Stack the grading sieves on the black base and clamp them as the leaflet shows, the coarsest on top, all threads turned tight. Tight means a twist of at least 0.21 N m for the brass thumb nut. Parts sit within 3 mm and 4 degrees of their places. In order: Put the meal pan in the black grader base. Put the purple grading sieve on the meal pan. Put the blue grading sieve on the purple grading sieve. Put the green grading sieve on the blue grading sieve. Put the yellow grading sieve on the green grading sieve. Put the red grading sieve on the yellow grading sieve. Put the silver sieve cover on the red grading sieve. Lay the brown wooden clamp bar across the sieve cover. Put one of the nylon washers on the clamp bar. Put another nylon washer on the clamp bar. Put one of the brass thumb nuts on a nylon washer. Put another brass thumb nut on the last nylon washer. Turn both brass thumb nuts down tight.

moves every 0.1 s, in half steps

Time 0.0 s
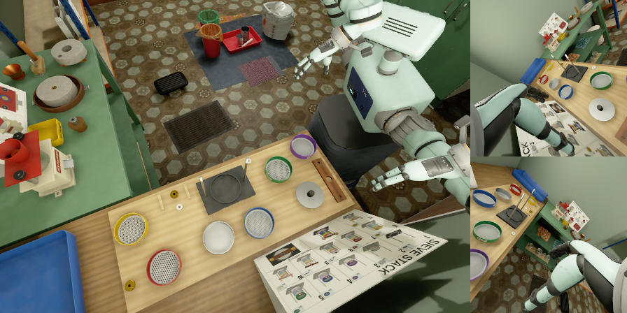C564 R568637393500600500402500482080t513490603i518589604m503590605e580598472 L596623294500600500598500518081t513510603i518411604m503410605e663635283

R502498504 L502496504
B500499502
B501495506
B503490512
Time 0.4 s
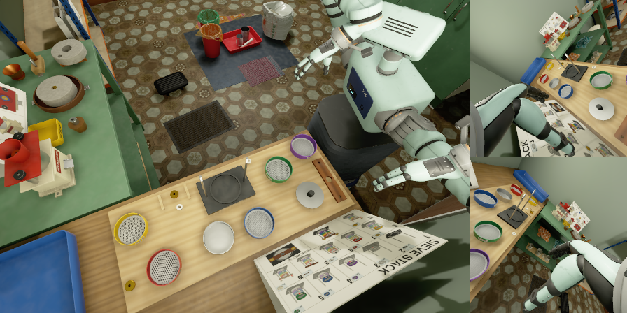C564 R568637393500600500402500481080t513490603i518589604m503590605e580598473 L598623294500600500598500519081t513510603i518411604m503410605e664635284

R501496506 B505486518
B506482524
B508477530
B509472536
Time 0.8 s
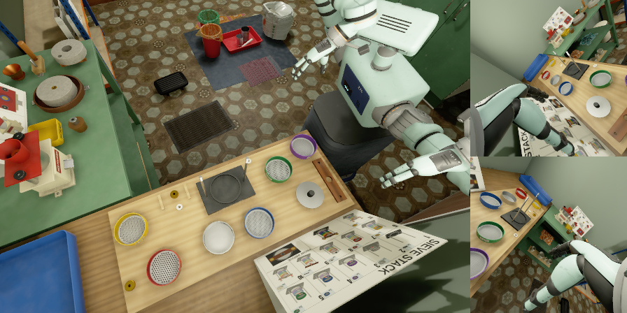C564 R565637393500600500404500473080t513490603i518589604m503590605e572598473 L603623298500600500596500527081t513510603i518411604m503410605e669635291

B511468541
B512464546
B514460551
L500496503 B516457556
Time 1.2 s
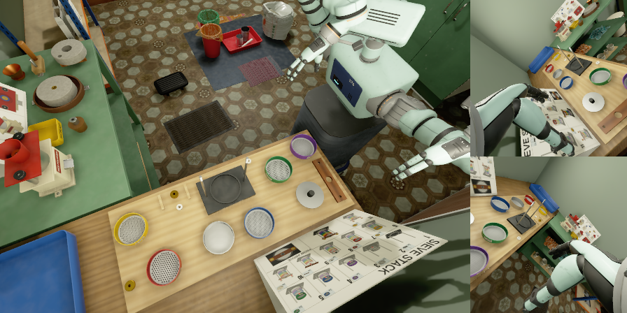C564 R560637394500600500409500459080t513490603i518589604m503590605e556598474 L612623305500600500591500541081t513510603i518411604m503410605e678635307

B517453561
B518450565
B519448568
B520445571
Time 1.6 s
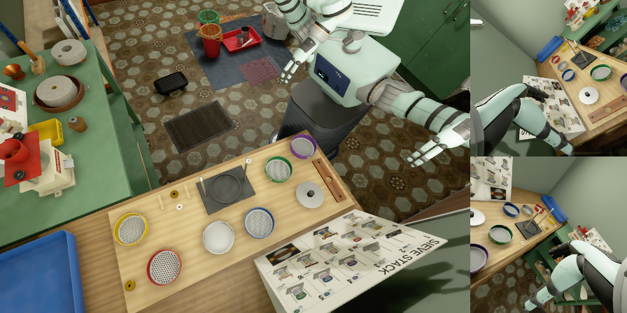C564 R554637393500600500419500441080t513490603i518589604m503590605e534598470 L623623316500600500581500559081t513510603i518411604m503410605e687635331

B521442575
B522441578
B523439580
B524438581
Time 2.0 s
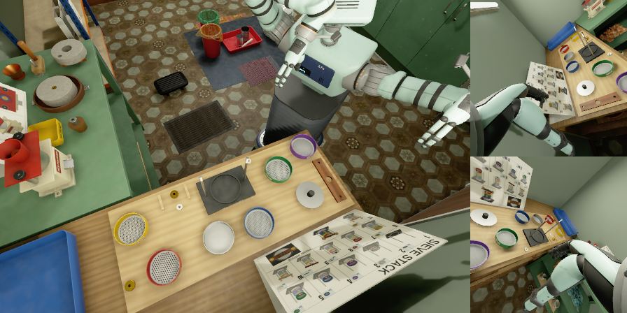C564 R547637390500600500435500424080t513490603i518589604m503590605e510598461 L632623332500600500565500576081t513510603i518411604m503410605e691635361

B525437582
B525436583
B525436585
B524436584
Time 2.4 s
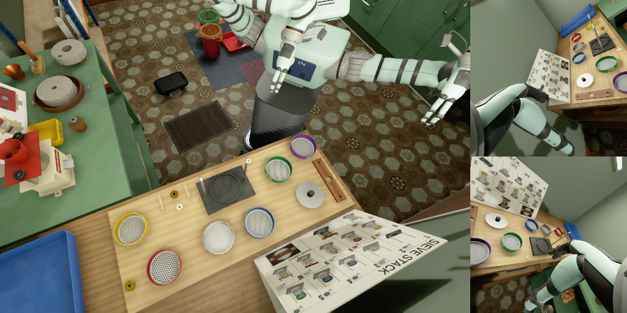C564 R540637385500600500457500410080t513490603i518589604m503590605e487598444 L638623351500600500543500590081t513510603i518411604m503410605e687635394

B524436584
B524437583
B524438581
B524439580
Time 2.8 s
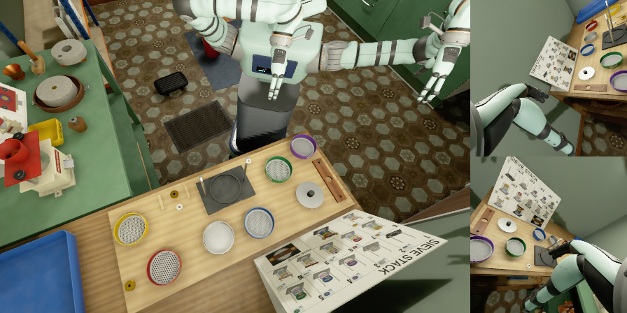C564 R535637379500600500481500402080t513490603i518589604m503590605e468598422 L638623370500600500519500598081t513510603i518411604m503410605e675635425

B523440578
B521442575
B519444572
B518447568
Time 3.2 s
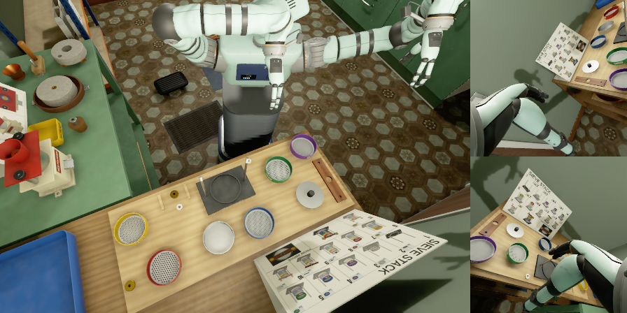C564 R533637372500600501504501400080t513490603i518589604m503590605e456597400 L636624386500600500496500600081t513510603i518411604m503410605e658635449

B517450564
B517453561
R500502497 B516456557
B514460551
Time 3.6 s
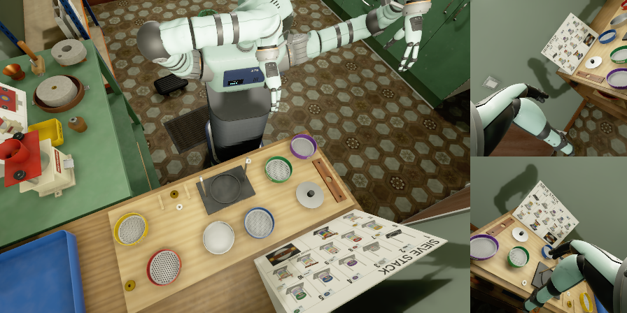C564 R531637367500600500522500403080t513490603i518589604m503590605e450597379 L629623400500600500478500598081t513510603i518411604m503410605e639635466

B513464546
B511468541
B509472536
B508476531
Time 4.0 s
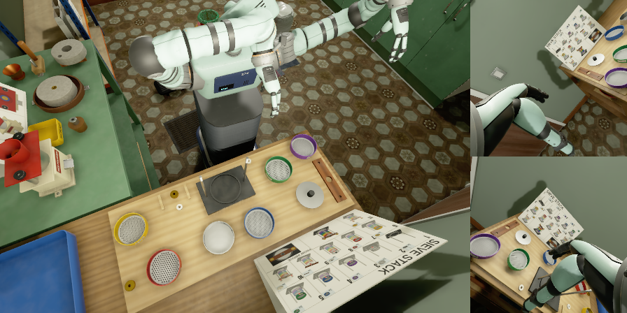C564 R530637364500600500534500406080t513490603i518589604m503590605e450597365 L623622408500600500466500594081t513510603i518411604m503410605e625635475

B507481526
B506486519
B504490513
B502495507
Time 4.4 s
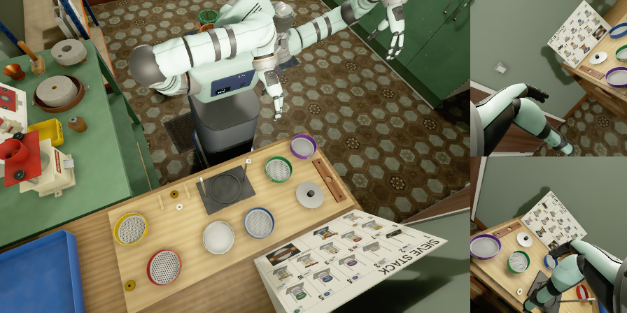C564 R531637361500600500539501408080t513490603i518589604m503590605e451598357 L621623410500600500461500592081t513510603i518411604m503410605e618635479

B500495502
B499486500
B498473500
B496460500
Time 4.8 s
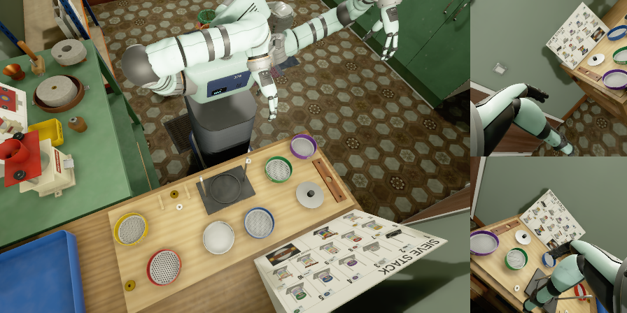C564 R527637361499600500539500408080t513490603i518589604m503590605e445598355 L617624410499600500461500592081t513510603i518411604m503410605e612635477

B495450500
B495444500
B494442500
B494445499
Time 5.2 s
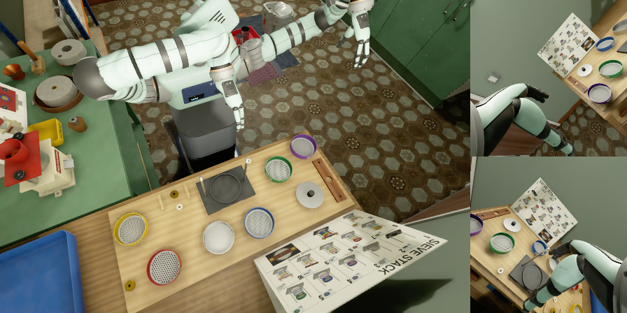C564 R500637350499600501539501408080t513490603i518589604m503590605e422598348 L591623400500600501461499592081t513510603i518411604m503410605e589635470

B494452499
B495461499
B497473499
B499488500
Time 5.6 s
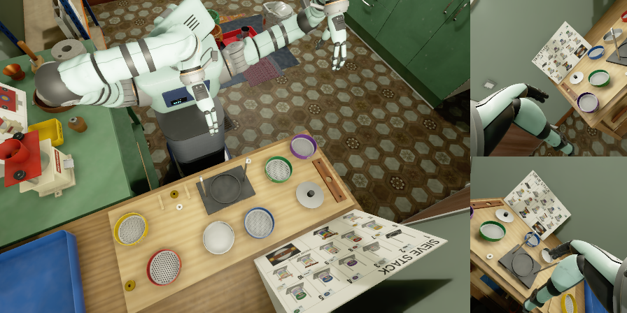C564 R484637347500600500539500408080t513490603i518589604m503590605e404597343 L575622397500600500461500592081t513510603i518411604m503410605e573635465

hold
hold
hold
hold
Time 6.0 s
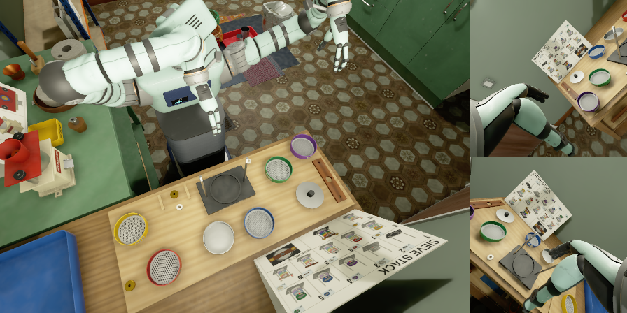C564 R486637347499600500539500408080t513490603i518589604m503590605e404597343 L577624397499600500461500592081t513510603i518411604m503410605e572635465

hold
hold
hold
hold
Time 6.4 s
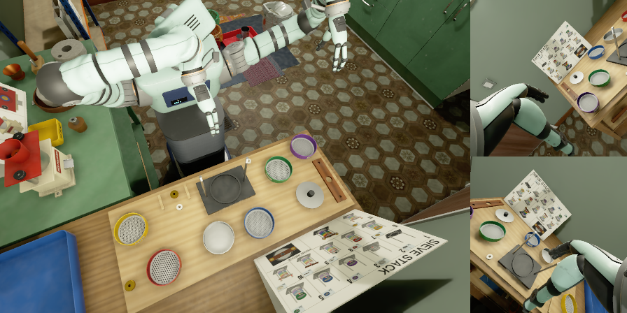C564 R485637347500600500539500408080t513490603i518589604m503590605e404597343 L576623396500600500461500592081t513510603i518411604m503410605e572635464

hold
R498500503504500498500
R500504507509502494500e510506493
R505506514517504490500e508506493
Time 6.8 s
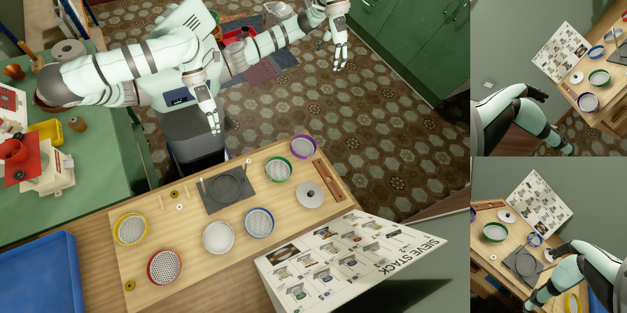C564 R486637348501600503538503408080t513490603i518589604m503590605e404598342 L576623396500600500461500592081t513510603i518411604m503410605e572635464

R511508523526506485500e507508490
R515510531534510481500e507512488
R519508539544514478500e506514485
R522504544555520473500e503516482
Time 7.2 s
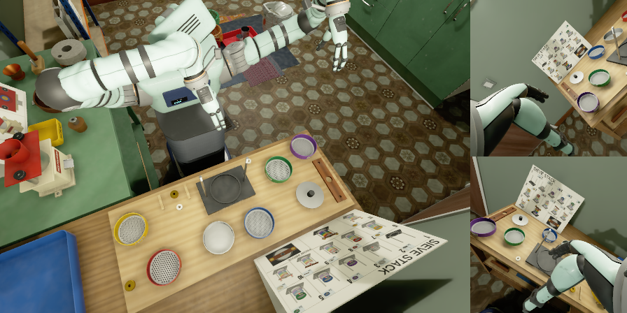C564 R491640356519593532532526409080t513490603i518589604m503590605e403600340 L576623397500600500461500592081t513510603i518411604m503410605e572635464

R525494551566524472500e501518481
R528484556576530471500e501520478
R533470557587538473500e499522477
R534452552599546474500e498524476
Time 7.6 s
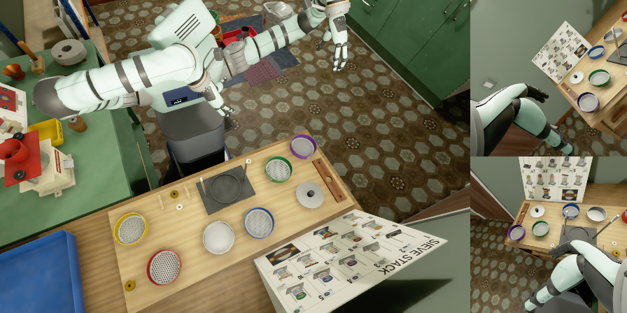C564 R499634370549554569520570431080t513490603i518589604m503590605e401603337 L576623397500600500461500592081t513510603i518411604m503410605e572635465

R533432539611554478500e495528474
R535416521625558483500e495530474
R534404495636562488500e492532474
R530400463647564497500e492532474
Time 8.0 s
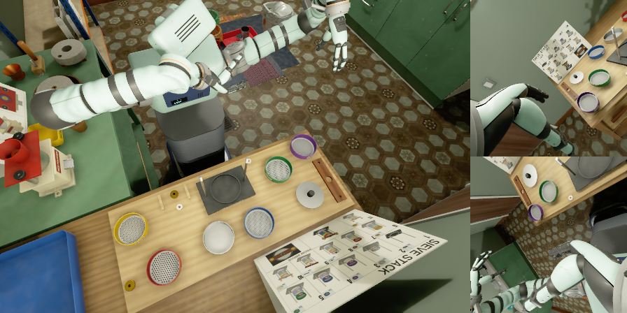C564 R509613371582482554514598512080t513490603i518589604m503590605e397607332 L576623396500600500461500592081t513510603i518411604m503410605e572635464

R524404431656562501500e490534473
R516418400664562504500
R508442372670560506500
R498470352674558507500
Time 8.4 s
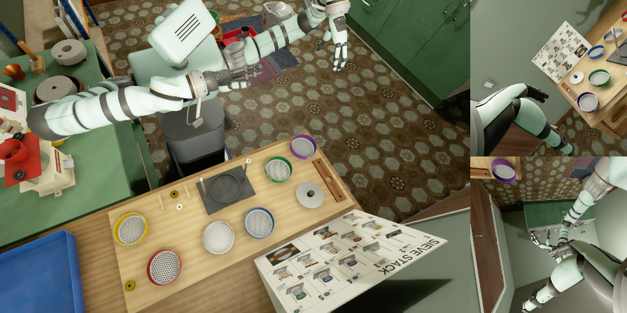C564 R513597344591470471537526589080t513490603i518589604m503590605e392613328 L576623397500600500461500592081t513510603i518411604m503410605e572635465

R487500346671556504500
R481518361652554500500
R478530382629552501500e508520486
R474546401616550504500e514516488
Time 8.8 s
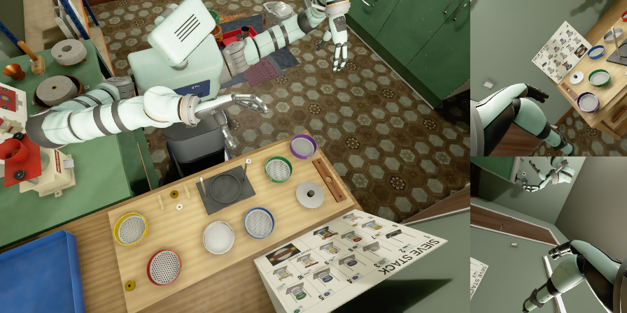C564 R509605314570530436567443547080t513490603i518589604m503590605e389618326 L576623397500600500461500592081t513510603i518411604m503410605e572635465

R468564422610548509500e516510492
R461574441603548512500e515508493
R459580462597544517500e515508493
R456578482590540519500e516504495
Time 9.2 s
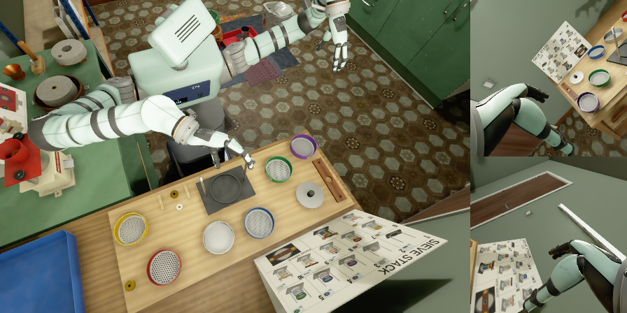C564 R501623303545580460577443473080t513490603i518589604m503590605e389620325 L576623396500600500461500592081t513510603i518411604m503410605e572636464

R454574501582536521500e515502496
R454564516573532522500e515502496
R450550510561528525500e515508493
R427526454534524528500e503512492
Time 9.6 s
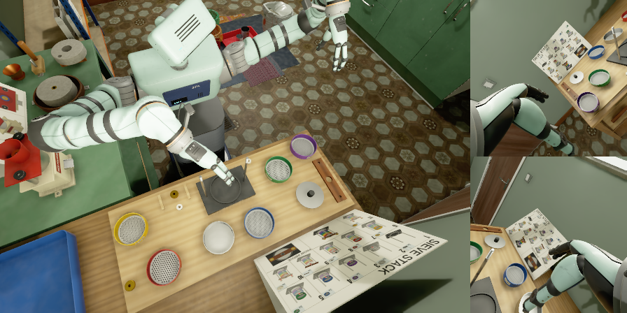C564 R490637304524597496573479435080t513490603i518589604m503590605e389620324 L576623397500600500461500592081t513510603i518411604m503410605e572635465

R402506397511518528500e489520492
R390498389503510527500
R399502408502506524500
R414502431501504518500
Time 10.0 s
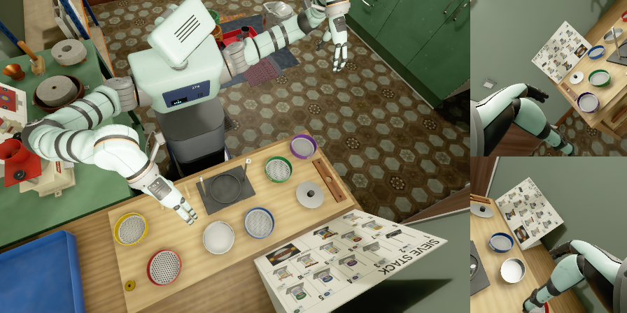C564 R468638283506600499570495429080t513490603i518589604m503590605e383624324 L576623396500600500461500592081t513510603i518411604m503410605e572635464

R432500454501502516500
R451500472500502510500
R473500485
R489500494500500503500
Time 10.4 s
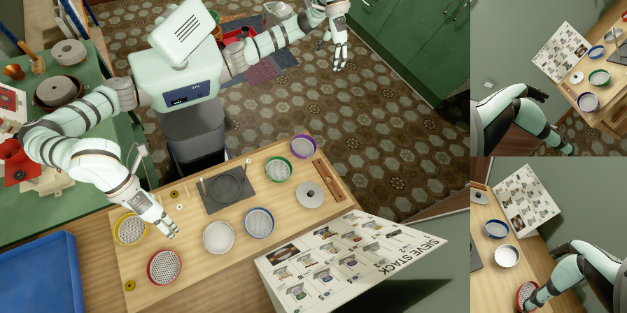C564 R459638277500600500570500428080t513490603i518589604m503590605e380625324 L576623397500600500461500592081t513510603i518411604m503410605e572635465

R496498499
hold
hold
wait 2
R493498502
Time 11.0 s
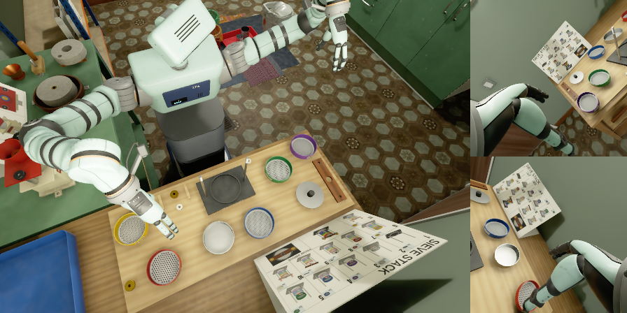C564 R459638277500600500570501428080t513490603i518589604m503590605e381624324 L576623396500600500461500592081t513510603i518411604m503410605e572635465

R492498504
hold
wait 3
L496496502
L497498500
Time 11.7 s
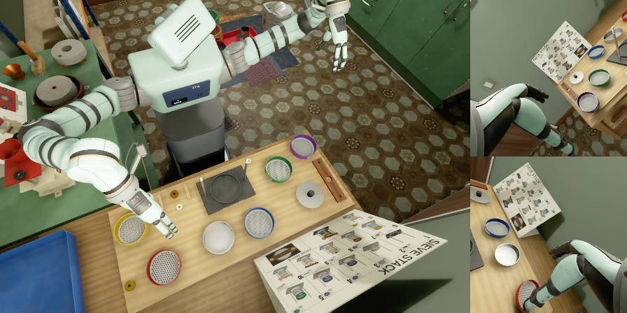C564 R459638277500600500570501428080t513490603i518589604m503590605e380624324 L576623396500600500461500592081t513510603i518411604m503410605e572635465

L497500500500498500500
L498502499499496502500
L501506498e506508492
L502508497499498502500e507512490
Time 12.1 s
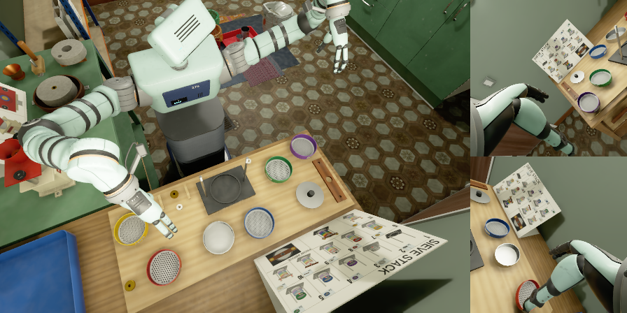C564 R459638277500600500570500428080t513490603i518589604m503590605e380624324 L577625396499600500459500591081t513510603i518411604m503410605e573637465

L502508494498496503500e505508494
L503512492499496504500e505512496
R496496502 L503514492499496504500e507512490
L504516491498496503500e510516487
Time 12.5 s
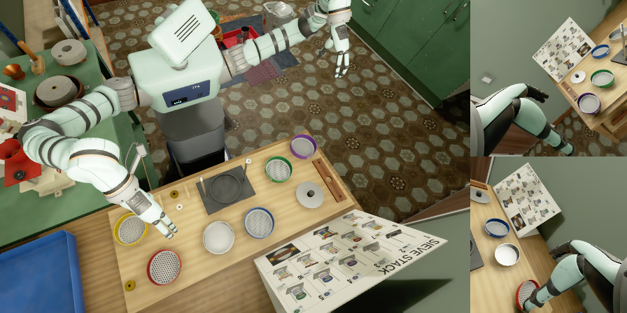C564 R459638277500600500570500428080t513490603i518589604m503590605e380624324 L578628394496600499457499590081t513510603i518411604m503410605e574639464

L505516486498496503500e508516489
L503518482499496504500e508510486
L501520478498498506500e509514484
L501518476498498506500e511514478
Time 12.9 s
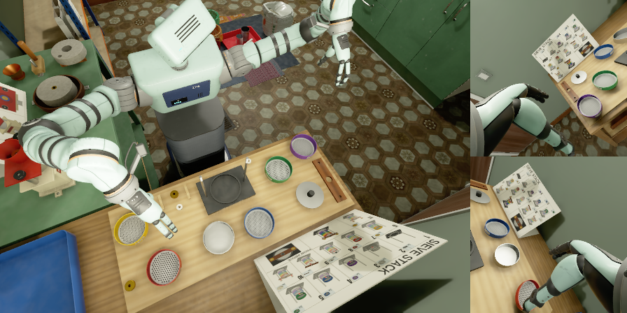C564 R459638277500600500570500428080t513490603i518589604m503590605e380624324 L580633389493600497455499589081t513510603i518411604m503410605e576643461

L499520472499498504500e511514478
L497518468498500503500e511512476
L492518467498502503500e510510473
L490516463499502504500e510508470
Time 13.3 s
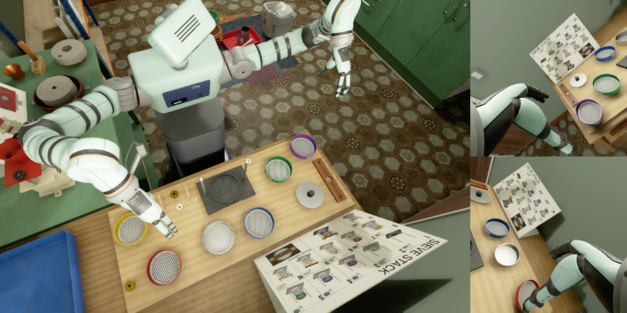C564 R459638277500600500570501428080t513490603i518589604m503590605e380624324 L580637382489599497455498589081t513510603i518411604m503410605e578645456

L487514460e509504467
L484510461500502500500e509502464
L481508461e508500466
L479506462500502500500e507498463
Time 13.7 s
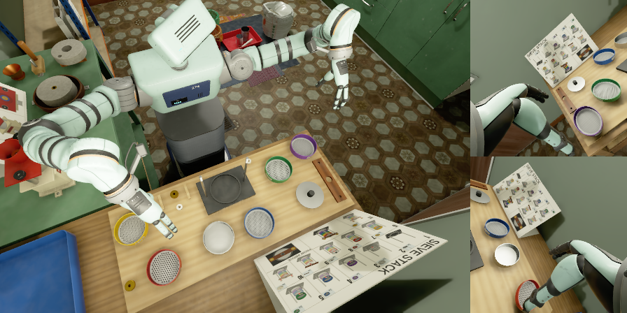C564 R459638277500600500570501428080t513490603i518589604m503590605e380624324 L577640372488599498456497590081t513510603i518411604m503410605e579644450

L477502463498504499500
L476500465500504497500e506498462
L475498467501504496500e503492462
L475494469499504494500e502492467
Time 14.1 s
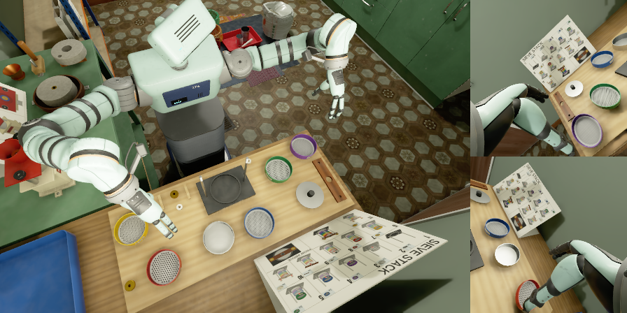C564 R459638277499600500570501428080t513490603i518589604m503590605e380624324 L573641364490600499458497591081t513510603i518411604m503410605e580641444

R496498502 L477492473499502494500e501490468
L479492477499500494500e497482473
L480492480499500494500e497482478
L482490484499502494500e497486480
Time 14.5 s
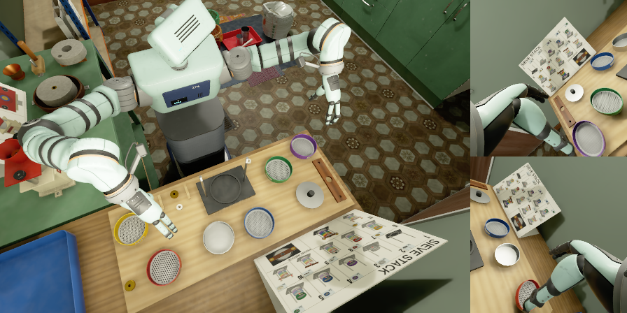C564 R459638277500600500570501428080t513490603i518589604m503590605e380624324 L570640359494600500459498591081t513510603i518411604m503410605e579637439

L484490488499502494500e497488483
L487492490499500494500e497488488
L488492493501500496500e498492489
L488492496e498494489
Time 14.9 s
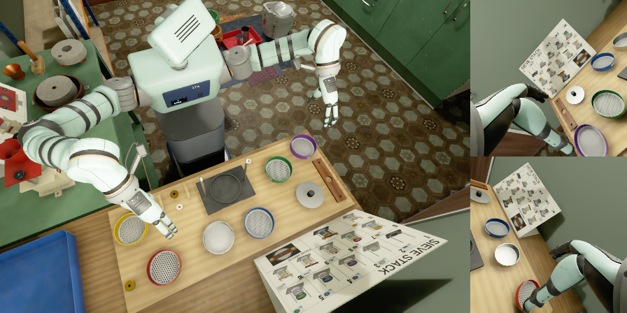C564 R459638277500600500570501428080t513490603i518589604m503590605e380624324 L567639356499600500459499591081t513510603i518411604m503410605e578634438

L492494497500500497500e499494492
L494496498
L494496501
hold
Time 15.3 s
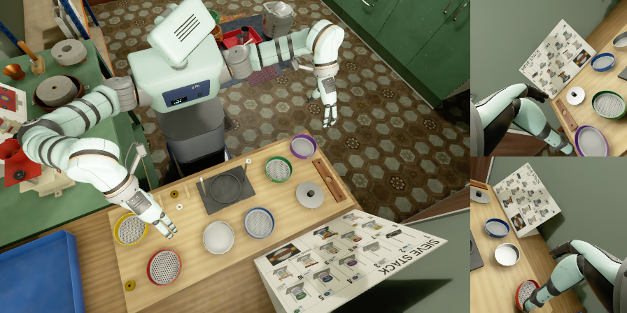C564 R459638277500600500570501428080t513490603i518589604m503590605e380624324 L566639355500600500459500591081t513510603i518411604m503410605e578632437

hold
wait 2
L495494504
L492492504
hold
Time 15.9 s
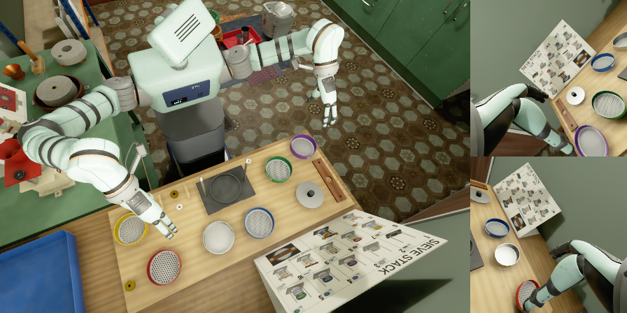C564 R459638277500600500570501428080t513490603i518589604m503590605e380624324 L566638355500600500459500591081t513510603i518411604m503410605e578632437

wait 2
Lt500501500i500498500
Lt500507497i500492496m500495498
Lt500513493i500486493m500489494
Lt499516489i500482488m500483489
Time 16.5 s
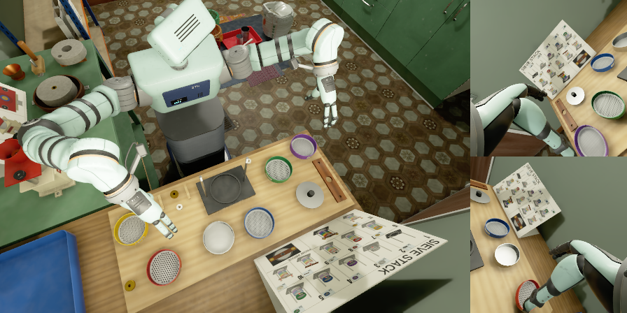C564 R459638277500600500570501428080t513490603i518589604m503590605e380624324 L566638355500600500459500591081t513519599i518402600m503403602e578632437

Lt499514489i500485489
Lt499509492i500490492m500491493
Li500494494m500494495
Lt501502498i500495495
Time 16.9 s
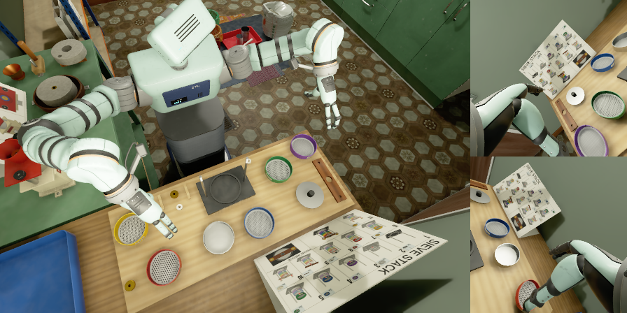C564 R459638277500600500570501428080t513490603i518589604m503590605e380624324 L566638355500600500459500591081t512531590i518392594m503391592e578632437

Li500496496
Li500497495
Rt500499499i500502499 Li500497496
Rt500493497i500509496m500505498 Li500497496
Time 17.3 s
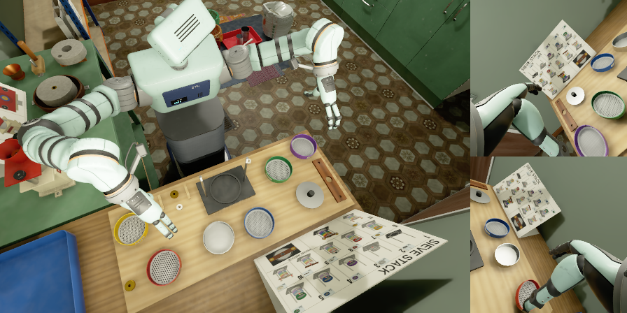C564 R459638277500600500570501428080t513489603i518589604m503590605e380624324 L566638355500600500459500591081t513531589i518389590m503389591e578632437

Rt500486492i500516491m500513493 Li500500499
Rt499482488i500517489m500516489
Ri500514488m500515488
Rt500492493m500510492
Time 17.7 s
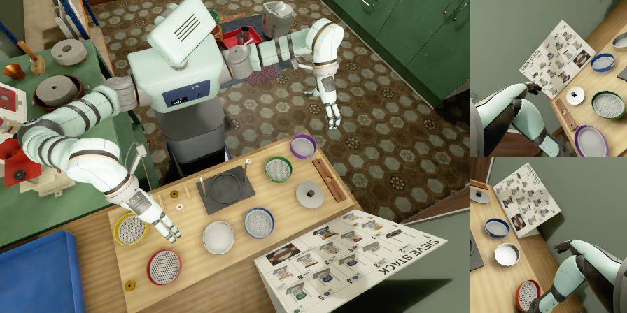C564 R459638277500600500570501428080t512471592i518607594m503607594e380624324 L566638355500600500459500591081t513531589i517390590m503389591e578632437

Rt501496496i500505494
Ri500502497
Rt500501500i500499501m500499501 Lt500499501i500502502m500502501
R504500501498496499500t500502502i500499501m500499501 L500504503t500498502i500502501m500501500
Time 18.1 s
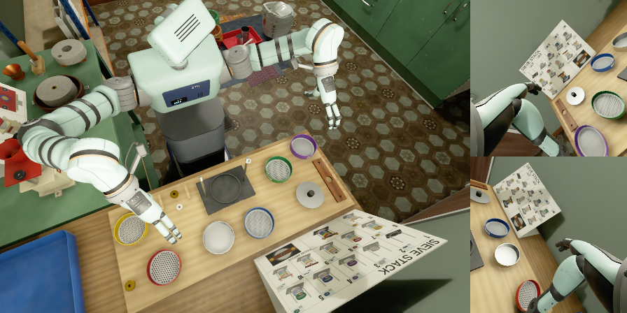C564 R459638277500600500570500429080t513469590i518609590m503610592e380624324 L566638355500600500459500591081t513531590i517391591m503390591e578632437

R518506499498490499500t500503502i500497502m500498501 L504514505t500497502i500504502m500502501
R535526496501484498500t500502502i500497502m500497502 L508540509t500498503i500503502m500503503
R548554496501480498500t500501500i500498501m500499500 L513570510500502500500t500499500i500501501m500501500
R554572495498478499500t500499499i500501500m500500501 L514588511t500497502i500503502m500501500
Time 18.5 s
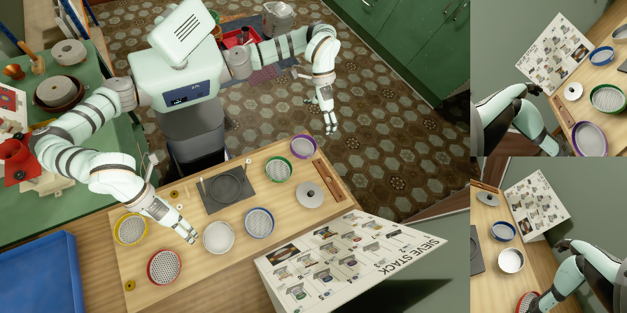C564 R468647276500600500579500438080t513471591i518607592m503608593e385628321 L569650357500600500460500592081t513528592i517394593m503392593e578635444

R555576493498476499500t500499500i500501500m500499500 L515592513500502500500t500499500i500500501m500501501
R552576494500476500500t500503502i500498501m500498501 L515592513500502500500i500501500m500501501
R552578494500476500500t500501501i500499500m500499500 L514594511500502500500t500502498i500499499m500499500
R552580494498476499500t500502501i500498501m500499500 L513590510500502500500t500501500i500501500m500499500
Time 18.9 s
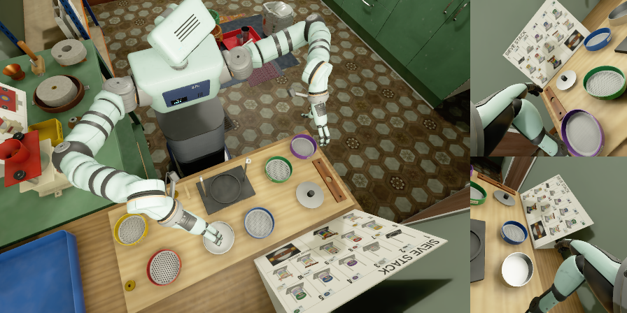C564 R481664274499600500589501454080t513473592i518606592m503607594e394638316 L573672359500600500461500592081t513528592i517395593m503392593e576636454

R554580495500476497500t500504502i500497502m500498501 L510584510t500497502i500503502m500501500
R548576496498478499500t500506504i500495503 L504570508t500494504i500505503m500503501
R540572497498482499500m500498502 L501552506t500494504
R523562499498488499500t500496498i500503499m500502500 L499530502t500503498i500497498m500499500
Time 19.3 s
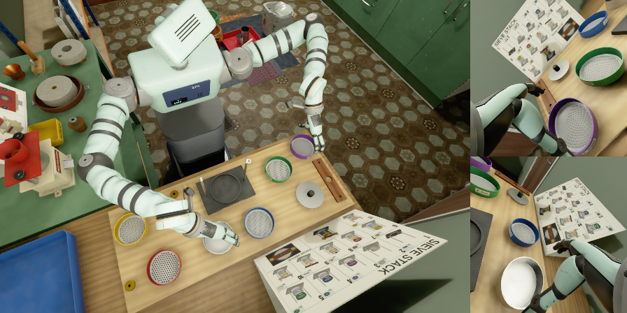C564 R491681272500600500595500468080t513478596i518602595m503605595e403649314 L575686360500600500462500592081t513523595i517399596m503395594e575636457

R507552500t500495497i500504498 L497510500t500504498m500499501
R499532502 Lm500499500
Lt500502499
L496496502
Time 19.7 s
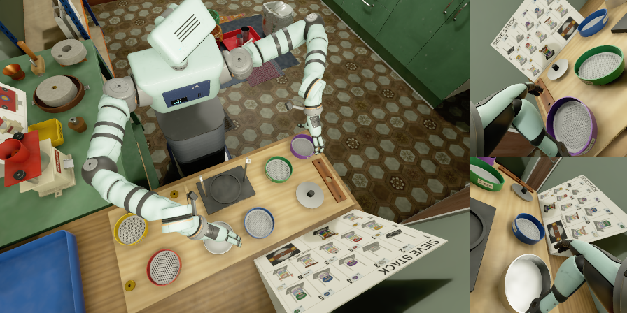C564 R492687272500600499595500469080t513473593i518606593m503607594e404653313 L575687360500600500461500592081t513527593i517394593m503393594e575636456

hold
hold
R496498502
hold
L498496499
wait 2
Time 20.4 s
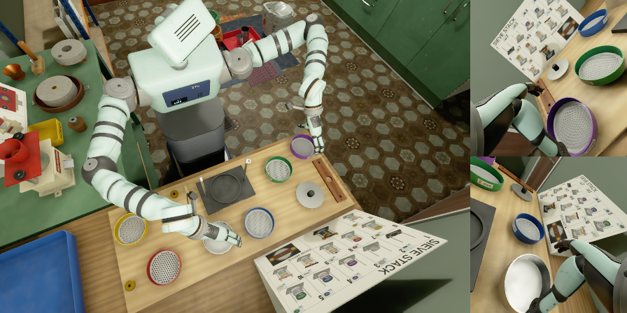C564 R492687272500600499595500469080t513473593i518606593m503607594e404653313 L575687360500600500462500592081t513528593i517394593m503393594e575636456

R495516504 L496498502
R495534504
R495542504
R495542504
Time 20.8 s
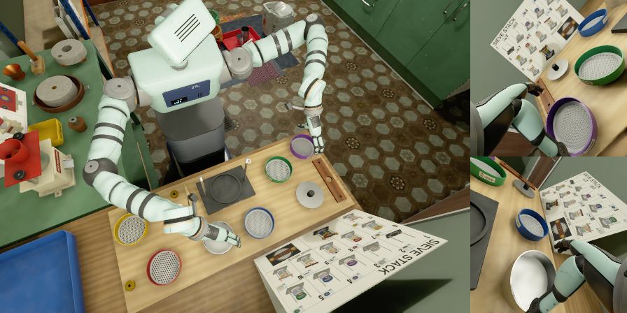C564 R492694272500600499595500469080t513473593i518606593m503607594e403657313 L575687360500600500461500592081t513528593i517394593m503393594e575636456

R495534504
R498524503
R498512503
hold
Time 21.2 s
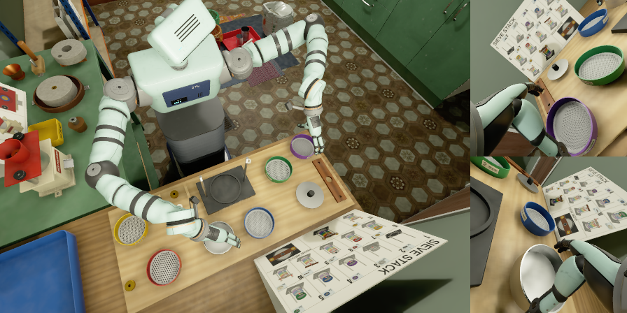C564 R492700272500600499595500469080t513473593i518606593m503607594e403660313 L575687360500600500461500592081t513528593i517394593m503393594e575636456

hold
Rt500502502i500498502m500497502
Rt500507505i500492506m500491506
Rt500511507i500488508m500488508
Rt500510506i500487508m500488508
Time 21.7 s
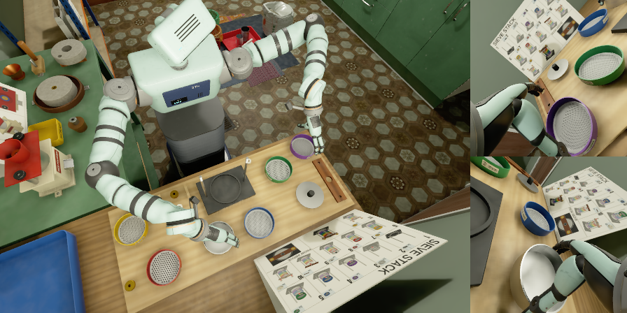C564 R492700272500600499595500469080t513478597i518599598m503599600e403660313 L575687360500600500461500592081t513528593i517394593m503393594e575636456

Rt500504503i500496503m500499501
Rt500498498i500499499m500503497
Rt500500499i500497500m500502497
Rt500501500m500500499
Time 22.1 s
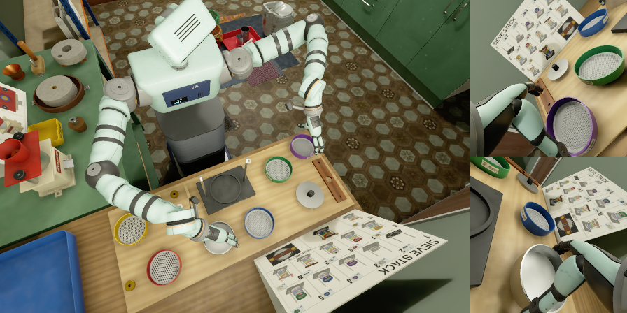C564 R492700272500600499595500469080t513479597i518597599m503598600e403660313 L575687360500600500461500592081t513528593i517394593m503393594e575636456

Rt500508503i500493503m500494502
Rt500508503i500493503
Rm500496502
R496488502i499493503
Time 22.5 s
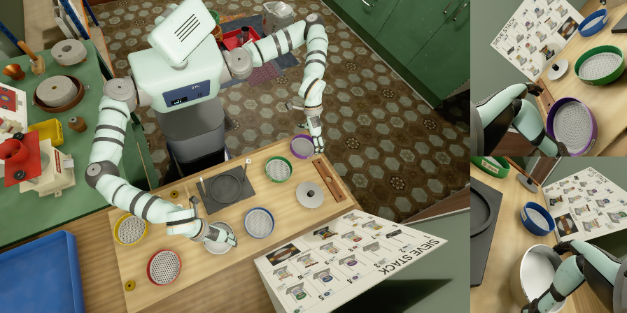C564 R492700272500600499595500469080t513482599i518595600m503595601e403660313 L575687360500600500461500592081t513528593i517394593m503393594e575636456

R496478502m500497501
R498468503m500497501e520482500
R498460503
R498456503
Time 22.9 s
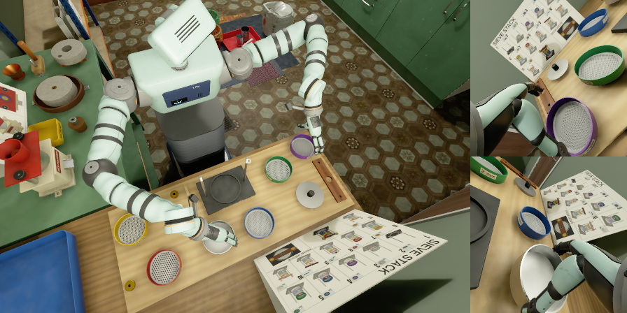C564 R492694272500600500595500469080t514483599i518595600m503595602e403656313 L575687360500600500461500592081t513528593i517394593m503393594e575636456

R496458502
R495474504
R496488502t498503501i500492503
hold
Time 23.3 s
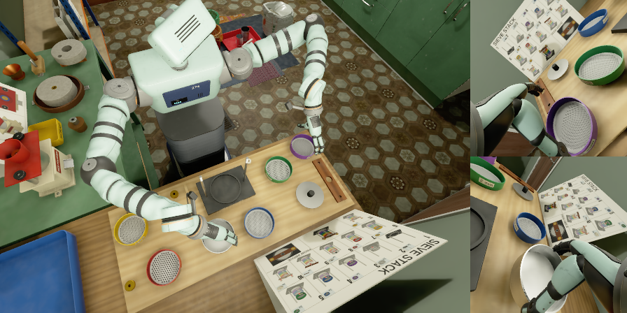C564 R492688272500600499595500469080t514483599i518595600m503595602e403653313 L575687360500600500461500592081t513528593i517394593m503393594e575636456

hold
R508482506500506500500
R520468510500512500500
R533470517500522500500
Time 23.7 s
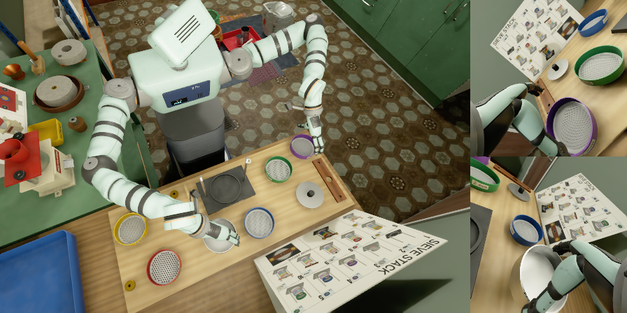C564 R494685273500600500594500465080t513483599i518595601m503595602e406651314 L575687360500600500461500592081t513528593i517394593m503393594e575636456

R541478528501530498500
R537480545498534499500
R528482560498536499500
R521482573500536500500
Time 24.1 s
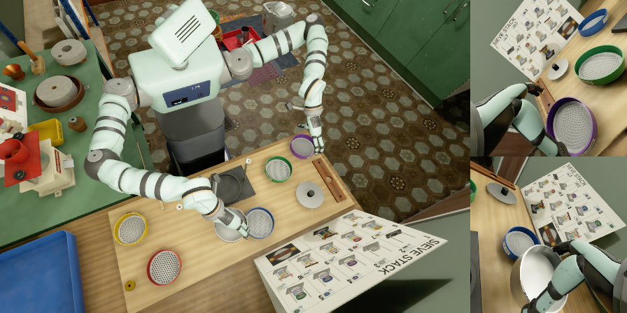C564 R503681282500600499582500443080t513483599i518595601m503595602e410644315 L575687360500600500461500592081t513528593i517394593m503393594e575636456

R517486582500536500500
R510492584501536498500
R501498580501536498500e529458519
R483508577502536501500
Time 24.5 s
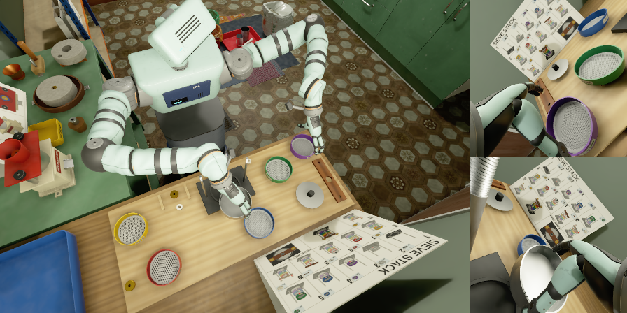C564 R505680299501600499563499423080t513483599i518595601m503595602e413634318 L575687360500600500462500592081t513528593i517394593m503393594e575636456

R465516574502536501500
R459524569501532498500t500503501i499492503
R460532560502526501500
R471536539502516501500
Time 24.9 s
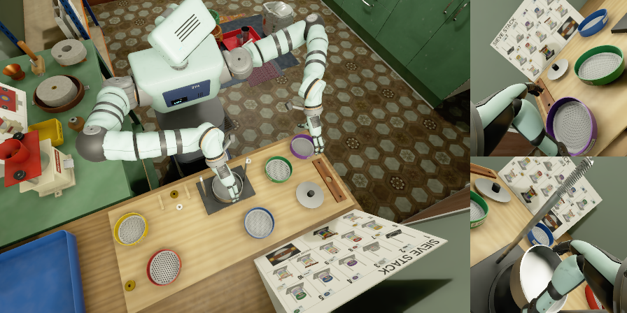C564 R498686314501600499543499410080t513483599i518595601m503595602e413627321 L575687360500600500461500592081t513528593i517394593m503393594e575636456

R488534516
R496522505
R496506502502500501500
hold
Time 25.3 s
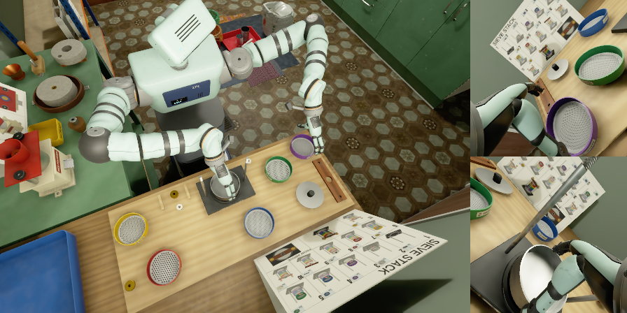C564 R497691316500600500541499409080t513483599i518595601m503595602e414628321 L575687360500600500461500592081t513528593i517394593m503393594e575636456

hold
R499506502 L496514502
R500516500 L496534502
R498518499 L496542502
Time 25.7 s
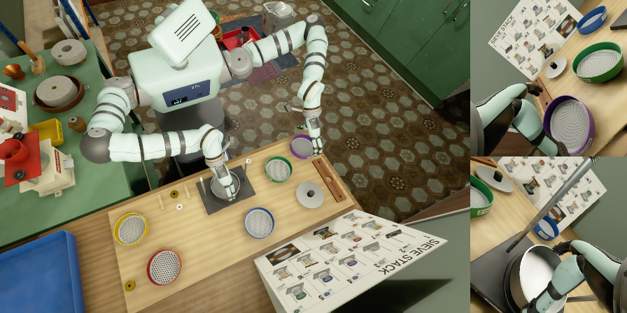C564 R497693316500600500541500409080t513483599i518595601m503595602e415629321 L575691360500600500461500592081t513528593i517394593m503393594e576637456

R497516500t501502501i499494502 L496540502
R496508502t500501500i500498501m500499500 L496532502
Rt500499500i500501500m500501500 L496522502
R496500502t499499499i500501499m500502499 L496512502
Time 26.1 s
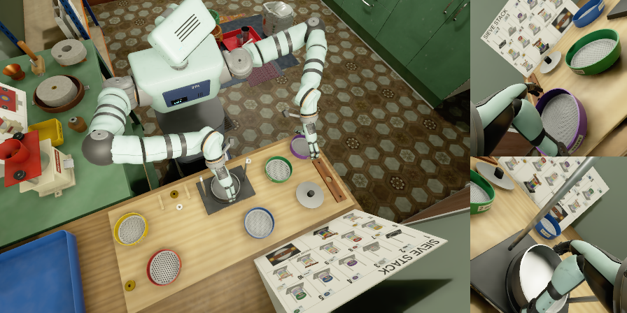C564 R497696316500600499541499409080t514482599i518596600m503595602e415631320 L574699360500600500462500592081t513528593i517394593m503393594e576638454

Rt499498499i500501499m500502499
Rt499498499i500502499m500503498
Rt500495497i500506496m500506496 Lt500497502i500501501m500502502
Rt498492494i500508494m500509494 Lt500493505i500506505m500508506
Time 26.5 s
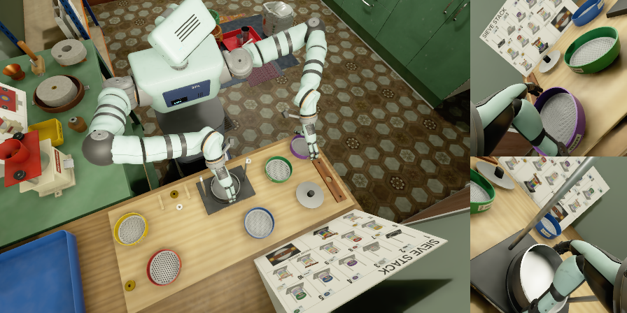C564 R497696316500600500541500409080t513479597i518600598m503599600e415631320 L574700360500600500461500592081t513527593i517394593m503394594e577638454

Rt499493495 Lt500488508i500510508m500512509
Rt500497497 Li500511508m500512508
Lt500495503m500503502
Lt500503497i500500499m500498497
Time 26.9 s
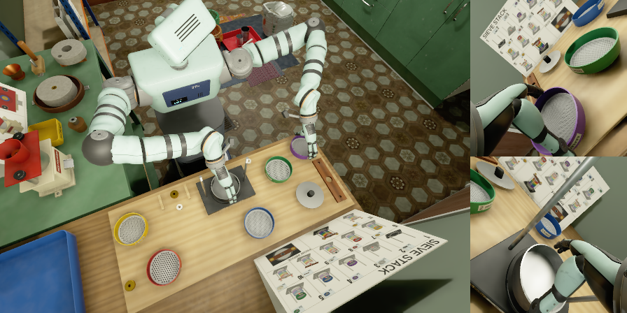C564 R497696316500600500541500409080t513472592i518606593m503606595e415631320 L574699360500600500461500592081t513519599i517401600m503403602e577638454

Lt500500499i500502500m500499498
Lt500498500i500502500m500501499
Lt500493503i500507503m500505502
Lt500493503i500507503m500505502
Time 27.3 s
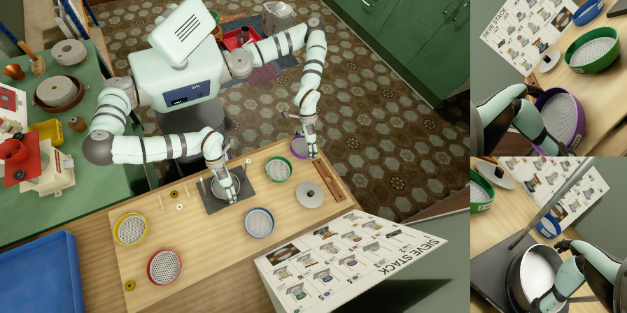C564 R497696316500600500541500409080t513473592i518606593m503606595e415631320 L574700360500600500461500592081t513518598i517403599m503404601e577638454

Li500507503m500505502
Lt500493503m500504502
Li500506503
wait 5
L497496500
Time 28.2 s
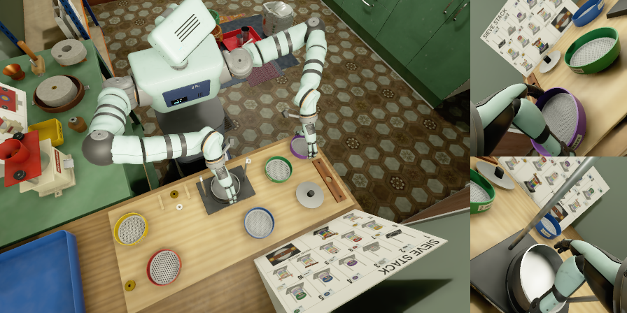C564 R497696316500600500541500409080t513473592i518606593m503606595e415631320 L574699360500600500462500592081t512517599i518404600m503405602e576638455

L497488500
L497480500
L496468502
L496460502
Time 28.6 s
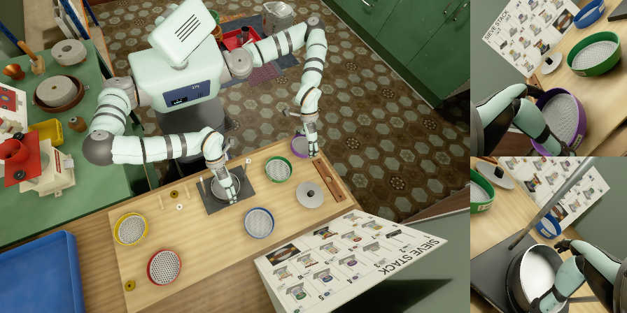C564 R497696316500600500541500409080t513473592i518606593m503606595e415631320 L574696360500600500461500592081t513517600i518404600m503405602e576637455

L497454500
L497458500
L497472500
Lt500494502i499508503
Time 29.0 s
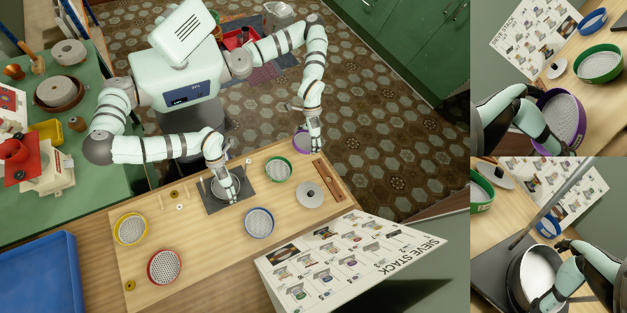C564 R497696316500600500541500409080t513473592i518606593m503606595e415631320 L574688360500600500462500592081t513517600i518404600m503405602e575636456

hold
hold
R497472500 L482480497
R497442500500502500500 L463466493
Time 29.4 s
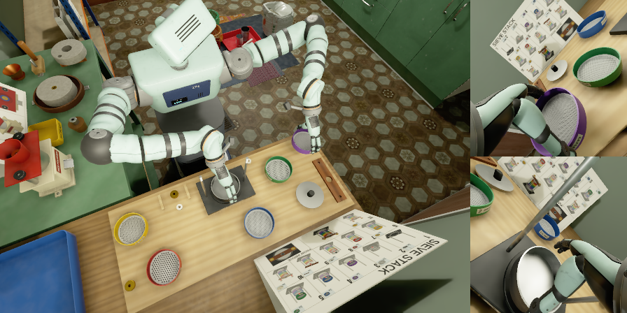C564 R497692315500600500540500409080t513473592i518606593m503606595e415630320 L572686359500600500461500592081t513517600i517404600m503405602e576636456

R494420495500504500500 L437462484
R491408488500506500500 L417466474500498500500
R483404475500512500500 L407470468500496500500e521518418
R475406469500516500500 L401472466500496500500e516512405
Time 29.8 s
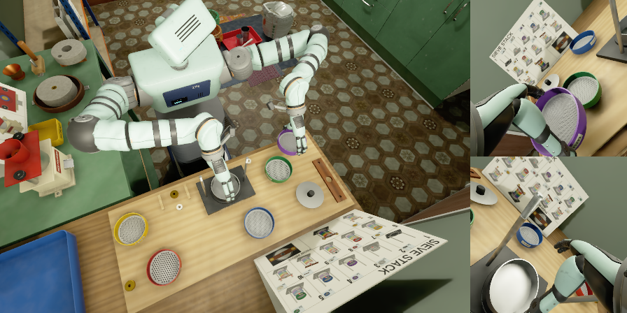C564 R495672311500600500534500406080t513473593i518606593m503606595e411620324 L555680354500600500459500591081t513517600i517404600m503405602e579639444

R455416467500518500500 L399470465e507508393
R435428467498520499500 L398470467500498500500e498500392
R418454467500522500500 L395474474500496500500
R408478467500524500500 L393478480
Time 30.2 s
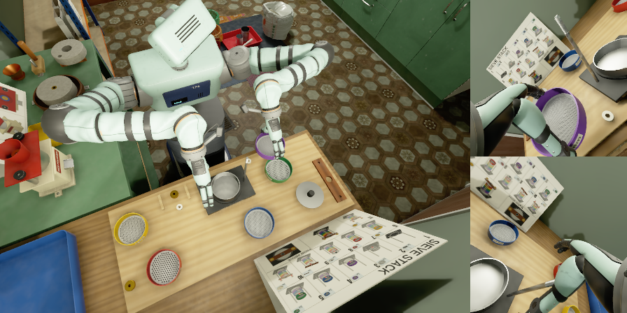C564 R480660304501600500519500402080t513473593i518606593m503606595e400614327 L533674347501600500457500590081t513517600i517404600m503405602e578638421

R402500467500522500500 L392484488
R401516469499522502500 L390488494
R404526469499522502500 L392494492
R407532468502520501500 L395500484
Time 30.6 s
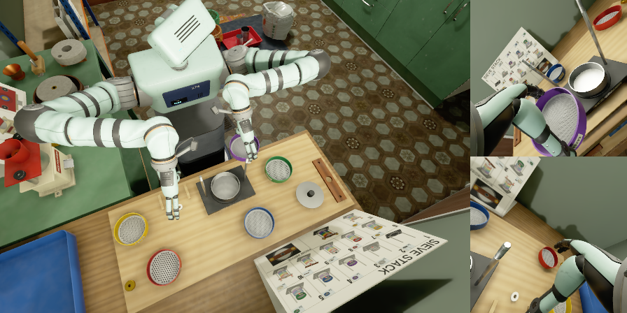C564 R462663297501600499504499400080t513473593i518606593m503606595e384616328 L513673345501600500457500590081t513517600i517404600m503405602e568630400

R406536465502520501500 L403506463t498494502m501503501
R407534464499520502500 L417512441
R409536465499520502500 L443516423499502502500
R411536466500520500500 L469518410499504502500e473562443
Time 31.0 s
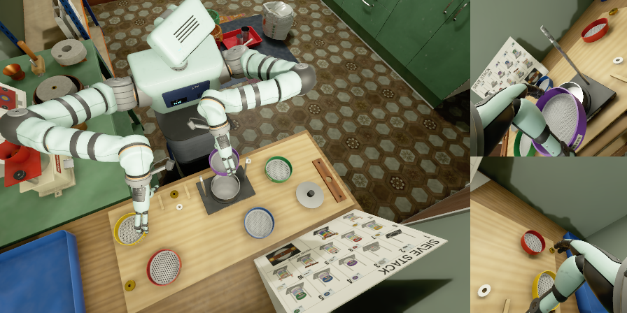C564 R440672288501600500487500401080t513473593i518606593m503606595e369622330 L494676330501600501458499591081t512517600i518404600m504405603e553629382

R411536466502522501500 L495520412
R411534466502520501500 L511524424
R415536470499518502500 L513530452
R426540475499516502500 L506532482
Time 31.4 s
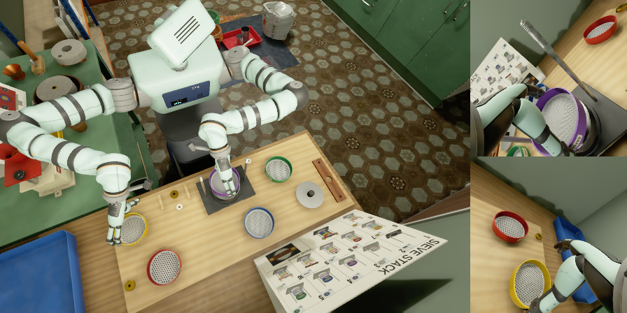C564 R421681280500600500473500404080t513473593i518606593m503606595e358628334 L496683316500600501459499591081t512517600i518404600m504405603e550639375

R452542484500510500500 L502520497
R478540493500506500500 L500506500
R491524498 Lt501494502m500503500
hold
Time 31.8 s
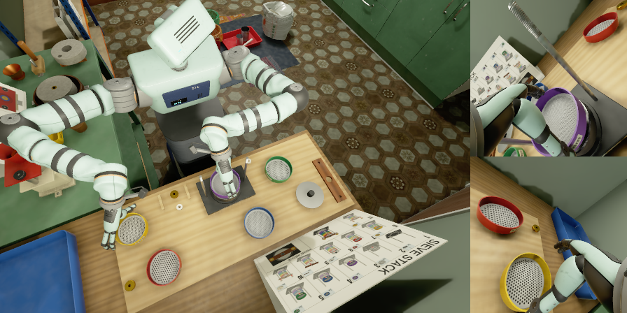C564 R417688278500600500469500405080t513473593i518606593m503606595e355632334 L496685315500600500459500591081t513517600i518404600m504405602e550641374

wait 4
L498498503
hold
hold
hold
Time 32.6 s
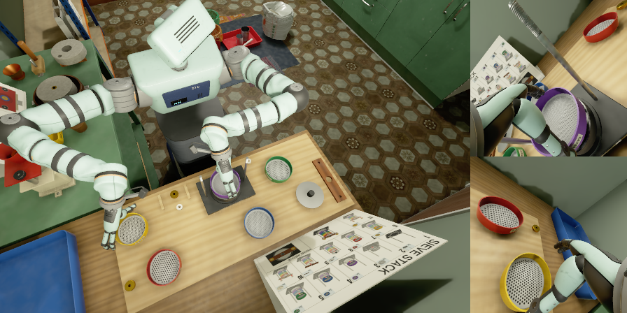C564 R417687278500600500469500405080t513473593i518606593m503606595e355632334 L496685315500600500459500591081t513517600i518404600m503405602e551642375

L497504500
L497514500t498494502
L497518500
L496514502t499495502i500506502m501502500
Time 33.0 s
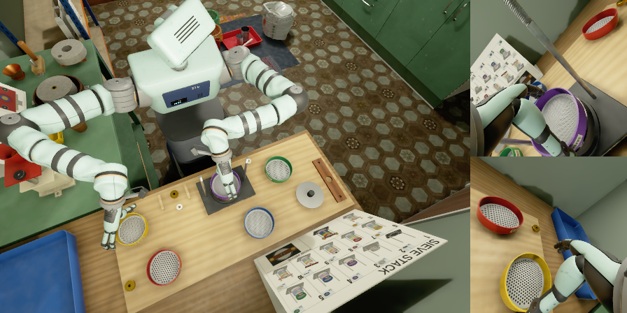C564 R417687278500600500469500405080t513473593i518606593m503606595e355632334 L496688315500600500459500591081t512517600i518404600m503405602e551643374

L498508503t500498501i500502501m500501500
Lt501500500i500499500m500499500
Lt500501499i500499499m500499499
Lt498502499i500499499m500498499
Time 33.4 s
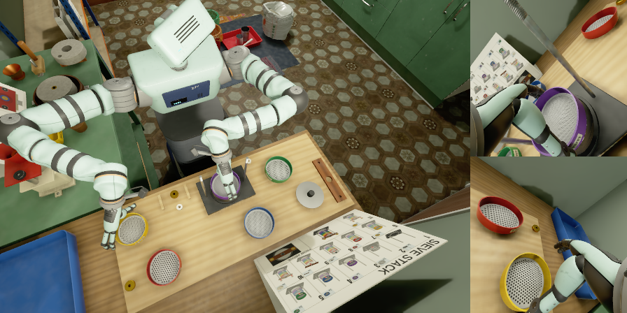C564 R417687279500600500469500405080t513473593i518606593m503606595e355632334 L496689315500600500459500591081t513519599i518402599m504404601e551644374

Lt502503498i500498498m500497498
L496498502t501506497i500494496m500494496
Lt499508494i500492494m500491494
hold
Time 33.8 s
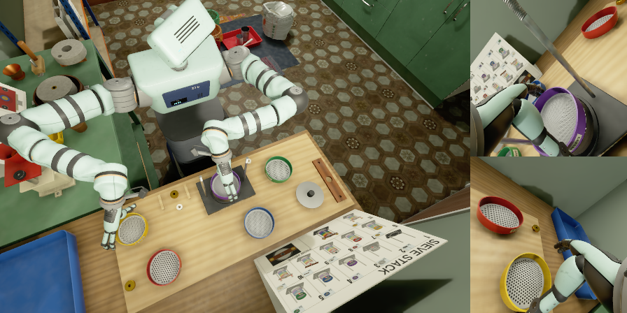C564 R417687279500600500469500405080t513473593i518606593m503606595e355632334 L496689315500600500459500591081t513526595i518396595m504396597e551644374

Lt499503497
Lm500498498
hold
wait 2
L498470496500502500500
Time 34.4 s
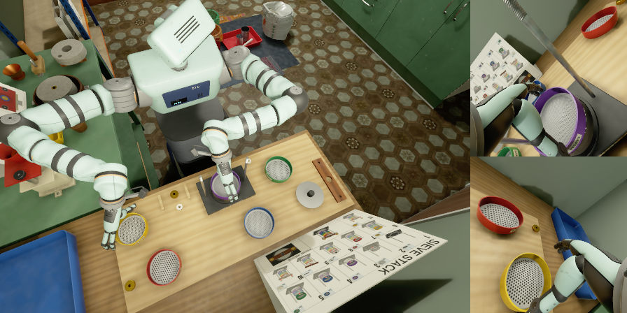C564 R417687278500600500469500405080t513473593i518606593m503606595e355632334 L496689315500600500459500591081t512528593i518393593m503393594e551644374

L501444486500506500500
L512444454500514500500
L526458425500524500500
L543476415500530500500
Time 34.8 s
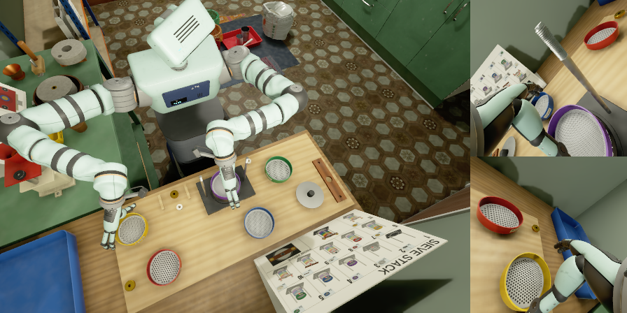C564 R417687279500600500469500405080t513473593i518606593m503606595e355632334 L499679305500600501469499595081t512528593i518393593m503393594e550644374

L558490421497534500500
L569502437497538500500
R498498503 L578510448497538500500
L579518454497536500500
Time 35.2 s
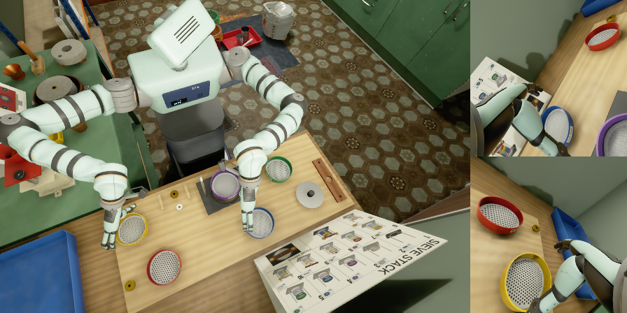C564 R417687279500600500469500405080t513473593i518606593m503606595e355632334 L514679290500600501496499600081t512528593i518393593m503393594e553653374

L570524460497532500500
L545534476497522498500
L520540490497510498500
L504526498
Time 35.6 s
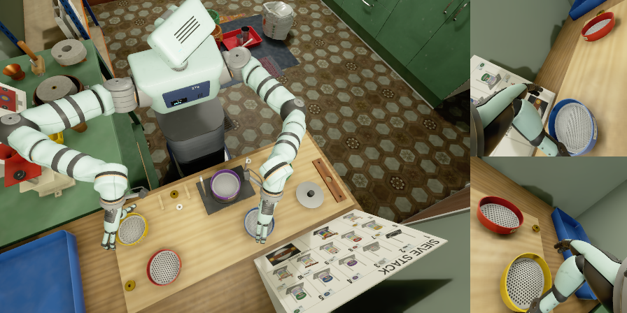C564 R417688278500600500469500405080t513473593i518606593m503606595e355632334 L525686284500600500513500599081t512528593i518393593m503393594e554660374

hold
L498498503500500500500
L498498503
hold
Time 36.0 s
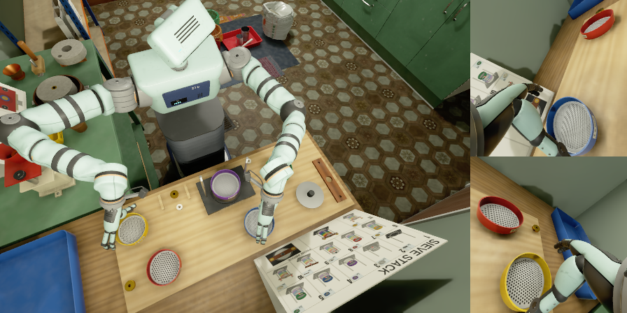C564 R417687279500600500469500405080t513473593i518606593m503606595e355632334 L526687284500600500513500599081t512528593i518393593m503393594e554661374

L496500502
L495516504
L496532505
L498540503
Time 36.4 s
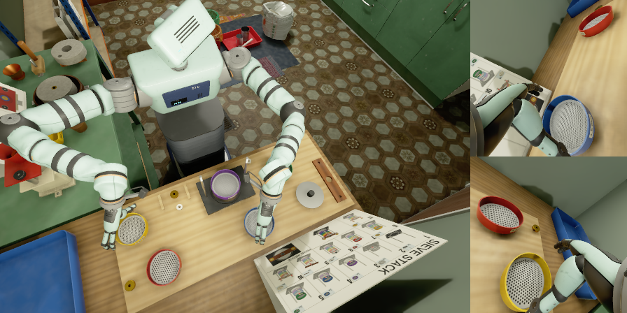C564 R417688279500600500469500405080t513473593i518606593m503606595e355632334 L525690284500600500513500599081t512528593i518393593m503393594e554663375

L496542502
L496534502
L498524503
L496512505
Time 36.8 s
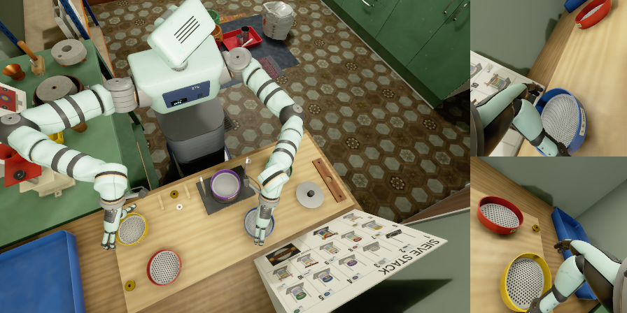C564 R417688278500600500469500405080t513473593i518606593m503606595e355632334 L525699284500600500513500599081t512528593i518393593m503393594e555667375

hold
hold
Lt500497502i500503502m500503502
Lt500492505i500509506m500508506
Lt500488507i500512508m500512508
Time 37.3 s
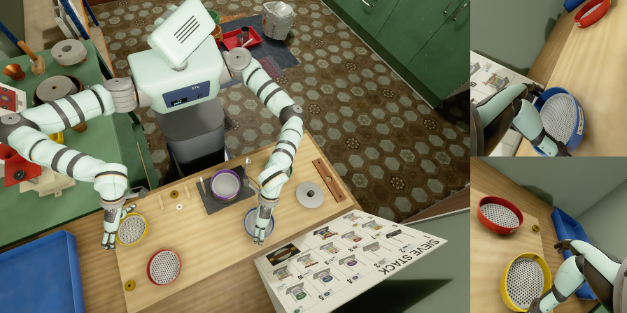C564 R417688278500600500469500405080t513473593i518606593m503606595e355632334 L525700284500600500513500599081t512525595i518397595m504396596e555668376

Li500512508m500512508
Lt501499502i500504503m500501501
Lt501503498i500500499m500497497
Lt500500499i499502500m500498497
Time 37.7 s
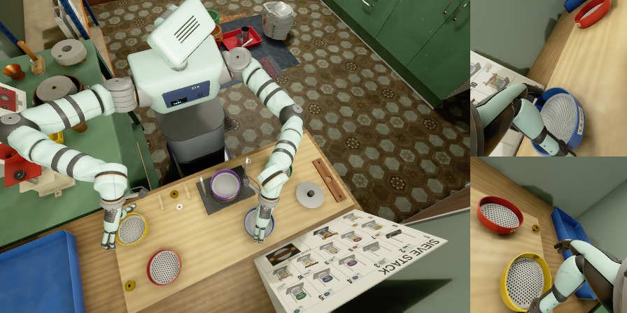C564 R417688279500600500469500405080t513473593i518606593m503606595e355632334 L525700284500600500513500599081t513521598i518402599m504402601e555668376

Lt500498500i500503500m500500499
Lt500492503i500507503m500505502
Lt500493503i500507503
L498496503m500504502
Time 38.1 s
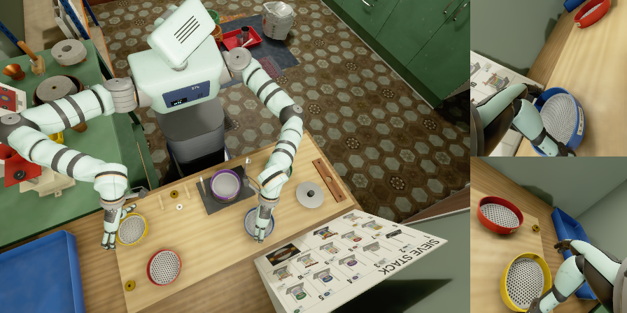C564 R417688279500600500469500405080t513473593i518606593m503606595e355632334 L525700284500600500513500599081t513518598i518404600m504404601e555668376

L497488500t500494503i500506503
L497478500i500506503m500503502
L496466502t500493503i499507503
L496458505
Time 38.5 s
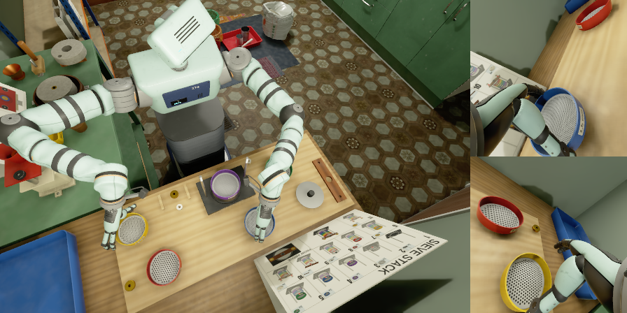C564 R417688278500600500469500405080t513473593i518606593m503606595e355632334 L525696284500600500513500599081t513518599i518404600m504405602e555666375

L496456505
L496458502
L496472502
hold
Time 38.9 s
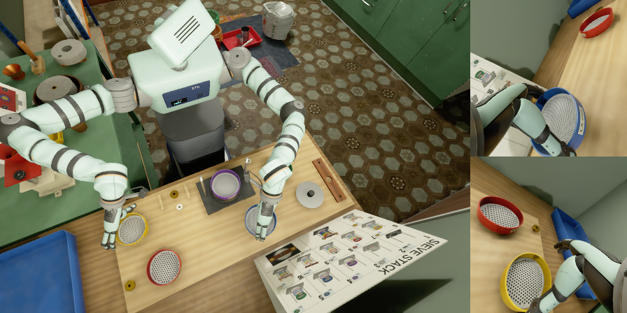C564 R417687279500600500469500405080t513473593i518606593m503606595e355632334 L525689284500600500513500599081t513517599i518404600m504405602e554662375

hold
hold
L488476509500494500500
L474456518500488500500
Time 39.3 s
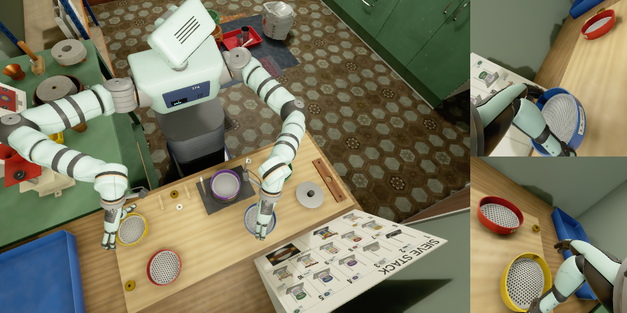C564 R417688278500600500469500405080t513473593i518606593m503606595e355632334 L524686285500600500510500600081t513517599i518404600m503405602e554661375

L455450531500480500500
L439452542500470500500
L430456550500466500500
L427458558500464500500
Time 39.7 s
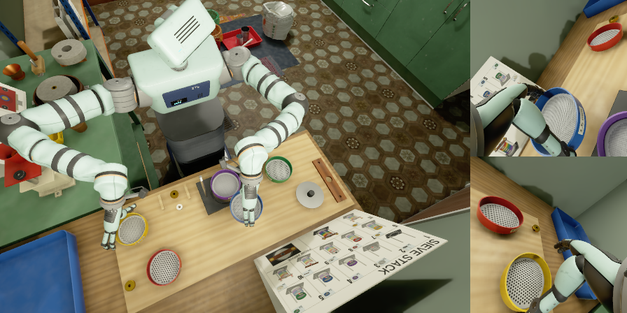C564 R417688278500600500469500405080t513473593i518606593m503606595e355632334 L511676294500600499487501599081t513517599i517404600m503405602e554652375

L429466569501464498500
L432478582503466500500
L443492584502470501500t499495502i500508503
L454504576502474501500
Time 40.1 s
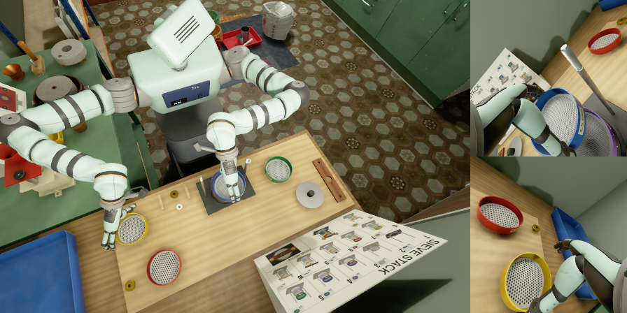C564 R417687279500600500469500405080t513473593i518606593m503606595e355632334 L498673311500600499464501593081t513518599i518404600m503405602e551640375

L473520547503484500500
L486530519
L494522505
hold
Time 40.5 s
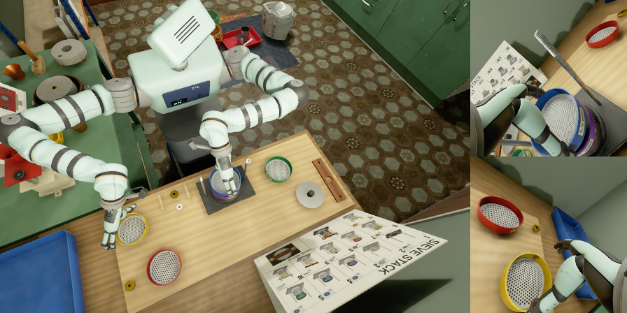C564 R417688278500600500469500405080t513473593i518606593m503606595e355632334 L496678315500600500459500591081t512518599i518405601m504405602e550638375

hold
hold
hold
L496506502
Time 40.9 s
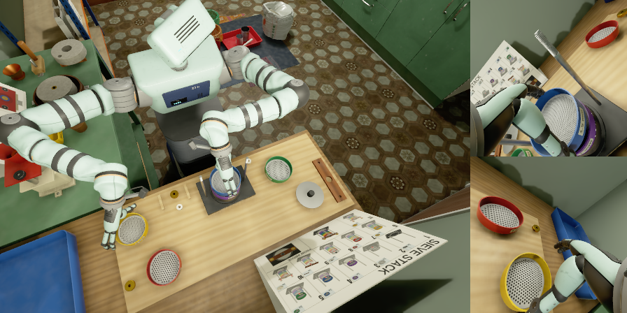C564 R417687279500600500469500405080t513473593i518606593m503606595e355632334 L496678315500600500459500591081t512518599i518405601m504405602e550638375

L496516502
L497518500
L497516500t499495502i500506502m500502500
L496510502t500499501i500502501m500501500
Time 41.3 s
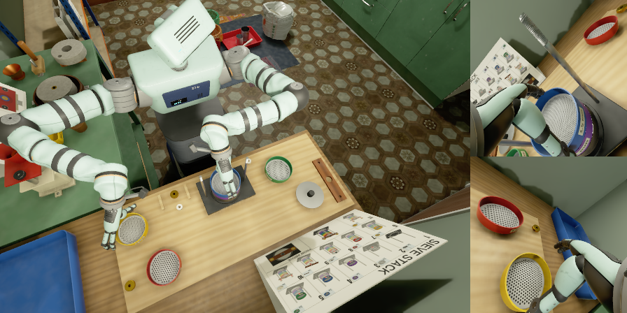C564 R417688278500600500469500405080t513473593i518606593m503606595e355632334 L496683315500600500459500591081t512518599i518404600m504405602e550640375

Lt500501500i500499500m500499500
Lt500501499i500499499m500498499
Lt498501499i500499499m500498499
Lt501502498i500498498m500497498
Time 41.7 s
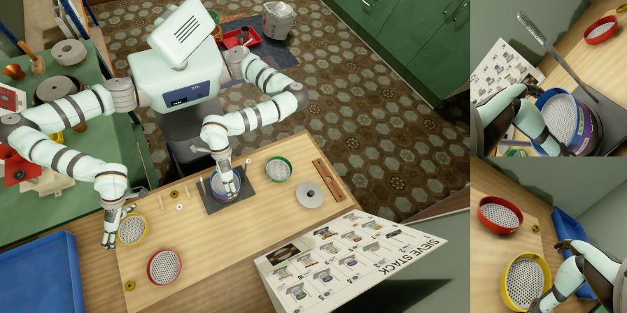C564 R417688278500600500469500405080t513473593i518606593m503606595e355632334 L496683315500600500459500591081t511520598i518402599m503403601e550641375

Lt503505496i500494496m500494495
Lt501508493i500492494m500491493
Lt500506495
hold
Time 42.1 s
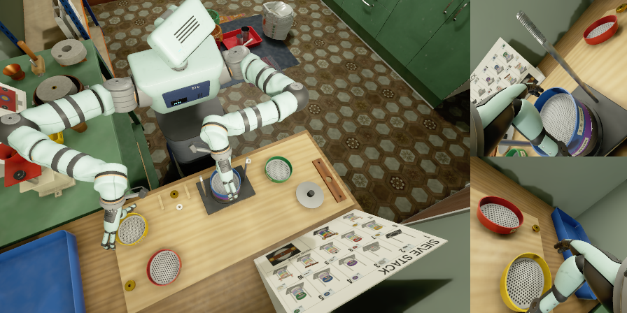C564 R417688279500600500469500405080t513473593i518606593m503606595e355632334 L496683315500600500459500591081t513528592i518395593m503394594e550641375

hold
hold
L499470502
L503440502t500499500
L519422501
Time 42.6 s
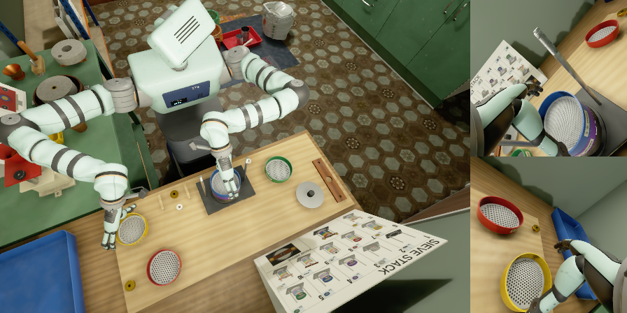C564 R417688278500600500469500405080t513473593i518606593m503606595e355632334 L497677315500600500459500591081t513528592i518394593m503393594e550637376

L540416503500502500500e521484523
L562424511
L578442523500504500500
L584472535
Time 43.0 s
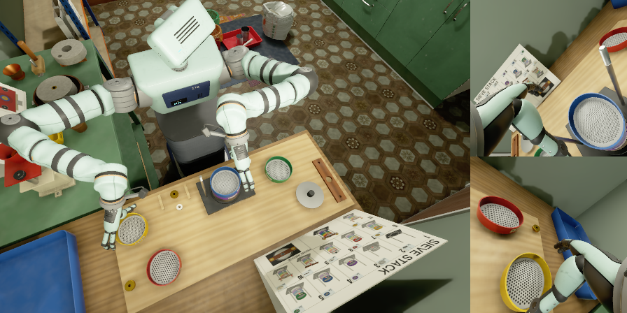C564 R417688278500600500469500405080t513473593i518606593m503606595e355632334 L510661317499600500461500592081t513527592i518394593m503393594e558633385

L587506544
L584532545
L581546542501500498500
L577554540
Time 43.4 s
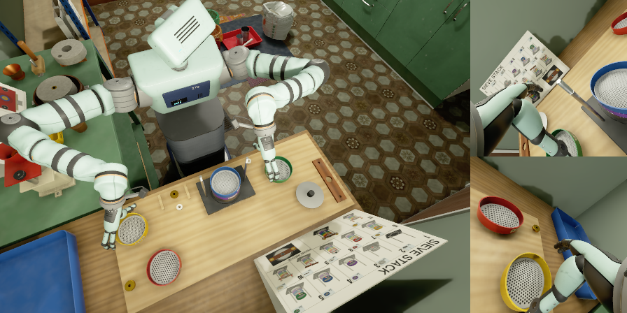C564 R417687279500600500469500405080t513473593i518606593m503606595e355632334 L529667326500600500462500592081t513527592i518394593m503393594e572639400

L574558537
L569558534
L560558530
L536554519
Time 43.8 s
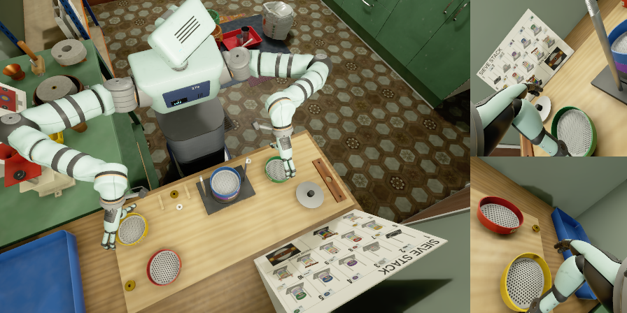C564 R417687279500600500469500405080t513473593i518606593m503606595e355632334 L545680334500600500462500592081t513527592i518394593m503393594e579647416

L513546510
L500524503
L496506502
hold
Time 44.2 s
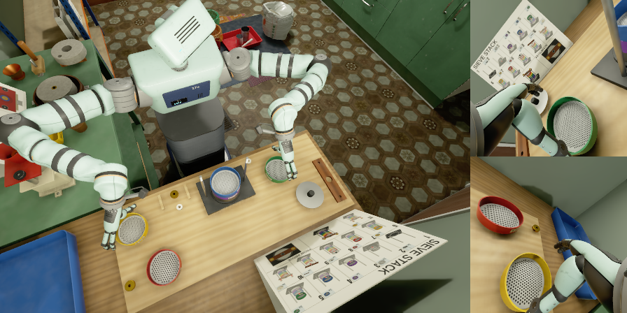C564 R417688278500600500469500405080t513473593i518606593m503606595e355632334 L547687335500600500462500592081t513527592i518394593m503393594e580649418

hold
L497514500
L496534499
L496542499
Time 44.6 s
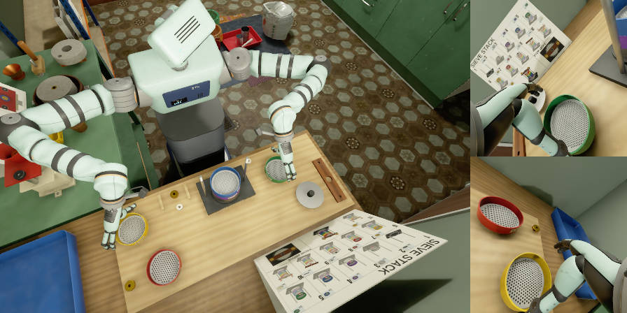C564 R417687279500600500469500405080t513473593i518606593m503606595e355632334 L547691335500600500462500592081t513527592i518394593m503393594e581651418

L496540499
L497532500
L496524502
L496512502
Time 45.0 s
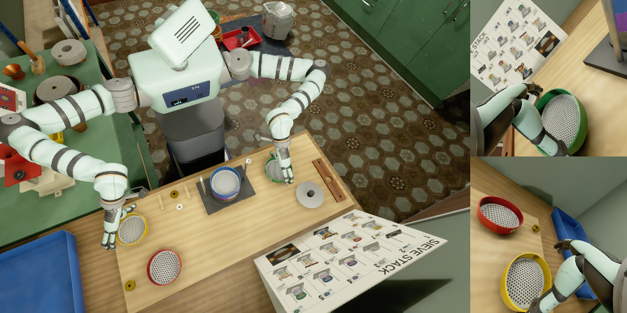C564 R417687279500600500469500405080t513473593i518606593m503606595e355632334 L547699334500600500462500592081t513527592i518394593m503393594e581655418

hold
hold
Lt500500501i500502502m500502502
Lt500494505i500508506m500508506
Lt500490507i500512508m500512508
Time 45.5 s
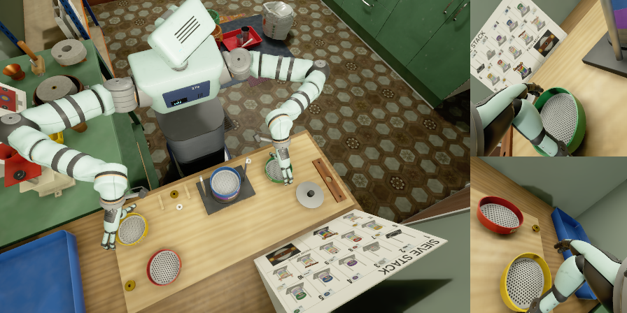C564 R417688279500600500469500405080t513473593i518606593m503606595e355632334 L547700334500600500462500592081t513526594i518396595m503396596e581655418

Lt500490507i500513508m500512508
Lt500494504i500507504m500505503
Lt500502499i499500500m500497498
Lt500500499i499502500m500498497
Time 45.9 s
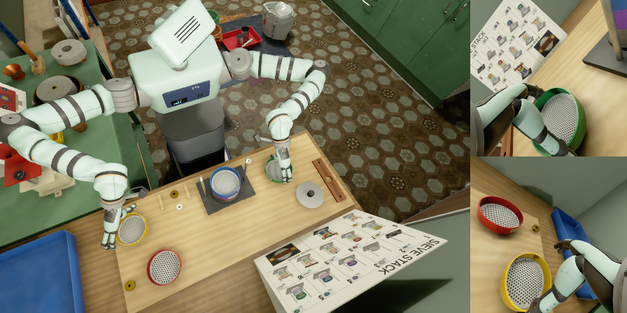C564 R417687279500600500469500405080t513473593i518606593m503606595e355632334 L547699334500600500462500592081t513520598i518403600m503404602e581655418

Lt500499499i499503500m500499498
Lt500492503i500509503m500505502
Li500508504
Lt500493503m500505502
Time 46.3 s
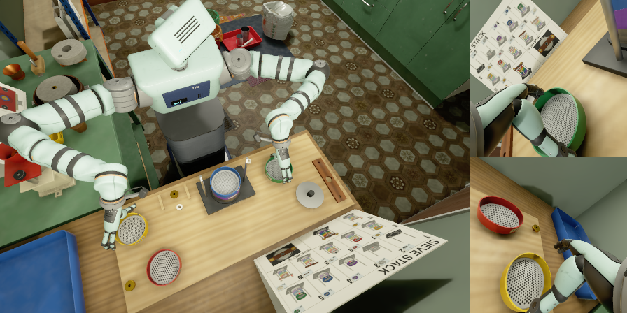C564 R417687279500600500469500405080t513473593i518606593m503606595e355632334 L547700334500600500462500592081t513519598i518405600m503405602e581655418

Lt500493503
L496496502i500508503m500503501
L497488500
L497480500i499509503
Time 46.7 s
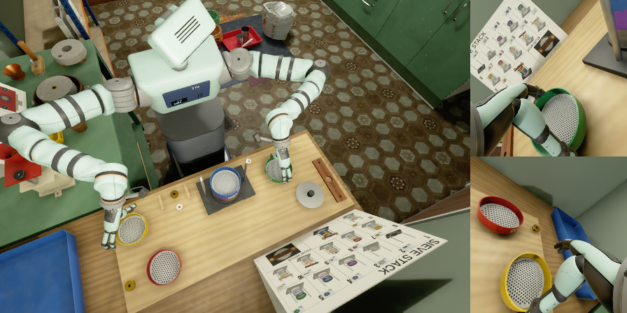C564 R417688279500600500469500405080t513473593i518606593m503606595e355632334 L547699334500600500462500592081t514517599i518405601m503406602e581655418

L496468502
L496460502
L496456502
L497458500
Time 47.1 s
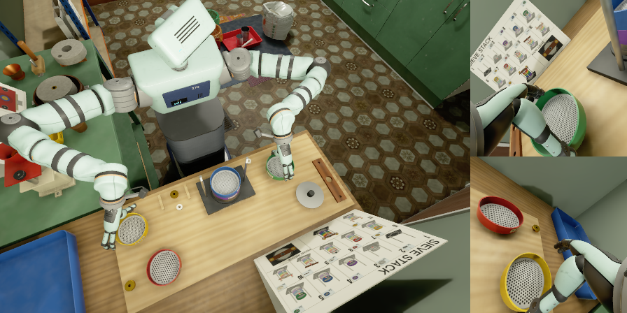C564 R417687279500600500469500405080t513473593i518606593m503606595e355632334 L547691334500600500462500592081t514517599i518405601m503406602e581651418

L497472500
Lt498496501
hold
hold
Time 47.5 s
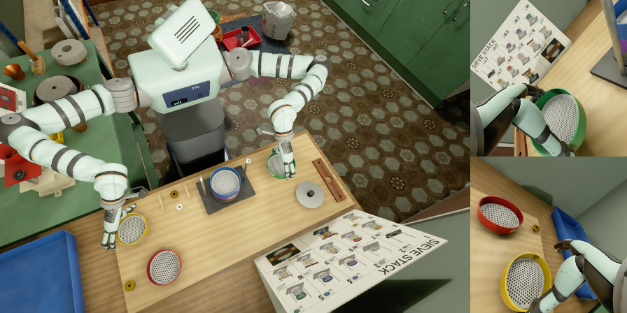C564 R417688278500600500469500405080t513473593i518606593m503606595e355632334 L547688334500600500462500592081t513517599i518405601m503406602e580650418

L489478492
L478458476
L464452454
L450454436
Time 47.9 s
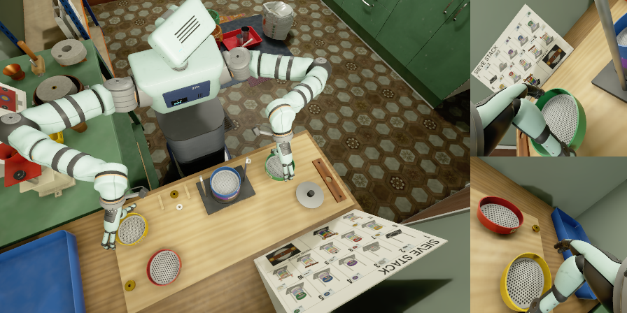C564 R417687279500600500469500405080t513473593i518606593m503606595e355632334 L543682329500600500462499592081t513517599i518405601m503406602e578648410

L443456426498498499500
L438456422
L433458423498498499500
L425460430
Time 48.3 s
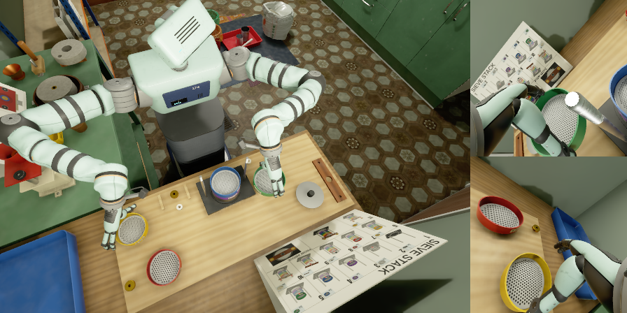C564 R417688278500600500469500405080t513473593i518606593m503606595e355632334 L530673311500600501461499592081t513517599i518405601m503406602e567644390

L414466449
L401472472497498500500
L396476503
L399484530
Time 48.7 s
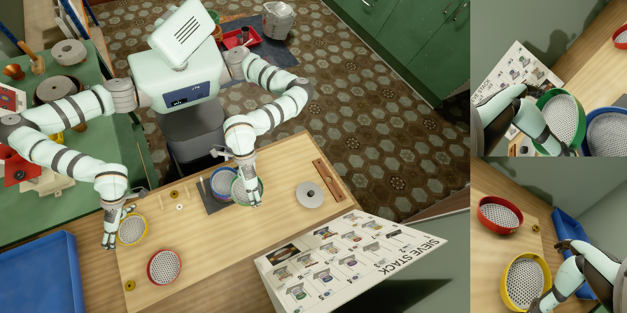C564 R417688278500600500469500405080t513473593i518606593m503606595e355632334 L510667304500600500459500591081t513517599i518405601m503406602e553638377

L415492551
L436502557500498500500e486488495
L462518541
L483528520
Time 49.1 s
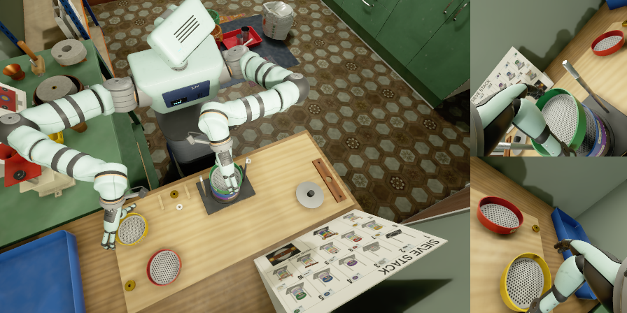C564 R417687279500600500469500405080t513473593i518606593m503606595e355632334 L496668314500600500459501591081t513517599i518405601m503406602e549633376

L494520505
L497506500
hold
hold
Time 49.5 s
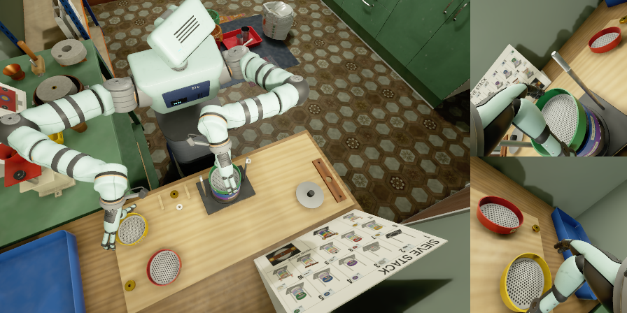C564 R417688278500600500469500405080t513473593i518606593m503606595e355632334 L496672315500600500459500591081t513517599i518405601m503406602e549634376

R498516503 L498506506t500497501i499509503
R500534503 L498514506
R500542500 L498518503
R499542502 L496516502t501497502i499506503
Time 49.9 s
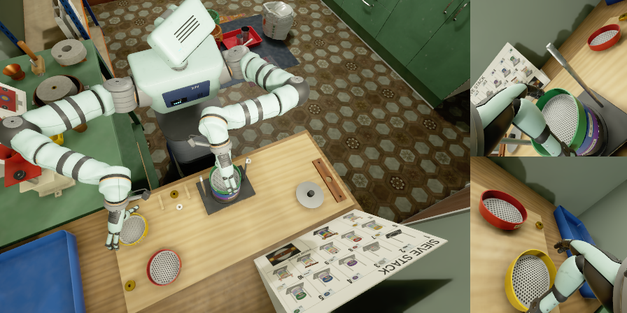C564 R417694278500600500469500405080t513473593i518606593m503606595e356633333 L496675315500600500459500591081t513518599i518405601m503406602e550636376

R498534503 L496510502t500499501i500502501m500501500
R498522503e518502486 Lt499500500i500499500m500499500
R498512503 Lt498500499i500499499m500498499
Lt500501499i500499499m500497499
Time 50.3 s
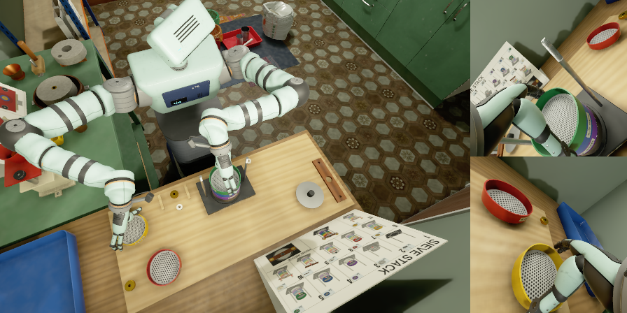C564 R417700279500600500469500405080t513473593i518606593m503606595e357634332 L496676315500600500459500591081t513520599i518403600m503405602e550637376

Lt500502498i500499498m500497497
Rt500502502i500497502m500497502 Lt501505496i500494495m500493495
Rt500507505i500492506m500491506 Lt498509493i500491493m500491493
Rt500511507i500488508m500488508 Lt499507494i500493495m500492495
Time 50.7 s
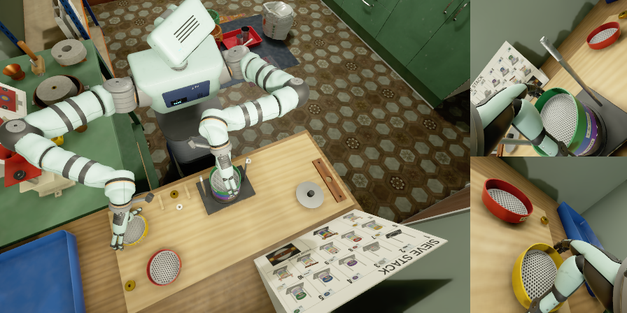C564 R417700279500600500469500405080t513475594i518603595m503603597e357634332 L496676315500600500459500591081t513525594i518398596m503398597e550637375

Rt500510507i500488508m500488508 Lt499503497
Rt500506504i500496503m500495503 Lt500500501
Rt500497498i500497501m500500499 Lt500499501
Rt500498498i500495502m500500499
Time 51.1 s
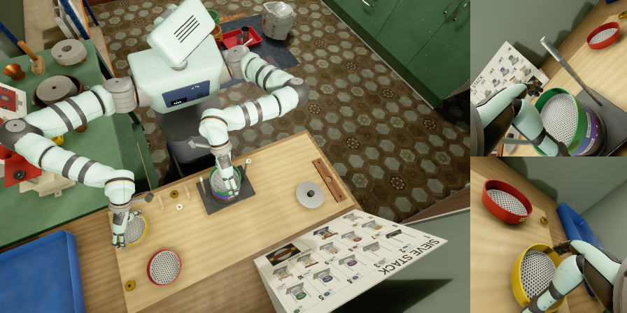C564 R417699279500600500469500405080t513480599i518598600m503596602e357634332 L496676315500600500459500591081t512528593i518395593m503394594e550637375

Rt500503500i500493502m500498499
Ri500493502m500497500
Rt500508503i500491503m500494502
hold
R497498500
hold
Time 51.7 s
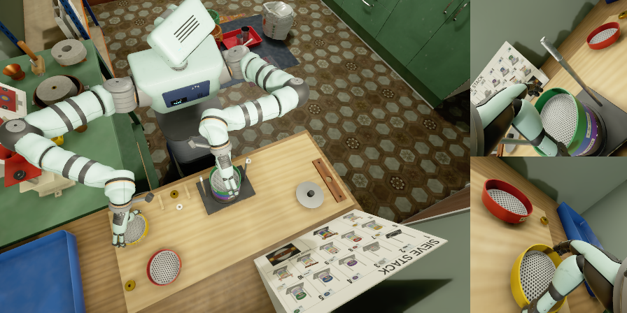C564 R417700279500600500469500405080t513482599i518594601m503594603e357634332 L496676315500600500459500591081t513528592i518395593m503394594e550637375

Ri499492503
hold
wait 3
R496498502
R496490502
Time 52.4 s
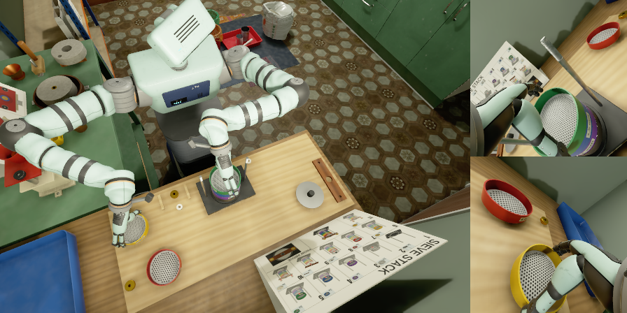C564 R417699279500600500469500405080t513482599i518595601m503594603e357634332 L496676315500600500459500591081t513528592i518395593m503394594e550637375

R497480500t498504501i500491503
R497468500
R498462503
R498456503
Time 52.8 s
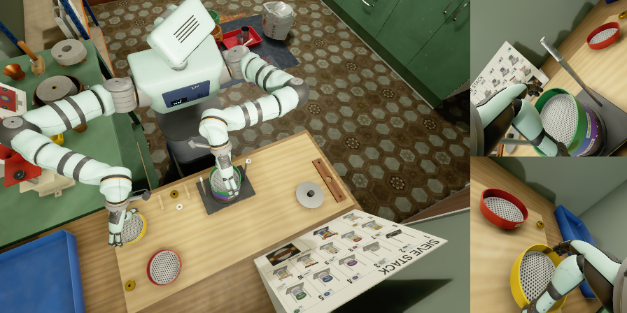C564 R417693279500600500469500405080t513482599i518594601m503594603e356633333 L496676315500600500459500591081t513528592i518395593m503394594e550637376

R496458502
R497474500
hold
hold
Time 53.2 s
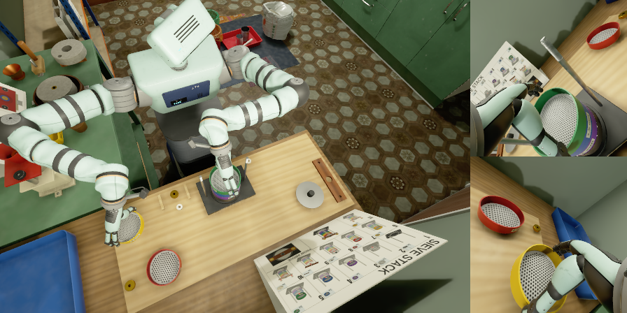C564 R417688278500600500469500405080t513482599i518594601m503594603e356631334 L496676315500600500459500591081t513528592i518395593m503394594e550637375

hold
R512482504500496500500 L498470503t500498502i500501501m500502502
R528466506500494500500 L505444504t500493506i500507506m500508506
R554460508498490499500 L527432510500502500500t500489508i500511508m500512508
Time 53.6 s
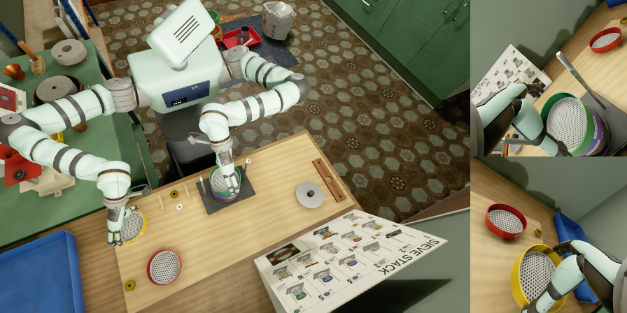C564 R422684279500600500472500404080t513482599i518594601m503594603e357630333 L498669316500600500459500591081t513524596i518398596m503398598e550633377

R576464509498484499500 L553432516500504500500t500490506i500512508m500512508
R590466509500482500500 L575446520500504500500t500493504i500514507m500512506e552508544
R594466510500482500500 L588466523500504500500t500495502i500514505m500512503e558526546
R596466511500480500500e583480472 L594488517t500496502i500512503m500512501e560534547
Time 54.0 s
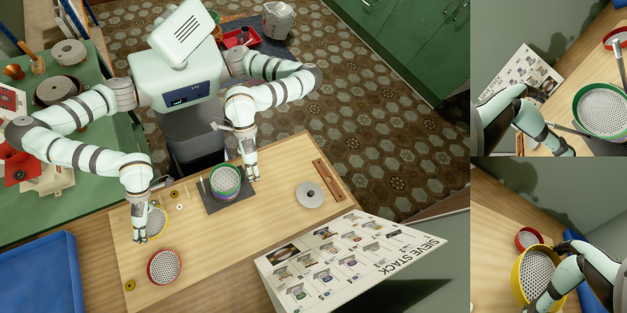C564 R443677281500600500486500401080t513482599i518594601m503594603e370626327 L515659320499600500462500592081t512514601i518415605m503414605e560632387

R595466513498480499500e584480477 L594506510501502498500t500493503i500508501m500511500
R593466512498480499500 L593520502t500489503i500510500m500512500
R593468512500480497500 L592530493t500488502i500511500m500512500
R595468513500480497500 L591536485t500491501i500511500m500512500
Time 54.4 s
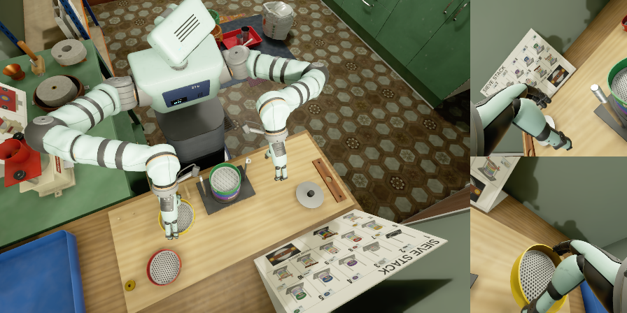C564 R464670283500600500501500400080t513482599i518594601m503594603e387621324 L537664319500600501463499593062t513503605i517428605m503428605e570640397

R594468517500478500500 L589538481t500491500i500511500m500507500
R592470523498478499500 L586540481t500489500i500505500m500505500
R589472534500478497500 L586540484t500489500i500504500m500504500
R583474549500474497500 L586540484t500489500
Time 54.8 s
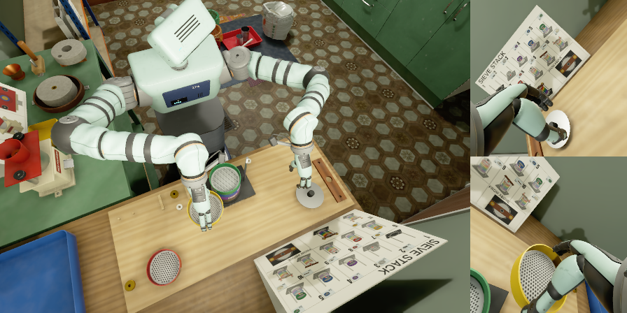C564 R483665288500600500515500401080t513482599i518594601m503594603e403620324 L554673315500600501463499593045t512492605i517435606m503435605e575649402

R575476563498472499500t499503501i500490504m501496501 L585540483498498499500t500499500i500504500
R557480577498472499500 L579542484t501495499i500506499m500503499
R539484589501470498500 L568544486t500497500i501500500m500500501
R516490589501470498500 L539542491t500496500i500500499m500501500
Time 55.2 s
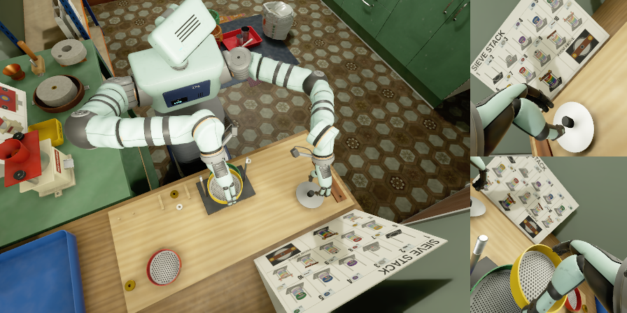C564 R498661306500600500539500408080t513482599i519595601m504593603e411617326 L574684311500600501462499592035t513486604i518439605m503437605e577656405

R496500579500474500500 L512538497t500499500i500497500m500499500
R490516550500484500500 L500522500
R492526521 Lm500499500
R494520505
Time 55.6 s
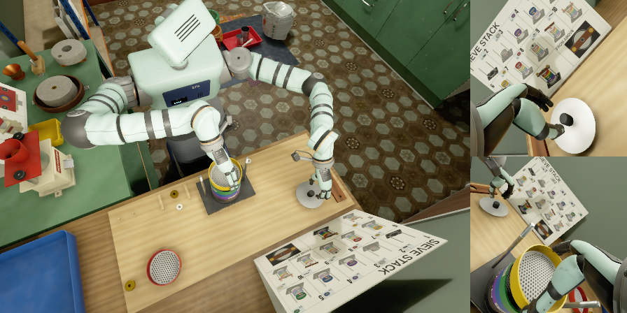C564 R497665315500600499548499412080t513482599i519595601m504593603e409617326 L575689311500600500462500592036t513485604i518437605m503437605e577659405

Rt500503501i498490503m500496501
R496498502501500498500 L496496502
hold
hold
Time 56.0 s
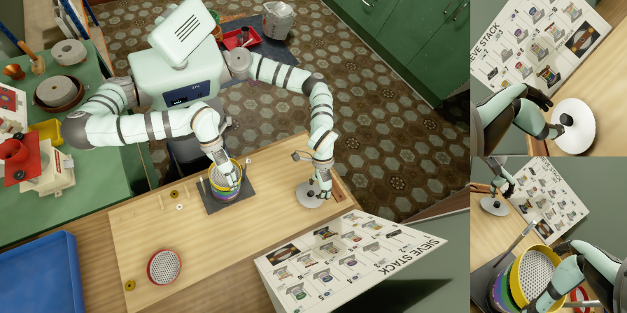C564 R497665315500600500548500412080t513482599i518594601m504593603e409618325 L575689311500600500462500592036t513485604i518437605m503437605e577659405

R494496501500500497500
R493498500499500494500
R494506501499500494500
R496514502
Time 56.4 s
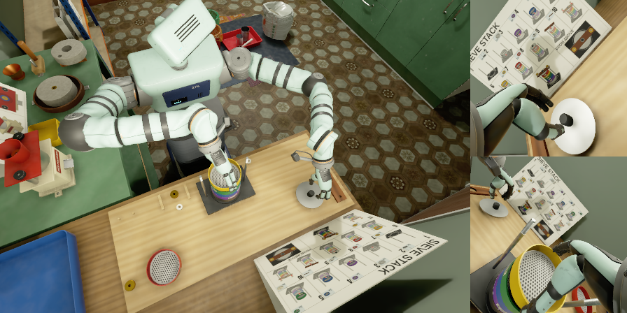C564 R496667315504600499548498412080t513482599i518594601m504593603e408618325 L575689311500600500462500592036t513485604i518437605m503437605e577659405

R496516502
R496516502t502502501i500493502m500497500
R496510502t499501500i500498501m500499500
Rt499500500i500501500m500501500
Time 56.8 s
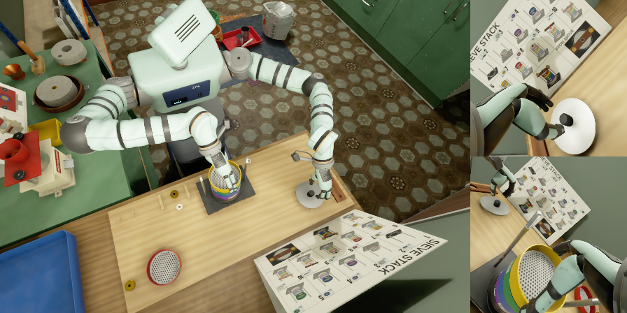C564 R496670315504600499548498412080t514481599i518595601m503594603e408620324 L575689311500600500462500592036t513485604i518437605m503437605e577659405

Rt499499499i500501499m500501499
Rt499497499i500501499m500502499
R497498500t499497498i500501499m500502498
Rt497495497i500506496m500507495
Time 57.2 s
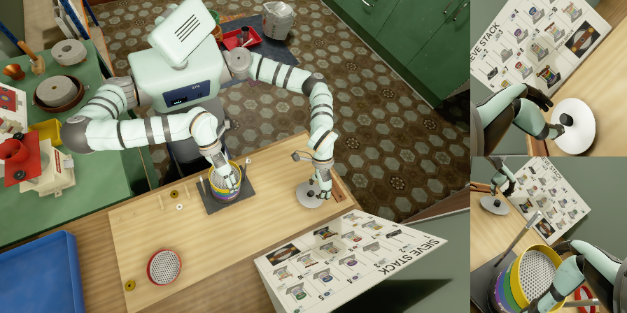C564 R496670315503600500548498412080t514479597i518597600m503596602e408620324 L575689311500600500462500592036t513485604i518437605m503437605e577659405

Rt498491492i500509493m500511492
Rt499493494m500509494
Rt501498498
hold
hold
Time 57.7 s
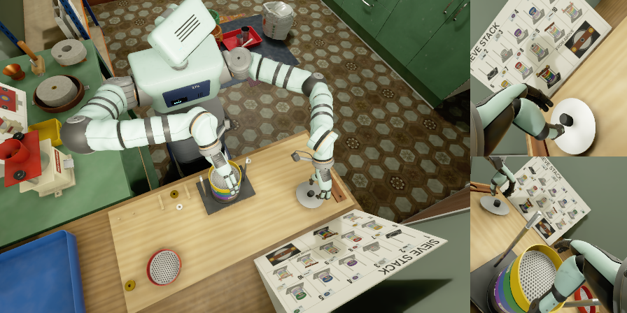C564 R496670315503600499548498412080t513471592i518606593m503606595e408620324 L575689311500600500462500592036t513485604i518437605m503437605e577659405

R494474501500500503500
R488450496501500506500
R463450480501500506500
R436462462
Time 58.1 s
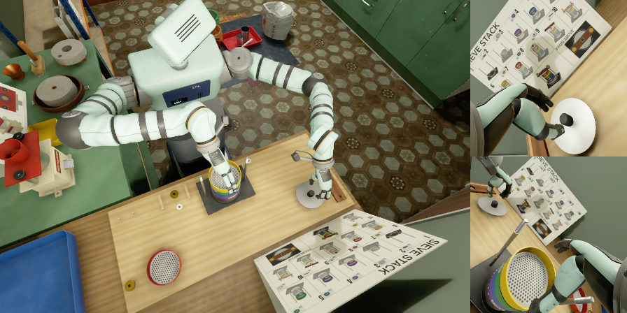C564 R493662313500600500548500412080t513472593i518606593m503606594e405617325 L575689311500600500462500592036t513485604i518437605m503437605e577659405

R422476447
R421492439500502500500
R427506434500504500500
R432514430
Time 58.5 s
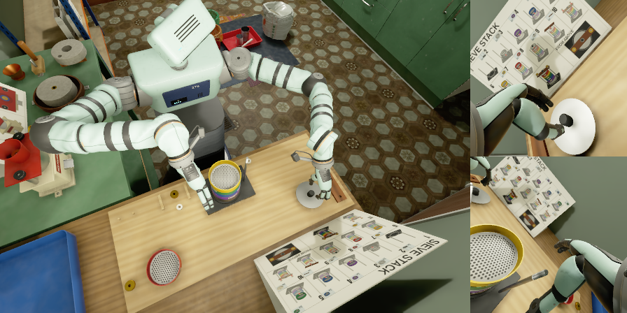C564 R479660302501600500548500412080t513472593i518606593m503606594e389621324 L575689311500600500462500592036t513485604i518437605m503437605e577659405

R440522426499504502500
R448528422500506500500
R452534420500506500500
R453536418497506500500
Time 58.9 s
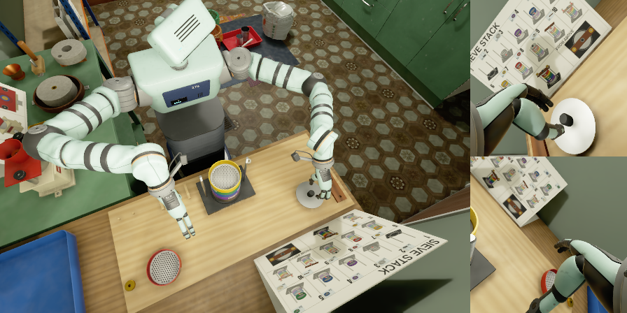C564 R466667282500600501544501410080t513472593i518606593m503606594e381629322 L575689311500600500462500592036t513485604i518437605m503437605e577659405

R455534420497506500500
R454534421498506499500
R455536422
R458536422498504499500e515528486
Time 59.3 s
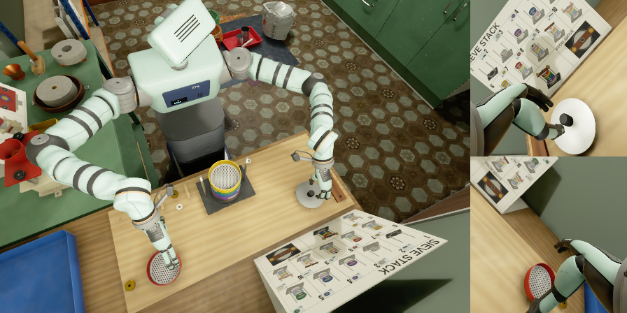C564 R457674266500600500541500409080t513472593i518606593m503606594e378636320 L575689311500600500462500592036t513485604i518437605m503437605e577659405

R460538426498506499500
R466538438
R477540463497504500500
R490538487
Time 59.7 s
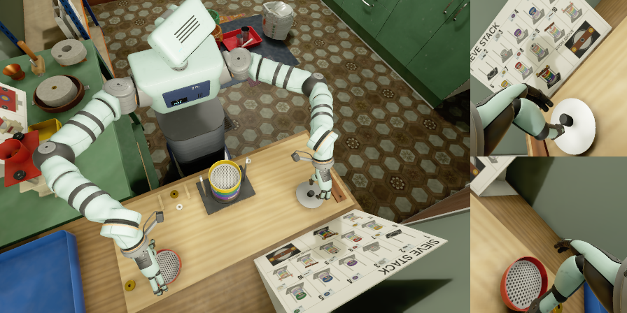C564 R449684250500600500538500407080t513472593i518606593m503606594e379641318 L575689311500600500462500592036t513485604i518437605m503437605e577659405

R497522498500500500500
R499506502
hold
hold
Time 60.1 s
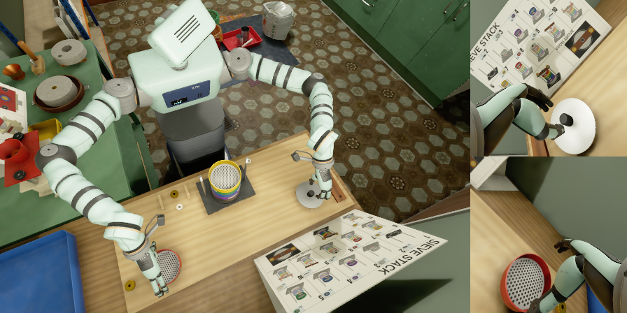C564 R449687250500600500538500407080t513472593i518606593m503606594e379643318 L575689311500600500462500592036t513485604i518437605m503437605e577659405

R498516503
R498536503
R499542502
R498542503
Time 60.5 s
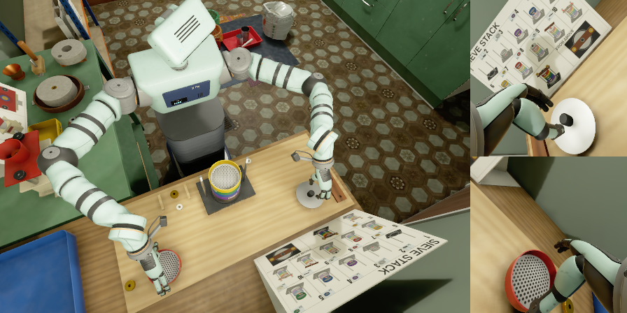C564 R449692250500600500538500407080t513472593i518606593m503606594e379645317 L575689311500600500462500592036t513485604i518437605m503437605e577659405

R498534503
R496524502
R498512503
hold
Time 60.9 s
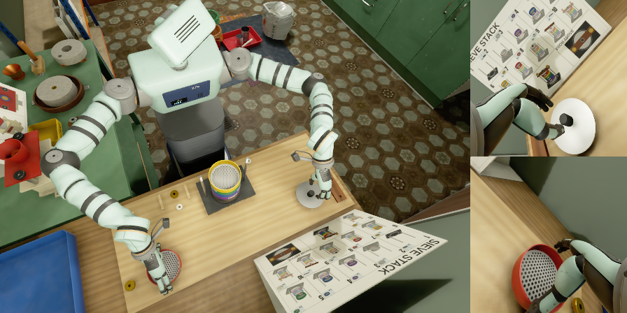C564 R449699250500600500538500407080t513472593i518606593m503606594e379648317 L575689311500600500462500592036t513485604i518437605m503437605e577659405

hold
Rt500503502i500498502m500497502
Rt500508506i500493506m500492506
Rt500512508i500489508m500488508
Ri500487508m500488508
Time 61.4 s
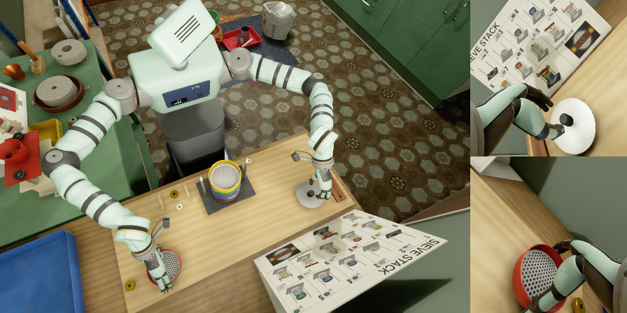C564 R449700250500600500538500407080t513478597i518600598m503599600e379648317 L575689311500600500462500592036t513485604i518437605m503437605e577659405

Rt500504502i500495503m500499500
Rt500498498i500499500
Rt500501499i499497500m500501497
Rt500502500m500499499
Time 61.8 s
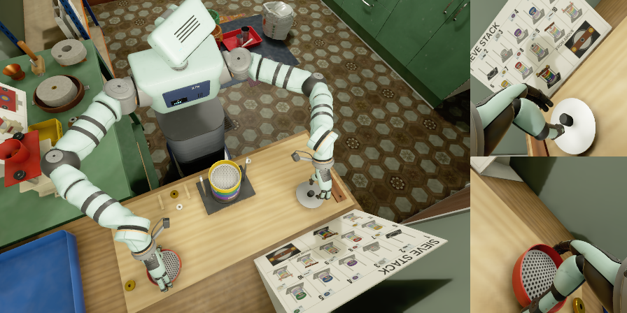C564 R449700250500600500538500407080t513479597i518597599m503598600e379648317 L575689311500600500462500592036t513485604i518437605m503437605e577659405

Rt500507503i500492503m500495502
hold
R496496502i500493503
R496488502t500506503i500494503m500497502
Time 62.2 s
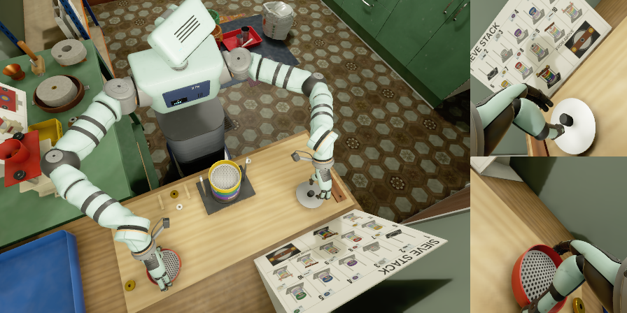C564 R449700250500600500538500407080t513481599i518595600m503595601e379648317 L575689311500600500462500592036t513485604i518437605m503437605e577659405

R496478502t500507503
R498468503i499493503
R498460503
R498456503
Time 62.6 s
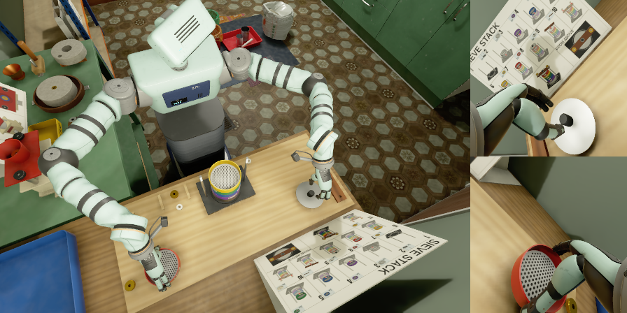C564 R449694250500600500538500407080t513482599i518595601m503595602e379646317 L575689311500600500462500592036t513485604i518437605m503437605e577659405

R498460503
R497474500
hold
hold
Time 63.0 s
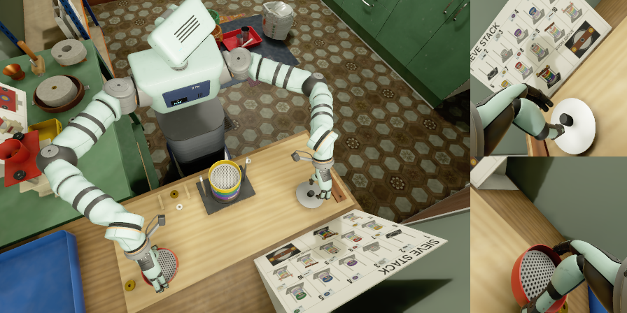C564 R449688250500600500538500407080t513482599i518595601m503595602e379644318 L575689311500600500462500592036t513485604i518437605m503437605e577659405

R498498503
hold
hold
R504478511
R516458519498498499500
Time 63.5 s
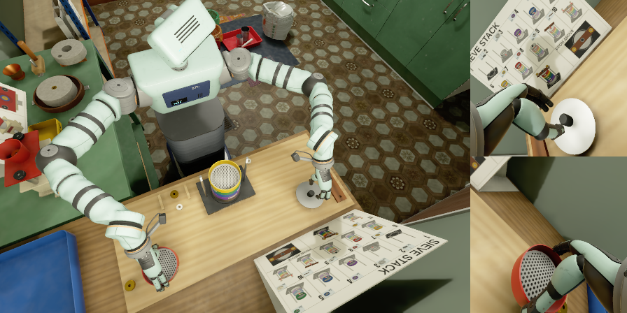C564 R450687251500600500538500407080t513482599i518595601m503595602e379643318 L575689311500600500462500592036t513485604i518437605m503437605e577659405

R534450535498494499500e530478497
R549450551500492500500e536470499
R558448560500492500500e542474496
R562448564500492500500t499506502i500492503e548478496
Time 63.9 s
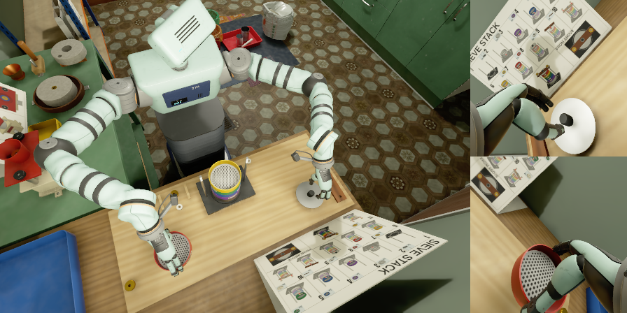C564 R462675262500600499543499410080t513482599i518595601m503595602e383636318 L575689311500600500462500592036t513485604i518437605m503437605e577659405

R565448563500490500500e551478495
R564448565501490498500e554474500
R563450566503490500500
R563450566502490501500
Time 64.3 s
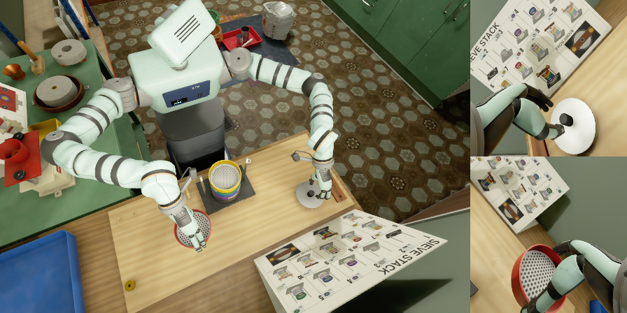C564 R477664276500600500550500413080t513482599i518595601m503595602e391630319 L575689311500600500462500592036t513485604i518437605m503437605e577659405

R564454568500490500500
R562458571498490499500
R560466577501492498500
R557472582501492498500
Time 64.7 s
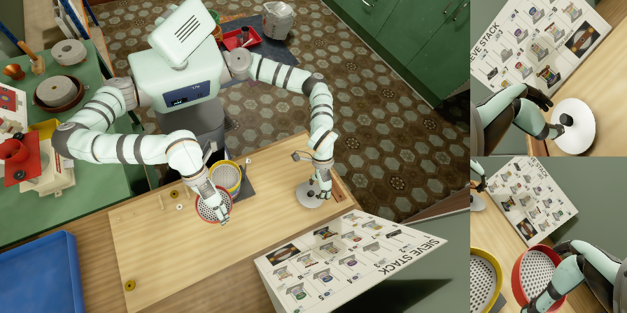C564 R491656292500600500556500417080t513482599i518595601m503595602e401623322 L575689311500600500462500592036t513485604i518437605m503437605e577659405

R546478589500490500500
R531482593500490500500
R511490590501490498500
R496500579501492498500
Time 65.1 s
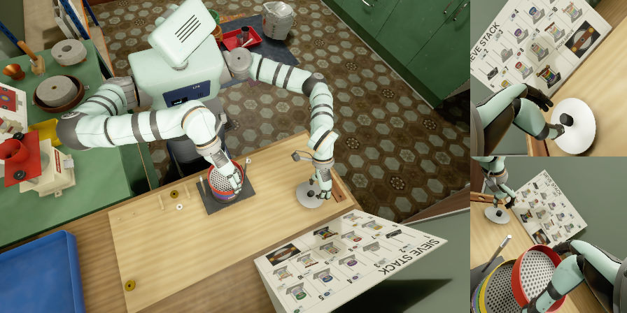C564 R497654311500600499561499421080t513482599i518595601m503595602e406618325 L575689311500600500462500592036t513485604i518437605m503437605e577659405

R490516550500494500500
R492528521
R496520505
R496506502
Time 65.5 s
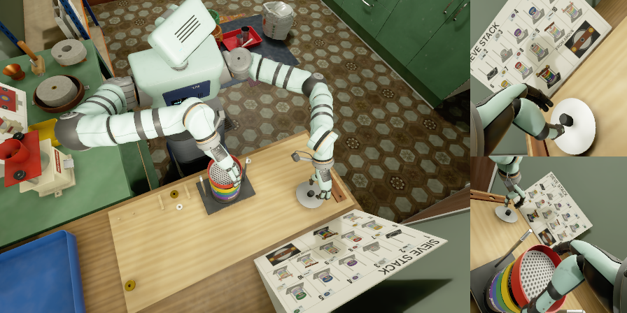C564 R497659316500600499563499422080t513482599i518595601m503595602e406618325 L575689310500600500462500592036t513485604i518437605m503437605e577659405

R496498502
hold
hold
Ri500491503m500498500
R497502500 L494510501
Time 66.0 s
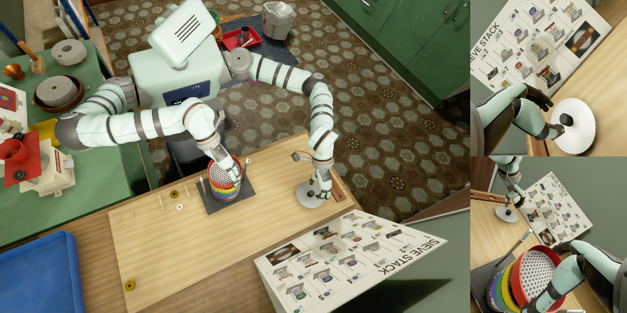C564 R497659316500600499563499422080t513482599i518595601m503595602e406618325 L575689311500600500462500592036t513485604i518437605m503437605e577659405

R497510500 L493532500
R496516502 L494544501
R496518502 L497540500
R496514502 L496526502
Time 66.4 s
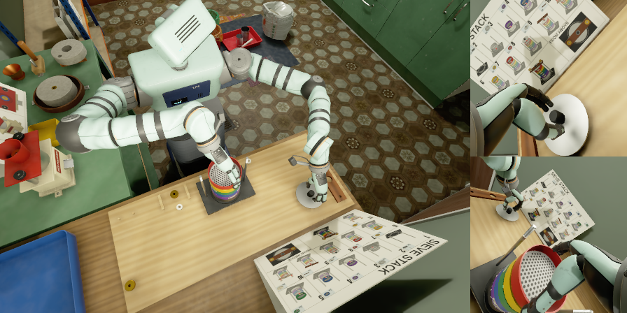C564 R497662316500600500563500422080t513482599i518595601m503595602e406619324 L575697310500600500462500592036t513485604i518437605m503437605e577663405

hold
hold
hold
Rt498503501i500495502m500499500 Lt500495500i500504500m500505500
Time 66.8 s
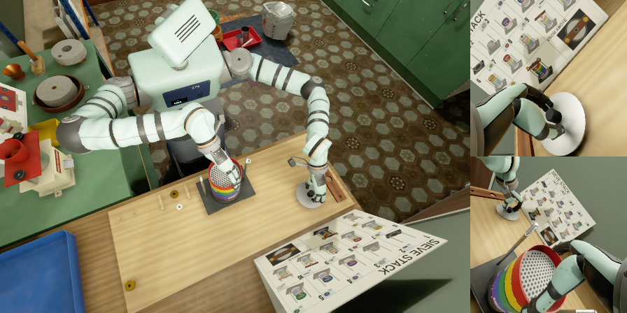C564 R497663316500600499563499422080t513482599i518595601m503595602e406620324 L575699310500600500462500592036t513485604i518437605m503437605e577664406

Rt501500500i500500501m500499500
Rt500499499i500501499m500501499 Lt500495500i500504500m500505500
Rt500498499i500501499m500502499 Lt500496500i500504500m500505500
Rt499498499i500501499m500503499 Lt500496500i500504500m500505500
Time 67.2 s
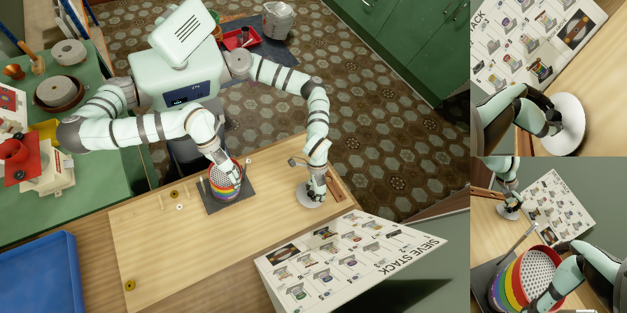C564 R497663316500600499563499422080t513480598i518597599m503597601e406620324 L575699310500600500462500592024t513480604i518442605m503443605e577664406

Rt499497498i500502498m500503498 Lt500496500i500504500m500505500
Rt501492494i500508494m500509494 Lt500496500i500504500m500505500
Rt499493495m500508494 Lt500496500i500504500m500505500
Rt500495496 Lt500501500i500504500m501500500
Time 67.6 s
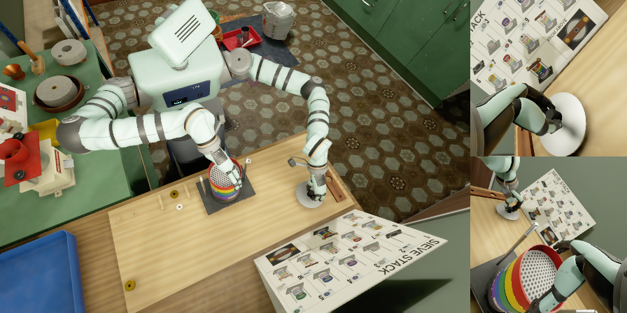C564 R497663315500600499563500422080t513473593i518605594m503605595e406620324 L575699310500600500462500592017t513477605i518446605m503448606e577664406

Rt500499499 Lt500497499i500501499m500501499
Ri499501499 Lt500493498i500503499m500502499
Lt501489498i500504499m500503499
Lt500492498i500503499
Li500504499
Lm500504499
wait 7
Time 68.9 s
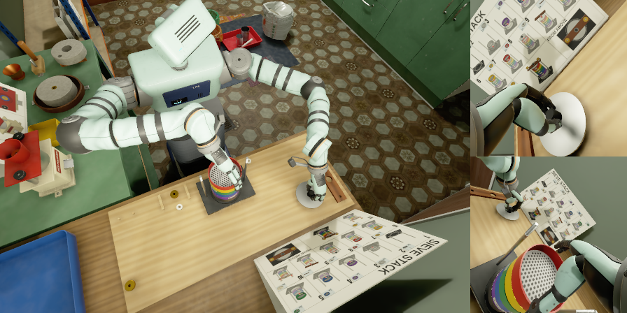C564 R497663316500600499563500422080t513473593i518606593m503606594e406620324 L575699310500600500462500592016t513476604i518447605m503448606e577664406

L496492502
L496484502
L497472500
L497462500
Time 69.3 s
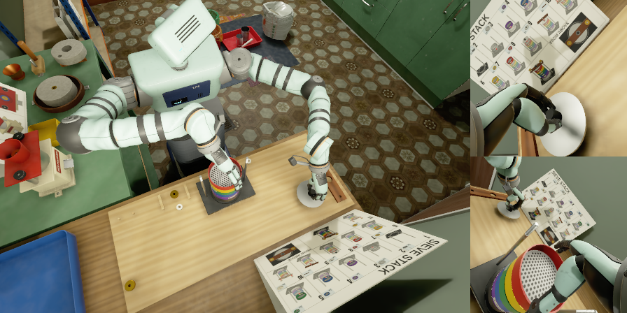C564 R497663315500600499563500422080t513473593i518606593m503606594e406620324 L575695310500600500462500592016t513476604i518447605m503448606e577662405

L496456502
L496456502t501492498i499505499
L496464502t501491498m500504498
Lt501490497i499506498
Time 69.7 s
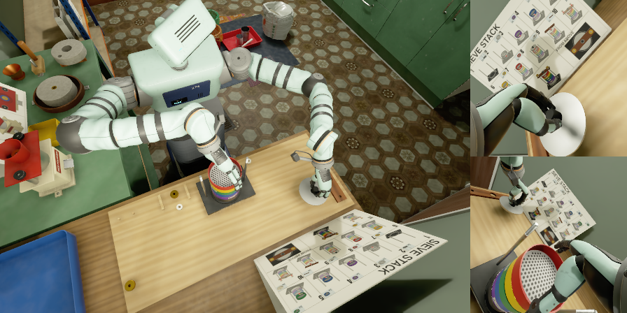C564 R497663316500600499563500422080t513473593i518606593m503606594e406620324 L575688310500600500462500592016t513476604i518447605m503448605e577659405

hold
hold
R494474501t500505504i500495504m500495504 L489474502
R484450498t500511507i500489508m500489508 L476452499500502500500
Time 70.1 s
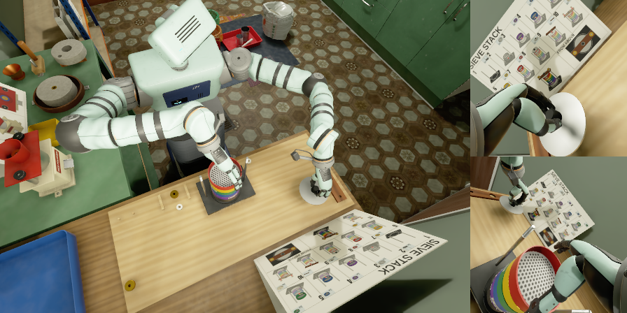C564 R496660315500600499563500422080t513475595i517604595m503604596e405619324 L574685310500600500462500592015t513475604i517447605m503448605e577658404

R457450491501502498500t500511507i500488508m500488508 L450442498500504500500
R427460481t500508505i500487508m500487507 L429438495500506500500
R409468475500504500500t500505502i500488506m500487504 L417436491500506500500
R406474473t500504502i500487504m500488503 L410438491500506500500
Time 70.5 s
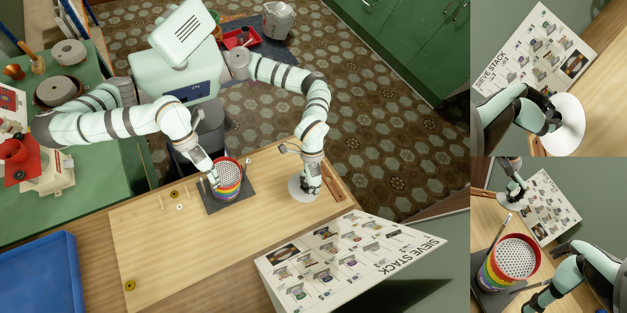C564 R481652311501600500561499421080t513485601i517588604m503588605e392617326 L558672308500600500466500594015t513475604i517447605m503448605e574652399

R406474473500504500500t500505503i500488502m500490501 L409438492500508500500
R405474474t500505502i500489500m500488500 L410440493500508500500
R405476474500504503500t500508503i500490500m500489500 L409440492500506500500
R405478474500504503500t500512502i500490500m500488500 L409440492500506500500
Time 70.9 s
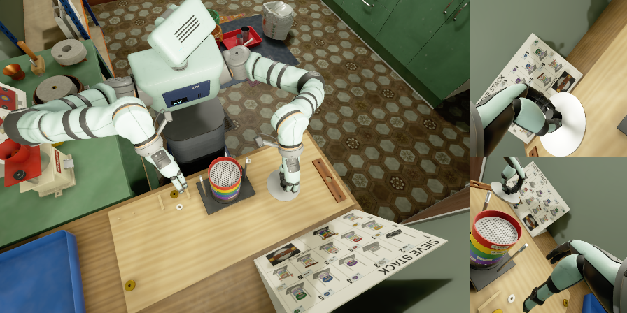C564 R461647304501600499559499419069t513492604i517574606m503574605e374620329 L539659306500600500471500596015t513475604i517447605m503448605e567644390

R403478473502504501500t500513501i500489500m500488500 L408444494500508500500
R403478473500504500500t500510500i500491500m500495500e445514524 L402446495500508500500t499490497m501504498
R407480474499504502500t500509500i500496500m500495500e452512524 L401456496500508500500
R413482476t500510500i500497500m500497500 L399466502499508502500
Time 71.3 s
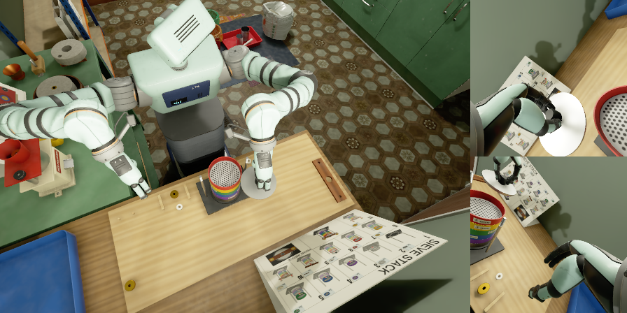C564 R443643299501600499557499418048t513504605i517564606m503566606e359623336 L521650305501600501476500597016t513475604i517447605m503448605e556635382

R428494479502504501500t500510500 L398476514499508502500
R446506485t500504500m500499500 L401482526500508500500
R469506495t500501499i500497499m500498499 L418492544500508500500
Rt500502500i501500500m500499500 L440502555500508500500
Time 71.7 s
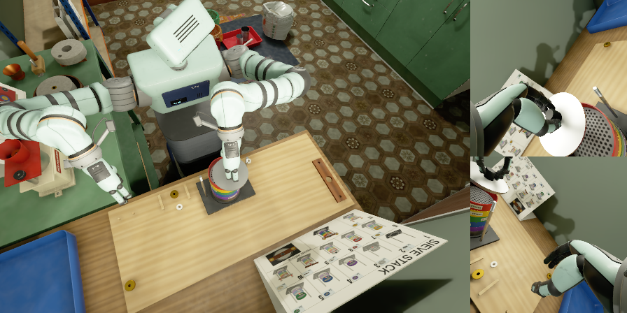C564 R431643295500600500556500417037t513512605i517561605m503562605e351627340 L499647311501600500482500598016t512475604i517447605m504448605e549629378

Ri500499500 L466516542
Rt500506500i500497500m500499500 L486528519
Rt500502500i500501500m500501500 L494522505
Rm500501500
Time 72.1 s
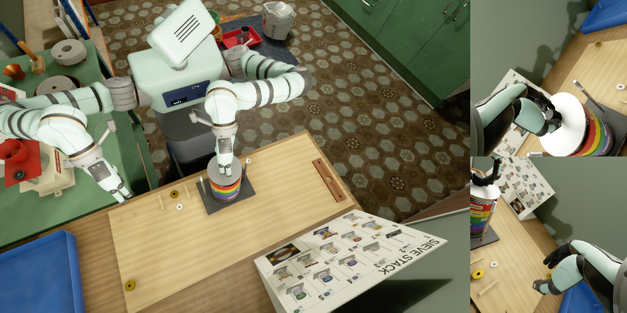C564 R431643295500600500556500417033t513516605i518561605m503562605e352627340 L496652315500600500484500599016t512475604i517447605m504448605e550629379

hold
hold
hold
hold
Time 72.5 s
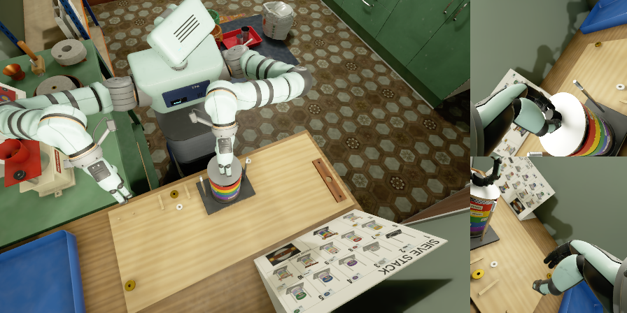C564 R431643295500600500556500417034t513516605i518563605m503563605e352626340 L496652315500600500484500599016t512475604i517447605m504448605e550629379

L499506502
L498514503
L498518503t501490498
L498518503t501493499i500504499m500504499
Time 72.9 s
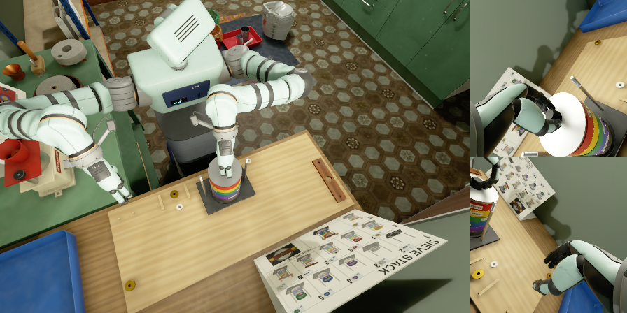C564 R431643295500600500556500417034t513516605i518563605m503563605e352626340 L496655315500600500484500599016t513476604i517447605m504448605e551631379

Lt500497500i500501500m500501500
L496500502t500500499i500499500m500499500
Lt500501500i500499500m500498500
Lt500502500i500498500m500498500
Lt500502500i500497500m500497500
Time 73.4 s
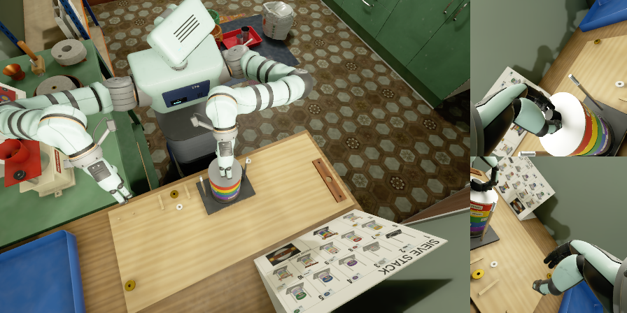C564 R431643295500600500556500417034t513516605i518563605m503563605e352626340 L496656315500600500484500599020t513478604i518445605m503445605e551631379

Lt500506500i500494500m500493500
Lt500505500
Li500496500
hold
hold
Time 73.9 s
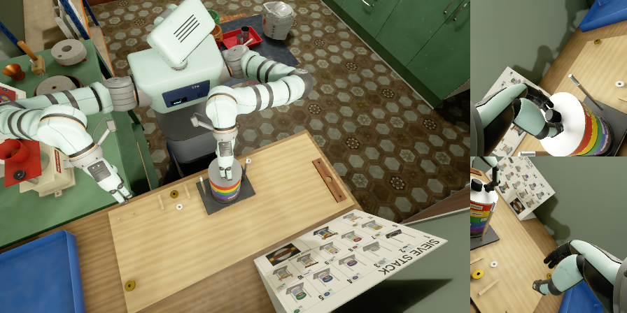C564 R431643295500600500556500417034t513516605i518563605m503563605e352626340 L496656315500600500484500599032t512483604i518439605m503439605e551631379

hold
hold
L496470502t500505500i500495500m500495500
L502446504500498500500t500510500i500490500m500490500
L525456516500486500500
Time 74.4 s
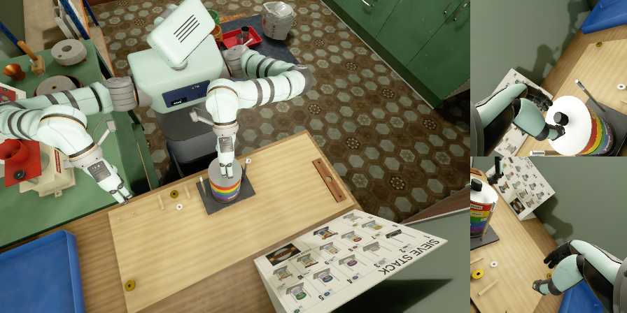C564 R431643295500600500556500417034t513516605i518563605m503563605e352626340 L497649316500600500482500598044t512489605i518432605m503432606e550628380

L550478530500472500500
L565496533500466500500e535496536
L569508531500464500500i500499500m500499500
L568516526501464498500
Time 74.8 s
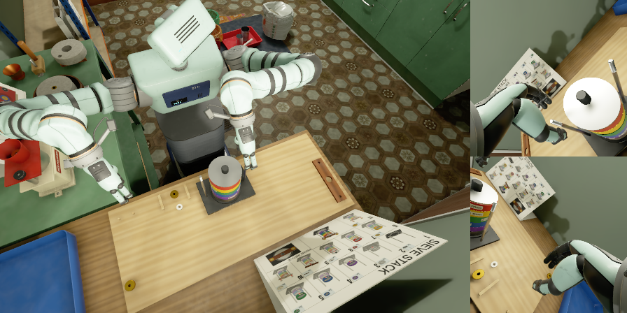C564 R431643295500600500556500417034t513516605i518563605m503563605e352627340 L512650322499600500457500590051t512493604i518429605m503429605e557625389

L567518520501464498500
L567520517501464498500
L568522513501464498500
L568524508501464498500
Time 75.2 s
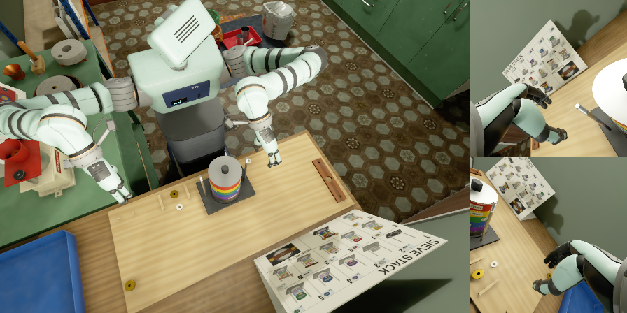C564 R431643295500600500556500417034t513516605i518563605m503563605e352627340 L528655325500600500434500575052t512493604i518429605m503429605e562624396

L565526506498464499500
L565528506498464499500
L566528504501464498500
L565528503501464498500
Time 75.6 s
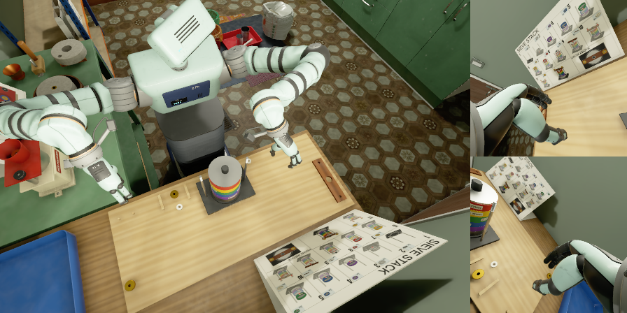C564 R431643295500600500556500417034t513516605i518563605m503563605e352627340 L543662326500600500416500555052t512493604i518429605m503429605e566625400

L565528503500462500500
L566528502500464500500e511526496
L566528502500464497500
L565528503500464497500
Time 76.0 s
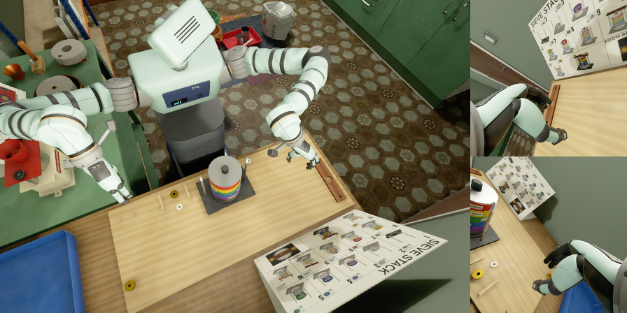C564 R431643295500600500556500417034t513516605i518563605m503563605e352627340 L559669326500600500404500529052t512493604i518429605m503429605e568628402

L565528503500464497500
L566530502498464499500
L566530502500464500500
L565530503500464500500
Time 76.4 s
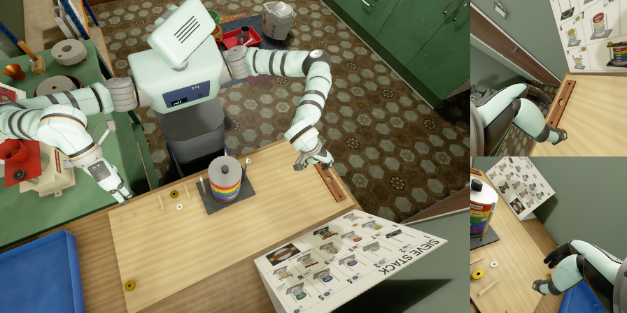C564 R431643295500600500556500417034t513516605i518563605m503563605e352627340 L572675326499600500400499505052t512493604i518429605m503429605e569631401

L565530503500464497500
L565530503500464497500
L563530502498464499500
L560534502498466499500
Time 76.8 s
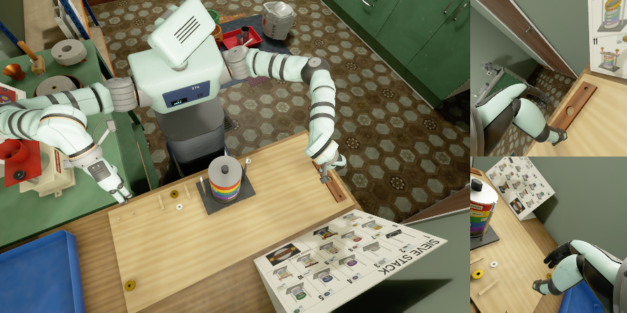C564 R431643295500600500556500417034t513516605i518563605m503563605e352627340 L590684327499600500404499474052t512493604i518429605m503429605e569635397

L553538502500470497500
L535542503501480498500
L513540502498492499500
L502524501498498499500
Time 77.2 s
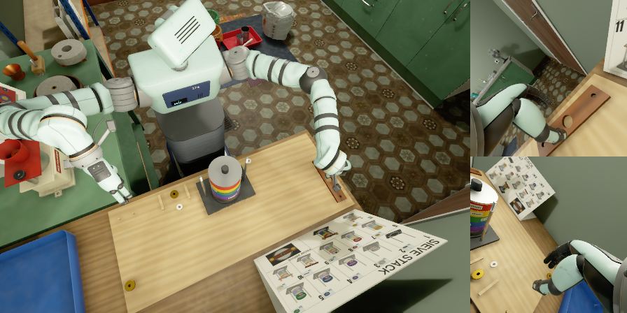C564 R431643295500600500556500417034t513516605i518563605m503563605e352627340 L597693327500600500408500462052t512493604i518429605m503429605e568641394

R496498502
hold
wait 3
L495494504
hold
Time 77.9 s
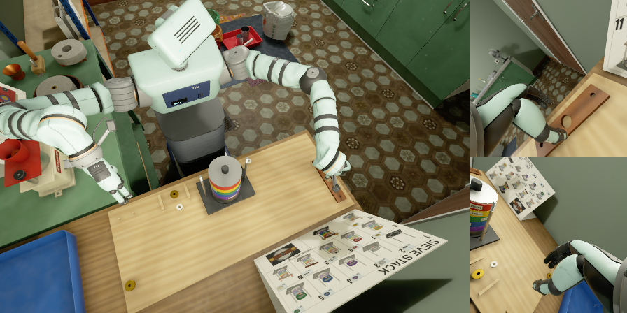C564 R431643295500600500556500417034t513516605i518563605m503563605e352627340 L597693327500600500408500462052t512493604i518429605m503429605e568641393

hold
hold
L493520500
L491544498
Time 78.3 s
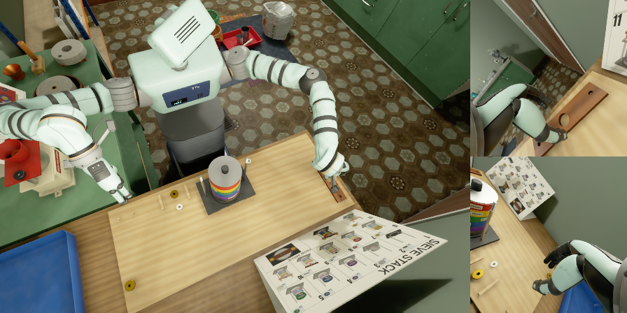C564 R431643295500600500556500417034t513516605i518563605m503563605e352627340 L596697326500600500408500462052t512493604i518429605m503429605e568642393

L496546499
L496532502
L496516505
hold
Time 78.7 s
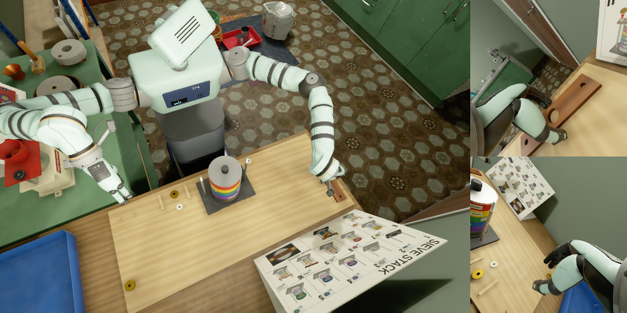C564 R431643295500600500556500417034t513516605i518563605m503563605e352627340 L596703326500600500408500462052t512493604i518429605m503429605e569646392

hold
L496498502t500497500i500503500m500503500
Lt500495500i500505500m500505500
Lt500495500i500505500
Lt500495500i500505500m500505500
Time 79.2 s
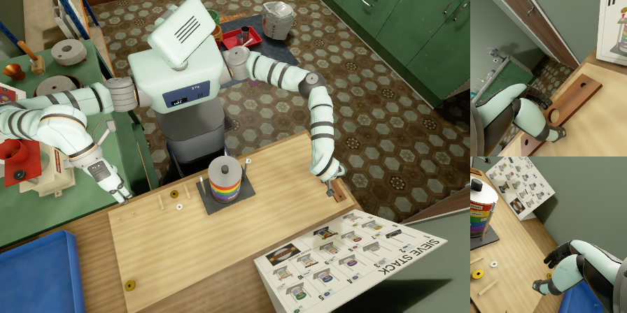C564 R431643295500600500556500417034t513516605i518563605m503563605e352627340 L596703326500600500408500462044t513489604i518433605m504431605e569646392

Lt500496500i500505500m500505500
Lt500496500i500505500m500505500
Lt500496500i500505500m500505500
Lt500501500i500499500m500505500
Lm500502500
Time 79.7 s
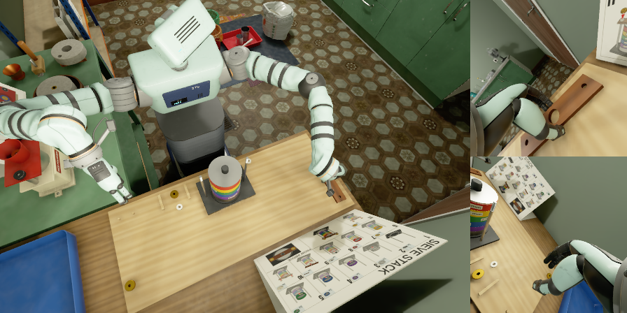C564 R431643295500600500556500417034t513516605i518563605m503563605e352627340 L596703326500600500408500462039t512487605i518436605m504436605e569646392

L496498502t500496499i500503499
Lt501491499i500506499m500502499
Lt501488498i500508499m500504499
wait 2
Li500508499m500504499
hold
L496496502
L496488502
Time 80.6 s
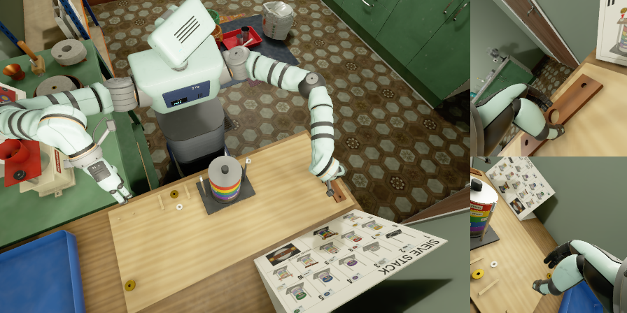C564 R431643295500600500556500417034t513516605i518563605m503563605e352627340 L596703326500600500408500462036t513485604i518437605m503437605e569646392

L496478502
L496466502
L495458504
L496456505
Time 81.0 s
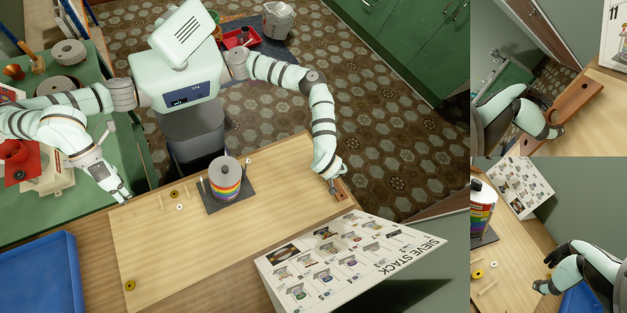C564 R431643295500600500556500417034t513516605i518563605m503563605e352627340 L596697326500600500408500462036t513486604i518438605m503437605e568643393

L496460502
L496474502
L496488502
hold
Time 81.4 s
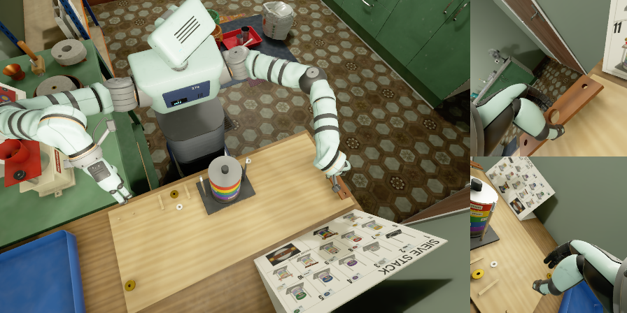C564 R431643295500600500556500417034t513516605i518563605m503563605e352627340 L596692326500600500408500462036t513486604i518438605m503437605e568641393

hold
R508504503498498499500 L486476502500506500500
R519514504498496499500 L473456500500512500500
R528538506500494500500 L451448496500520500500
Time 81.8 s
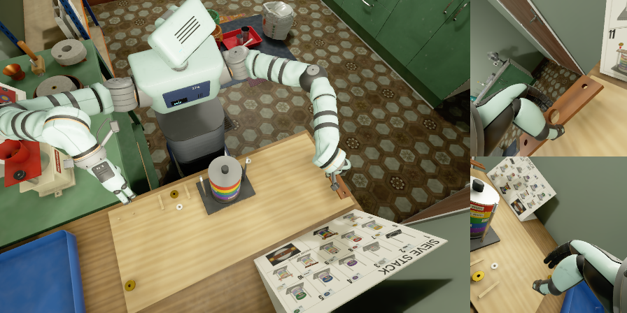C564 R434645295500600500557499418034t513516605i518563605m503563605e352627339 L594688326500600500406500466036t513486604i518438605m503437605e568638394

R532564507500494500500 L433448493500528500500
R537578507500494500500e522510474 L423450490500532500500
R540582507500492500500e527510470 L420452491500534500500
R540582507501492498500 L418452489500536500500
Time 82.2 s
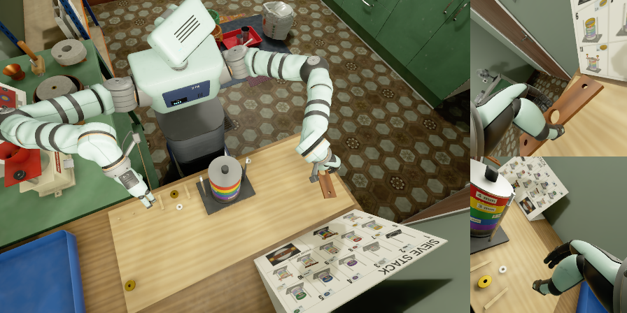C564 R442661297499600500561500421035t513516605i518563605m503563605e355629335 L579677323500600500401500489036t513486604i518438605m503437605e567632396

R540584507500494497500 L418452489502536501500
R540584507498492499500 L418454489502536501500
R537584507500492500500 L416454490500536500500e490498487
R531578505501494498500 L417452491500536500500e487498483
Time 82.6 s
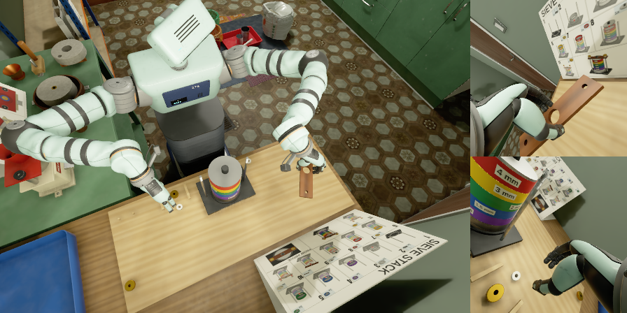C564 R452680298500600500566500424035t513516605i518563605m503563605e361634329 L561667321501600500401501517036t513486604i518438605m503437605e564627395

R524572505500496497500 L420454491502536501500
R512558504498498499500 L418454489500536503500
R502546504 L417456491499534502500
R499524502 L417458491500534500500
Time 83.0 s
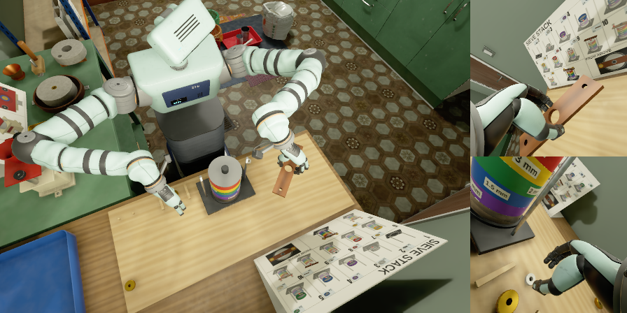C564 R455694298500600500567500426035t513516605i518563605m503563605e364639325 L544658318500600500410500543036t513486604i518438605m503437605e560624393

L417458491500536500500
L416458493500536500500
L416460493499536502500
L415464494499536502500
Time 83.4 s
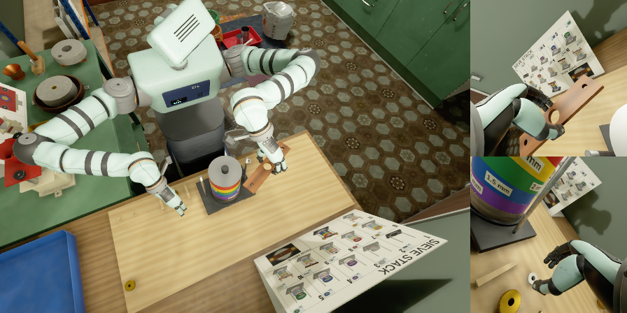C564 R455695298500600500567500426035t513516605i518563605m503563605e364640325 L526649316500600500425500566036t513486604i518438605m503437605e554620388

L414466496500536500500e474510468
L411470499500536500500
L410478501502536501500
L415486504500532500500
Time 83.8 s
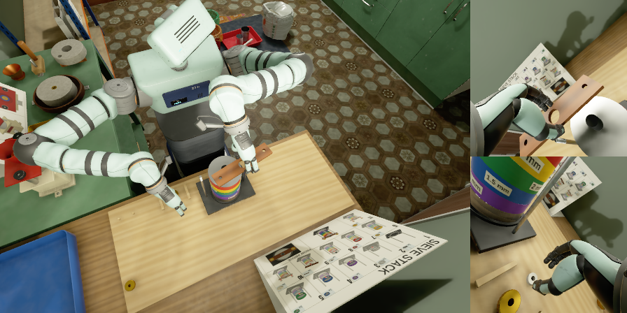C564 R456695298500600500567500426035t513516605i518563605m503563605e364640324 L509644315501600500443500582036t513486604i518438605m503437605e547619383

L426496505499528502500
L452514504499518502500
L479528502500508500500
L492518501
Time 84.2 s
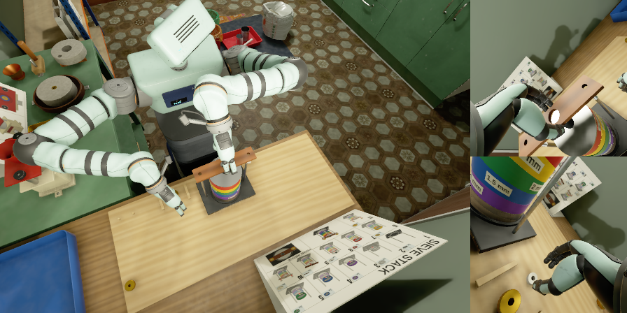C564 R455695298500600500567500426035t513516605i518563605m503563605e365640324 L497646315501600500458500591036t513486604i518438605m503437605e544621379

L496504502
hold
hold
hold
hold
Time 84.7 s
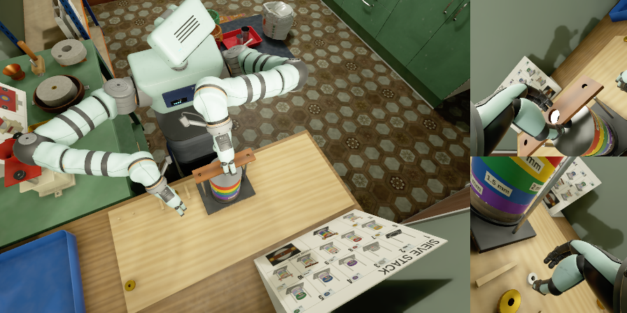C564 R455695298500600500567500426035t513516605i518563605m503563605e364640324 L496647315500600500458500591036t513486604i518438605m503437605e544622379

hold
L498498503
hold
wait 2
R495520504 L496500502498500503500
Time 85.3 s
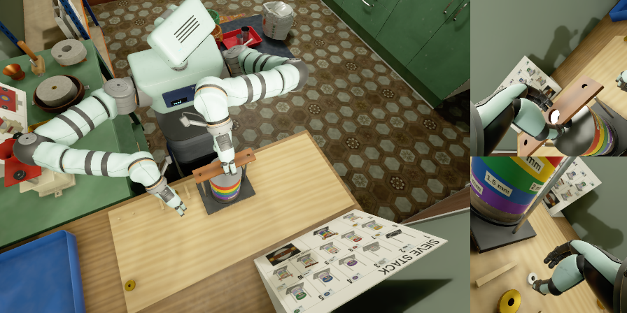C564 R456695298500600500567500426035t513516605i518563605m503563605e364640324 L497647315500600500458500591036t513486604i518438605m503437605e544622379

R494538505e513516490 L496502502498500506500
R496538505e514518488 L496504502499500504500
R496530502t500504500i500497500m500497500e513514490 L496506502
R497516500t500506500i500495500m500495500e512510491 L497506500
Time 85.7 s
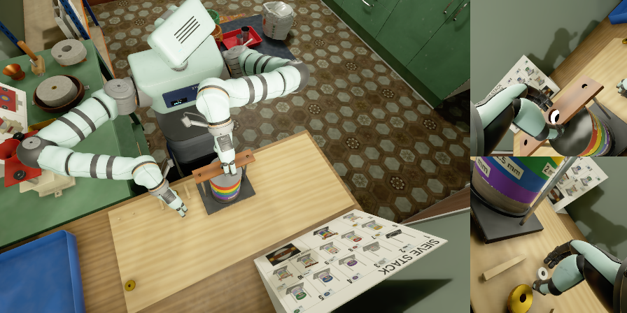C564 R455703299500600500567500426033t513516605i518562605m503562605e365643323 L496649315497600499458500591036t513486604i518438605m503437605e546623379

R497502500i500495500m500495500 L496504502
Rt499506500i500495500m500495500 L496506505
Rt500506500i500495500m500495500 L499506502
Rt500507500i500494500m500495500
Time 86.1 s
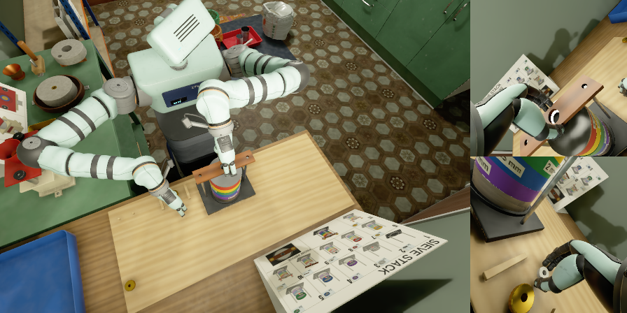C564 R455703299500600500567500426023t513520605i518556605m503556605e365643323 L496651315497600499458500591036t513486604i518438605m503437605e546624379

Rt500508499i500494500m500495500
Rt500509499i500494500m500495500
Ri500494500m500495500 L496498502
Rt500507498i500498499m500499499
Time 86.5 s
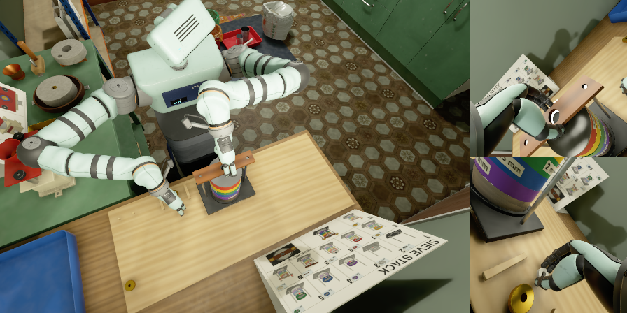C564 R455703299500600500567500426016t513522606i518550606m503551606e365643323 L496651315497600499458500591036t513486604i518438605m503437605e546624379

Rt501512497i500496498m500499499
Rt501516495i499494497m500498498
Rm500497498
R499494502i499493497m500496498
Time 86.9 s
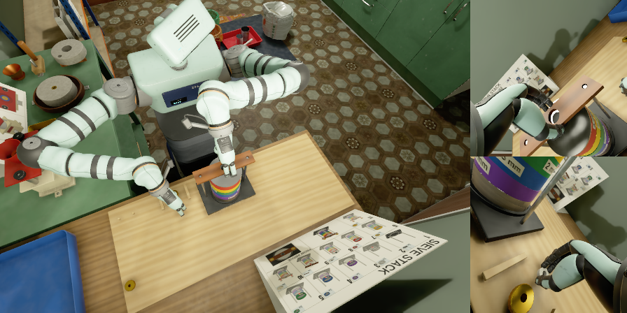C564 R455703299500600500567500426014t513524605i518551605m503552605e365643323 L496651315497600499458500591036t513486604i518438605m503437605e546624379

R499486502i500492497
R497476500m501495498
R496470502
R498466503
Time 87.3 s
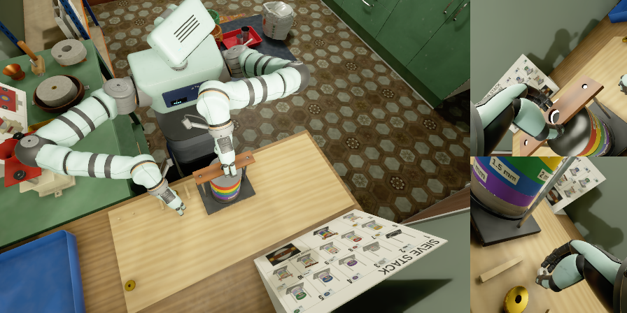C564 R455699299500600500567500426014t513525605i518551605m504552605e365641324 L496651315497600499458500591036t513486604i518438605m503437605e546624379

R498466503
R497478500
hold
hold
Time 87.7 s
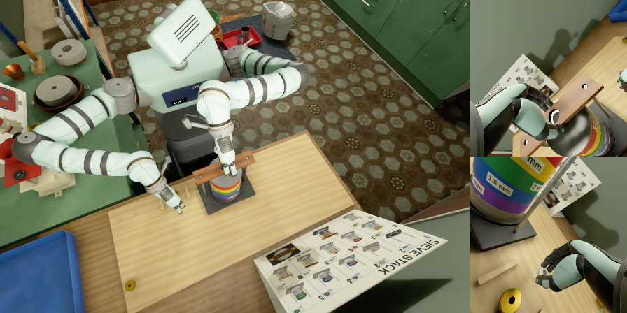C564 R455695299500600500567500426014t513525605i518551605m504552605e364639325 L496651315497600499458500591036t513486604i518438605m503437605e546624379

hold
L496506502
L496516502e509526492
L497520500e507530488
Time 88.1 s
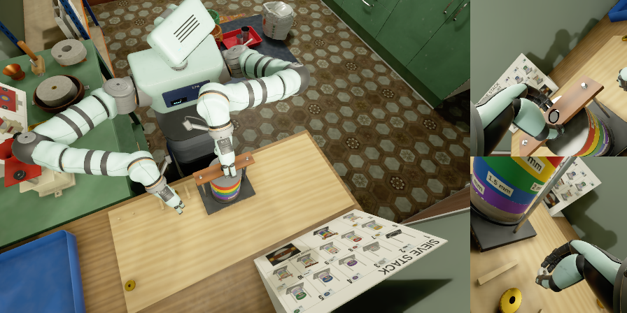C564 R455695299500600500567500426014t513525605i518551605m504552605e364639325 L496653315497600499458500591036t513486604i518438605m503437605e547625379

L497520500
L496516502
L496512502t500492499i499506499m501502500
Lt500497500i500502500m500501500
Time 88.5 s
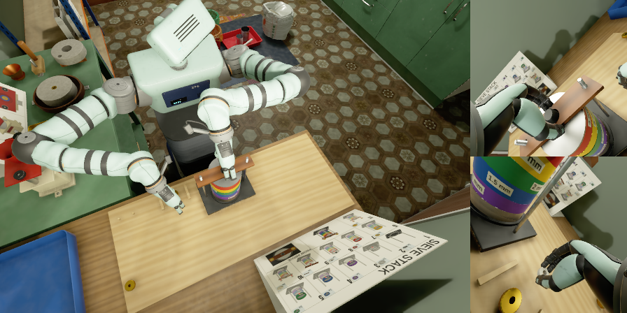C564 R455695299500600500567500426014t513525605i518551605m504552605e364639325 L496657315497600499458500591036t513486604i518438605m504437605e548628378

Lt500501500i500499500m500499500
Lt500501500i500499500
Lt500502500i500498500m500498500
Lt500502500i500497500m500497500
Lt500505500i500493500m500494500
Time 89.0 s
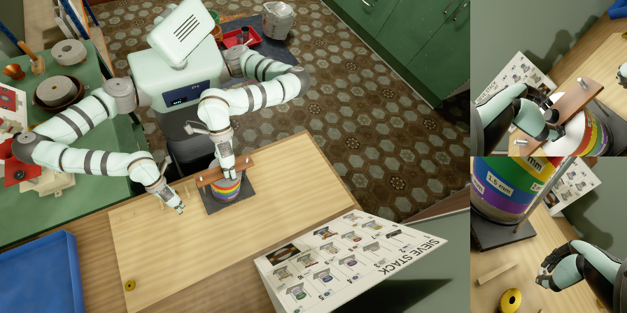C564 R455695299500600500567500426014t513525605i518551605m504552605e364639325 L496657315497600499458500591041t512488604i518435605m504435605e548628378

Lt500504500i500494500m500494500
Lm500495500
Lm500498500
hold
hold
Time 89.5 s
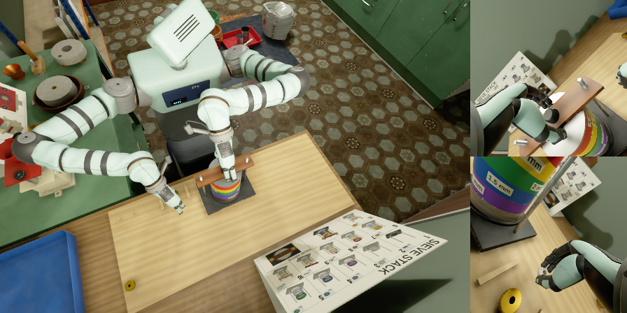C564 R455695299500600500567500426014t513525605i518551605m504552605e364639325 L496657315497600499458500591050t512492604i518429605m504429605e548628378

R500474503500498500500 L496470502500500497500
R502450504500496500500 L497446508502500494500t500496500i500503500m500503500
R511428506500494500500 L505448536501506496500t500494500i500505500m500505500
R520412507500490500500 L516466566501512498500m500505500
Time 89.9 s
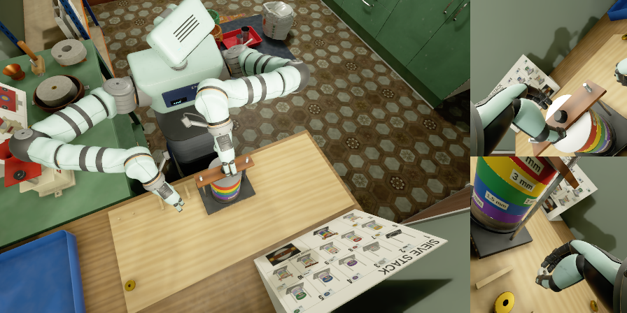C564 R456685299500600500569500428014t513525605i518551605m504552605e365636326 L497649318500600500460500592045t512489604i518432605m504431605e547623381

R527404510500486500500 L523494587500514500500t500495500i500505500m500505500
R530400510498486499500 L524524592500518500500t500499500i500501500m500501500e566526549
R530400510500486500500t501512497i499491497m500494498 L525550583503520500500t501495500i500504500m500501500e568546546
R532402511500484500500 L529566569503520500500t500501500i500501500e568562543
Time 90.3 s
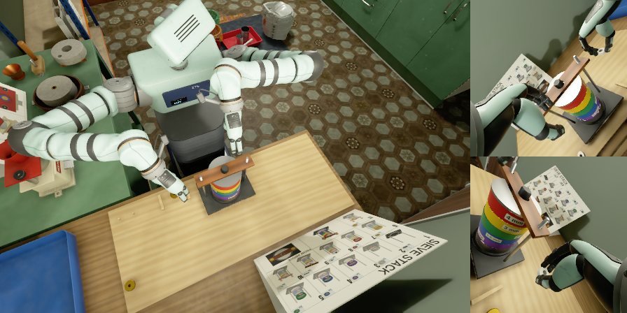C564 R463664301500600500576500435014t513525605i518551605m504552605e371629326 L503654336500600499472501596038t513485604i518436606m504435605e561625392

R541406515500484500500 L534578552503518500500t500496500i500504500m500502500e566578539
R546414522500484500500 L537586540503518500500t500499500i500501500e559586541
R553434529500484497500 L541592523503518500500t500497500i500502500m500501500
R553460532500488497500 L540592510500518500500t500501500i500499500m500501500
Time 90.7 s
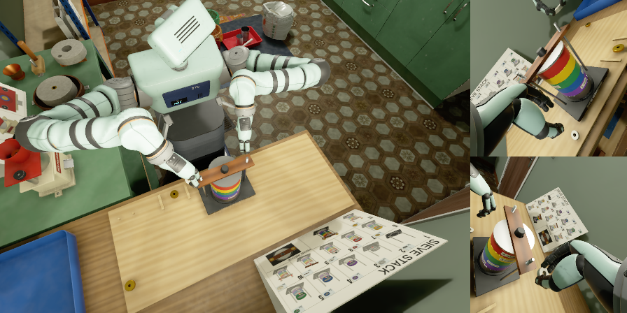C564 R472647304500600500583500444014t513524605i518550605m503551605e382622325 L510670345500600500484500599033t513483604i518438606m504437605e573641401

R533494522500492500500e544488495 L534588505500516500500t500501500
R512520511e520504493 L526582502501512498500
R499520504 L512568501501508498500
L502552501
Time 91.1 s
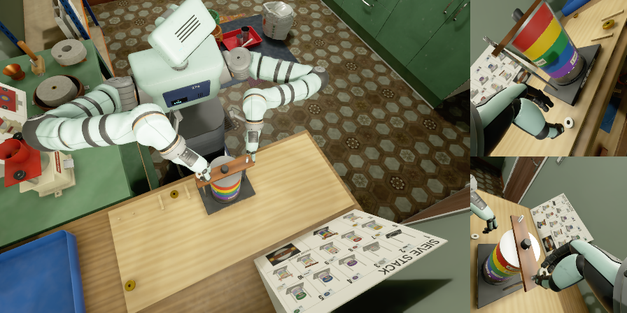C564 R479648309500600500586500449014t513524605i518550605m503551605e385621325 L518691345500600500496500600034t513484604i518438606m504437605e578656409

L497526500
hold
hold
hold
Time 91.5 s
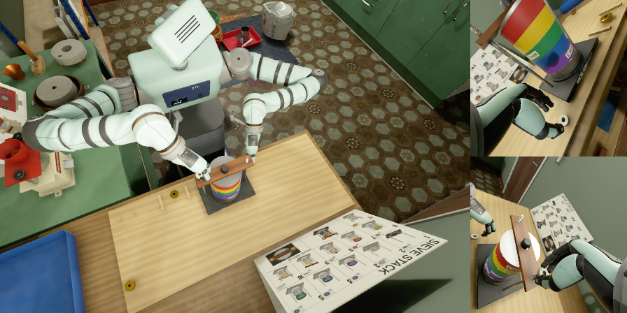C564 R479648308500600500586500449014t513524605i518550605m503551605e385621325 L518695345500600500496500600034t513484604i518437606m504437605e579658409

hold
L497498500
R497500500 L497508500
R497504500 L498528499
R497508500 L497538498
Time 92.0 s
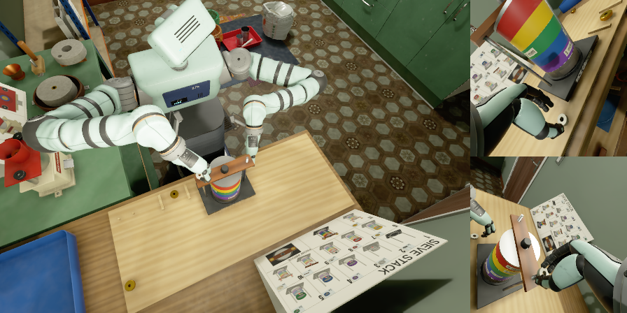C564 R480648308500600500586500449014t513524605i518550605m503551605e385621325 L519698345500600500496500600034t513484604i518437606m504437605e579661409

R497510500 L497536500
R496510502 L496524502t500495500i500506500m500505500
R496514502
R496518502 Lt500495500i500506500m500505500
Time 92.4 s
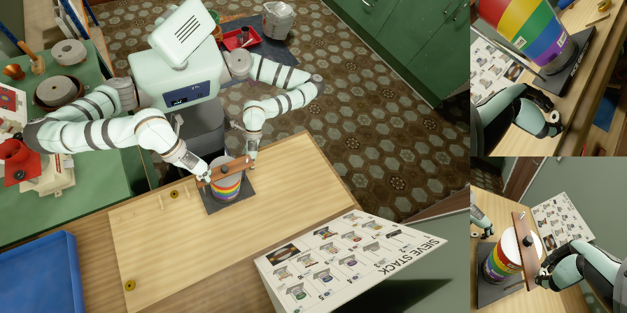C564 R479651308500600500586500448014t513524605i518550605m503551605e385622324 L519703344500600500496500600028t513481604i518439606m504441605e579664409

R496522502 Lt500496500i500507499m500505500
R496518502t500507499i499496499m500498499 Lt500496500i500508499m500505500
Rt500501500i500499500m500499500 Lt500496500i500508499m500505500
Rt500499500i500501500m500501500 Lt500496500m500505500
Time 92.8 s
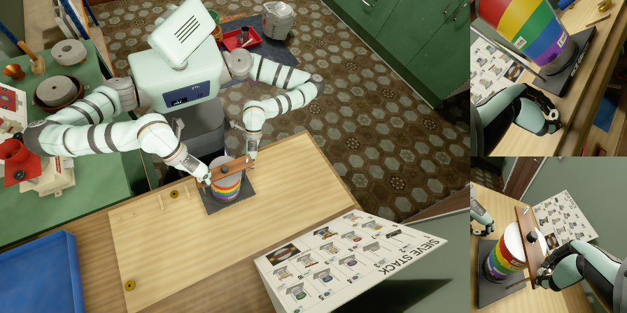C564 R479655308500600500586500449015t513523605i518551605m503552605e384624323 L519703344500600500496500600019t513476604i518443606m504446605e579664409

Rt500499500i500501500m500502500 Lt500496500i500507500m500505500
Rt500498500i500502500m500503500 Lt500501500m500499500
Rt500497500i500503500m500503500 Lt500497499i500503499m500501499
Rt500492499i500509500m500508500 Lt500492498i500505498m500502499
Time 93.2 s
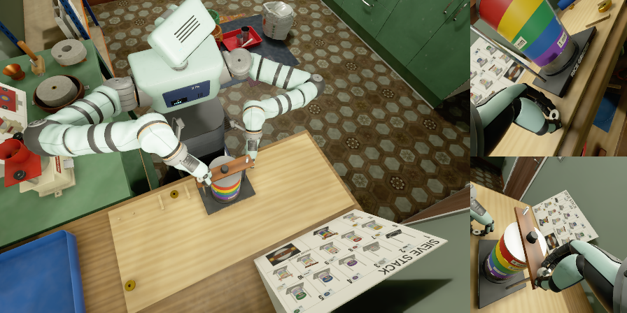C564 R479655308500600500586500449020t513521605i518553606m503555605e384624323 L519703344500600500496500600018t513476605i518445606m504448605e579664409

Rt500492499 Lt501488497i499507497m500504499
Rt500495499 Lt501489497
Rt500500499i500504500 Li499509497m500505498
Rt500502500i500501500
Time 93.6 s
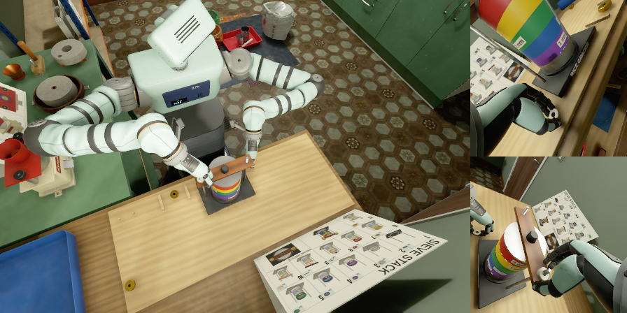C564 R479655308500600500586500449034t513515604i518561606m503561605e384624323 L518703344500600500496500600015t513474604i517445605m503448605e579665409

R499498502
hold
hold
hold
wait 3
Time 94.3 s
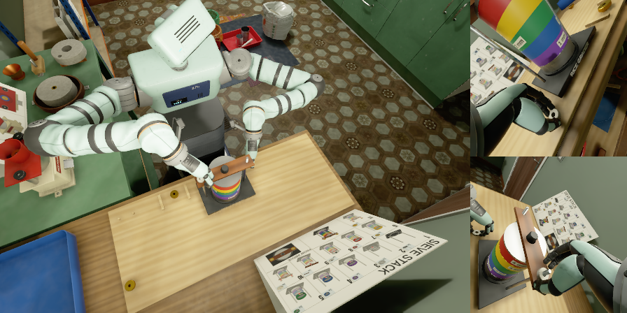C564 R480655308500600500586500449032t513516604i518562606m503562605e385624323 L518703344500600500496500600015t513474604i517445605m503448605e579664409

L496496502
L496490502
L496480502
L496472502
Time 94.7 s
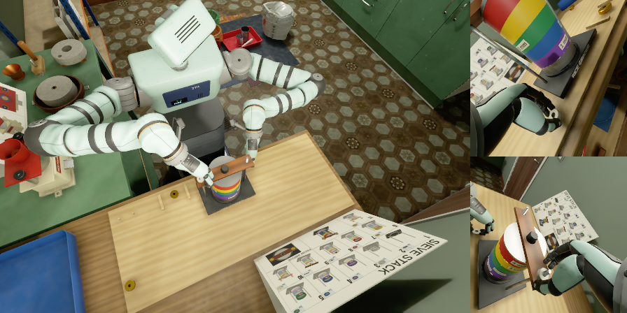C564 R480655308500600500586500449032t513516604i518562606m503562605e385624323 L518701345500600500496500600015t513474604i517446605m503449605e579663409

L496466502
L497464500
L497472500
L496486502t500489497i500508498
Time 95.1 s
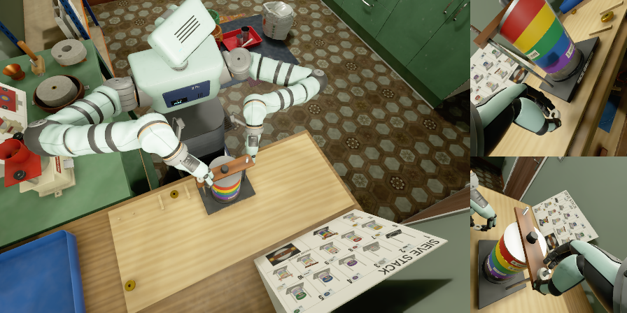C564 R480655308500600500586500449032t513516604i518562606m503562605e385624323 L519695345500600500496500600015t513474604i517446605m503449605e579659409

hold
hold
R496472502 L497474500
R492450497t500498500i500503500m500503500 L498448499500502500500
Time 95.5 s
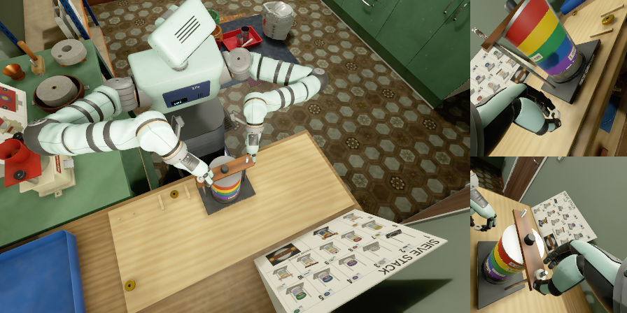C564 R479651308500600500586500449032t513516604i518562606m503562605e385623324 L519691344500600500496500600015t513474604i518446605m503449605e579657409

R473464475498508499500t500496500i500505500m500505500 L501426496500506500500
R455492450498518499500 L503412492500508500500
R444518434500524500500 L503404485500510500500
R439534428500524500500t500498500 L501400481500512500500
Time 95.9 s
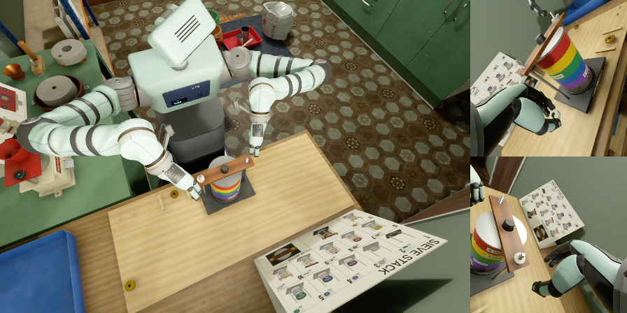C564 R472650298500600500579500439040t513513604i518566606m503566605e380624325 L520675343500600500502500600015t513474604i518446605m503449605e578648409

R437540426500524500500 L493400472500512500500e484474471
R438540429500524500500 L487404463500512500500e474476454
R439542428500526500500 L482406457500512500500e469474447
R439542428499526502500 L477414451498512499500
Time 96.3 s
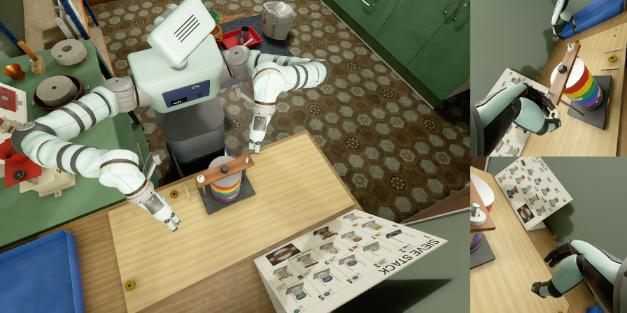C564 R457661280500600501565500424042t513512604i518566606m503567605e372629325 L518651333500600501512499599015t513474604i518446605m503449605e572639401

R438542429499524502500 L472434444498512499500
R438540429498524499500 L472458444498510499500
R441542429498524499500 L479494465497506500500
R442542430498524499500e508518489 L488522486
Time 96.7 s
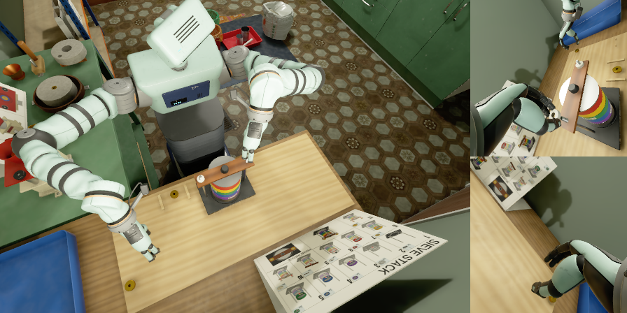C564 R444671263501600501550500413042t513512604i518566606m503567605e369634324 L513646323500600500519500598015t513474604i518446605m503449605e565636391

R441544432499524502500 L496520499
R440542430499524502500
R440544430498524499500
R441546429498524499500
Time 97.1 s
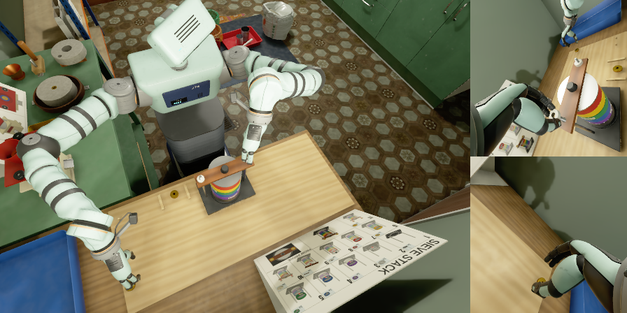C564 R432681247501600501533500406042t513512604i518566606m503567605e369639323 L513647323500600500519500598015t513474604i518446605m503449605e565638390

R446546435497524500500
R455546447497520500500
R472546467497512500500
R487544488
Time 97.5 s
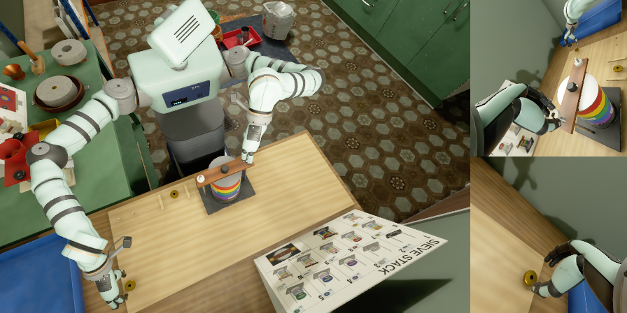C564 R424691237500600500521500402042t513512604i518566606m503567605e371644320 L513648323500600500519500598015t513474604i518446605m503449605e565638391

R494526498
hold
hold
hold
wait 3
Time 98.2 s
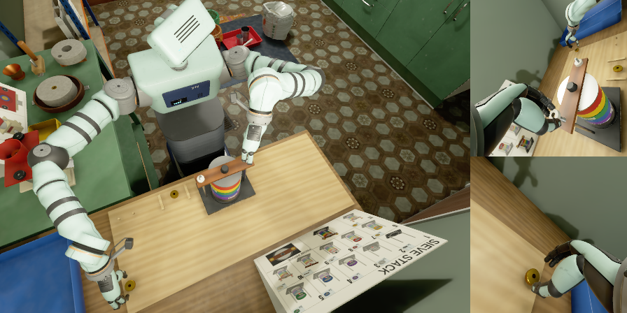C564 R423694237500600499522499402042t513512604i518566606m503567605e371646320 L513648323500600500519500598015t513474604i518446605m503449605e565638391

R499498504
hold
hold
hold
R498518503 L496502502
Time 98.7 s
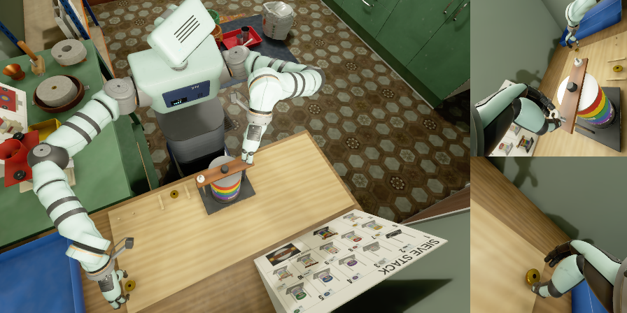C564 R424694237500600499522499402042t513512604i518566606m503567605e371646320 L513648323500600500519500598015t513474604i518446605m503449605e565638391

R498538503 L496508502
R497540500 L499510502
R499530502t500503500i500497500m500497500 L499508502
R498516503t500509500i500491500m500491500 L496510502
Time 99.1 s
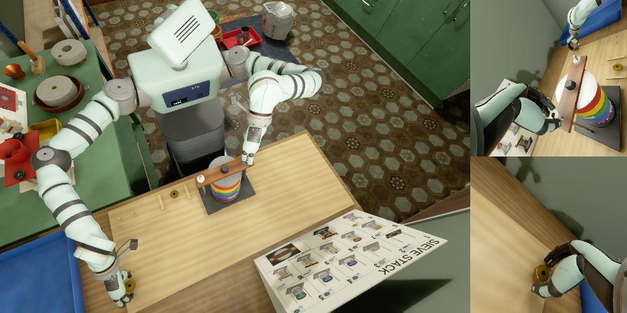C564 R424701237500600500522500402042t513512604i518566606m503566605e371649319 L513650323500600500519500598015t513474604i518446605m503449605e566639391

Rt500507500i500493500m500493500 L495514504
Rt500505499i499497499m500499499 L496518502
Rt499500500i500497500m500498500 L496520502t500492498i500505499m500503499
Rt500503500i500495500m500495500 L496512502t500497500i500502500m500501500
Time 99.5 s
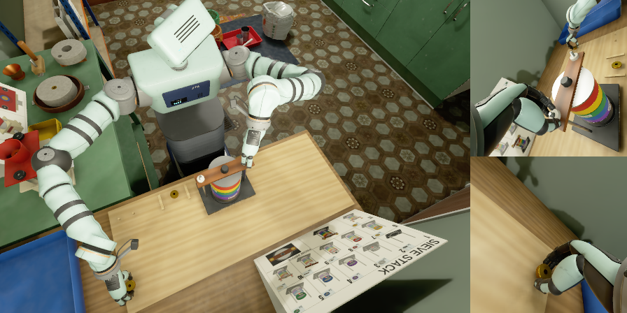C564 R424702237500600499522499402028t513519604i518559605m503560605e371649319 L513654323500600500519500598015t513475604i518446605m503449605e567642391

Ri500496500m500496500 Lt500501500i500499500m500499500
Rt500501500i499500500m500496500 Lt500501500i500499500m500499500
Rt500504499i500497499m500500499 Lt500502500i500498500m500498500
Rt501508498i500494498m500499499 Lt500502500i500498500m500497500
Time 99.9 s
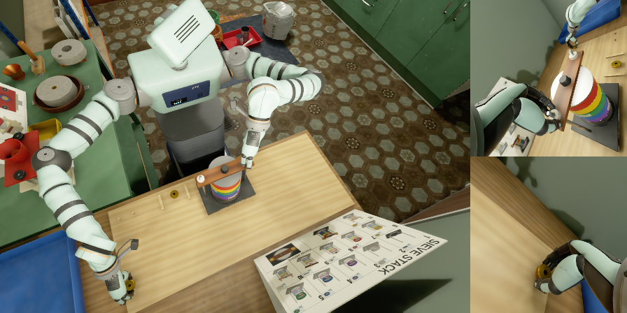C564 R424702237500600499522499402026t513519604i517557605m503557605e371649319 L513655323500600500519500598018t512476605i518444606m503447605e567642391

Rt501511498i500492498m500498499 Lt500506500i500494500m500493500
Lt500508500i500492500m500492500
Rm500496499 Lt500508500i499492500
Li500497500
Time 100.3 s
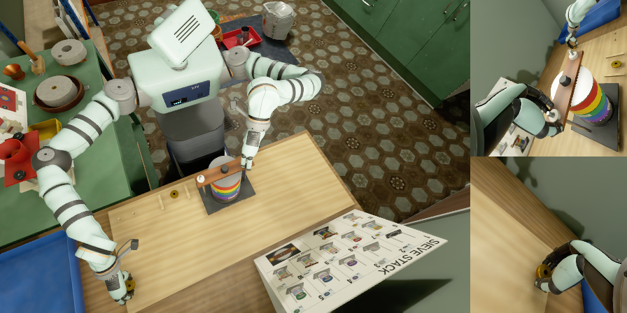C564 R424702237500600499522499402024t513520604i518556605m503557605e371649319 L513655323500600500519500598030t512482605i518438606m503440605e567642391

Lt500501500
Lt500499500i500501500
Lt500498500
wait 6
R498490503
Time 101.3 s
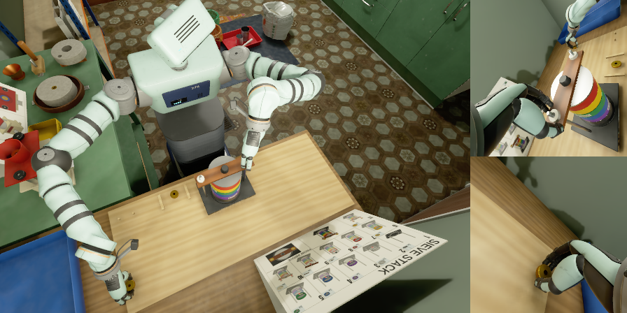C564 R424702237500600499522499402023t513520604i518556605m503557605e371649319 L513655323500600500519500598033t512483605i518437606m503438605e567642391

R498482503
R498476503e520490493
R496470502
R496466502 Li500501500
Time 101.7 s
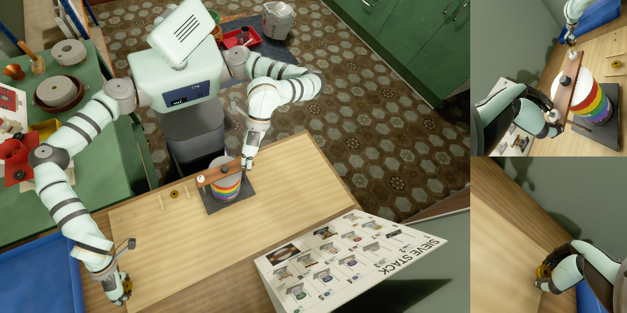C564 R424697237500600499522499402023t513520604i518556605m503557605e371646320 L513655323500600500519500598033t512483605i518437606m503438605e567642391

R498468503t500511497m501497499 Li500502500
R498480503
hold
hold
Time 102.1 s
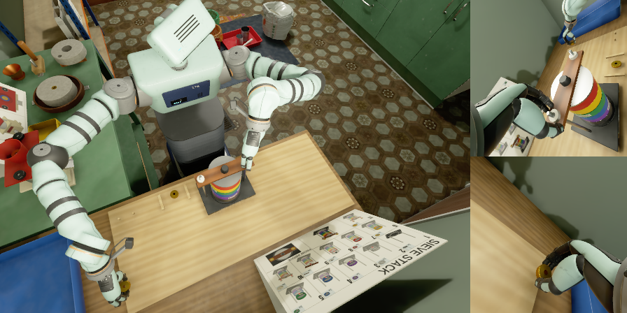C564 R424693237500600499522499402023t512520604i518556605m504557605e371645320 L513655323500600500519500598032t512483605i518438606m503438605e567642391

hold
R503478510500496500500 L496472502t500505500i500495500m500495500
R510460520500490500500 L492448504i500494500
R518456533500480500500 L466456522501496498500i500495500
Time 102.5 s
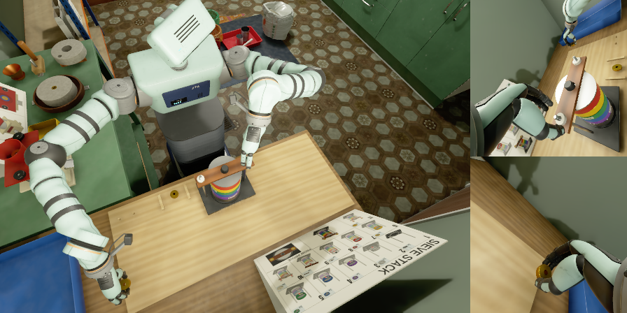C564 R426688239500600499527499404023t512521604i518556605m504557605e371643321 L512648324500600500518500598040t512487605i518434606m503434605e566639391

R528458543500472500500 L436480540500490500500i500499500
R533460549501466498500 L417502545500488500500e477480481
R533462549501464498500 L408516544500488500500
R535464551502464501500t502510498 L404526536500488500500
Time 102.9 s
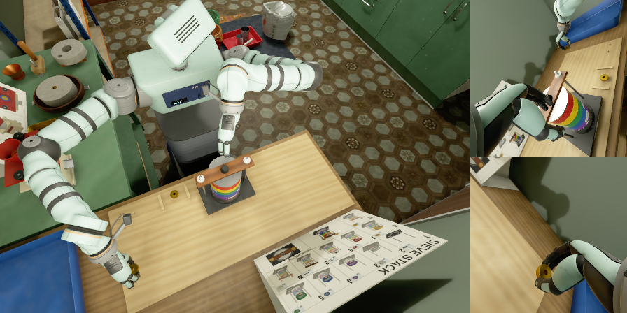C564 R433680250500600499550499414023t512521604i518556605m504557605e367641323 L494650333500600500509500600042t512488605i518434606m503433605e560631388

R535462551500466500500 L402530525500486500500
R536462552501466498500 L404538506502486501500
R536462552501464498500 L408548487502486501500
R535464551503464500500 L418556469500486500500e434522441
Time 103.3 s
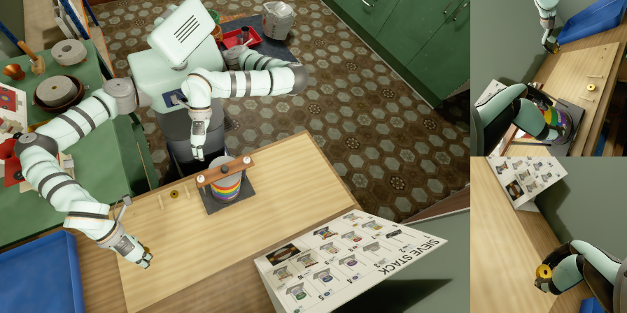C564 R442672260500600499571499430023t513520604i518556605m504557605e367639324 L474660332501600501498499600042t512488605i518434606m503433605e546625378

R536464552503464500500 L425560460499486502500
R536464552500464500500e524492491 L431562452499488502500
R536464552500464500500e527490490 L435562447499488502500
R536464552501464498500e530490490 L439564445499486502500
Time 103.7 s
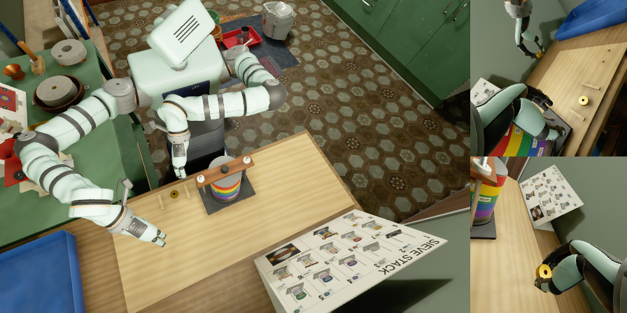C564 R450665271500600499588500452023t513520604i518556605m504557605e369636324 L460674321500600501488499599042t512488605i518434606m503433605e529630367

R535466551501464498500e532496487 L442564444497486500500
R535466551500464500500 L449566448497488500500
R535464551500466500500 L458564456497490500500
R536464552501466498500 L472558474
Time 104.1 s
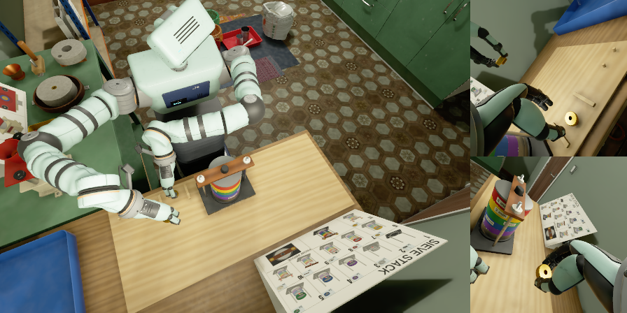C564 R459657282500600499597500477023t513520604i518556605m504557605e373635322 L449688311501600501479499598042t512488605i518434606m503433605e514640361

R536464552501464498500 L488548489499498502500
R536466552500464500500 L497528498
R535468551500464500500
R535466551500466500500 L499500502
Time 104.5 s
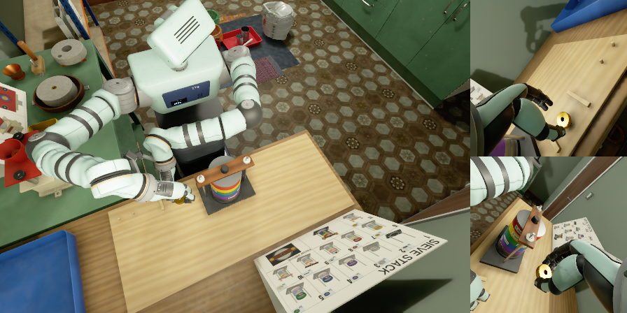C564 R467650293500600499600500504023t513520604i518556605m504557605e380633321 L449694310500600500479500598042t512488605i518434606m503433605e513644360

R535466551500466500500
R535470551503464500500
R535472551503466500500
R532478548500468500500
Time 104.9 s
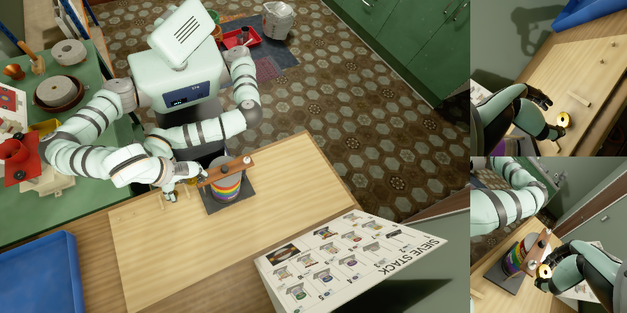C564 R476644304500600500595500530023t513520604i518556605m504557605e390630319 L449694310500600500479500598042t512488605i518434606m503433605e513644360

R526486542498472499500
R515506526500484500500e527504497
R503522512500494500500
R496518505501498498500
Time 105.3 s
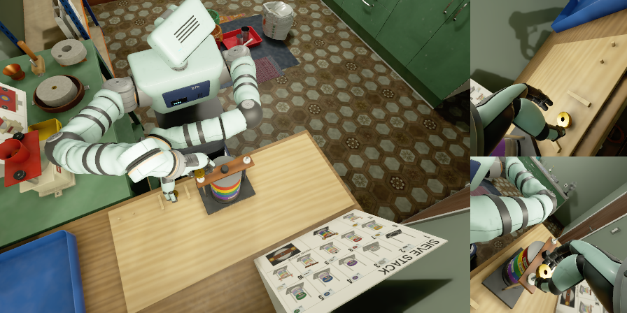C564 R479646309500600499592500540023t513520604i518556605m504557605e394630319 L449694310500600500479500598042t512488605i518434606m503433605e513644360

hold
hold
hold
R499500502 L498518503
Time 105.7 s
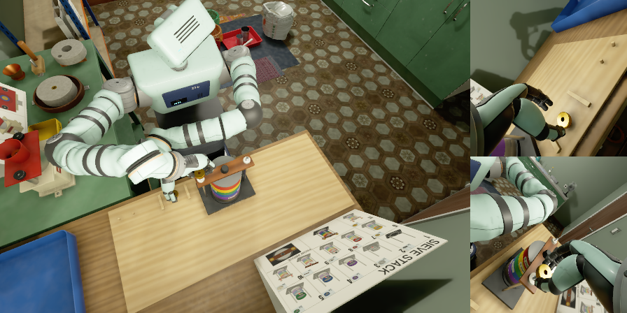C564 R479647309500600500591500540023t513520604i518556605m504557605e394631319 L449694310500600500479500598042t512488605i518434606m503433605e513644360

R498504499 L498536503
R497508498 L498538503
R497506500 L496530502t500497500i500503500m500503500
R496506502 L496514502t500491500i500509500m500509500
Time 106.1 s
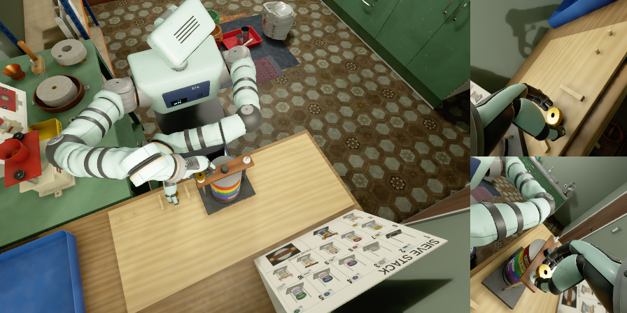C564 R479649308500600500592500540023t513520604i518556605m504557605e394632318 L449702310500600500479500598039t512487605i518435606m503435605e513649359

R495506504 L498502503t500493500i500507500m500507500
R495510504 Lt501494499i500504499m501502499
R498512503 Lt500499500i500502500m500502500
R497508500 Lt500496500i500501500m500505500
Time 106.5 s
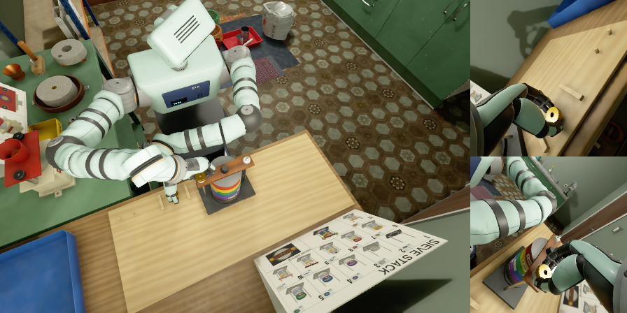C564 R479651308500600500592500540023t513520604i518556605m504556605e393633318 L449702310500600500479500598028t513481604i518441606m503441605e513649359

Lt500501500m500505500
Lt500499500i500502500m501500500
Lt501495499i500505499m500500499
Lt501490498i500507498m500501499
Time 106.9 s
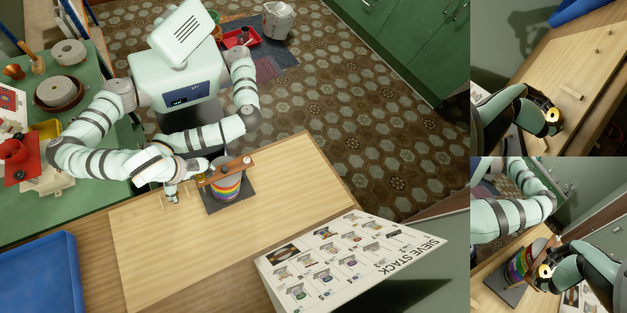C564 R479651308500600500592500540023t513520604i518556605m504556605e393633318 L449702310500600500479500598026t513481605i518442606m504442605e513649359

Lt501488497i500507498m500503499
Lt500493499i500505499m500501500
Lt500492499m500502500
L497490500i499506499
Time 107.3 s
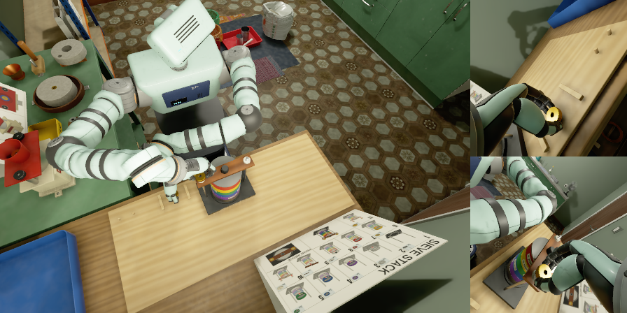C564 R479651308500600500592500540023t513520604i518556605m504556605e393633318 L449702310500600500479500598024t512479605i518442605m503443605e513649359

L497482500m500502499
L499476502
L499472502
L496466502
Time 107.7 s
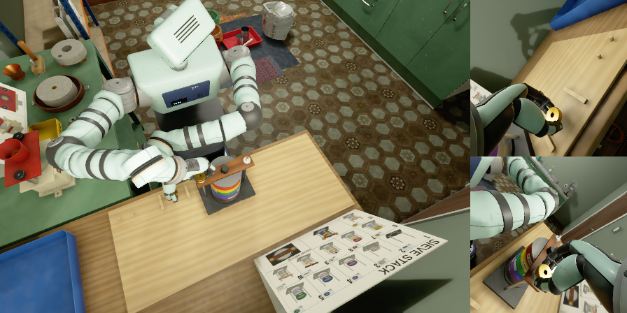C564 R479651308500600500592500540023t513520604i518556605m504556605e393633318 L449697310500600500479500598024t512479605i517442606m503443605e513647359

L496466502t502491497i500507498m500502499
L498480503t502490497i500508498m500503499
L499492502t502489497
hold
Lt501489498
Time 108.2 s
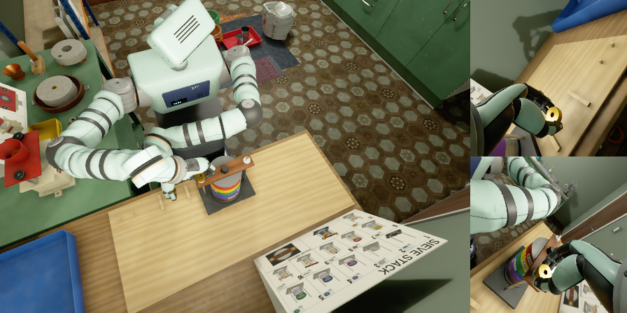C564 R479651308500600500592500540023t513520604i518556605m504556605e393633318 L449693310500600500479500598024t513479604i518442605m503443605e513644360

L499494502
L502478507500498500500
L510458513500496500500
L525444526500492500500
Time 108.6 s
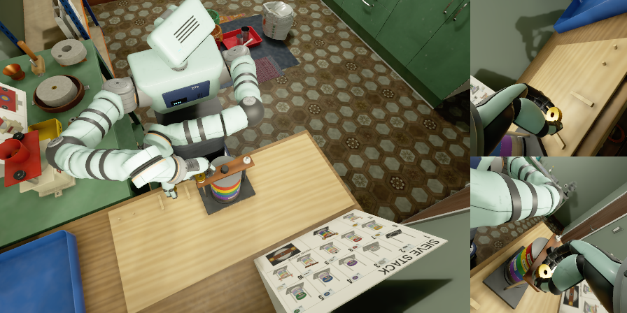C564 R479651308500600500591500540023t513520604i518556605m504556605e393633318 L450689311500600500477500597024t513479605i518442605m503443605e514641361

L537438540500486500500
L548434550500484500500
L552434554501482498500
L557434554501480498500e550448537
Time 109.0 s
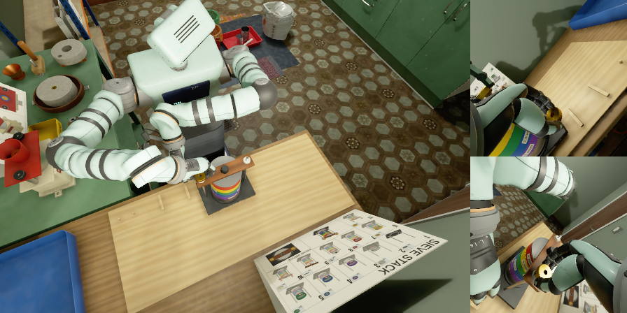C564 R479651308500600500592500540023t513520604i518556605m504556605e393633318 L461675321499600499466500594023t513479605i518442605m503443605e523626367

L559434551501480498500
L562432544502482497500
L564432538504480498500
L570434527503480500500
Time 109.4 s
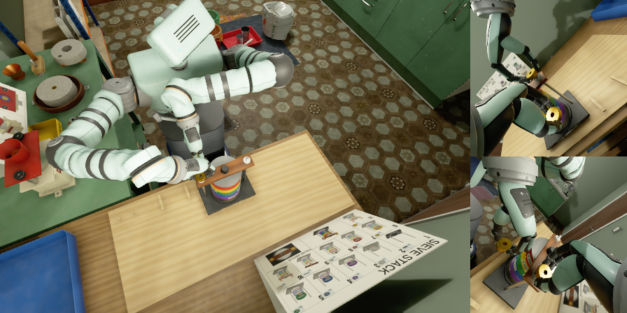C564 R479651308500600500592500540023t513520604i518556605m504556605e393633318 L475661331500600500453500588023t513479605i518442605m503443605e533614378

L577436514501480498500
L582444496501480498500
Rm499498500 L585450483501480498500e547510524
L585456473501482498500e541518515
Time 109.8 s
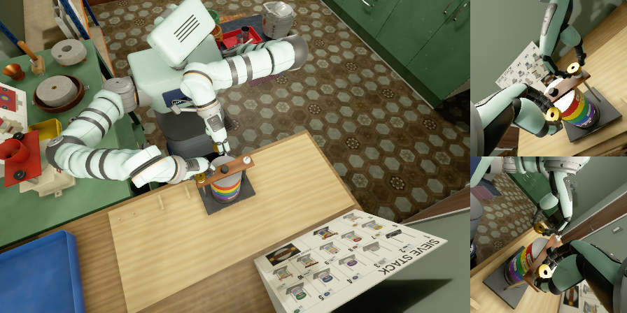C564 R479651308500600500592500540023t513520604i518556605m504557605e393633318 L493649331499600500440500580023t513479605i518442605m503443605e543610388

L584462467501482498500
L579470471500484497500
L568482476498486499500
L541504485
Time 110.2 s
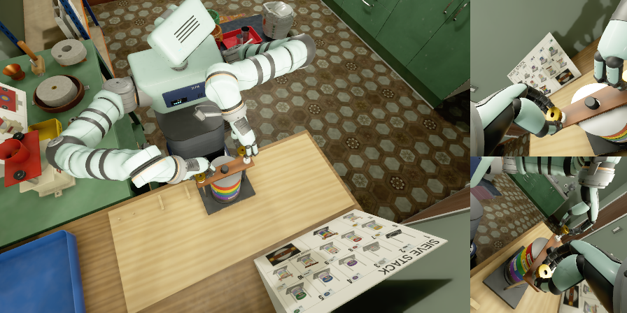C564 R479651308500600500592500540023t513520604i518556605m503557605e393633318 L511643324499600500431499573023t513479605i518442605m503443605e549611392

L515522493500496497500
L500518500t500489497
hold
hold
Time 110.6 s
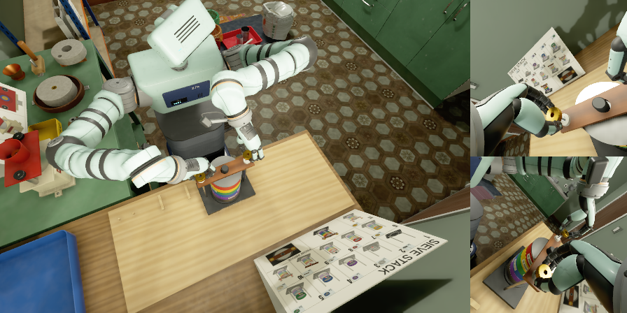C564 R479651308500600500592500540023t513520604i518556605m503557605e393633318 L513647323500600500430500571023t512479604i518443605m503443605e550613391

Rt500511497
L497498500
L496502499
L494506501
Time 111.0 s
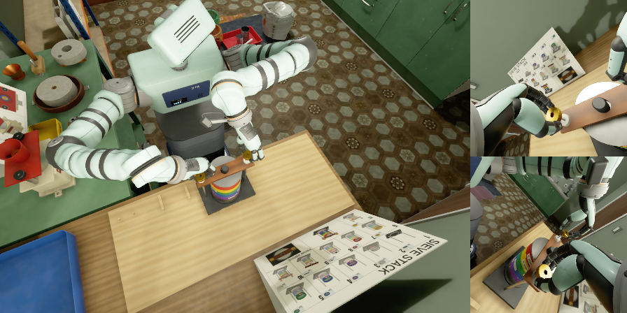C564 R479651308500600500592500540023t513520604i518556605m503557605e393633318 L513647323501600500430500571023t512479604i518443605m503443605e550613391

L496508502
L496508502
L497512500
L497514500
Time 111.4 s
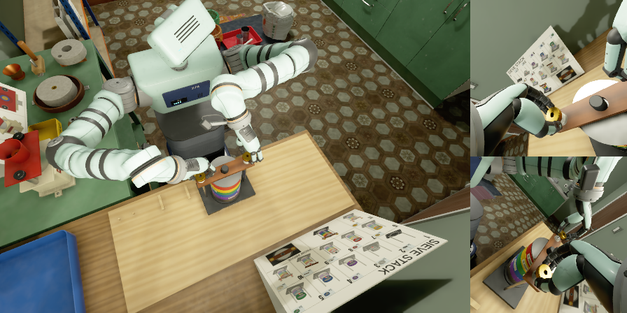C564 R479651308500600500592500540023t513520604i518556605m503557605e393633318 L513650323501600500430500571023t512479604i518443605m503443605e550614391

hold
L496500502
hold
hold
R496498502500546500500t500517495i500490497m501496498 L496498502502546501500t502485496i499511497m501504499
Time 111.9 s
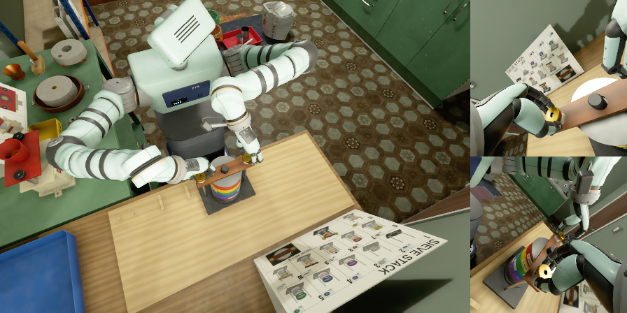C564 R479651308500600500592500540023t513520604i518556605m503557605e393633318 L513651323501600500430500571023t512479604i518442605m503443605e551615390

R496498502500592500500t500521494i499487497m501494498 L495498504502592501500t502484496i499512497e573594502
R498498503500606500500i499487496 L496498505499608502500t503483495i500513496m501506498
R496498502500608500500t503522493i499487496m500492497 L495498504499610502500
R496498502498610499500t504520494i499488496 L496498502500610500500
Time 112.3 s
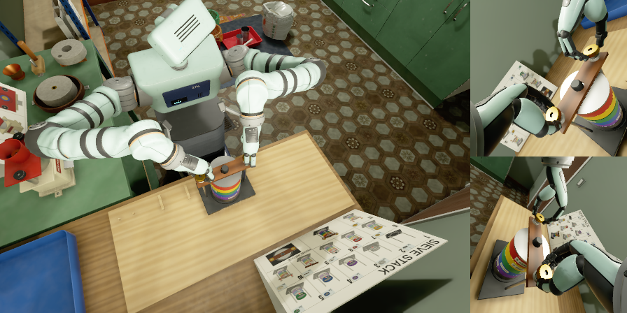C564 R479651308499600500594501467022t510521604i519555605m503557605e384623324 L513651323500600501498499600023t512478604i518442605m504443605e564633392

R496498502498610499500t504516496i499490497m500494498 L496498502500610500500t503485496
R496498502501608498500t504514497i498492498 L495498504499608502500e502574474
R496498502500608500500t504512497i499493498m501496499 L495498504499608502500
R496498502499610502500t504510498i499493498 L495498504500610500500
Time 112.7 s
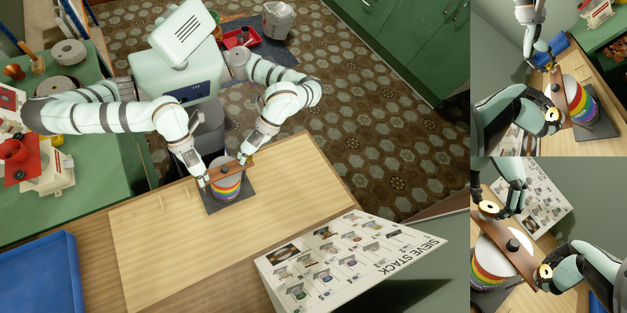C564 R480651308501600501539501408023t511521604i518556605m503557605e393608332 L513651323500600500573500569023t512478604i518443605m504443605e565647387

R495498504499602502500t502508499i499495499m500497500e600440556 L495498504500602500500t502488497i499509498m500504499
R495496504497562500500t500503500i500498500m500499500 L495498504500562500500t501496499i500503499m500501499
R495498504499514502500t499500500i499500500m499500500 L493498502500514497500t500501500i500499500m500499500
R494498505502458501500t499499500i500501500m500501500 L493498502501458496500t500501500i500499500m500498500
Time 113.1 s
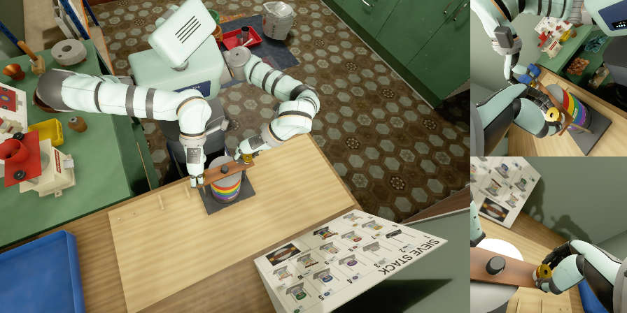C564 R479651308500600500494500400025t511520605i519557606m503558606e404599340 L513651323499600500596501529025t512480604i518442605m504443605e560649381

R495500506500414500500t500498499i500502499m500502499 L495498504501412498500t500501500i500498500m500498500e531502533
R495500504500394500500t500498499m500502499 L496498502501394498500t501501500i500497500m500497500
R496498502500390500500t500497500i500502500m500504500 L496496502498392499500t501503500i500497500m500497500
R496498502500390500500m500504500 L496496502498392499500m500498500
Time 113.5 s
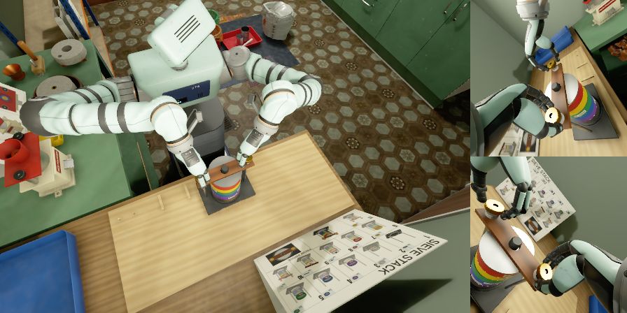C564 R479651308499600500562500421030t511518604i519560605m503561605e388613329 L513651323501600501552499586030t512482604i518439605m504439605e566644390

R494498501501390498500i500502500m500502500 L496498502500392500500
R494498501501390498500i500502500 L497498500499392502500
R496498499501390498500t502503500i499495500m501497500 L497496500498392499500t501496500i500503500m500502500
R497500500501390498500t502505500m501495500 L496496502500390500500t500494500i500505500m500504500
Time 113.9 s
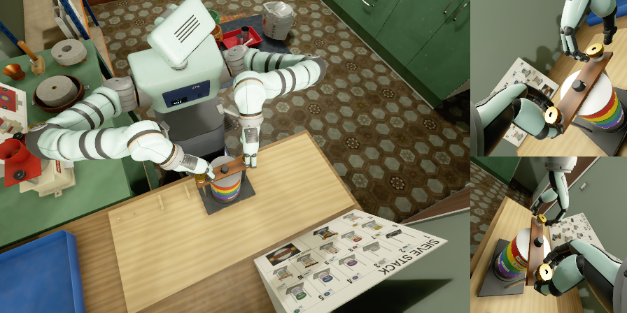C564 R479651308499600499600501492032t511517604i518561606m503563605e385628321 L513652323500600501472499596032t512483604i518439605m504439605e561626392

R497500500501398498500t501505500m501495500 L496496502498398499500i500505500e433428480
R497498500501436498500t500504500m500495500 L496494502498438499500t500499500i500501500m500499500
R498498503501484498500t501513497i500488497m500497499 L498496503501486498500t501491497i499506498m500502499
R498498506502542501500t503526491i499479493m500492497 L496498505501542498500t503478493i499514496m500506498
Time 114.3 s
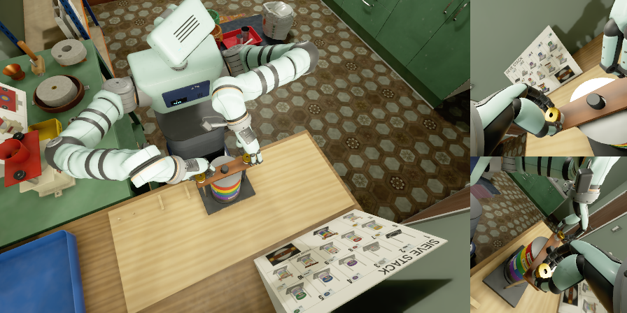C564 R479651308501600499592500538024t513521604i518558606m503558605e392633318 L513651323500600500432500573025t512479604i518442605m504440605e552616390

R498498503502588501500t503530488i499477491m500491496 L495498504500588500500t503473490i499518494m500509497
R498498503500606500500t504525490i499481493m500493497e468452526 L498496503500606500500t504470487i499521492m500510497
R498498503500610497500t504523492i499482494m501493498 L498496503500608500500i499521492
R496498502500608497500t504520494i499485496m501494499 L499496502500610500500t503473489i499520493
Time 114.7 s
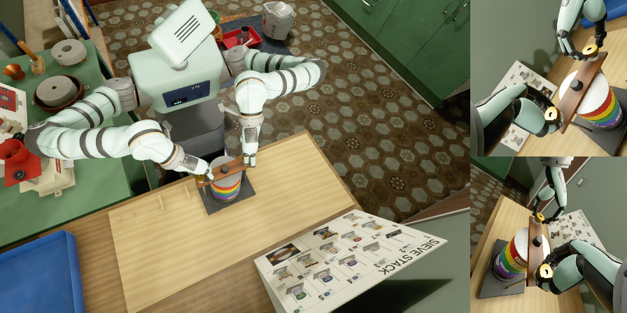C564 R479651308499600500594501467021t511522604i518556605m503557605e384623324 L513651323501600501498499600021t513476604i518443605m503442605e564633392

R496498502500608497500t504516496i499487497m501496499 L497496500499610502500t502476490i499518494m501508497e519588484
R498498503500610500500t504512497i499489497m500496499 L497496500500610503500t501479492i499515495m501506498
R497498500500612500500t503508498i499491497m500497499 L497498500502610501500t500482494i499512496m501505498
R496498502500612500500t504506499i499492498m500498499 L496498502500610500500t499485495i499510497m501503499
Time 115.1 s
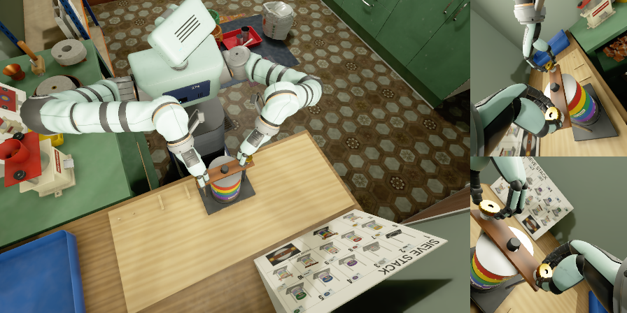C564 R479651308500600501540501408023t512522604i518557606m503558605e393608332 L513651323501600500572499569022t514477604i518443605m503442605e565647387

R496498502497602500500t502504500i499495499m500499500 L494496501499604502500t499489497i499507498m500502499
R496496502497564500500t500502500i500498500 L494496501500564503500t500496499i500503499m500501499
R495496504497514500500t499501500i500501500m500501500 L494496501500514500500t501500500i501500500m499500500
R495498504499458502500t500500499m500501500 L492496501501458498500t500501500i500499500m500499500e512510511
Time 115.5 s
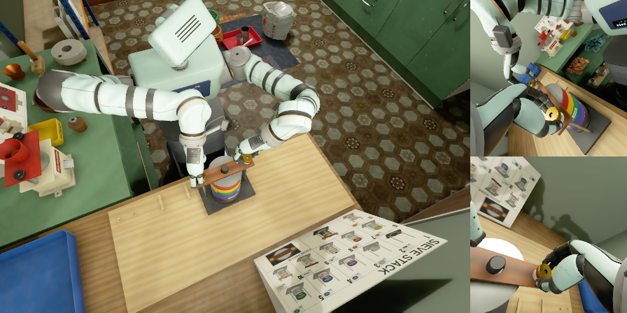C564 R479651308501600500494500400025t512521605i519558606m503558605e403600340 L513651323500600500596500529025t514479604i518442605m503442604e561648382

R495500504500414500500t500499500i500501500m500502500 L493496502501414498500t500501500i500498500m500498500
R495498504500396500500t500497500i500502500m500502500 L494496501500396500500t500501500i500497500m500497500
R496498502500392500500t500495500i500505500m500504500e444576448 L494498501500394500500t501502500i500497500m500497500
R496498502501390498500t500496500i500504499 L496498502500392500500i500499500m500499500
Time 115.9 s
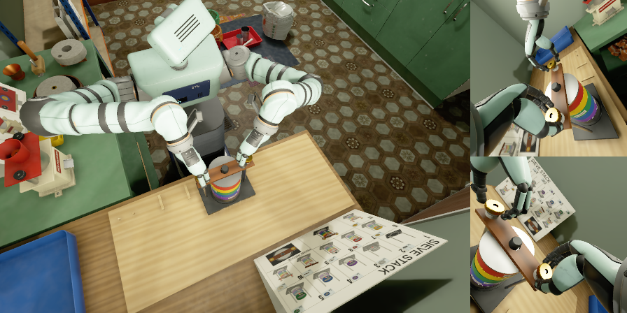C564 R479651308499600500562500421030t512518604i518561606m503561605e388612329 L513651323501600501552499585030t513481604i518439605m503439604e566643390

R494498501501390498500t501498500i499502499 L496496502497392500500
R496498499501390498500i499500499m500499500 L496496502497392500500t500502500
R496498499501390498500t501504500i499496500m500497500 L496496502500392500500t499497500i500502500m500501501
R497498500501390498500t500505500i500495500m500495500 L497496500500392500500t499495500i500504500m500504501
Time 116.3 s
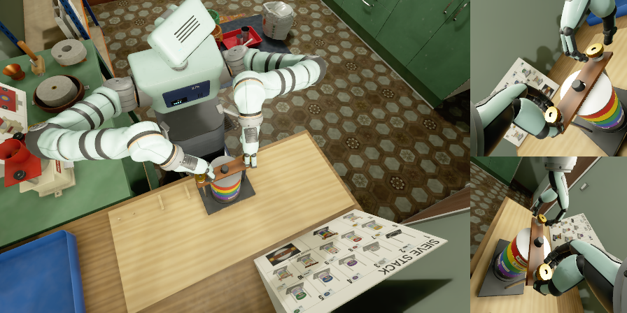C564 R479651308499600499600501493033t512517604i518562605m503562605e385627321 L513652323500600501472500596031t514482604i518439605m503439605e561626392

R497500500501398498500t500505500m500495500 L497496500500398500500i500504500
R499500502501436498500t500501500i500499500m500499500 L496496502498436499500t499500500i499500500m501500500
R498498503503486500500t501511497i500492498m500496498 L496496502500486497500t501485496i499508498m501504498e492504487
R498498506502544501500t503526491i499482495m501492497 L496498505501544498500t503471488i499518494m501509496
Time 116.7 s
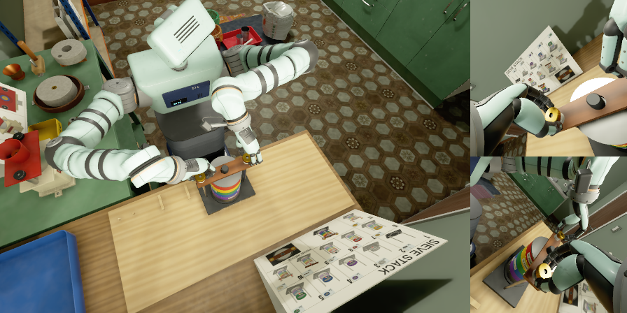C564 R479651308501600500592500539026t513520604i518560605m503559605e392633318 L513651323500600500431500573026t512480605i518441605m503441606e552615390

R499498504500586500500t504536483i499475490m501488495 L496498505502586501500t505465484i499522492m500512496
R499498504500604500500t505533485i499478491e471452526 L498498503502604501500t504469486m500511496
R498498503500608500500i500478492 L498498503500610500500t503470487m500512496
R498496503501610498500t505530488i501480493m500491497 L498496503499610502500t501473489i501519494m501511497
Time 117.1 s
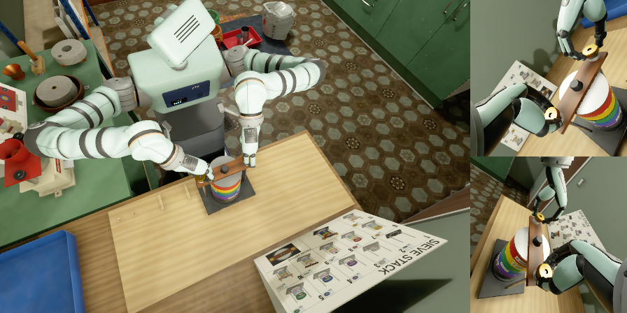C564 R479652308499600500595501467022t511523604i517557605m504557604e384623324 L513651323501600501498499600021t515476604i516442605m503442605e564633392

R498496503500610497500t505526491i500483495m500492498 L499496502499610502500t500476491i501517495m501509497
R498498503498610499500t505521493i500486496m500494499 L499498502500610500500t500480493i501514496m501507498
R498498503500610500500t505517495i500489497m500495499 L497498500502610501500t499484495i500511497m500505498e484560461
R497498500500610500500t505512497i500491498m500496499 L497498500502610501500t498487497i500508498m500504499
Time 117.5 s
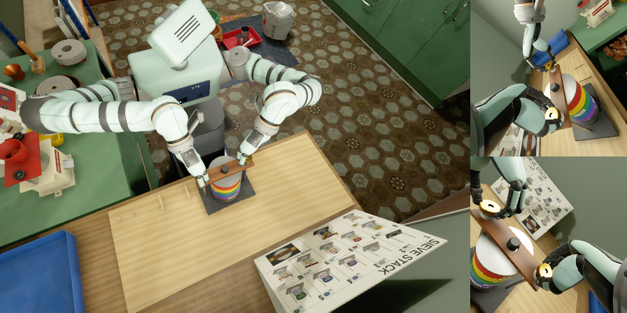C564 R479652308500600501540501408022t511523604i518558605m503558605e392608333 L513651323501600500572499569022t514477604i518443605m504442605e565647387

R497498500497604500500t503508498i499494498m500497499 L496498502499604502500t499491498i500505499m500503499
R498498503497566500500t501503500i500498500m500499500 L494498501499564502500t500496499i500502500m500501500
Rt499500500i500501500m500501500 Lt501499500i500499500m500499500
Rt499500500i500501500m500501500 L494498501501504498500t501500500i500499500
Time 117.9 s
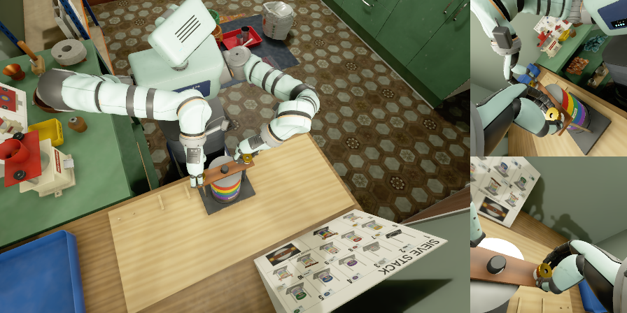C564 R479651308501600500492500400025t511521604i518559606m503559606e404599341 L513651323500600500596500527025t514479605i518442605m503442605e560648381

R496498502t500499500i500501500m500502500 Lt500500499i500498500m500498500
Rt500498500i500502500m500502500 Lt500501499i500497500m500497500
Rt500496500i500504500m500504500 Lt500503499i500496500m500496500
Rm500502500 Li500498500m500498500
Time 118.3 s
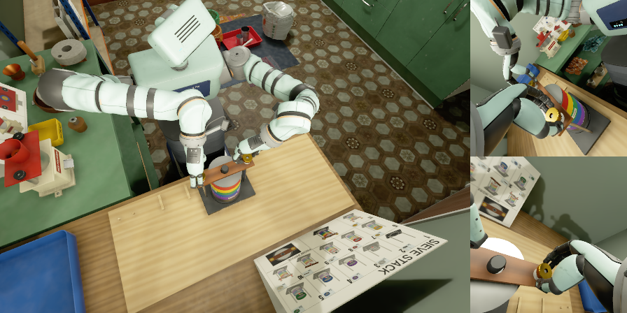C564 R479652308501600500492500400028t511520604i518561606m503561605e404599341 L513652323500600500596500527029t515481604i518440605m503440605e560648381

Rt501497500i500501500 Lt500502500
R494498501i500499500 Lt499502501
Lt499501501
R494496501t501499500
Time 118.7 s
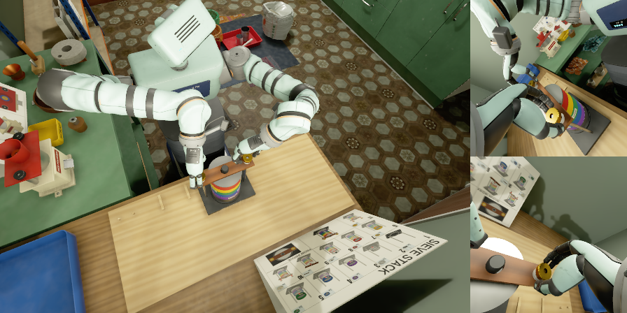C564 R479651308501600500492500400033t512517604i518563605m503563606e404599341 L513651323500600500596500527033t514484605i518438605m503438605e560648381

Rt501500500
Lt499499500
hold
R498500503500476500500 L496496502500476500500t499500500
R498500503500432500500 L499496502500432500500
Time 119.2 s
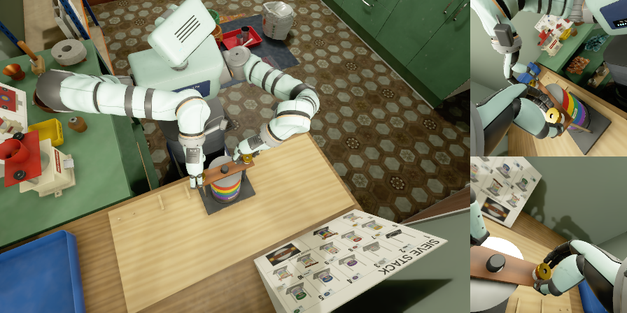C564 R479651308500600500499500400033t512517604i518563605m503563606e402600339 L513651323500600500594500534033t513483605i518438605m503438605e561648382

R496498502500402500500 L499498502500402500500e535496541
R494498501500392500500 L496496502500392500500
R496498502501390498500e450576450 L496496499498392499500
R497498500501390498500 L497496500498392499500
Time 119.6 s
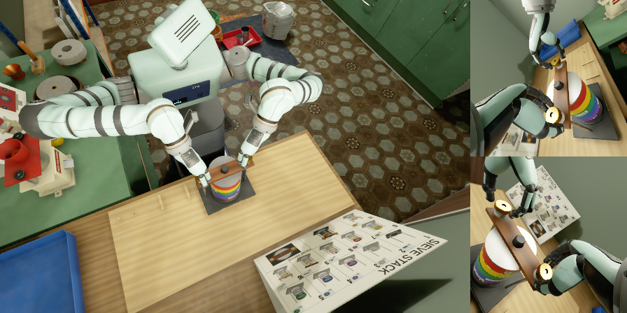C564 R479652308499600500562501421033t512517604i518563605m503563606e387614328 L513651323501600501552499586033t513484605i518438605m503438605e567641391

R496498499500390497500 L496496502499392502500
R496500499501392498500 L496496502499392502500
R497500500501392498500t500505500i500494500m500494500 L496498502500392500500t500494500i499505500m500505500
R496498502501390498500 L496498502501390498500
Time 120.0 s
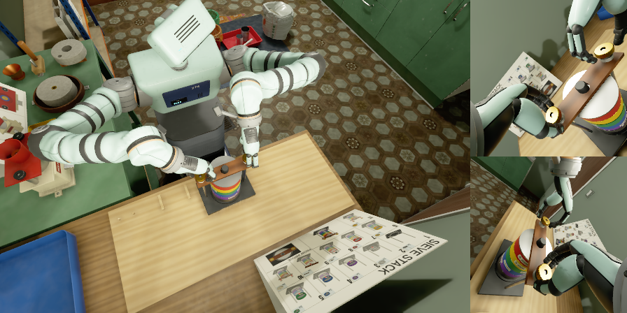C564 R479651308499600499600501502031t512517604i518561606m503561606e386629321 L513652323499600501462499593031t513483605i518439605m503439605e560624392

R496498502501414498500i500495500 L497494500500416497500i500505500m500505500e438442479
R499500502501458498500t501505499i499495499m501498499 L496494502498460499500t501491498i500506499m500502499
R499500504500514500500t502519494i499486496m501493497 L495496504500516500500t503478493i500512496m500504498
R499498504502568501500t502527490i499482493m501491496 L495498504500568500500t504476491i499513495m500505497
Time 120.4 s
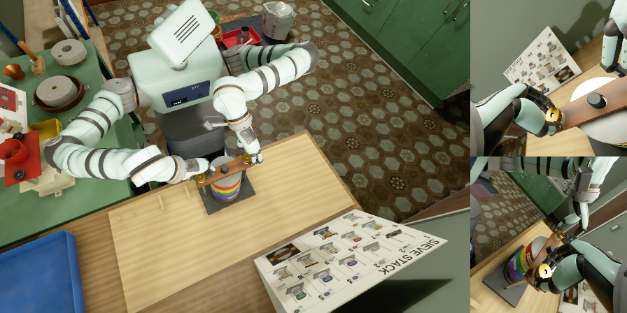C564 R479652308500600499594500534023t513521604i518557605m504557605e391632318 L513651323500600500436500577023t512479605i518443605m503443605e553617391

R498498503500598500500t501522493i499486496m500493498e463460523 L496498502500598500500t503481494i499511497m500504499
R499498502501608498500t502524491i499485495m500492497 L498496503500608500500t503479493i499515496m501507498
R497498500501610498500t503525491 L496496502500610500500t503479493
R497498500498608499500t504523493i500487496m500492498 L497498500500610500500t502481494e527592487
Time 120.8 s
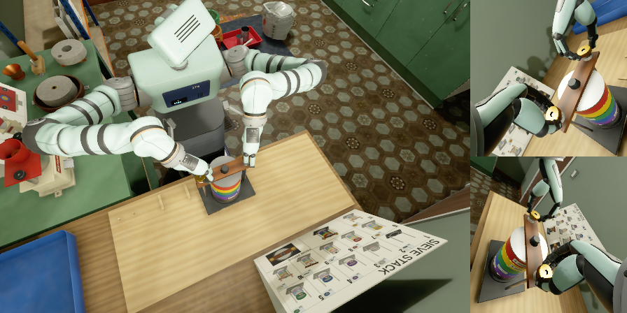C564 R479652308500600501590501457022t512522604i518556605m503557605e384621325 L513651323501600500509500600022t513477604i517442605m503443605e565635393

R496498502498608499500t503519494i500489496m500493498 L497496500500608500500t502483495i500513496m500506498
R496498502501610498500t503516496i499491498m501495499e569426541 L496496502500608500500t501486496i500512497m500505499
R496498502500610500500t503512497i499493498m501496499 L496498502500610500500t501487497i500510498m500504499
R496498502499610502500t503510498i499494499 L498498503500610500500t500489497i500509498
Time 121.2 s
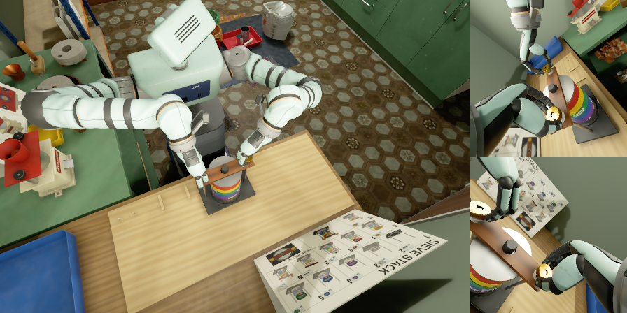C564 R479652308501600501539501408022t512522604i518556605m503557605e395605335 L513651323500600500573500569023t513478604i518442606m503443605e565647387

R496498502499584502500t501505499i500497499m500498499 L496498502500584500500t500494499i500505499m500502499
R496498505497540500500t499500500i500499500m499500500 L496496502500538500500t500501500i500501500m500501500
R496498505499486502500t499500500i500501500m499501500 L495496504501484498500i500499500m500499500e501510498
R496498505500432500500t499499500i500501500m500501500 L495498504500432497500t500501500i500499500m500498500
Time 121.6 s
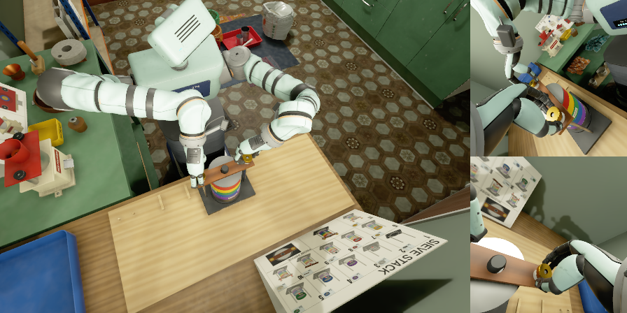C564 R479652308500600500499500400025t512520604i519558606m503559606e403600340 L513651323500600500594500534026t513480605i518441606m503442605e561649382

R495498504500402500500t500498500i500501500m500502500 L496498502500402497500t501502500i500498500m500498500
R493498502500392500500t500497500i500501500m500502500 L496496502500392500500t501502500i500497500m500498500
R494498501500390500500t500496499i500503499m500504499 L496496502500390500500t501503500i500496500m500497500
R497498500501390498500i500503499 L496496502498390499500t500503500i500499500
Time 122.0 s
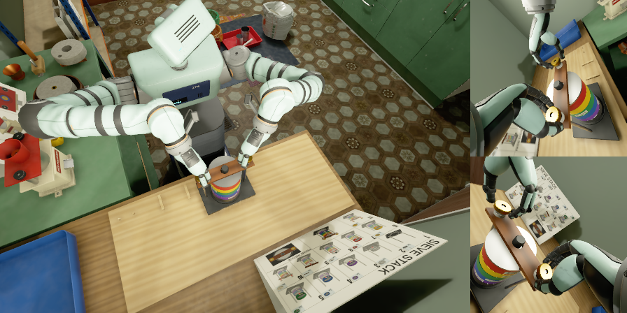C564 R479652308499600500561500421029t512518604i519560606m503561606e387614328 L513652323500600501552499585030t513481605i518438606m503440605e567641391

R496498499501390498500t500498500m500501500 L496496502498392499500
R496498499501390498500i500501500 L497496500499392502500
R496500499501390498500t501504501i499496501m501496501 L496496499500392500500t499494500i500507499m500505500
R497500500501390498500m501495500e558550468 L496498502498390499500e433422480
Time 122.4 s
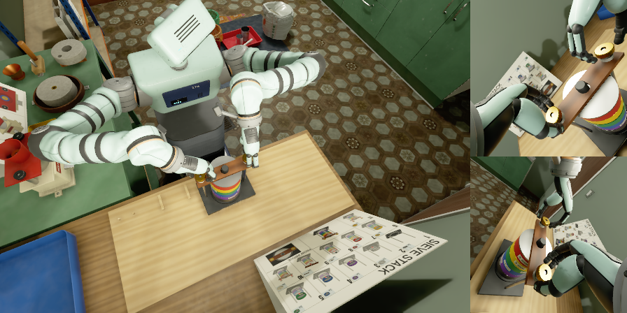C564 R479651308499600499600501502033t512516604i518562605m503562605e386629321 L513652323499600501463499593031t513483605i518439606m503439605e559624392

R496500502501414498500t501505500i499496500m501494500 L496496502498416499500m500505500
R498498503501458498500t501501500m500499500 L498494503500460497500t501490498i499507499m501502499
R499498504500514500500t501510498i500492498m500497499 L498496503500516497500t503479493i499513496m501505497
R499498504500568500500t502522493i500484495m500493497 L495496504500568500500i499513496
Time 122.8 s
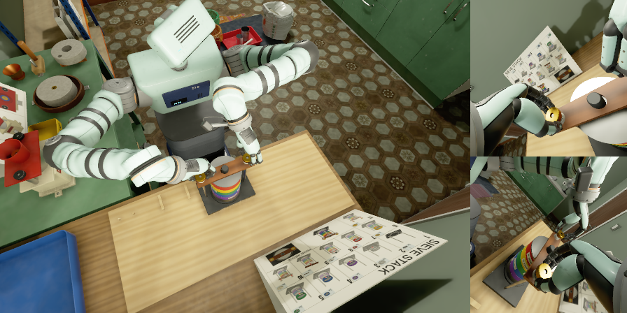C564 R479652308500600499594500533025t512520604i518558605m504558605e391632319 L513652323500600500436500577023t512479605i518443605m504443605e553616391

R498496503500598500500t503529489i499481494m500490496 L498496503500598500500i499513496m500506498
R498496503501606498500t504530487i499481493 L498496503500608500500t502481494i499515496e564608500
R498496503501608498500t505529489i499482494m500491497 L498496503500610500500t502480493i499516495m500507498
R499496502501608498500t505525491i499484495 L499496502500610500500t501482494i500515495
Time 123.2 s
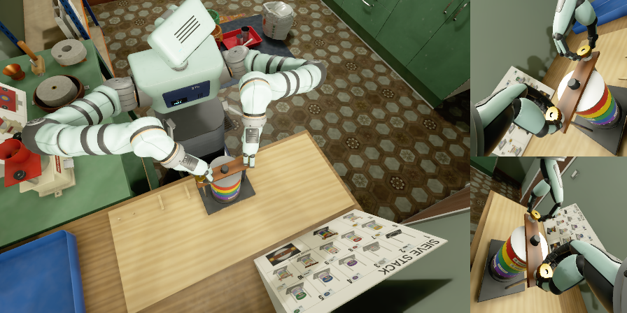C564 R479652308499600500590501457021t511522604i519556605m503557605e384621325 L513652323501600501508499600022t513478604i518443606m503443605e565635392

R499496502498610499500t504522493i498486496m501493498e547426537 L499496502499610502500t501484496i500513497m501505499
R498496503498610499500t504517495i498489497m501495499 L499496502500610503500t500486496i499511497m501504499
R498496503499610502500t503513497i499491498m501496499 L498498503502608501500t500487496i499510497m501503499
R496498502499610502500t503509498i500493498m501497499 L496498502500608500500t499491498i499509498m500502499
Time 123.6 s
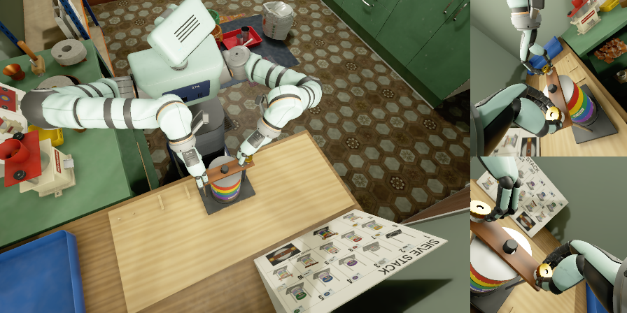C564 R479652308501600501529501404022t512522604i518557605m503557605e395605335 L513652323500600500579500561023t514478604i518442606m503443605e565647387

R496496502497584500500t501505499i500496499m500498499 L496496502500584500500t500495499i500504499m500502500
R498496503499540502500t499501500i499500500m499500500 L496496502500540500500t501500500i501500500m500501500
R496498505499486502500t499500500i499501500m500501500 L496498502501484498500t500501500i500499500m500499500
R496498505500432500500t500499500i500501500m500502500 L496498502501432498500t500501500i500499500e525508526
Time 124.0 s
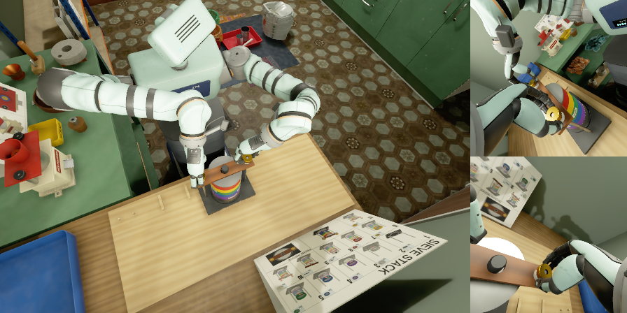C564 R479652308500600500499500400025t511520605i517559606m503558606e403599340 L514652323500600500594500534025t514479605i519441606m503442605e561648383

R495498504500400500500t500498500i500502500m500502500 L495496504498402499500t500502500i500498500m500498500
R496498502500392500500t500497500i500502500m500502500 L496496502498392499500t500502500i500497500m500497500
R496498502500392500500t501496500i500504500m500503500 L497498500500390500500t500504500i500496500m500495500
R494498501500392500500i500502500 L496496502499390502500t500503500i499498500m500497500
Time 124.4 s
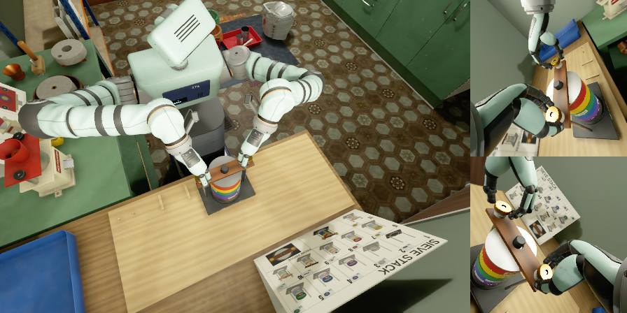C564 R479652309500600500570500428031t511518604i518562606m503561606e387614328 L513652323501600501543499590031t513482605i519438606m503438605e567641391

R493500500501390498500m501501500 L494496501497390500500m500499500e484440505
R496500499501390498500 L494496501498390499500t499500500
R497500500503390500500t500506500i500493500m500494500 L496498499500392500500t499494500i500507500m500505500
R497500500502390501500t500506500 L497498500500392500500m500505500
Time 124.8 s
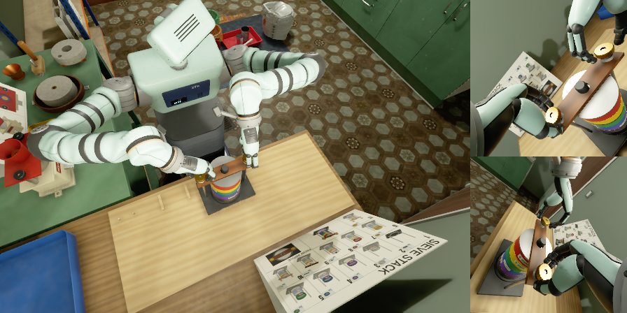C564 R479652308500600499600500503031t512517604i518561606m504561606e386628321 L513652323499600501462499593032t513482605i518438606m503438605e560624392

R499500502501414498500m500495500 L498494503500416497500t500495500m500506500
R498500503501460498500t501503499i500496499m500499499 L498494503498460496500t501494498i500505498m500501499
Rt501511497i500492497m500498498 Lt503483495i499511496m500503498
R499498504502500501500t501518495i500487496m500495498 L498496503500500500500t503482495i499511496m500504498
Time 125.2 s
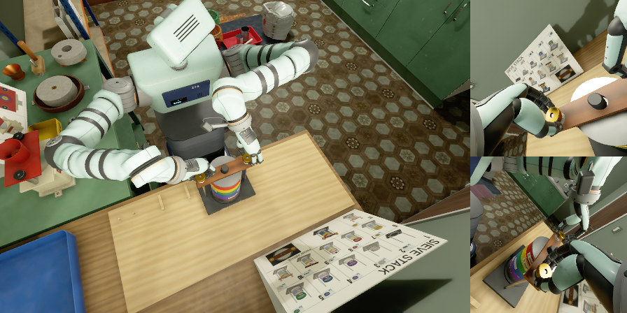C564 R479652308501600499592500540024t513521604i518558606m503558605e392633318 L513652323500600500430500572024t512480604i518443605m503443605e551615391

Rt501521494i499486496m500494498 Lt501490497i499507498m500501499
Rt502525491i499484495m501493498 Lt501486496i499510497m500502499
Lt502483495i499511497
R498496503500524500500t501521493i500486496m501494498 L496496502500524500500t502481494i499513496m501504499
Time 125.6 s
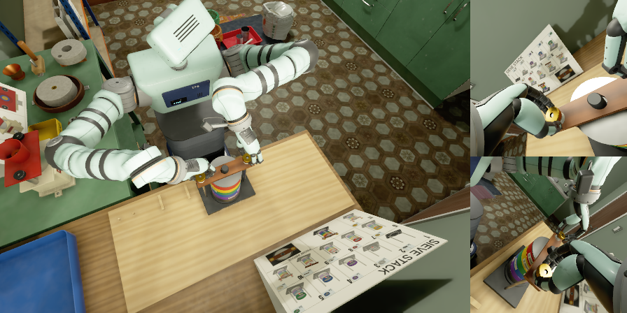C564 R479652308500600500593500538022t513522604i518556605m504557605e392633318 L513652323500600500432500574023t512479604i518443605m503443604e551615391

R498496503500568500500t501519494i500487496m500495498 L496496502500568500500t502479494i499514496
R498498503500598500500t501517495i499489497 L498496503500598500500
R498498503498606499500t502513496i499492497m500497499 L498496503500608500500t503477492i500516495m500506498e563606502
R499498502500608497500t502510497i499494498m500498499 L498496503500610500500i500517494
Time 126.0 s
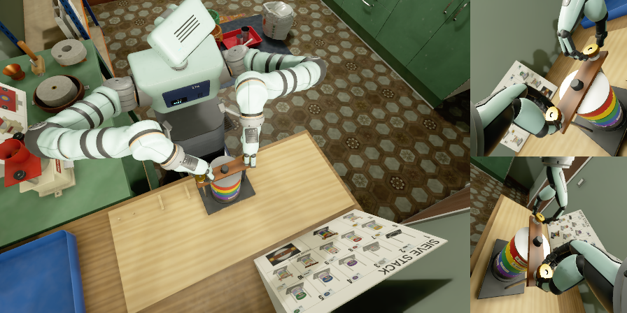C564 R479652308500600500594500467023t511521604i518556605m503558605e384625323 L513652323501600501498499600022t513478604i518443605m503443604e563630392

R497498500501610498500t503509498i499495499 L499496502500610500500t502480493i500515495m500506498
R496496502500610500500t504512497i499494498e547426537 L497496500499610502500t501483495i499513496m501505499
R496496502499610502500t504518495i499489497m500495499 L496496502500610503500t501485496i499512497m501504499
R496498502499610502500t504522493i499485495m500492498 L496496502502608501500t500487496i499510497m500503499
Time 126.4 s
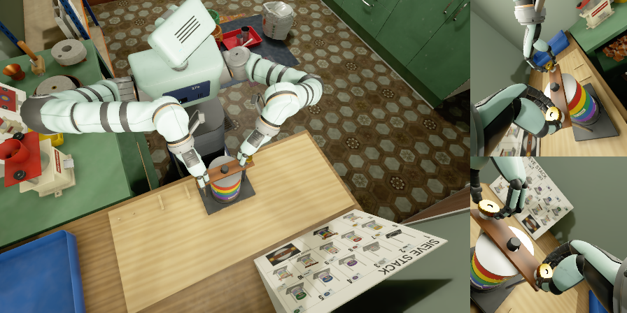C564 R479652308500600501539501408023t512522604i518557605m503558605e391610331 L513652323500600500573500569023t513478604i519442606m504443605e566645389

R496498502497608500500t504523492i499484495 L496496502502608501500t500489497i499509498m500503499
R496496502497584500500t502512497i499492498m501496499 L496496502500584500500t500494499i499505499m500501500
R496496502499540502500t500499500i500501500m500501500 L496496502500540500500t501500500i500501500m501500500
R495496504499486502500t500499500m500502500 L493496502500486500500t500501500i500499500m500499500
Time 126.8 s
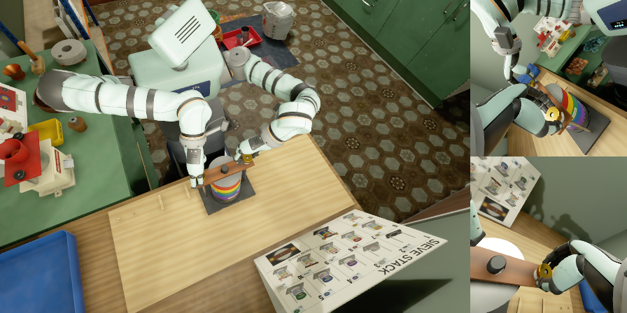C564 R480652308501600500494500400025t511521604i518558605m503559605e404600340 L513652323500600500596500529025t513479604i518441606m504442605e561648382

R495498504499432502500t500498500i500502500m500502500 L496496502500432497500t500501500m500499500e524508525
R495498504500402500500t500498500i500502500m500502500 L496496502500402497500t500501500i500498500m500498500
R493498502500392500500t500497500m500502500 L494498501500392500500t500502500i500498500m500497500
R494498501500390500500t500498500i500501500 L496498502499390502500t500503500i500497500m500497500
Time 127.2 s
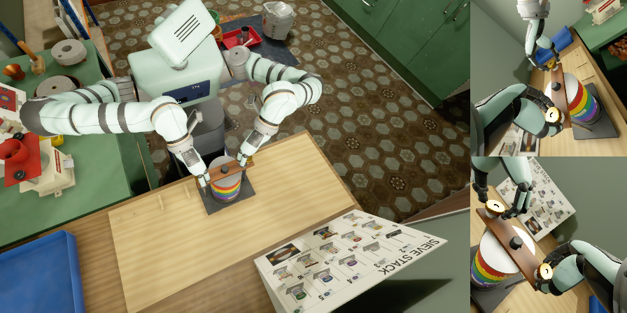C564 R479652309499600500562500421030t512519604i518561605m503561605e390611330 L513652323501600501552499586030t512481604i518439606m503439605e566644389

R496498499500390500500 L496496502499392502500t500503500m500499500
R496498499501390498500i500501500 L496498502500392500500
R496500499501390498500t501499500 L496498502500392500500i500500499
R496500499501390498500t501504501i499495500m501495500 L496496499498392499500t500495500i499507499m500505500
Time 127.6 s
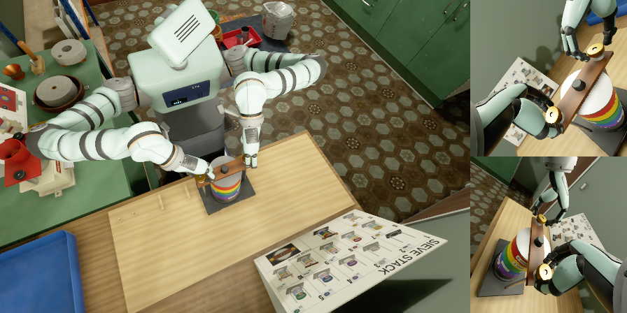C564 R479652308499600499600501492031t512518604i518561605m503562605e384626322 L513652323499600501472499596033t512483604i518438605m503439605e563628393

R497500500501390498500e560548470 L496496499498390499500i499506500e467456488
R498500503501416498500m500495500 L496494502498416499500m500505500e441444482
R499500502501460498500t501505499i500495499m500499500 L496496502502460497500t501493498i500503499m500501499
R496496505500514500500t501517495i500489497m500497499 L495494504501514498500t504477493i500512496m500505498
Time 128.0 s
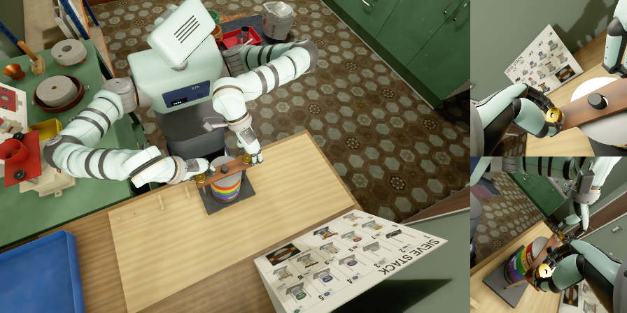C564 R479652308501600499593500538024t513521605i518558606m503558605e392633318 L513652323500600500432500574025t512480604i518442605m503442605e551615391

R498498503502568501500t501524491i500485495m500495497 L495498504500568500500t505466486i499520492m500510496
R499498502502598501500t502519494i499488496 L498498503500598500500t504470488i499519493
R498498503500608500500i499487496m500494498 L499498502500608500500i499520493m501512496
R498496503498608499500i499488497 L499498502500610500500t503474490i500519494m501511497
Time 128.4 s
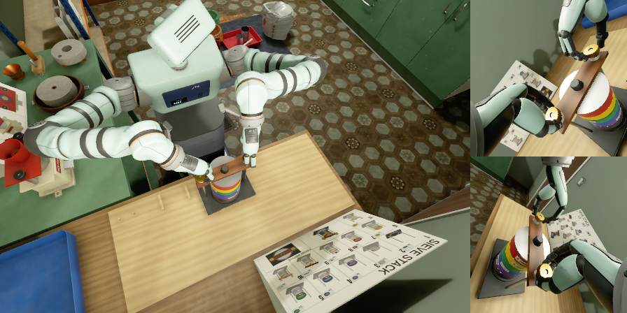C564 R479652308499600500594501466022t512522604i518557605m503557605e384624323 L513652323500600501498499600022t514477604i517443605m503443605e563630393

R499496502500608497500 L499498502500610500500t502477492i500516495m501509497e528592489
R497498500501608498500t503517495 L499498502500610500500t500481494i500513496m500507498
R496498502500610500500t502515496i499489497m501495499 L499498502500610503500t500485496i499510497m500505498
R498496503499610502500t502514496i499490497 L496498502500610503500t499489497i499508498m500504498
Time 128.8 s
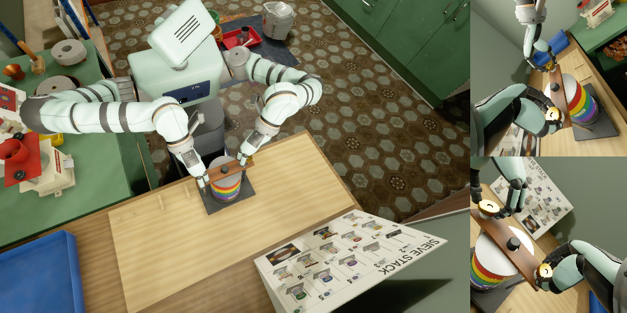C564 R479652308501600501539501408022t512522604i518557605m503557605e391610331 L513652323500600500573500569023t514478604i518442605m503443605e566645389

R496496502499610502500t502512497i499491498m501496499 L496498502500610500500t499491498i499506499m501503499
R496496502497584500500t501506499i499496499m500498499 L496498502500584500500t500495499i500504499m500502499
R496496502497540500500t500501500i501500500m499500500 L496498502500540500500t501500500i501501500m500501500
R495498504499486502500t500499500i500501500m499501500 L496496502500484500500t501501500i501500500m500499500
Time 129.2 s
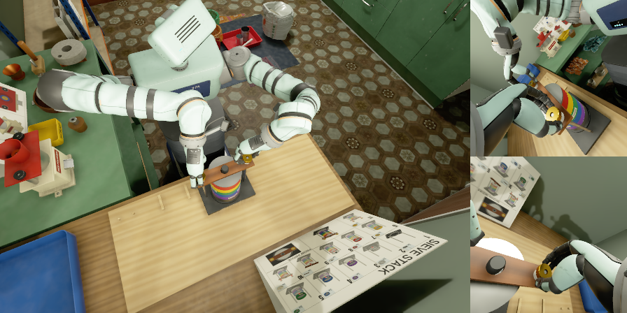C564 R479652308501600499494500400025t512520605i519558606m503558605e404599340 L513652323500600500596500529025t514480605i518441605m503442605e561648382

R496498505500432503500i500502500m500502500 L496496502501432498500t500501500i500499500m500498500
R496498505502402501500t500498500i500502500m500502500e434562441 L495498504501402498500t500501500i500498500m500498500e533494539
R496498502500392500500t500497500i500502500m500502500 L496498502500392500500t500502500i500497500m500497500
R494498501500390500500t500497500i500503500m500503500 L497496500497390500500t500504500i500496500m500497500
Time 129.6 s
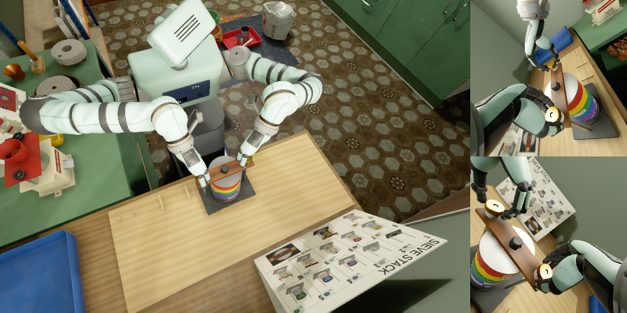C564 R479652308499600500553500415029t512519605i519560606m503560605e390610331 L513652323500600501561499579029t513481605i518439606m503440605e566644390

R494498501501390498500 L496496502498390499500i500499500
R494498501501392498500m500501500 L494496501500392500500
R496500499501390498500t501499500i499500500 L496496499500392500500
R497500500503390500500t501505500i499493500m501495500 L497498500498392499500t499494500i499506500m500505500
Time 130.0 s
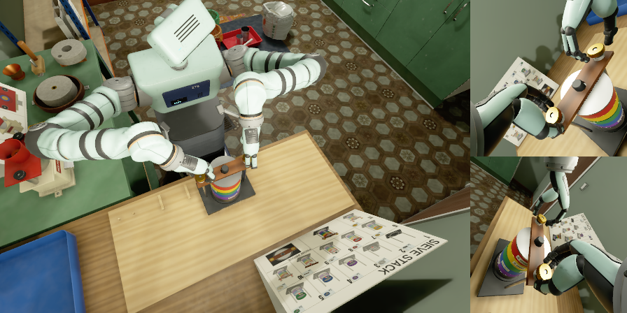C564 R479652308499600499600501492032t512517605i518563606m503562605e384626322 L513652323500600501472499596033t513484605i518438606m503438605e563628393

R497500500503390500500 L496498502498392499500
R498500503501414498500m500495500 L498494503498416499500m500505500e441444482
R498500503501460498500t501509498i500493498m500498499 L498494503498460499500t501493498i500505498m500502499
R498498503502514501500t501519494i500486495m500495498 L495496504500514500500t503480494i500513496m501505498
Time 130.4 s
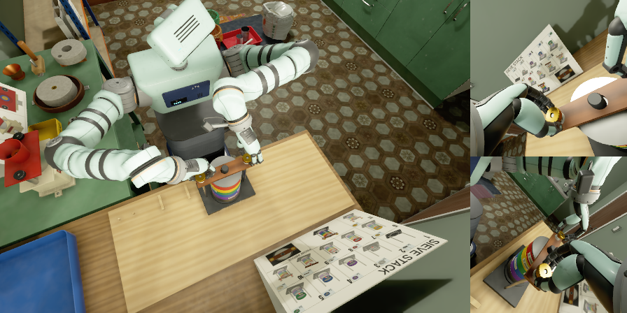C564 R479652308500600500593500538024t513521605i518558606m503558605e392633318 L513652323500600500432500574024t512480604i518443605m503443605e552615391

R499498504502568501500e472474514 L495496504501568498500t503478493i499514496
R499498504500598500500t501516496i499489497 L496496502500598500500t503482494i499513496
R498496503500606497500t502518494i499490497 L496496502500608500500t503481494i499515496m500506498
R497496500500608497500t503521493i499488496m500495498 L496496502500610500500t503480494i500516495
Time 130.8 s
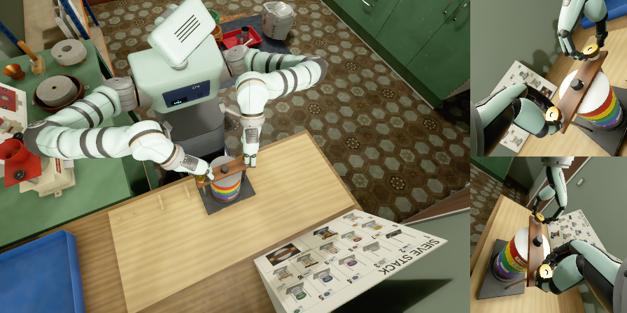C564 R479652308500600500594500467023t511521604i518556605m503557605e384624323 L513652323500600501499499600023t513478604i517442605m503443605e563630393

R497498500501608498500 L496496502500608500500i500517495m500507498
R496498502500608500500t504519494i499489496 L498496503500608500500i500516495m500506498e511580478
R496496502500610500500t504518495i499489497m500496499 L498496503500610500500t502483495i499513496m500505498
R497496500498610499500t504517495 L496498502500610500500t501487496i499511497m501504498
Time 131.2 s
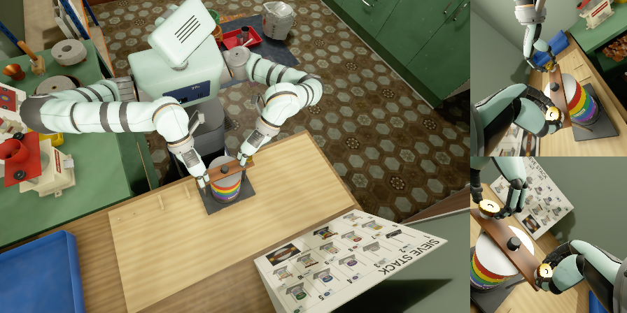C564 R479652308500600501539501408023t513522604i519557605m503558605e391609332 L513652323500600501573499569022t513478604i518442605m503443605e566645389

R496498502497610500500 L496496502500608500500t501489497i499510497m501503499
R496496502499584502500t501509498i499494499m500498500 L496496502500584500500t500494499i500505499m500502500
R496496502499540502500t499500500i500500499m500501500 L496496502500540500500t500499500i501500500m499500500
Rt500499500i500501500 Lt500501500i500499500
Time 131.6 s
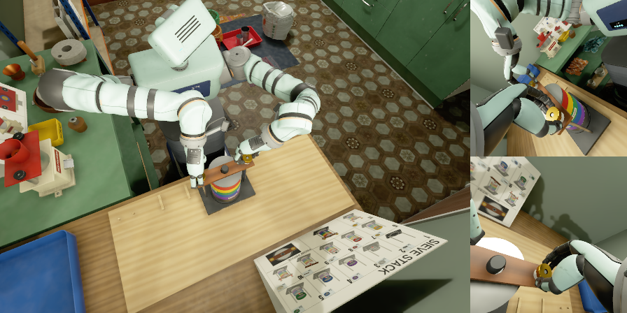C564 R479652308500600500491500400025t512520604i519558605m503559605e404599341 L513652323499600500597501526025t513479605i519441606m502443605e561648382

R495498504500500500500t500499500i500502500m500502500 Lt500501500i500499500m500498500
Rt500499500i500502500m500502500 Lt500501500i500498500m500498500
Rt500498500i500502500m500503500 Lt500502500i500497500m500497500
Rt500498500i500502500 Lt500503500i500497500m500497500
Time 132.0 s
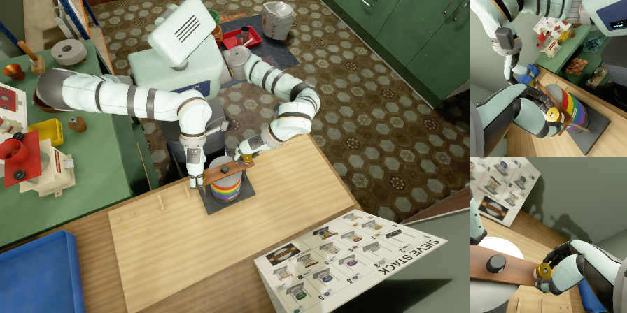C564 R479652308500600500492500400029t512519604i519560605m503561605e405599341 L513652323500600501596500527029t513481605i519439606m502440605e560647382

Rt500498500m500501500
R497498500500492500500t500498500i499501500 L496498502498492499500i499499500m501499500
R499498502500454500500 L498500503498454499500m501499500
R498498503500414500500e439552448 L499500502500414500500i499500500
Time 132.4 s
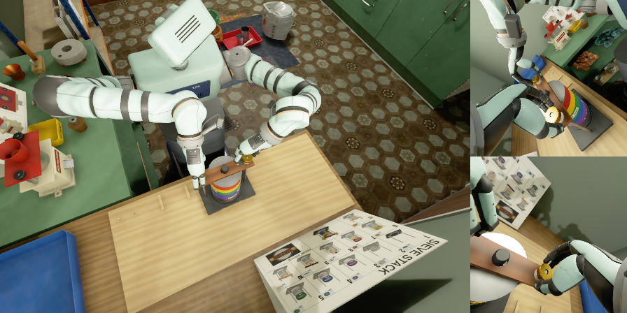C564 R480652308500600500516500401032t512517604i518562605m503562605e401601338 L514652323500600500587500549033t513483605i518437606m503438605e563647384

R495496504501396498500 L497498500500396500500e530486540
R493496502501392498500 L494496501500392500500
R494498501501390498500 L494496501500392500500
R496498499500390497500 L496496502498392499500
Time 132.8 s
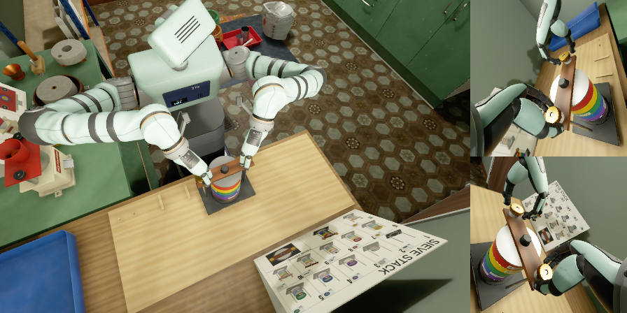C564 R479652308499600500583501444032t512517604i518562605m503562605e386616327 L513652323501600501523499597033t513483605i518437606m503438605e567639392

R496498499500390497500 L496496502497390500500
R496498499501390498500t501503500i500497500m500498500 L496496502499390502500t500497500i500504500m500503500
R497500500501390498500t501505500i500495500m500495500 L497496500500392500500t500495500i500506500m500505500
R497500500501398498500e564542470 L497496500500400500500t500495500i500506500m500505500
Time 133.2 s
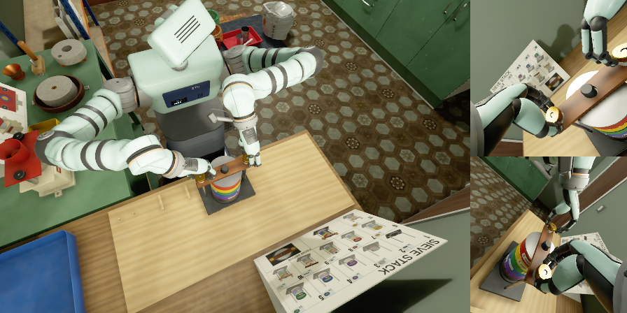C564 R479652308500600499597500522027t513520604i518559605m503559605e387630320 L513652323499600500445499583027t512481605i518442606m503441605e558621392

R496500502501436498500t500501500i500499500m501500500 L496496502500438497500t500496499i500503499m500501500e457464484
R498498503501484498500t501515496i499490497m500497498 L495496504500486497500t502484496i500509497m500503499
R499500504502542501500t502530488i499480493m501491496 L496498502500542500500t503475492i499515495m500506498
R499498504500588500500t504535484i499477491m500488496 L498498503502586501500t503474491i499517494m500507497
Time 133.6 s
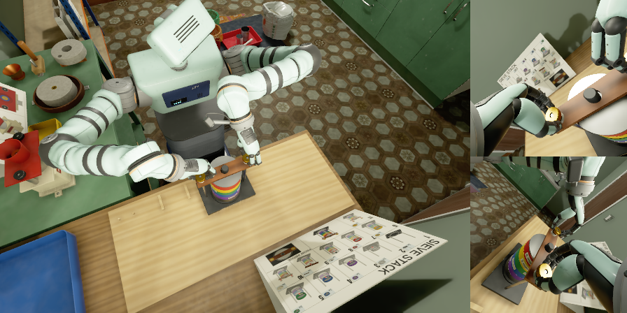C564 R479652308500600500599500517022t512522604i518556605m504557604e389632319 L513652323500600500449500586022t513478604i518443605m503443605e555618391

R499496504500606500500t504533485 L498498503500606500500
R499496502500608500500e489440532 L499496502500610500500i499518494m501507497
R499498502500608500500t504529488i499482493m501491497 L499496502500610500500t502478493i499517495m501507498
R497498500500608497500t504524492i499485496m501493498 L499498502499610502500t501481494i499514496m501506498
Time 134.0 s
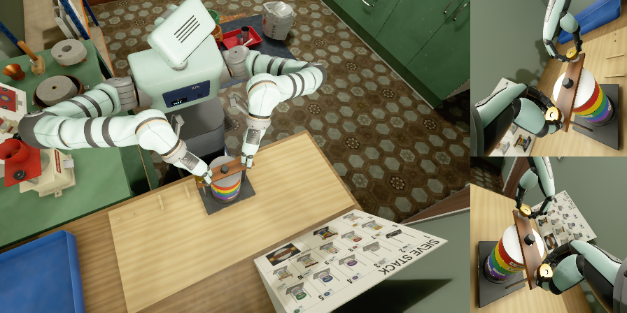C564 R479652308500600500580501439021t511523604i519556605m503557605e385619326 L513652323501600501528499596022t513478604i518443605m503443605e566636393

R497496500500608497500t503519494i499489497m501495499 L499498502499610502500t501484495i499512497m501505499
R497498500500610500500t503514496i498491498m500496499 L499498502500610500500t500487496i499511497m500504499
R497498500499610502500t503510497i498493498m500497499 L499498502502610501500t500489497i499509498m500503499e470544450
R496498502499602502500t502507499i499496499m500498500 L499498502502602501500t499493498i500507498m500502499
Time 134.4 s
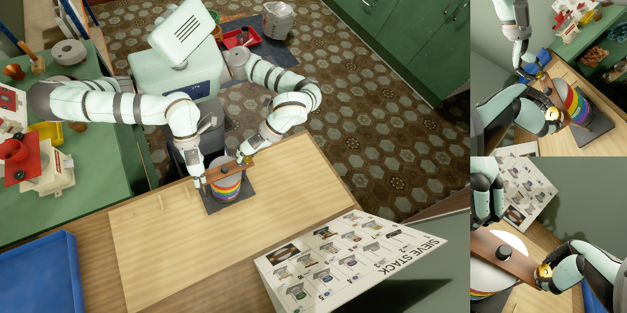C564 R479652308501600500510500401023t513522604i518557605m503557605e397603336 L514652323500600500590500544023t513477604i518442606m503442605e564647386

R496498502499564502500t500503500i500498500m500499500 L497498500499564502500t500498500i500503500m501501500
R498498503499514502500t499500500i501500500m500501500e530506497 L496498502500514500500t500501500i500501500m501500500
R496498505500458500500t499500500i501501500m500501500 L496498502501456498500t500501500i500499500m500499500
R495498504502414501500t500499500i500501500m500502500 L494498501501412498500t500502500m500499500
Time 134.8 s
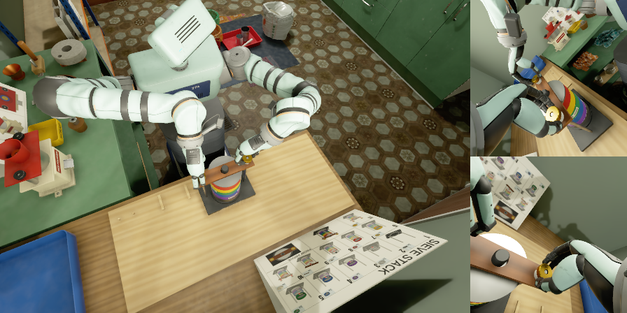C564 R480652308500600500515500401026t512520605i519559606m503559605e401602338 L514652323500600501587500548026t513479604i518440606m503441605e563648384

R495498504500394500500t500498500i500502500m500502500 L496496502500394497500t500502500i500498500m500498500
R496498502500390500500t500495500i500504500m500504500 L495496504498390499500t500504500i500496500m500496500
R494498501500390500500t500496500i500503500 L496496502499390502500e507456528
R494498501501390498500i499502500m500501500 L497496500499390502500i500499500m500499500
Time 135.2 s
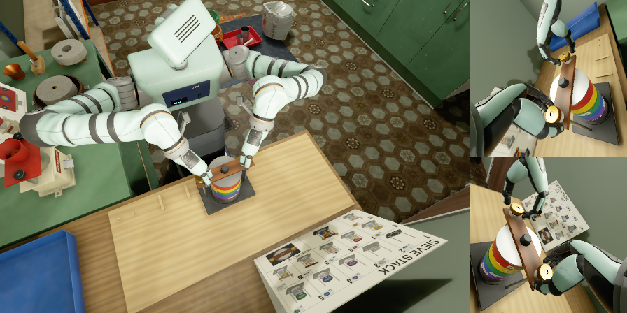C564 R479652309499600500577501436033t512517605i519562606m503563605e386617327 L513652323500600501533499594033t513483604i518437606m503438605e567639393

R496498499501390498500 L494496501497390500500
R496500499501390498500t501504500i499496500m500497500 L494496501498392499500t500497500i500505499m500503500
R497500500501390498500t501506500i500494500m500495500 L496496502498392499500t500495500i500507499m500505500
R497498500501396498500m500495500 L496496502498398499500t500495500m500505500
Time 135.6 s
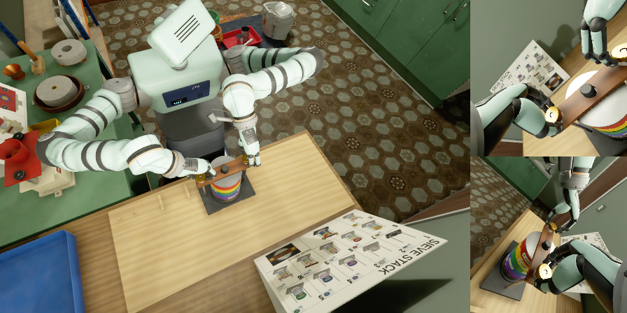C564 R479652308499600499599501513028t512519605i518559606m503560605e388631319 L513652323499600501453499588028t513481604i518441605m503440605e558621392

R498498503501436498500t500504499i500496499m500498499 L499494502500438497500t499500500i499500500m500501500
R498500503501486498500t501516495i499488496m501496498 L498496503500486497500t502484496i499509498m500504498
R499500504500542500500t502526491i499481494m501493497 L495498504500542500500t504470489i499518494m500509496
R499498502500586500500t502527490i499481493m501492497 L496498502502586501500t503476492i500514495m500507497e568586503
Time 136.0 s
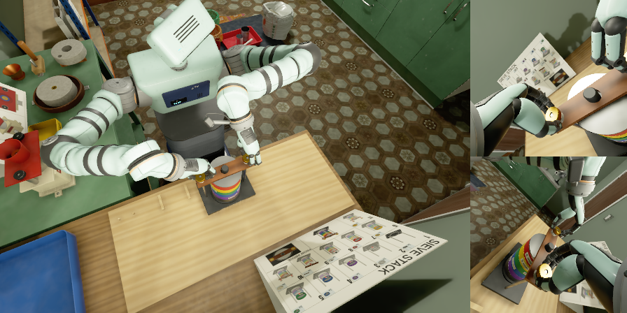C564 R479652308500600499599501517022t512522604i518556605m504557604e390633318 L513652323500600501449499586022t513478604i518443605m503443605e555617392

R499496502501604498500t503528489i499481493m500491497 L498496503500606500500t502480493
R499498502501608498500t504527490i499482494m500492498 L499498502500610500500t502479493i499515495
R497498500501608498500t504525491i499485495m500493498 L499498502500610500500
R497498500501608498500t504521493i498487496m500495499 L499496502499610502500t501478492e521584485
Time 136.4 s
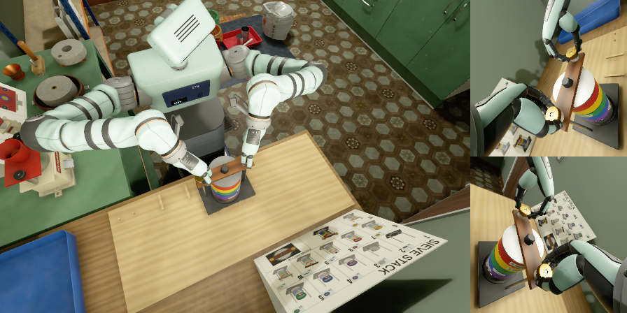C564 R479652308500600500580500440021t512522604i519556605m503557605e384621325 L513652323501600501529499596022t514478604i518442605m503443604e566636393

R499498502500608500500t503516495i498489497m500496499 L499496502500610503500t501480493
R499498502500610500500t503513496i498491497m500497499 L497498500502610501500t500482494i499514496m501506498
R496498502500610500500t502511498i499492498m501498500 L497498500500610500500t500484495i499513496m501505498
R496498502499602502500t502507499i499494499m500499500 L496496502499602502500t499488497i500510498m501504499
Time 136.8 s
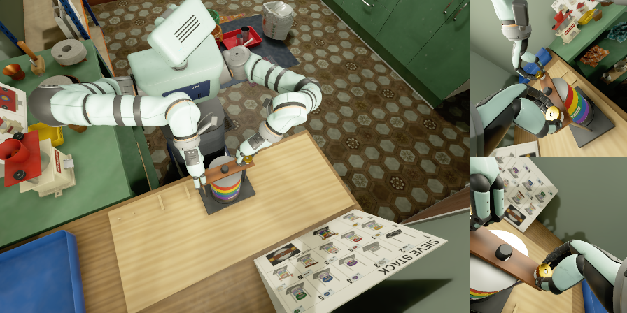C564 R479652308501600501510501401023t513522604i518557605m503557605e397605334 L514652323501600500590499544023t514477604i517442605m503443605e564647386

R496498502497564500500t500503500i500498500m500499500 L496496502499564502500t500496499i500504499m500502499
R498498503498514499500t499500500i501500500m499500500 L496496502500514500500t500501500i501500500m499500500
R496498505500458500500t500500499i500501500m500501500 L495496504501456498500t500501500i500499500m500499500
R496498505502414501500t500499500i500501500m500502500 L496496502501414498500t500502500i500499500m500499500e531500535
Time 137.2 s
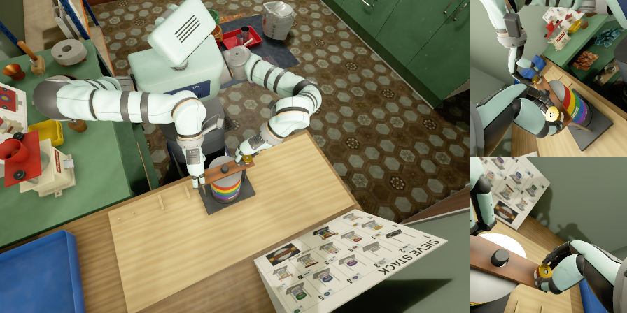C564 R479652308500600500515500401026t513520604i518559606m503559605e401603337 L514652323501600500587499549026t513479604i518440605m503441605e563647385

R495498504500394500500t500498500i500502500m500502500e433572443 L496498502500396500500t500502500i499498500m500498500
R494498501500390500500t500496500i500503500m500504500 L494498501500390500500t500503500i499497500m500497500
R496498502500390500500i500503499 L496496502500390500500m500498500
R494498501501390498500t500497500m500501500 L496496502497392500500t500503500i500499500
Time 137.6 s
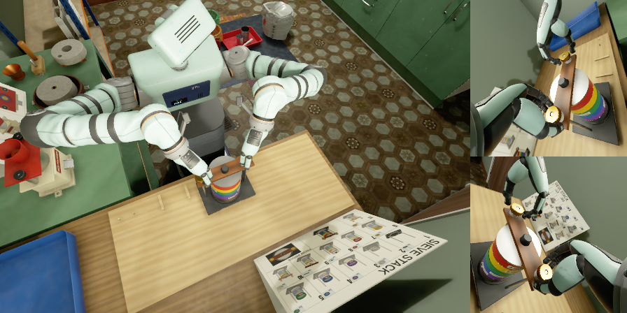C564 R479652309499600499583501444033t513517604i518562605m503563605e386618326 L513652323500600501523499597031t513482604i517437605m503439605e567638393

R496498499501390498500t500499500m501499500 L494496501497392500500t500502500i500501500
R496500499501392498500t500503500i499497500m501497500 L496496499500390500500t499498500i500503500m501502500
R497500500503392500500t500505500i499496500m501495500 L497496500500390500500t500495500i500505500m501504500
R497498500503398500500t500505500m500495500 L496496502498400499500i500505500m500504500
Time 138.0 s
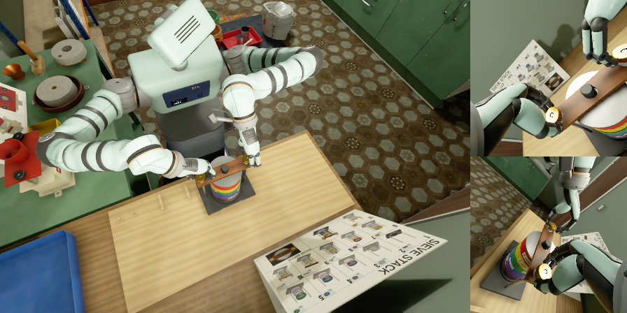C564 R479652308499600499598501522027t513519604i518560605m504559605e388631319 L513652323499600500445499583027t513481604i517441605m504441605e557621392

R498498503502436497500t500504500i500496500m500496500 L498496503500438497500t500499500i500504500m500504500
R499500504t501514496i500491498m500496498 Lt501489498i500506498m500502499
R499500504500496500500t503529489i499481494m500491496 Lt503473491i500516495m500506498
R498498503t504536483i499477491m500489495 Lt505463483i499523491m500510496
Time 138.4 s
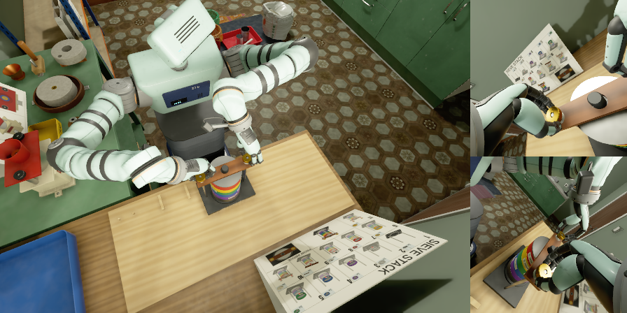C564 R479652308500600499591500540022t513522604i517557605m503556605e392635317 L513652323500600500431500572022t511478604i518443605m503444604e551614392

Rt504532485i499480492m500491496 Lt505467485i499521492
Rt504531487i500480493m501490497 Lt506469487i499522492m501510496
R499498502500508500500t503526491i500483495m501492498 L497496500500506500500t505475491i500518494m501508497
R499498502502546501500t502522493i500486496m501493498 L496496499500544500500t504480494i499514496m501505499e541552495
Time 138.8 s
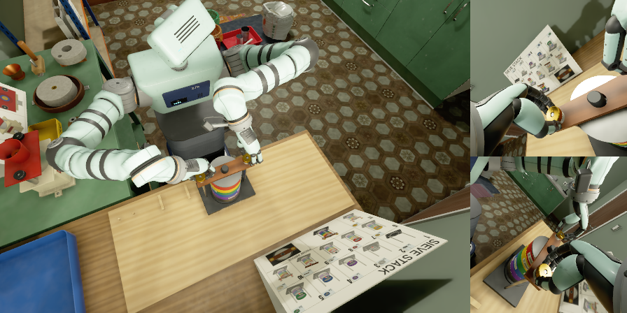C564 R479652308500600499594500534022t513522604i518557605m503556605e392634317 L513652323500600500435500576022t511478604i519443605m503444604e551614392

R498498503502588501500t501517494i499490497m501495498 L494498501500586500500t504484496i498511497m500503499
R498498503501606498500t501513496i499493498m501497499 L496498502500606500500t503489497i499508498m500503499
R498498503500608497500t501510498i499495499m500498500 L496498502500610500500t502492498i499506498m500502499
R496498502498608499500t502509498i499496499e512434531 L496498502500610503500t500494499i500506499m500501500
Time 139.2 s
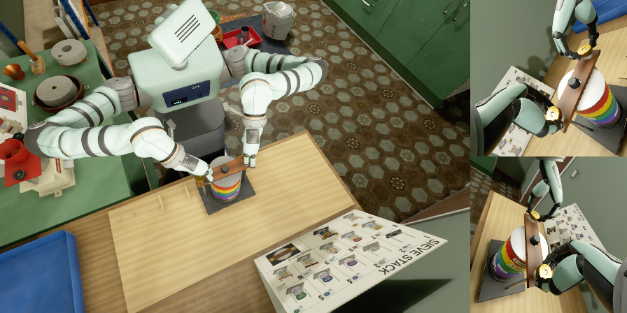C564 R479652308500600500590500457023t511521604i518557605m503557605e384625323 L513652323501600501508499600023t515478604i517441605m503444605e565632393

R496498502498608499500t503512498i500495499m500497499 L496498502500610503500t498493499i500508499
R496498502500610500500t503512497i500493498 L498498503500610500500t497489497i500510497m501503499
R497498500500610500500t503514496i500491497m501495498 L498498503500610500500t496486496i500512496m501505498e487560460
R499498502500610500500t502514496i499489497 L499500502500610500500t495489497i500511497
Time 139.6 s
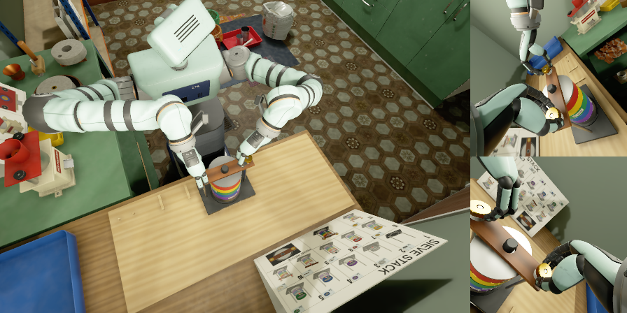C564 R479652308501600501530501405023t512522604i518558605m504557605e393609332 L513652323500600500579500561022t518477604i518443605m503443605e566645389

R498498503499602502500t501512497i499492498m500496499 L500498500500602500500t495492498i500507499m501504499
R496496502496564502500t501504499i500498500m500499500 L497498500500564500500t498498500i500502500m500501500
R496498502497516500500t500499500i500501500m500501500 L496498502500514500500t500501500i500501500m500499500
R496498502500458500500i500502500m500502500 L496498502500458497500t499502500i500500499m500498500
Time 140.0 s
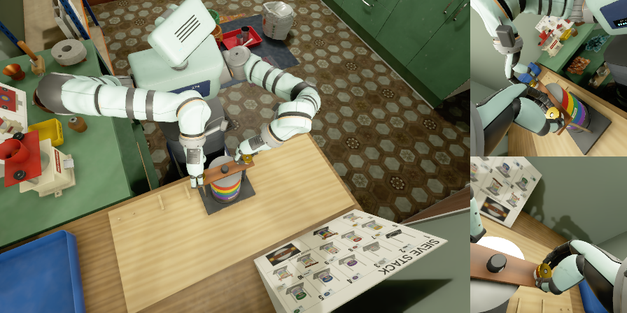C564 R479652308501600500499500400026t512521604i518559605m503559605e404601339 L513652323499600500594501534024t518479604i518441606m503442605e561647383

R498498503500414500500t500498500i500502500m500502500 L496498502500414497500t499502500i500499500m500498500
R495498504500396500500t500498500i500503500m500502500 L496498502501396498500t499503500i500498500m500497500
R494498501500390500500t500497500i500502500m500502500e441576449 L496498502500390500500t500503500i500497500m500497500e518470536
R494498501500390500500i500501500 L496498502498390499500i500497500
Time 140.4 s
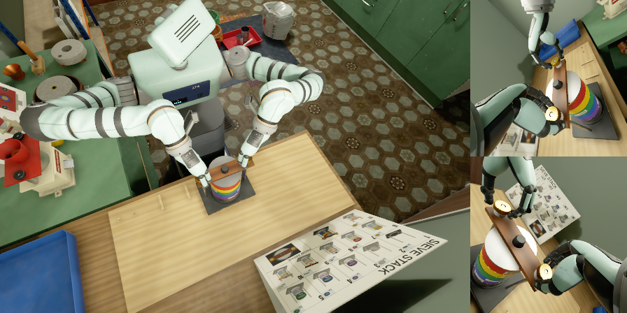C564 R479652308500600500561500421030t512519604i518562605m503561605e388614329 L513652323501600501552499585029t518481604i518439606m503439605e567642391

R496498502500390500500 L496496502498390499500t499502500i500499500
R496498499501390498500t501499500 L497496500499390502500t497501500
R496500499501390498500t501502500i499498500m500497500 L497496500497392500500t495497500i500504500m500503500
R497500500501390498500t501504500i499496500m500495500 L497496500500392497500t496495500i500506500m500505500
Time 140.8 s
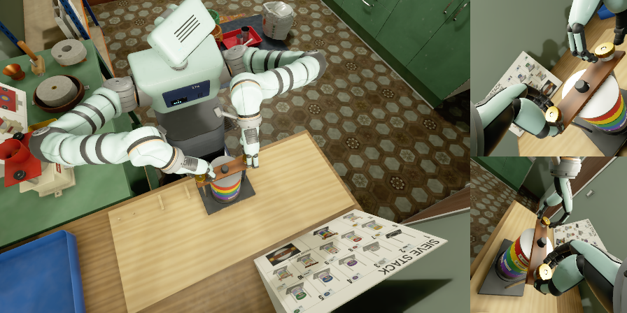C564 R479652308499600499600501502030t513518604i518561605m503560605e385628321 L513653323499600500462499593029t514481604i518440606m503439605e561626393

R497498500501398498500i500496500m500495500 L496496502500400497500m500505500
R496498502501436498500t500504500i500496500 L496494502500438497500t500495499i500503499m500501499
R498500503501484498500t501514497i500491498m500495498 L498496503500486497500t502483495i499510497m501504498
R499500504502542501500t502529489i499481493m501490495 L498498503500542500500t504473490i499517494m501507497
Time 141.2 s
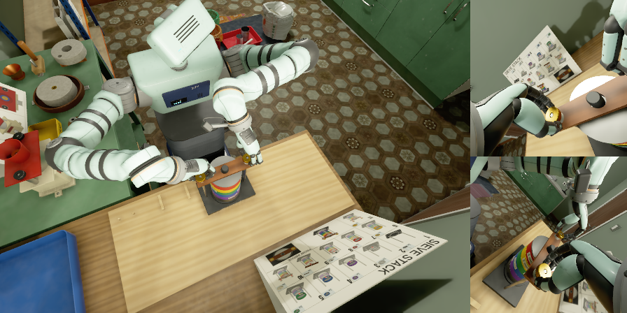C564 R479652308501600499593500538024t513521604i518558605m503558606e392634318 L513652323500600500432500574024t512479604i518443605m503443605e552614391

R499498504502586501500t503535484i499477491m501488495 L498496503500586500500
R498498503500604500500t503531487i499481493m500489496e468450526 L498496503500606500500t502474490i500518493m500508497e571604505
R499498502498608499500m500489496 L496496502500610500500t498474490i500520493m500509497
R497498500500608497500t504528489i500483495 L498496503500610500500t495476491m501508498
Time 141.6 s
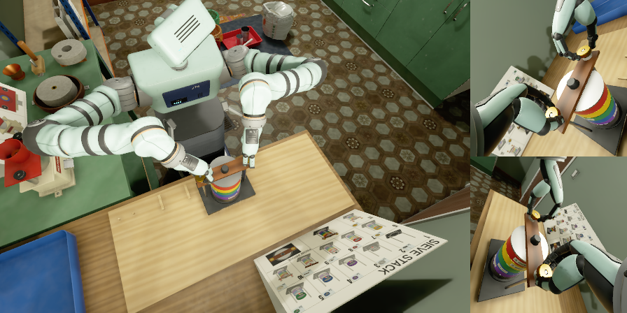C564 R479652308499600500590500457022t512522604i517556605m503557605e384624324 L513652323501600501508499600019t521475603i519443605m502444604e565632393

R497498500501608498500t503525490i500486495m501491497 L499498502499610502500t492480493i498517495
R499498502501610498500t503521493i500487496m501492498 L499498502500610503500t490483494i498514496m502506498
R499498502500610500500t502517494i499489497m501493498 L504496501500610500500t487488496i499510497m501505498
R499498502500610500500t502515496i498490498m500493498 L507498500500610500500t492493498i500506498m500503499
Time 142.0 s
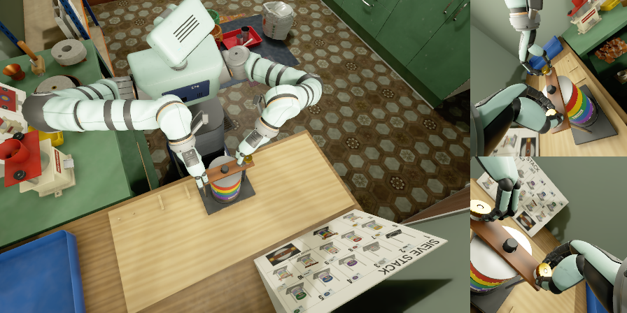C564 R479652308501600501530500404022t513523604i519557605m504558605e393608332 L512652324501600500579500561015t523471603i518446605m503443605e566645389

R499498502499602502500t501511497i499493498m500495498 L506498499500604500500t494496499i500504499m500502499
R497498500499564502500t500504499i500497499m500498499 L502500497500564500500t497500500i499502500m500502500
R496498502500514500500t499500500i501500500m500501500 L501500496500514500500t498504501i499500500m500501500
R498500503500456500500t500499500i500501500m500501500 L501498496501458498500t497506502i499500500m500499500
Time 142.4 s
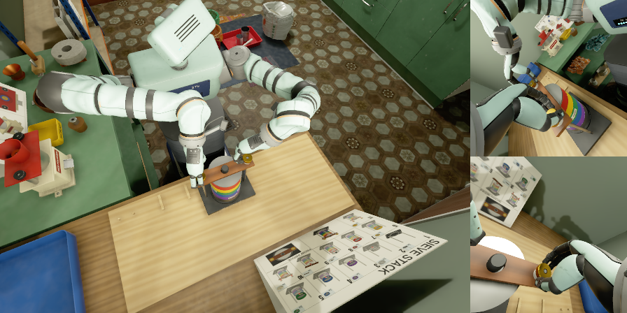C564 R479652308501600500499500400025t513521604i519559605m503559606e404600339 L513652324500600500594501534014t527469602i517444605m503443605e562647383

R498500503502414501500t500499500i500502500m500502500 L500498497501414498500t496506502i500499500m500498500e529498534
R496498502502396501500t500498500i500502500m500502500 L498498499501396498500t496506501i500499500m500498500
R496498502500390500500t500497500i500503500m500504500e439576448 L500498500500390500500t495509501i500496500m500495500
R496498502498388499500t500497500i500502500 L499498502500390500500t492510501i500495500m500497500
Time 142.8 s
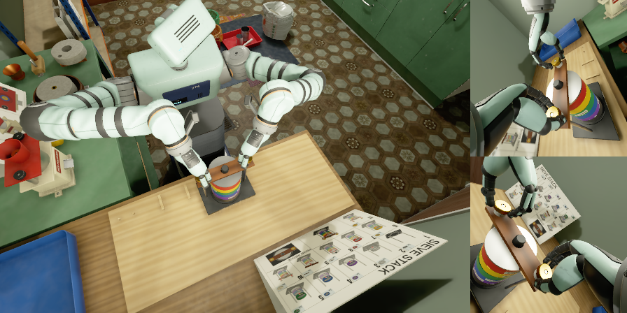C564 R479652308499600499569500428031t513519604i519562605m503562606e389613329 L513652323501600501543499591027t523478604i517440606m503438605e567642392

R496498502501390498500i500500499m500501500 L496498502500392500500t490510501i500495500
R496500499501390498500t500498500i500499500 L494498501500392500500t492504501i501498500
R496500499501390498500t500503500i499498500m500497499 L496496499498390499500t495496500i501504500m500503500
R496498499503390500500t500505500i499496500m500494499 L497496500498390499500t498493500i500506500m500505500
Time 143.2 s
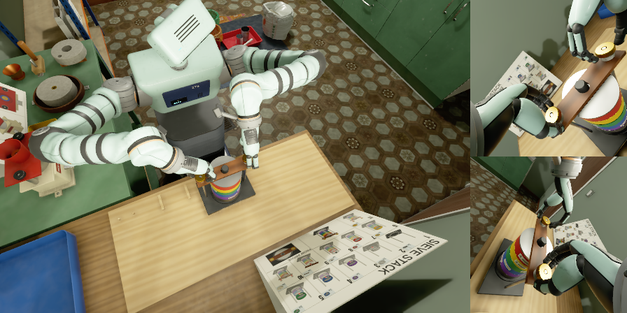C564 R479652308499600499600501492031t513517604i519561605m503562605e385628321 L513653323500600501472499596033t514484605i518437606m503438605e561625393

R496498502503396500500i499496500m500495500 L496496502498400499500t499494500i500506500m500505500
R498498503502436497500t500504500i499496500m500496500 L498494503500438497500t500496499i500503499m500501499
R498500503501486498500t500507498i499496499m500499499 L496496505500486497500t502484495i500509497m501503498
R499500504500542500500t502523492i499486495m501494497 L495498504500542500500t504473490i499515494m501507497e538550496
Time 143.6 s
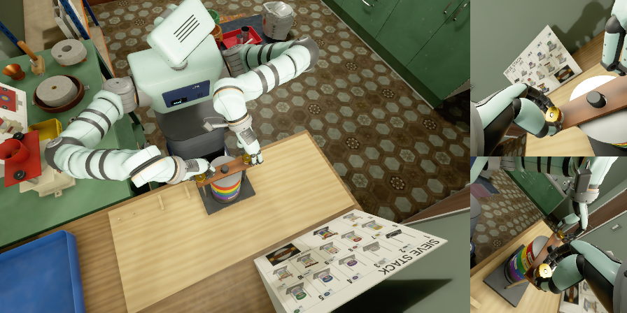C564 R479652308500600499594500533024t513521604i517558605m503558605e392634318 L513652323500600500436500577023t512478604i518442605m503443604e552614392

R499498504500586500500t504536483i499477491m501489495 L496496502502586501500t504468487i499520493m501509497
R499496502501604498500e471450526 L496496502500606500500t504467485i499523491m500509497
R499496502501608498500t505536482i500478491m500488496 L496496502500610500500
R497496500501608498500t505534484i500479493m500489497 L496496502500610500500t497472487i499522492
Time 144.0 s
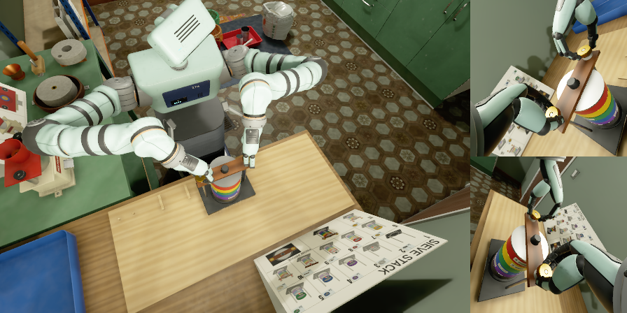C564 R479653308499600500590501457021t512523604i519556604m503557604e384623324 L513652323501600501508499600018t521474603i516443605m502444604e565631393

R497498500500608497500t504531486i499482493m500491497 L499496502499610502500t492477490i501519494m501507497
R499498502498610499500t504526490i498484495 L502496501500610503500t489482493i501515495
R499498502500610500500t502521493i499486496m501493498 L504498501502610501500t486487495i502512496m501506498e485560457
R497498500500610500500t501518494i499488496m501494498 L506498499500610500500t492491497i500508498m501503499
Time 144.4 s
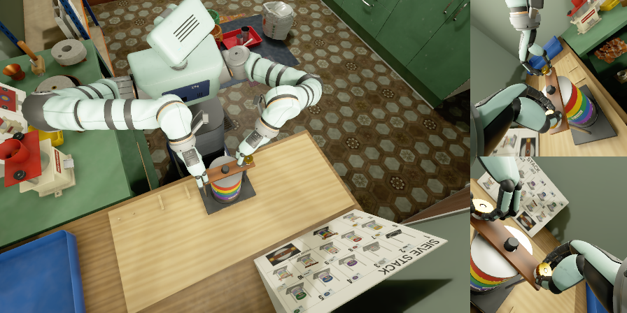C564 R479652309501600500530500405021t514523604i519558605m503557605e393608332 L513653324501600500579500561008t520467601i518450603m503443604e566645389

R497498498500602500500t500512497i499491498m501496499 L506498499500602500500t494496499i500504499
R494498498499564502500t499505499i500497500m500499500 L498496499502564501500t495502501i500497501m501501500
Rt500501499i500501500m499501500 L494496498t494513503i500491502m501498500
R493498500500504500500t500501499i500502500m499502500 Lt493519504i500487503m500495501
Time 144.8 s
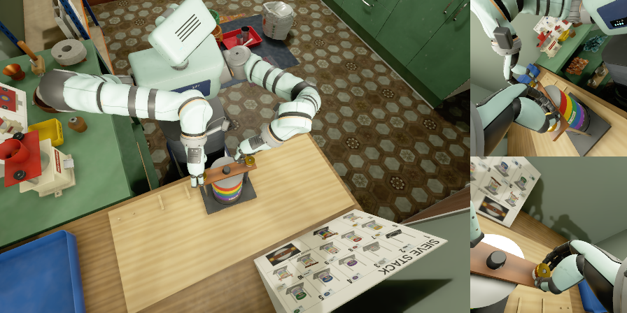C564 R479652308500600499492499400025t514520604i519559605m503557605e405600340 L513652324499600500596501527012t519469602i518446604m504442604e561647383

Rt500501499i500502500m499503500 L497498498501500498500t493519503i500489502
Rt499500499i500503500m500504500 Lt493516502
Rt499499500i500504500m500504500 Lt494511500
Rt499499500 Lt498503500m500499500
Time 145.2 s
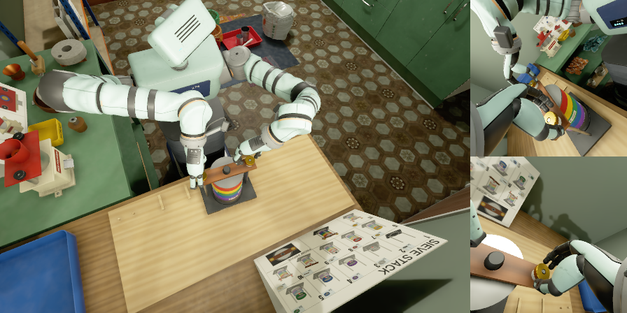C564 R479652308500600499491499400032t514517604i519562605m502561605e405600340 L514652323500600500596500527037t511488604i518438605m503438605e561647382

R496498505503498500500t499496500m501503500 L499496502t501500500i500498500m500498500
R500498507504498501500t499496500i499501500 L503496500t502498500m500498500
R501498506t499498500i499501500 L505496494
R502498504 L503496490
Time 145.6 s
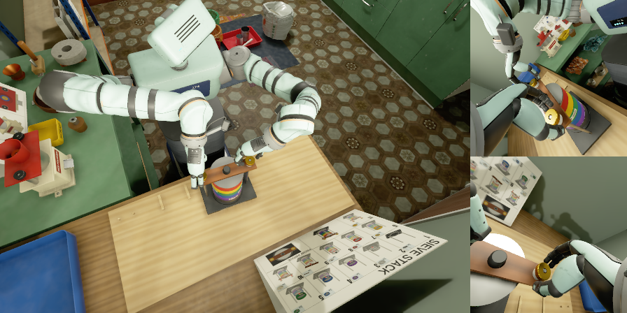C564 R480652309500600501492501400037t513514604i518564605m503564605e405600340 L515652322500600500596500527038t513486604i518436605m503436605e561647382

L499498494
R497498500
hold
hold
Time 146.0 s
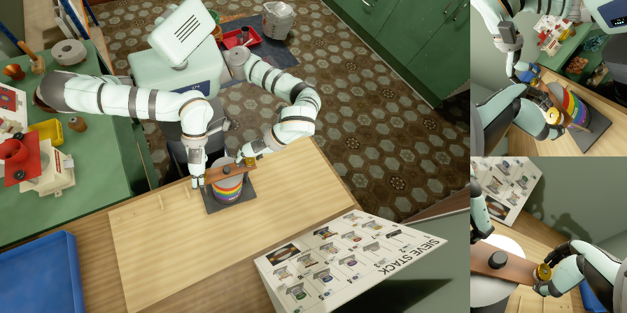C564 R480652308500600501492501400037t512514604i518564605m503564605e405600340 L515652321500600500596500527038t513486604i518436605m503436605e560647382

R498498503500462500500 L497498500500462500500t500498500i500501500m500501500
R498496503500422500500t501507500i500496500m500498500 L497498500501422498500t500493499i500505499m500502499
R493496502500408497500t500502500i500498500 L496496502498410499500t500498500i500503500m500502500
R492496501500412497500t500504500i500495500m500496500 L496494502497414500500t500496500i500505500m500505500
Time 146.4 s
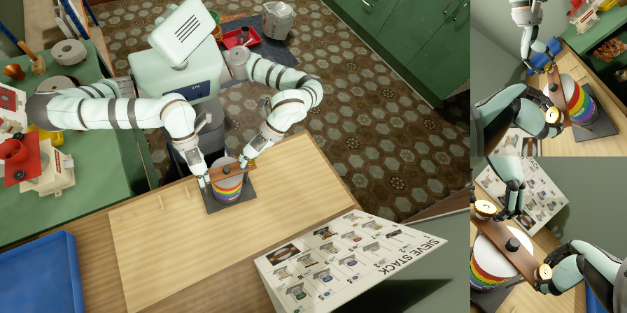C564 R480652309500600501545501411031t513518604i518561605m503562605e394608332 L515652321501600500568499573031t513482604i518439605m503438605e566645388

R494498501500446497500t500504500i500495500m500496500 L497496500499448502500t500497500i500504500
R497498500501482498500m500496500 L500496500i500505500m500505500
Ri500501500m500496500 Lt500501500i500504500m500505500
R498498503500506500500t500498500i500501500m500496500 L499498502500508500500t501486497i500509498m500504499
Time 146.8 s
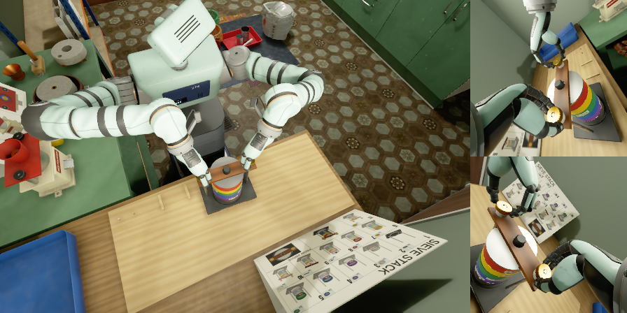C564 R480652309500600501558501418026t513520604i518560606m503558605e390613329 L515652321500600500557500582026t513481604i518442606m503444605e567642391

R496498502500538500500t501515496i500489497m500496499e538472516 L498498503501538498500t503470489i499520492m500508496
R498498503500572500500t503527490i499480494m500492497 L498498503501572498500t505459479i499528487m501512494
R498498503499590502500t504533485i499476491m501489495 L497498500500588500500t504462480m501511495
R496496502499588502500t506535483i499475490m501488495 L494498501499586502500t500463481i499530487m501513495
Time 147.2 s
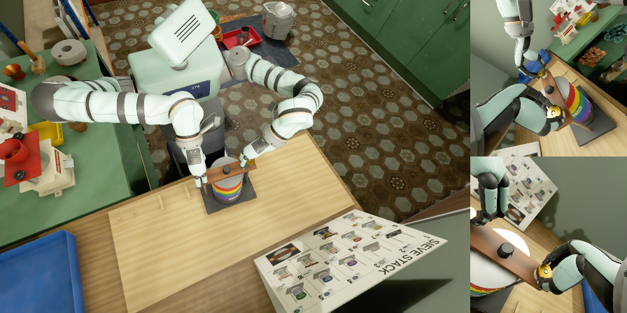C564 R480652309500600502508502400021t511523604i518557605m503557605e399603336 L516652320500600500591500542019t523476603i515442605m502447604e563646385

R496496502497554500500t507538480i498473488m501487495 L492496504500556500500t495466483i501530487m501511496
R495496504497520500500t507537481i499475489m500488495 Lt489470487i501526490m502508497
Rt507534484i500477491m501489496 Lt488474489i501523492m502505498
R496496502500500500500t507530487i498480493m501491497 L493496510500502500500t486479492i501519494m502502499
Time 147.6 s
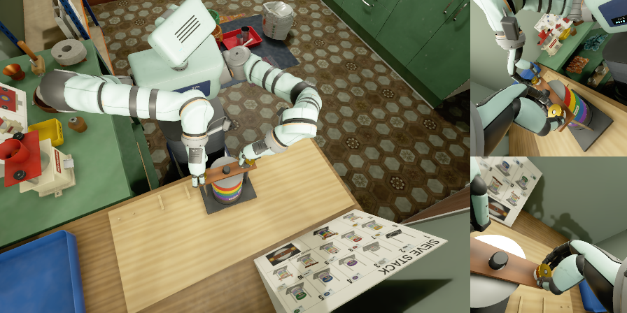C564 R480652309500600501492501400021t511523604i518556605m503557605e405599341 L516652320500600500596500527019t520477604i518441606m503448604e560646382

Rt506526490i498483494m501492497 Lt487484494i500516495m501500499
Rt506523492i499485495m500494498 Lt489488496i499513497m501499500
Rt505520493i498488496m500495498 Lt492490497i499511497m501499500
Rt505518495i499489497m500496499 L494496508t500492498i499512496
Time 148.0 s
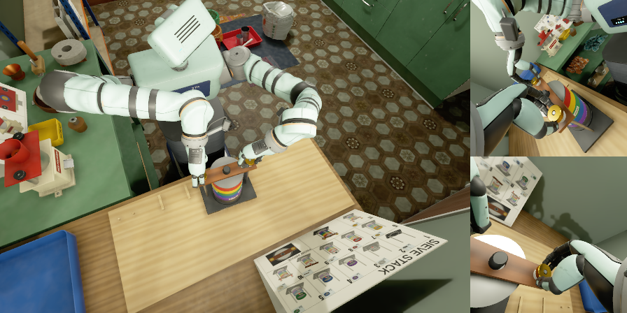C564 R480652308500600501492501400022t512522604i518557605m503557605e405599341 L516652320499600500596500527020t507476603i518442606m503446604e560646382

Rt503513497i499492498m500497499 Li500511497m500501500
Rt501504499i500497499m500499499 Lt501496499i501503499
Rt499500500i500499500m500500499 Lt501499500i501499501
R495498504500498500500t500499500i500501500m500501500 L495496506501498498500t501500499i501498500m500500499
R495498504500492500500t500498500i500501500m500502500 L495496506501492498500t501501500i500498500m500499499
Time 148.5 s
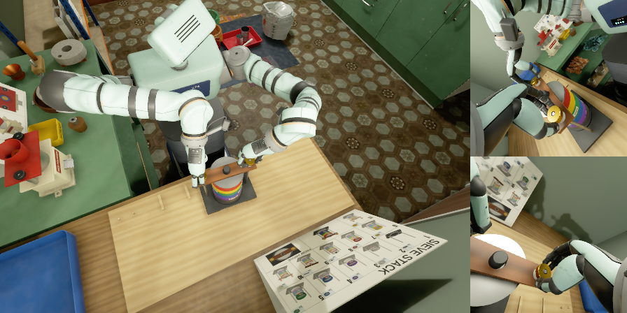C564 R480652309500600501494501400026t512520604i518559606m503558605e405599340 L515652320500600501596500528023t507478603i518440606m503446604e560646382

R496498502500462500500t500498499i500502499m500502500 L496498505498460499500t501502500i500498500m500498500e516512512
R496498502501428498500t501508499i499494499m501499500 L498498503498426499500t506502501i499504499m501498501
R495498504501412498500t503525492i499483495m501492498 L498496503500412500500i499506500m501498501
R494496501500414497500t505538483i499474490m501486495 L496494502500414500500t504501501
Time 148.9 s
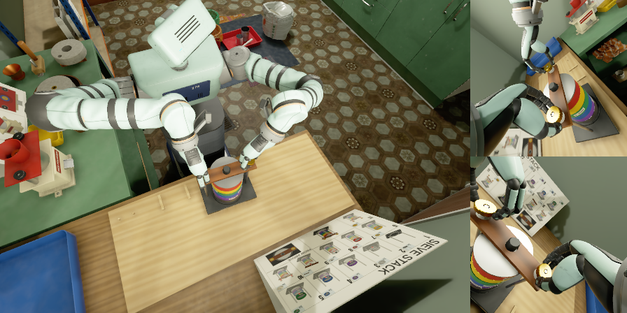C564 R480652309499600501538502407023t513522604i518558605m503559605e394608332 L515652321500600500575499566026t511480604i518441605m504443605e565645388

R494496501500446497500t505540478i499471487m500485494 L498496503500446500500t502492499i500505499m500502499
R497498500 Lt503474492i499515495m500508497
Rt504537481i492477490 Lt505461482i499525489m500513495
R496498499500508500500t505534483i497478491m502487495 L497498500500506500500t505461479i499528487m500514494
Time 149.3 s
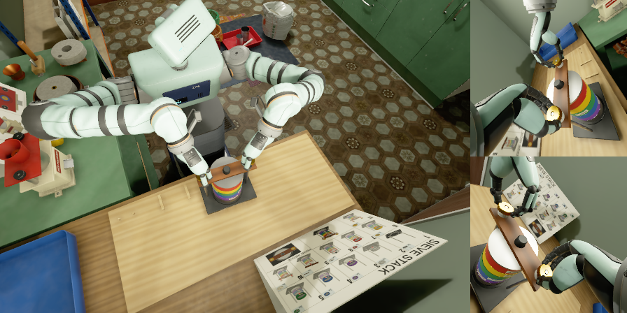C564 R480652309500600501558501419020t512524604i521555605m501558605e390613329 L516652321500600500558500582021t512476604i516442605m503444604e567642391

R494498498500540500500t505530486i497480492m502489496 L496498499500538500500t505463481i500529487m501515494
R497498498502574501500t504526489i495484494m502491497 L496498499500572500500t504465482i501527488m501513495
R498498499499588502500t503520493i494488496m501493498 L497498500500588500500t502467485i500524491m501511496
R493498500499586502500t503519494i497489497 L493498502500588500500t496472488i502521492m501508497
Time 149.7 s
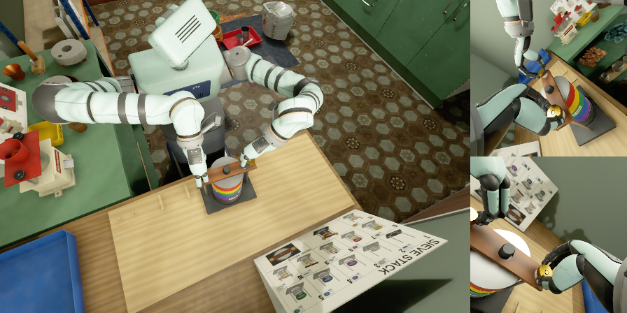C564 R481652309500600502509502400021t513523604i519555605m503558605e399604335 L516652320500600500591500542019t522475603i512440605m502447604e563646385

R492496501497556500500 L490498503499556502500t491477491i504520494m501507498
Rt501518494i498490497 Lt486481492i504519494m502505498
Rt502520494i498489497 L491496506500506497500t484483494i502517496m502503499
Rt502522492i499487496m501492497 Lt490484494i501515496m501501499
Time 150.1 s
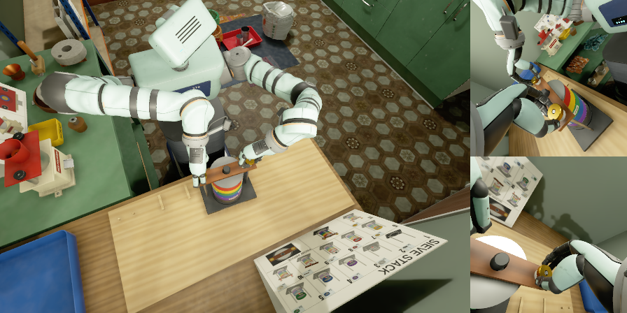C564 R481652309500600501493501400021t513522604i518555605m503557605e405600340 L516652320500600500596500527016t508474603i518441605m503449604e560646382

Rt502524491i498487495m501492497 L491496508500502500500t497487496i501514496m501500500
R492498501i498487496 Lt503493498i500512497
Ri498488496m501493498 Lt506496500i500510498
L494496505t504497500i500507499
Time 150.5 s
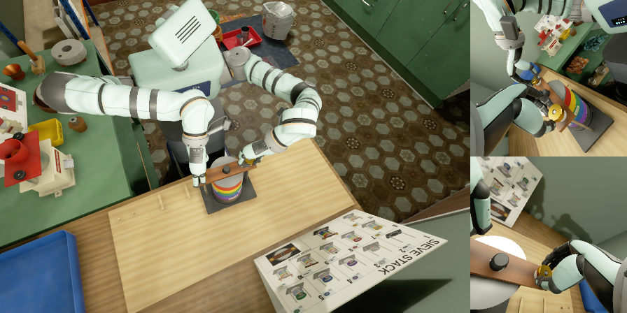C564 R481652309500600501493501400021t513522604i518555605m503557605e405600340 L516652320499600500596500527013t505471602i518442605m504449603e560646382

L497496498t501499500i500502500
Rt500523492 L499496492t499499500i500499500
L499496492t499500500m500499500
Rt500515495i499490497m501494498 L498496493t499502500i500498500m500498500
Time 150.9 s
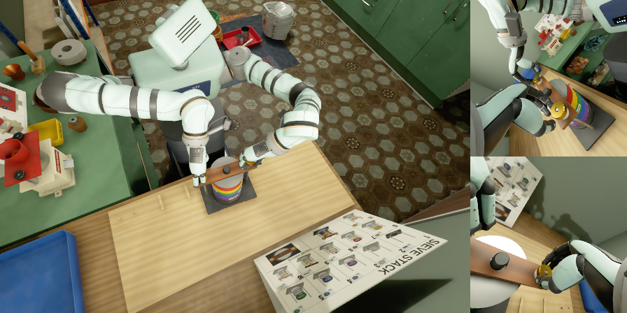C564 R481652309500600500493500400021t513524604i519556605m503558605e405600340 L516652318499600500596500526014t504471602i518440606m504448604e559645380

Rt500504499i499497499m500498499 L495498496t499503500i500498500m500497500
Rt500499500i500501500m500501500 Lt501509500i500494499m500492500
Rt500499500m500501500 L496498502t505512501i500493499m500489501
Rt500499500i499501500m500502500 Lt506511502i500496500m499490501
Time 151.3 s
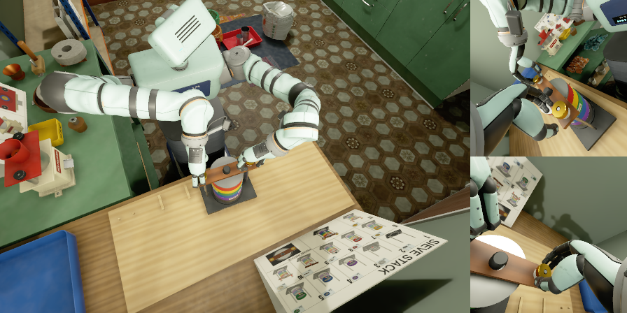C564 R480652309500600500493500400025t514521604i520558605m503559605e405600340 L516652318500600500596500526032t507481603i518434605m504439604e558645380

Rt499498500i499502500m500503500 Lt506508501
Rt499495500i499505500m500505500 Lt504504501
Rt498494500i499505500m500502500 Lm500499501
Rt499496500i499503500
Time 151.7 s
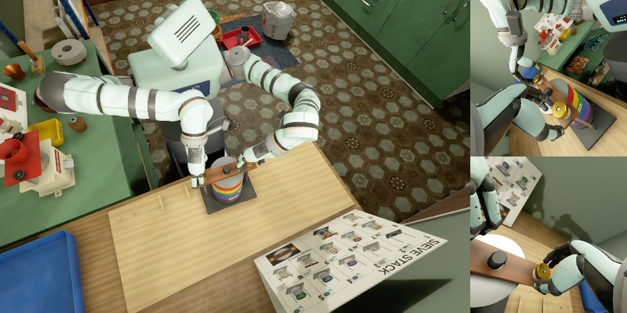C564 R480652309500600501492501400033t513517604i518562606m503563605e405600340 L516652318500600500596500526039t511486604i518434605m503435605e558645380

Rt499499500
Lt501501500
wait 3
R496498502t500503500i500496500m500496500 L494498508t500499500i499501500m500501500
Rt500505500i500494500m500495500 L494498515t500498500i500502500m500502500
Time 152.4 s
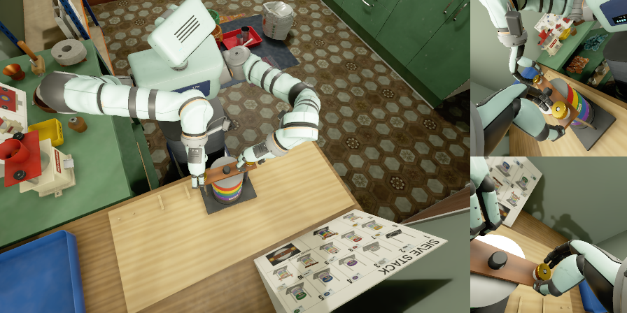C564 R480652309500600501492501400035t513516604i518563606m503563605e405600340 L516652318500600500596500526040t513487604i518434605m503435605e559646380

R495498504500498500500t500505500m500495500 L494498518500498500500t500494500i500504500
Rt500504500i500494500m500495500 L494496515t500498500i500502500m500502500
R496498502t500504500i500499500 L493496512500498500500t500495499i500504499m500503499
R496498502500492500500t500499500i500497499m500499500 L494498508500492500500t500501500i500501500m500501500
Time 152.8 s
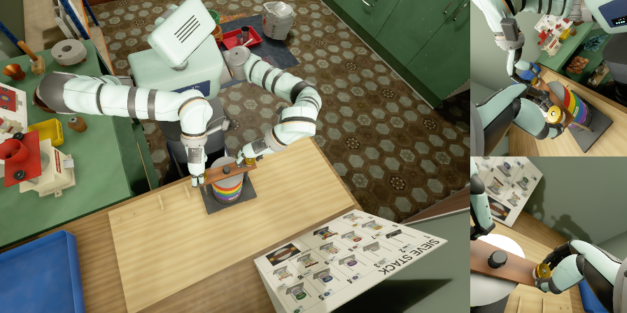C564 R480652309500600501493501400025t513520605i518559606m503557606e405600340 L515652321500600500596500528033t513483604i518438605m503438605e561646382

R496498502501462498500t501515496i499488497m501495498 L495498506501462498500
R496498502501428498500t503529489i499479493m501490496 L496496505501430498500i500499500
R496498502501412498500t503532486i499476491m501489495 L496496502500414500500i500499500e528496536
R496498502501416498500t503532486i499475490m501488495 L496498502499416502500
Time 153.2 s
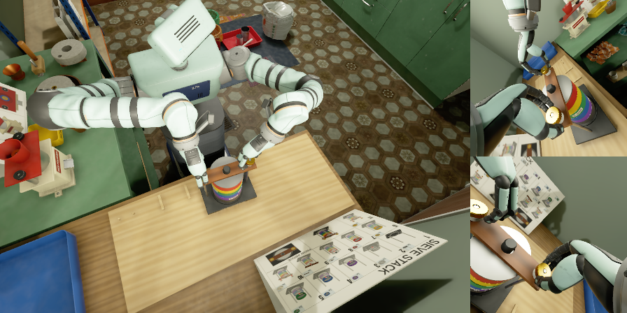C564 R480652309499600501538501408021t514523604i518558606m503556605e394609332 L515652321501600501574499567034t512484604i518438605m503438605e566644389

R496498502500448497500t502532485 L496498502497448500500
R496498502498482499500t501530487i501476491m501489496 L498496503498482499500
R498496503500496500500t498527489i504478493m500491497 L498496503
Rt497525490i502480493m500492497
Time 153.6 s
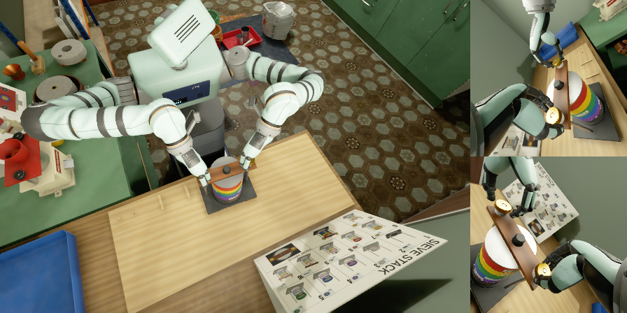C564 R480652308500600500559500419020t516523604i520557606m503555605e389613329 L515652321501600500556500583034t512484604i518437605m503438605e567642391

Rt497521493i497484495m500493497
Rt498517495i497487496m501494498
R496498502t498514496i499488497m501495498
R496498502500480500500t498512496i499490497m501496498 L497498500500480500500
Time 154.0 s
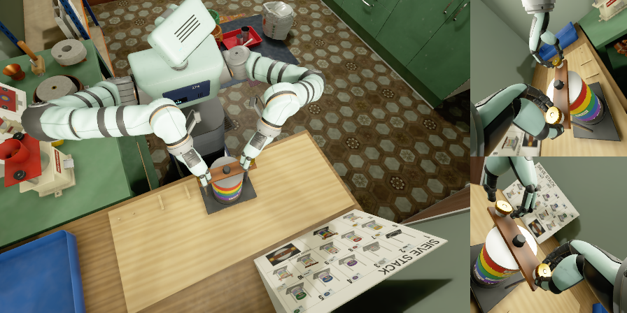C564 R480652309500600501561501420022t513522604i518557606m503556605e389613329 L515652321500600500555500584034t512484604i518437605m503438605e567642391

R496498502501444498500t498512497e489538477 L497498500500442500500
R496498502501418498500t499514496i499489497m501495498 L496496502500418500500
R496498502501410498500t500519494i499486496m501493498 L495496504500412500500
R496498502501410498500t501523492i499483495m501492497 L496496502500410500500
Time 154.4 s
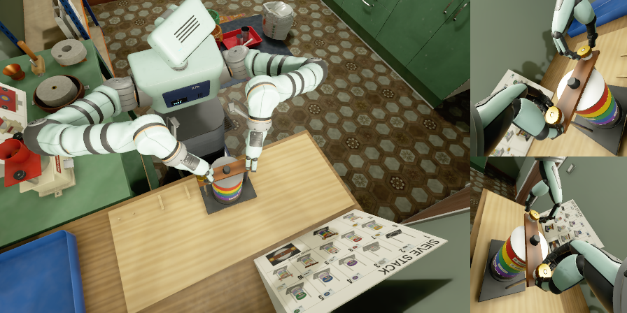C564 R480652309499600501595501469022t512522604i518557606m503556605e385623324 L515652321500600501497499600034t512484604i518437605m503438605e566633394

R496498502500410497500t501524491i499483494m501491497 L496496502500410500500
R496498502500410497500 L496496502498410499500t500495500i500505500m500505500
R496498502500410500500t501523492m501492497 L495496504498410499500
R496498502500430500500t501522493i499484495 L496496502498432499500i500505500m500505500
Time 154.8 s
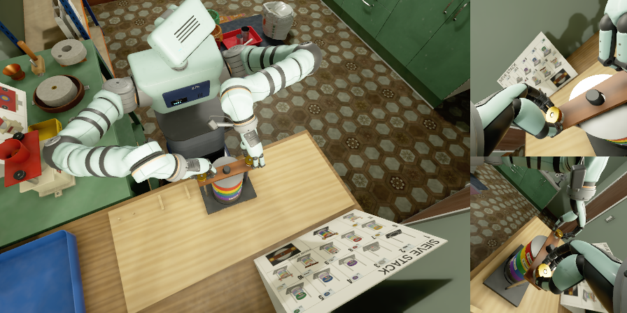C564 R480652309500600501594500534021t512522604i519556605m503556605e391633318 L515652321500600500436500577027t512481604i518442605m503442605e555618392

R498498503500466500500t501520493i499485495 L496496502500468500500t500501500i500503500
Rt501519494i498486496m501493497 Lt502488497i499507498m500503498
R498498503t501518494i498487496 Lt504472490i499517494m500508496
R498498503498500499500t501517495i498488496m501494498 L496496502501522498500t505463484i499523490m501511495
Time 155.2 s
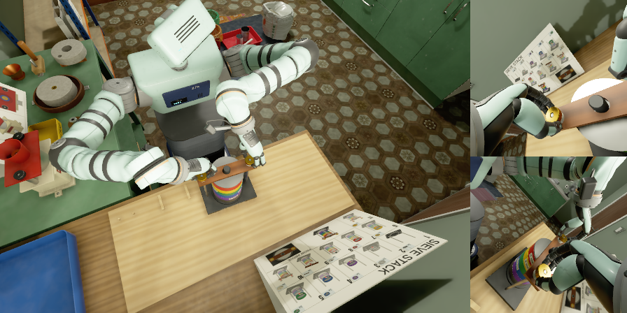C564 R480652309500600501591500542022t512522604i518556606m503556605e394634317 L515652321500600500432500573022t513479604i518444605m503444604e552614391

L496496502501558498500t503471489i499518493m501508497
L496496502500584500500t502469488i499521492m501510497
L496496502499592502500t500467485i500523491m500511496e561590505
L496496502499572502500t499466484i501525490
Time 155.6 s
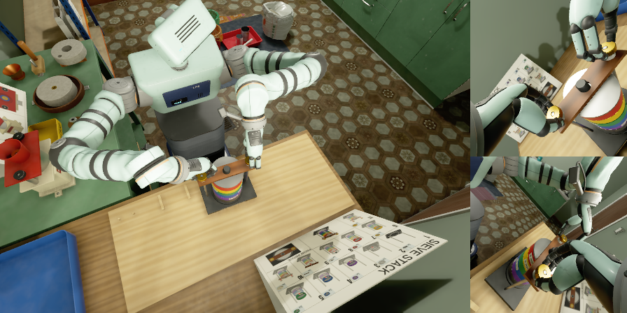C564 R480652309500600501591500542022t512521604i518556605m503555605e394635317 L516652322500600500484500599020t519477604i519443605m503447604e562627393

Rt502521493 L494496501498536499500t496469486i500523491m501508497
Rt502522493i499487496m500494498 L494496501500510500500t493474489i498519493m502506498
Rt502523493i499486496 Lt491477491i502518494m502505498
Rt502524492i499484495m501492497 Lt489479492i501516495
Rt501513497i499492498m501496499 Lt495489497i500508498m501503499
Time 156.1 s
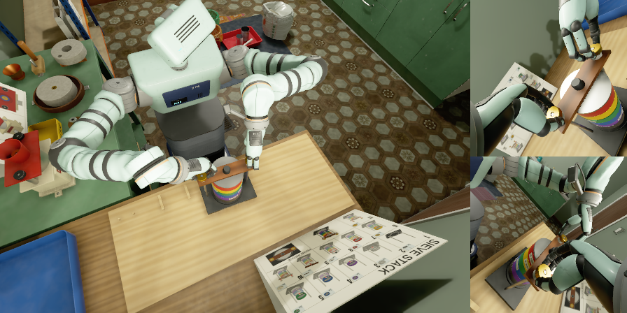C564 R480652309500600501591500542022t512522604i518556605m503556605e394635317 L515652321500600500493500600020t519477604i518443605m503446605e564631394

Rt500500499i499500500m501500500 Lt501500500i499500500m500501500
R496498502500502500500t500499500i500501500m500501500 L496498502500500500500t501500500i499499500m500499500
Rt500499500i500502500m500502500 Lt500501500i499499500m500498500
R496498502500526500500t500499500i500502500m500502500 L493498502500516500500t499501500i499498500m500498500
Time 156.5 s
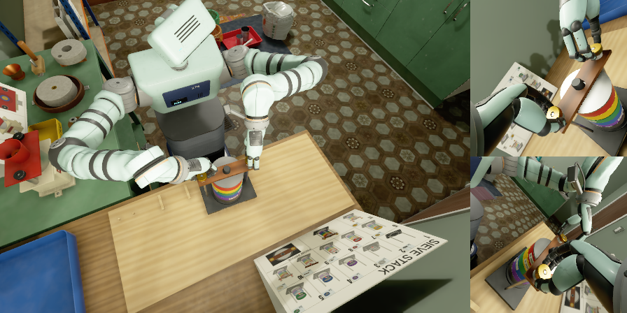C564 R480652309500600501591500541026t512519604i518558606m503557606e394634317 L515652321500600500492500600024t521479604i517441605m502445605e564631394

R496498502502568501500t500498500i500503500m500503500 L493498502500546500500t499502500i499498500m500497500
R496498502500596500500t500496500i500504500m500505500e467458521 L496496502500566500500t496506500i500495500m500494500
R498498503500606500500t501497500 L498496503500572500500t495505500i501497500m501493500
R496496505500608500500 L498498503500572500500t494503500i502499500m501496500
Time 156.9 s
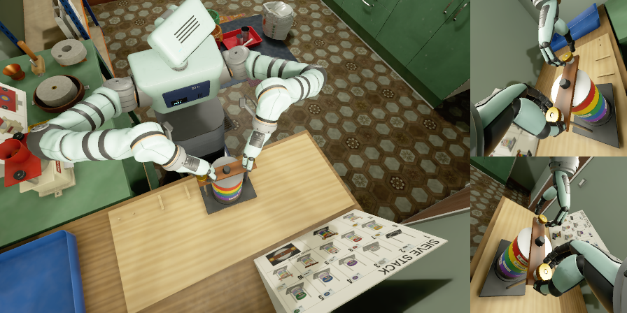C564 R480652309499600502595502468034t512516604i518562606m503562606e385626322 L515652322500600500541500591034t517484604i516437605m503438605e567639393

R498496503497610500500 L499500502500570500500
R497496500497610500500 L497500500500570500500t497500500
R497496500499610502500i499500500 L497498500500570500500
R497496500499610502500t500505501i499494500m500494500 L497498500500572500500
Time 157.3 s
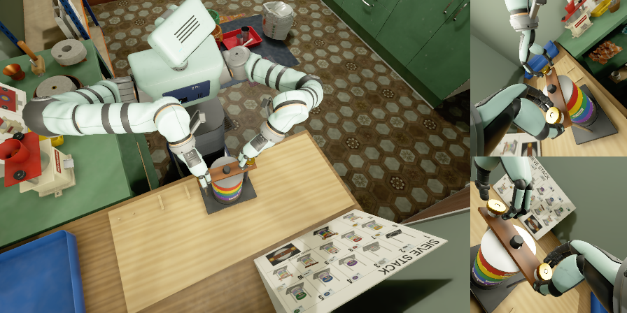C564 R480652309500600503541503409034t513516604i518563606m503563606e392611330 L515652322500600500582500557034t513484604i518437605m503437605e565645388

R496496502497610500500t500505501 L496498502500574500500
R496496502496586502500t500505500i500494500m500494500 L496498502500558500500
R496494502496540502500t500504499i500496499m500498499
R495496504499486502500t501512496i500491497m500496498 L496498502500480497500
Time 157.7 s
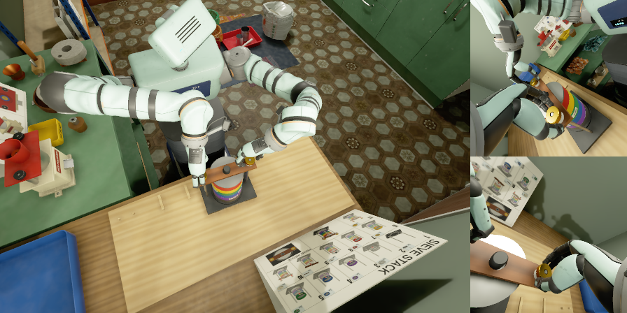C564 R480652309500600501496501400025t513521605i518558606m503559606e405600340 L515652321500600500596500529034t513484604i518437605m503437605e561646382

R493496502500434500500t502519494i499486496m500493497 L495496504500432497500
R495496504501402498500t502523492i499484495m500491497e433562443 L496496502501402498500
R495496504500392497500t501526490i499481493m501490496 L496496502500392500500
R495496504500390497500i499480493 L496496502497390500500e513466532
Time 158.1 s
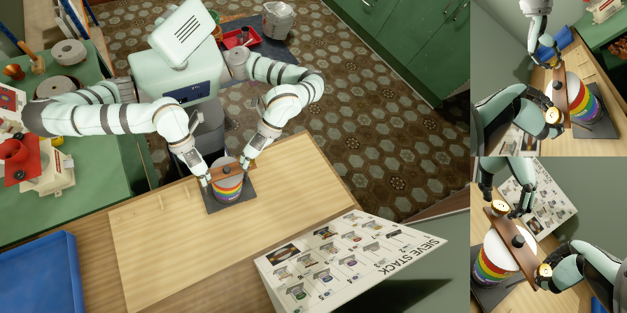C564 R480652309499600501562501422021t514523604i517557605m503558605e391611330 L515652321501600501552499585034t513484604i518437605m503437605e567642391

R494496501500390497500t500524491i500481493 L496496502497390500500
R494496501501390498500t500522492i500483494m501491497 L496496502498392499500
R494496501501390498500t500520493i500485495m501492497 L496496502498392499500
R497496500502390497500t500517495i498487496m500493498 L496496502500392500500t500496500i500506500m500504500
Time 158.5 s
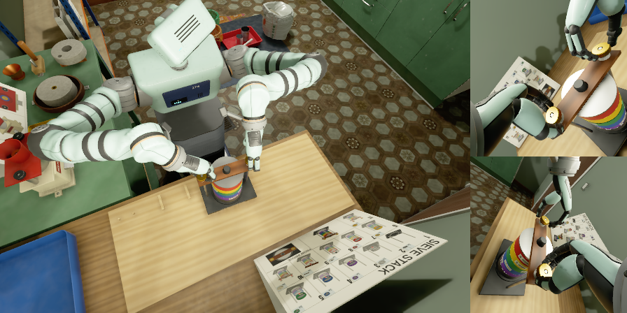C564 R480652309499600501600501493022t513523604i519557605m504558605e385626322 L515652321500600501472499596034t513484604i518437605m503437605e563628394

R497496500502390497500t500515496i498489497m500494498 L496496502500390500500
R497496500501414496500t500514496 L498496503498416499500t500496500i500506500m500504500
R499496502500458497500t500513496i499490497m501495498 L498496503500460497500t500496500i500504499m500504500
Rt499512496 L498496503t500502500i500501499m500504500
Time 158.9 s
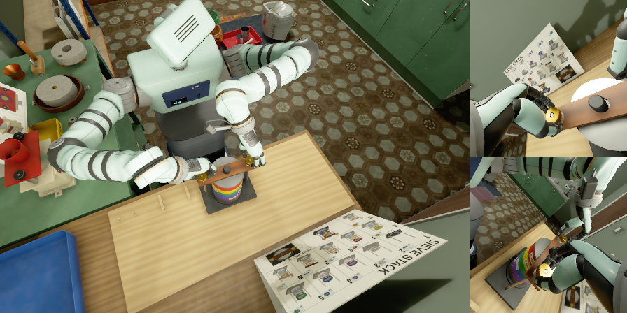C564 R480652309500600501591500541023t514522604i518557605m503557605e393634317 L515652321500600500430500572026t513481604i518442606m503442605e552614391

R498496503i500490497m501496498 Lt500493499i499507499m500502500
Rt499516495i500489496m500495498 L498498503498522499500t502476492i499518494m500506497
Rt500521493i499486495m500493497 L496498502500558500500t503469488i499522492m500508496
L498498503500584500500t503467486i499524490m501509496
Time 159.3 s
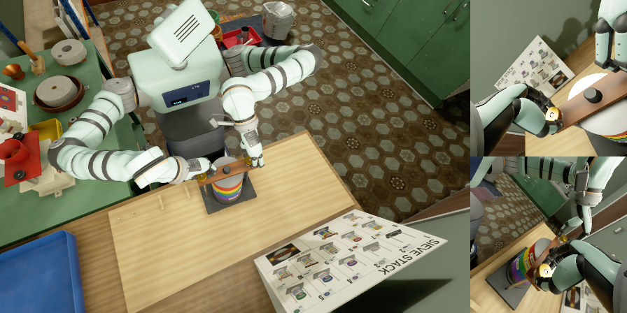C564 R480652309500600501591500541022t513522604i518556605m503557605e393634317 L515652321500600501454499589021t517478604i518443605m503445604e556619392

Rt501522493i499485496 L498496503500592500500t501466484i499526489m501509496
Rt501525491i499483494m501492497 L496496502500572500500t498464482i499528487m501509496
L499496502499536502500t494470486i499525489m501509497
Rt501523491i499484494 L499496502499510502500t491474489i500521492m501507498
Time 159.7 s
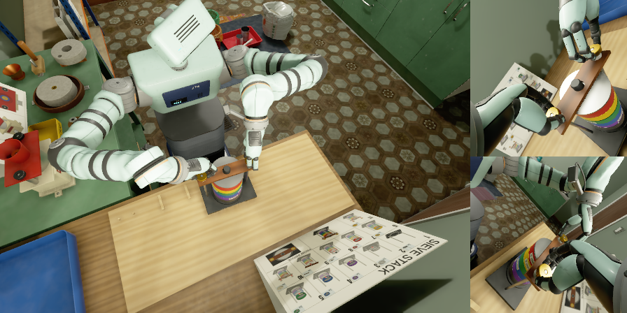C564 R480652309500600501591500541022t513522604i518556605m503557605e393634317 L515652321500600500493500600018t523475603i516444605m503445604e564630394

Rt500521493i499485495m500493498 Lt488478491i501520493m501506498
Rt500519494i500486496 Lt487480492i501517494m501505498
Rt500517495i499487496m501494498 Lt495490497i499509497m501503499
Rt500516495i499489496 Lt501499500i499500500m500501500
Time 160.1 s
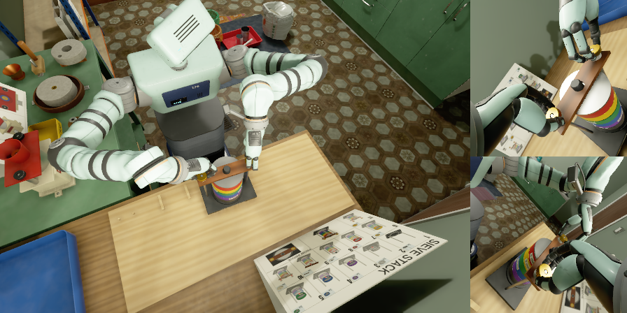C564 R480652309500600501591500541022t513522604i518557605m503557605e393634317 L515652321500600500493500600020t520477604i518444605m503444604e564630394

Rt500514496i499490497m501495498 Lt503499500i499499500m500499500
Rt499513496 L498498503500498500500t501500500i499499500
Rt500515496 L498498503500518500500t500500499i499499500m500498500e508526493
Rt500517495i499489497 L496498502503556500500t499501500i499498500m500497500
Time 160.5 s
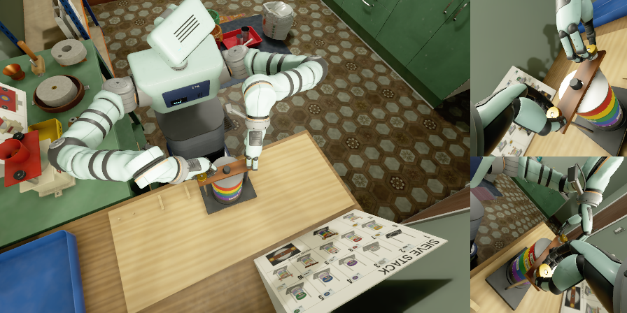C564 R480652309500600501591500541023t513522604i518556605m504557605e394634317 L515652321500600500505500600024t523478604i517441606m503442605e565631394

Rt500519494i499487496m500493498 L496498502503582500500t495506500i500495499m500494500
Rt501521494i499486496 L496498502500590500500t493506501
Rt501521493 L498498503499592502500t493504501i501497500m501497501
L498498503500592500500t494502501i501500501
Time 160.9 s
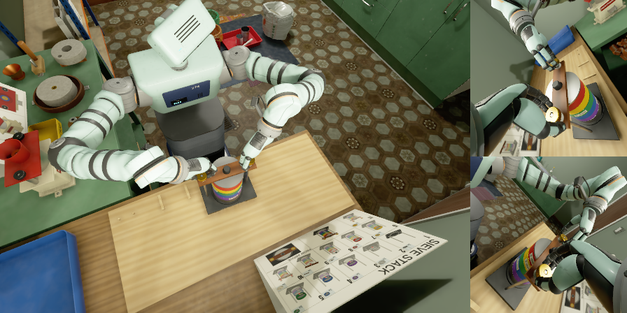C564 R480652309500600501591500541022t513522604i518556605m503557605e393634317 L515652322500600500560500580034t517484604i517437605m503437605e567642391

Rt500519494i499488496m501494498 L497498500500592500500t496495500i501505500m500504500
Rt500517495i499489496m501495498 L497498500500590500500m500505500
Rt500515495 L497498500500568500500t499494500i500506500m500505500
Rt500515496i500490497m500496498 L496498502t499496500i500502500m500505500
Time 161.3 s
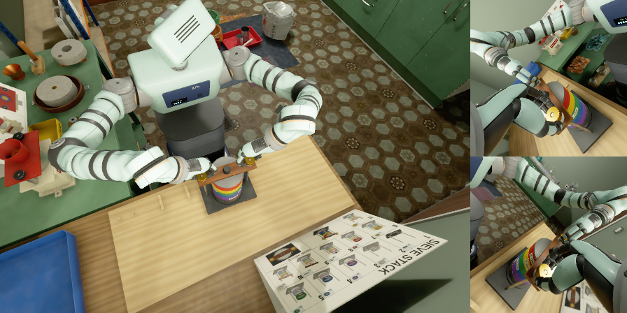C564 R480652309500600501591500541022t513522604i518556605m504557605e393634317 L515652321499600500596501527026t513480605i518441605m503442605e561646383

Lt500493498i500504499m500502499
Rt500518495i499488497m500494498 Lt502476491i500514495m500506497
Rt500519494i499488496 L496498502500488500500t503471488i499518494m501508496
L496496502500470500500m501509497
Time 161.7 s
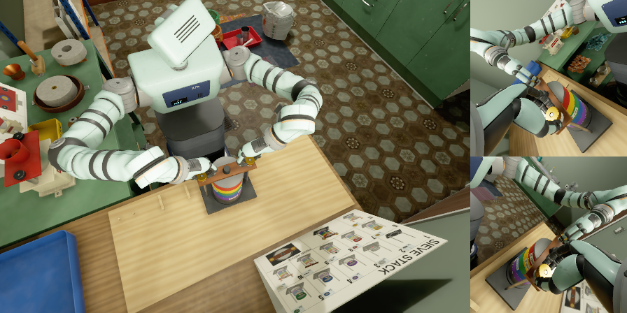C564 R480652309500600501591500541022t513521604i518556605m503557605e393634317 L515652322500600500594500534022t513477604i518443605m503443604e562646383

L496496502498458499500t503468485i499520492m501510496e513508512
L496496502498456499500t505467485i499521492m500511496
L496496499500466500500t507466483i498522491
Rt500518494m501495498 Lt509467484i498520492
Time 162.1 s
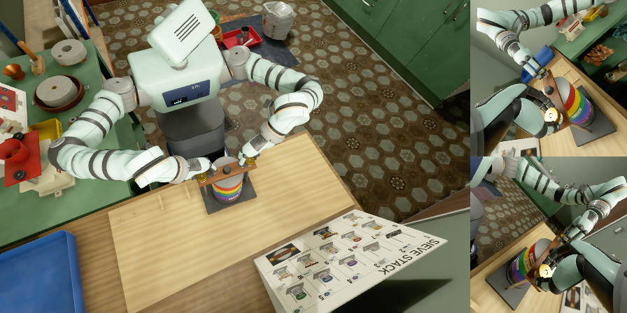C564 R480652309500600501591500541022t512522604i518556605m503557605e393634317 L515652322500600500582500557021t507477604i517444604m503443605e565646387

L498496499500494500500t510469486i499518493m500511496
Lt511472489i500516495m500509497
Lt511475490i498514495
L497496498500488500500t511478492i497512496m500507497
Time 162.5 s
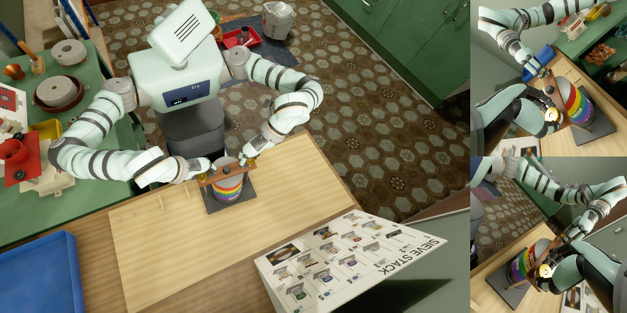C564 R480652309500600501591500541022t512522604i518556605m504557605e393634317 L515652322500600500581500559021t509477604i520444605m503443605e565645388

Rt501519494i499488496m500494498 L496496499500470500500t510480493i497511497m501507498
L497496500498458499500t511480493m501506498
L496496502498452499500t511479493
L495496504500462500500t512478492i499513496
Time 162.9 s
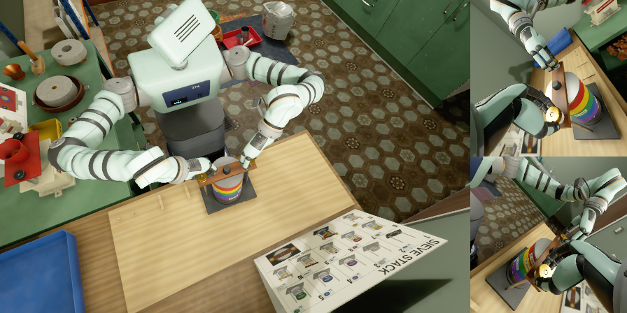C564 R480652309500600501591500541022t513522604i518556605m503557605e393634317 L515652321500600500560500580022t508477603i518443605m504444604e567643391

L493496502500482500500t513477492i499515495m500506498
Lt514476491
Lt514475491i498515495
Lt515475491
L493496502500492500500
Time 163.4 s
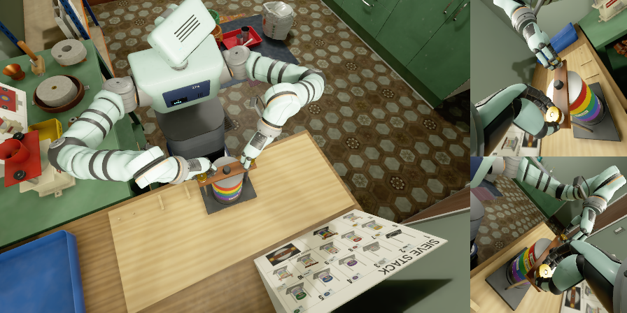C564 R480652309500600501591500541022t513521604i518556605m503557605e393634317 L515652321500600500556500583021t508477604i519443605m504444604e567642392

L493496502500478500500
L492496504500468500500t516475490
L492496504500466500500
L492496504500474500500
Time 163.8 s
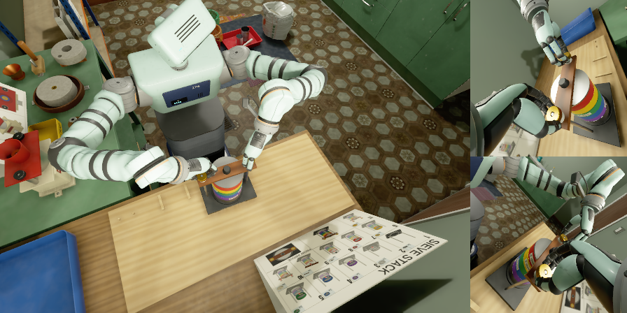C564 R480652309500600501591500541022t513521604i518556605m503557605e393634317 L516652321500600500537500593022t512478604i518442605m503445604e568639393

hold
Rt502518494 Lt511474489i499517494
Li499518494
hold
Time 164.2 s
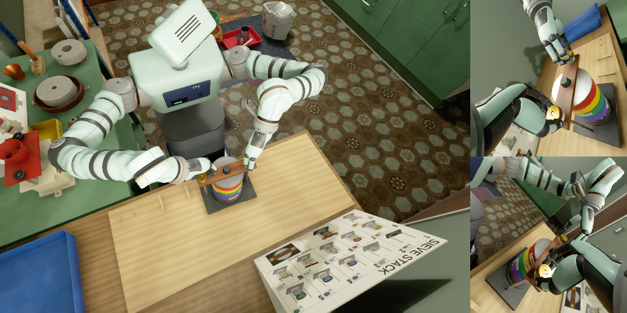C564 R480652309500600501591500541022t513521604i518556605m503556605e393634317 L516652321500600500535500594021t516477604i517442605m503445604e568638394

Lt504486496i499509497m500502499
Rt501520494 L490496503t499500500i501500500m500499500
L492496501t499501500i501499500
Lt500501500i501499500m500498500
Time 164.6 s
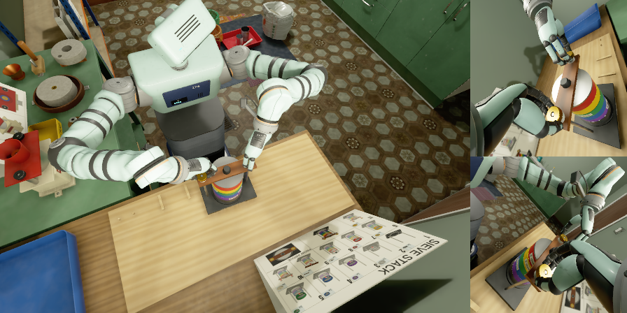C564 R480652309500600501591500541022t513521604i518556605m503557605e393634317 L515652321500600500535500594025t513480604i518441605m503444604e567638394

L493498502501502498500t501501500i500498500m500498500
L495498504t502501500i500497500m500497500
Lt501505500i500496500m500495500
Lt500505500i500498500
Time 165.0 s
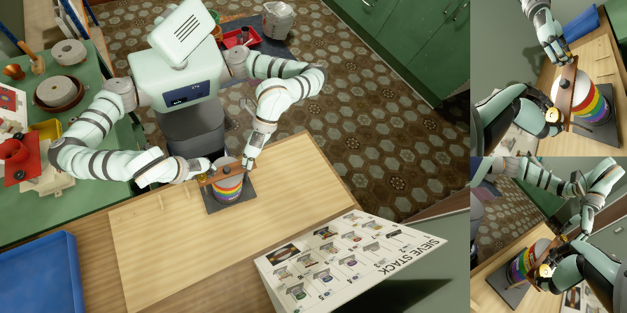C564 R480652309500600501591500541022t513522604i518556605m503557605e393634317 L515652321500600500536500593032t515483604i518437605m503439604e567638393

Lt499503500m501497501
Lt499500500
Lt499499500
Lm500499500
L496498502t499500500
L495498504500520500500t499500500m499500500
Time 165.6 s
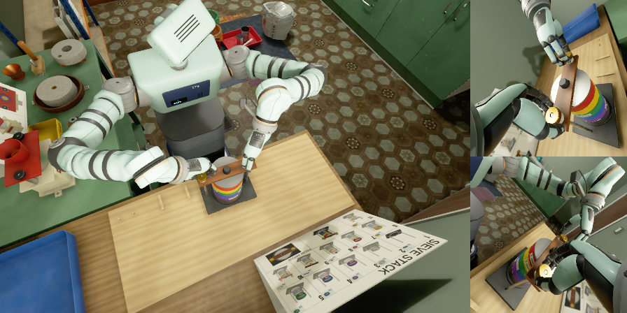C564 R480652309500600501591500541022t513522604i518556605m503557605e393634317 L515652321500600500535500594035t513484604i518437605m504437605e567638394

L495498504500558500500
L498496503500584500500t500495500i500504500m500505500
L499498502500592500500
L497498500499570502500i500504500m501505500
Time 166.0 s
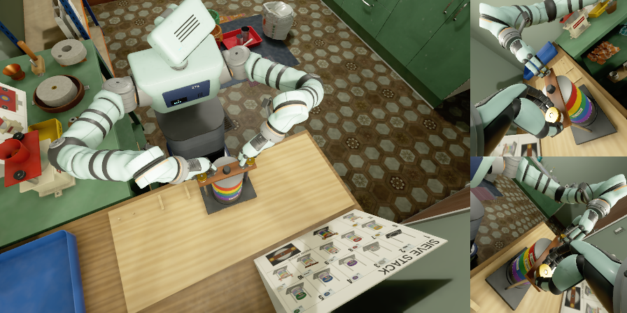C564 R480652309500600501591500541022t513522604i518556605m503557605e393634317 L515652322500600500583500555027t513481604i518440605m503441605e566644388

L496498502500532500500t500496500i500504500m500505500
Lt500501500i500504500
Li500502500m500500499
L496498502500478500500t501484496i499509498m500506498
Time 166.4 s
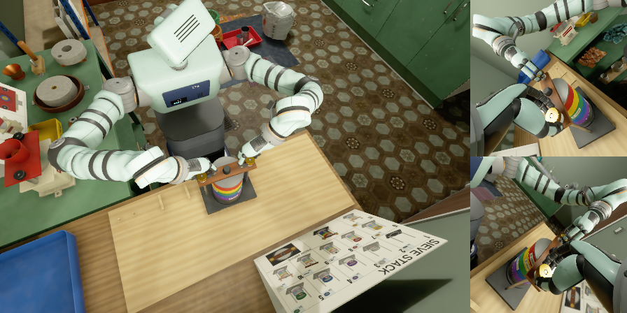C564 R480652309500600501591500541022t513522604i518556605m503557605e393634317 L515652322500600500586500551026t513481604i518443605m503443605e564645386

L496498502500442500500t503468488i499519493m501511496
L498496503500418500500t504463483i499523491m501513495
L497496500500410500500t505471488i499518493m501511496e511474526
L497496500498430499500t505470487i499519492m500512495
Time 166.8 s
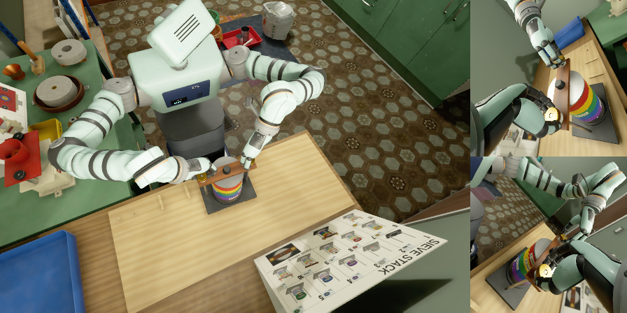C564 R480652309500600501591500541022t513522604i518556605m503557605e393634317 L515652322500600501543499590021t512478604i518444605m504443605e567640393

L497496500498466499500t506469486i498520492
Lt505472488i498518493
Lt504479493i499513496m501508497
Lt502478492
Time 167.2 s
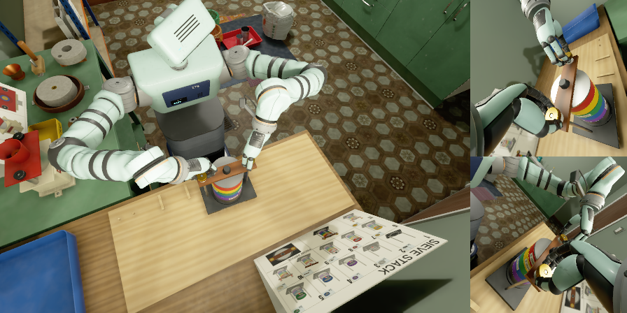C564 R480652309500600501591500541022t513522604i518556605m503557605e393634317 L515652322500600500535500593022t514478604i518444605m503444605e567638394

Lt500488497i500507498m501504499
Lt499500500i499500500m499500500
Lt499501500i499499500m499499500
Lt499501500i499499500m500498500
Lt500501500i499499500m500498500
Lt500502500i499498500m500497500
Lt499509500i500491500m500492500
Lt499510500i501488500m501491500
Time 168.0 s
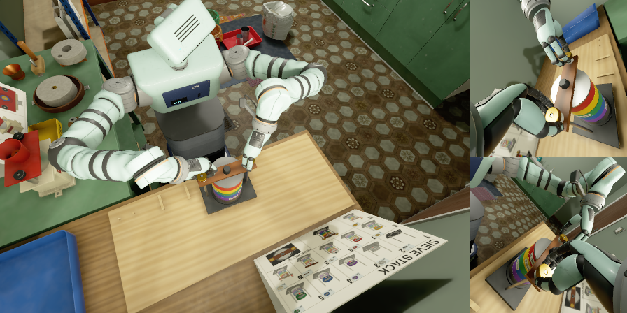C564 R480652309500600501591500541022t513522604i518556605m503557605e393634317 L515652322500600500536500593032t514483605i517438605m502439605e567638394

Li501492500
Lt500503500i501498500m501496500
Rt501518495 Lt500501500
Li500501500
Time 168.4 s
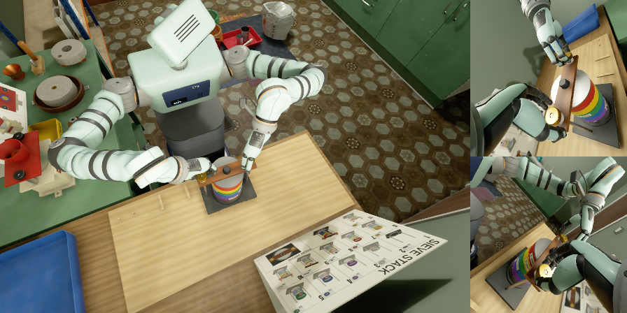C564 R480652309500600501591500541022t513522604i518556605m503557605e393634317 L515652322500600500536500593046t513490605i518431605m503431605e567638394

L496498502500478500500
L496498502500440500500
L496496502500416500500
L495496504500408500500
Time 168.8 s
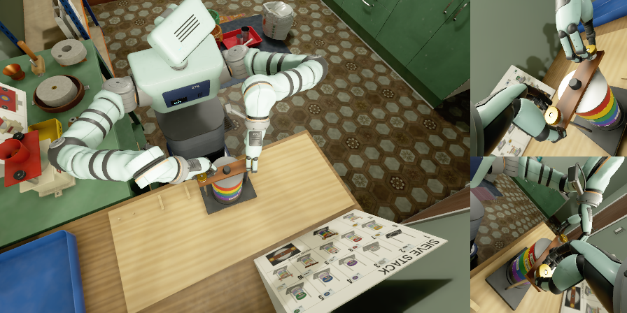C564 R480652309500600501591500541022t513522604i518556605m503557605e393634317 L515652322499600501489499599047t513490605i518431605m503431605e565630394

L496502502498426499500
L498514499498464499500
L500522500
L500522500
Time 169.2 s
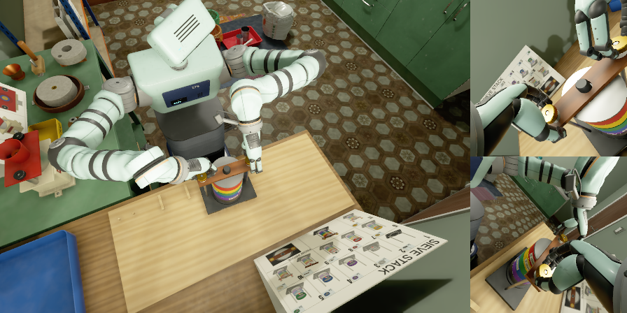C564 R480652309500600501591500541022t513522604i518556605m503557605e393634317 L515656321500600500465500594047t513490605i518431605m503431605e561625393

L499514502
hold
Rt501517495i499489497m501495498
L496498502t500497500i500503500m500503500
Lt500495500i500505500m500505500
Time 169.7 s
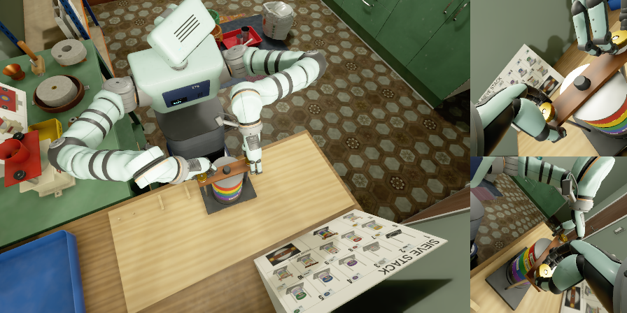C564 R480652309500600501591500541022t513522604i518556605m504557605e393634317 L515658321500600500465500594044t513489605i518433605m503433605e562626393

Lt500495500i500505500m500505500
Lt500495500i500505500m500505500
Lt500496500i500501500m500501500
Lt500492499i500506499m500503499
Lt502475493i499516496m500509497
Lt504461484i499526491m500514495
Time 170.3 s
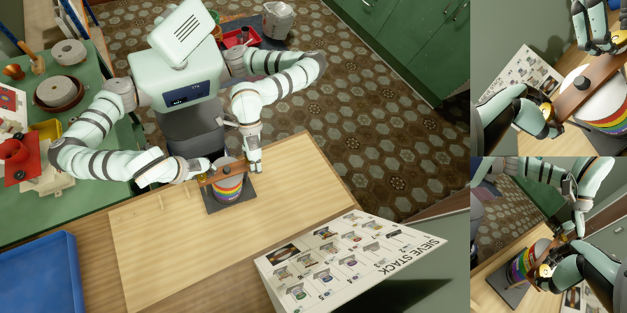C564 R480652309500600501591500541022t513522604i518556605m504557605e393634317 L515658321500600500465500594034t513483604i517437605m503437605e562626393

L496496502t504460482i499528490m500515495
Lt504461483m501516495
Lt504464486i500526492m501515496
Lt503469489i501522494m501513497
Lt503474492i501518496m500510498
Lt502482495i501513497m500507498
Lt501487497i501510498m500506498
L496498502t500492499i501507499m500504499
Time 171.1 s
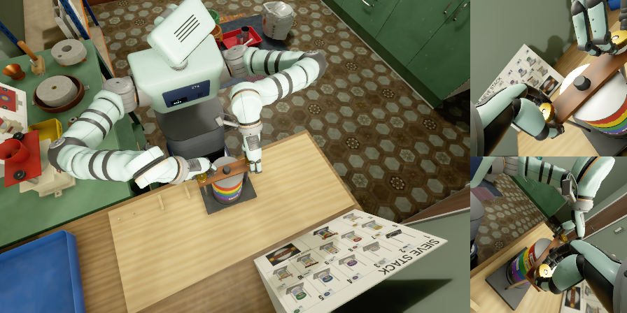C564 R480652309500600501591500541022t513522604i518556605m504557605e393634317 L515658321500600500465500594035t513485604i518437605m503437605e562626393

Lt500490499m500505499
L495498504t501484497i499510498m500506499
L493500502t502476494i499515497m500508498
Lt502473492i499517496m500509497
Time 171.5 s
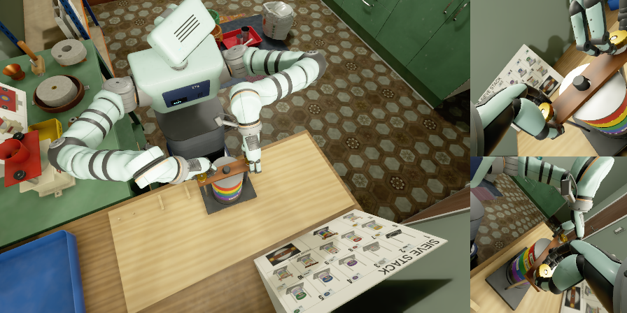C564 R480652309500600501591500541022t513522604i518556605m504557605e393634317 L515658321500600500465500594035t513485605i518438605m503437605e561626393

L493498502t502472492i500518496m501510497
L495498504t503473492
L499498504t503474493i500517496
L500498503t502476494i499516496m500509498
Lt501478495i499515497
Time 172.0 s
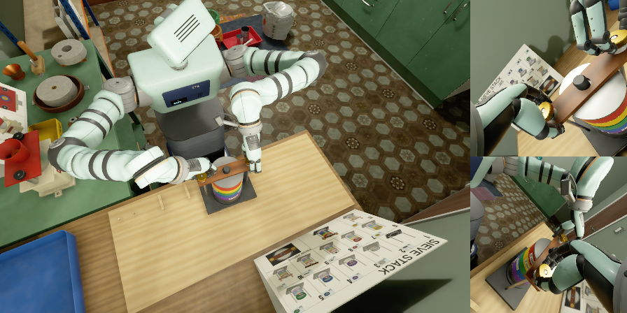C564 R480652309500600501591500541022t513522604i518556605m504557605e393634317 L515658321500600500465500594034t513485605i518438606m504437605e562626393

L497498500t501480495i499513497m500508498
L494498498t501482496i500512497m500507498
L493498500t501483497i500510498
L496498502t501484497m500506499
Lt502482496
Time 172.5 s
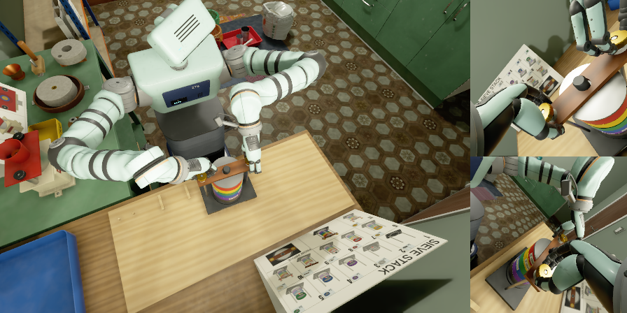C564 R480652309500600501591500541022t513522604i518556605m504557605e393634317 L515658321500600500465500594035t513485605i518438605m503438606e561626393

Lt502481496i499511498
Lt502479495i499512497m500507498
Li499513497m500508498
Lt502478495
L498498503t501489498i500507499m500504499
Lt501500500i501500500m501500500
Lt500501500i500499500m500499500
L496498502t500501500i500498500m500498500
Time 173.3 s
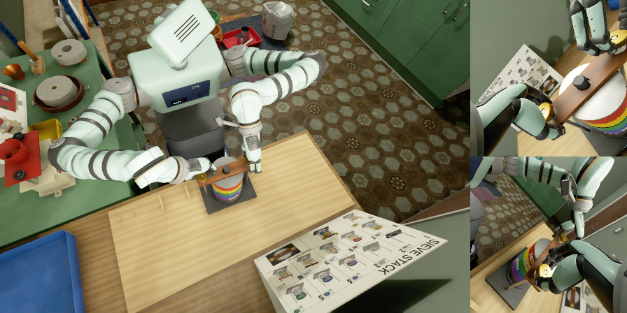C564 R480652309500600501591500541022t513522604i518556605m504557605e393634317 L515658321500600500465500594038t513487605i518437606m503436606e562626393

Lt500502500i500498500m500497500
Li500498500
L496494502
L496488502t499500500
L496480502t500496500i500502500m500502500
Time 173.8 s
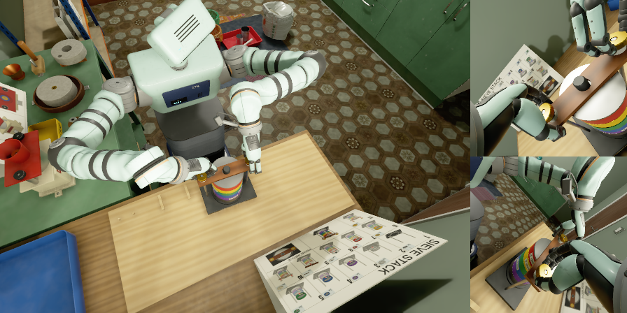C564 R480652309500600501591500541022t513522604i518556605m504557605e393634317 L515657321500600500465500594042t513489605i518434606m504434606e561625393

L496474502t500489499i500507499m500504499
L496474502t500496500i500503500
L495480504t500489498i500507499m500505499
L498488503t500499500i500501500m500502500
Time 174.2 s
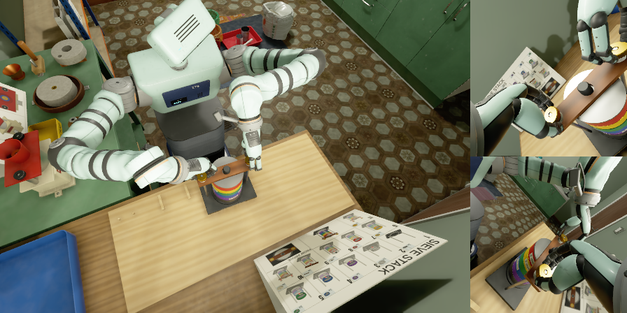C564 R480652309500600501591500541022t513522604i518556605m504557605e393634317 L515653321500600500465500594031t513482604i518439605m504437605e560623394

Lt500497500i500504500m500504500
Lt500503500i500499500m500504500
L496496502t500502500m500504500
L496496502500526500500t501489498i500507499
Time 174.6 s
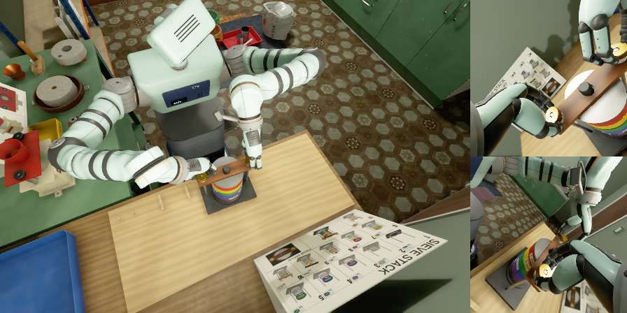C564 R480652309500600501591500541022t513522604i518556605m504557605e393634317 L515652321500600500465500594028t513482604i518440605m504442605e560623394

L496498502500570500500t502472491i499518495m500507497
L498498503500598500500t505460481i499527489m500512495
L499498502500606500500t504466483i499523490e529582491
Rt502518494i499488496 L499498502500608500500t503465482i499526489m501513495
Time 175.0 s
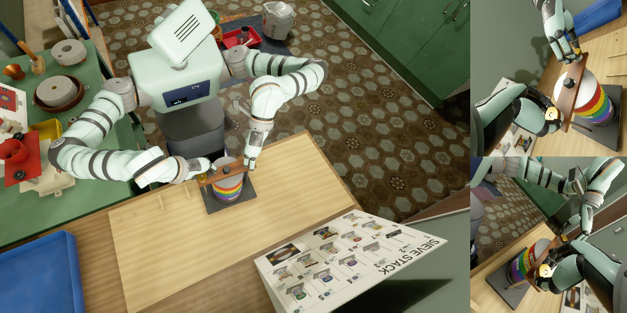C564 R480652309500600500591500541022t513522604i518556605m504557605e393634317 L515652322500600501529499596021t514477604i518443605m502443604e567636394

L497498500500610500500t502469486i499523492m501511496
L497496500499610502500t500473489i500520493m501509497
L497498500500610503500t499477492i499516495m501507498
Rt502519494i499487496m500494498 L496498502500584500500t499488497i499509498m501503499
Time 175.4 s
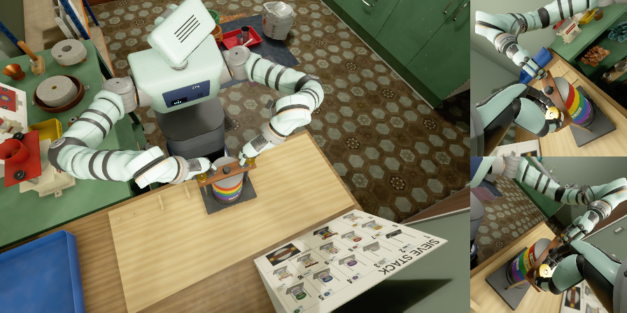C564 R480652309500600501591500541022t513522604i518556605m504557605e393634317 L515652322500600500585500553021t515477604i519443605m502443605e564645386

Rt502520494 L494498501500540500500t501500500i499500500m500501500
L496498502500486500500t501500500i500499500m500499500
Rt502517495i499488496m500495498 L496498502501432498500t500500499i500499500m500498500
Rt501514496i499490497m500496499 L496498502501402498500t500501499i500498499m500498499e532492541
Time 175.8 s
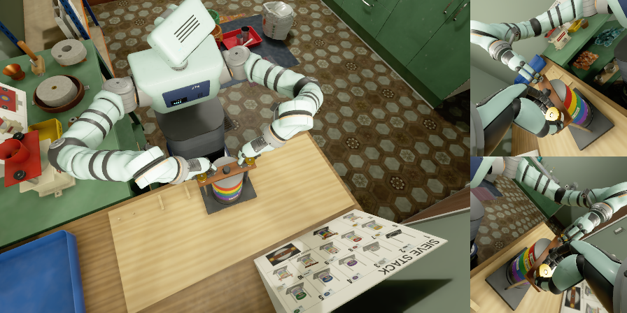C564 R480652309500600501591500541022t513522604i518556605m503557605e393634317 L515652322500600501587499549026t515480604i518441605m503442605e564644387

Rt501515496 L496496502498392499500i500498500m500497500
Rt501517495i499488496m501495498 L496496502498390499500t500505500i500495500m500496500
Rt501515496i500490497m501496499 L496496502499392502500t499504500i500496500
Rt501513497i500491498 L494496501499392502500t498497501i500505500m501504501
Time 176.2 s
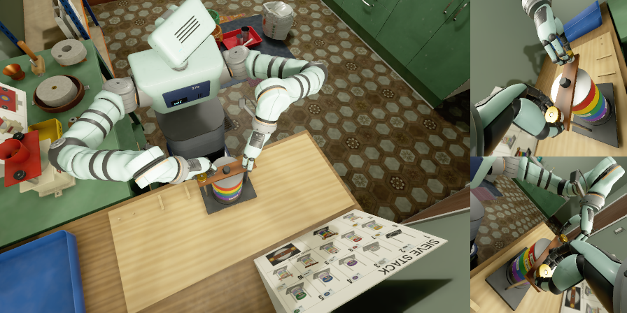C564 R480652309500600501591500541023t513521604i517556605m504557605e393634317 L515652322500600501523499597033t514483604i518437605m503438605e567635395

Rm500497499 L494496501498392499500i500505500m501504500
L497496500498416499500i500505500m501505500
Rt501512497i499492497 L497496500498460499500t500493499i500504499m500503499
Rt501511497 L498496503500514497500t502477492i499514496m500508497
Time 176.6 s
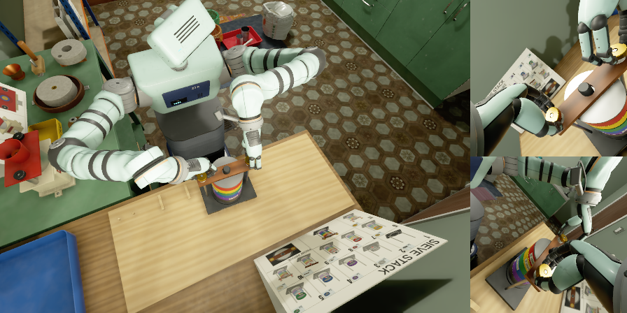C564 R480652309500600501591500541023t513522604i518557606m503558605e394634317 L515652321499600500467500594026t512480605i518442605m504442605e560623394

Rt501510497 L496498505501568498500t505464483i499522491m500512495
Rt501511497 L498496503500600500500t504467485i499521492e542586496
Rt501514496i499490497m501495498e516500499 L499496502500608500500t503470487m501513495
Rt502520494i499487496m501494498 L499496502500610500500t502473489i499520493m501511496
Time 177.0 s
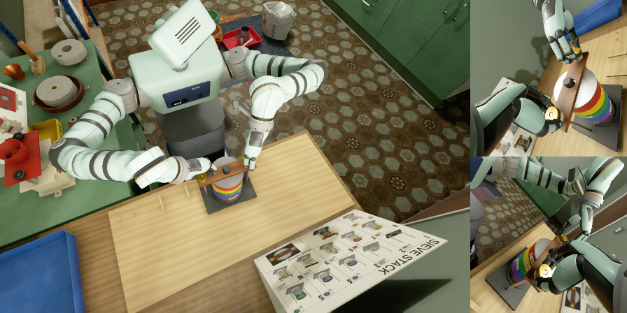C564 R480652309500600501591500541023t513521604i518556605m504557605e393634317 L515652322501600501529499596021t514477604i518443605m503443605e567636394

Rt502525491i499484495m500493498 L497496500499610502500t501476491i499517495m501509497
Rt502528489i499482493m500492497 L497496500499610502500t500480493i500514496m501507498
Rt502527490i499482494 L499496502500610500500t499483495i500511497m501506498
Rt502525491i499483494 L496496502500586500500t499491498i500506499m500503499
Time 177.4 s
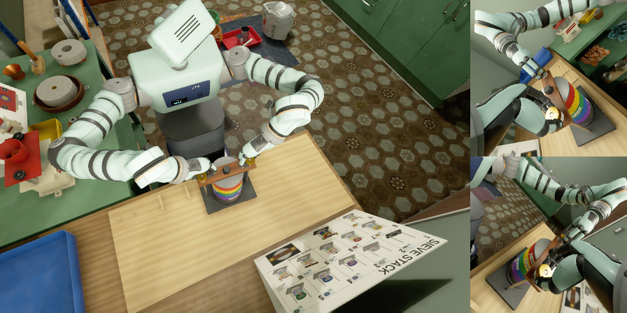C564 R480652309500600501591500541022t513522604i518556605m503557605e393634318 L515652322501600500590499544022t514477604i518442605m503443605e564644386

Rt502523492i499485495m501493498 L496496502500542500500t501500500i499501500m500501500
Rt501520493i499486495m501494498 L496496502500486500500t500501500i499499500m500499500
Rt501518494i500488496m500495498 L496498502500432500500i500499500m500499500
Rt501516496i500489497m500496499 L498498503500402500500t500501499i500498499m500498499
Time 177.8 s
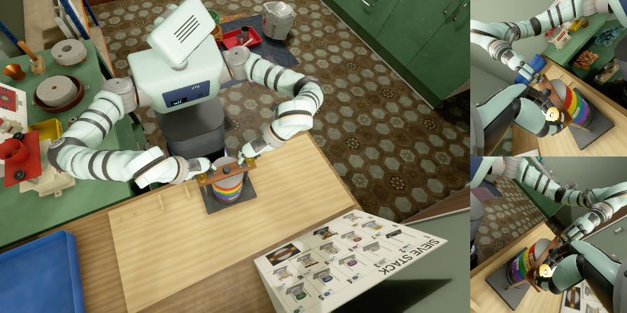C564 R480652309500600501591500541022t513522604i518556605m504557605e393634318 L515652322500600500587499549026t514480605i517441605m503442605e564644387

Rt501515496i499490497 L496496502500394500500t500502500i500498500m500497500e525480541
Rt501514496i499491497 L496496502500390500500t500505500i500495500m500496500
L496496502498390499500t499503500i500496500
Rt500509497i500494498m501498499 L494496501498392499500i500499500m500499500
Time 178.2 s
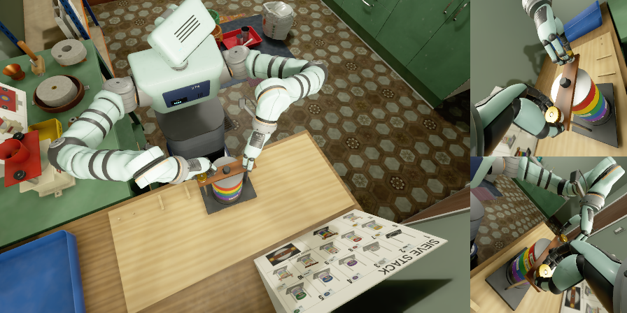C564 R480652309500600501591500541023t513521604i518556605m503557605e393634318 L515652322500600501523499597034t514484605i517437605m503438605e567634395

Rt500511497i499492498m501497499 L494496501498392499500
Rt500514497i499491498m500496499 L497496500498392499500
Rt501519494i499488496m500494498 L497496500498390499500
Rt501520494i499487496 L496496502498414499500
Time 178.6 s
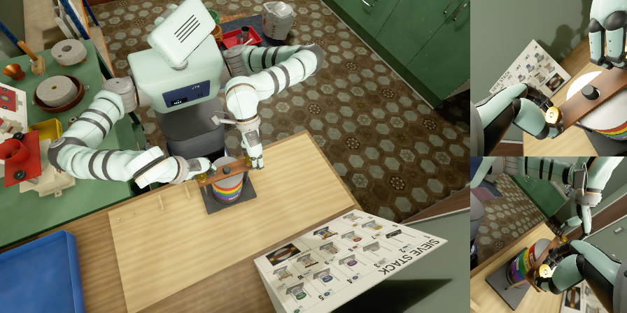C564 R480652309500600501591500541023t513521604i518556605m503557605e393634317 L515652321499600500444499583034t513484604i517437605m503438605e555617393

Rt501518494 L496494502500460497500
L499496502500490497500
Rt501520494i500486496
Rt502522493i500485495m500493498
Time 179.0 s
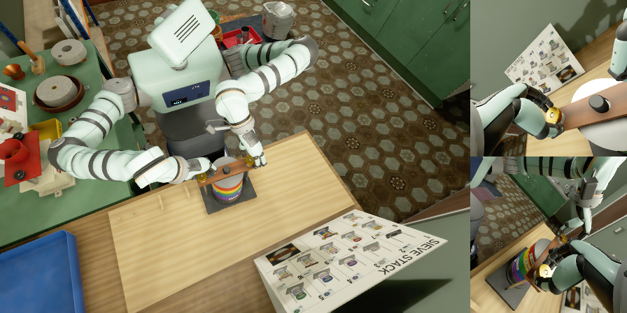C564 R480652309500600501591500541022t513522604i518556605m503557605e393634317 L515652321500600500430500572034t513484604i517437605m503438605e551613392

Lt499495500i501505500m500505500
Rt501515496i499490497m501496499 L495498504
Rt500512497i499492498m501497499 Lt500495500i500505500m500505500
R499498502500502500500t500511497 L496498502500502500500t500501500i500501500m501500500
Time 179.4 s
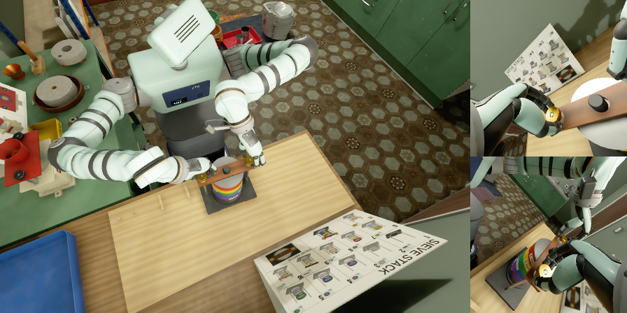C564 R480652309500600501591500541023t513521604i518556605m504557605e393634318 L515652321500600500430500572026t513480605i518441606m503442605e551613392

R499498502500526500500t500511497i499493498m500497499 L496498502502526501500t501485496i499510497m500505498
R496498502502568501500 L496498502502568501500t503470488i499520493m500510496
R498498503502596501500t501514496i499491497m500496499 L498498503500598500500t504464483i499525490m500513495
R499498502499606502500t501519495i499488496m500494498 L498496503500606500500t504466484
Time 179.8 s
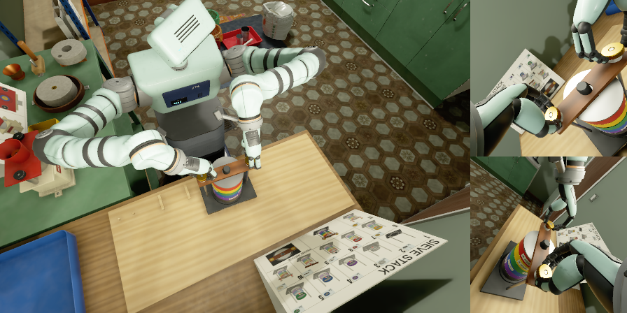C564 R480652309499600502599501488023t512521604i518556605m503557605e387629320 L515652322501600501478499598022t514477604i517442605m503443605e560623394

R497496500497610500500t502522492i499486495m500493497 L499496502500608500500t503468485m501513495e552594501
R496496502498610499500t503524492i499485495e519430534 L499496502499610502500t502471488i501523492m501512496
R496498502500608500500t503523492 L499496502499610502500t500474490i501519494m501510497
R496496502500608500500m501493498 L499496502502608501500t499478492i500516495m501508497
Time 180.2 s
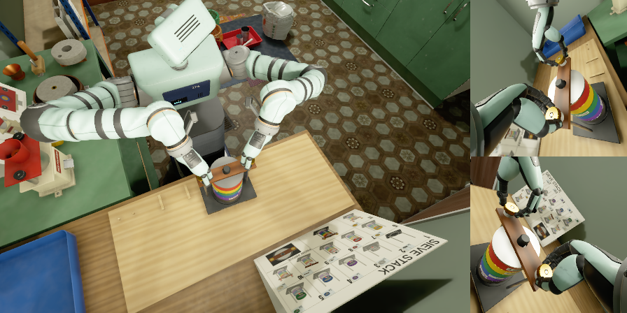C564 R480652309500600502559502419022t512522604i518556605m503557605e388614328 L515652322501600500557499582022t514477604i518442605m503443605e567639393

R494496501499610502500t503521493i499486495 L496496502502608501500t498482494i499513496m501507498
R494498501499610502500t503519494m501493498 L496496502500610500500t498487496i499511497m501505498
R496496502499584502500t501510497i499493498m500497499 L496496502499584502500t499493498i500505499m500503499
R495496504499540502500t499500500i500500501m499500500 L494496501500540500500t501500500i499500500m500501500
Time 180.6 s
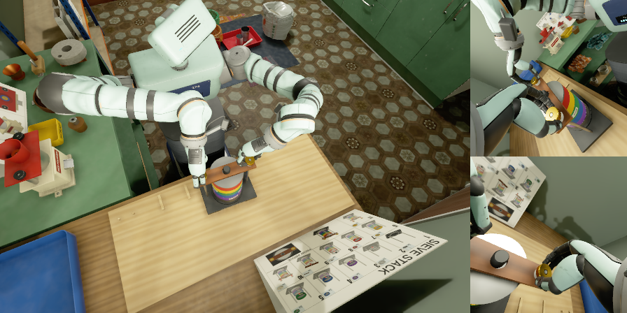C564 R480652308500600501494501400023t513522604i518557605m503558605e404600339 L515652322500600499596501528024t514478604i518442605m503442605e562645384

R495496504500486500500t499500500i500501500m499501500 L494496501501486498500t501500500i500499500m499500500
R495498504500432500500t500499500i500501500m500502500 L493496502501432498500t501501500i500499500m500499500
R495498504500400500500t500499500i500502500m500502500 L493498502500402500500t500501500i500498500m500498500
R495498504501392498500t500498500i500502500m500503500e436576442 L496496502500392500500t500502500i500497500m500497500
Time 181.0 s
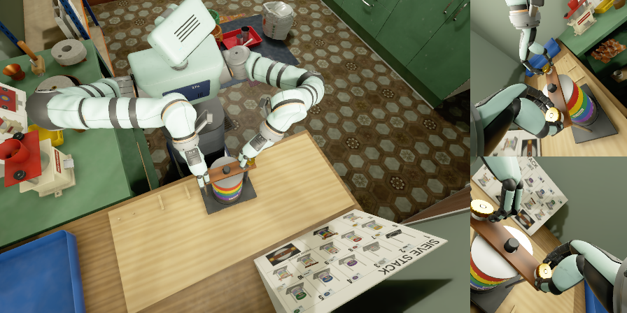C564 R480652309499600501535501407027t513520604i518560606m503560605e395607333 L515652322501600500576499565027t514481604i518440606m503441606e566643390

R496498502502390497500t500501500i499498500m501499500 L496496502500390500500t499499500i500502500m501501500
R494498501501390496500t501516496i499488497m501494498 L496496502499392502500t500484496i500512497m501507498
R496498499501414496500t503531489i499478493m501488497 L497496500497416500500t502469489i499522493m501513496
R497498500500458497500t505539479i499472487m500485494 L497496500498462499500t500495499i500504499m500503499
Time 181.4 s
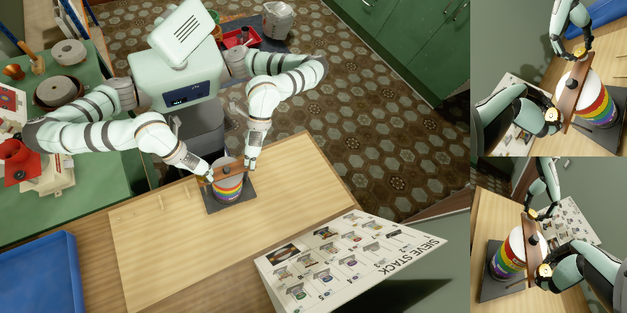C564 R480652309500600501591501459021t514523604i518557605m503558605e385622324 L515652321500600500507500600022t513478604i518444605m504443605e566631395

R499498502500512500500t503536482i499474489m500487495 L499496502500516500500t502481494i499511497m500506498
R499498502502566501500t502533484i498476490 L500496503500568500500t504473490i499516495m500509497
R499498502500598500500t501530487i500479492m501490496 L500498503500598500500t503475491i499515495m500508497e511572476
R496498499500608500500t500526490i503481494m502491498 L499498502500608500500t501475490i499518494m500510496
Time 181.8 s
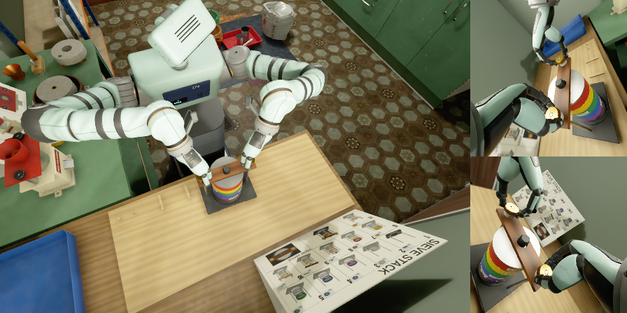C564 R480652309500600502558502419021t515524604i515557605m502558605e389614328 L515652322501600501556499583021t517476604i518442605m503442605e567638394

R496498499500610500500t498521492i504484495m502493498e583426549 L497498500500610500500t498476491
R496498499499610502500t498517494i501487496m501494498 L497496500500610500500t498478492i499517494
R494496501496584502500t500509498i500493499m500496499 L497496500500586503500t498489497i499509498m501505499
R494496501497540500500t502501500i499500500m499499500 L496496499499542502500t501500500i499500500m501500500
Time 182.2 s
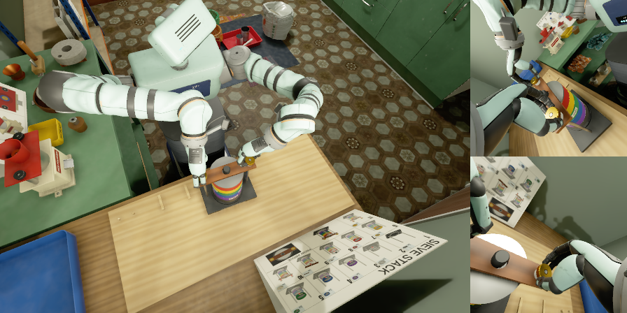C564 R481652309500600501497501400022t512522604i519557605m503558605e404600340 L515652322500600500595500531021t517476604i518442605m502443605e562644384

Rt503500500i499501500m499500500 L494496501t500501500i500499500m500499500
R493498502t503500500i499502500m500501500 Lt500501500i500499500m500498500
Rt502500500i499502500m500503500 Lt499501500i500498500m500497500
Rt501499500i499502500 L496498502t499501500i500497500m500497500
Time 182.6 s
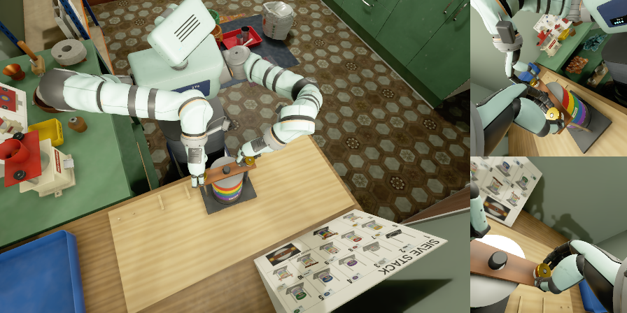C564 R480652309500600501492501400027t514520605i517560606m503560605e405599341 L515652322500600500596500527027t517480605i518440606m503440605e561644383

Rt500495500i499504500m500504500 Lt499502500
Rt499494500i500504500m501501500 Lt500502499i500499500
R496498502500494500500t499496500i500502500m501501500 L496498502500494500500t500502499m500499500
R498498503500462500500t499499500i501499500 L497498500500462500500t499502500m500499500
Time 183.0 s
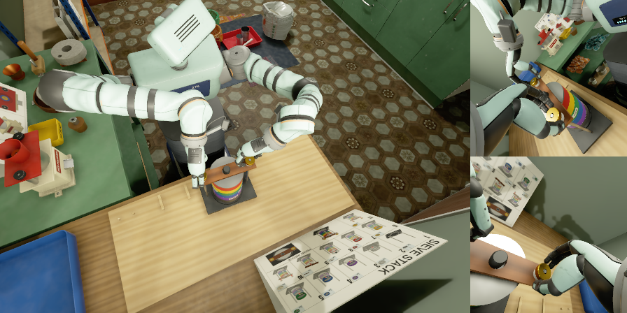C564 R480652309500600501498501400035t513515605i517564606m503562605e405599340 L515652322500600500595500533031t517482604i518438606m502438605e562644384

R498498503500426500500t499504500i501496500m500497500 L497498500501426498500t496499501i500504500m501503500
R496498502501410498500t499506500i501494500m500495500 L496496502500412500500t496497501i500506500m501505500
R494498501500414497500i500494500m500495500 L497496500499416502500t497496500i500506500m501505500
R494498501500446497500t500505500i500494500m500494500 L497496500499448502500t499495500i500503500m500505500
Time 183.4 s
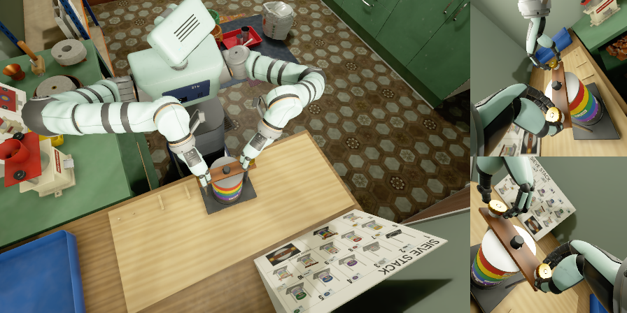C564 R480652309500600500556501417026t513520605i518559606m503558606e391610330 L515652321500600500559500581026t513481605i518442606m504443605e567640392

Rt500501500i500498500m500499500 L499496502t500491498i499506498m500502499
Rt501516495i499488496m500495497 Lt503476492i499515495m500506497
R498498503501508498500t503531487i499479492m501490495 L498498503500508500500t504472489i499518493m500508496
R498498503500540500500t503528489i499481493m501491496 L496496502500538500500t503475491i499517494m500507497
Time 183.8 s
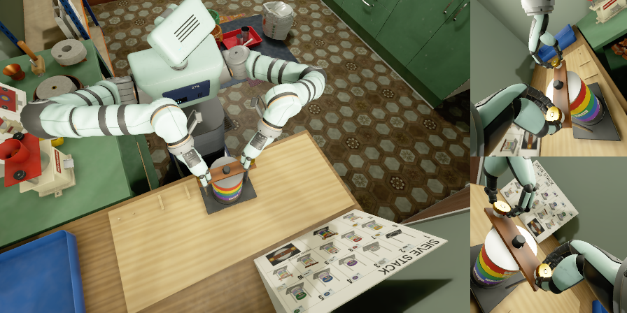C564 R480652309500600501553501415021t512523604i518557605m503557605e390612330 L515652321500600500562500579022t513478604i518443605m503444604e568640393

R498498503502572501500t502523492i499484495m501493498 L497496500501572498500i499518494m501508498
R497498500499588502500t504524491i498483494m500491497 L496496502500588500500i499519494m501507498
R494496501499586502500t506526490 L496496502500586500500t501475490i500521493m501508497
R496496502497554500500t506526490 L496496502500554500500t500477492i500519494m500507497
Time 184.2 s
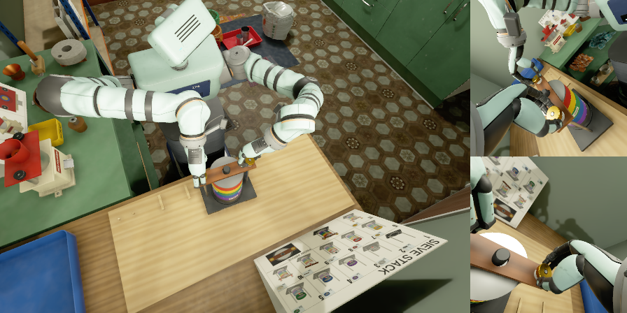C564 R480652309500600502501502400022t511523604i518557605m503557605e403601338 L516652321500600501594500534022t515477604i517442606m503444605e562644385

R496496502497520500500t505524491 L493496502498520499500t500479493i500519494
L495496504t499483495i498516495m500505498
R493496502500500500500t505523491i499484494m501492497 Lt499482494
Rt506522492i499485495 Lt499480494i498516495
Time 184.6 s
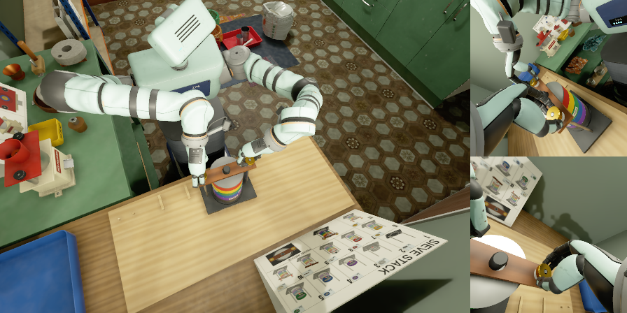C564 R480652309500600501492501400022t512523604i518557605m503557605e405600340 L515652321500600500597500526022t515478604i518442606m503445605e561644383

Rt505522492
R496496502t502511497i499492498m500496499 Lt499490497i500508498m501503499
Rt499500500i500499500m499500500 L496496502500498500500t500500499i501500500m500501500
R496498502500498500500t499499500i500501500m500501500 Lt500501500i500499500m500499500
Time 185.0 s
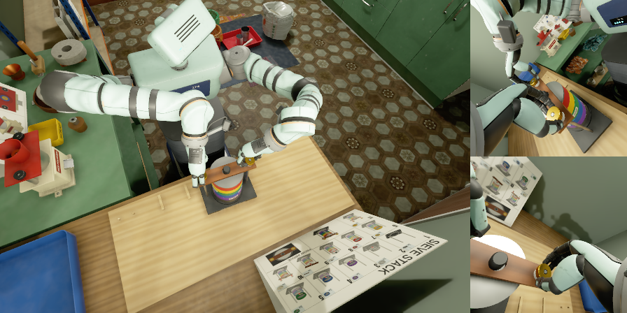C564 R480652308500600501492501400024t512521604i518558605m503558605e405600340 L515652321500600500596500527024t515480604i519441606m503444605e561644383

Rt500499500i500502500m500502500 Lt500501500i500499500m500498500
R495498504500478500500t500499500i500502500m500502500 L496498502500478500500t500501500i500498500m500497500
R496498502501442498500t500498500i500502500m500503500 L498498503500442500500t500502500i500497500m500497500
R496498502501418498500t502509498i499494498m500497499 L498498503500418500500t498498500i499503499m501500500
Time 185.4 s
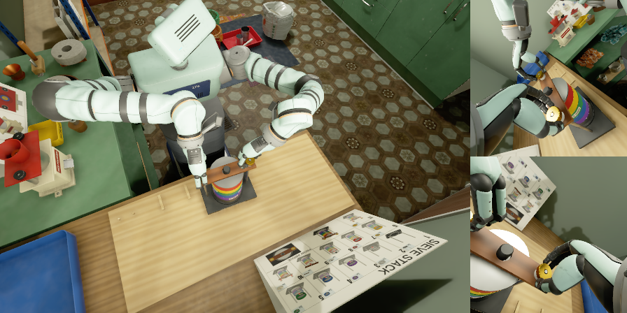C564 R480652309499600501522501402028t511519604i518560605m503560605e400603336 L515652321500600500584500554029t515481604i518439606m503441605e564643387

R496498502500410497500t503526492i499482495m501490497 L496496502500410500500t499482496i499514497m501506499
R494498501500430497500t506539482i499473490m501485495 L496496502500430500500t502467487i499524492m501512496
R494498501501466498500t505540478i499473488m501485494 L497496500498468499500t500497500i500502500m500501500
Ri498472487 Lt504481494i499511496m500505498
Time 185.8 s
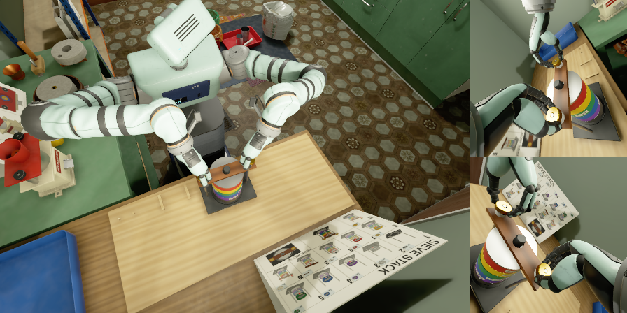C564 R480652309500600501558501419020t516524604i519557605m503557605e390613329 L515652321501600500557500582023t512479604i519443605m503443605e567639393

R499498502500500500500t501537480i498474489m501486495 Lt506467485i498520492m500510496
R499498502500522500500t500534482i498476490m501488495 L499498502500522500500t506464483i498523491
R499498502500556500500t499530486i498479492m501489496 L497498500500558500500t506466484m501511496
R498498499500582500500t500526489i499482494m501490497e575446540 L497498500502584501500t505469486i498521492m501510496
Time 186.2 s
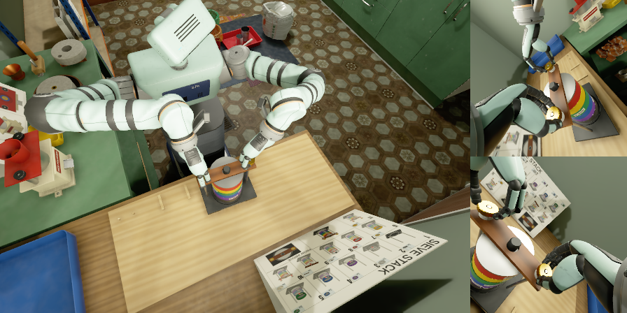C564 R480652309500600502533501406021t511524604i519557605m503558605e394609331 L516652321501600500577499563021t516477604i519442605m503445605e567641391

R496498499499592502500t502523491i498485495m501491497 L496496502502592501500t502471488i498520493m501509497
R493496500499572502500t504522492i499487496m500492497 L494496501500572500500t500474490i498519493m501508497
R493496500499534502500t505520494i498489497 L493496502498534499500t499477491i497518494
Rt505520494m500493498 L493496502t498479493i498517495m501507498
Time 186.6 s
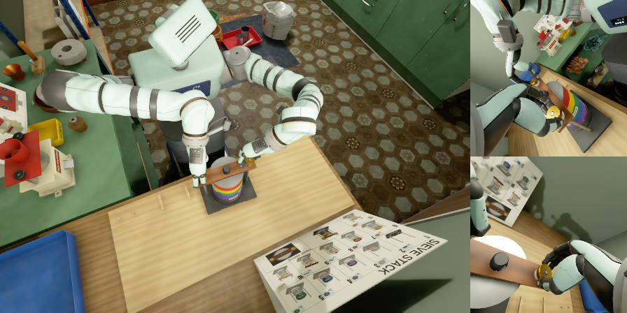C564 R481652308500600501492501400022t510522604i519556605m503558605e406600340 L516652321500600500596500527021t517476604i518442605m503445605e561644383

R493498502 L493496502500502500500t497481494i499516496m501506498
Rt505522493 Li500515496
Rt505523492i498487496m500492497 Lt496482494i499514496m501505498
Rt502512497i499493498m500496499 Lt498491497i499507498m501502499
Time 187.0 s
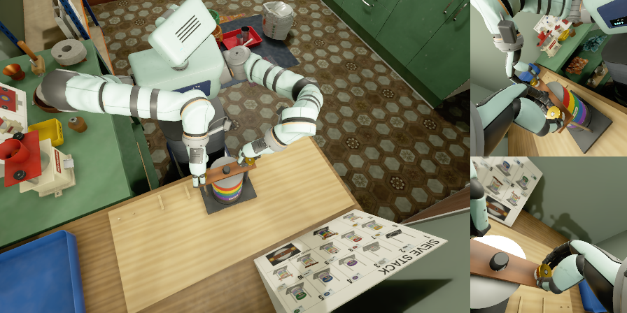C564 R481652309499600501492501400022t511523604i518557605m503558605e406599341 L515652321500600500596500526021t517477604i518442606m503445605e561644383

Rt499500500i501500500m500499500 Lt500499500i499500500m499500500
R493498502501498498500t500499500i500501500m500501500 L495498504501498498500t500501500i500499500m500499500
Rt500499500i500502500m500502500 Lt500501500i500498500m500498500
R495498504500478500500t500498500i499502500m500503500 L496498502498478499500t500501500i500498500m501497500
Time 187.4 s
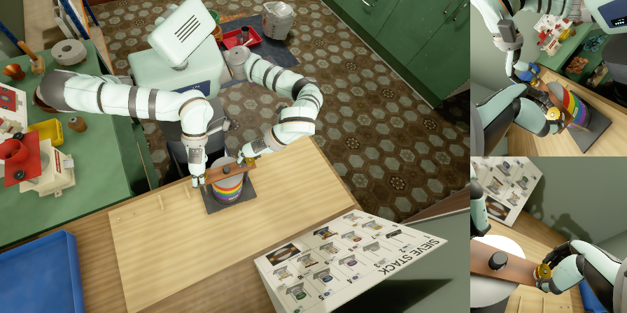C564 R480652309500600501495501400027t511520604i519559605m503560605e405600340 L515652321500600501596500530026t517480605i518440606m503443605e561643383

R496498502500442500500t499498500i500502500m500503500 L498498503498444499500t500502500i500497500m500497500
R496500502501416498500t502501500i499499500m500495500 L498496503500418500500t496499500i500502500m501500500
R496500502501408498500t502501500i499500500m500495500 L496496502500410500500t497483496i500513497m501506499
R494498501500428497500m500495500 L497496500499430502500t500468487i499523492m501512496
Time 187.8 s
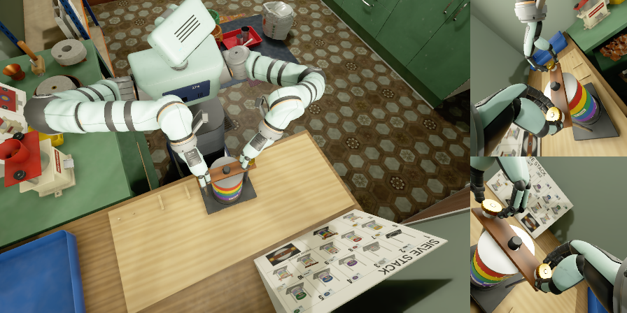C564 R480652309499600501551501414026t512520605i518560605m503558606e393609331 L515652321501600500563499578023t513479604i518443605m504443605e567640392

R496496502500466497500t501509498i499494499m500498499 L499498502499468502500t499493499i500504499m500502500
Rt502524492i499484495m500493497 L499496502t503478493i499513496m500505498
Rt503531487i499479492m501490495 Lt506464483i499522491m500511495
R499498502501522498500t504531487i499479493m501490496 L499498502500522500500t506463482i499523491
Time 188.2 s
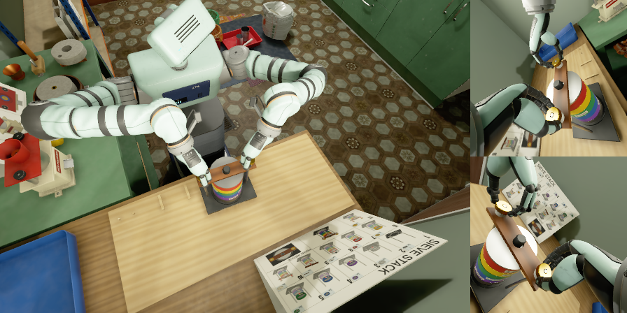C564 R480652309500600501558501419022t512523604i517558605m503557605e390613329 L515652322500600500557500582022t512478604i517443605m503444605e568639394

R499498502500558500500t504529487i499481493 L498498499500558500500t506465484m501512496
R499498502499582502500 L498496499500582500500t505468486i500522492m501511496
R497498500499590502500t507531486i500480493m501489496 L497496500500592500500t502470488i499521493m501509497
R494496501500572500500t508532485 L493498502500574500500t498475490i498519494m501508497
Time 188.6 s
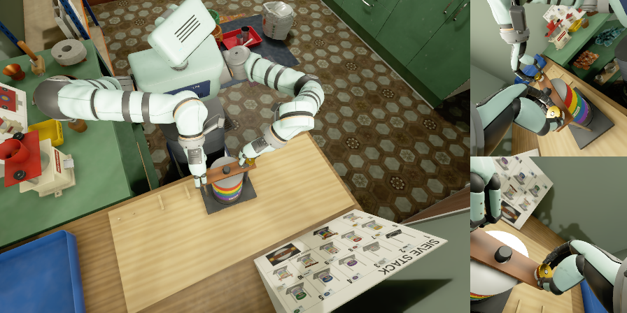C564 R480652309500600501502501400021t509523604i519556605m504557605e401603337 L516652321500600500594500535020t518476604i520442606m503445605e563643386

R494496501498536499500 L493496502500536500500t497479493i497516495m501506498
Rt509530487i497483494 Lt496483494i498514496m501505498
Rt510527489i497485495m500490496 Lt495486496i499512497m501504499
Rt511525490i497486495m499491496 Lt495487496i500511497
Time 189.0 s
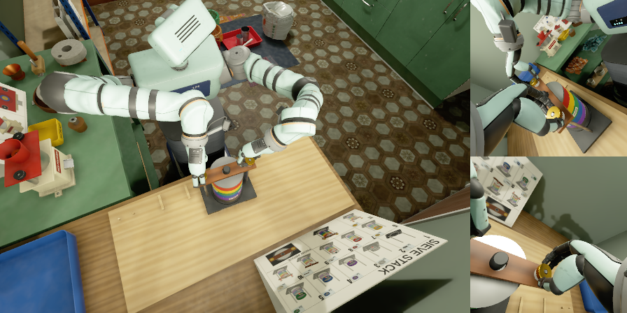C564 R480652309500600501493501400021t509523604i519556605m504557605e405600340 L515652321500600501596500526022t518478605i518442606m503444605e561643383

Rt505513496i499493498m500495498 Lt497493499i500505499m500502500
Rt499500500i501500500m501500500 L496498502t501499500i500499500m500501500
R496498502500500500500t498500500i501500500m501501501 Lt501500500m500499500
Rt499499500i500501500m500502500 L498498503498498499500t500500499i500498500
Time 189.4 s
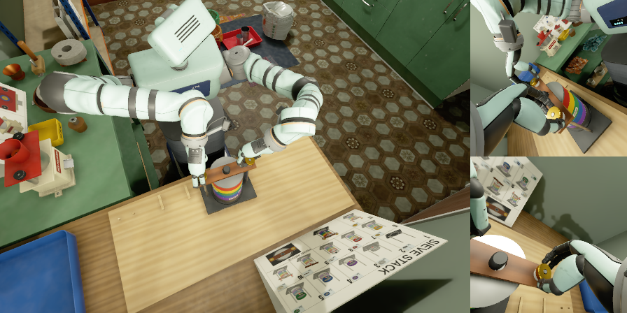C564 R480652308500600501493501400025t508521604i520558605m504559606e405600340 L515652321500600500596500527025t519480605i518441606m503443606e561643383

R496498502500478500500t499499500i500502500m500502500 L498498503498478499500t500501500i500498500m500498500
R498498503500442500500t500498500i500502500m500503500 L496498502500442500500t500502500i500497500m500497500
R495498504500418500500t504501500i497501500m499497500 L496498502500418500500t494499500i500502500m501501500
R493498502501410498500t506517496i497490498m499493498 L496496502500410500500t496484496i500512497m501507498
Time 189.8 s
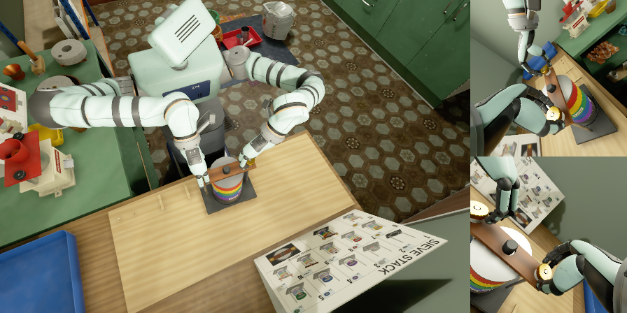C564 R480652309499600501538501407027t510520604i519560605m504559605e396606333 L515652321501600501574499567027t516480605i518440606m503442606e566642389

R494498501501428498500t507533488i497479494m500488496 L496496502499430502500t499468488i499523493m501513496
R496498502500466497500t507541478i499472488m501485494 L498496503499468502500t504458478i499527488m501515493
Rt505539479i499472488 L499496502t505460479i499524490m500514494
Rt503537481i500473489m501487495 Lt505464483i499522492
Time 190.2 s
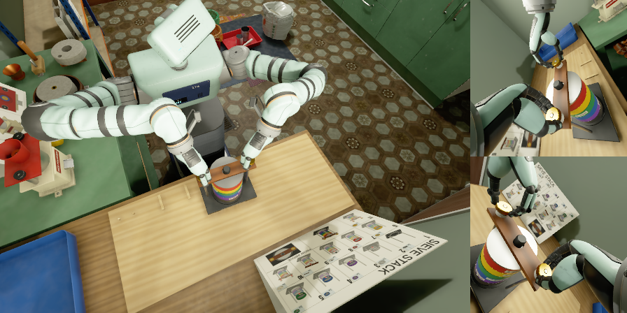C564 R480652309500600501558500419021t513524604i517558605m503557605e390613329 L515652322500600500557500582022t513478604i515444605m503444605e568638394

R497498500502522501500t502532485i500477491m501489496 L500496500498522499500t505468486i501519493m500512495
R498498499502558501500t500525490i501482494m501491497 L501496498500558500500t504471488i502518494m501511496
R499498502500582500500t501524491i502482495m501492497e575444540 L498496499500582500500t501476491i500515495m501508497
R497498500499592502500m500492497 L496498502500592500500t497481494i500513496m501506498
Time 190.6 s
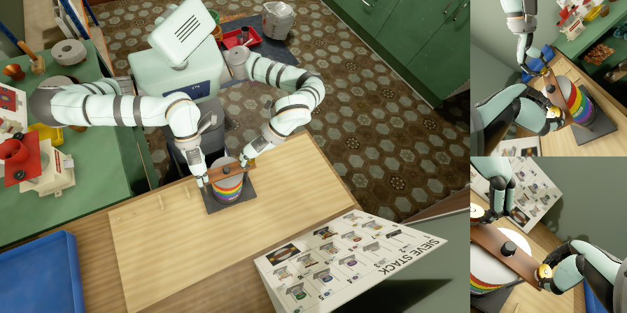C564 R481652309500600502516502401022t506523604i518556605m504558605e397606334 L516652321500600500587500549021t519477604i516441605m502446605e565642389

R494498501499572502500t507525491i499485495 L495496504500572500500t494486496i501510497m501503499
R493496502497534500500t509523492i499488496 L493496502500536500500t494488497
Rt510521494i499489497m500493498 Lt494487496i500514496m501505498
Rt510520494i499489497 Lt495482494i500515496m501506498
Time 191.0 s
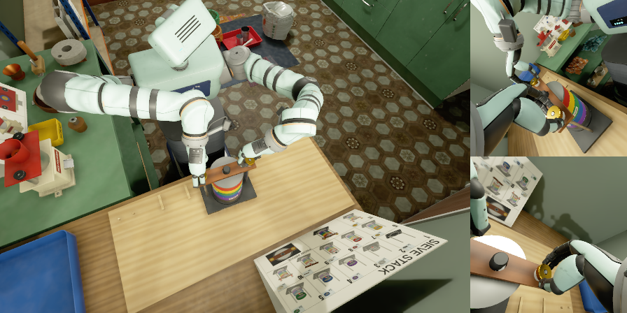C564 R480652309500600501492501400022t507523604i519556605m504558605e405600340 L515652321500600500596500526022t518478604i517441605m503445605e561643384

R493498502500500500500 Lt495478492i500517495m501507497
R496498502t504511498i499494499m500496499 Lt497489497i500508498m500503499
R496498502t499500500i499500500m500499500 Lt501500500i500499500m499500500
Rt499499500i500501500m500501500 L495496504500498500500t500501500m500499500
R496498502500498500500t500499500i500501500m500502500 Lt500501500i500498500m500498500
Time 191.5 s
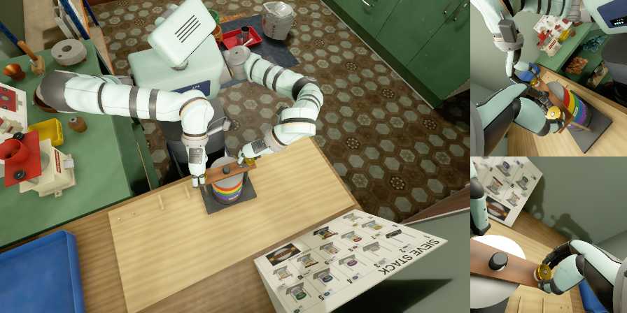C564 R480652308500600501492501400025t506521604i519558606m504559606e405600340 L515652321500600500596500527024t518480605i517440605m502445605e561643384

R496498502500478500500t500499500i500502500m500503500 L496498505498478499500t499501500i500498500m501497500
R496498502501442498500t500498500i500502500m500503500 L498498503500442497500t500502500i500497500m500497500
R495498504501418498500t506502501i499499500m500495500 L496496502500418500500t495499500i501505500m501500500
R493498502501410498500i499499500 L496496502500410500500i501505500m501501500e524486538
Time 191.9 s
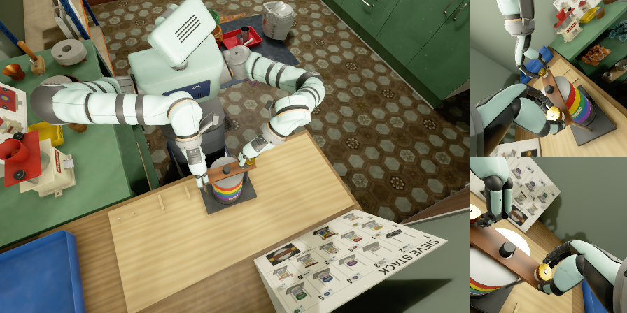C564 R480652309499600501529501404028t507520604i519560606m504561606e396606334 L515652321501600500580499561028t517481605i517439605m503442605e566641390

R496498502500428497500t505502500 L496498502499430502500t496499500i501505500m501500500
R496498502500466497500t502508498i499494499m500498499 L499498502499468502500t499492498i500504499m500502499
Rt502522493i499486496m500494497 Lt503475492i499513496m500508497
Rt502530488i499480493m500491496 Lt505468487i499518493m500510496
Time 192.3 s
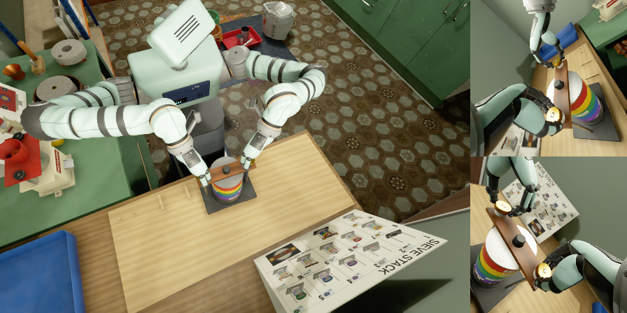C564 R480652309500600501558501419024t512522605i517558605m503558605e390613329 L515652321500600500557500582023t513479604i518442605m504444605e568639394

R499498502500522500500t502526491i500483495m500492497 L496498502500522500500t504475491i499516495m500507498
R499498502500558500500t503528489i500482494m501491497 L496496502500558500500t504473489i499518493m500508497
R499498502502582501500t505530487i499480493m501490496 L497496500500582500500t503472488i500519493
R499498502500592500500i498482493m501491496 L496498502500590500500t501474490i500518494
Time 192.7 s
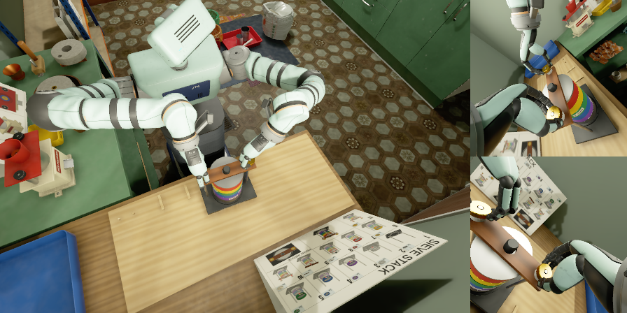C564 R480652309500600502525502403021t507523604i519556605m504558605e397606334 L516652321500600500583500556021t518476604i517441605m503445604e565642389

R494496501497572500500t508525491i498486495m500492497 L493498502500572500500t497478492i500518494m501506498
R492496501499534502500t511525491m500491497 L493496502498536499500t495480493
R492496501499510502500t512524492i498488496 Lt495478492i499519494m502507498
Rt512522493i498489497m500492498 Lt495475490i499521493m502507497
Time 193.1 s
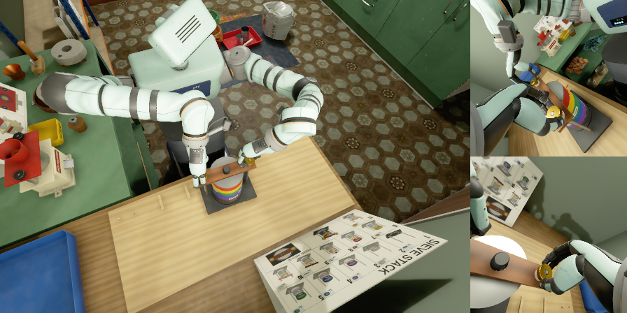C564 R481652309500600501492501400021t505523604i519556605m504558605e405600340 L516652321500600500596501526020t519476604i517441605m502445604e561643384

Rt511521494
Rt505511498i499494499m500496499 Lt497487496i500511497m501504498
R494496501500498500500t499500500i500499500m500500499 Lt500499500i501500500m499500500
Rt498499500i500500499m500501500 Lt500501500i501499500m500499500
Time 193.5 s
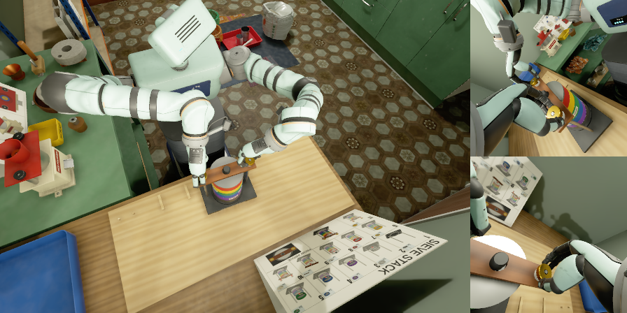C564 R481652309500600501492501400023t506522604i519557605m504558605e405600340 L516652321500600500596500526022t519477604i517441605m502445604e561643384

Ri500501500m500502500 L495496504501498498500t500501500i500498500m500498500
R495498504500478500500t500499499i500502499m500502500 L495498504501478498500t499501500i500498500m500497500
R495498504501442498500t500498499i500502500m500503500 L496498502500442500500t499502500i500497500m500497500
R495498504501418498500t507502500i498500500m500495500 L496496502500418500500t494500500i501505500m501499501
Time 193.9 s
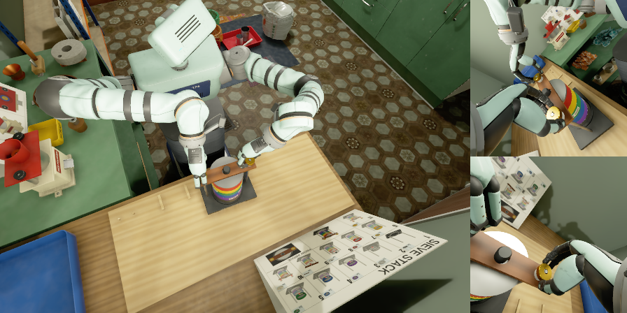C564 R480652309499600501506501400027t505521604i519559605m503561605e400604336 L515652321501600500592499539026t519480604i517439605m502442605e564643387

R494498501500408497500t507500501i498501501m500495500 L496496502500410500500t494500500i500505500m501499501
R496498499500428497500t506500501i499501500m500495500 L498498503499430502500t495500500i500505500
R496498502500466500500t503513497i499492498m500497498 L498498503499468502500t499492498i500504499m501503499
R499498504500492500500t504529489i499481494m500492496 Lt503475492i499514496m501508497
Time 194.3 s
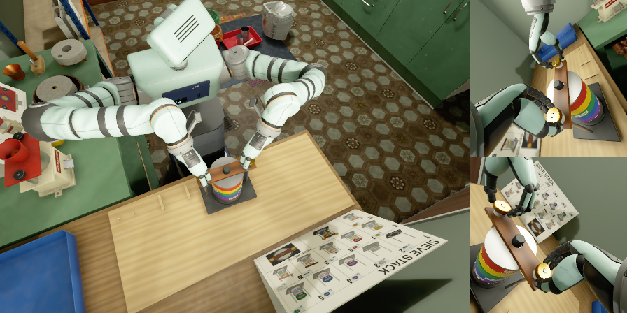C564 R480652309499600501558501419024t512521604i518560605m503557605e390613329 L515652321500600500557500582026t513481604i518443605m503442605e568638394

R500498503t505536483i499476491m501489495 Lt506462483i499523491m501513495
R499498502501522498500t504530486i500480493m501491496 L497496500500522500500i499523490
R499498502501558498500t505533484i500478492m501489496 L497496500500558500500t504471488i499520492m500510496
R499498502500582500500t506535482i499477491m501488495 L497498500500582500500
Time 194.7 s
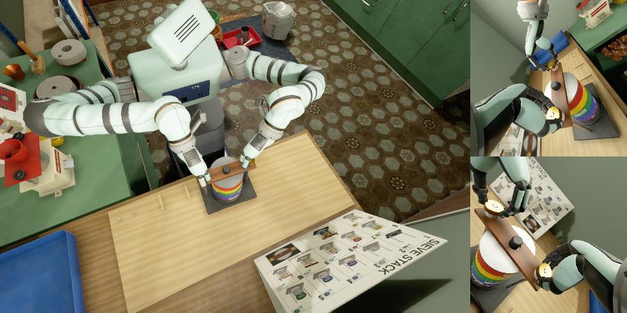C564 R480652309500600502541501409021t509524604i520557605m503557604e393610331 L515652321500600501572500569021t517477604i518443605m504444605e567641391

R497498500499592502500 L496498502500590500500t499473489i499519493m500508497
R496496499499574502500t511532485i497482493m500488495 L496496502500572500500t495477491i500518494m501506498
R494496501499536502500t513528488i497484494m500489496 L493496502498536499500t494477491i501520493m501507498
Rt515526490i497486496m499490497 L493496502498510499500t494475490i501522492m501508497
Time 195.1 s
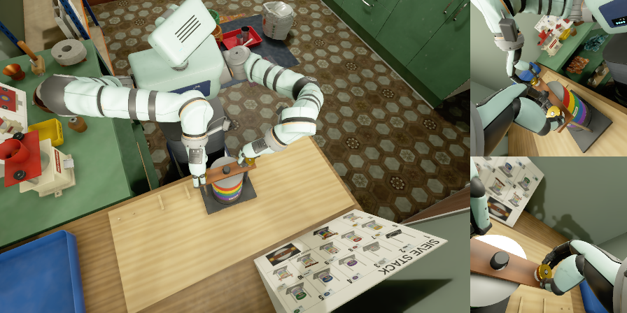C564 R481652309500600501493501400020t505524603i519556604m504558605e405601339 L516652321500600500596500527020t521476604i516442605m503445604e561643384

Rt515524491i497488496m499491497 Lt493474489
Rt514523492i498488496m499492497 Lt492475490i501521493
Rt506512497i500493498m500496499 Lt495487496i501511497m501504499
Rt497500500i501499500m501500500 Lt501500500i501500500m501500500
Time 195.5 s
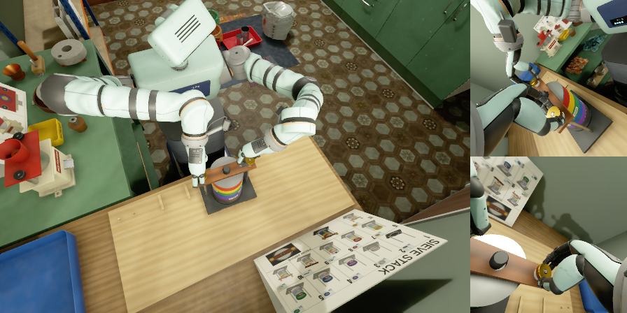C564 R480652309500600501493501400022t509523604i518558605m503558605e405601339 L515652321500600500596500527021t521477604i517442605m503445604e561643384

Rt497499500i501500500m501501500 Lt500501500i499499500m500499500
R496498502500500500500i500501500m501502500 L496498505500498500500i500498500m500498500
R498498503500478500500t500499499i500502500m500503500 L498498503500478500500t499501500i500498500m500497500
R498498503501442498500t500498499i500502500m500503500 L498498503501442498500t500502500i500497500m500497500
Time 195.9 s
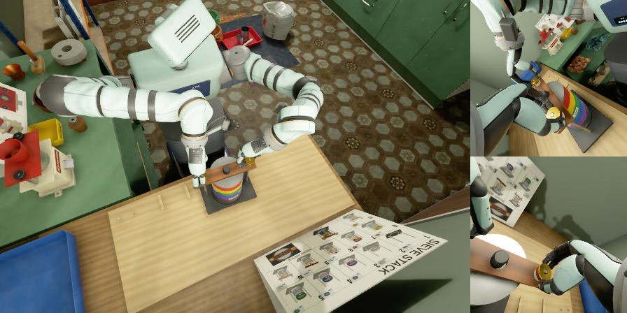C564 R480652309499600501500501400026t506521604i519559605m504560605e404602338 L515652321500600500594500533025t521479604i516440605m503442605e562643385

R495498504500418497500t507501500i499500500m499496500e444552451 L496498502501418498500t492501500i502504500m500499500
R493498502500410497500t507499501i499500500m500496500 L496496502500410500500
R494496501498428499500t505499501i499500500m500496500 L496496502497430500500t493501500m500499500
R497498500501466498500t502507499i499495499m500498499 L499498502497468500500t499492499i500504499m500502500
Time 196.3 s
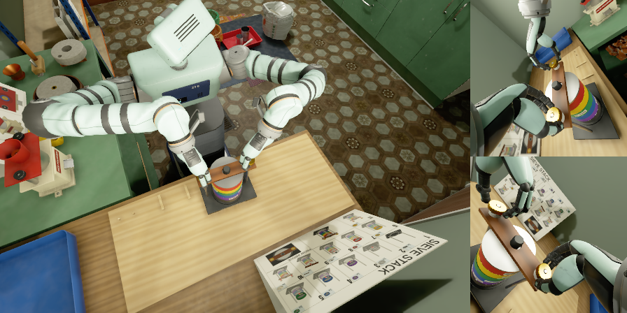C564 R480652309499600501551501414027t512520604i518560605m503559605e390612329 L515652321500600501563499578027t514481604i518441605m503441605e567638394

Rt503524493i499484496m500493498 Lt503474492i499513496m501507498
Rt505536483i499476491m500489495 Lt506461481i499523490m501513495
R498498503500522500500t504531487i499481493m500491496 L497496500500522500500t506459478i499526488m501513495
R497498500500558500500t505533484i499479492m501489496 L496496499500558500500i497528487m500514494
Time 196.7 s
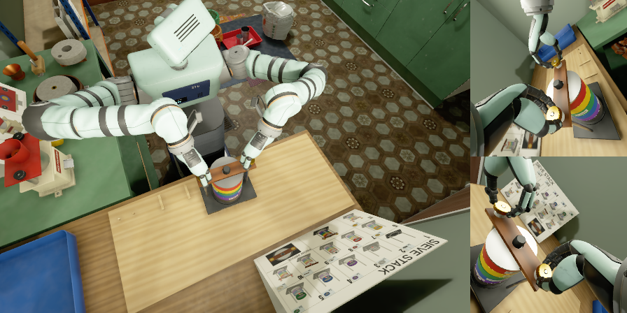C564 R480652309500600501553501415021t511523604i518557605m503557604e391612329 L515652321500600500562500578021t514477604i519443605m504444604e567639393

R497498500499582502500t507536481i499476490m501488495 L494496501500582500500t506461479i497527488m500512495
R497498500499592502500t510536481 L494496501500590500500t503464481i501526489m500511496
R496496502497574500500t513533484i495481492 L493496502500572500500t499468485i498523491m501508497
R497494500497536500500t515528488i490490496m501489496 L492496504500536500500t495474489i499520493m502506498
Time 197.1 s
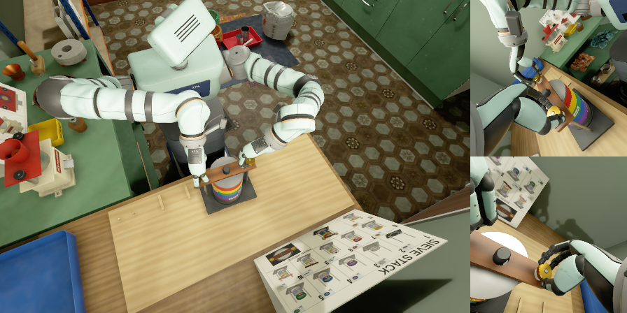C564 R480653309500600501497501400016t502526602i526551603m503558604e404601338 L516652321500600500595500531017t524474603i515442605m501447604e562643385

Rt518523492i491491497m500492498 Lt492479492i502517495m502504499
Rt519521493i496490496 L494496505t490482494i500516496m502503499
Rt518519494i497489497m500494498 L494496505501502498500t489484494i500514496m502501499
Rt516517495i498491497m501495498 Lt488485496i500512497
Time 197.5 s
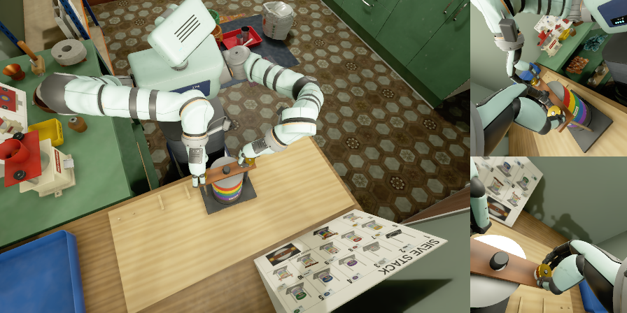C564 R481652309500600501493501400021t513523604i519557605m503558605e405600339 L516652321500600500596500527019t523475604i518442605m502446604e561643384

Rt508516495m501495498 Lt489487496m502501499
Rt505519494i498489497m501494498 Lt490485495i499514496m501503499
Rt499518493i499487496m501492497 Lt494484495
Rt499509498i499494499m500496499 Lt496492498i500507498m500502499
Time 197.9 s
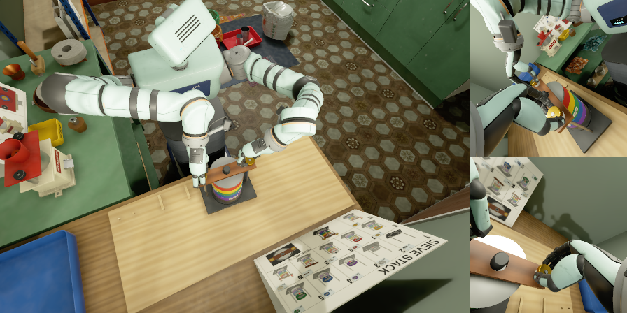C564 R481652309500600501493501400019t520525603i518557605m503558605e405601339 L515652321500600500596500527021t520477604i517442605m503444604e561643384

Rt500499500i501500500m500501500 Lt501500500i501499500m500501500
Rt500499500i500501500 L496498502500500500500t500501500i501498500m500499500
R493498502t500498500i500502500m500502500 Lt500501500i500498500
Rt500498500i499502500m500502500 Lt499502500i500497500m500498500
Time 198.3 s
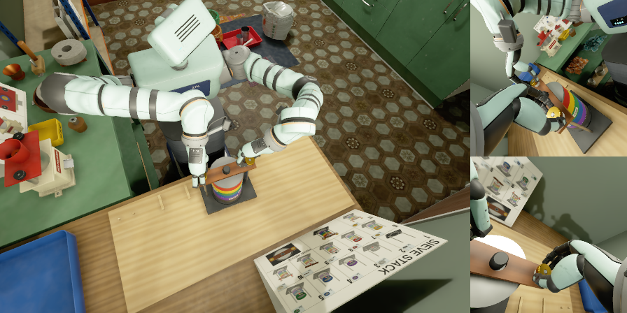C564 R480652309500600501493501400023t520523604i519559605m503559605e405600339 L515652321500600500596500527024t522478604i518440605m503443605e561643384

Rt500497500i499503500m500503500 Lt499503500i500496500m500497500
Rt500496500i499503500 Lt495506500m500495500
R496498502500498500500t500498500 L496496502t494503500i500501500m500498500
R496498502501468498500t498497500i500501500 L499478504500498500500t494506500i500498500m501494500
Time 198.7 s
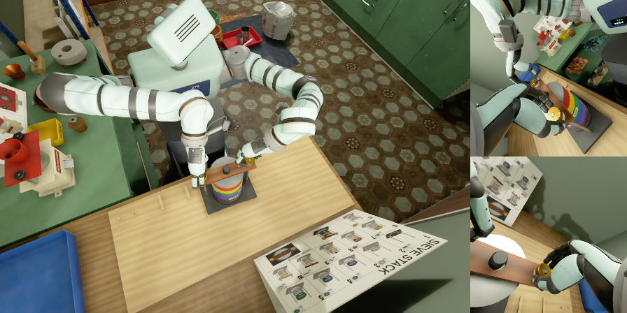C564 R480652309500600501493501400029t520520604i518562605m503562605e405601339 L515652321500600500596500527032t519482604i517437605m503439605e561643384

R496498502501426498500t496497501 L501454506498496499500t496504500
R493498502501402498500t495497501m501500500 L508454509498486499500i500497500
R494498501501394498500t495498500 L521470515500474500500t498502500
R496498502500394497500t497499500 L532484521500466500500
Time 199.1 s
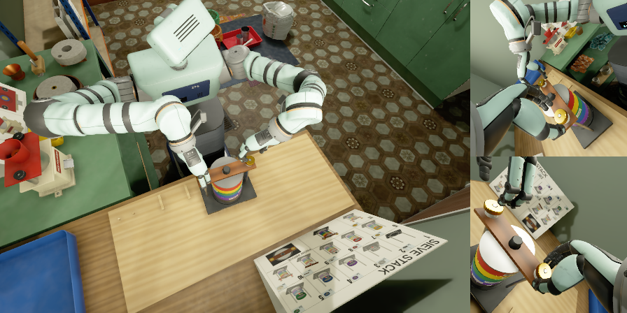C564 R480652309499600502556502417033t515516605i518562605m503562605e391613329 L518644323500600500593500537039t514487604i517435605m504434605e563638387

R498498503500396497500t498501500i500499500m500499500 L537490525500464500500
R496498502500426497500t499505500i500495500m500495500 L535492523500464500500
L533492522500464500500
Rt499505500i500495500m500495500 L533492522500464500500
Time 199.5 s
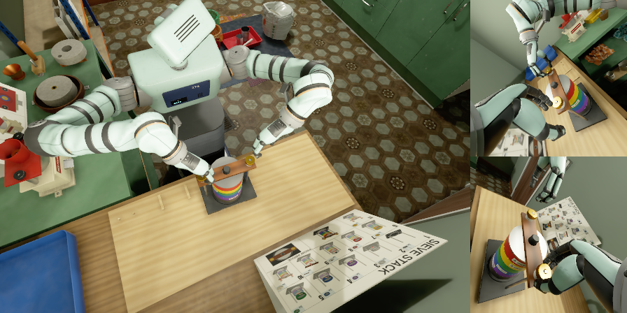C564 R480652309500600500590500456027t513520604i518559605m504559605e385624323 L527643327500600499579500561040t513487604i517435605m504434605e569637398

Rt500504500i499500500m500499500 L533492522502464501500
Rt501510498i499493499m500496499 L533492522503464500500
R496498502500502500500t503526490i499482494m500491496 L533492522501464498500
R496498502500526500500t505538481i499473489m501485494 L533494522498464499500
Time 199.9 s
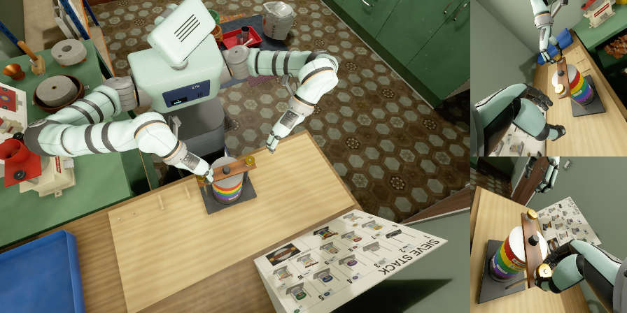C564 R480652309500600501590501456022t513522604i517558605m503558605e385623323 L535642332500600500559500581040t513487604i517435605m504434605e574635407

R499498502500562500500i499474488 L533494522500464500500
R499496502500582500500i497474489m501485495e543444526 L533494522500464500500
R499496502500586500500t507534484i495479491 L533494522500466500500
R496496499499562502500t511530487i494483493m499487496 L533494522500466500500
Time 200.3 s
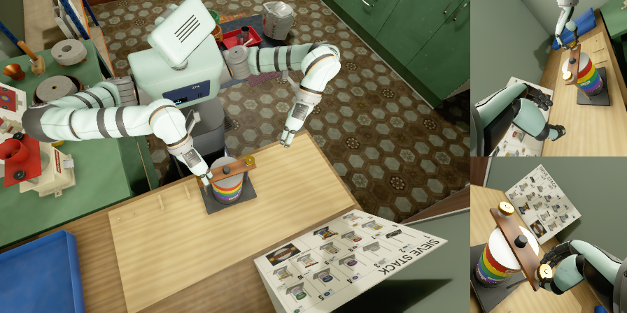C564 R480652309500600502554501416018t504524603i523552604m505559606e391613329 L543641337500600500535500594040t513487604i517435605m504434605e576634417

R494496498499528502500t515524491i494488496m499488496 L532494521501464498500
Rt517518494i494492497m499491497 L529494519501464498500
R491496498t516514497i497493498m500493498 L529494519501464498500
Rt513510498i497494498m500494498 L530496520501464498500
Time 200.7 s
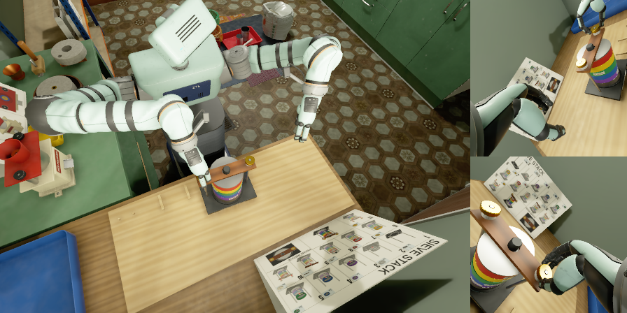C564 R480652309500600501543501410022t507522604i519556605m504558606e393610331 L551641341500600500508500600040t513487604i517435605m504434605e577632424

Ri498493498m500494498 L531496523500466500500
Rt509512497i498491497m500496498 L529504521500470500500
Rt511517495i498488496m500495498 L524512518498476499500
Rt511523492i498484495m500493497 L512510511498486499500
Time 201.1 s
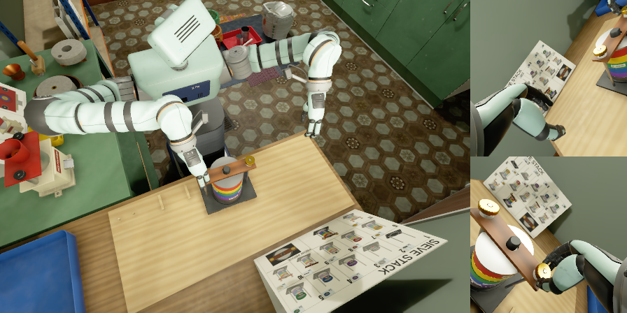C564 R480652308500600501543501410022t510522604i518557605m503556605e393610331 L558642345500600500485500599040t513487604i517435605m504434605e577632430

Rt512527490i499481494m500491497 L501502506501494498500
Rt511529488i499480493
Rt511528489
Rt506526490i498481493
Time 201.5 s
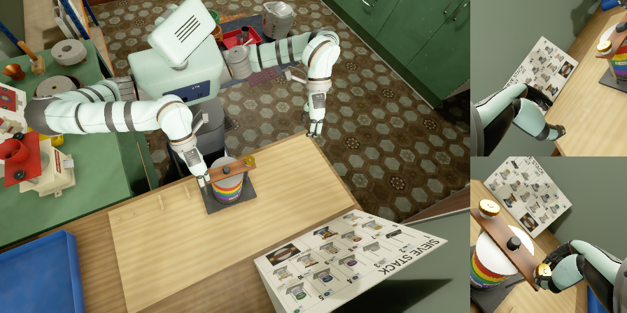C564 R480652309500600501544501410021t516523604i518557605m502556605e393610331 L559643345500600500482500598040t513487604i517435605m504434605e577632431

Rt505524491i498482494
Rt504523491m501492497
Rt504523492i499483495
Rt503522492i499484495m501493497 L494496501
Rt503521493
Rt503520493i500485495
Ri500485495
Rt502513496i500490497m501495498
Rt500503500i499498500m500499500
Rt500499500i499501500m500501500
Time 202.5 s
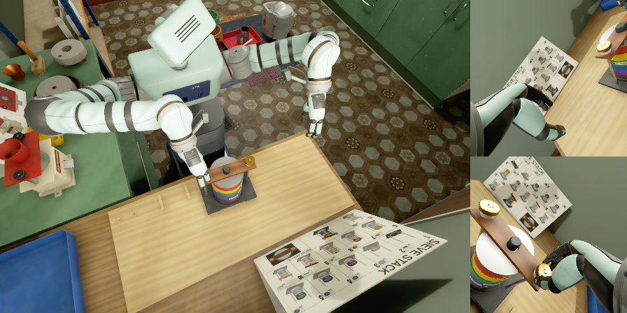C564 R480652309500600501543501410023t515521605i518558606m502557605e393610331 L558643345500600500482500598040t513487604i517435605m504434605e577632430

Rt500499500i499502500m500501500
Rt501499500i499502500m500502500
Rt501498500i499502500m500502500
Rt500494500i500505500m500506500
Rt499495500m501505500
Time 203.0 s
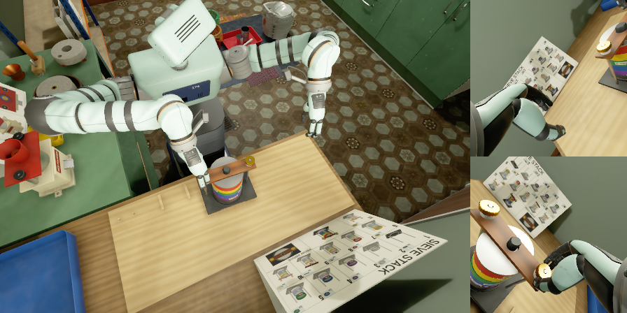C564 R480652309499600501543501410032t515517605i517563606m502562605e393610331 L558643345500600500482500598040t513487604i517435605m504434605e577632430

Rt498497500i501502500m501503500
Rt498499500m501500500
Ri500499500
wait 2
R496498502501460498500i500499500
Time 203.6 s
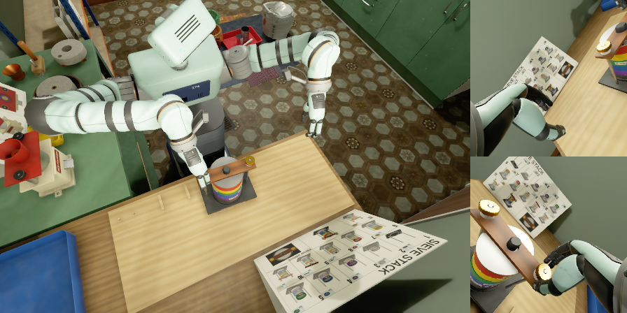C564 R480652309499600501547501412035t513515605i517564606m503563605e393610331 L558643345500600500482500598040t513487604i517435605m504434605e577632430

R498498503501420498500
R494500501500408497500
R494498498500412497500t500503500i500496500m500497500
R496498499500446497500t500505500i500493500m500495500
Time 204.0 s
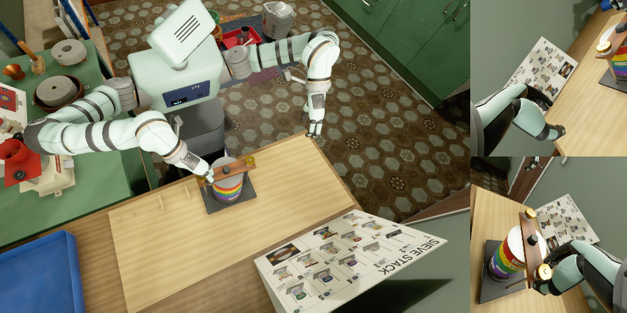C564 R480652309500600501590501457032t513517605i517561606m503562605e385623324 L558643345500600500482500598040t513487604i517435605m504434605e577632430

Rt500505500m500495500
Rt500505500m500495500
Rt499500500i500497499m500498500
Rt501516496i500487496m500495498
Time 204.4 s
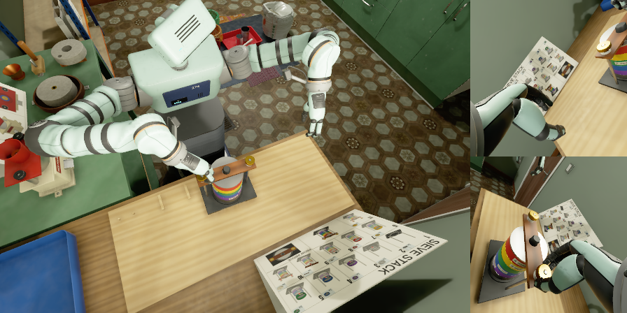C564 R480652309500600501591500459026t513520605i517558606m503558606e385624323 L558643345500600500482500598040t513487604i517435605m504434605e577632430

R496498502500508500500t503531487i499477491m501490495
R496498502500538500500t505538481i499473488m501487494
R496496502502572501500t504535483
R497496500500588503500m500486495
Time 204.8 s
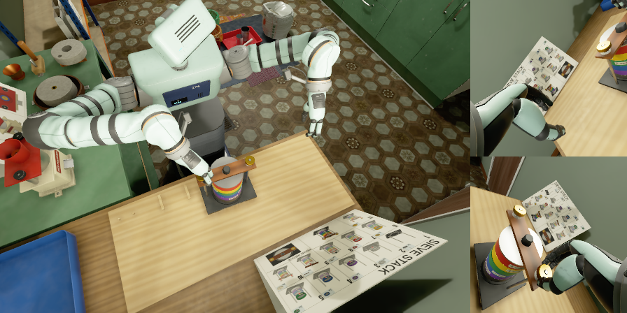C564 R480652309500600502570502429020t508523604i519555605m504558605e387619326 L558643345500600500482500598040t513487604i517435605m504434605e577632430

R497496500499586502500t506526490i498481493m500489497
R494496498497556500500t506509498i498495499m500496499
Rt507499501i499503501m500500499
Rt508498501i499504500m500501499
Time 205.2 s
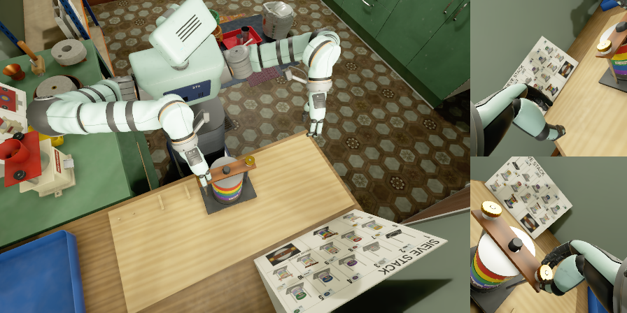C564 R480652309499600501544501410024t505521604i520557606m504559605e393611330 L559643345500600500482500598040t513487604i517435605m504434605e577632430

R491498498501494498500t507498501i499503500m500501500
R498498503501462498500t504498500i499502499m500502500e492524484
R499498504500430500500t503495500i499504500m500504500
R496498505500416500500t503495500i499504500m500503500
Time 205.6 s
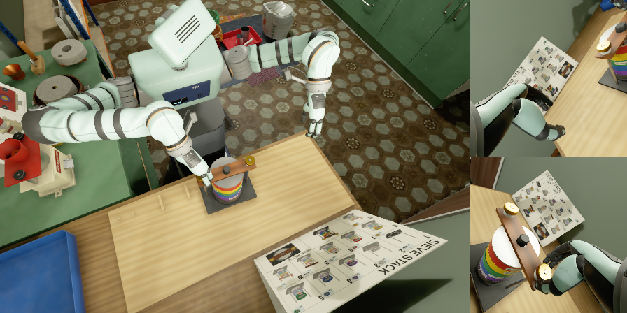C564 R480652309499600501572501431031t511518604i518561605m504562605e388615327 L558643345500600500482500598040t513487604i517435605m504434605e577632430

R494498501500418497500t502503500i499498500m500497500
R496498499500448497500i499495500
R497498500501482498500
Rt500501500i500499500m500496500
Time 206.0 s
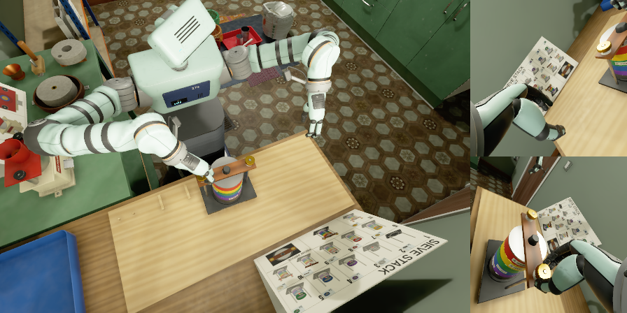C564 R480652308500600501590500457026t512520604i518559606m504559605e385623324 L558643345500600500482500598040t513487604i517435605m504434605e577632430

Rt500499500i500501500m500496500
R496498502500502500500t501501500i500498500m500501500
R496498502500508500500t502517496i500488497m500496499
R496498502500538500500t503530489i499479493m500491496
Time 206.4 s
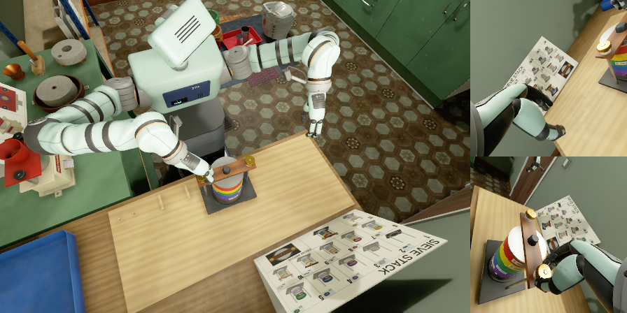C564 R480652309500600501587501451023t513521604i518557605m504558605e385623324 L558643345500600500482500598040t513487604i517435605m504434605e577632430

R498498503500570500500t503530488i499479492m500489496
R496498502500584500500t504529488i499479492m500488496
R496496499500582500500t508532486i499478491m500487495
R494496498499552502500t512533485i498477491m500485495
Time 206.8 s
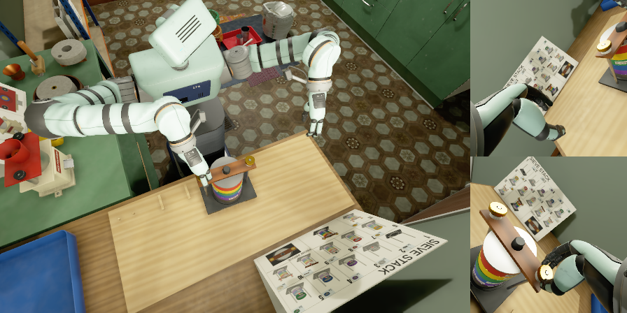C564 R481652309500600501547501412019t503524603i519554605m503558605e391612329 L559643346500600500482500598040t513487604i517435605m504434605e577632430

R491496498497520500500t515533485i497479491m500485494
R490496497t518529488i498483493m501487495
Rt520525491i501486495m501490497
Rt515519495i502488497m500494498
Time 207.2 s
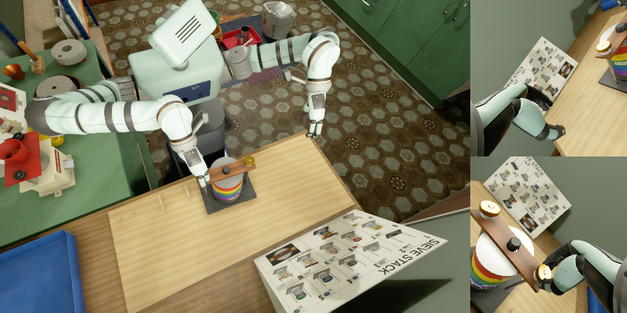C564 R480652308500600500544500410021t505522604i517556605m504557605e392610330 L558643345500600500482500598040t513487604i517435605m504434605e577632430

Rt502507499i498496499m499498500
Rt494500499i497499499m499502500
Rt494499499i498499499m500503500
Rt497498499i499500499m500503500
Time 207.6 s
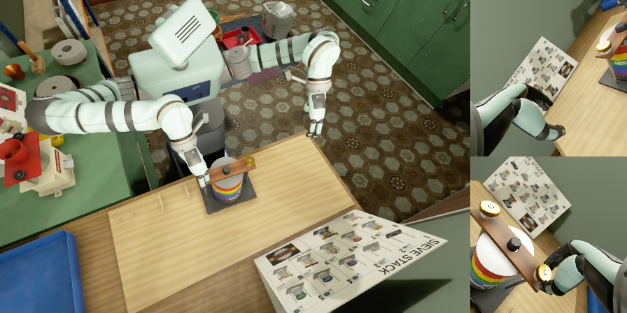C564 R480652309500600500543500410024t502521603i515558605m502558605e393610331 L558643345500600500482500598040t513487604i517435605m504434605e577632430

Rt499497500i499501500m500503500
Rt501493500i498504500m500505500
Rt506494501i500506500
Rt508496501i502506500m501502500
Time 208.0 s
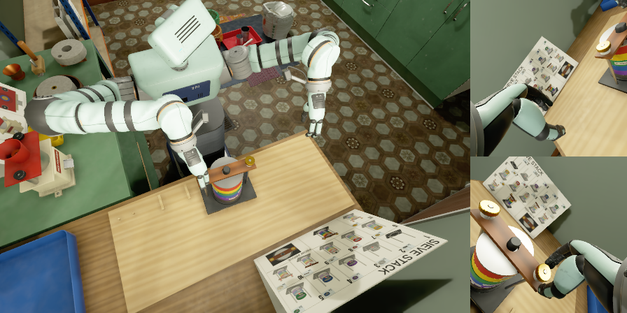C564 R480652309500600500543500410035t505515604i514563605m502563605e393610331 L558643345500600500482500598040t513487604i517435605m504434605e577632430

Rt508499501i503502500
Rt506500501i503499500
hold
Rt502501500
hold
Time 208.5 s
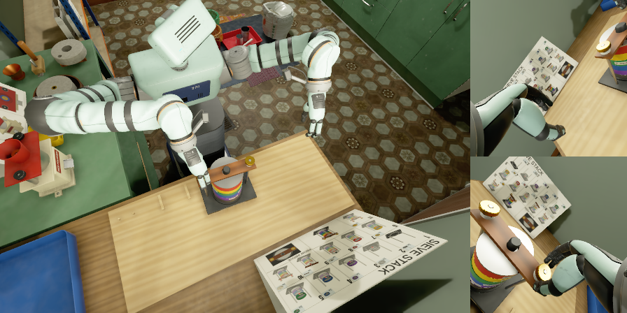C564 R480652309500600500543500410036t512515604i518564605m503563605e393610331 L558643345500600500482500598040t513487604i517435605m504434605e577632430

hold
R498498503500462500500i500499500m500499500
R498498503501424498500
R493500500501412498500
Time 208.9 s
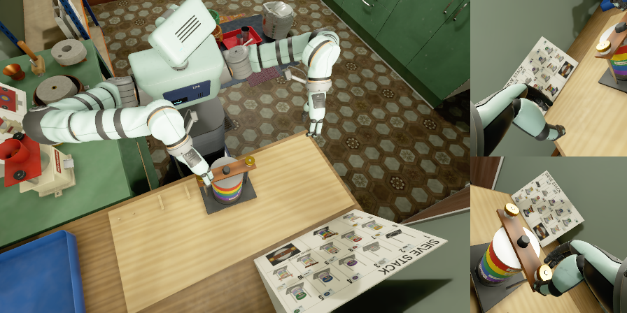C564 R480652309500600501572501431034t512516604i518563605m503563605e388616327 L558643345500600500482500598040t513487604i517435605m504434605e577632430

R493500500501416498500t500502500i500498500m500498500
R496498502501448498500t500504500i500496500m500495500
Rt500504500i500496500
Rt500504500i500496500m500495500
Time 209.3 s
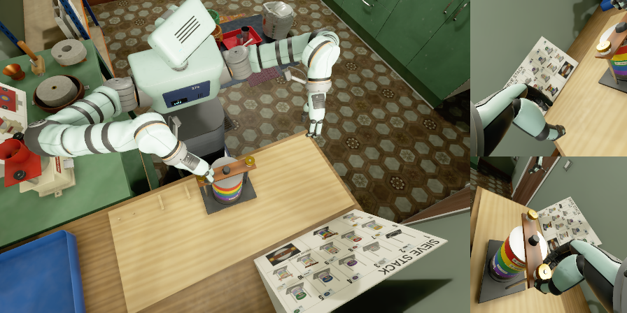C564 R480652309500600501590501457028t512519604i518560605m503559605e385624323 L558643345500600500482500598040t513487604i517435605m504434605e577632430

Rt500504500i500496500m500495500
Rt500504500i500496500m500500499
R496498502500508500500t501507499i500496499m500497499
R496498502500538500500t502523492i499486495m500491496
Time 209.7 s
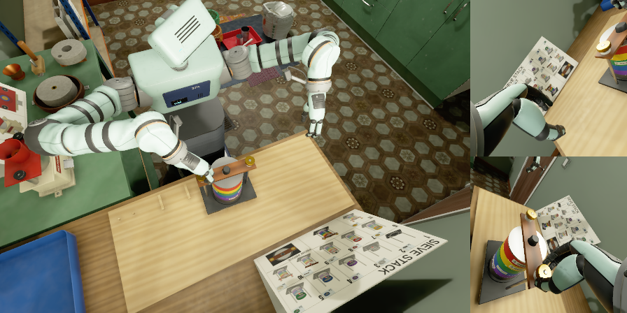C564 R480652309500600501587501451024t512521605i518557605m503558605e385623324 L558643345500600500482500598040t513487604i517435605m504434605e577632430

R497498500500568500500t504535484i499477491m501486495e532452521
R497498500499584502500t504530487i499481493m501487495
R497498500499582502500t507532485i499480492m501487495
R494496498498552499500t511533484i498480492m500485494
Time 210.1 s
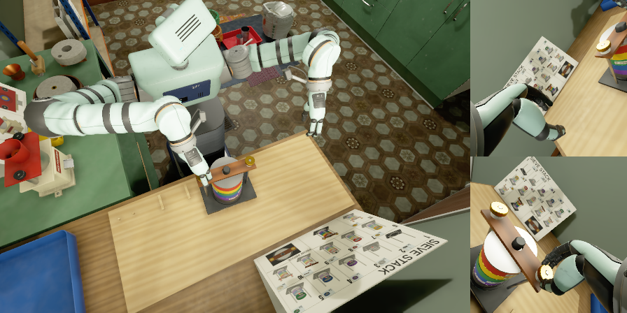C564 R481652309500600501547501412019t503524603i520553604m504559605e391611330 L559643346500600500482500598040t513487604i517435605m504434605e577632430

R492496497498520499500t515531486i497482493
Rt517528489i497486495m500486495
Rt518524491i497488496m500487496
Rt514517495i498492497m500492497
Rt504506499i499497499m500497499
Rt498500500i499500500m499500500
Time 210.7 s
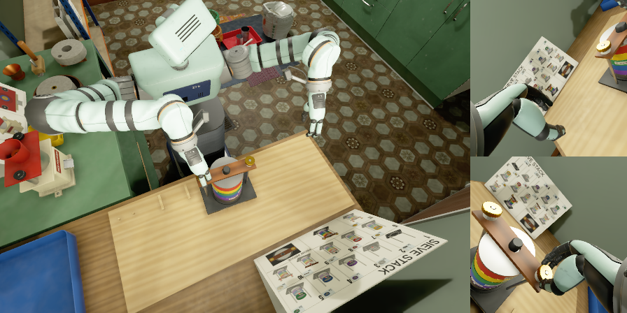C564 R481652309500600501544501410021t504523603i520554605m504559605e393610331 L558643345500600500482500598040t513487604i517435605m504434605e577632430

Rt498500500i500501500m500501500
Rt499499500i499501500m500502500
Rt500499500i500501500m500503500
Rt502494500i499505500m500506500
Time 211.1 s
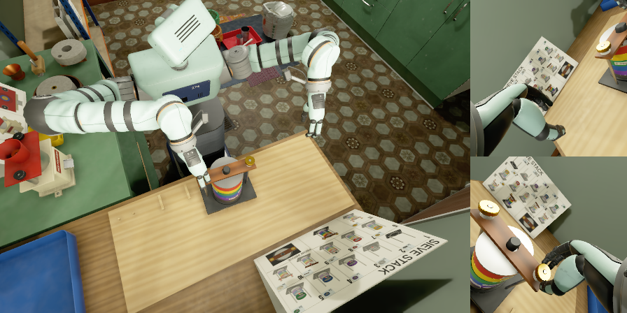C564 R480652308500600501543501410025t503521603i520557605m504561606e392610331 L558643345500600500482500598040t513487604i517435605m504434605e577632430

Rt505494501i499507500m500504500
Rt507495501i498507500m500501500
Rt507498501i498502500
hold
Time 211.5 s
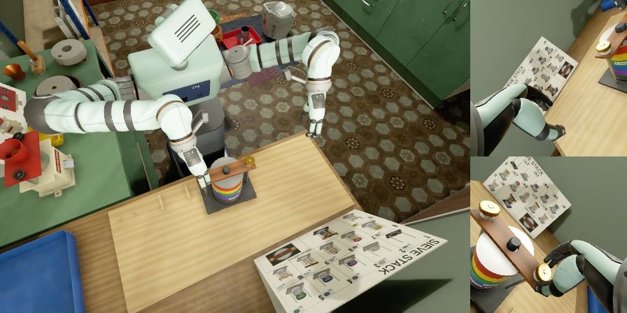C564 R480652309500600501543501410036t509515604i518564605m504564606e393610331 L558643345500600500482500598040t513487604i517435605m504434605e577632430

Rt503500500
hold
hold
hold
R499472504500498500500
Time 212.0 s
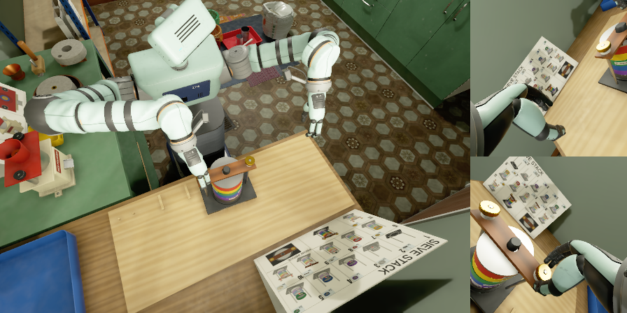C564 R480651309500600501543501410035t512515605i518563605m504564606e393610331 L558643345500600500482500598040t513487604i517435605m504434605e577632430

R505450506500496500500
R523458512500484500500
R546476519500472500500
R556488522500466500500
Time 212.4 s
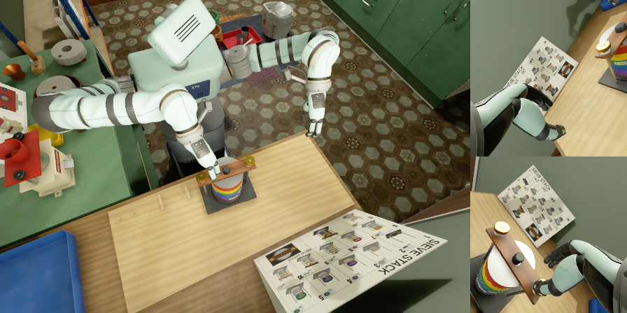C564 R486644311500600501554501416035t512515605i518563605m504564606e397608332 L558643345500600500482500598040t513487604i517435605m504434605e577632430

R558492523500466500500
R558494526500466497500
R558496526500464497500
R557496524500464497500
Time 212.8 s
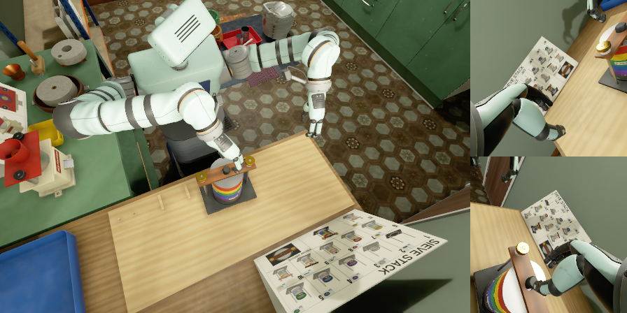C564 R502643317499600501576501435035t512515605i518563605m504564606e407612329 L558643345500600500482500598040t513487604i517435605m504434605e577632430

R557498524500466497500
R552502524500468497500
R546504522501470498500
R531514515501478498500
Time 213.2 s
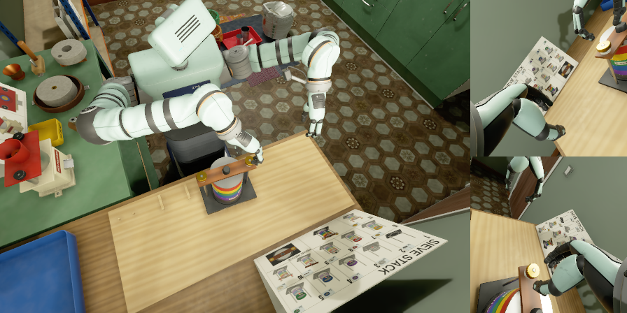C564 R513644321499600501589501455035t512515605i518563605m504564606e418616328 L558643345500600500482500598040t513487604i517435605m504434605e577632430

R517522510500488497500
R506516505
hold
R495498504500500500500
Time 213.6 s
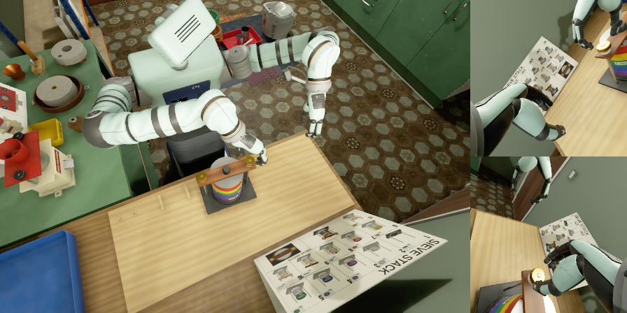C564 R515647322500600501591500458035t512515605i518563605m504564606e420619327 L558643345500600500482500598040t513487604i517435605m504434605e577632430

hold
R496500502
R496510502
R496520502500502500500
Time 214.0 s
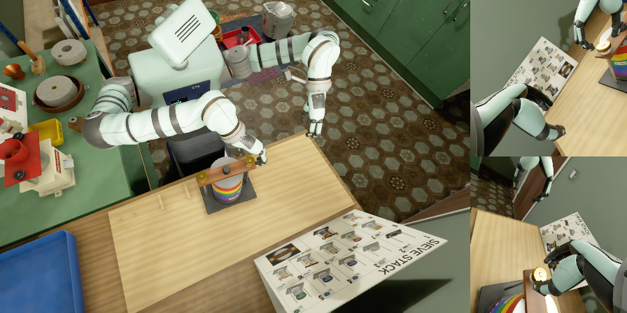C564 R515649322500600501591501458035t512515605i518563605m504564606e420619327 L558643345500600500482500598040t513487604i517435605m504434605e577632430

R494520501
R496516502500502500500t501503500i500498500m500497500
R496508502t501505500i500496500m500494500
R496502502500502500500i500496500
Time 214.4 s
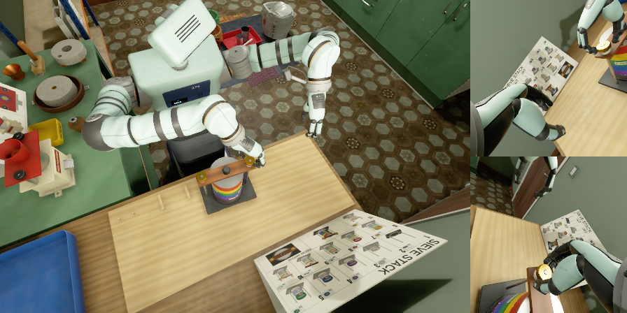C564 R515652322500600501590501457029t513518605i517560605m504560606e419621326 L558643345500600500482500598040t513487604i517435605m504434605e577632430

Rt500505500i500496500m500494500
Rt500504500i500496500m500499499
R496498502500502500500t500504500i500501500m500500499
R496498502500508500500t501515496i500491498m500493498
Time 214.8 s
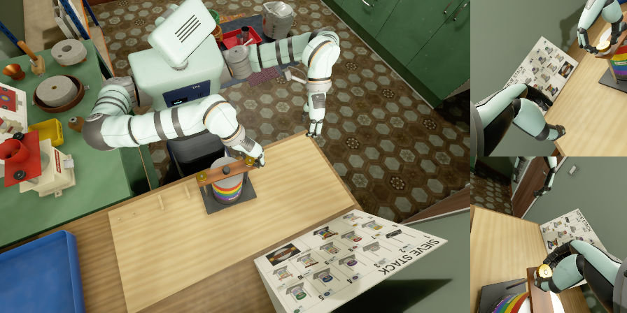C564 R515652322500600501589501455026t513521605i518559605m503560605e419620326 L558643345500600500482500598040t513487604i517435605m504434605e577632430

R496498502500536500500t503529488i499481493m500487496
R497498500500568500500t503530487i499480493m500487495
R497496500499584502500i499480493m501487495
R494496498497584500500t504530486i499481493m501485495e558452566
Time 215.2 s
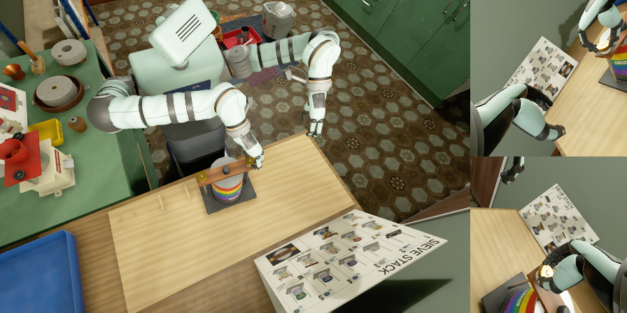C564 R516652323499600502557502418021t509524604i518555604m504560606e424612334 L559643346500600500482500598040t513487604i517435605m504434605e577632430

R491496496498554499500t507532484i499480492m500483493
R488496496498520499500t510532485i499482493
R488496496t511528487i498484494m500484493
Rt511526489i498487495m500485494
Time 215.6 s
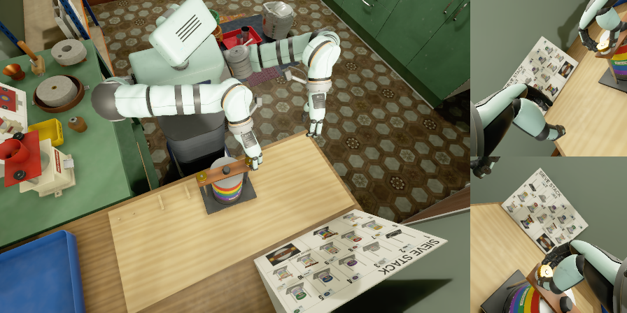C564 R516652322500600501544501410020t510524604i519555605m503559605e428607339 L558643345500600500482500598040t513487604i517435605m504434605e577632430

Rt507519494i498490497m501490497
Rt501507499i500496499m500497500
Rt499500500i500499500m500501500
R493496500500502500500t499499500i500501500m499501500
Rt499499500i500501500m499502500
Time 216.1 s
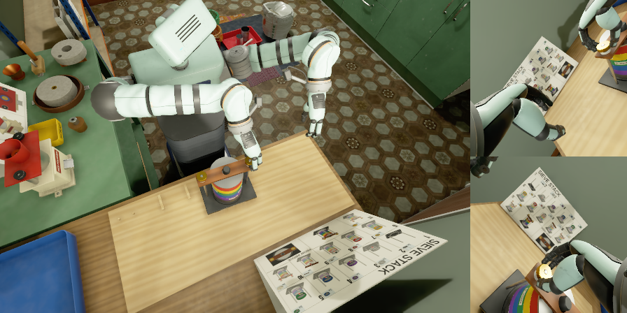C564 R515652322500600501543501410025t509521604i521557605m503560606e428607340 L558643345500600500482500598040t513487604i517435605m504434605e577632430

Rt499499500i500501500m500503500
R494498501t500494500i499505500m500506500
Rt502493500i499507500m501503500
Rt503495500i497507500m501500500
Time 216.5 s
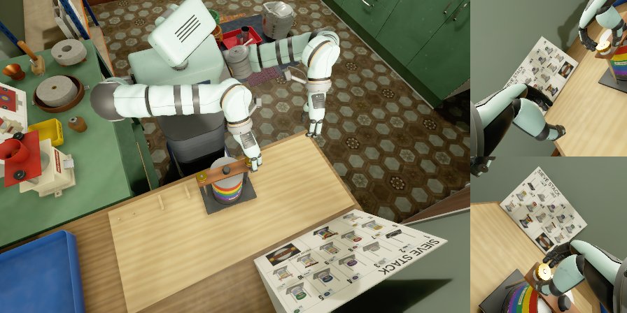C564 R515652322500600501543501410035t510516604i520563605m503565606e428607340 L558643345500600500482500598040t513487604i517435605m504434605e577632430

Rt503498500i498502500
Rt502500500i498499500
hold
hold
R496498502500462500500t501501500i500499500m500499499
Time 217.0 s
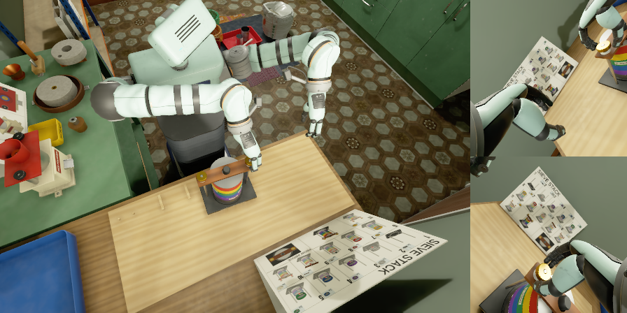C564 R515652322500600501547501411035t512515604i518563605m504563606e428607340 L558643345500600500482500598040t513487604i517435605m504434605e577632430

R496498502500424500500
R493500500501412498500
R493500500501416498500t500502500i500498500m500498500
R494498501501448498500t500505500i500495500m500496500
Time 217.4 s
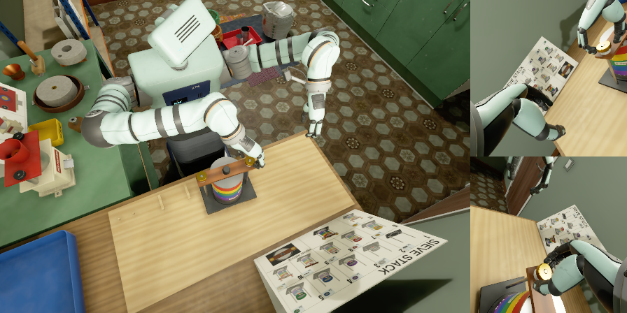C564 R515652322499600501586501450033t513516604i518562605m504562605e420619327 L558643345500600500482500598040t513487604i517435605m504434605e577632430

hold
Rt500504500i500495500m500496500
Rt500504500i500501500m500501500
R496498502t500504500m500501500
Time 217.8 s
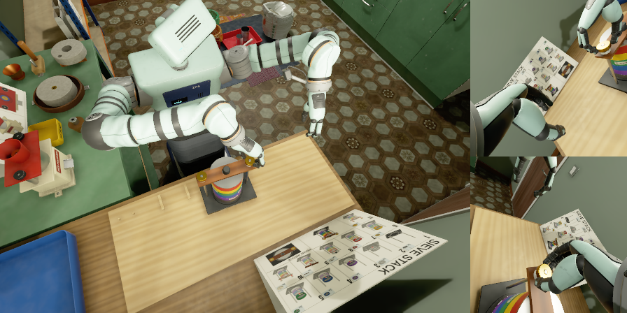C564 R515652322500600501590501456026t513521604i518560606m503560605e419620326 L558643345500600500482500598040t513487604i517435605m504434605e577632430

R496498502500508500500t500500499i500498500m500499500
R496498502500538500500t501515496i500487497m500493498
R499498502500568500500t503530487i499476492m500487496
R499496502499584502500t505537482i499473489m501486495
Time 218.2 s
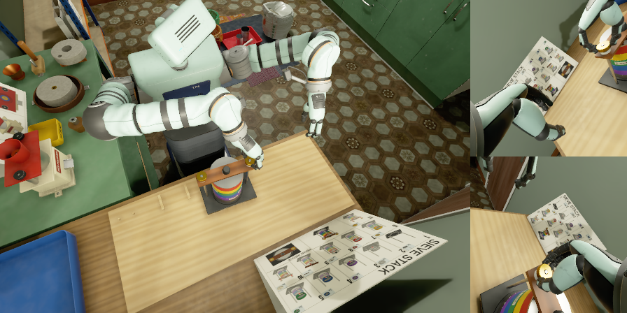C564 R515652322500600502575501433022t511522604i518557605m503558605e422615331 L558643345500600500482500598040t513487604i517435605m504434605e577632430

R496496499499582502500t508539479i498473488m501485494
R492496497497552500500
R488496496498520499500t509536481i502476490
Rt510533484i498481492m499485494
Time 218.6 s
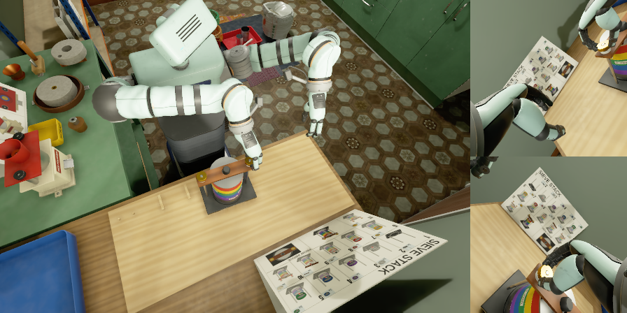C564 R516652322501600501543501410021t508523604i515555605m504559605e428608339 L559643345500600500482500598040t513487604i517435605m504434605e577632430

Rt510529487i499483493m499487495
Rt510526489i502485494m500489496
R488496499t507518494i501490497m500493498
Rt501505499i499497499m500498499
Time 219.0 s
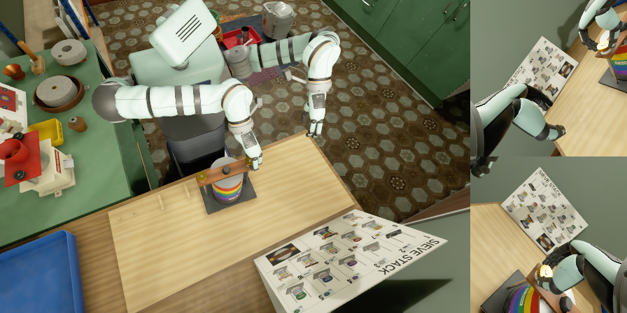C564 R516652322500600501543501410022t511523604i518556605m504559605e428608339 L558643345500600500482500598040t513487604i517435605m504434605e577632430

Rt498499500i498500500m499500500
Rt498499500i497501500m500501500
Rt498499500i498501500m500502500
Rt499498500i499501500m500503500
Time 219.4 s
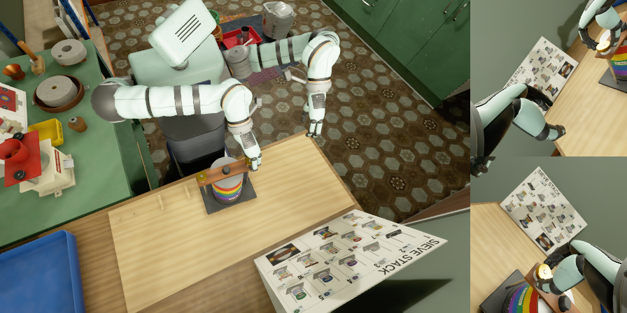C564 R515652322500600501543501410027t509520604i516560605m503561605e428608339 L558643345500600500482500598040t513487604i517435605m504434605e577632430

Rt500493500i499504500m500505500
Rt502493500i501505500m500503500
Rt503496500m500501500
Ri502501500m500499500
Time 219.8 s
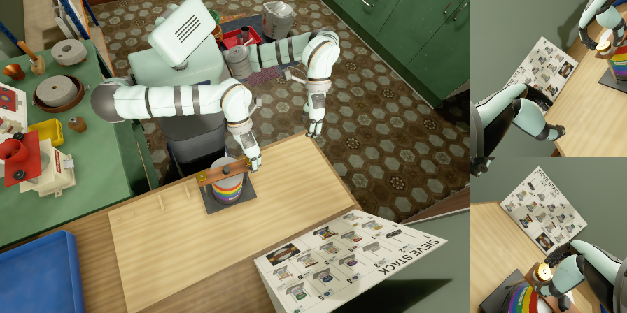C564 R515652322500600501543501410037t511515604i517565605m503564605e428608339 L558643345500600500482500598040t513487604i517435605m504434605e577632430

Rt502501500i501499500
hold
hold
R492472501t501496500i500503500m500504500
R483446500t500493500i500507500m500507500
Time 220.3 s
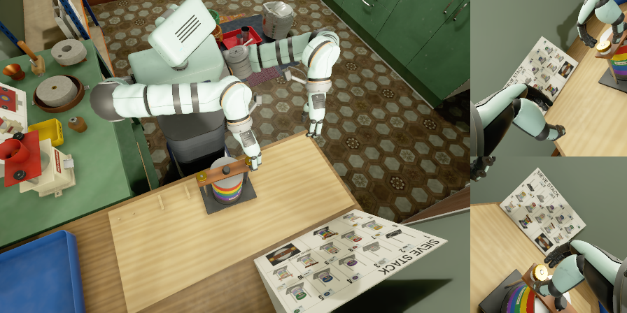C564 R515648321500600501543501410039t513514604i517565605m503565605e427607339 L558643345500600500482500598040t513487604i517435605m504434605e577632430

R450444498500496500500
R416454493500492500500
R398462490500490500500
R393466490500490500500e411494486
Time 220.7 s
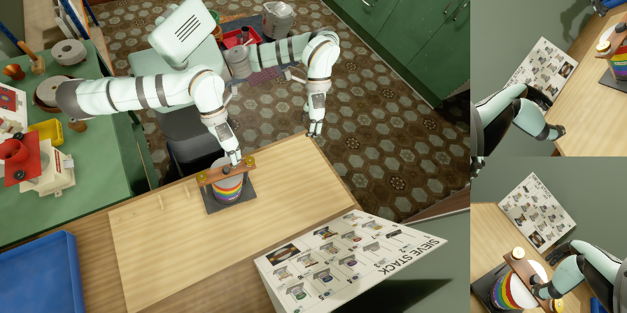C564 R497639320501600501548500412049t512509604i517570605m503570605e412603337 L558643345500600500482500598040t513487604i517435605m504434605e577632430

R391468489502490501500
R393470490500490503500
R396472493500490503500
R402476492502490501500
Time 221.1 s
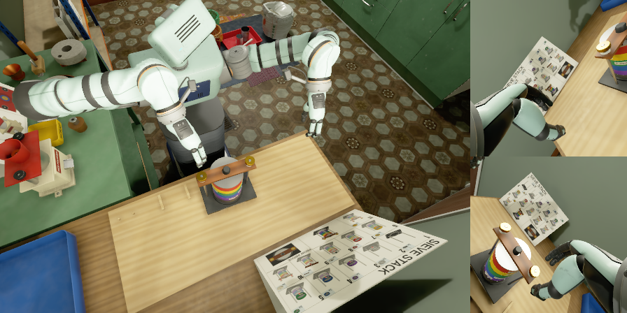C564 R475633317501600501555500416049t512509604i517570605m503570605e389604336 L558643345500600500482500598040t513487604i517435605m504434605e577632430

R420490493502492501500
R444504496
R470506497500498503500
hold
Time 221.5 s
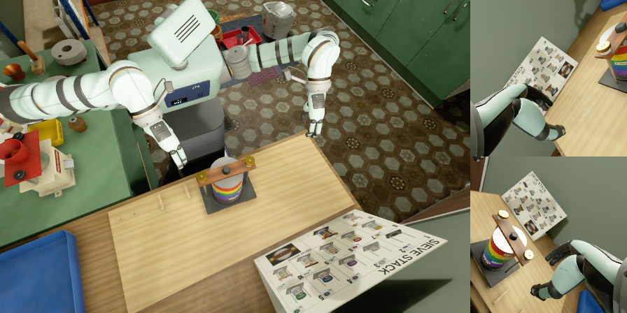C564 R465633316500600501558501418049t512509604i517570605m503570605e377608337 L558643345500600500482500598040t513487604i517435605m504434605e577632430

R496498502
hold
hold
hold
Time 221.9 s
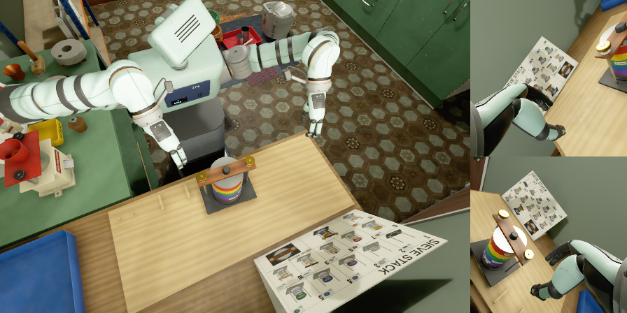C564 R465633316500600501558501418049t512509604i517570605m503570605e377608337 L558643345500600500482500598040t513487604i517435605m504434605e577632430

hold
hold
hold
hold
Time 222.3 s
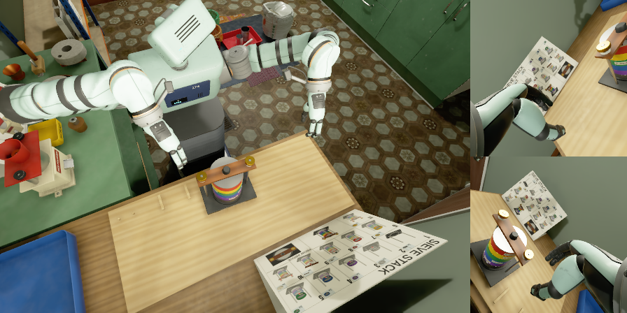C564 R465633316500600501558501418049t512509604i517570605m503570605e377608337 L558643345500600500482500598040t513487604i517435605m504434605e577632430

done
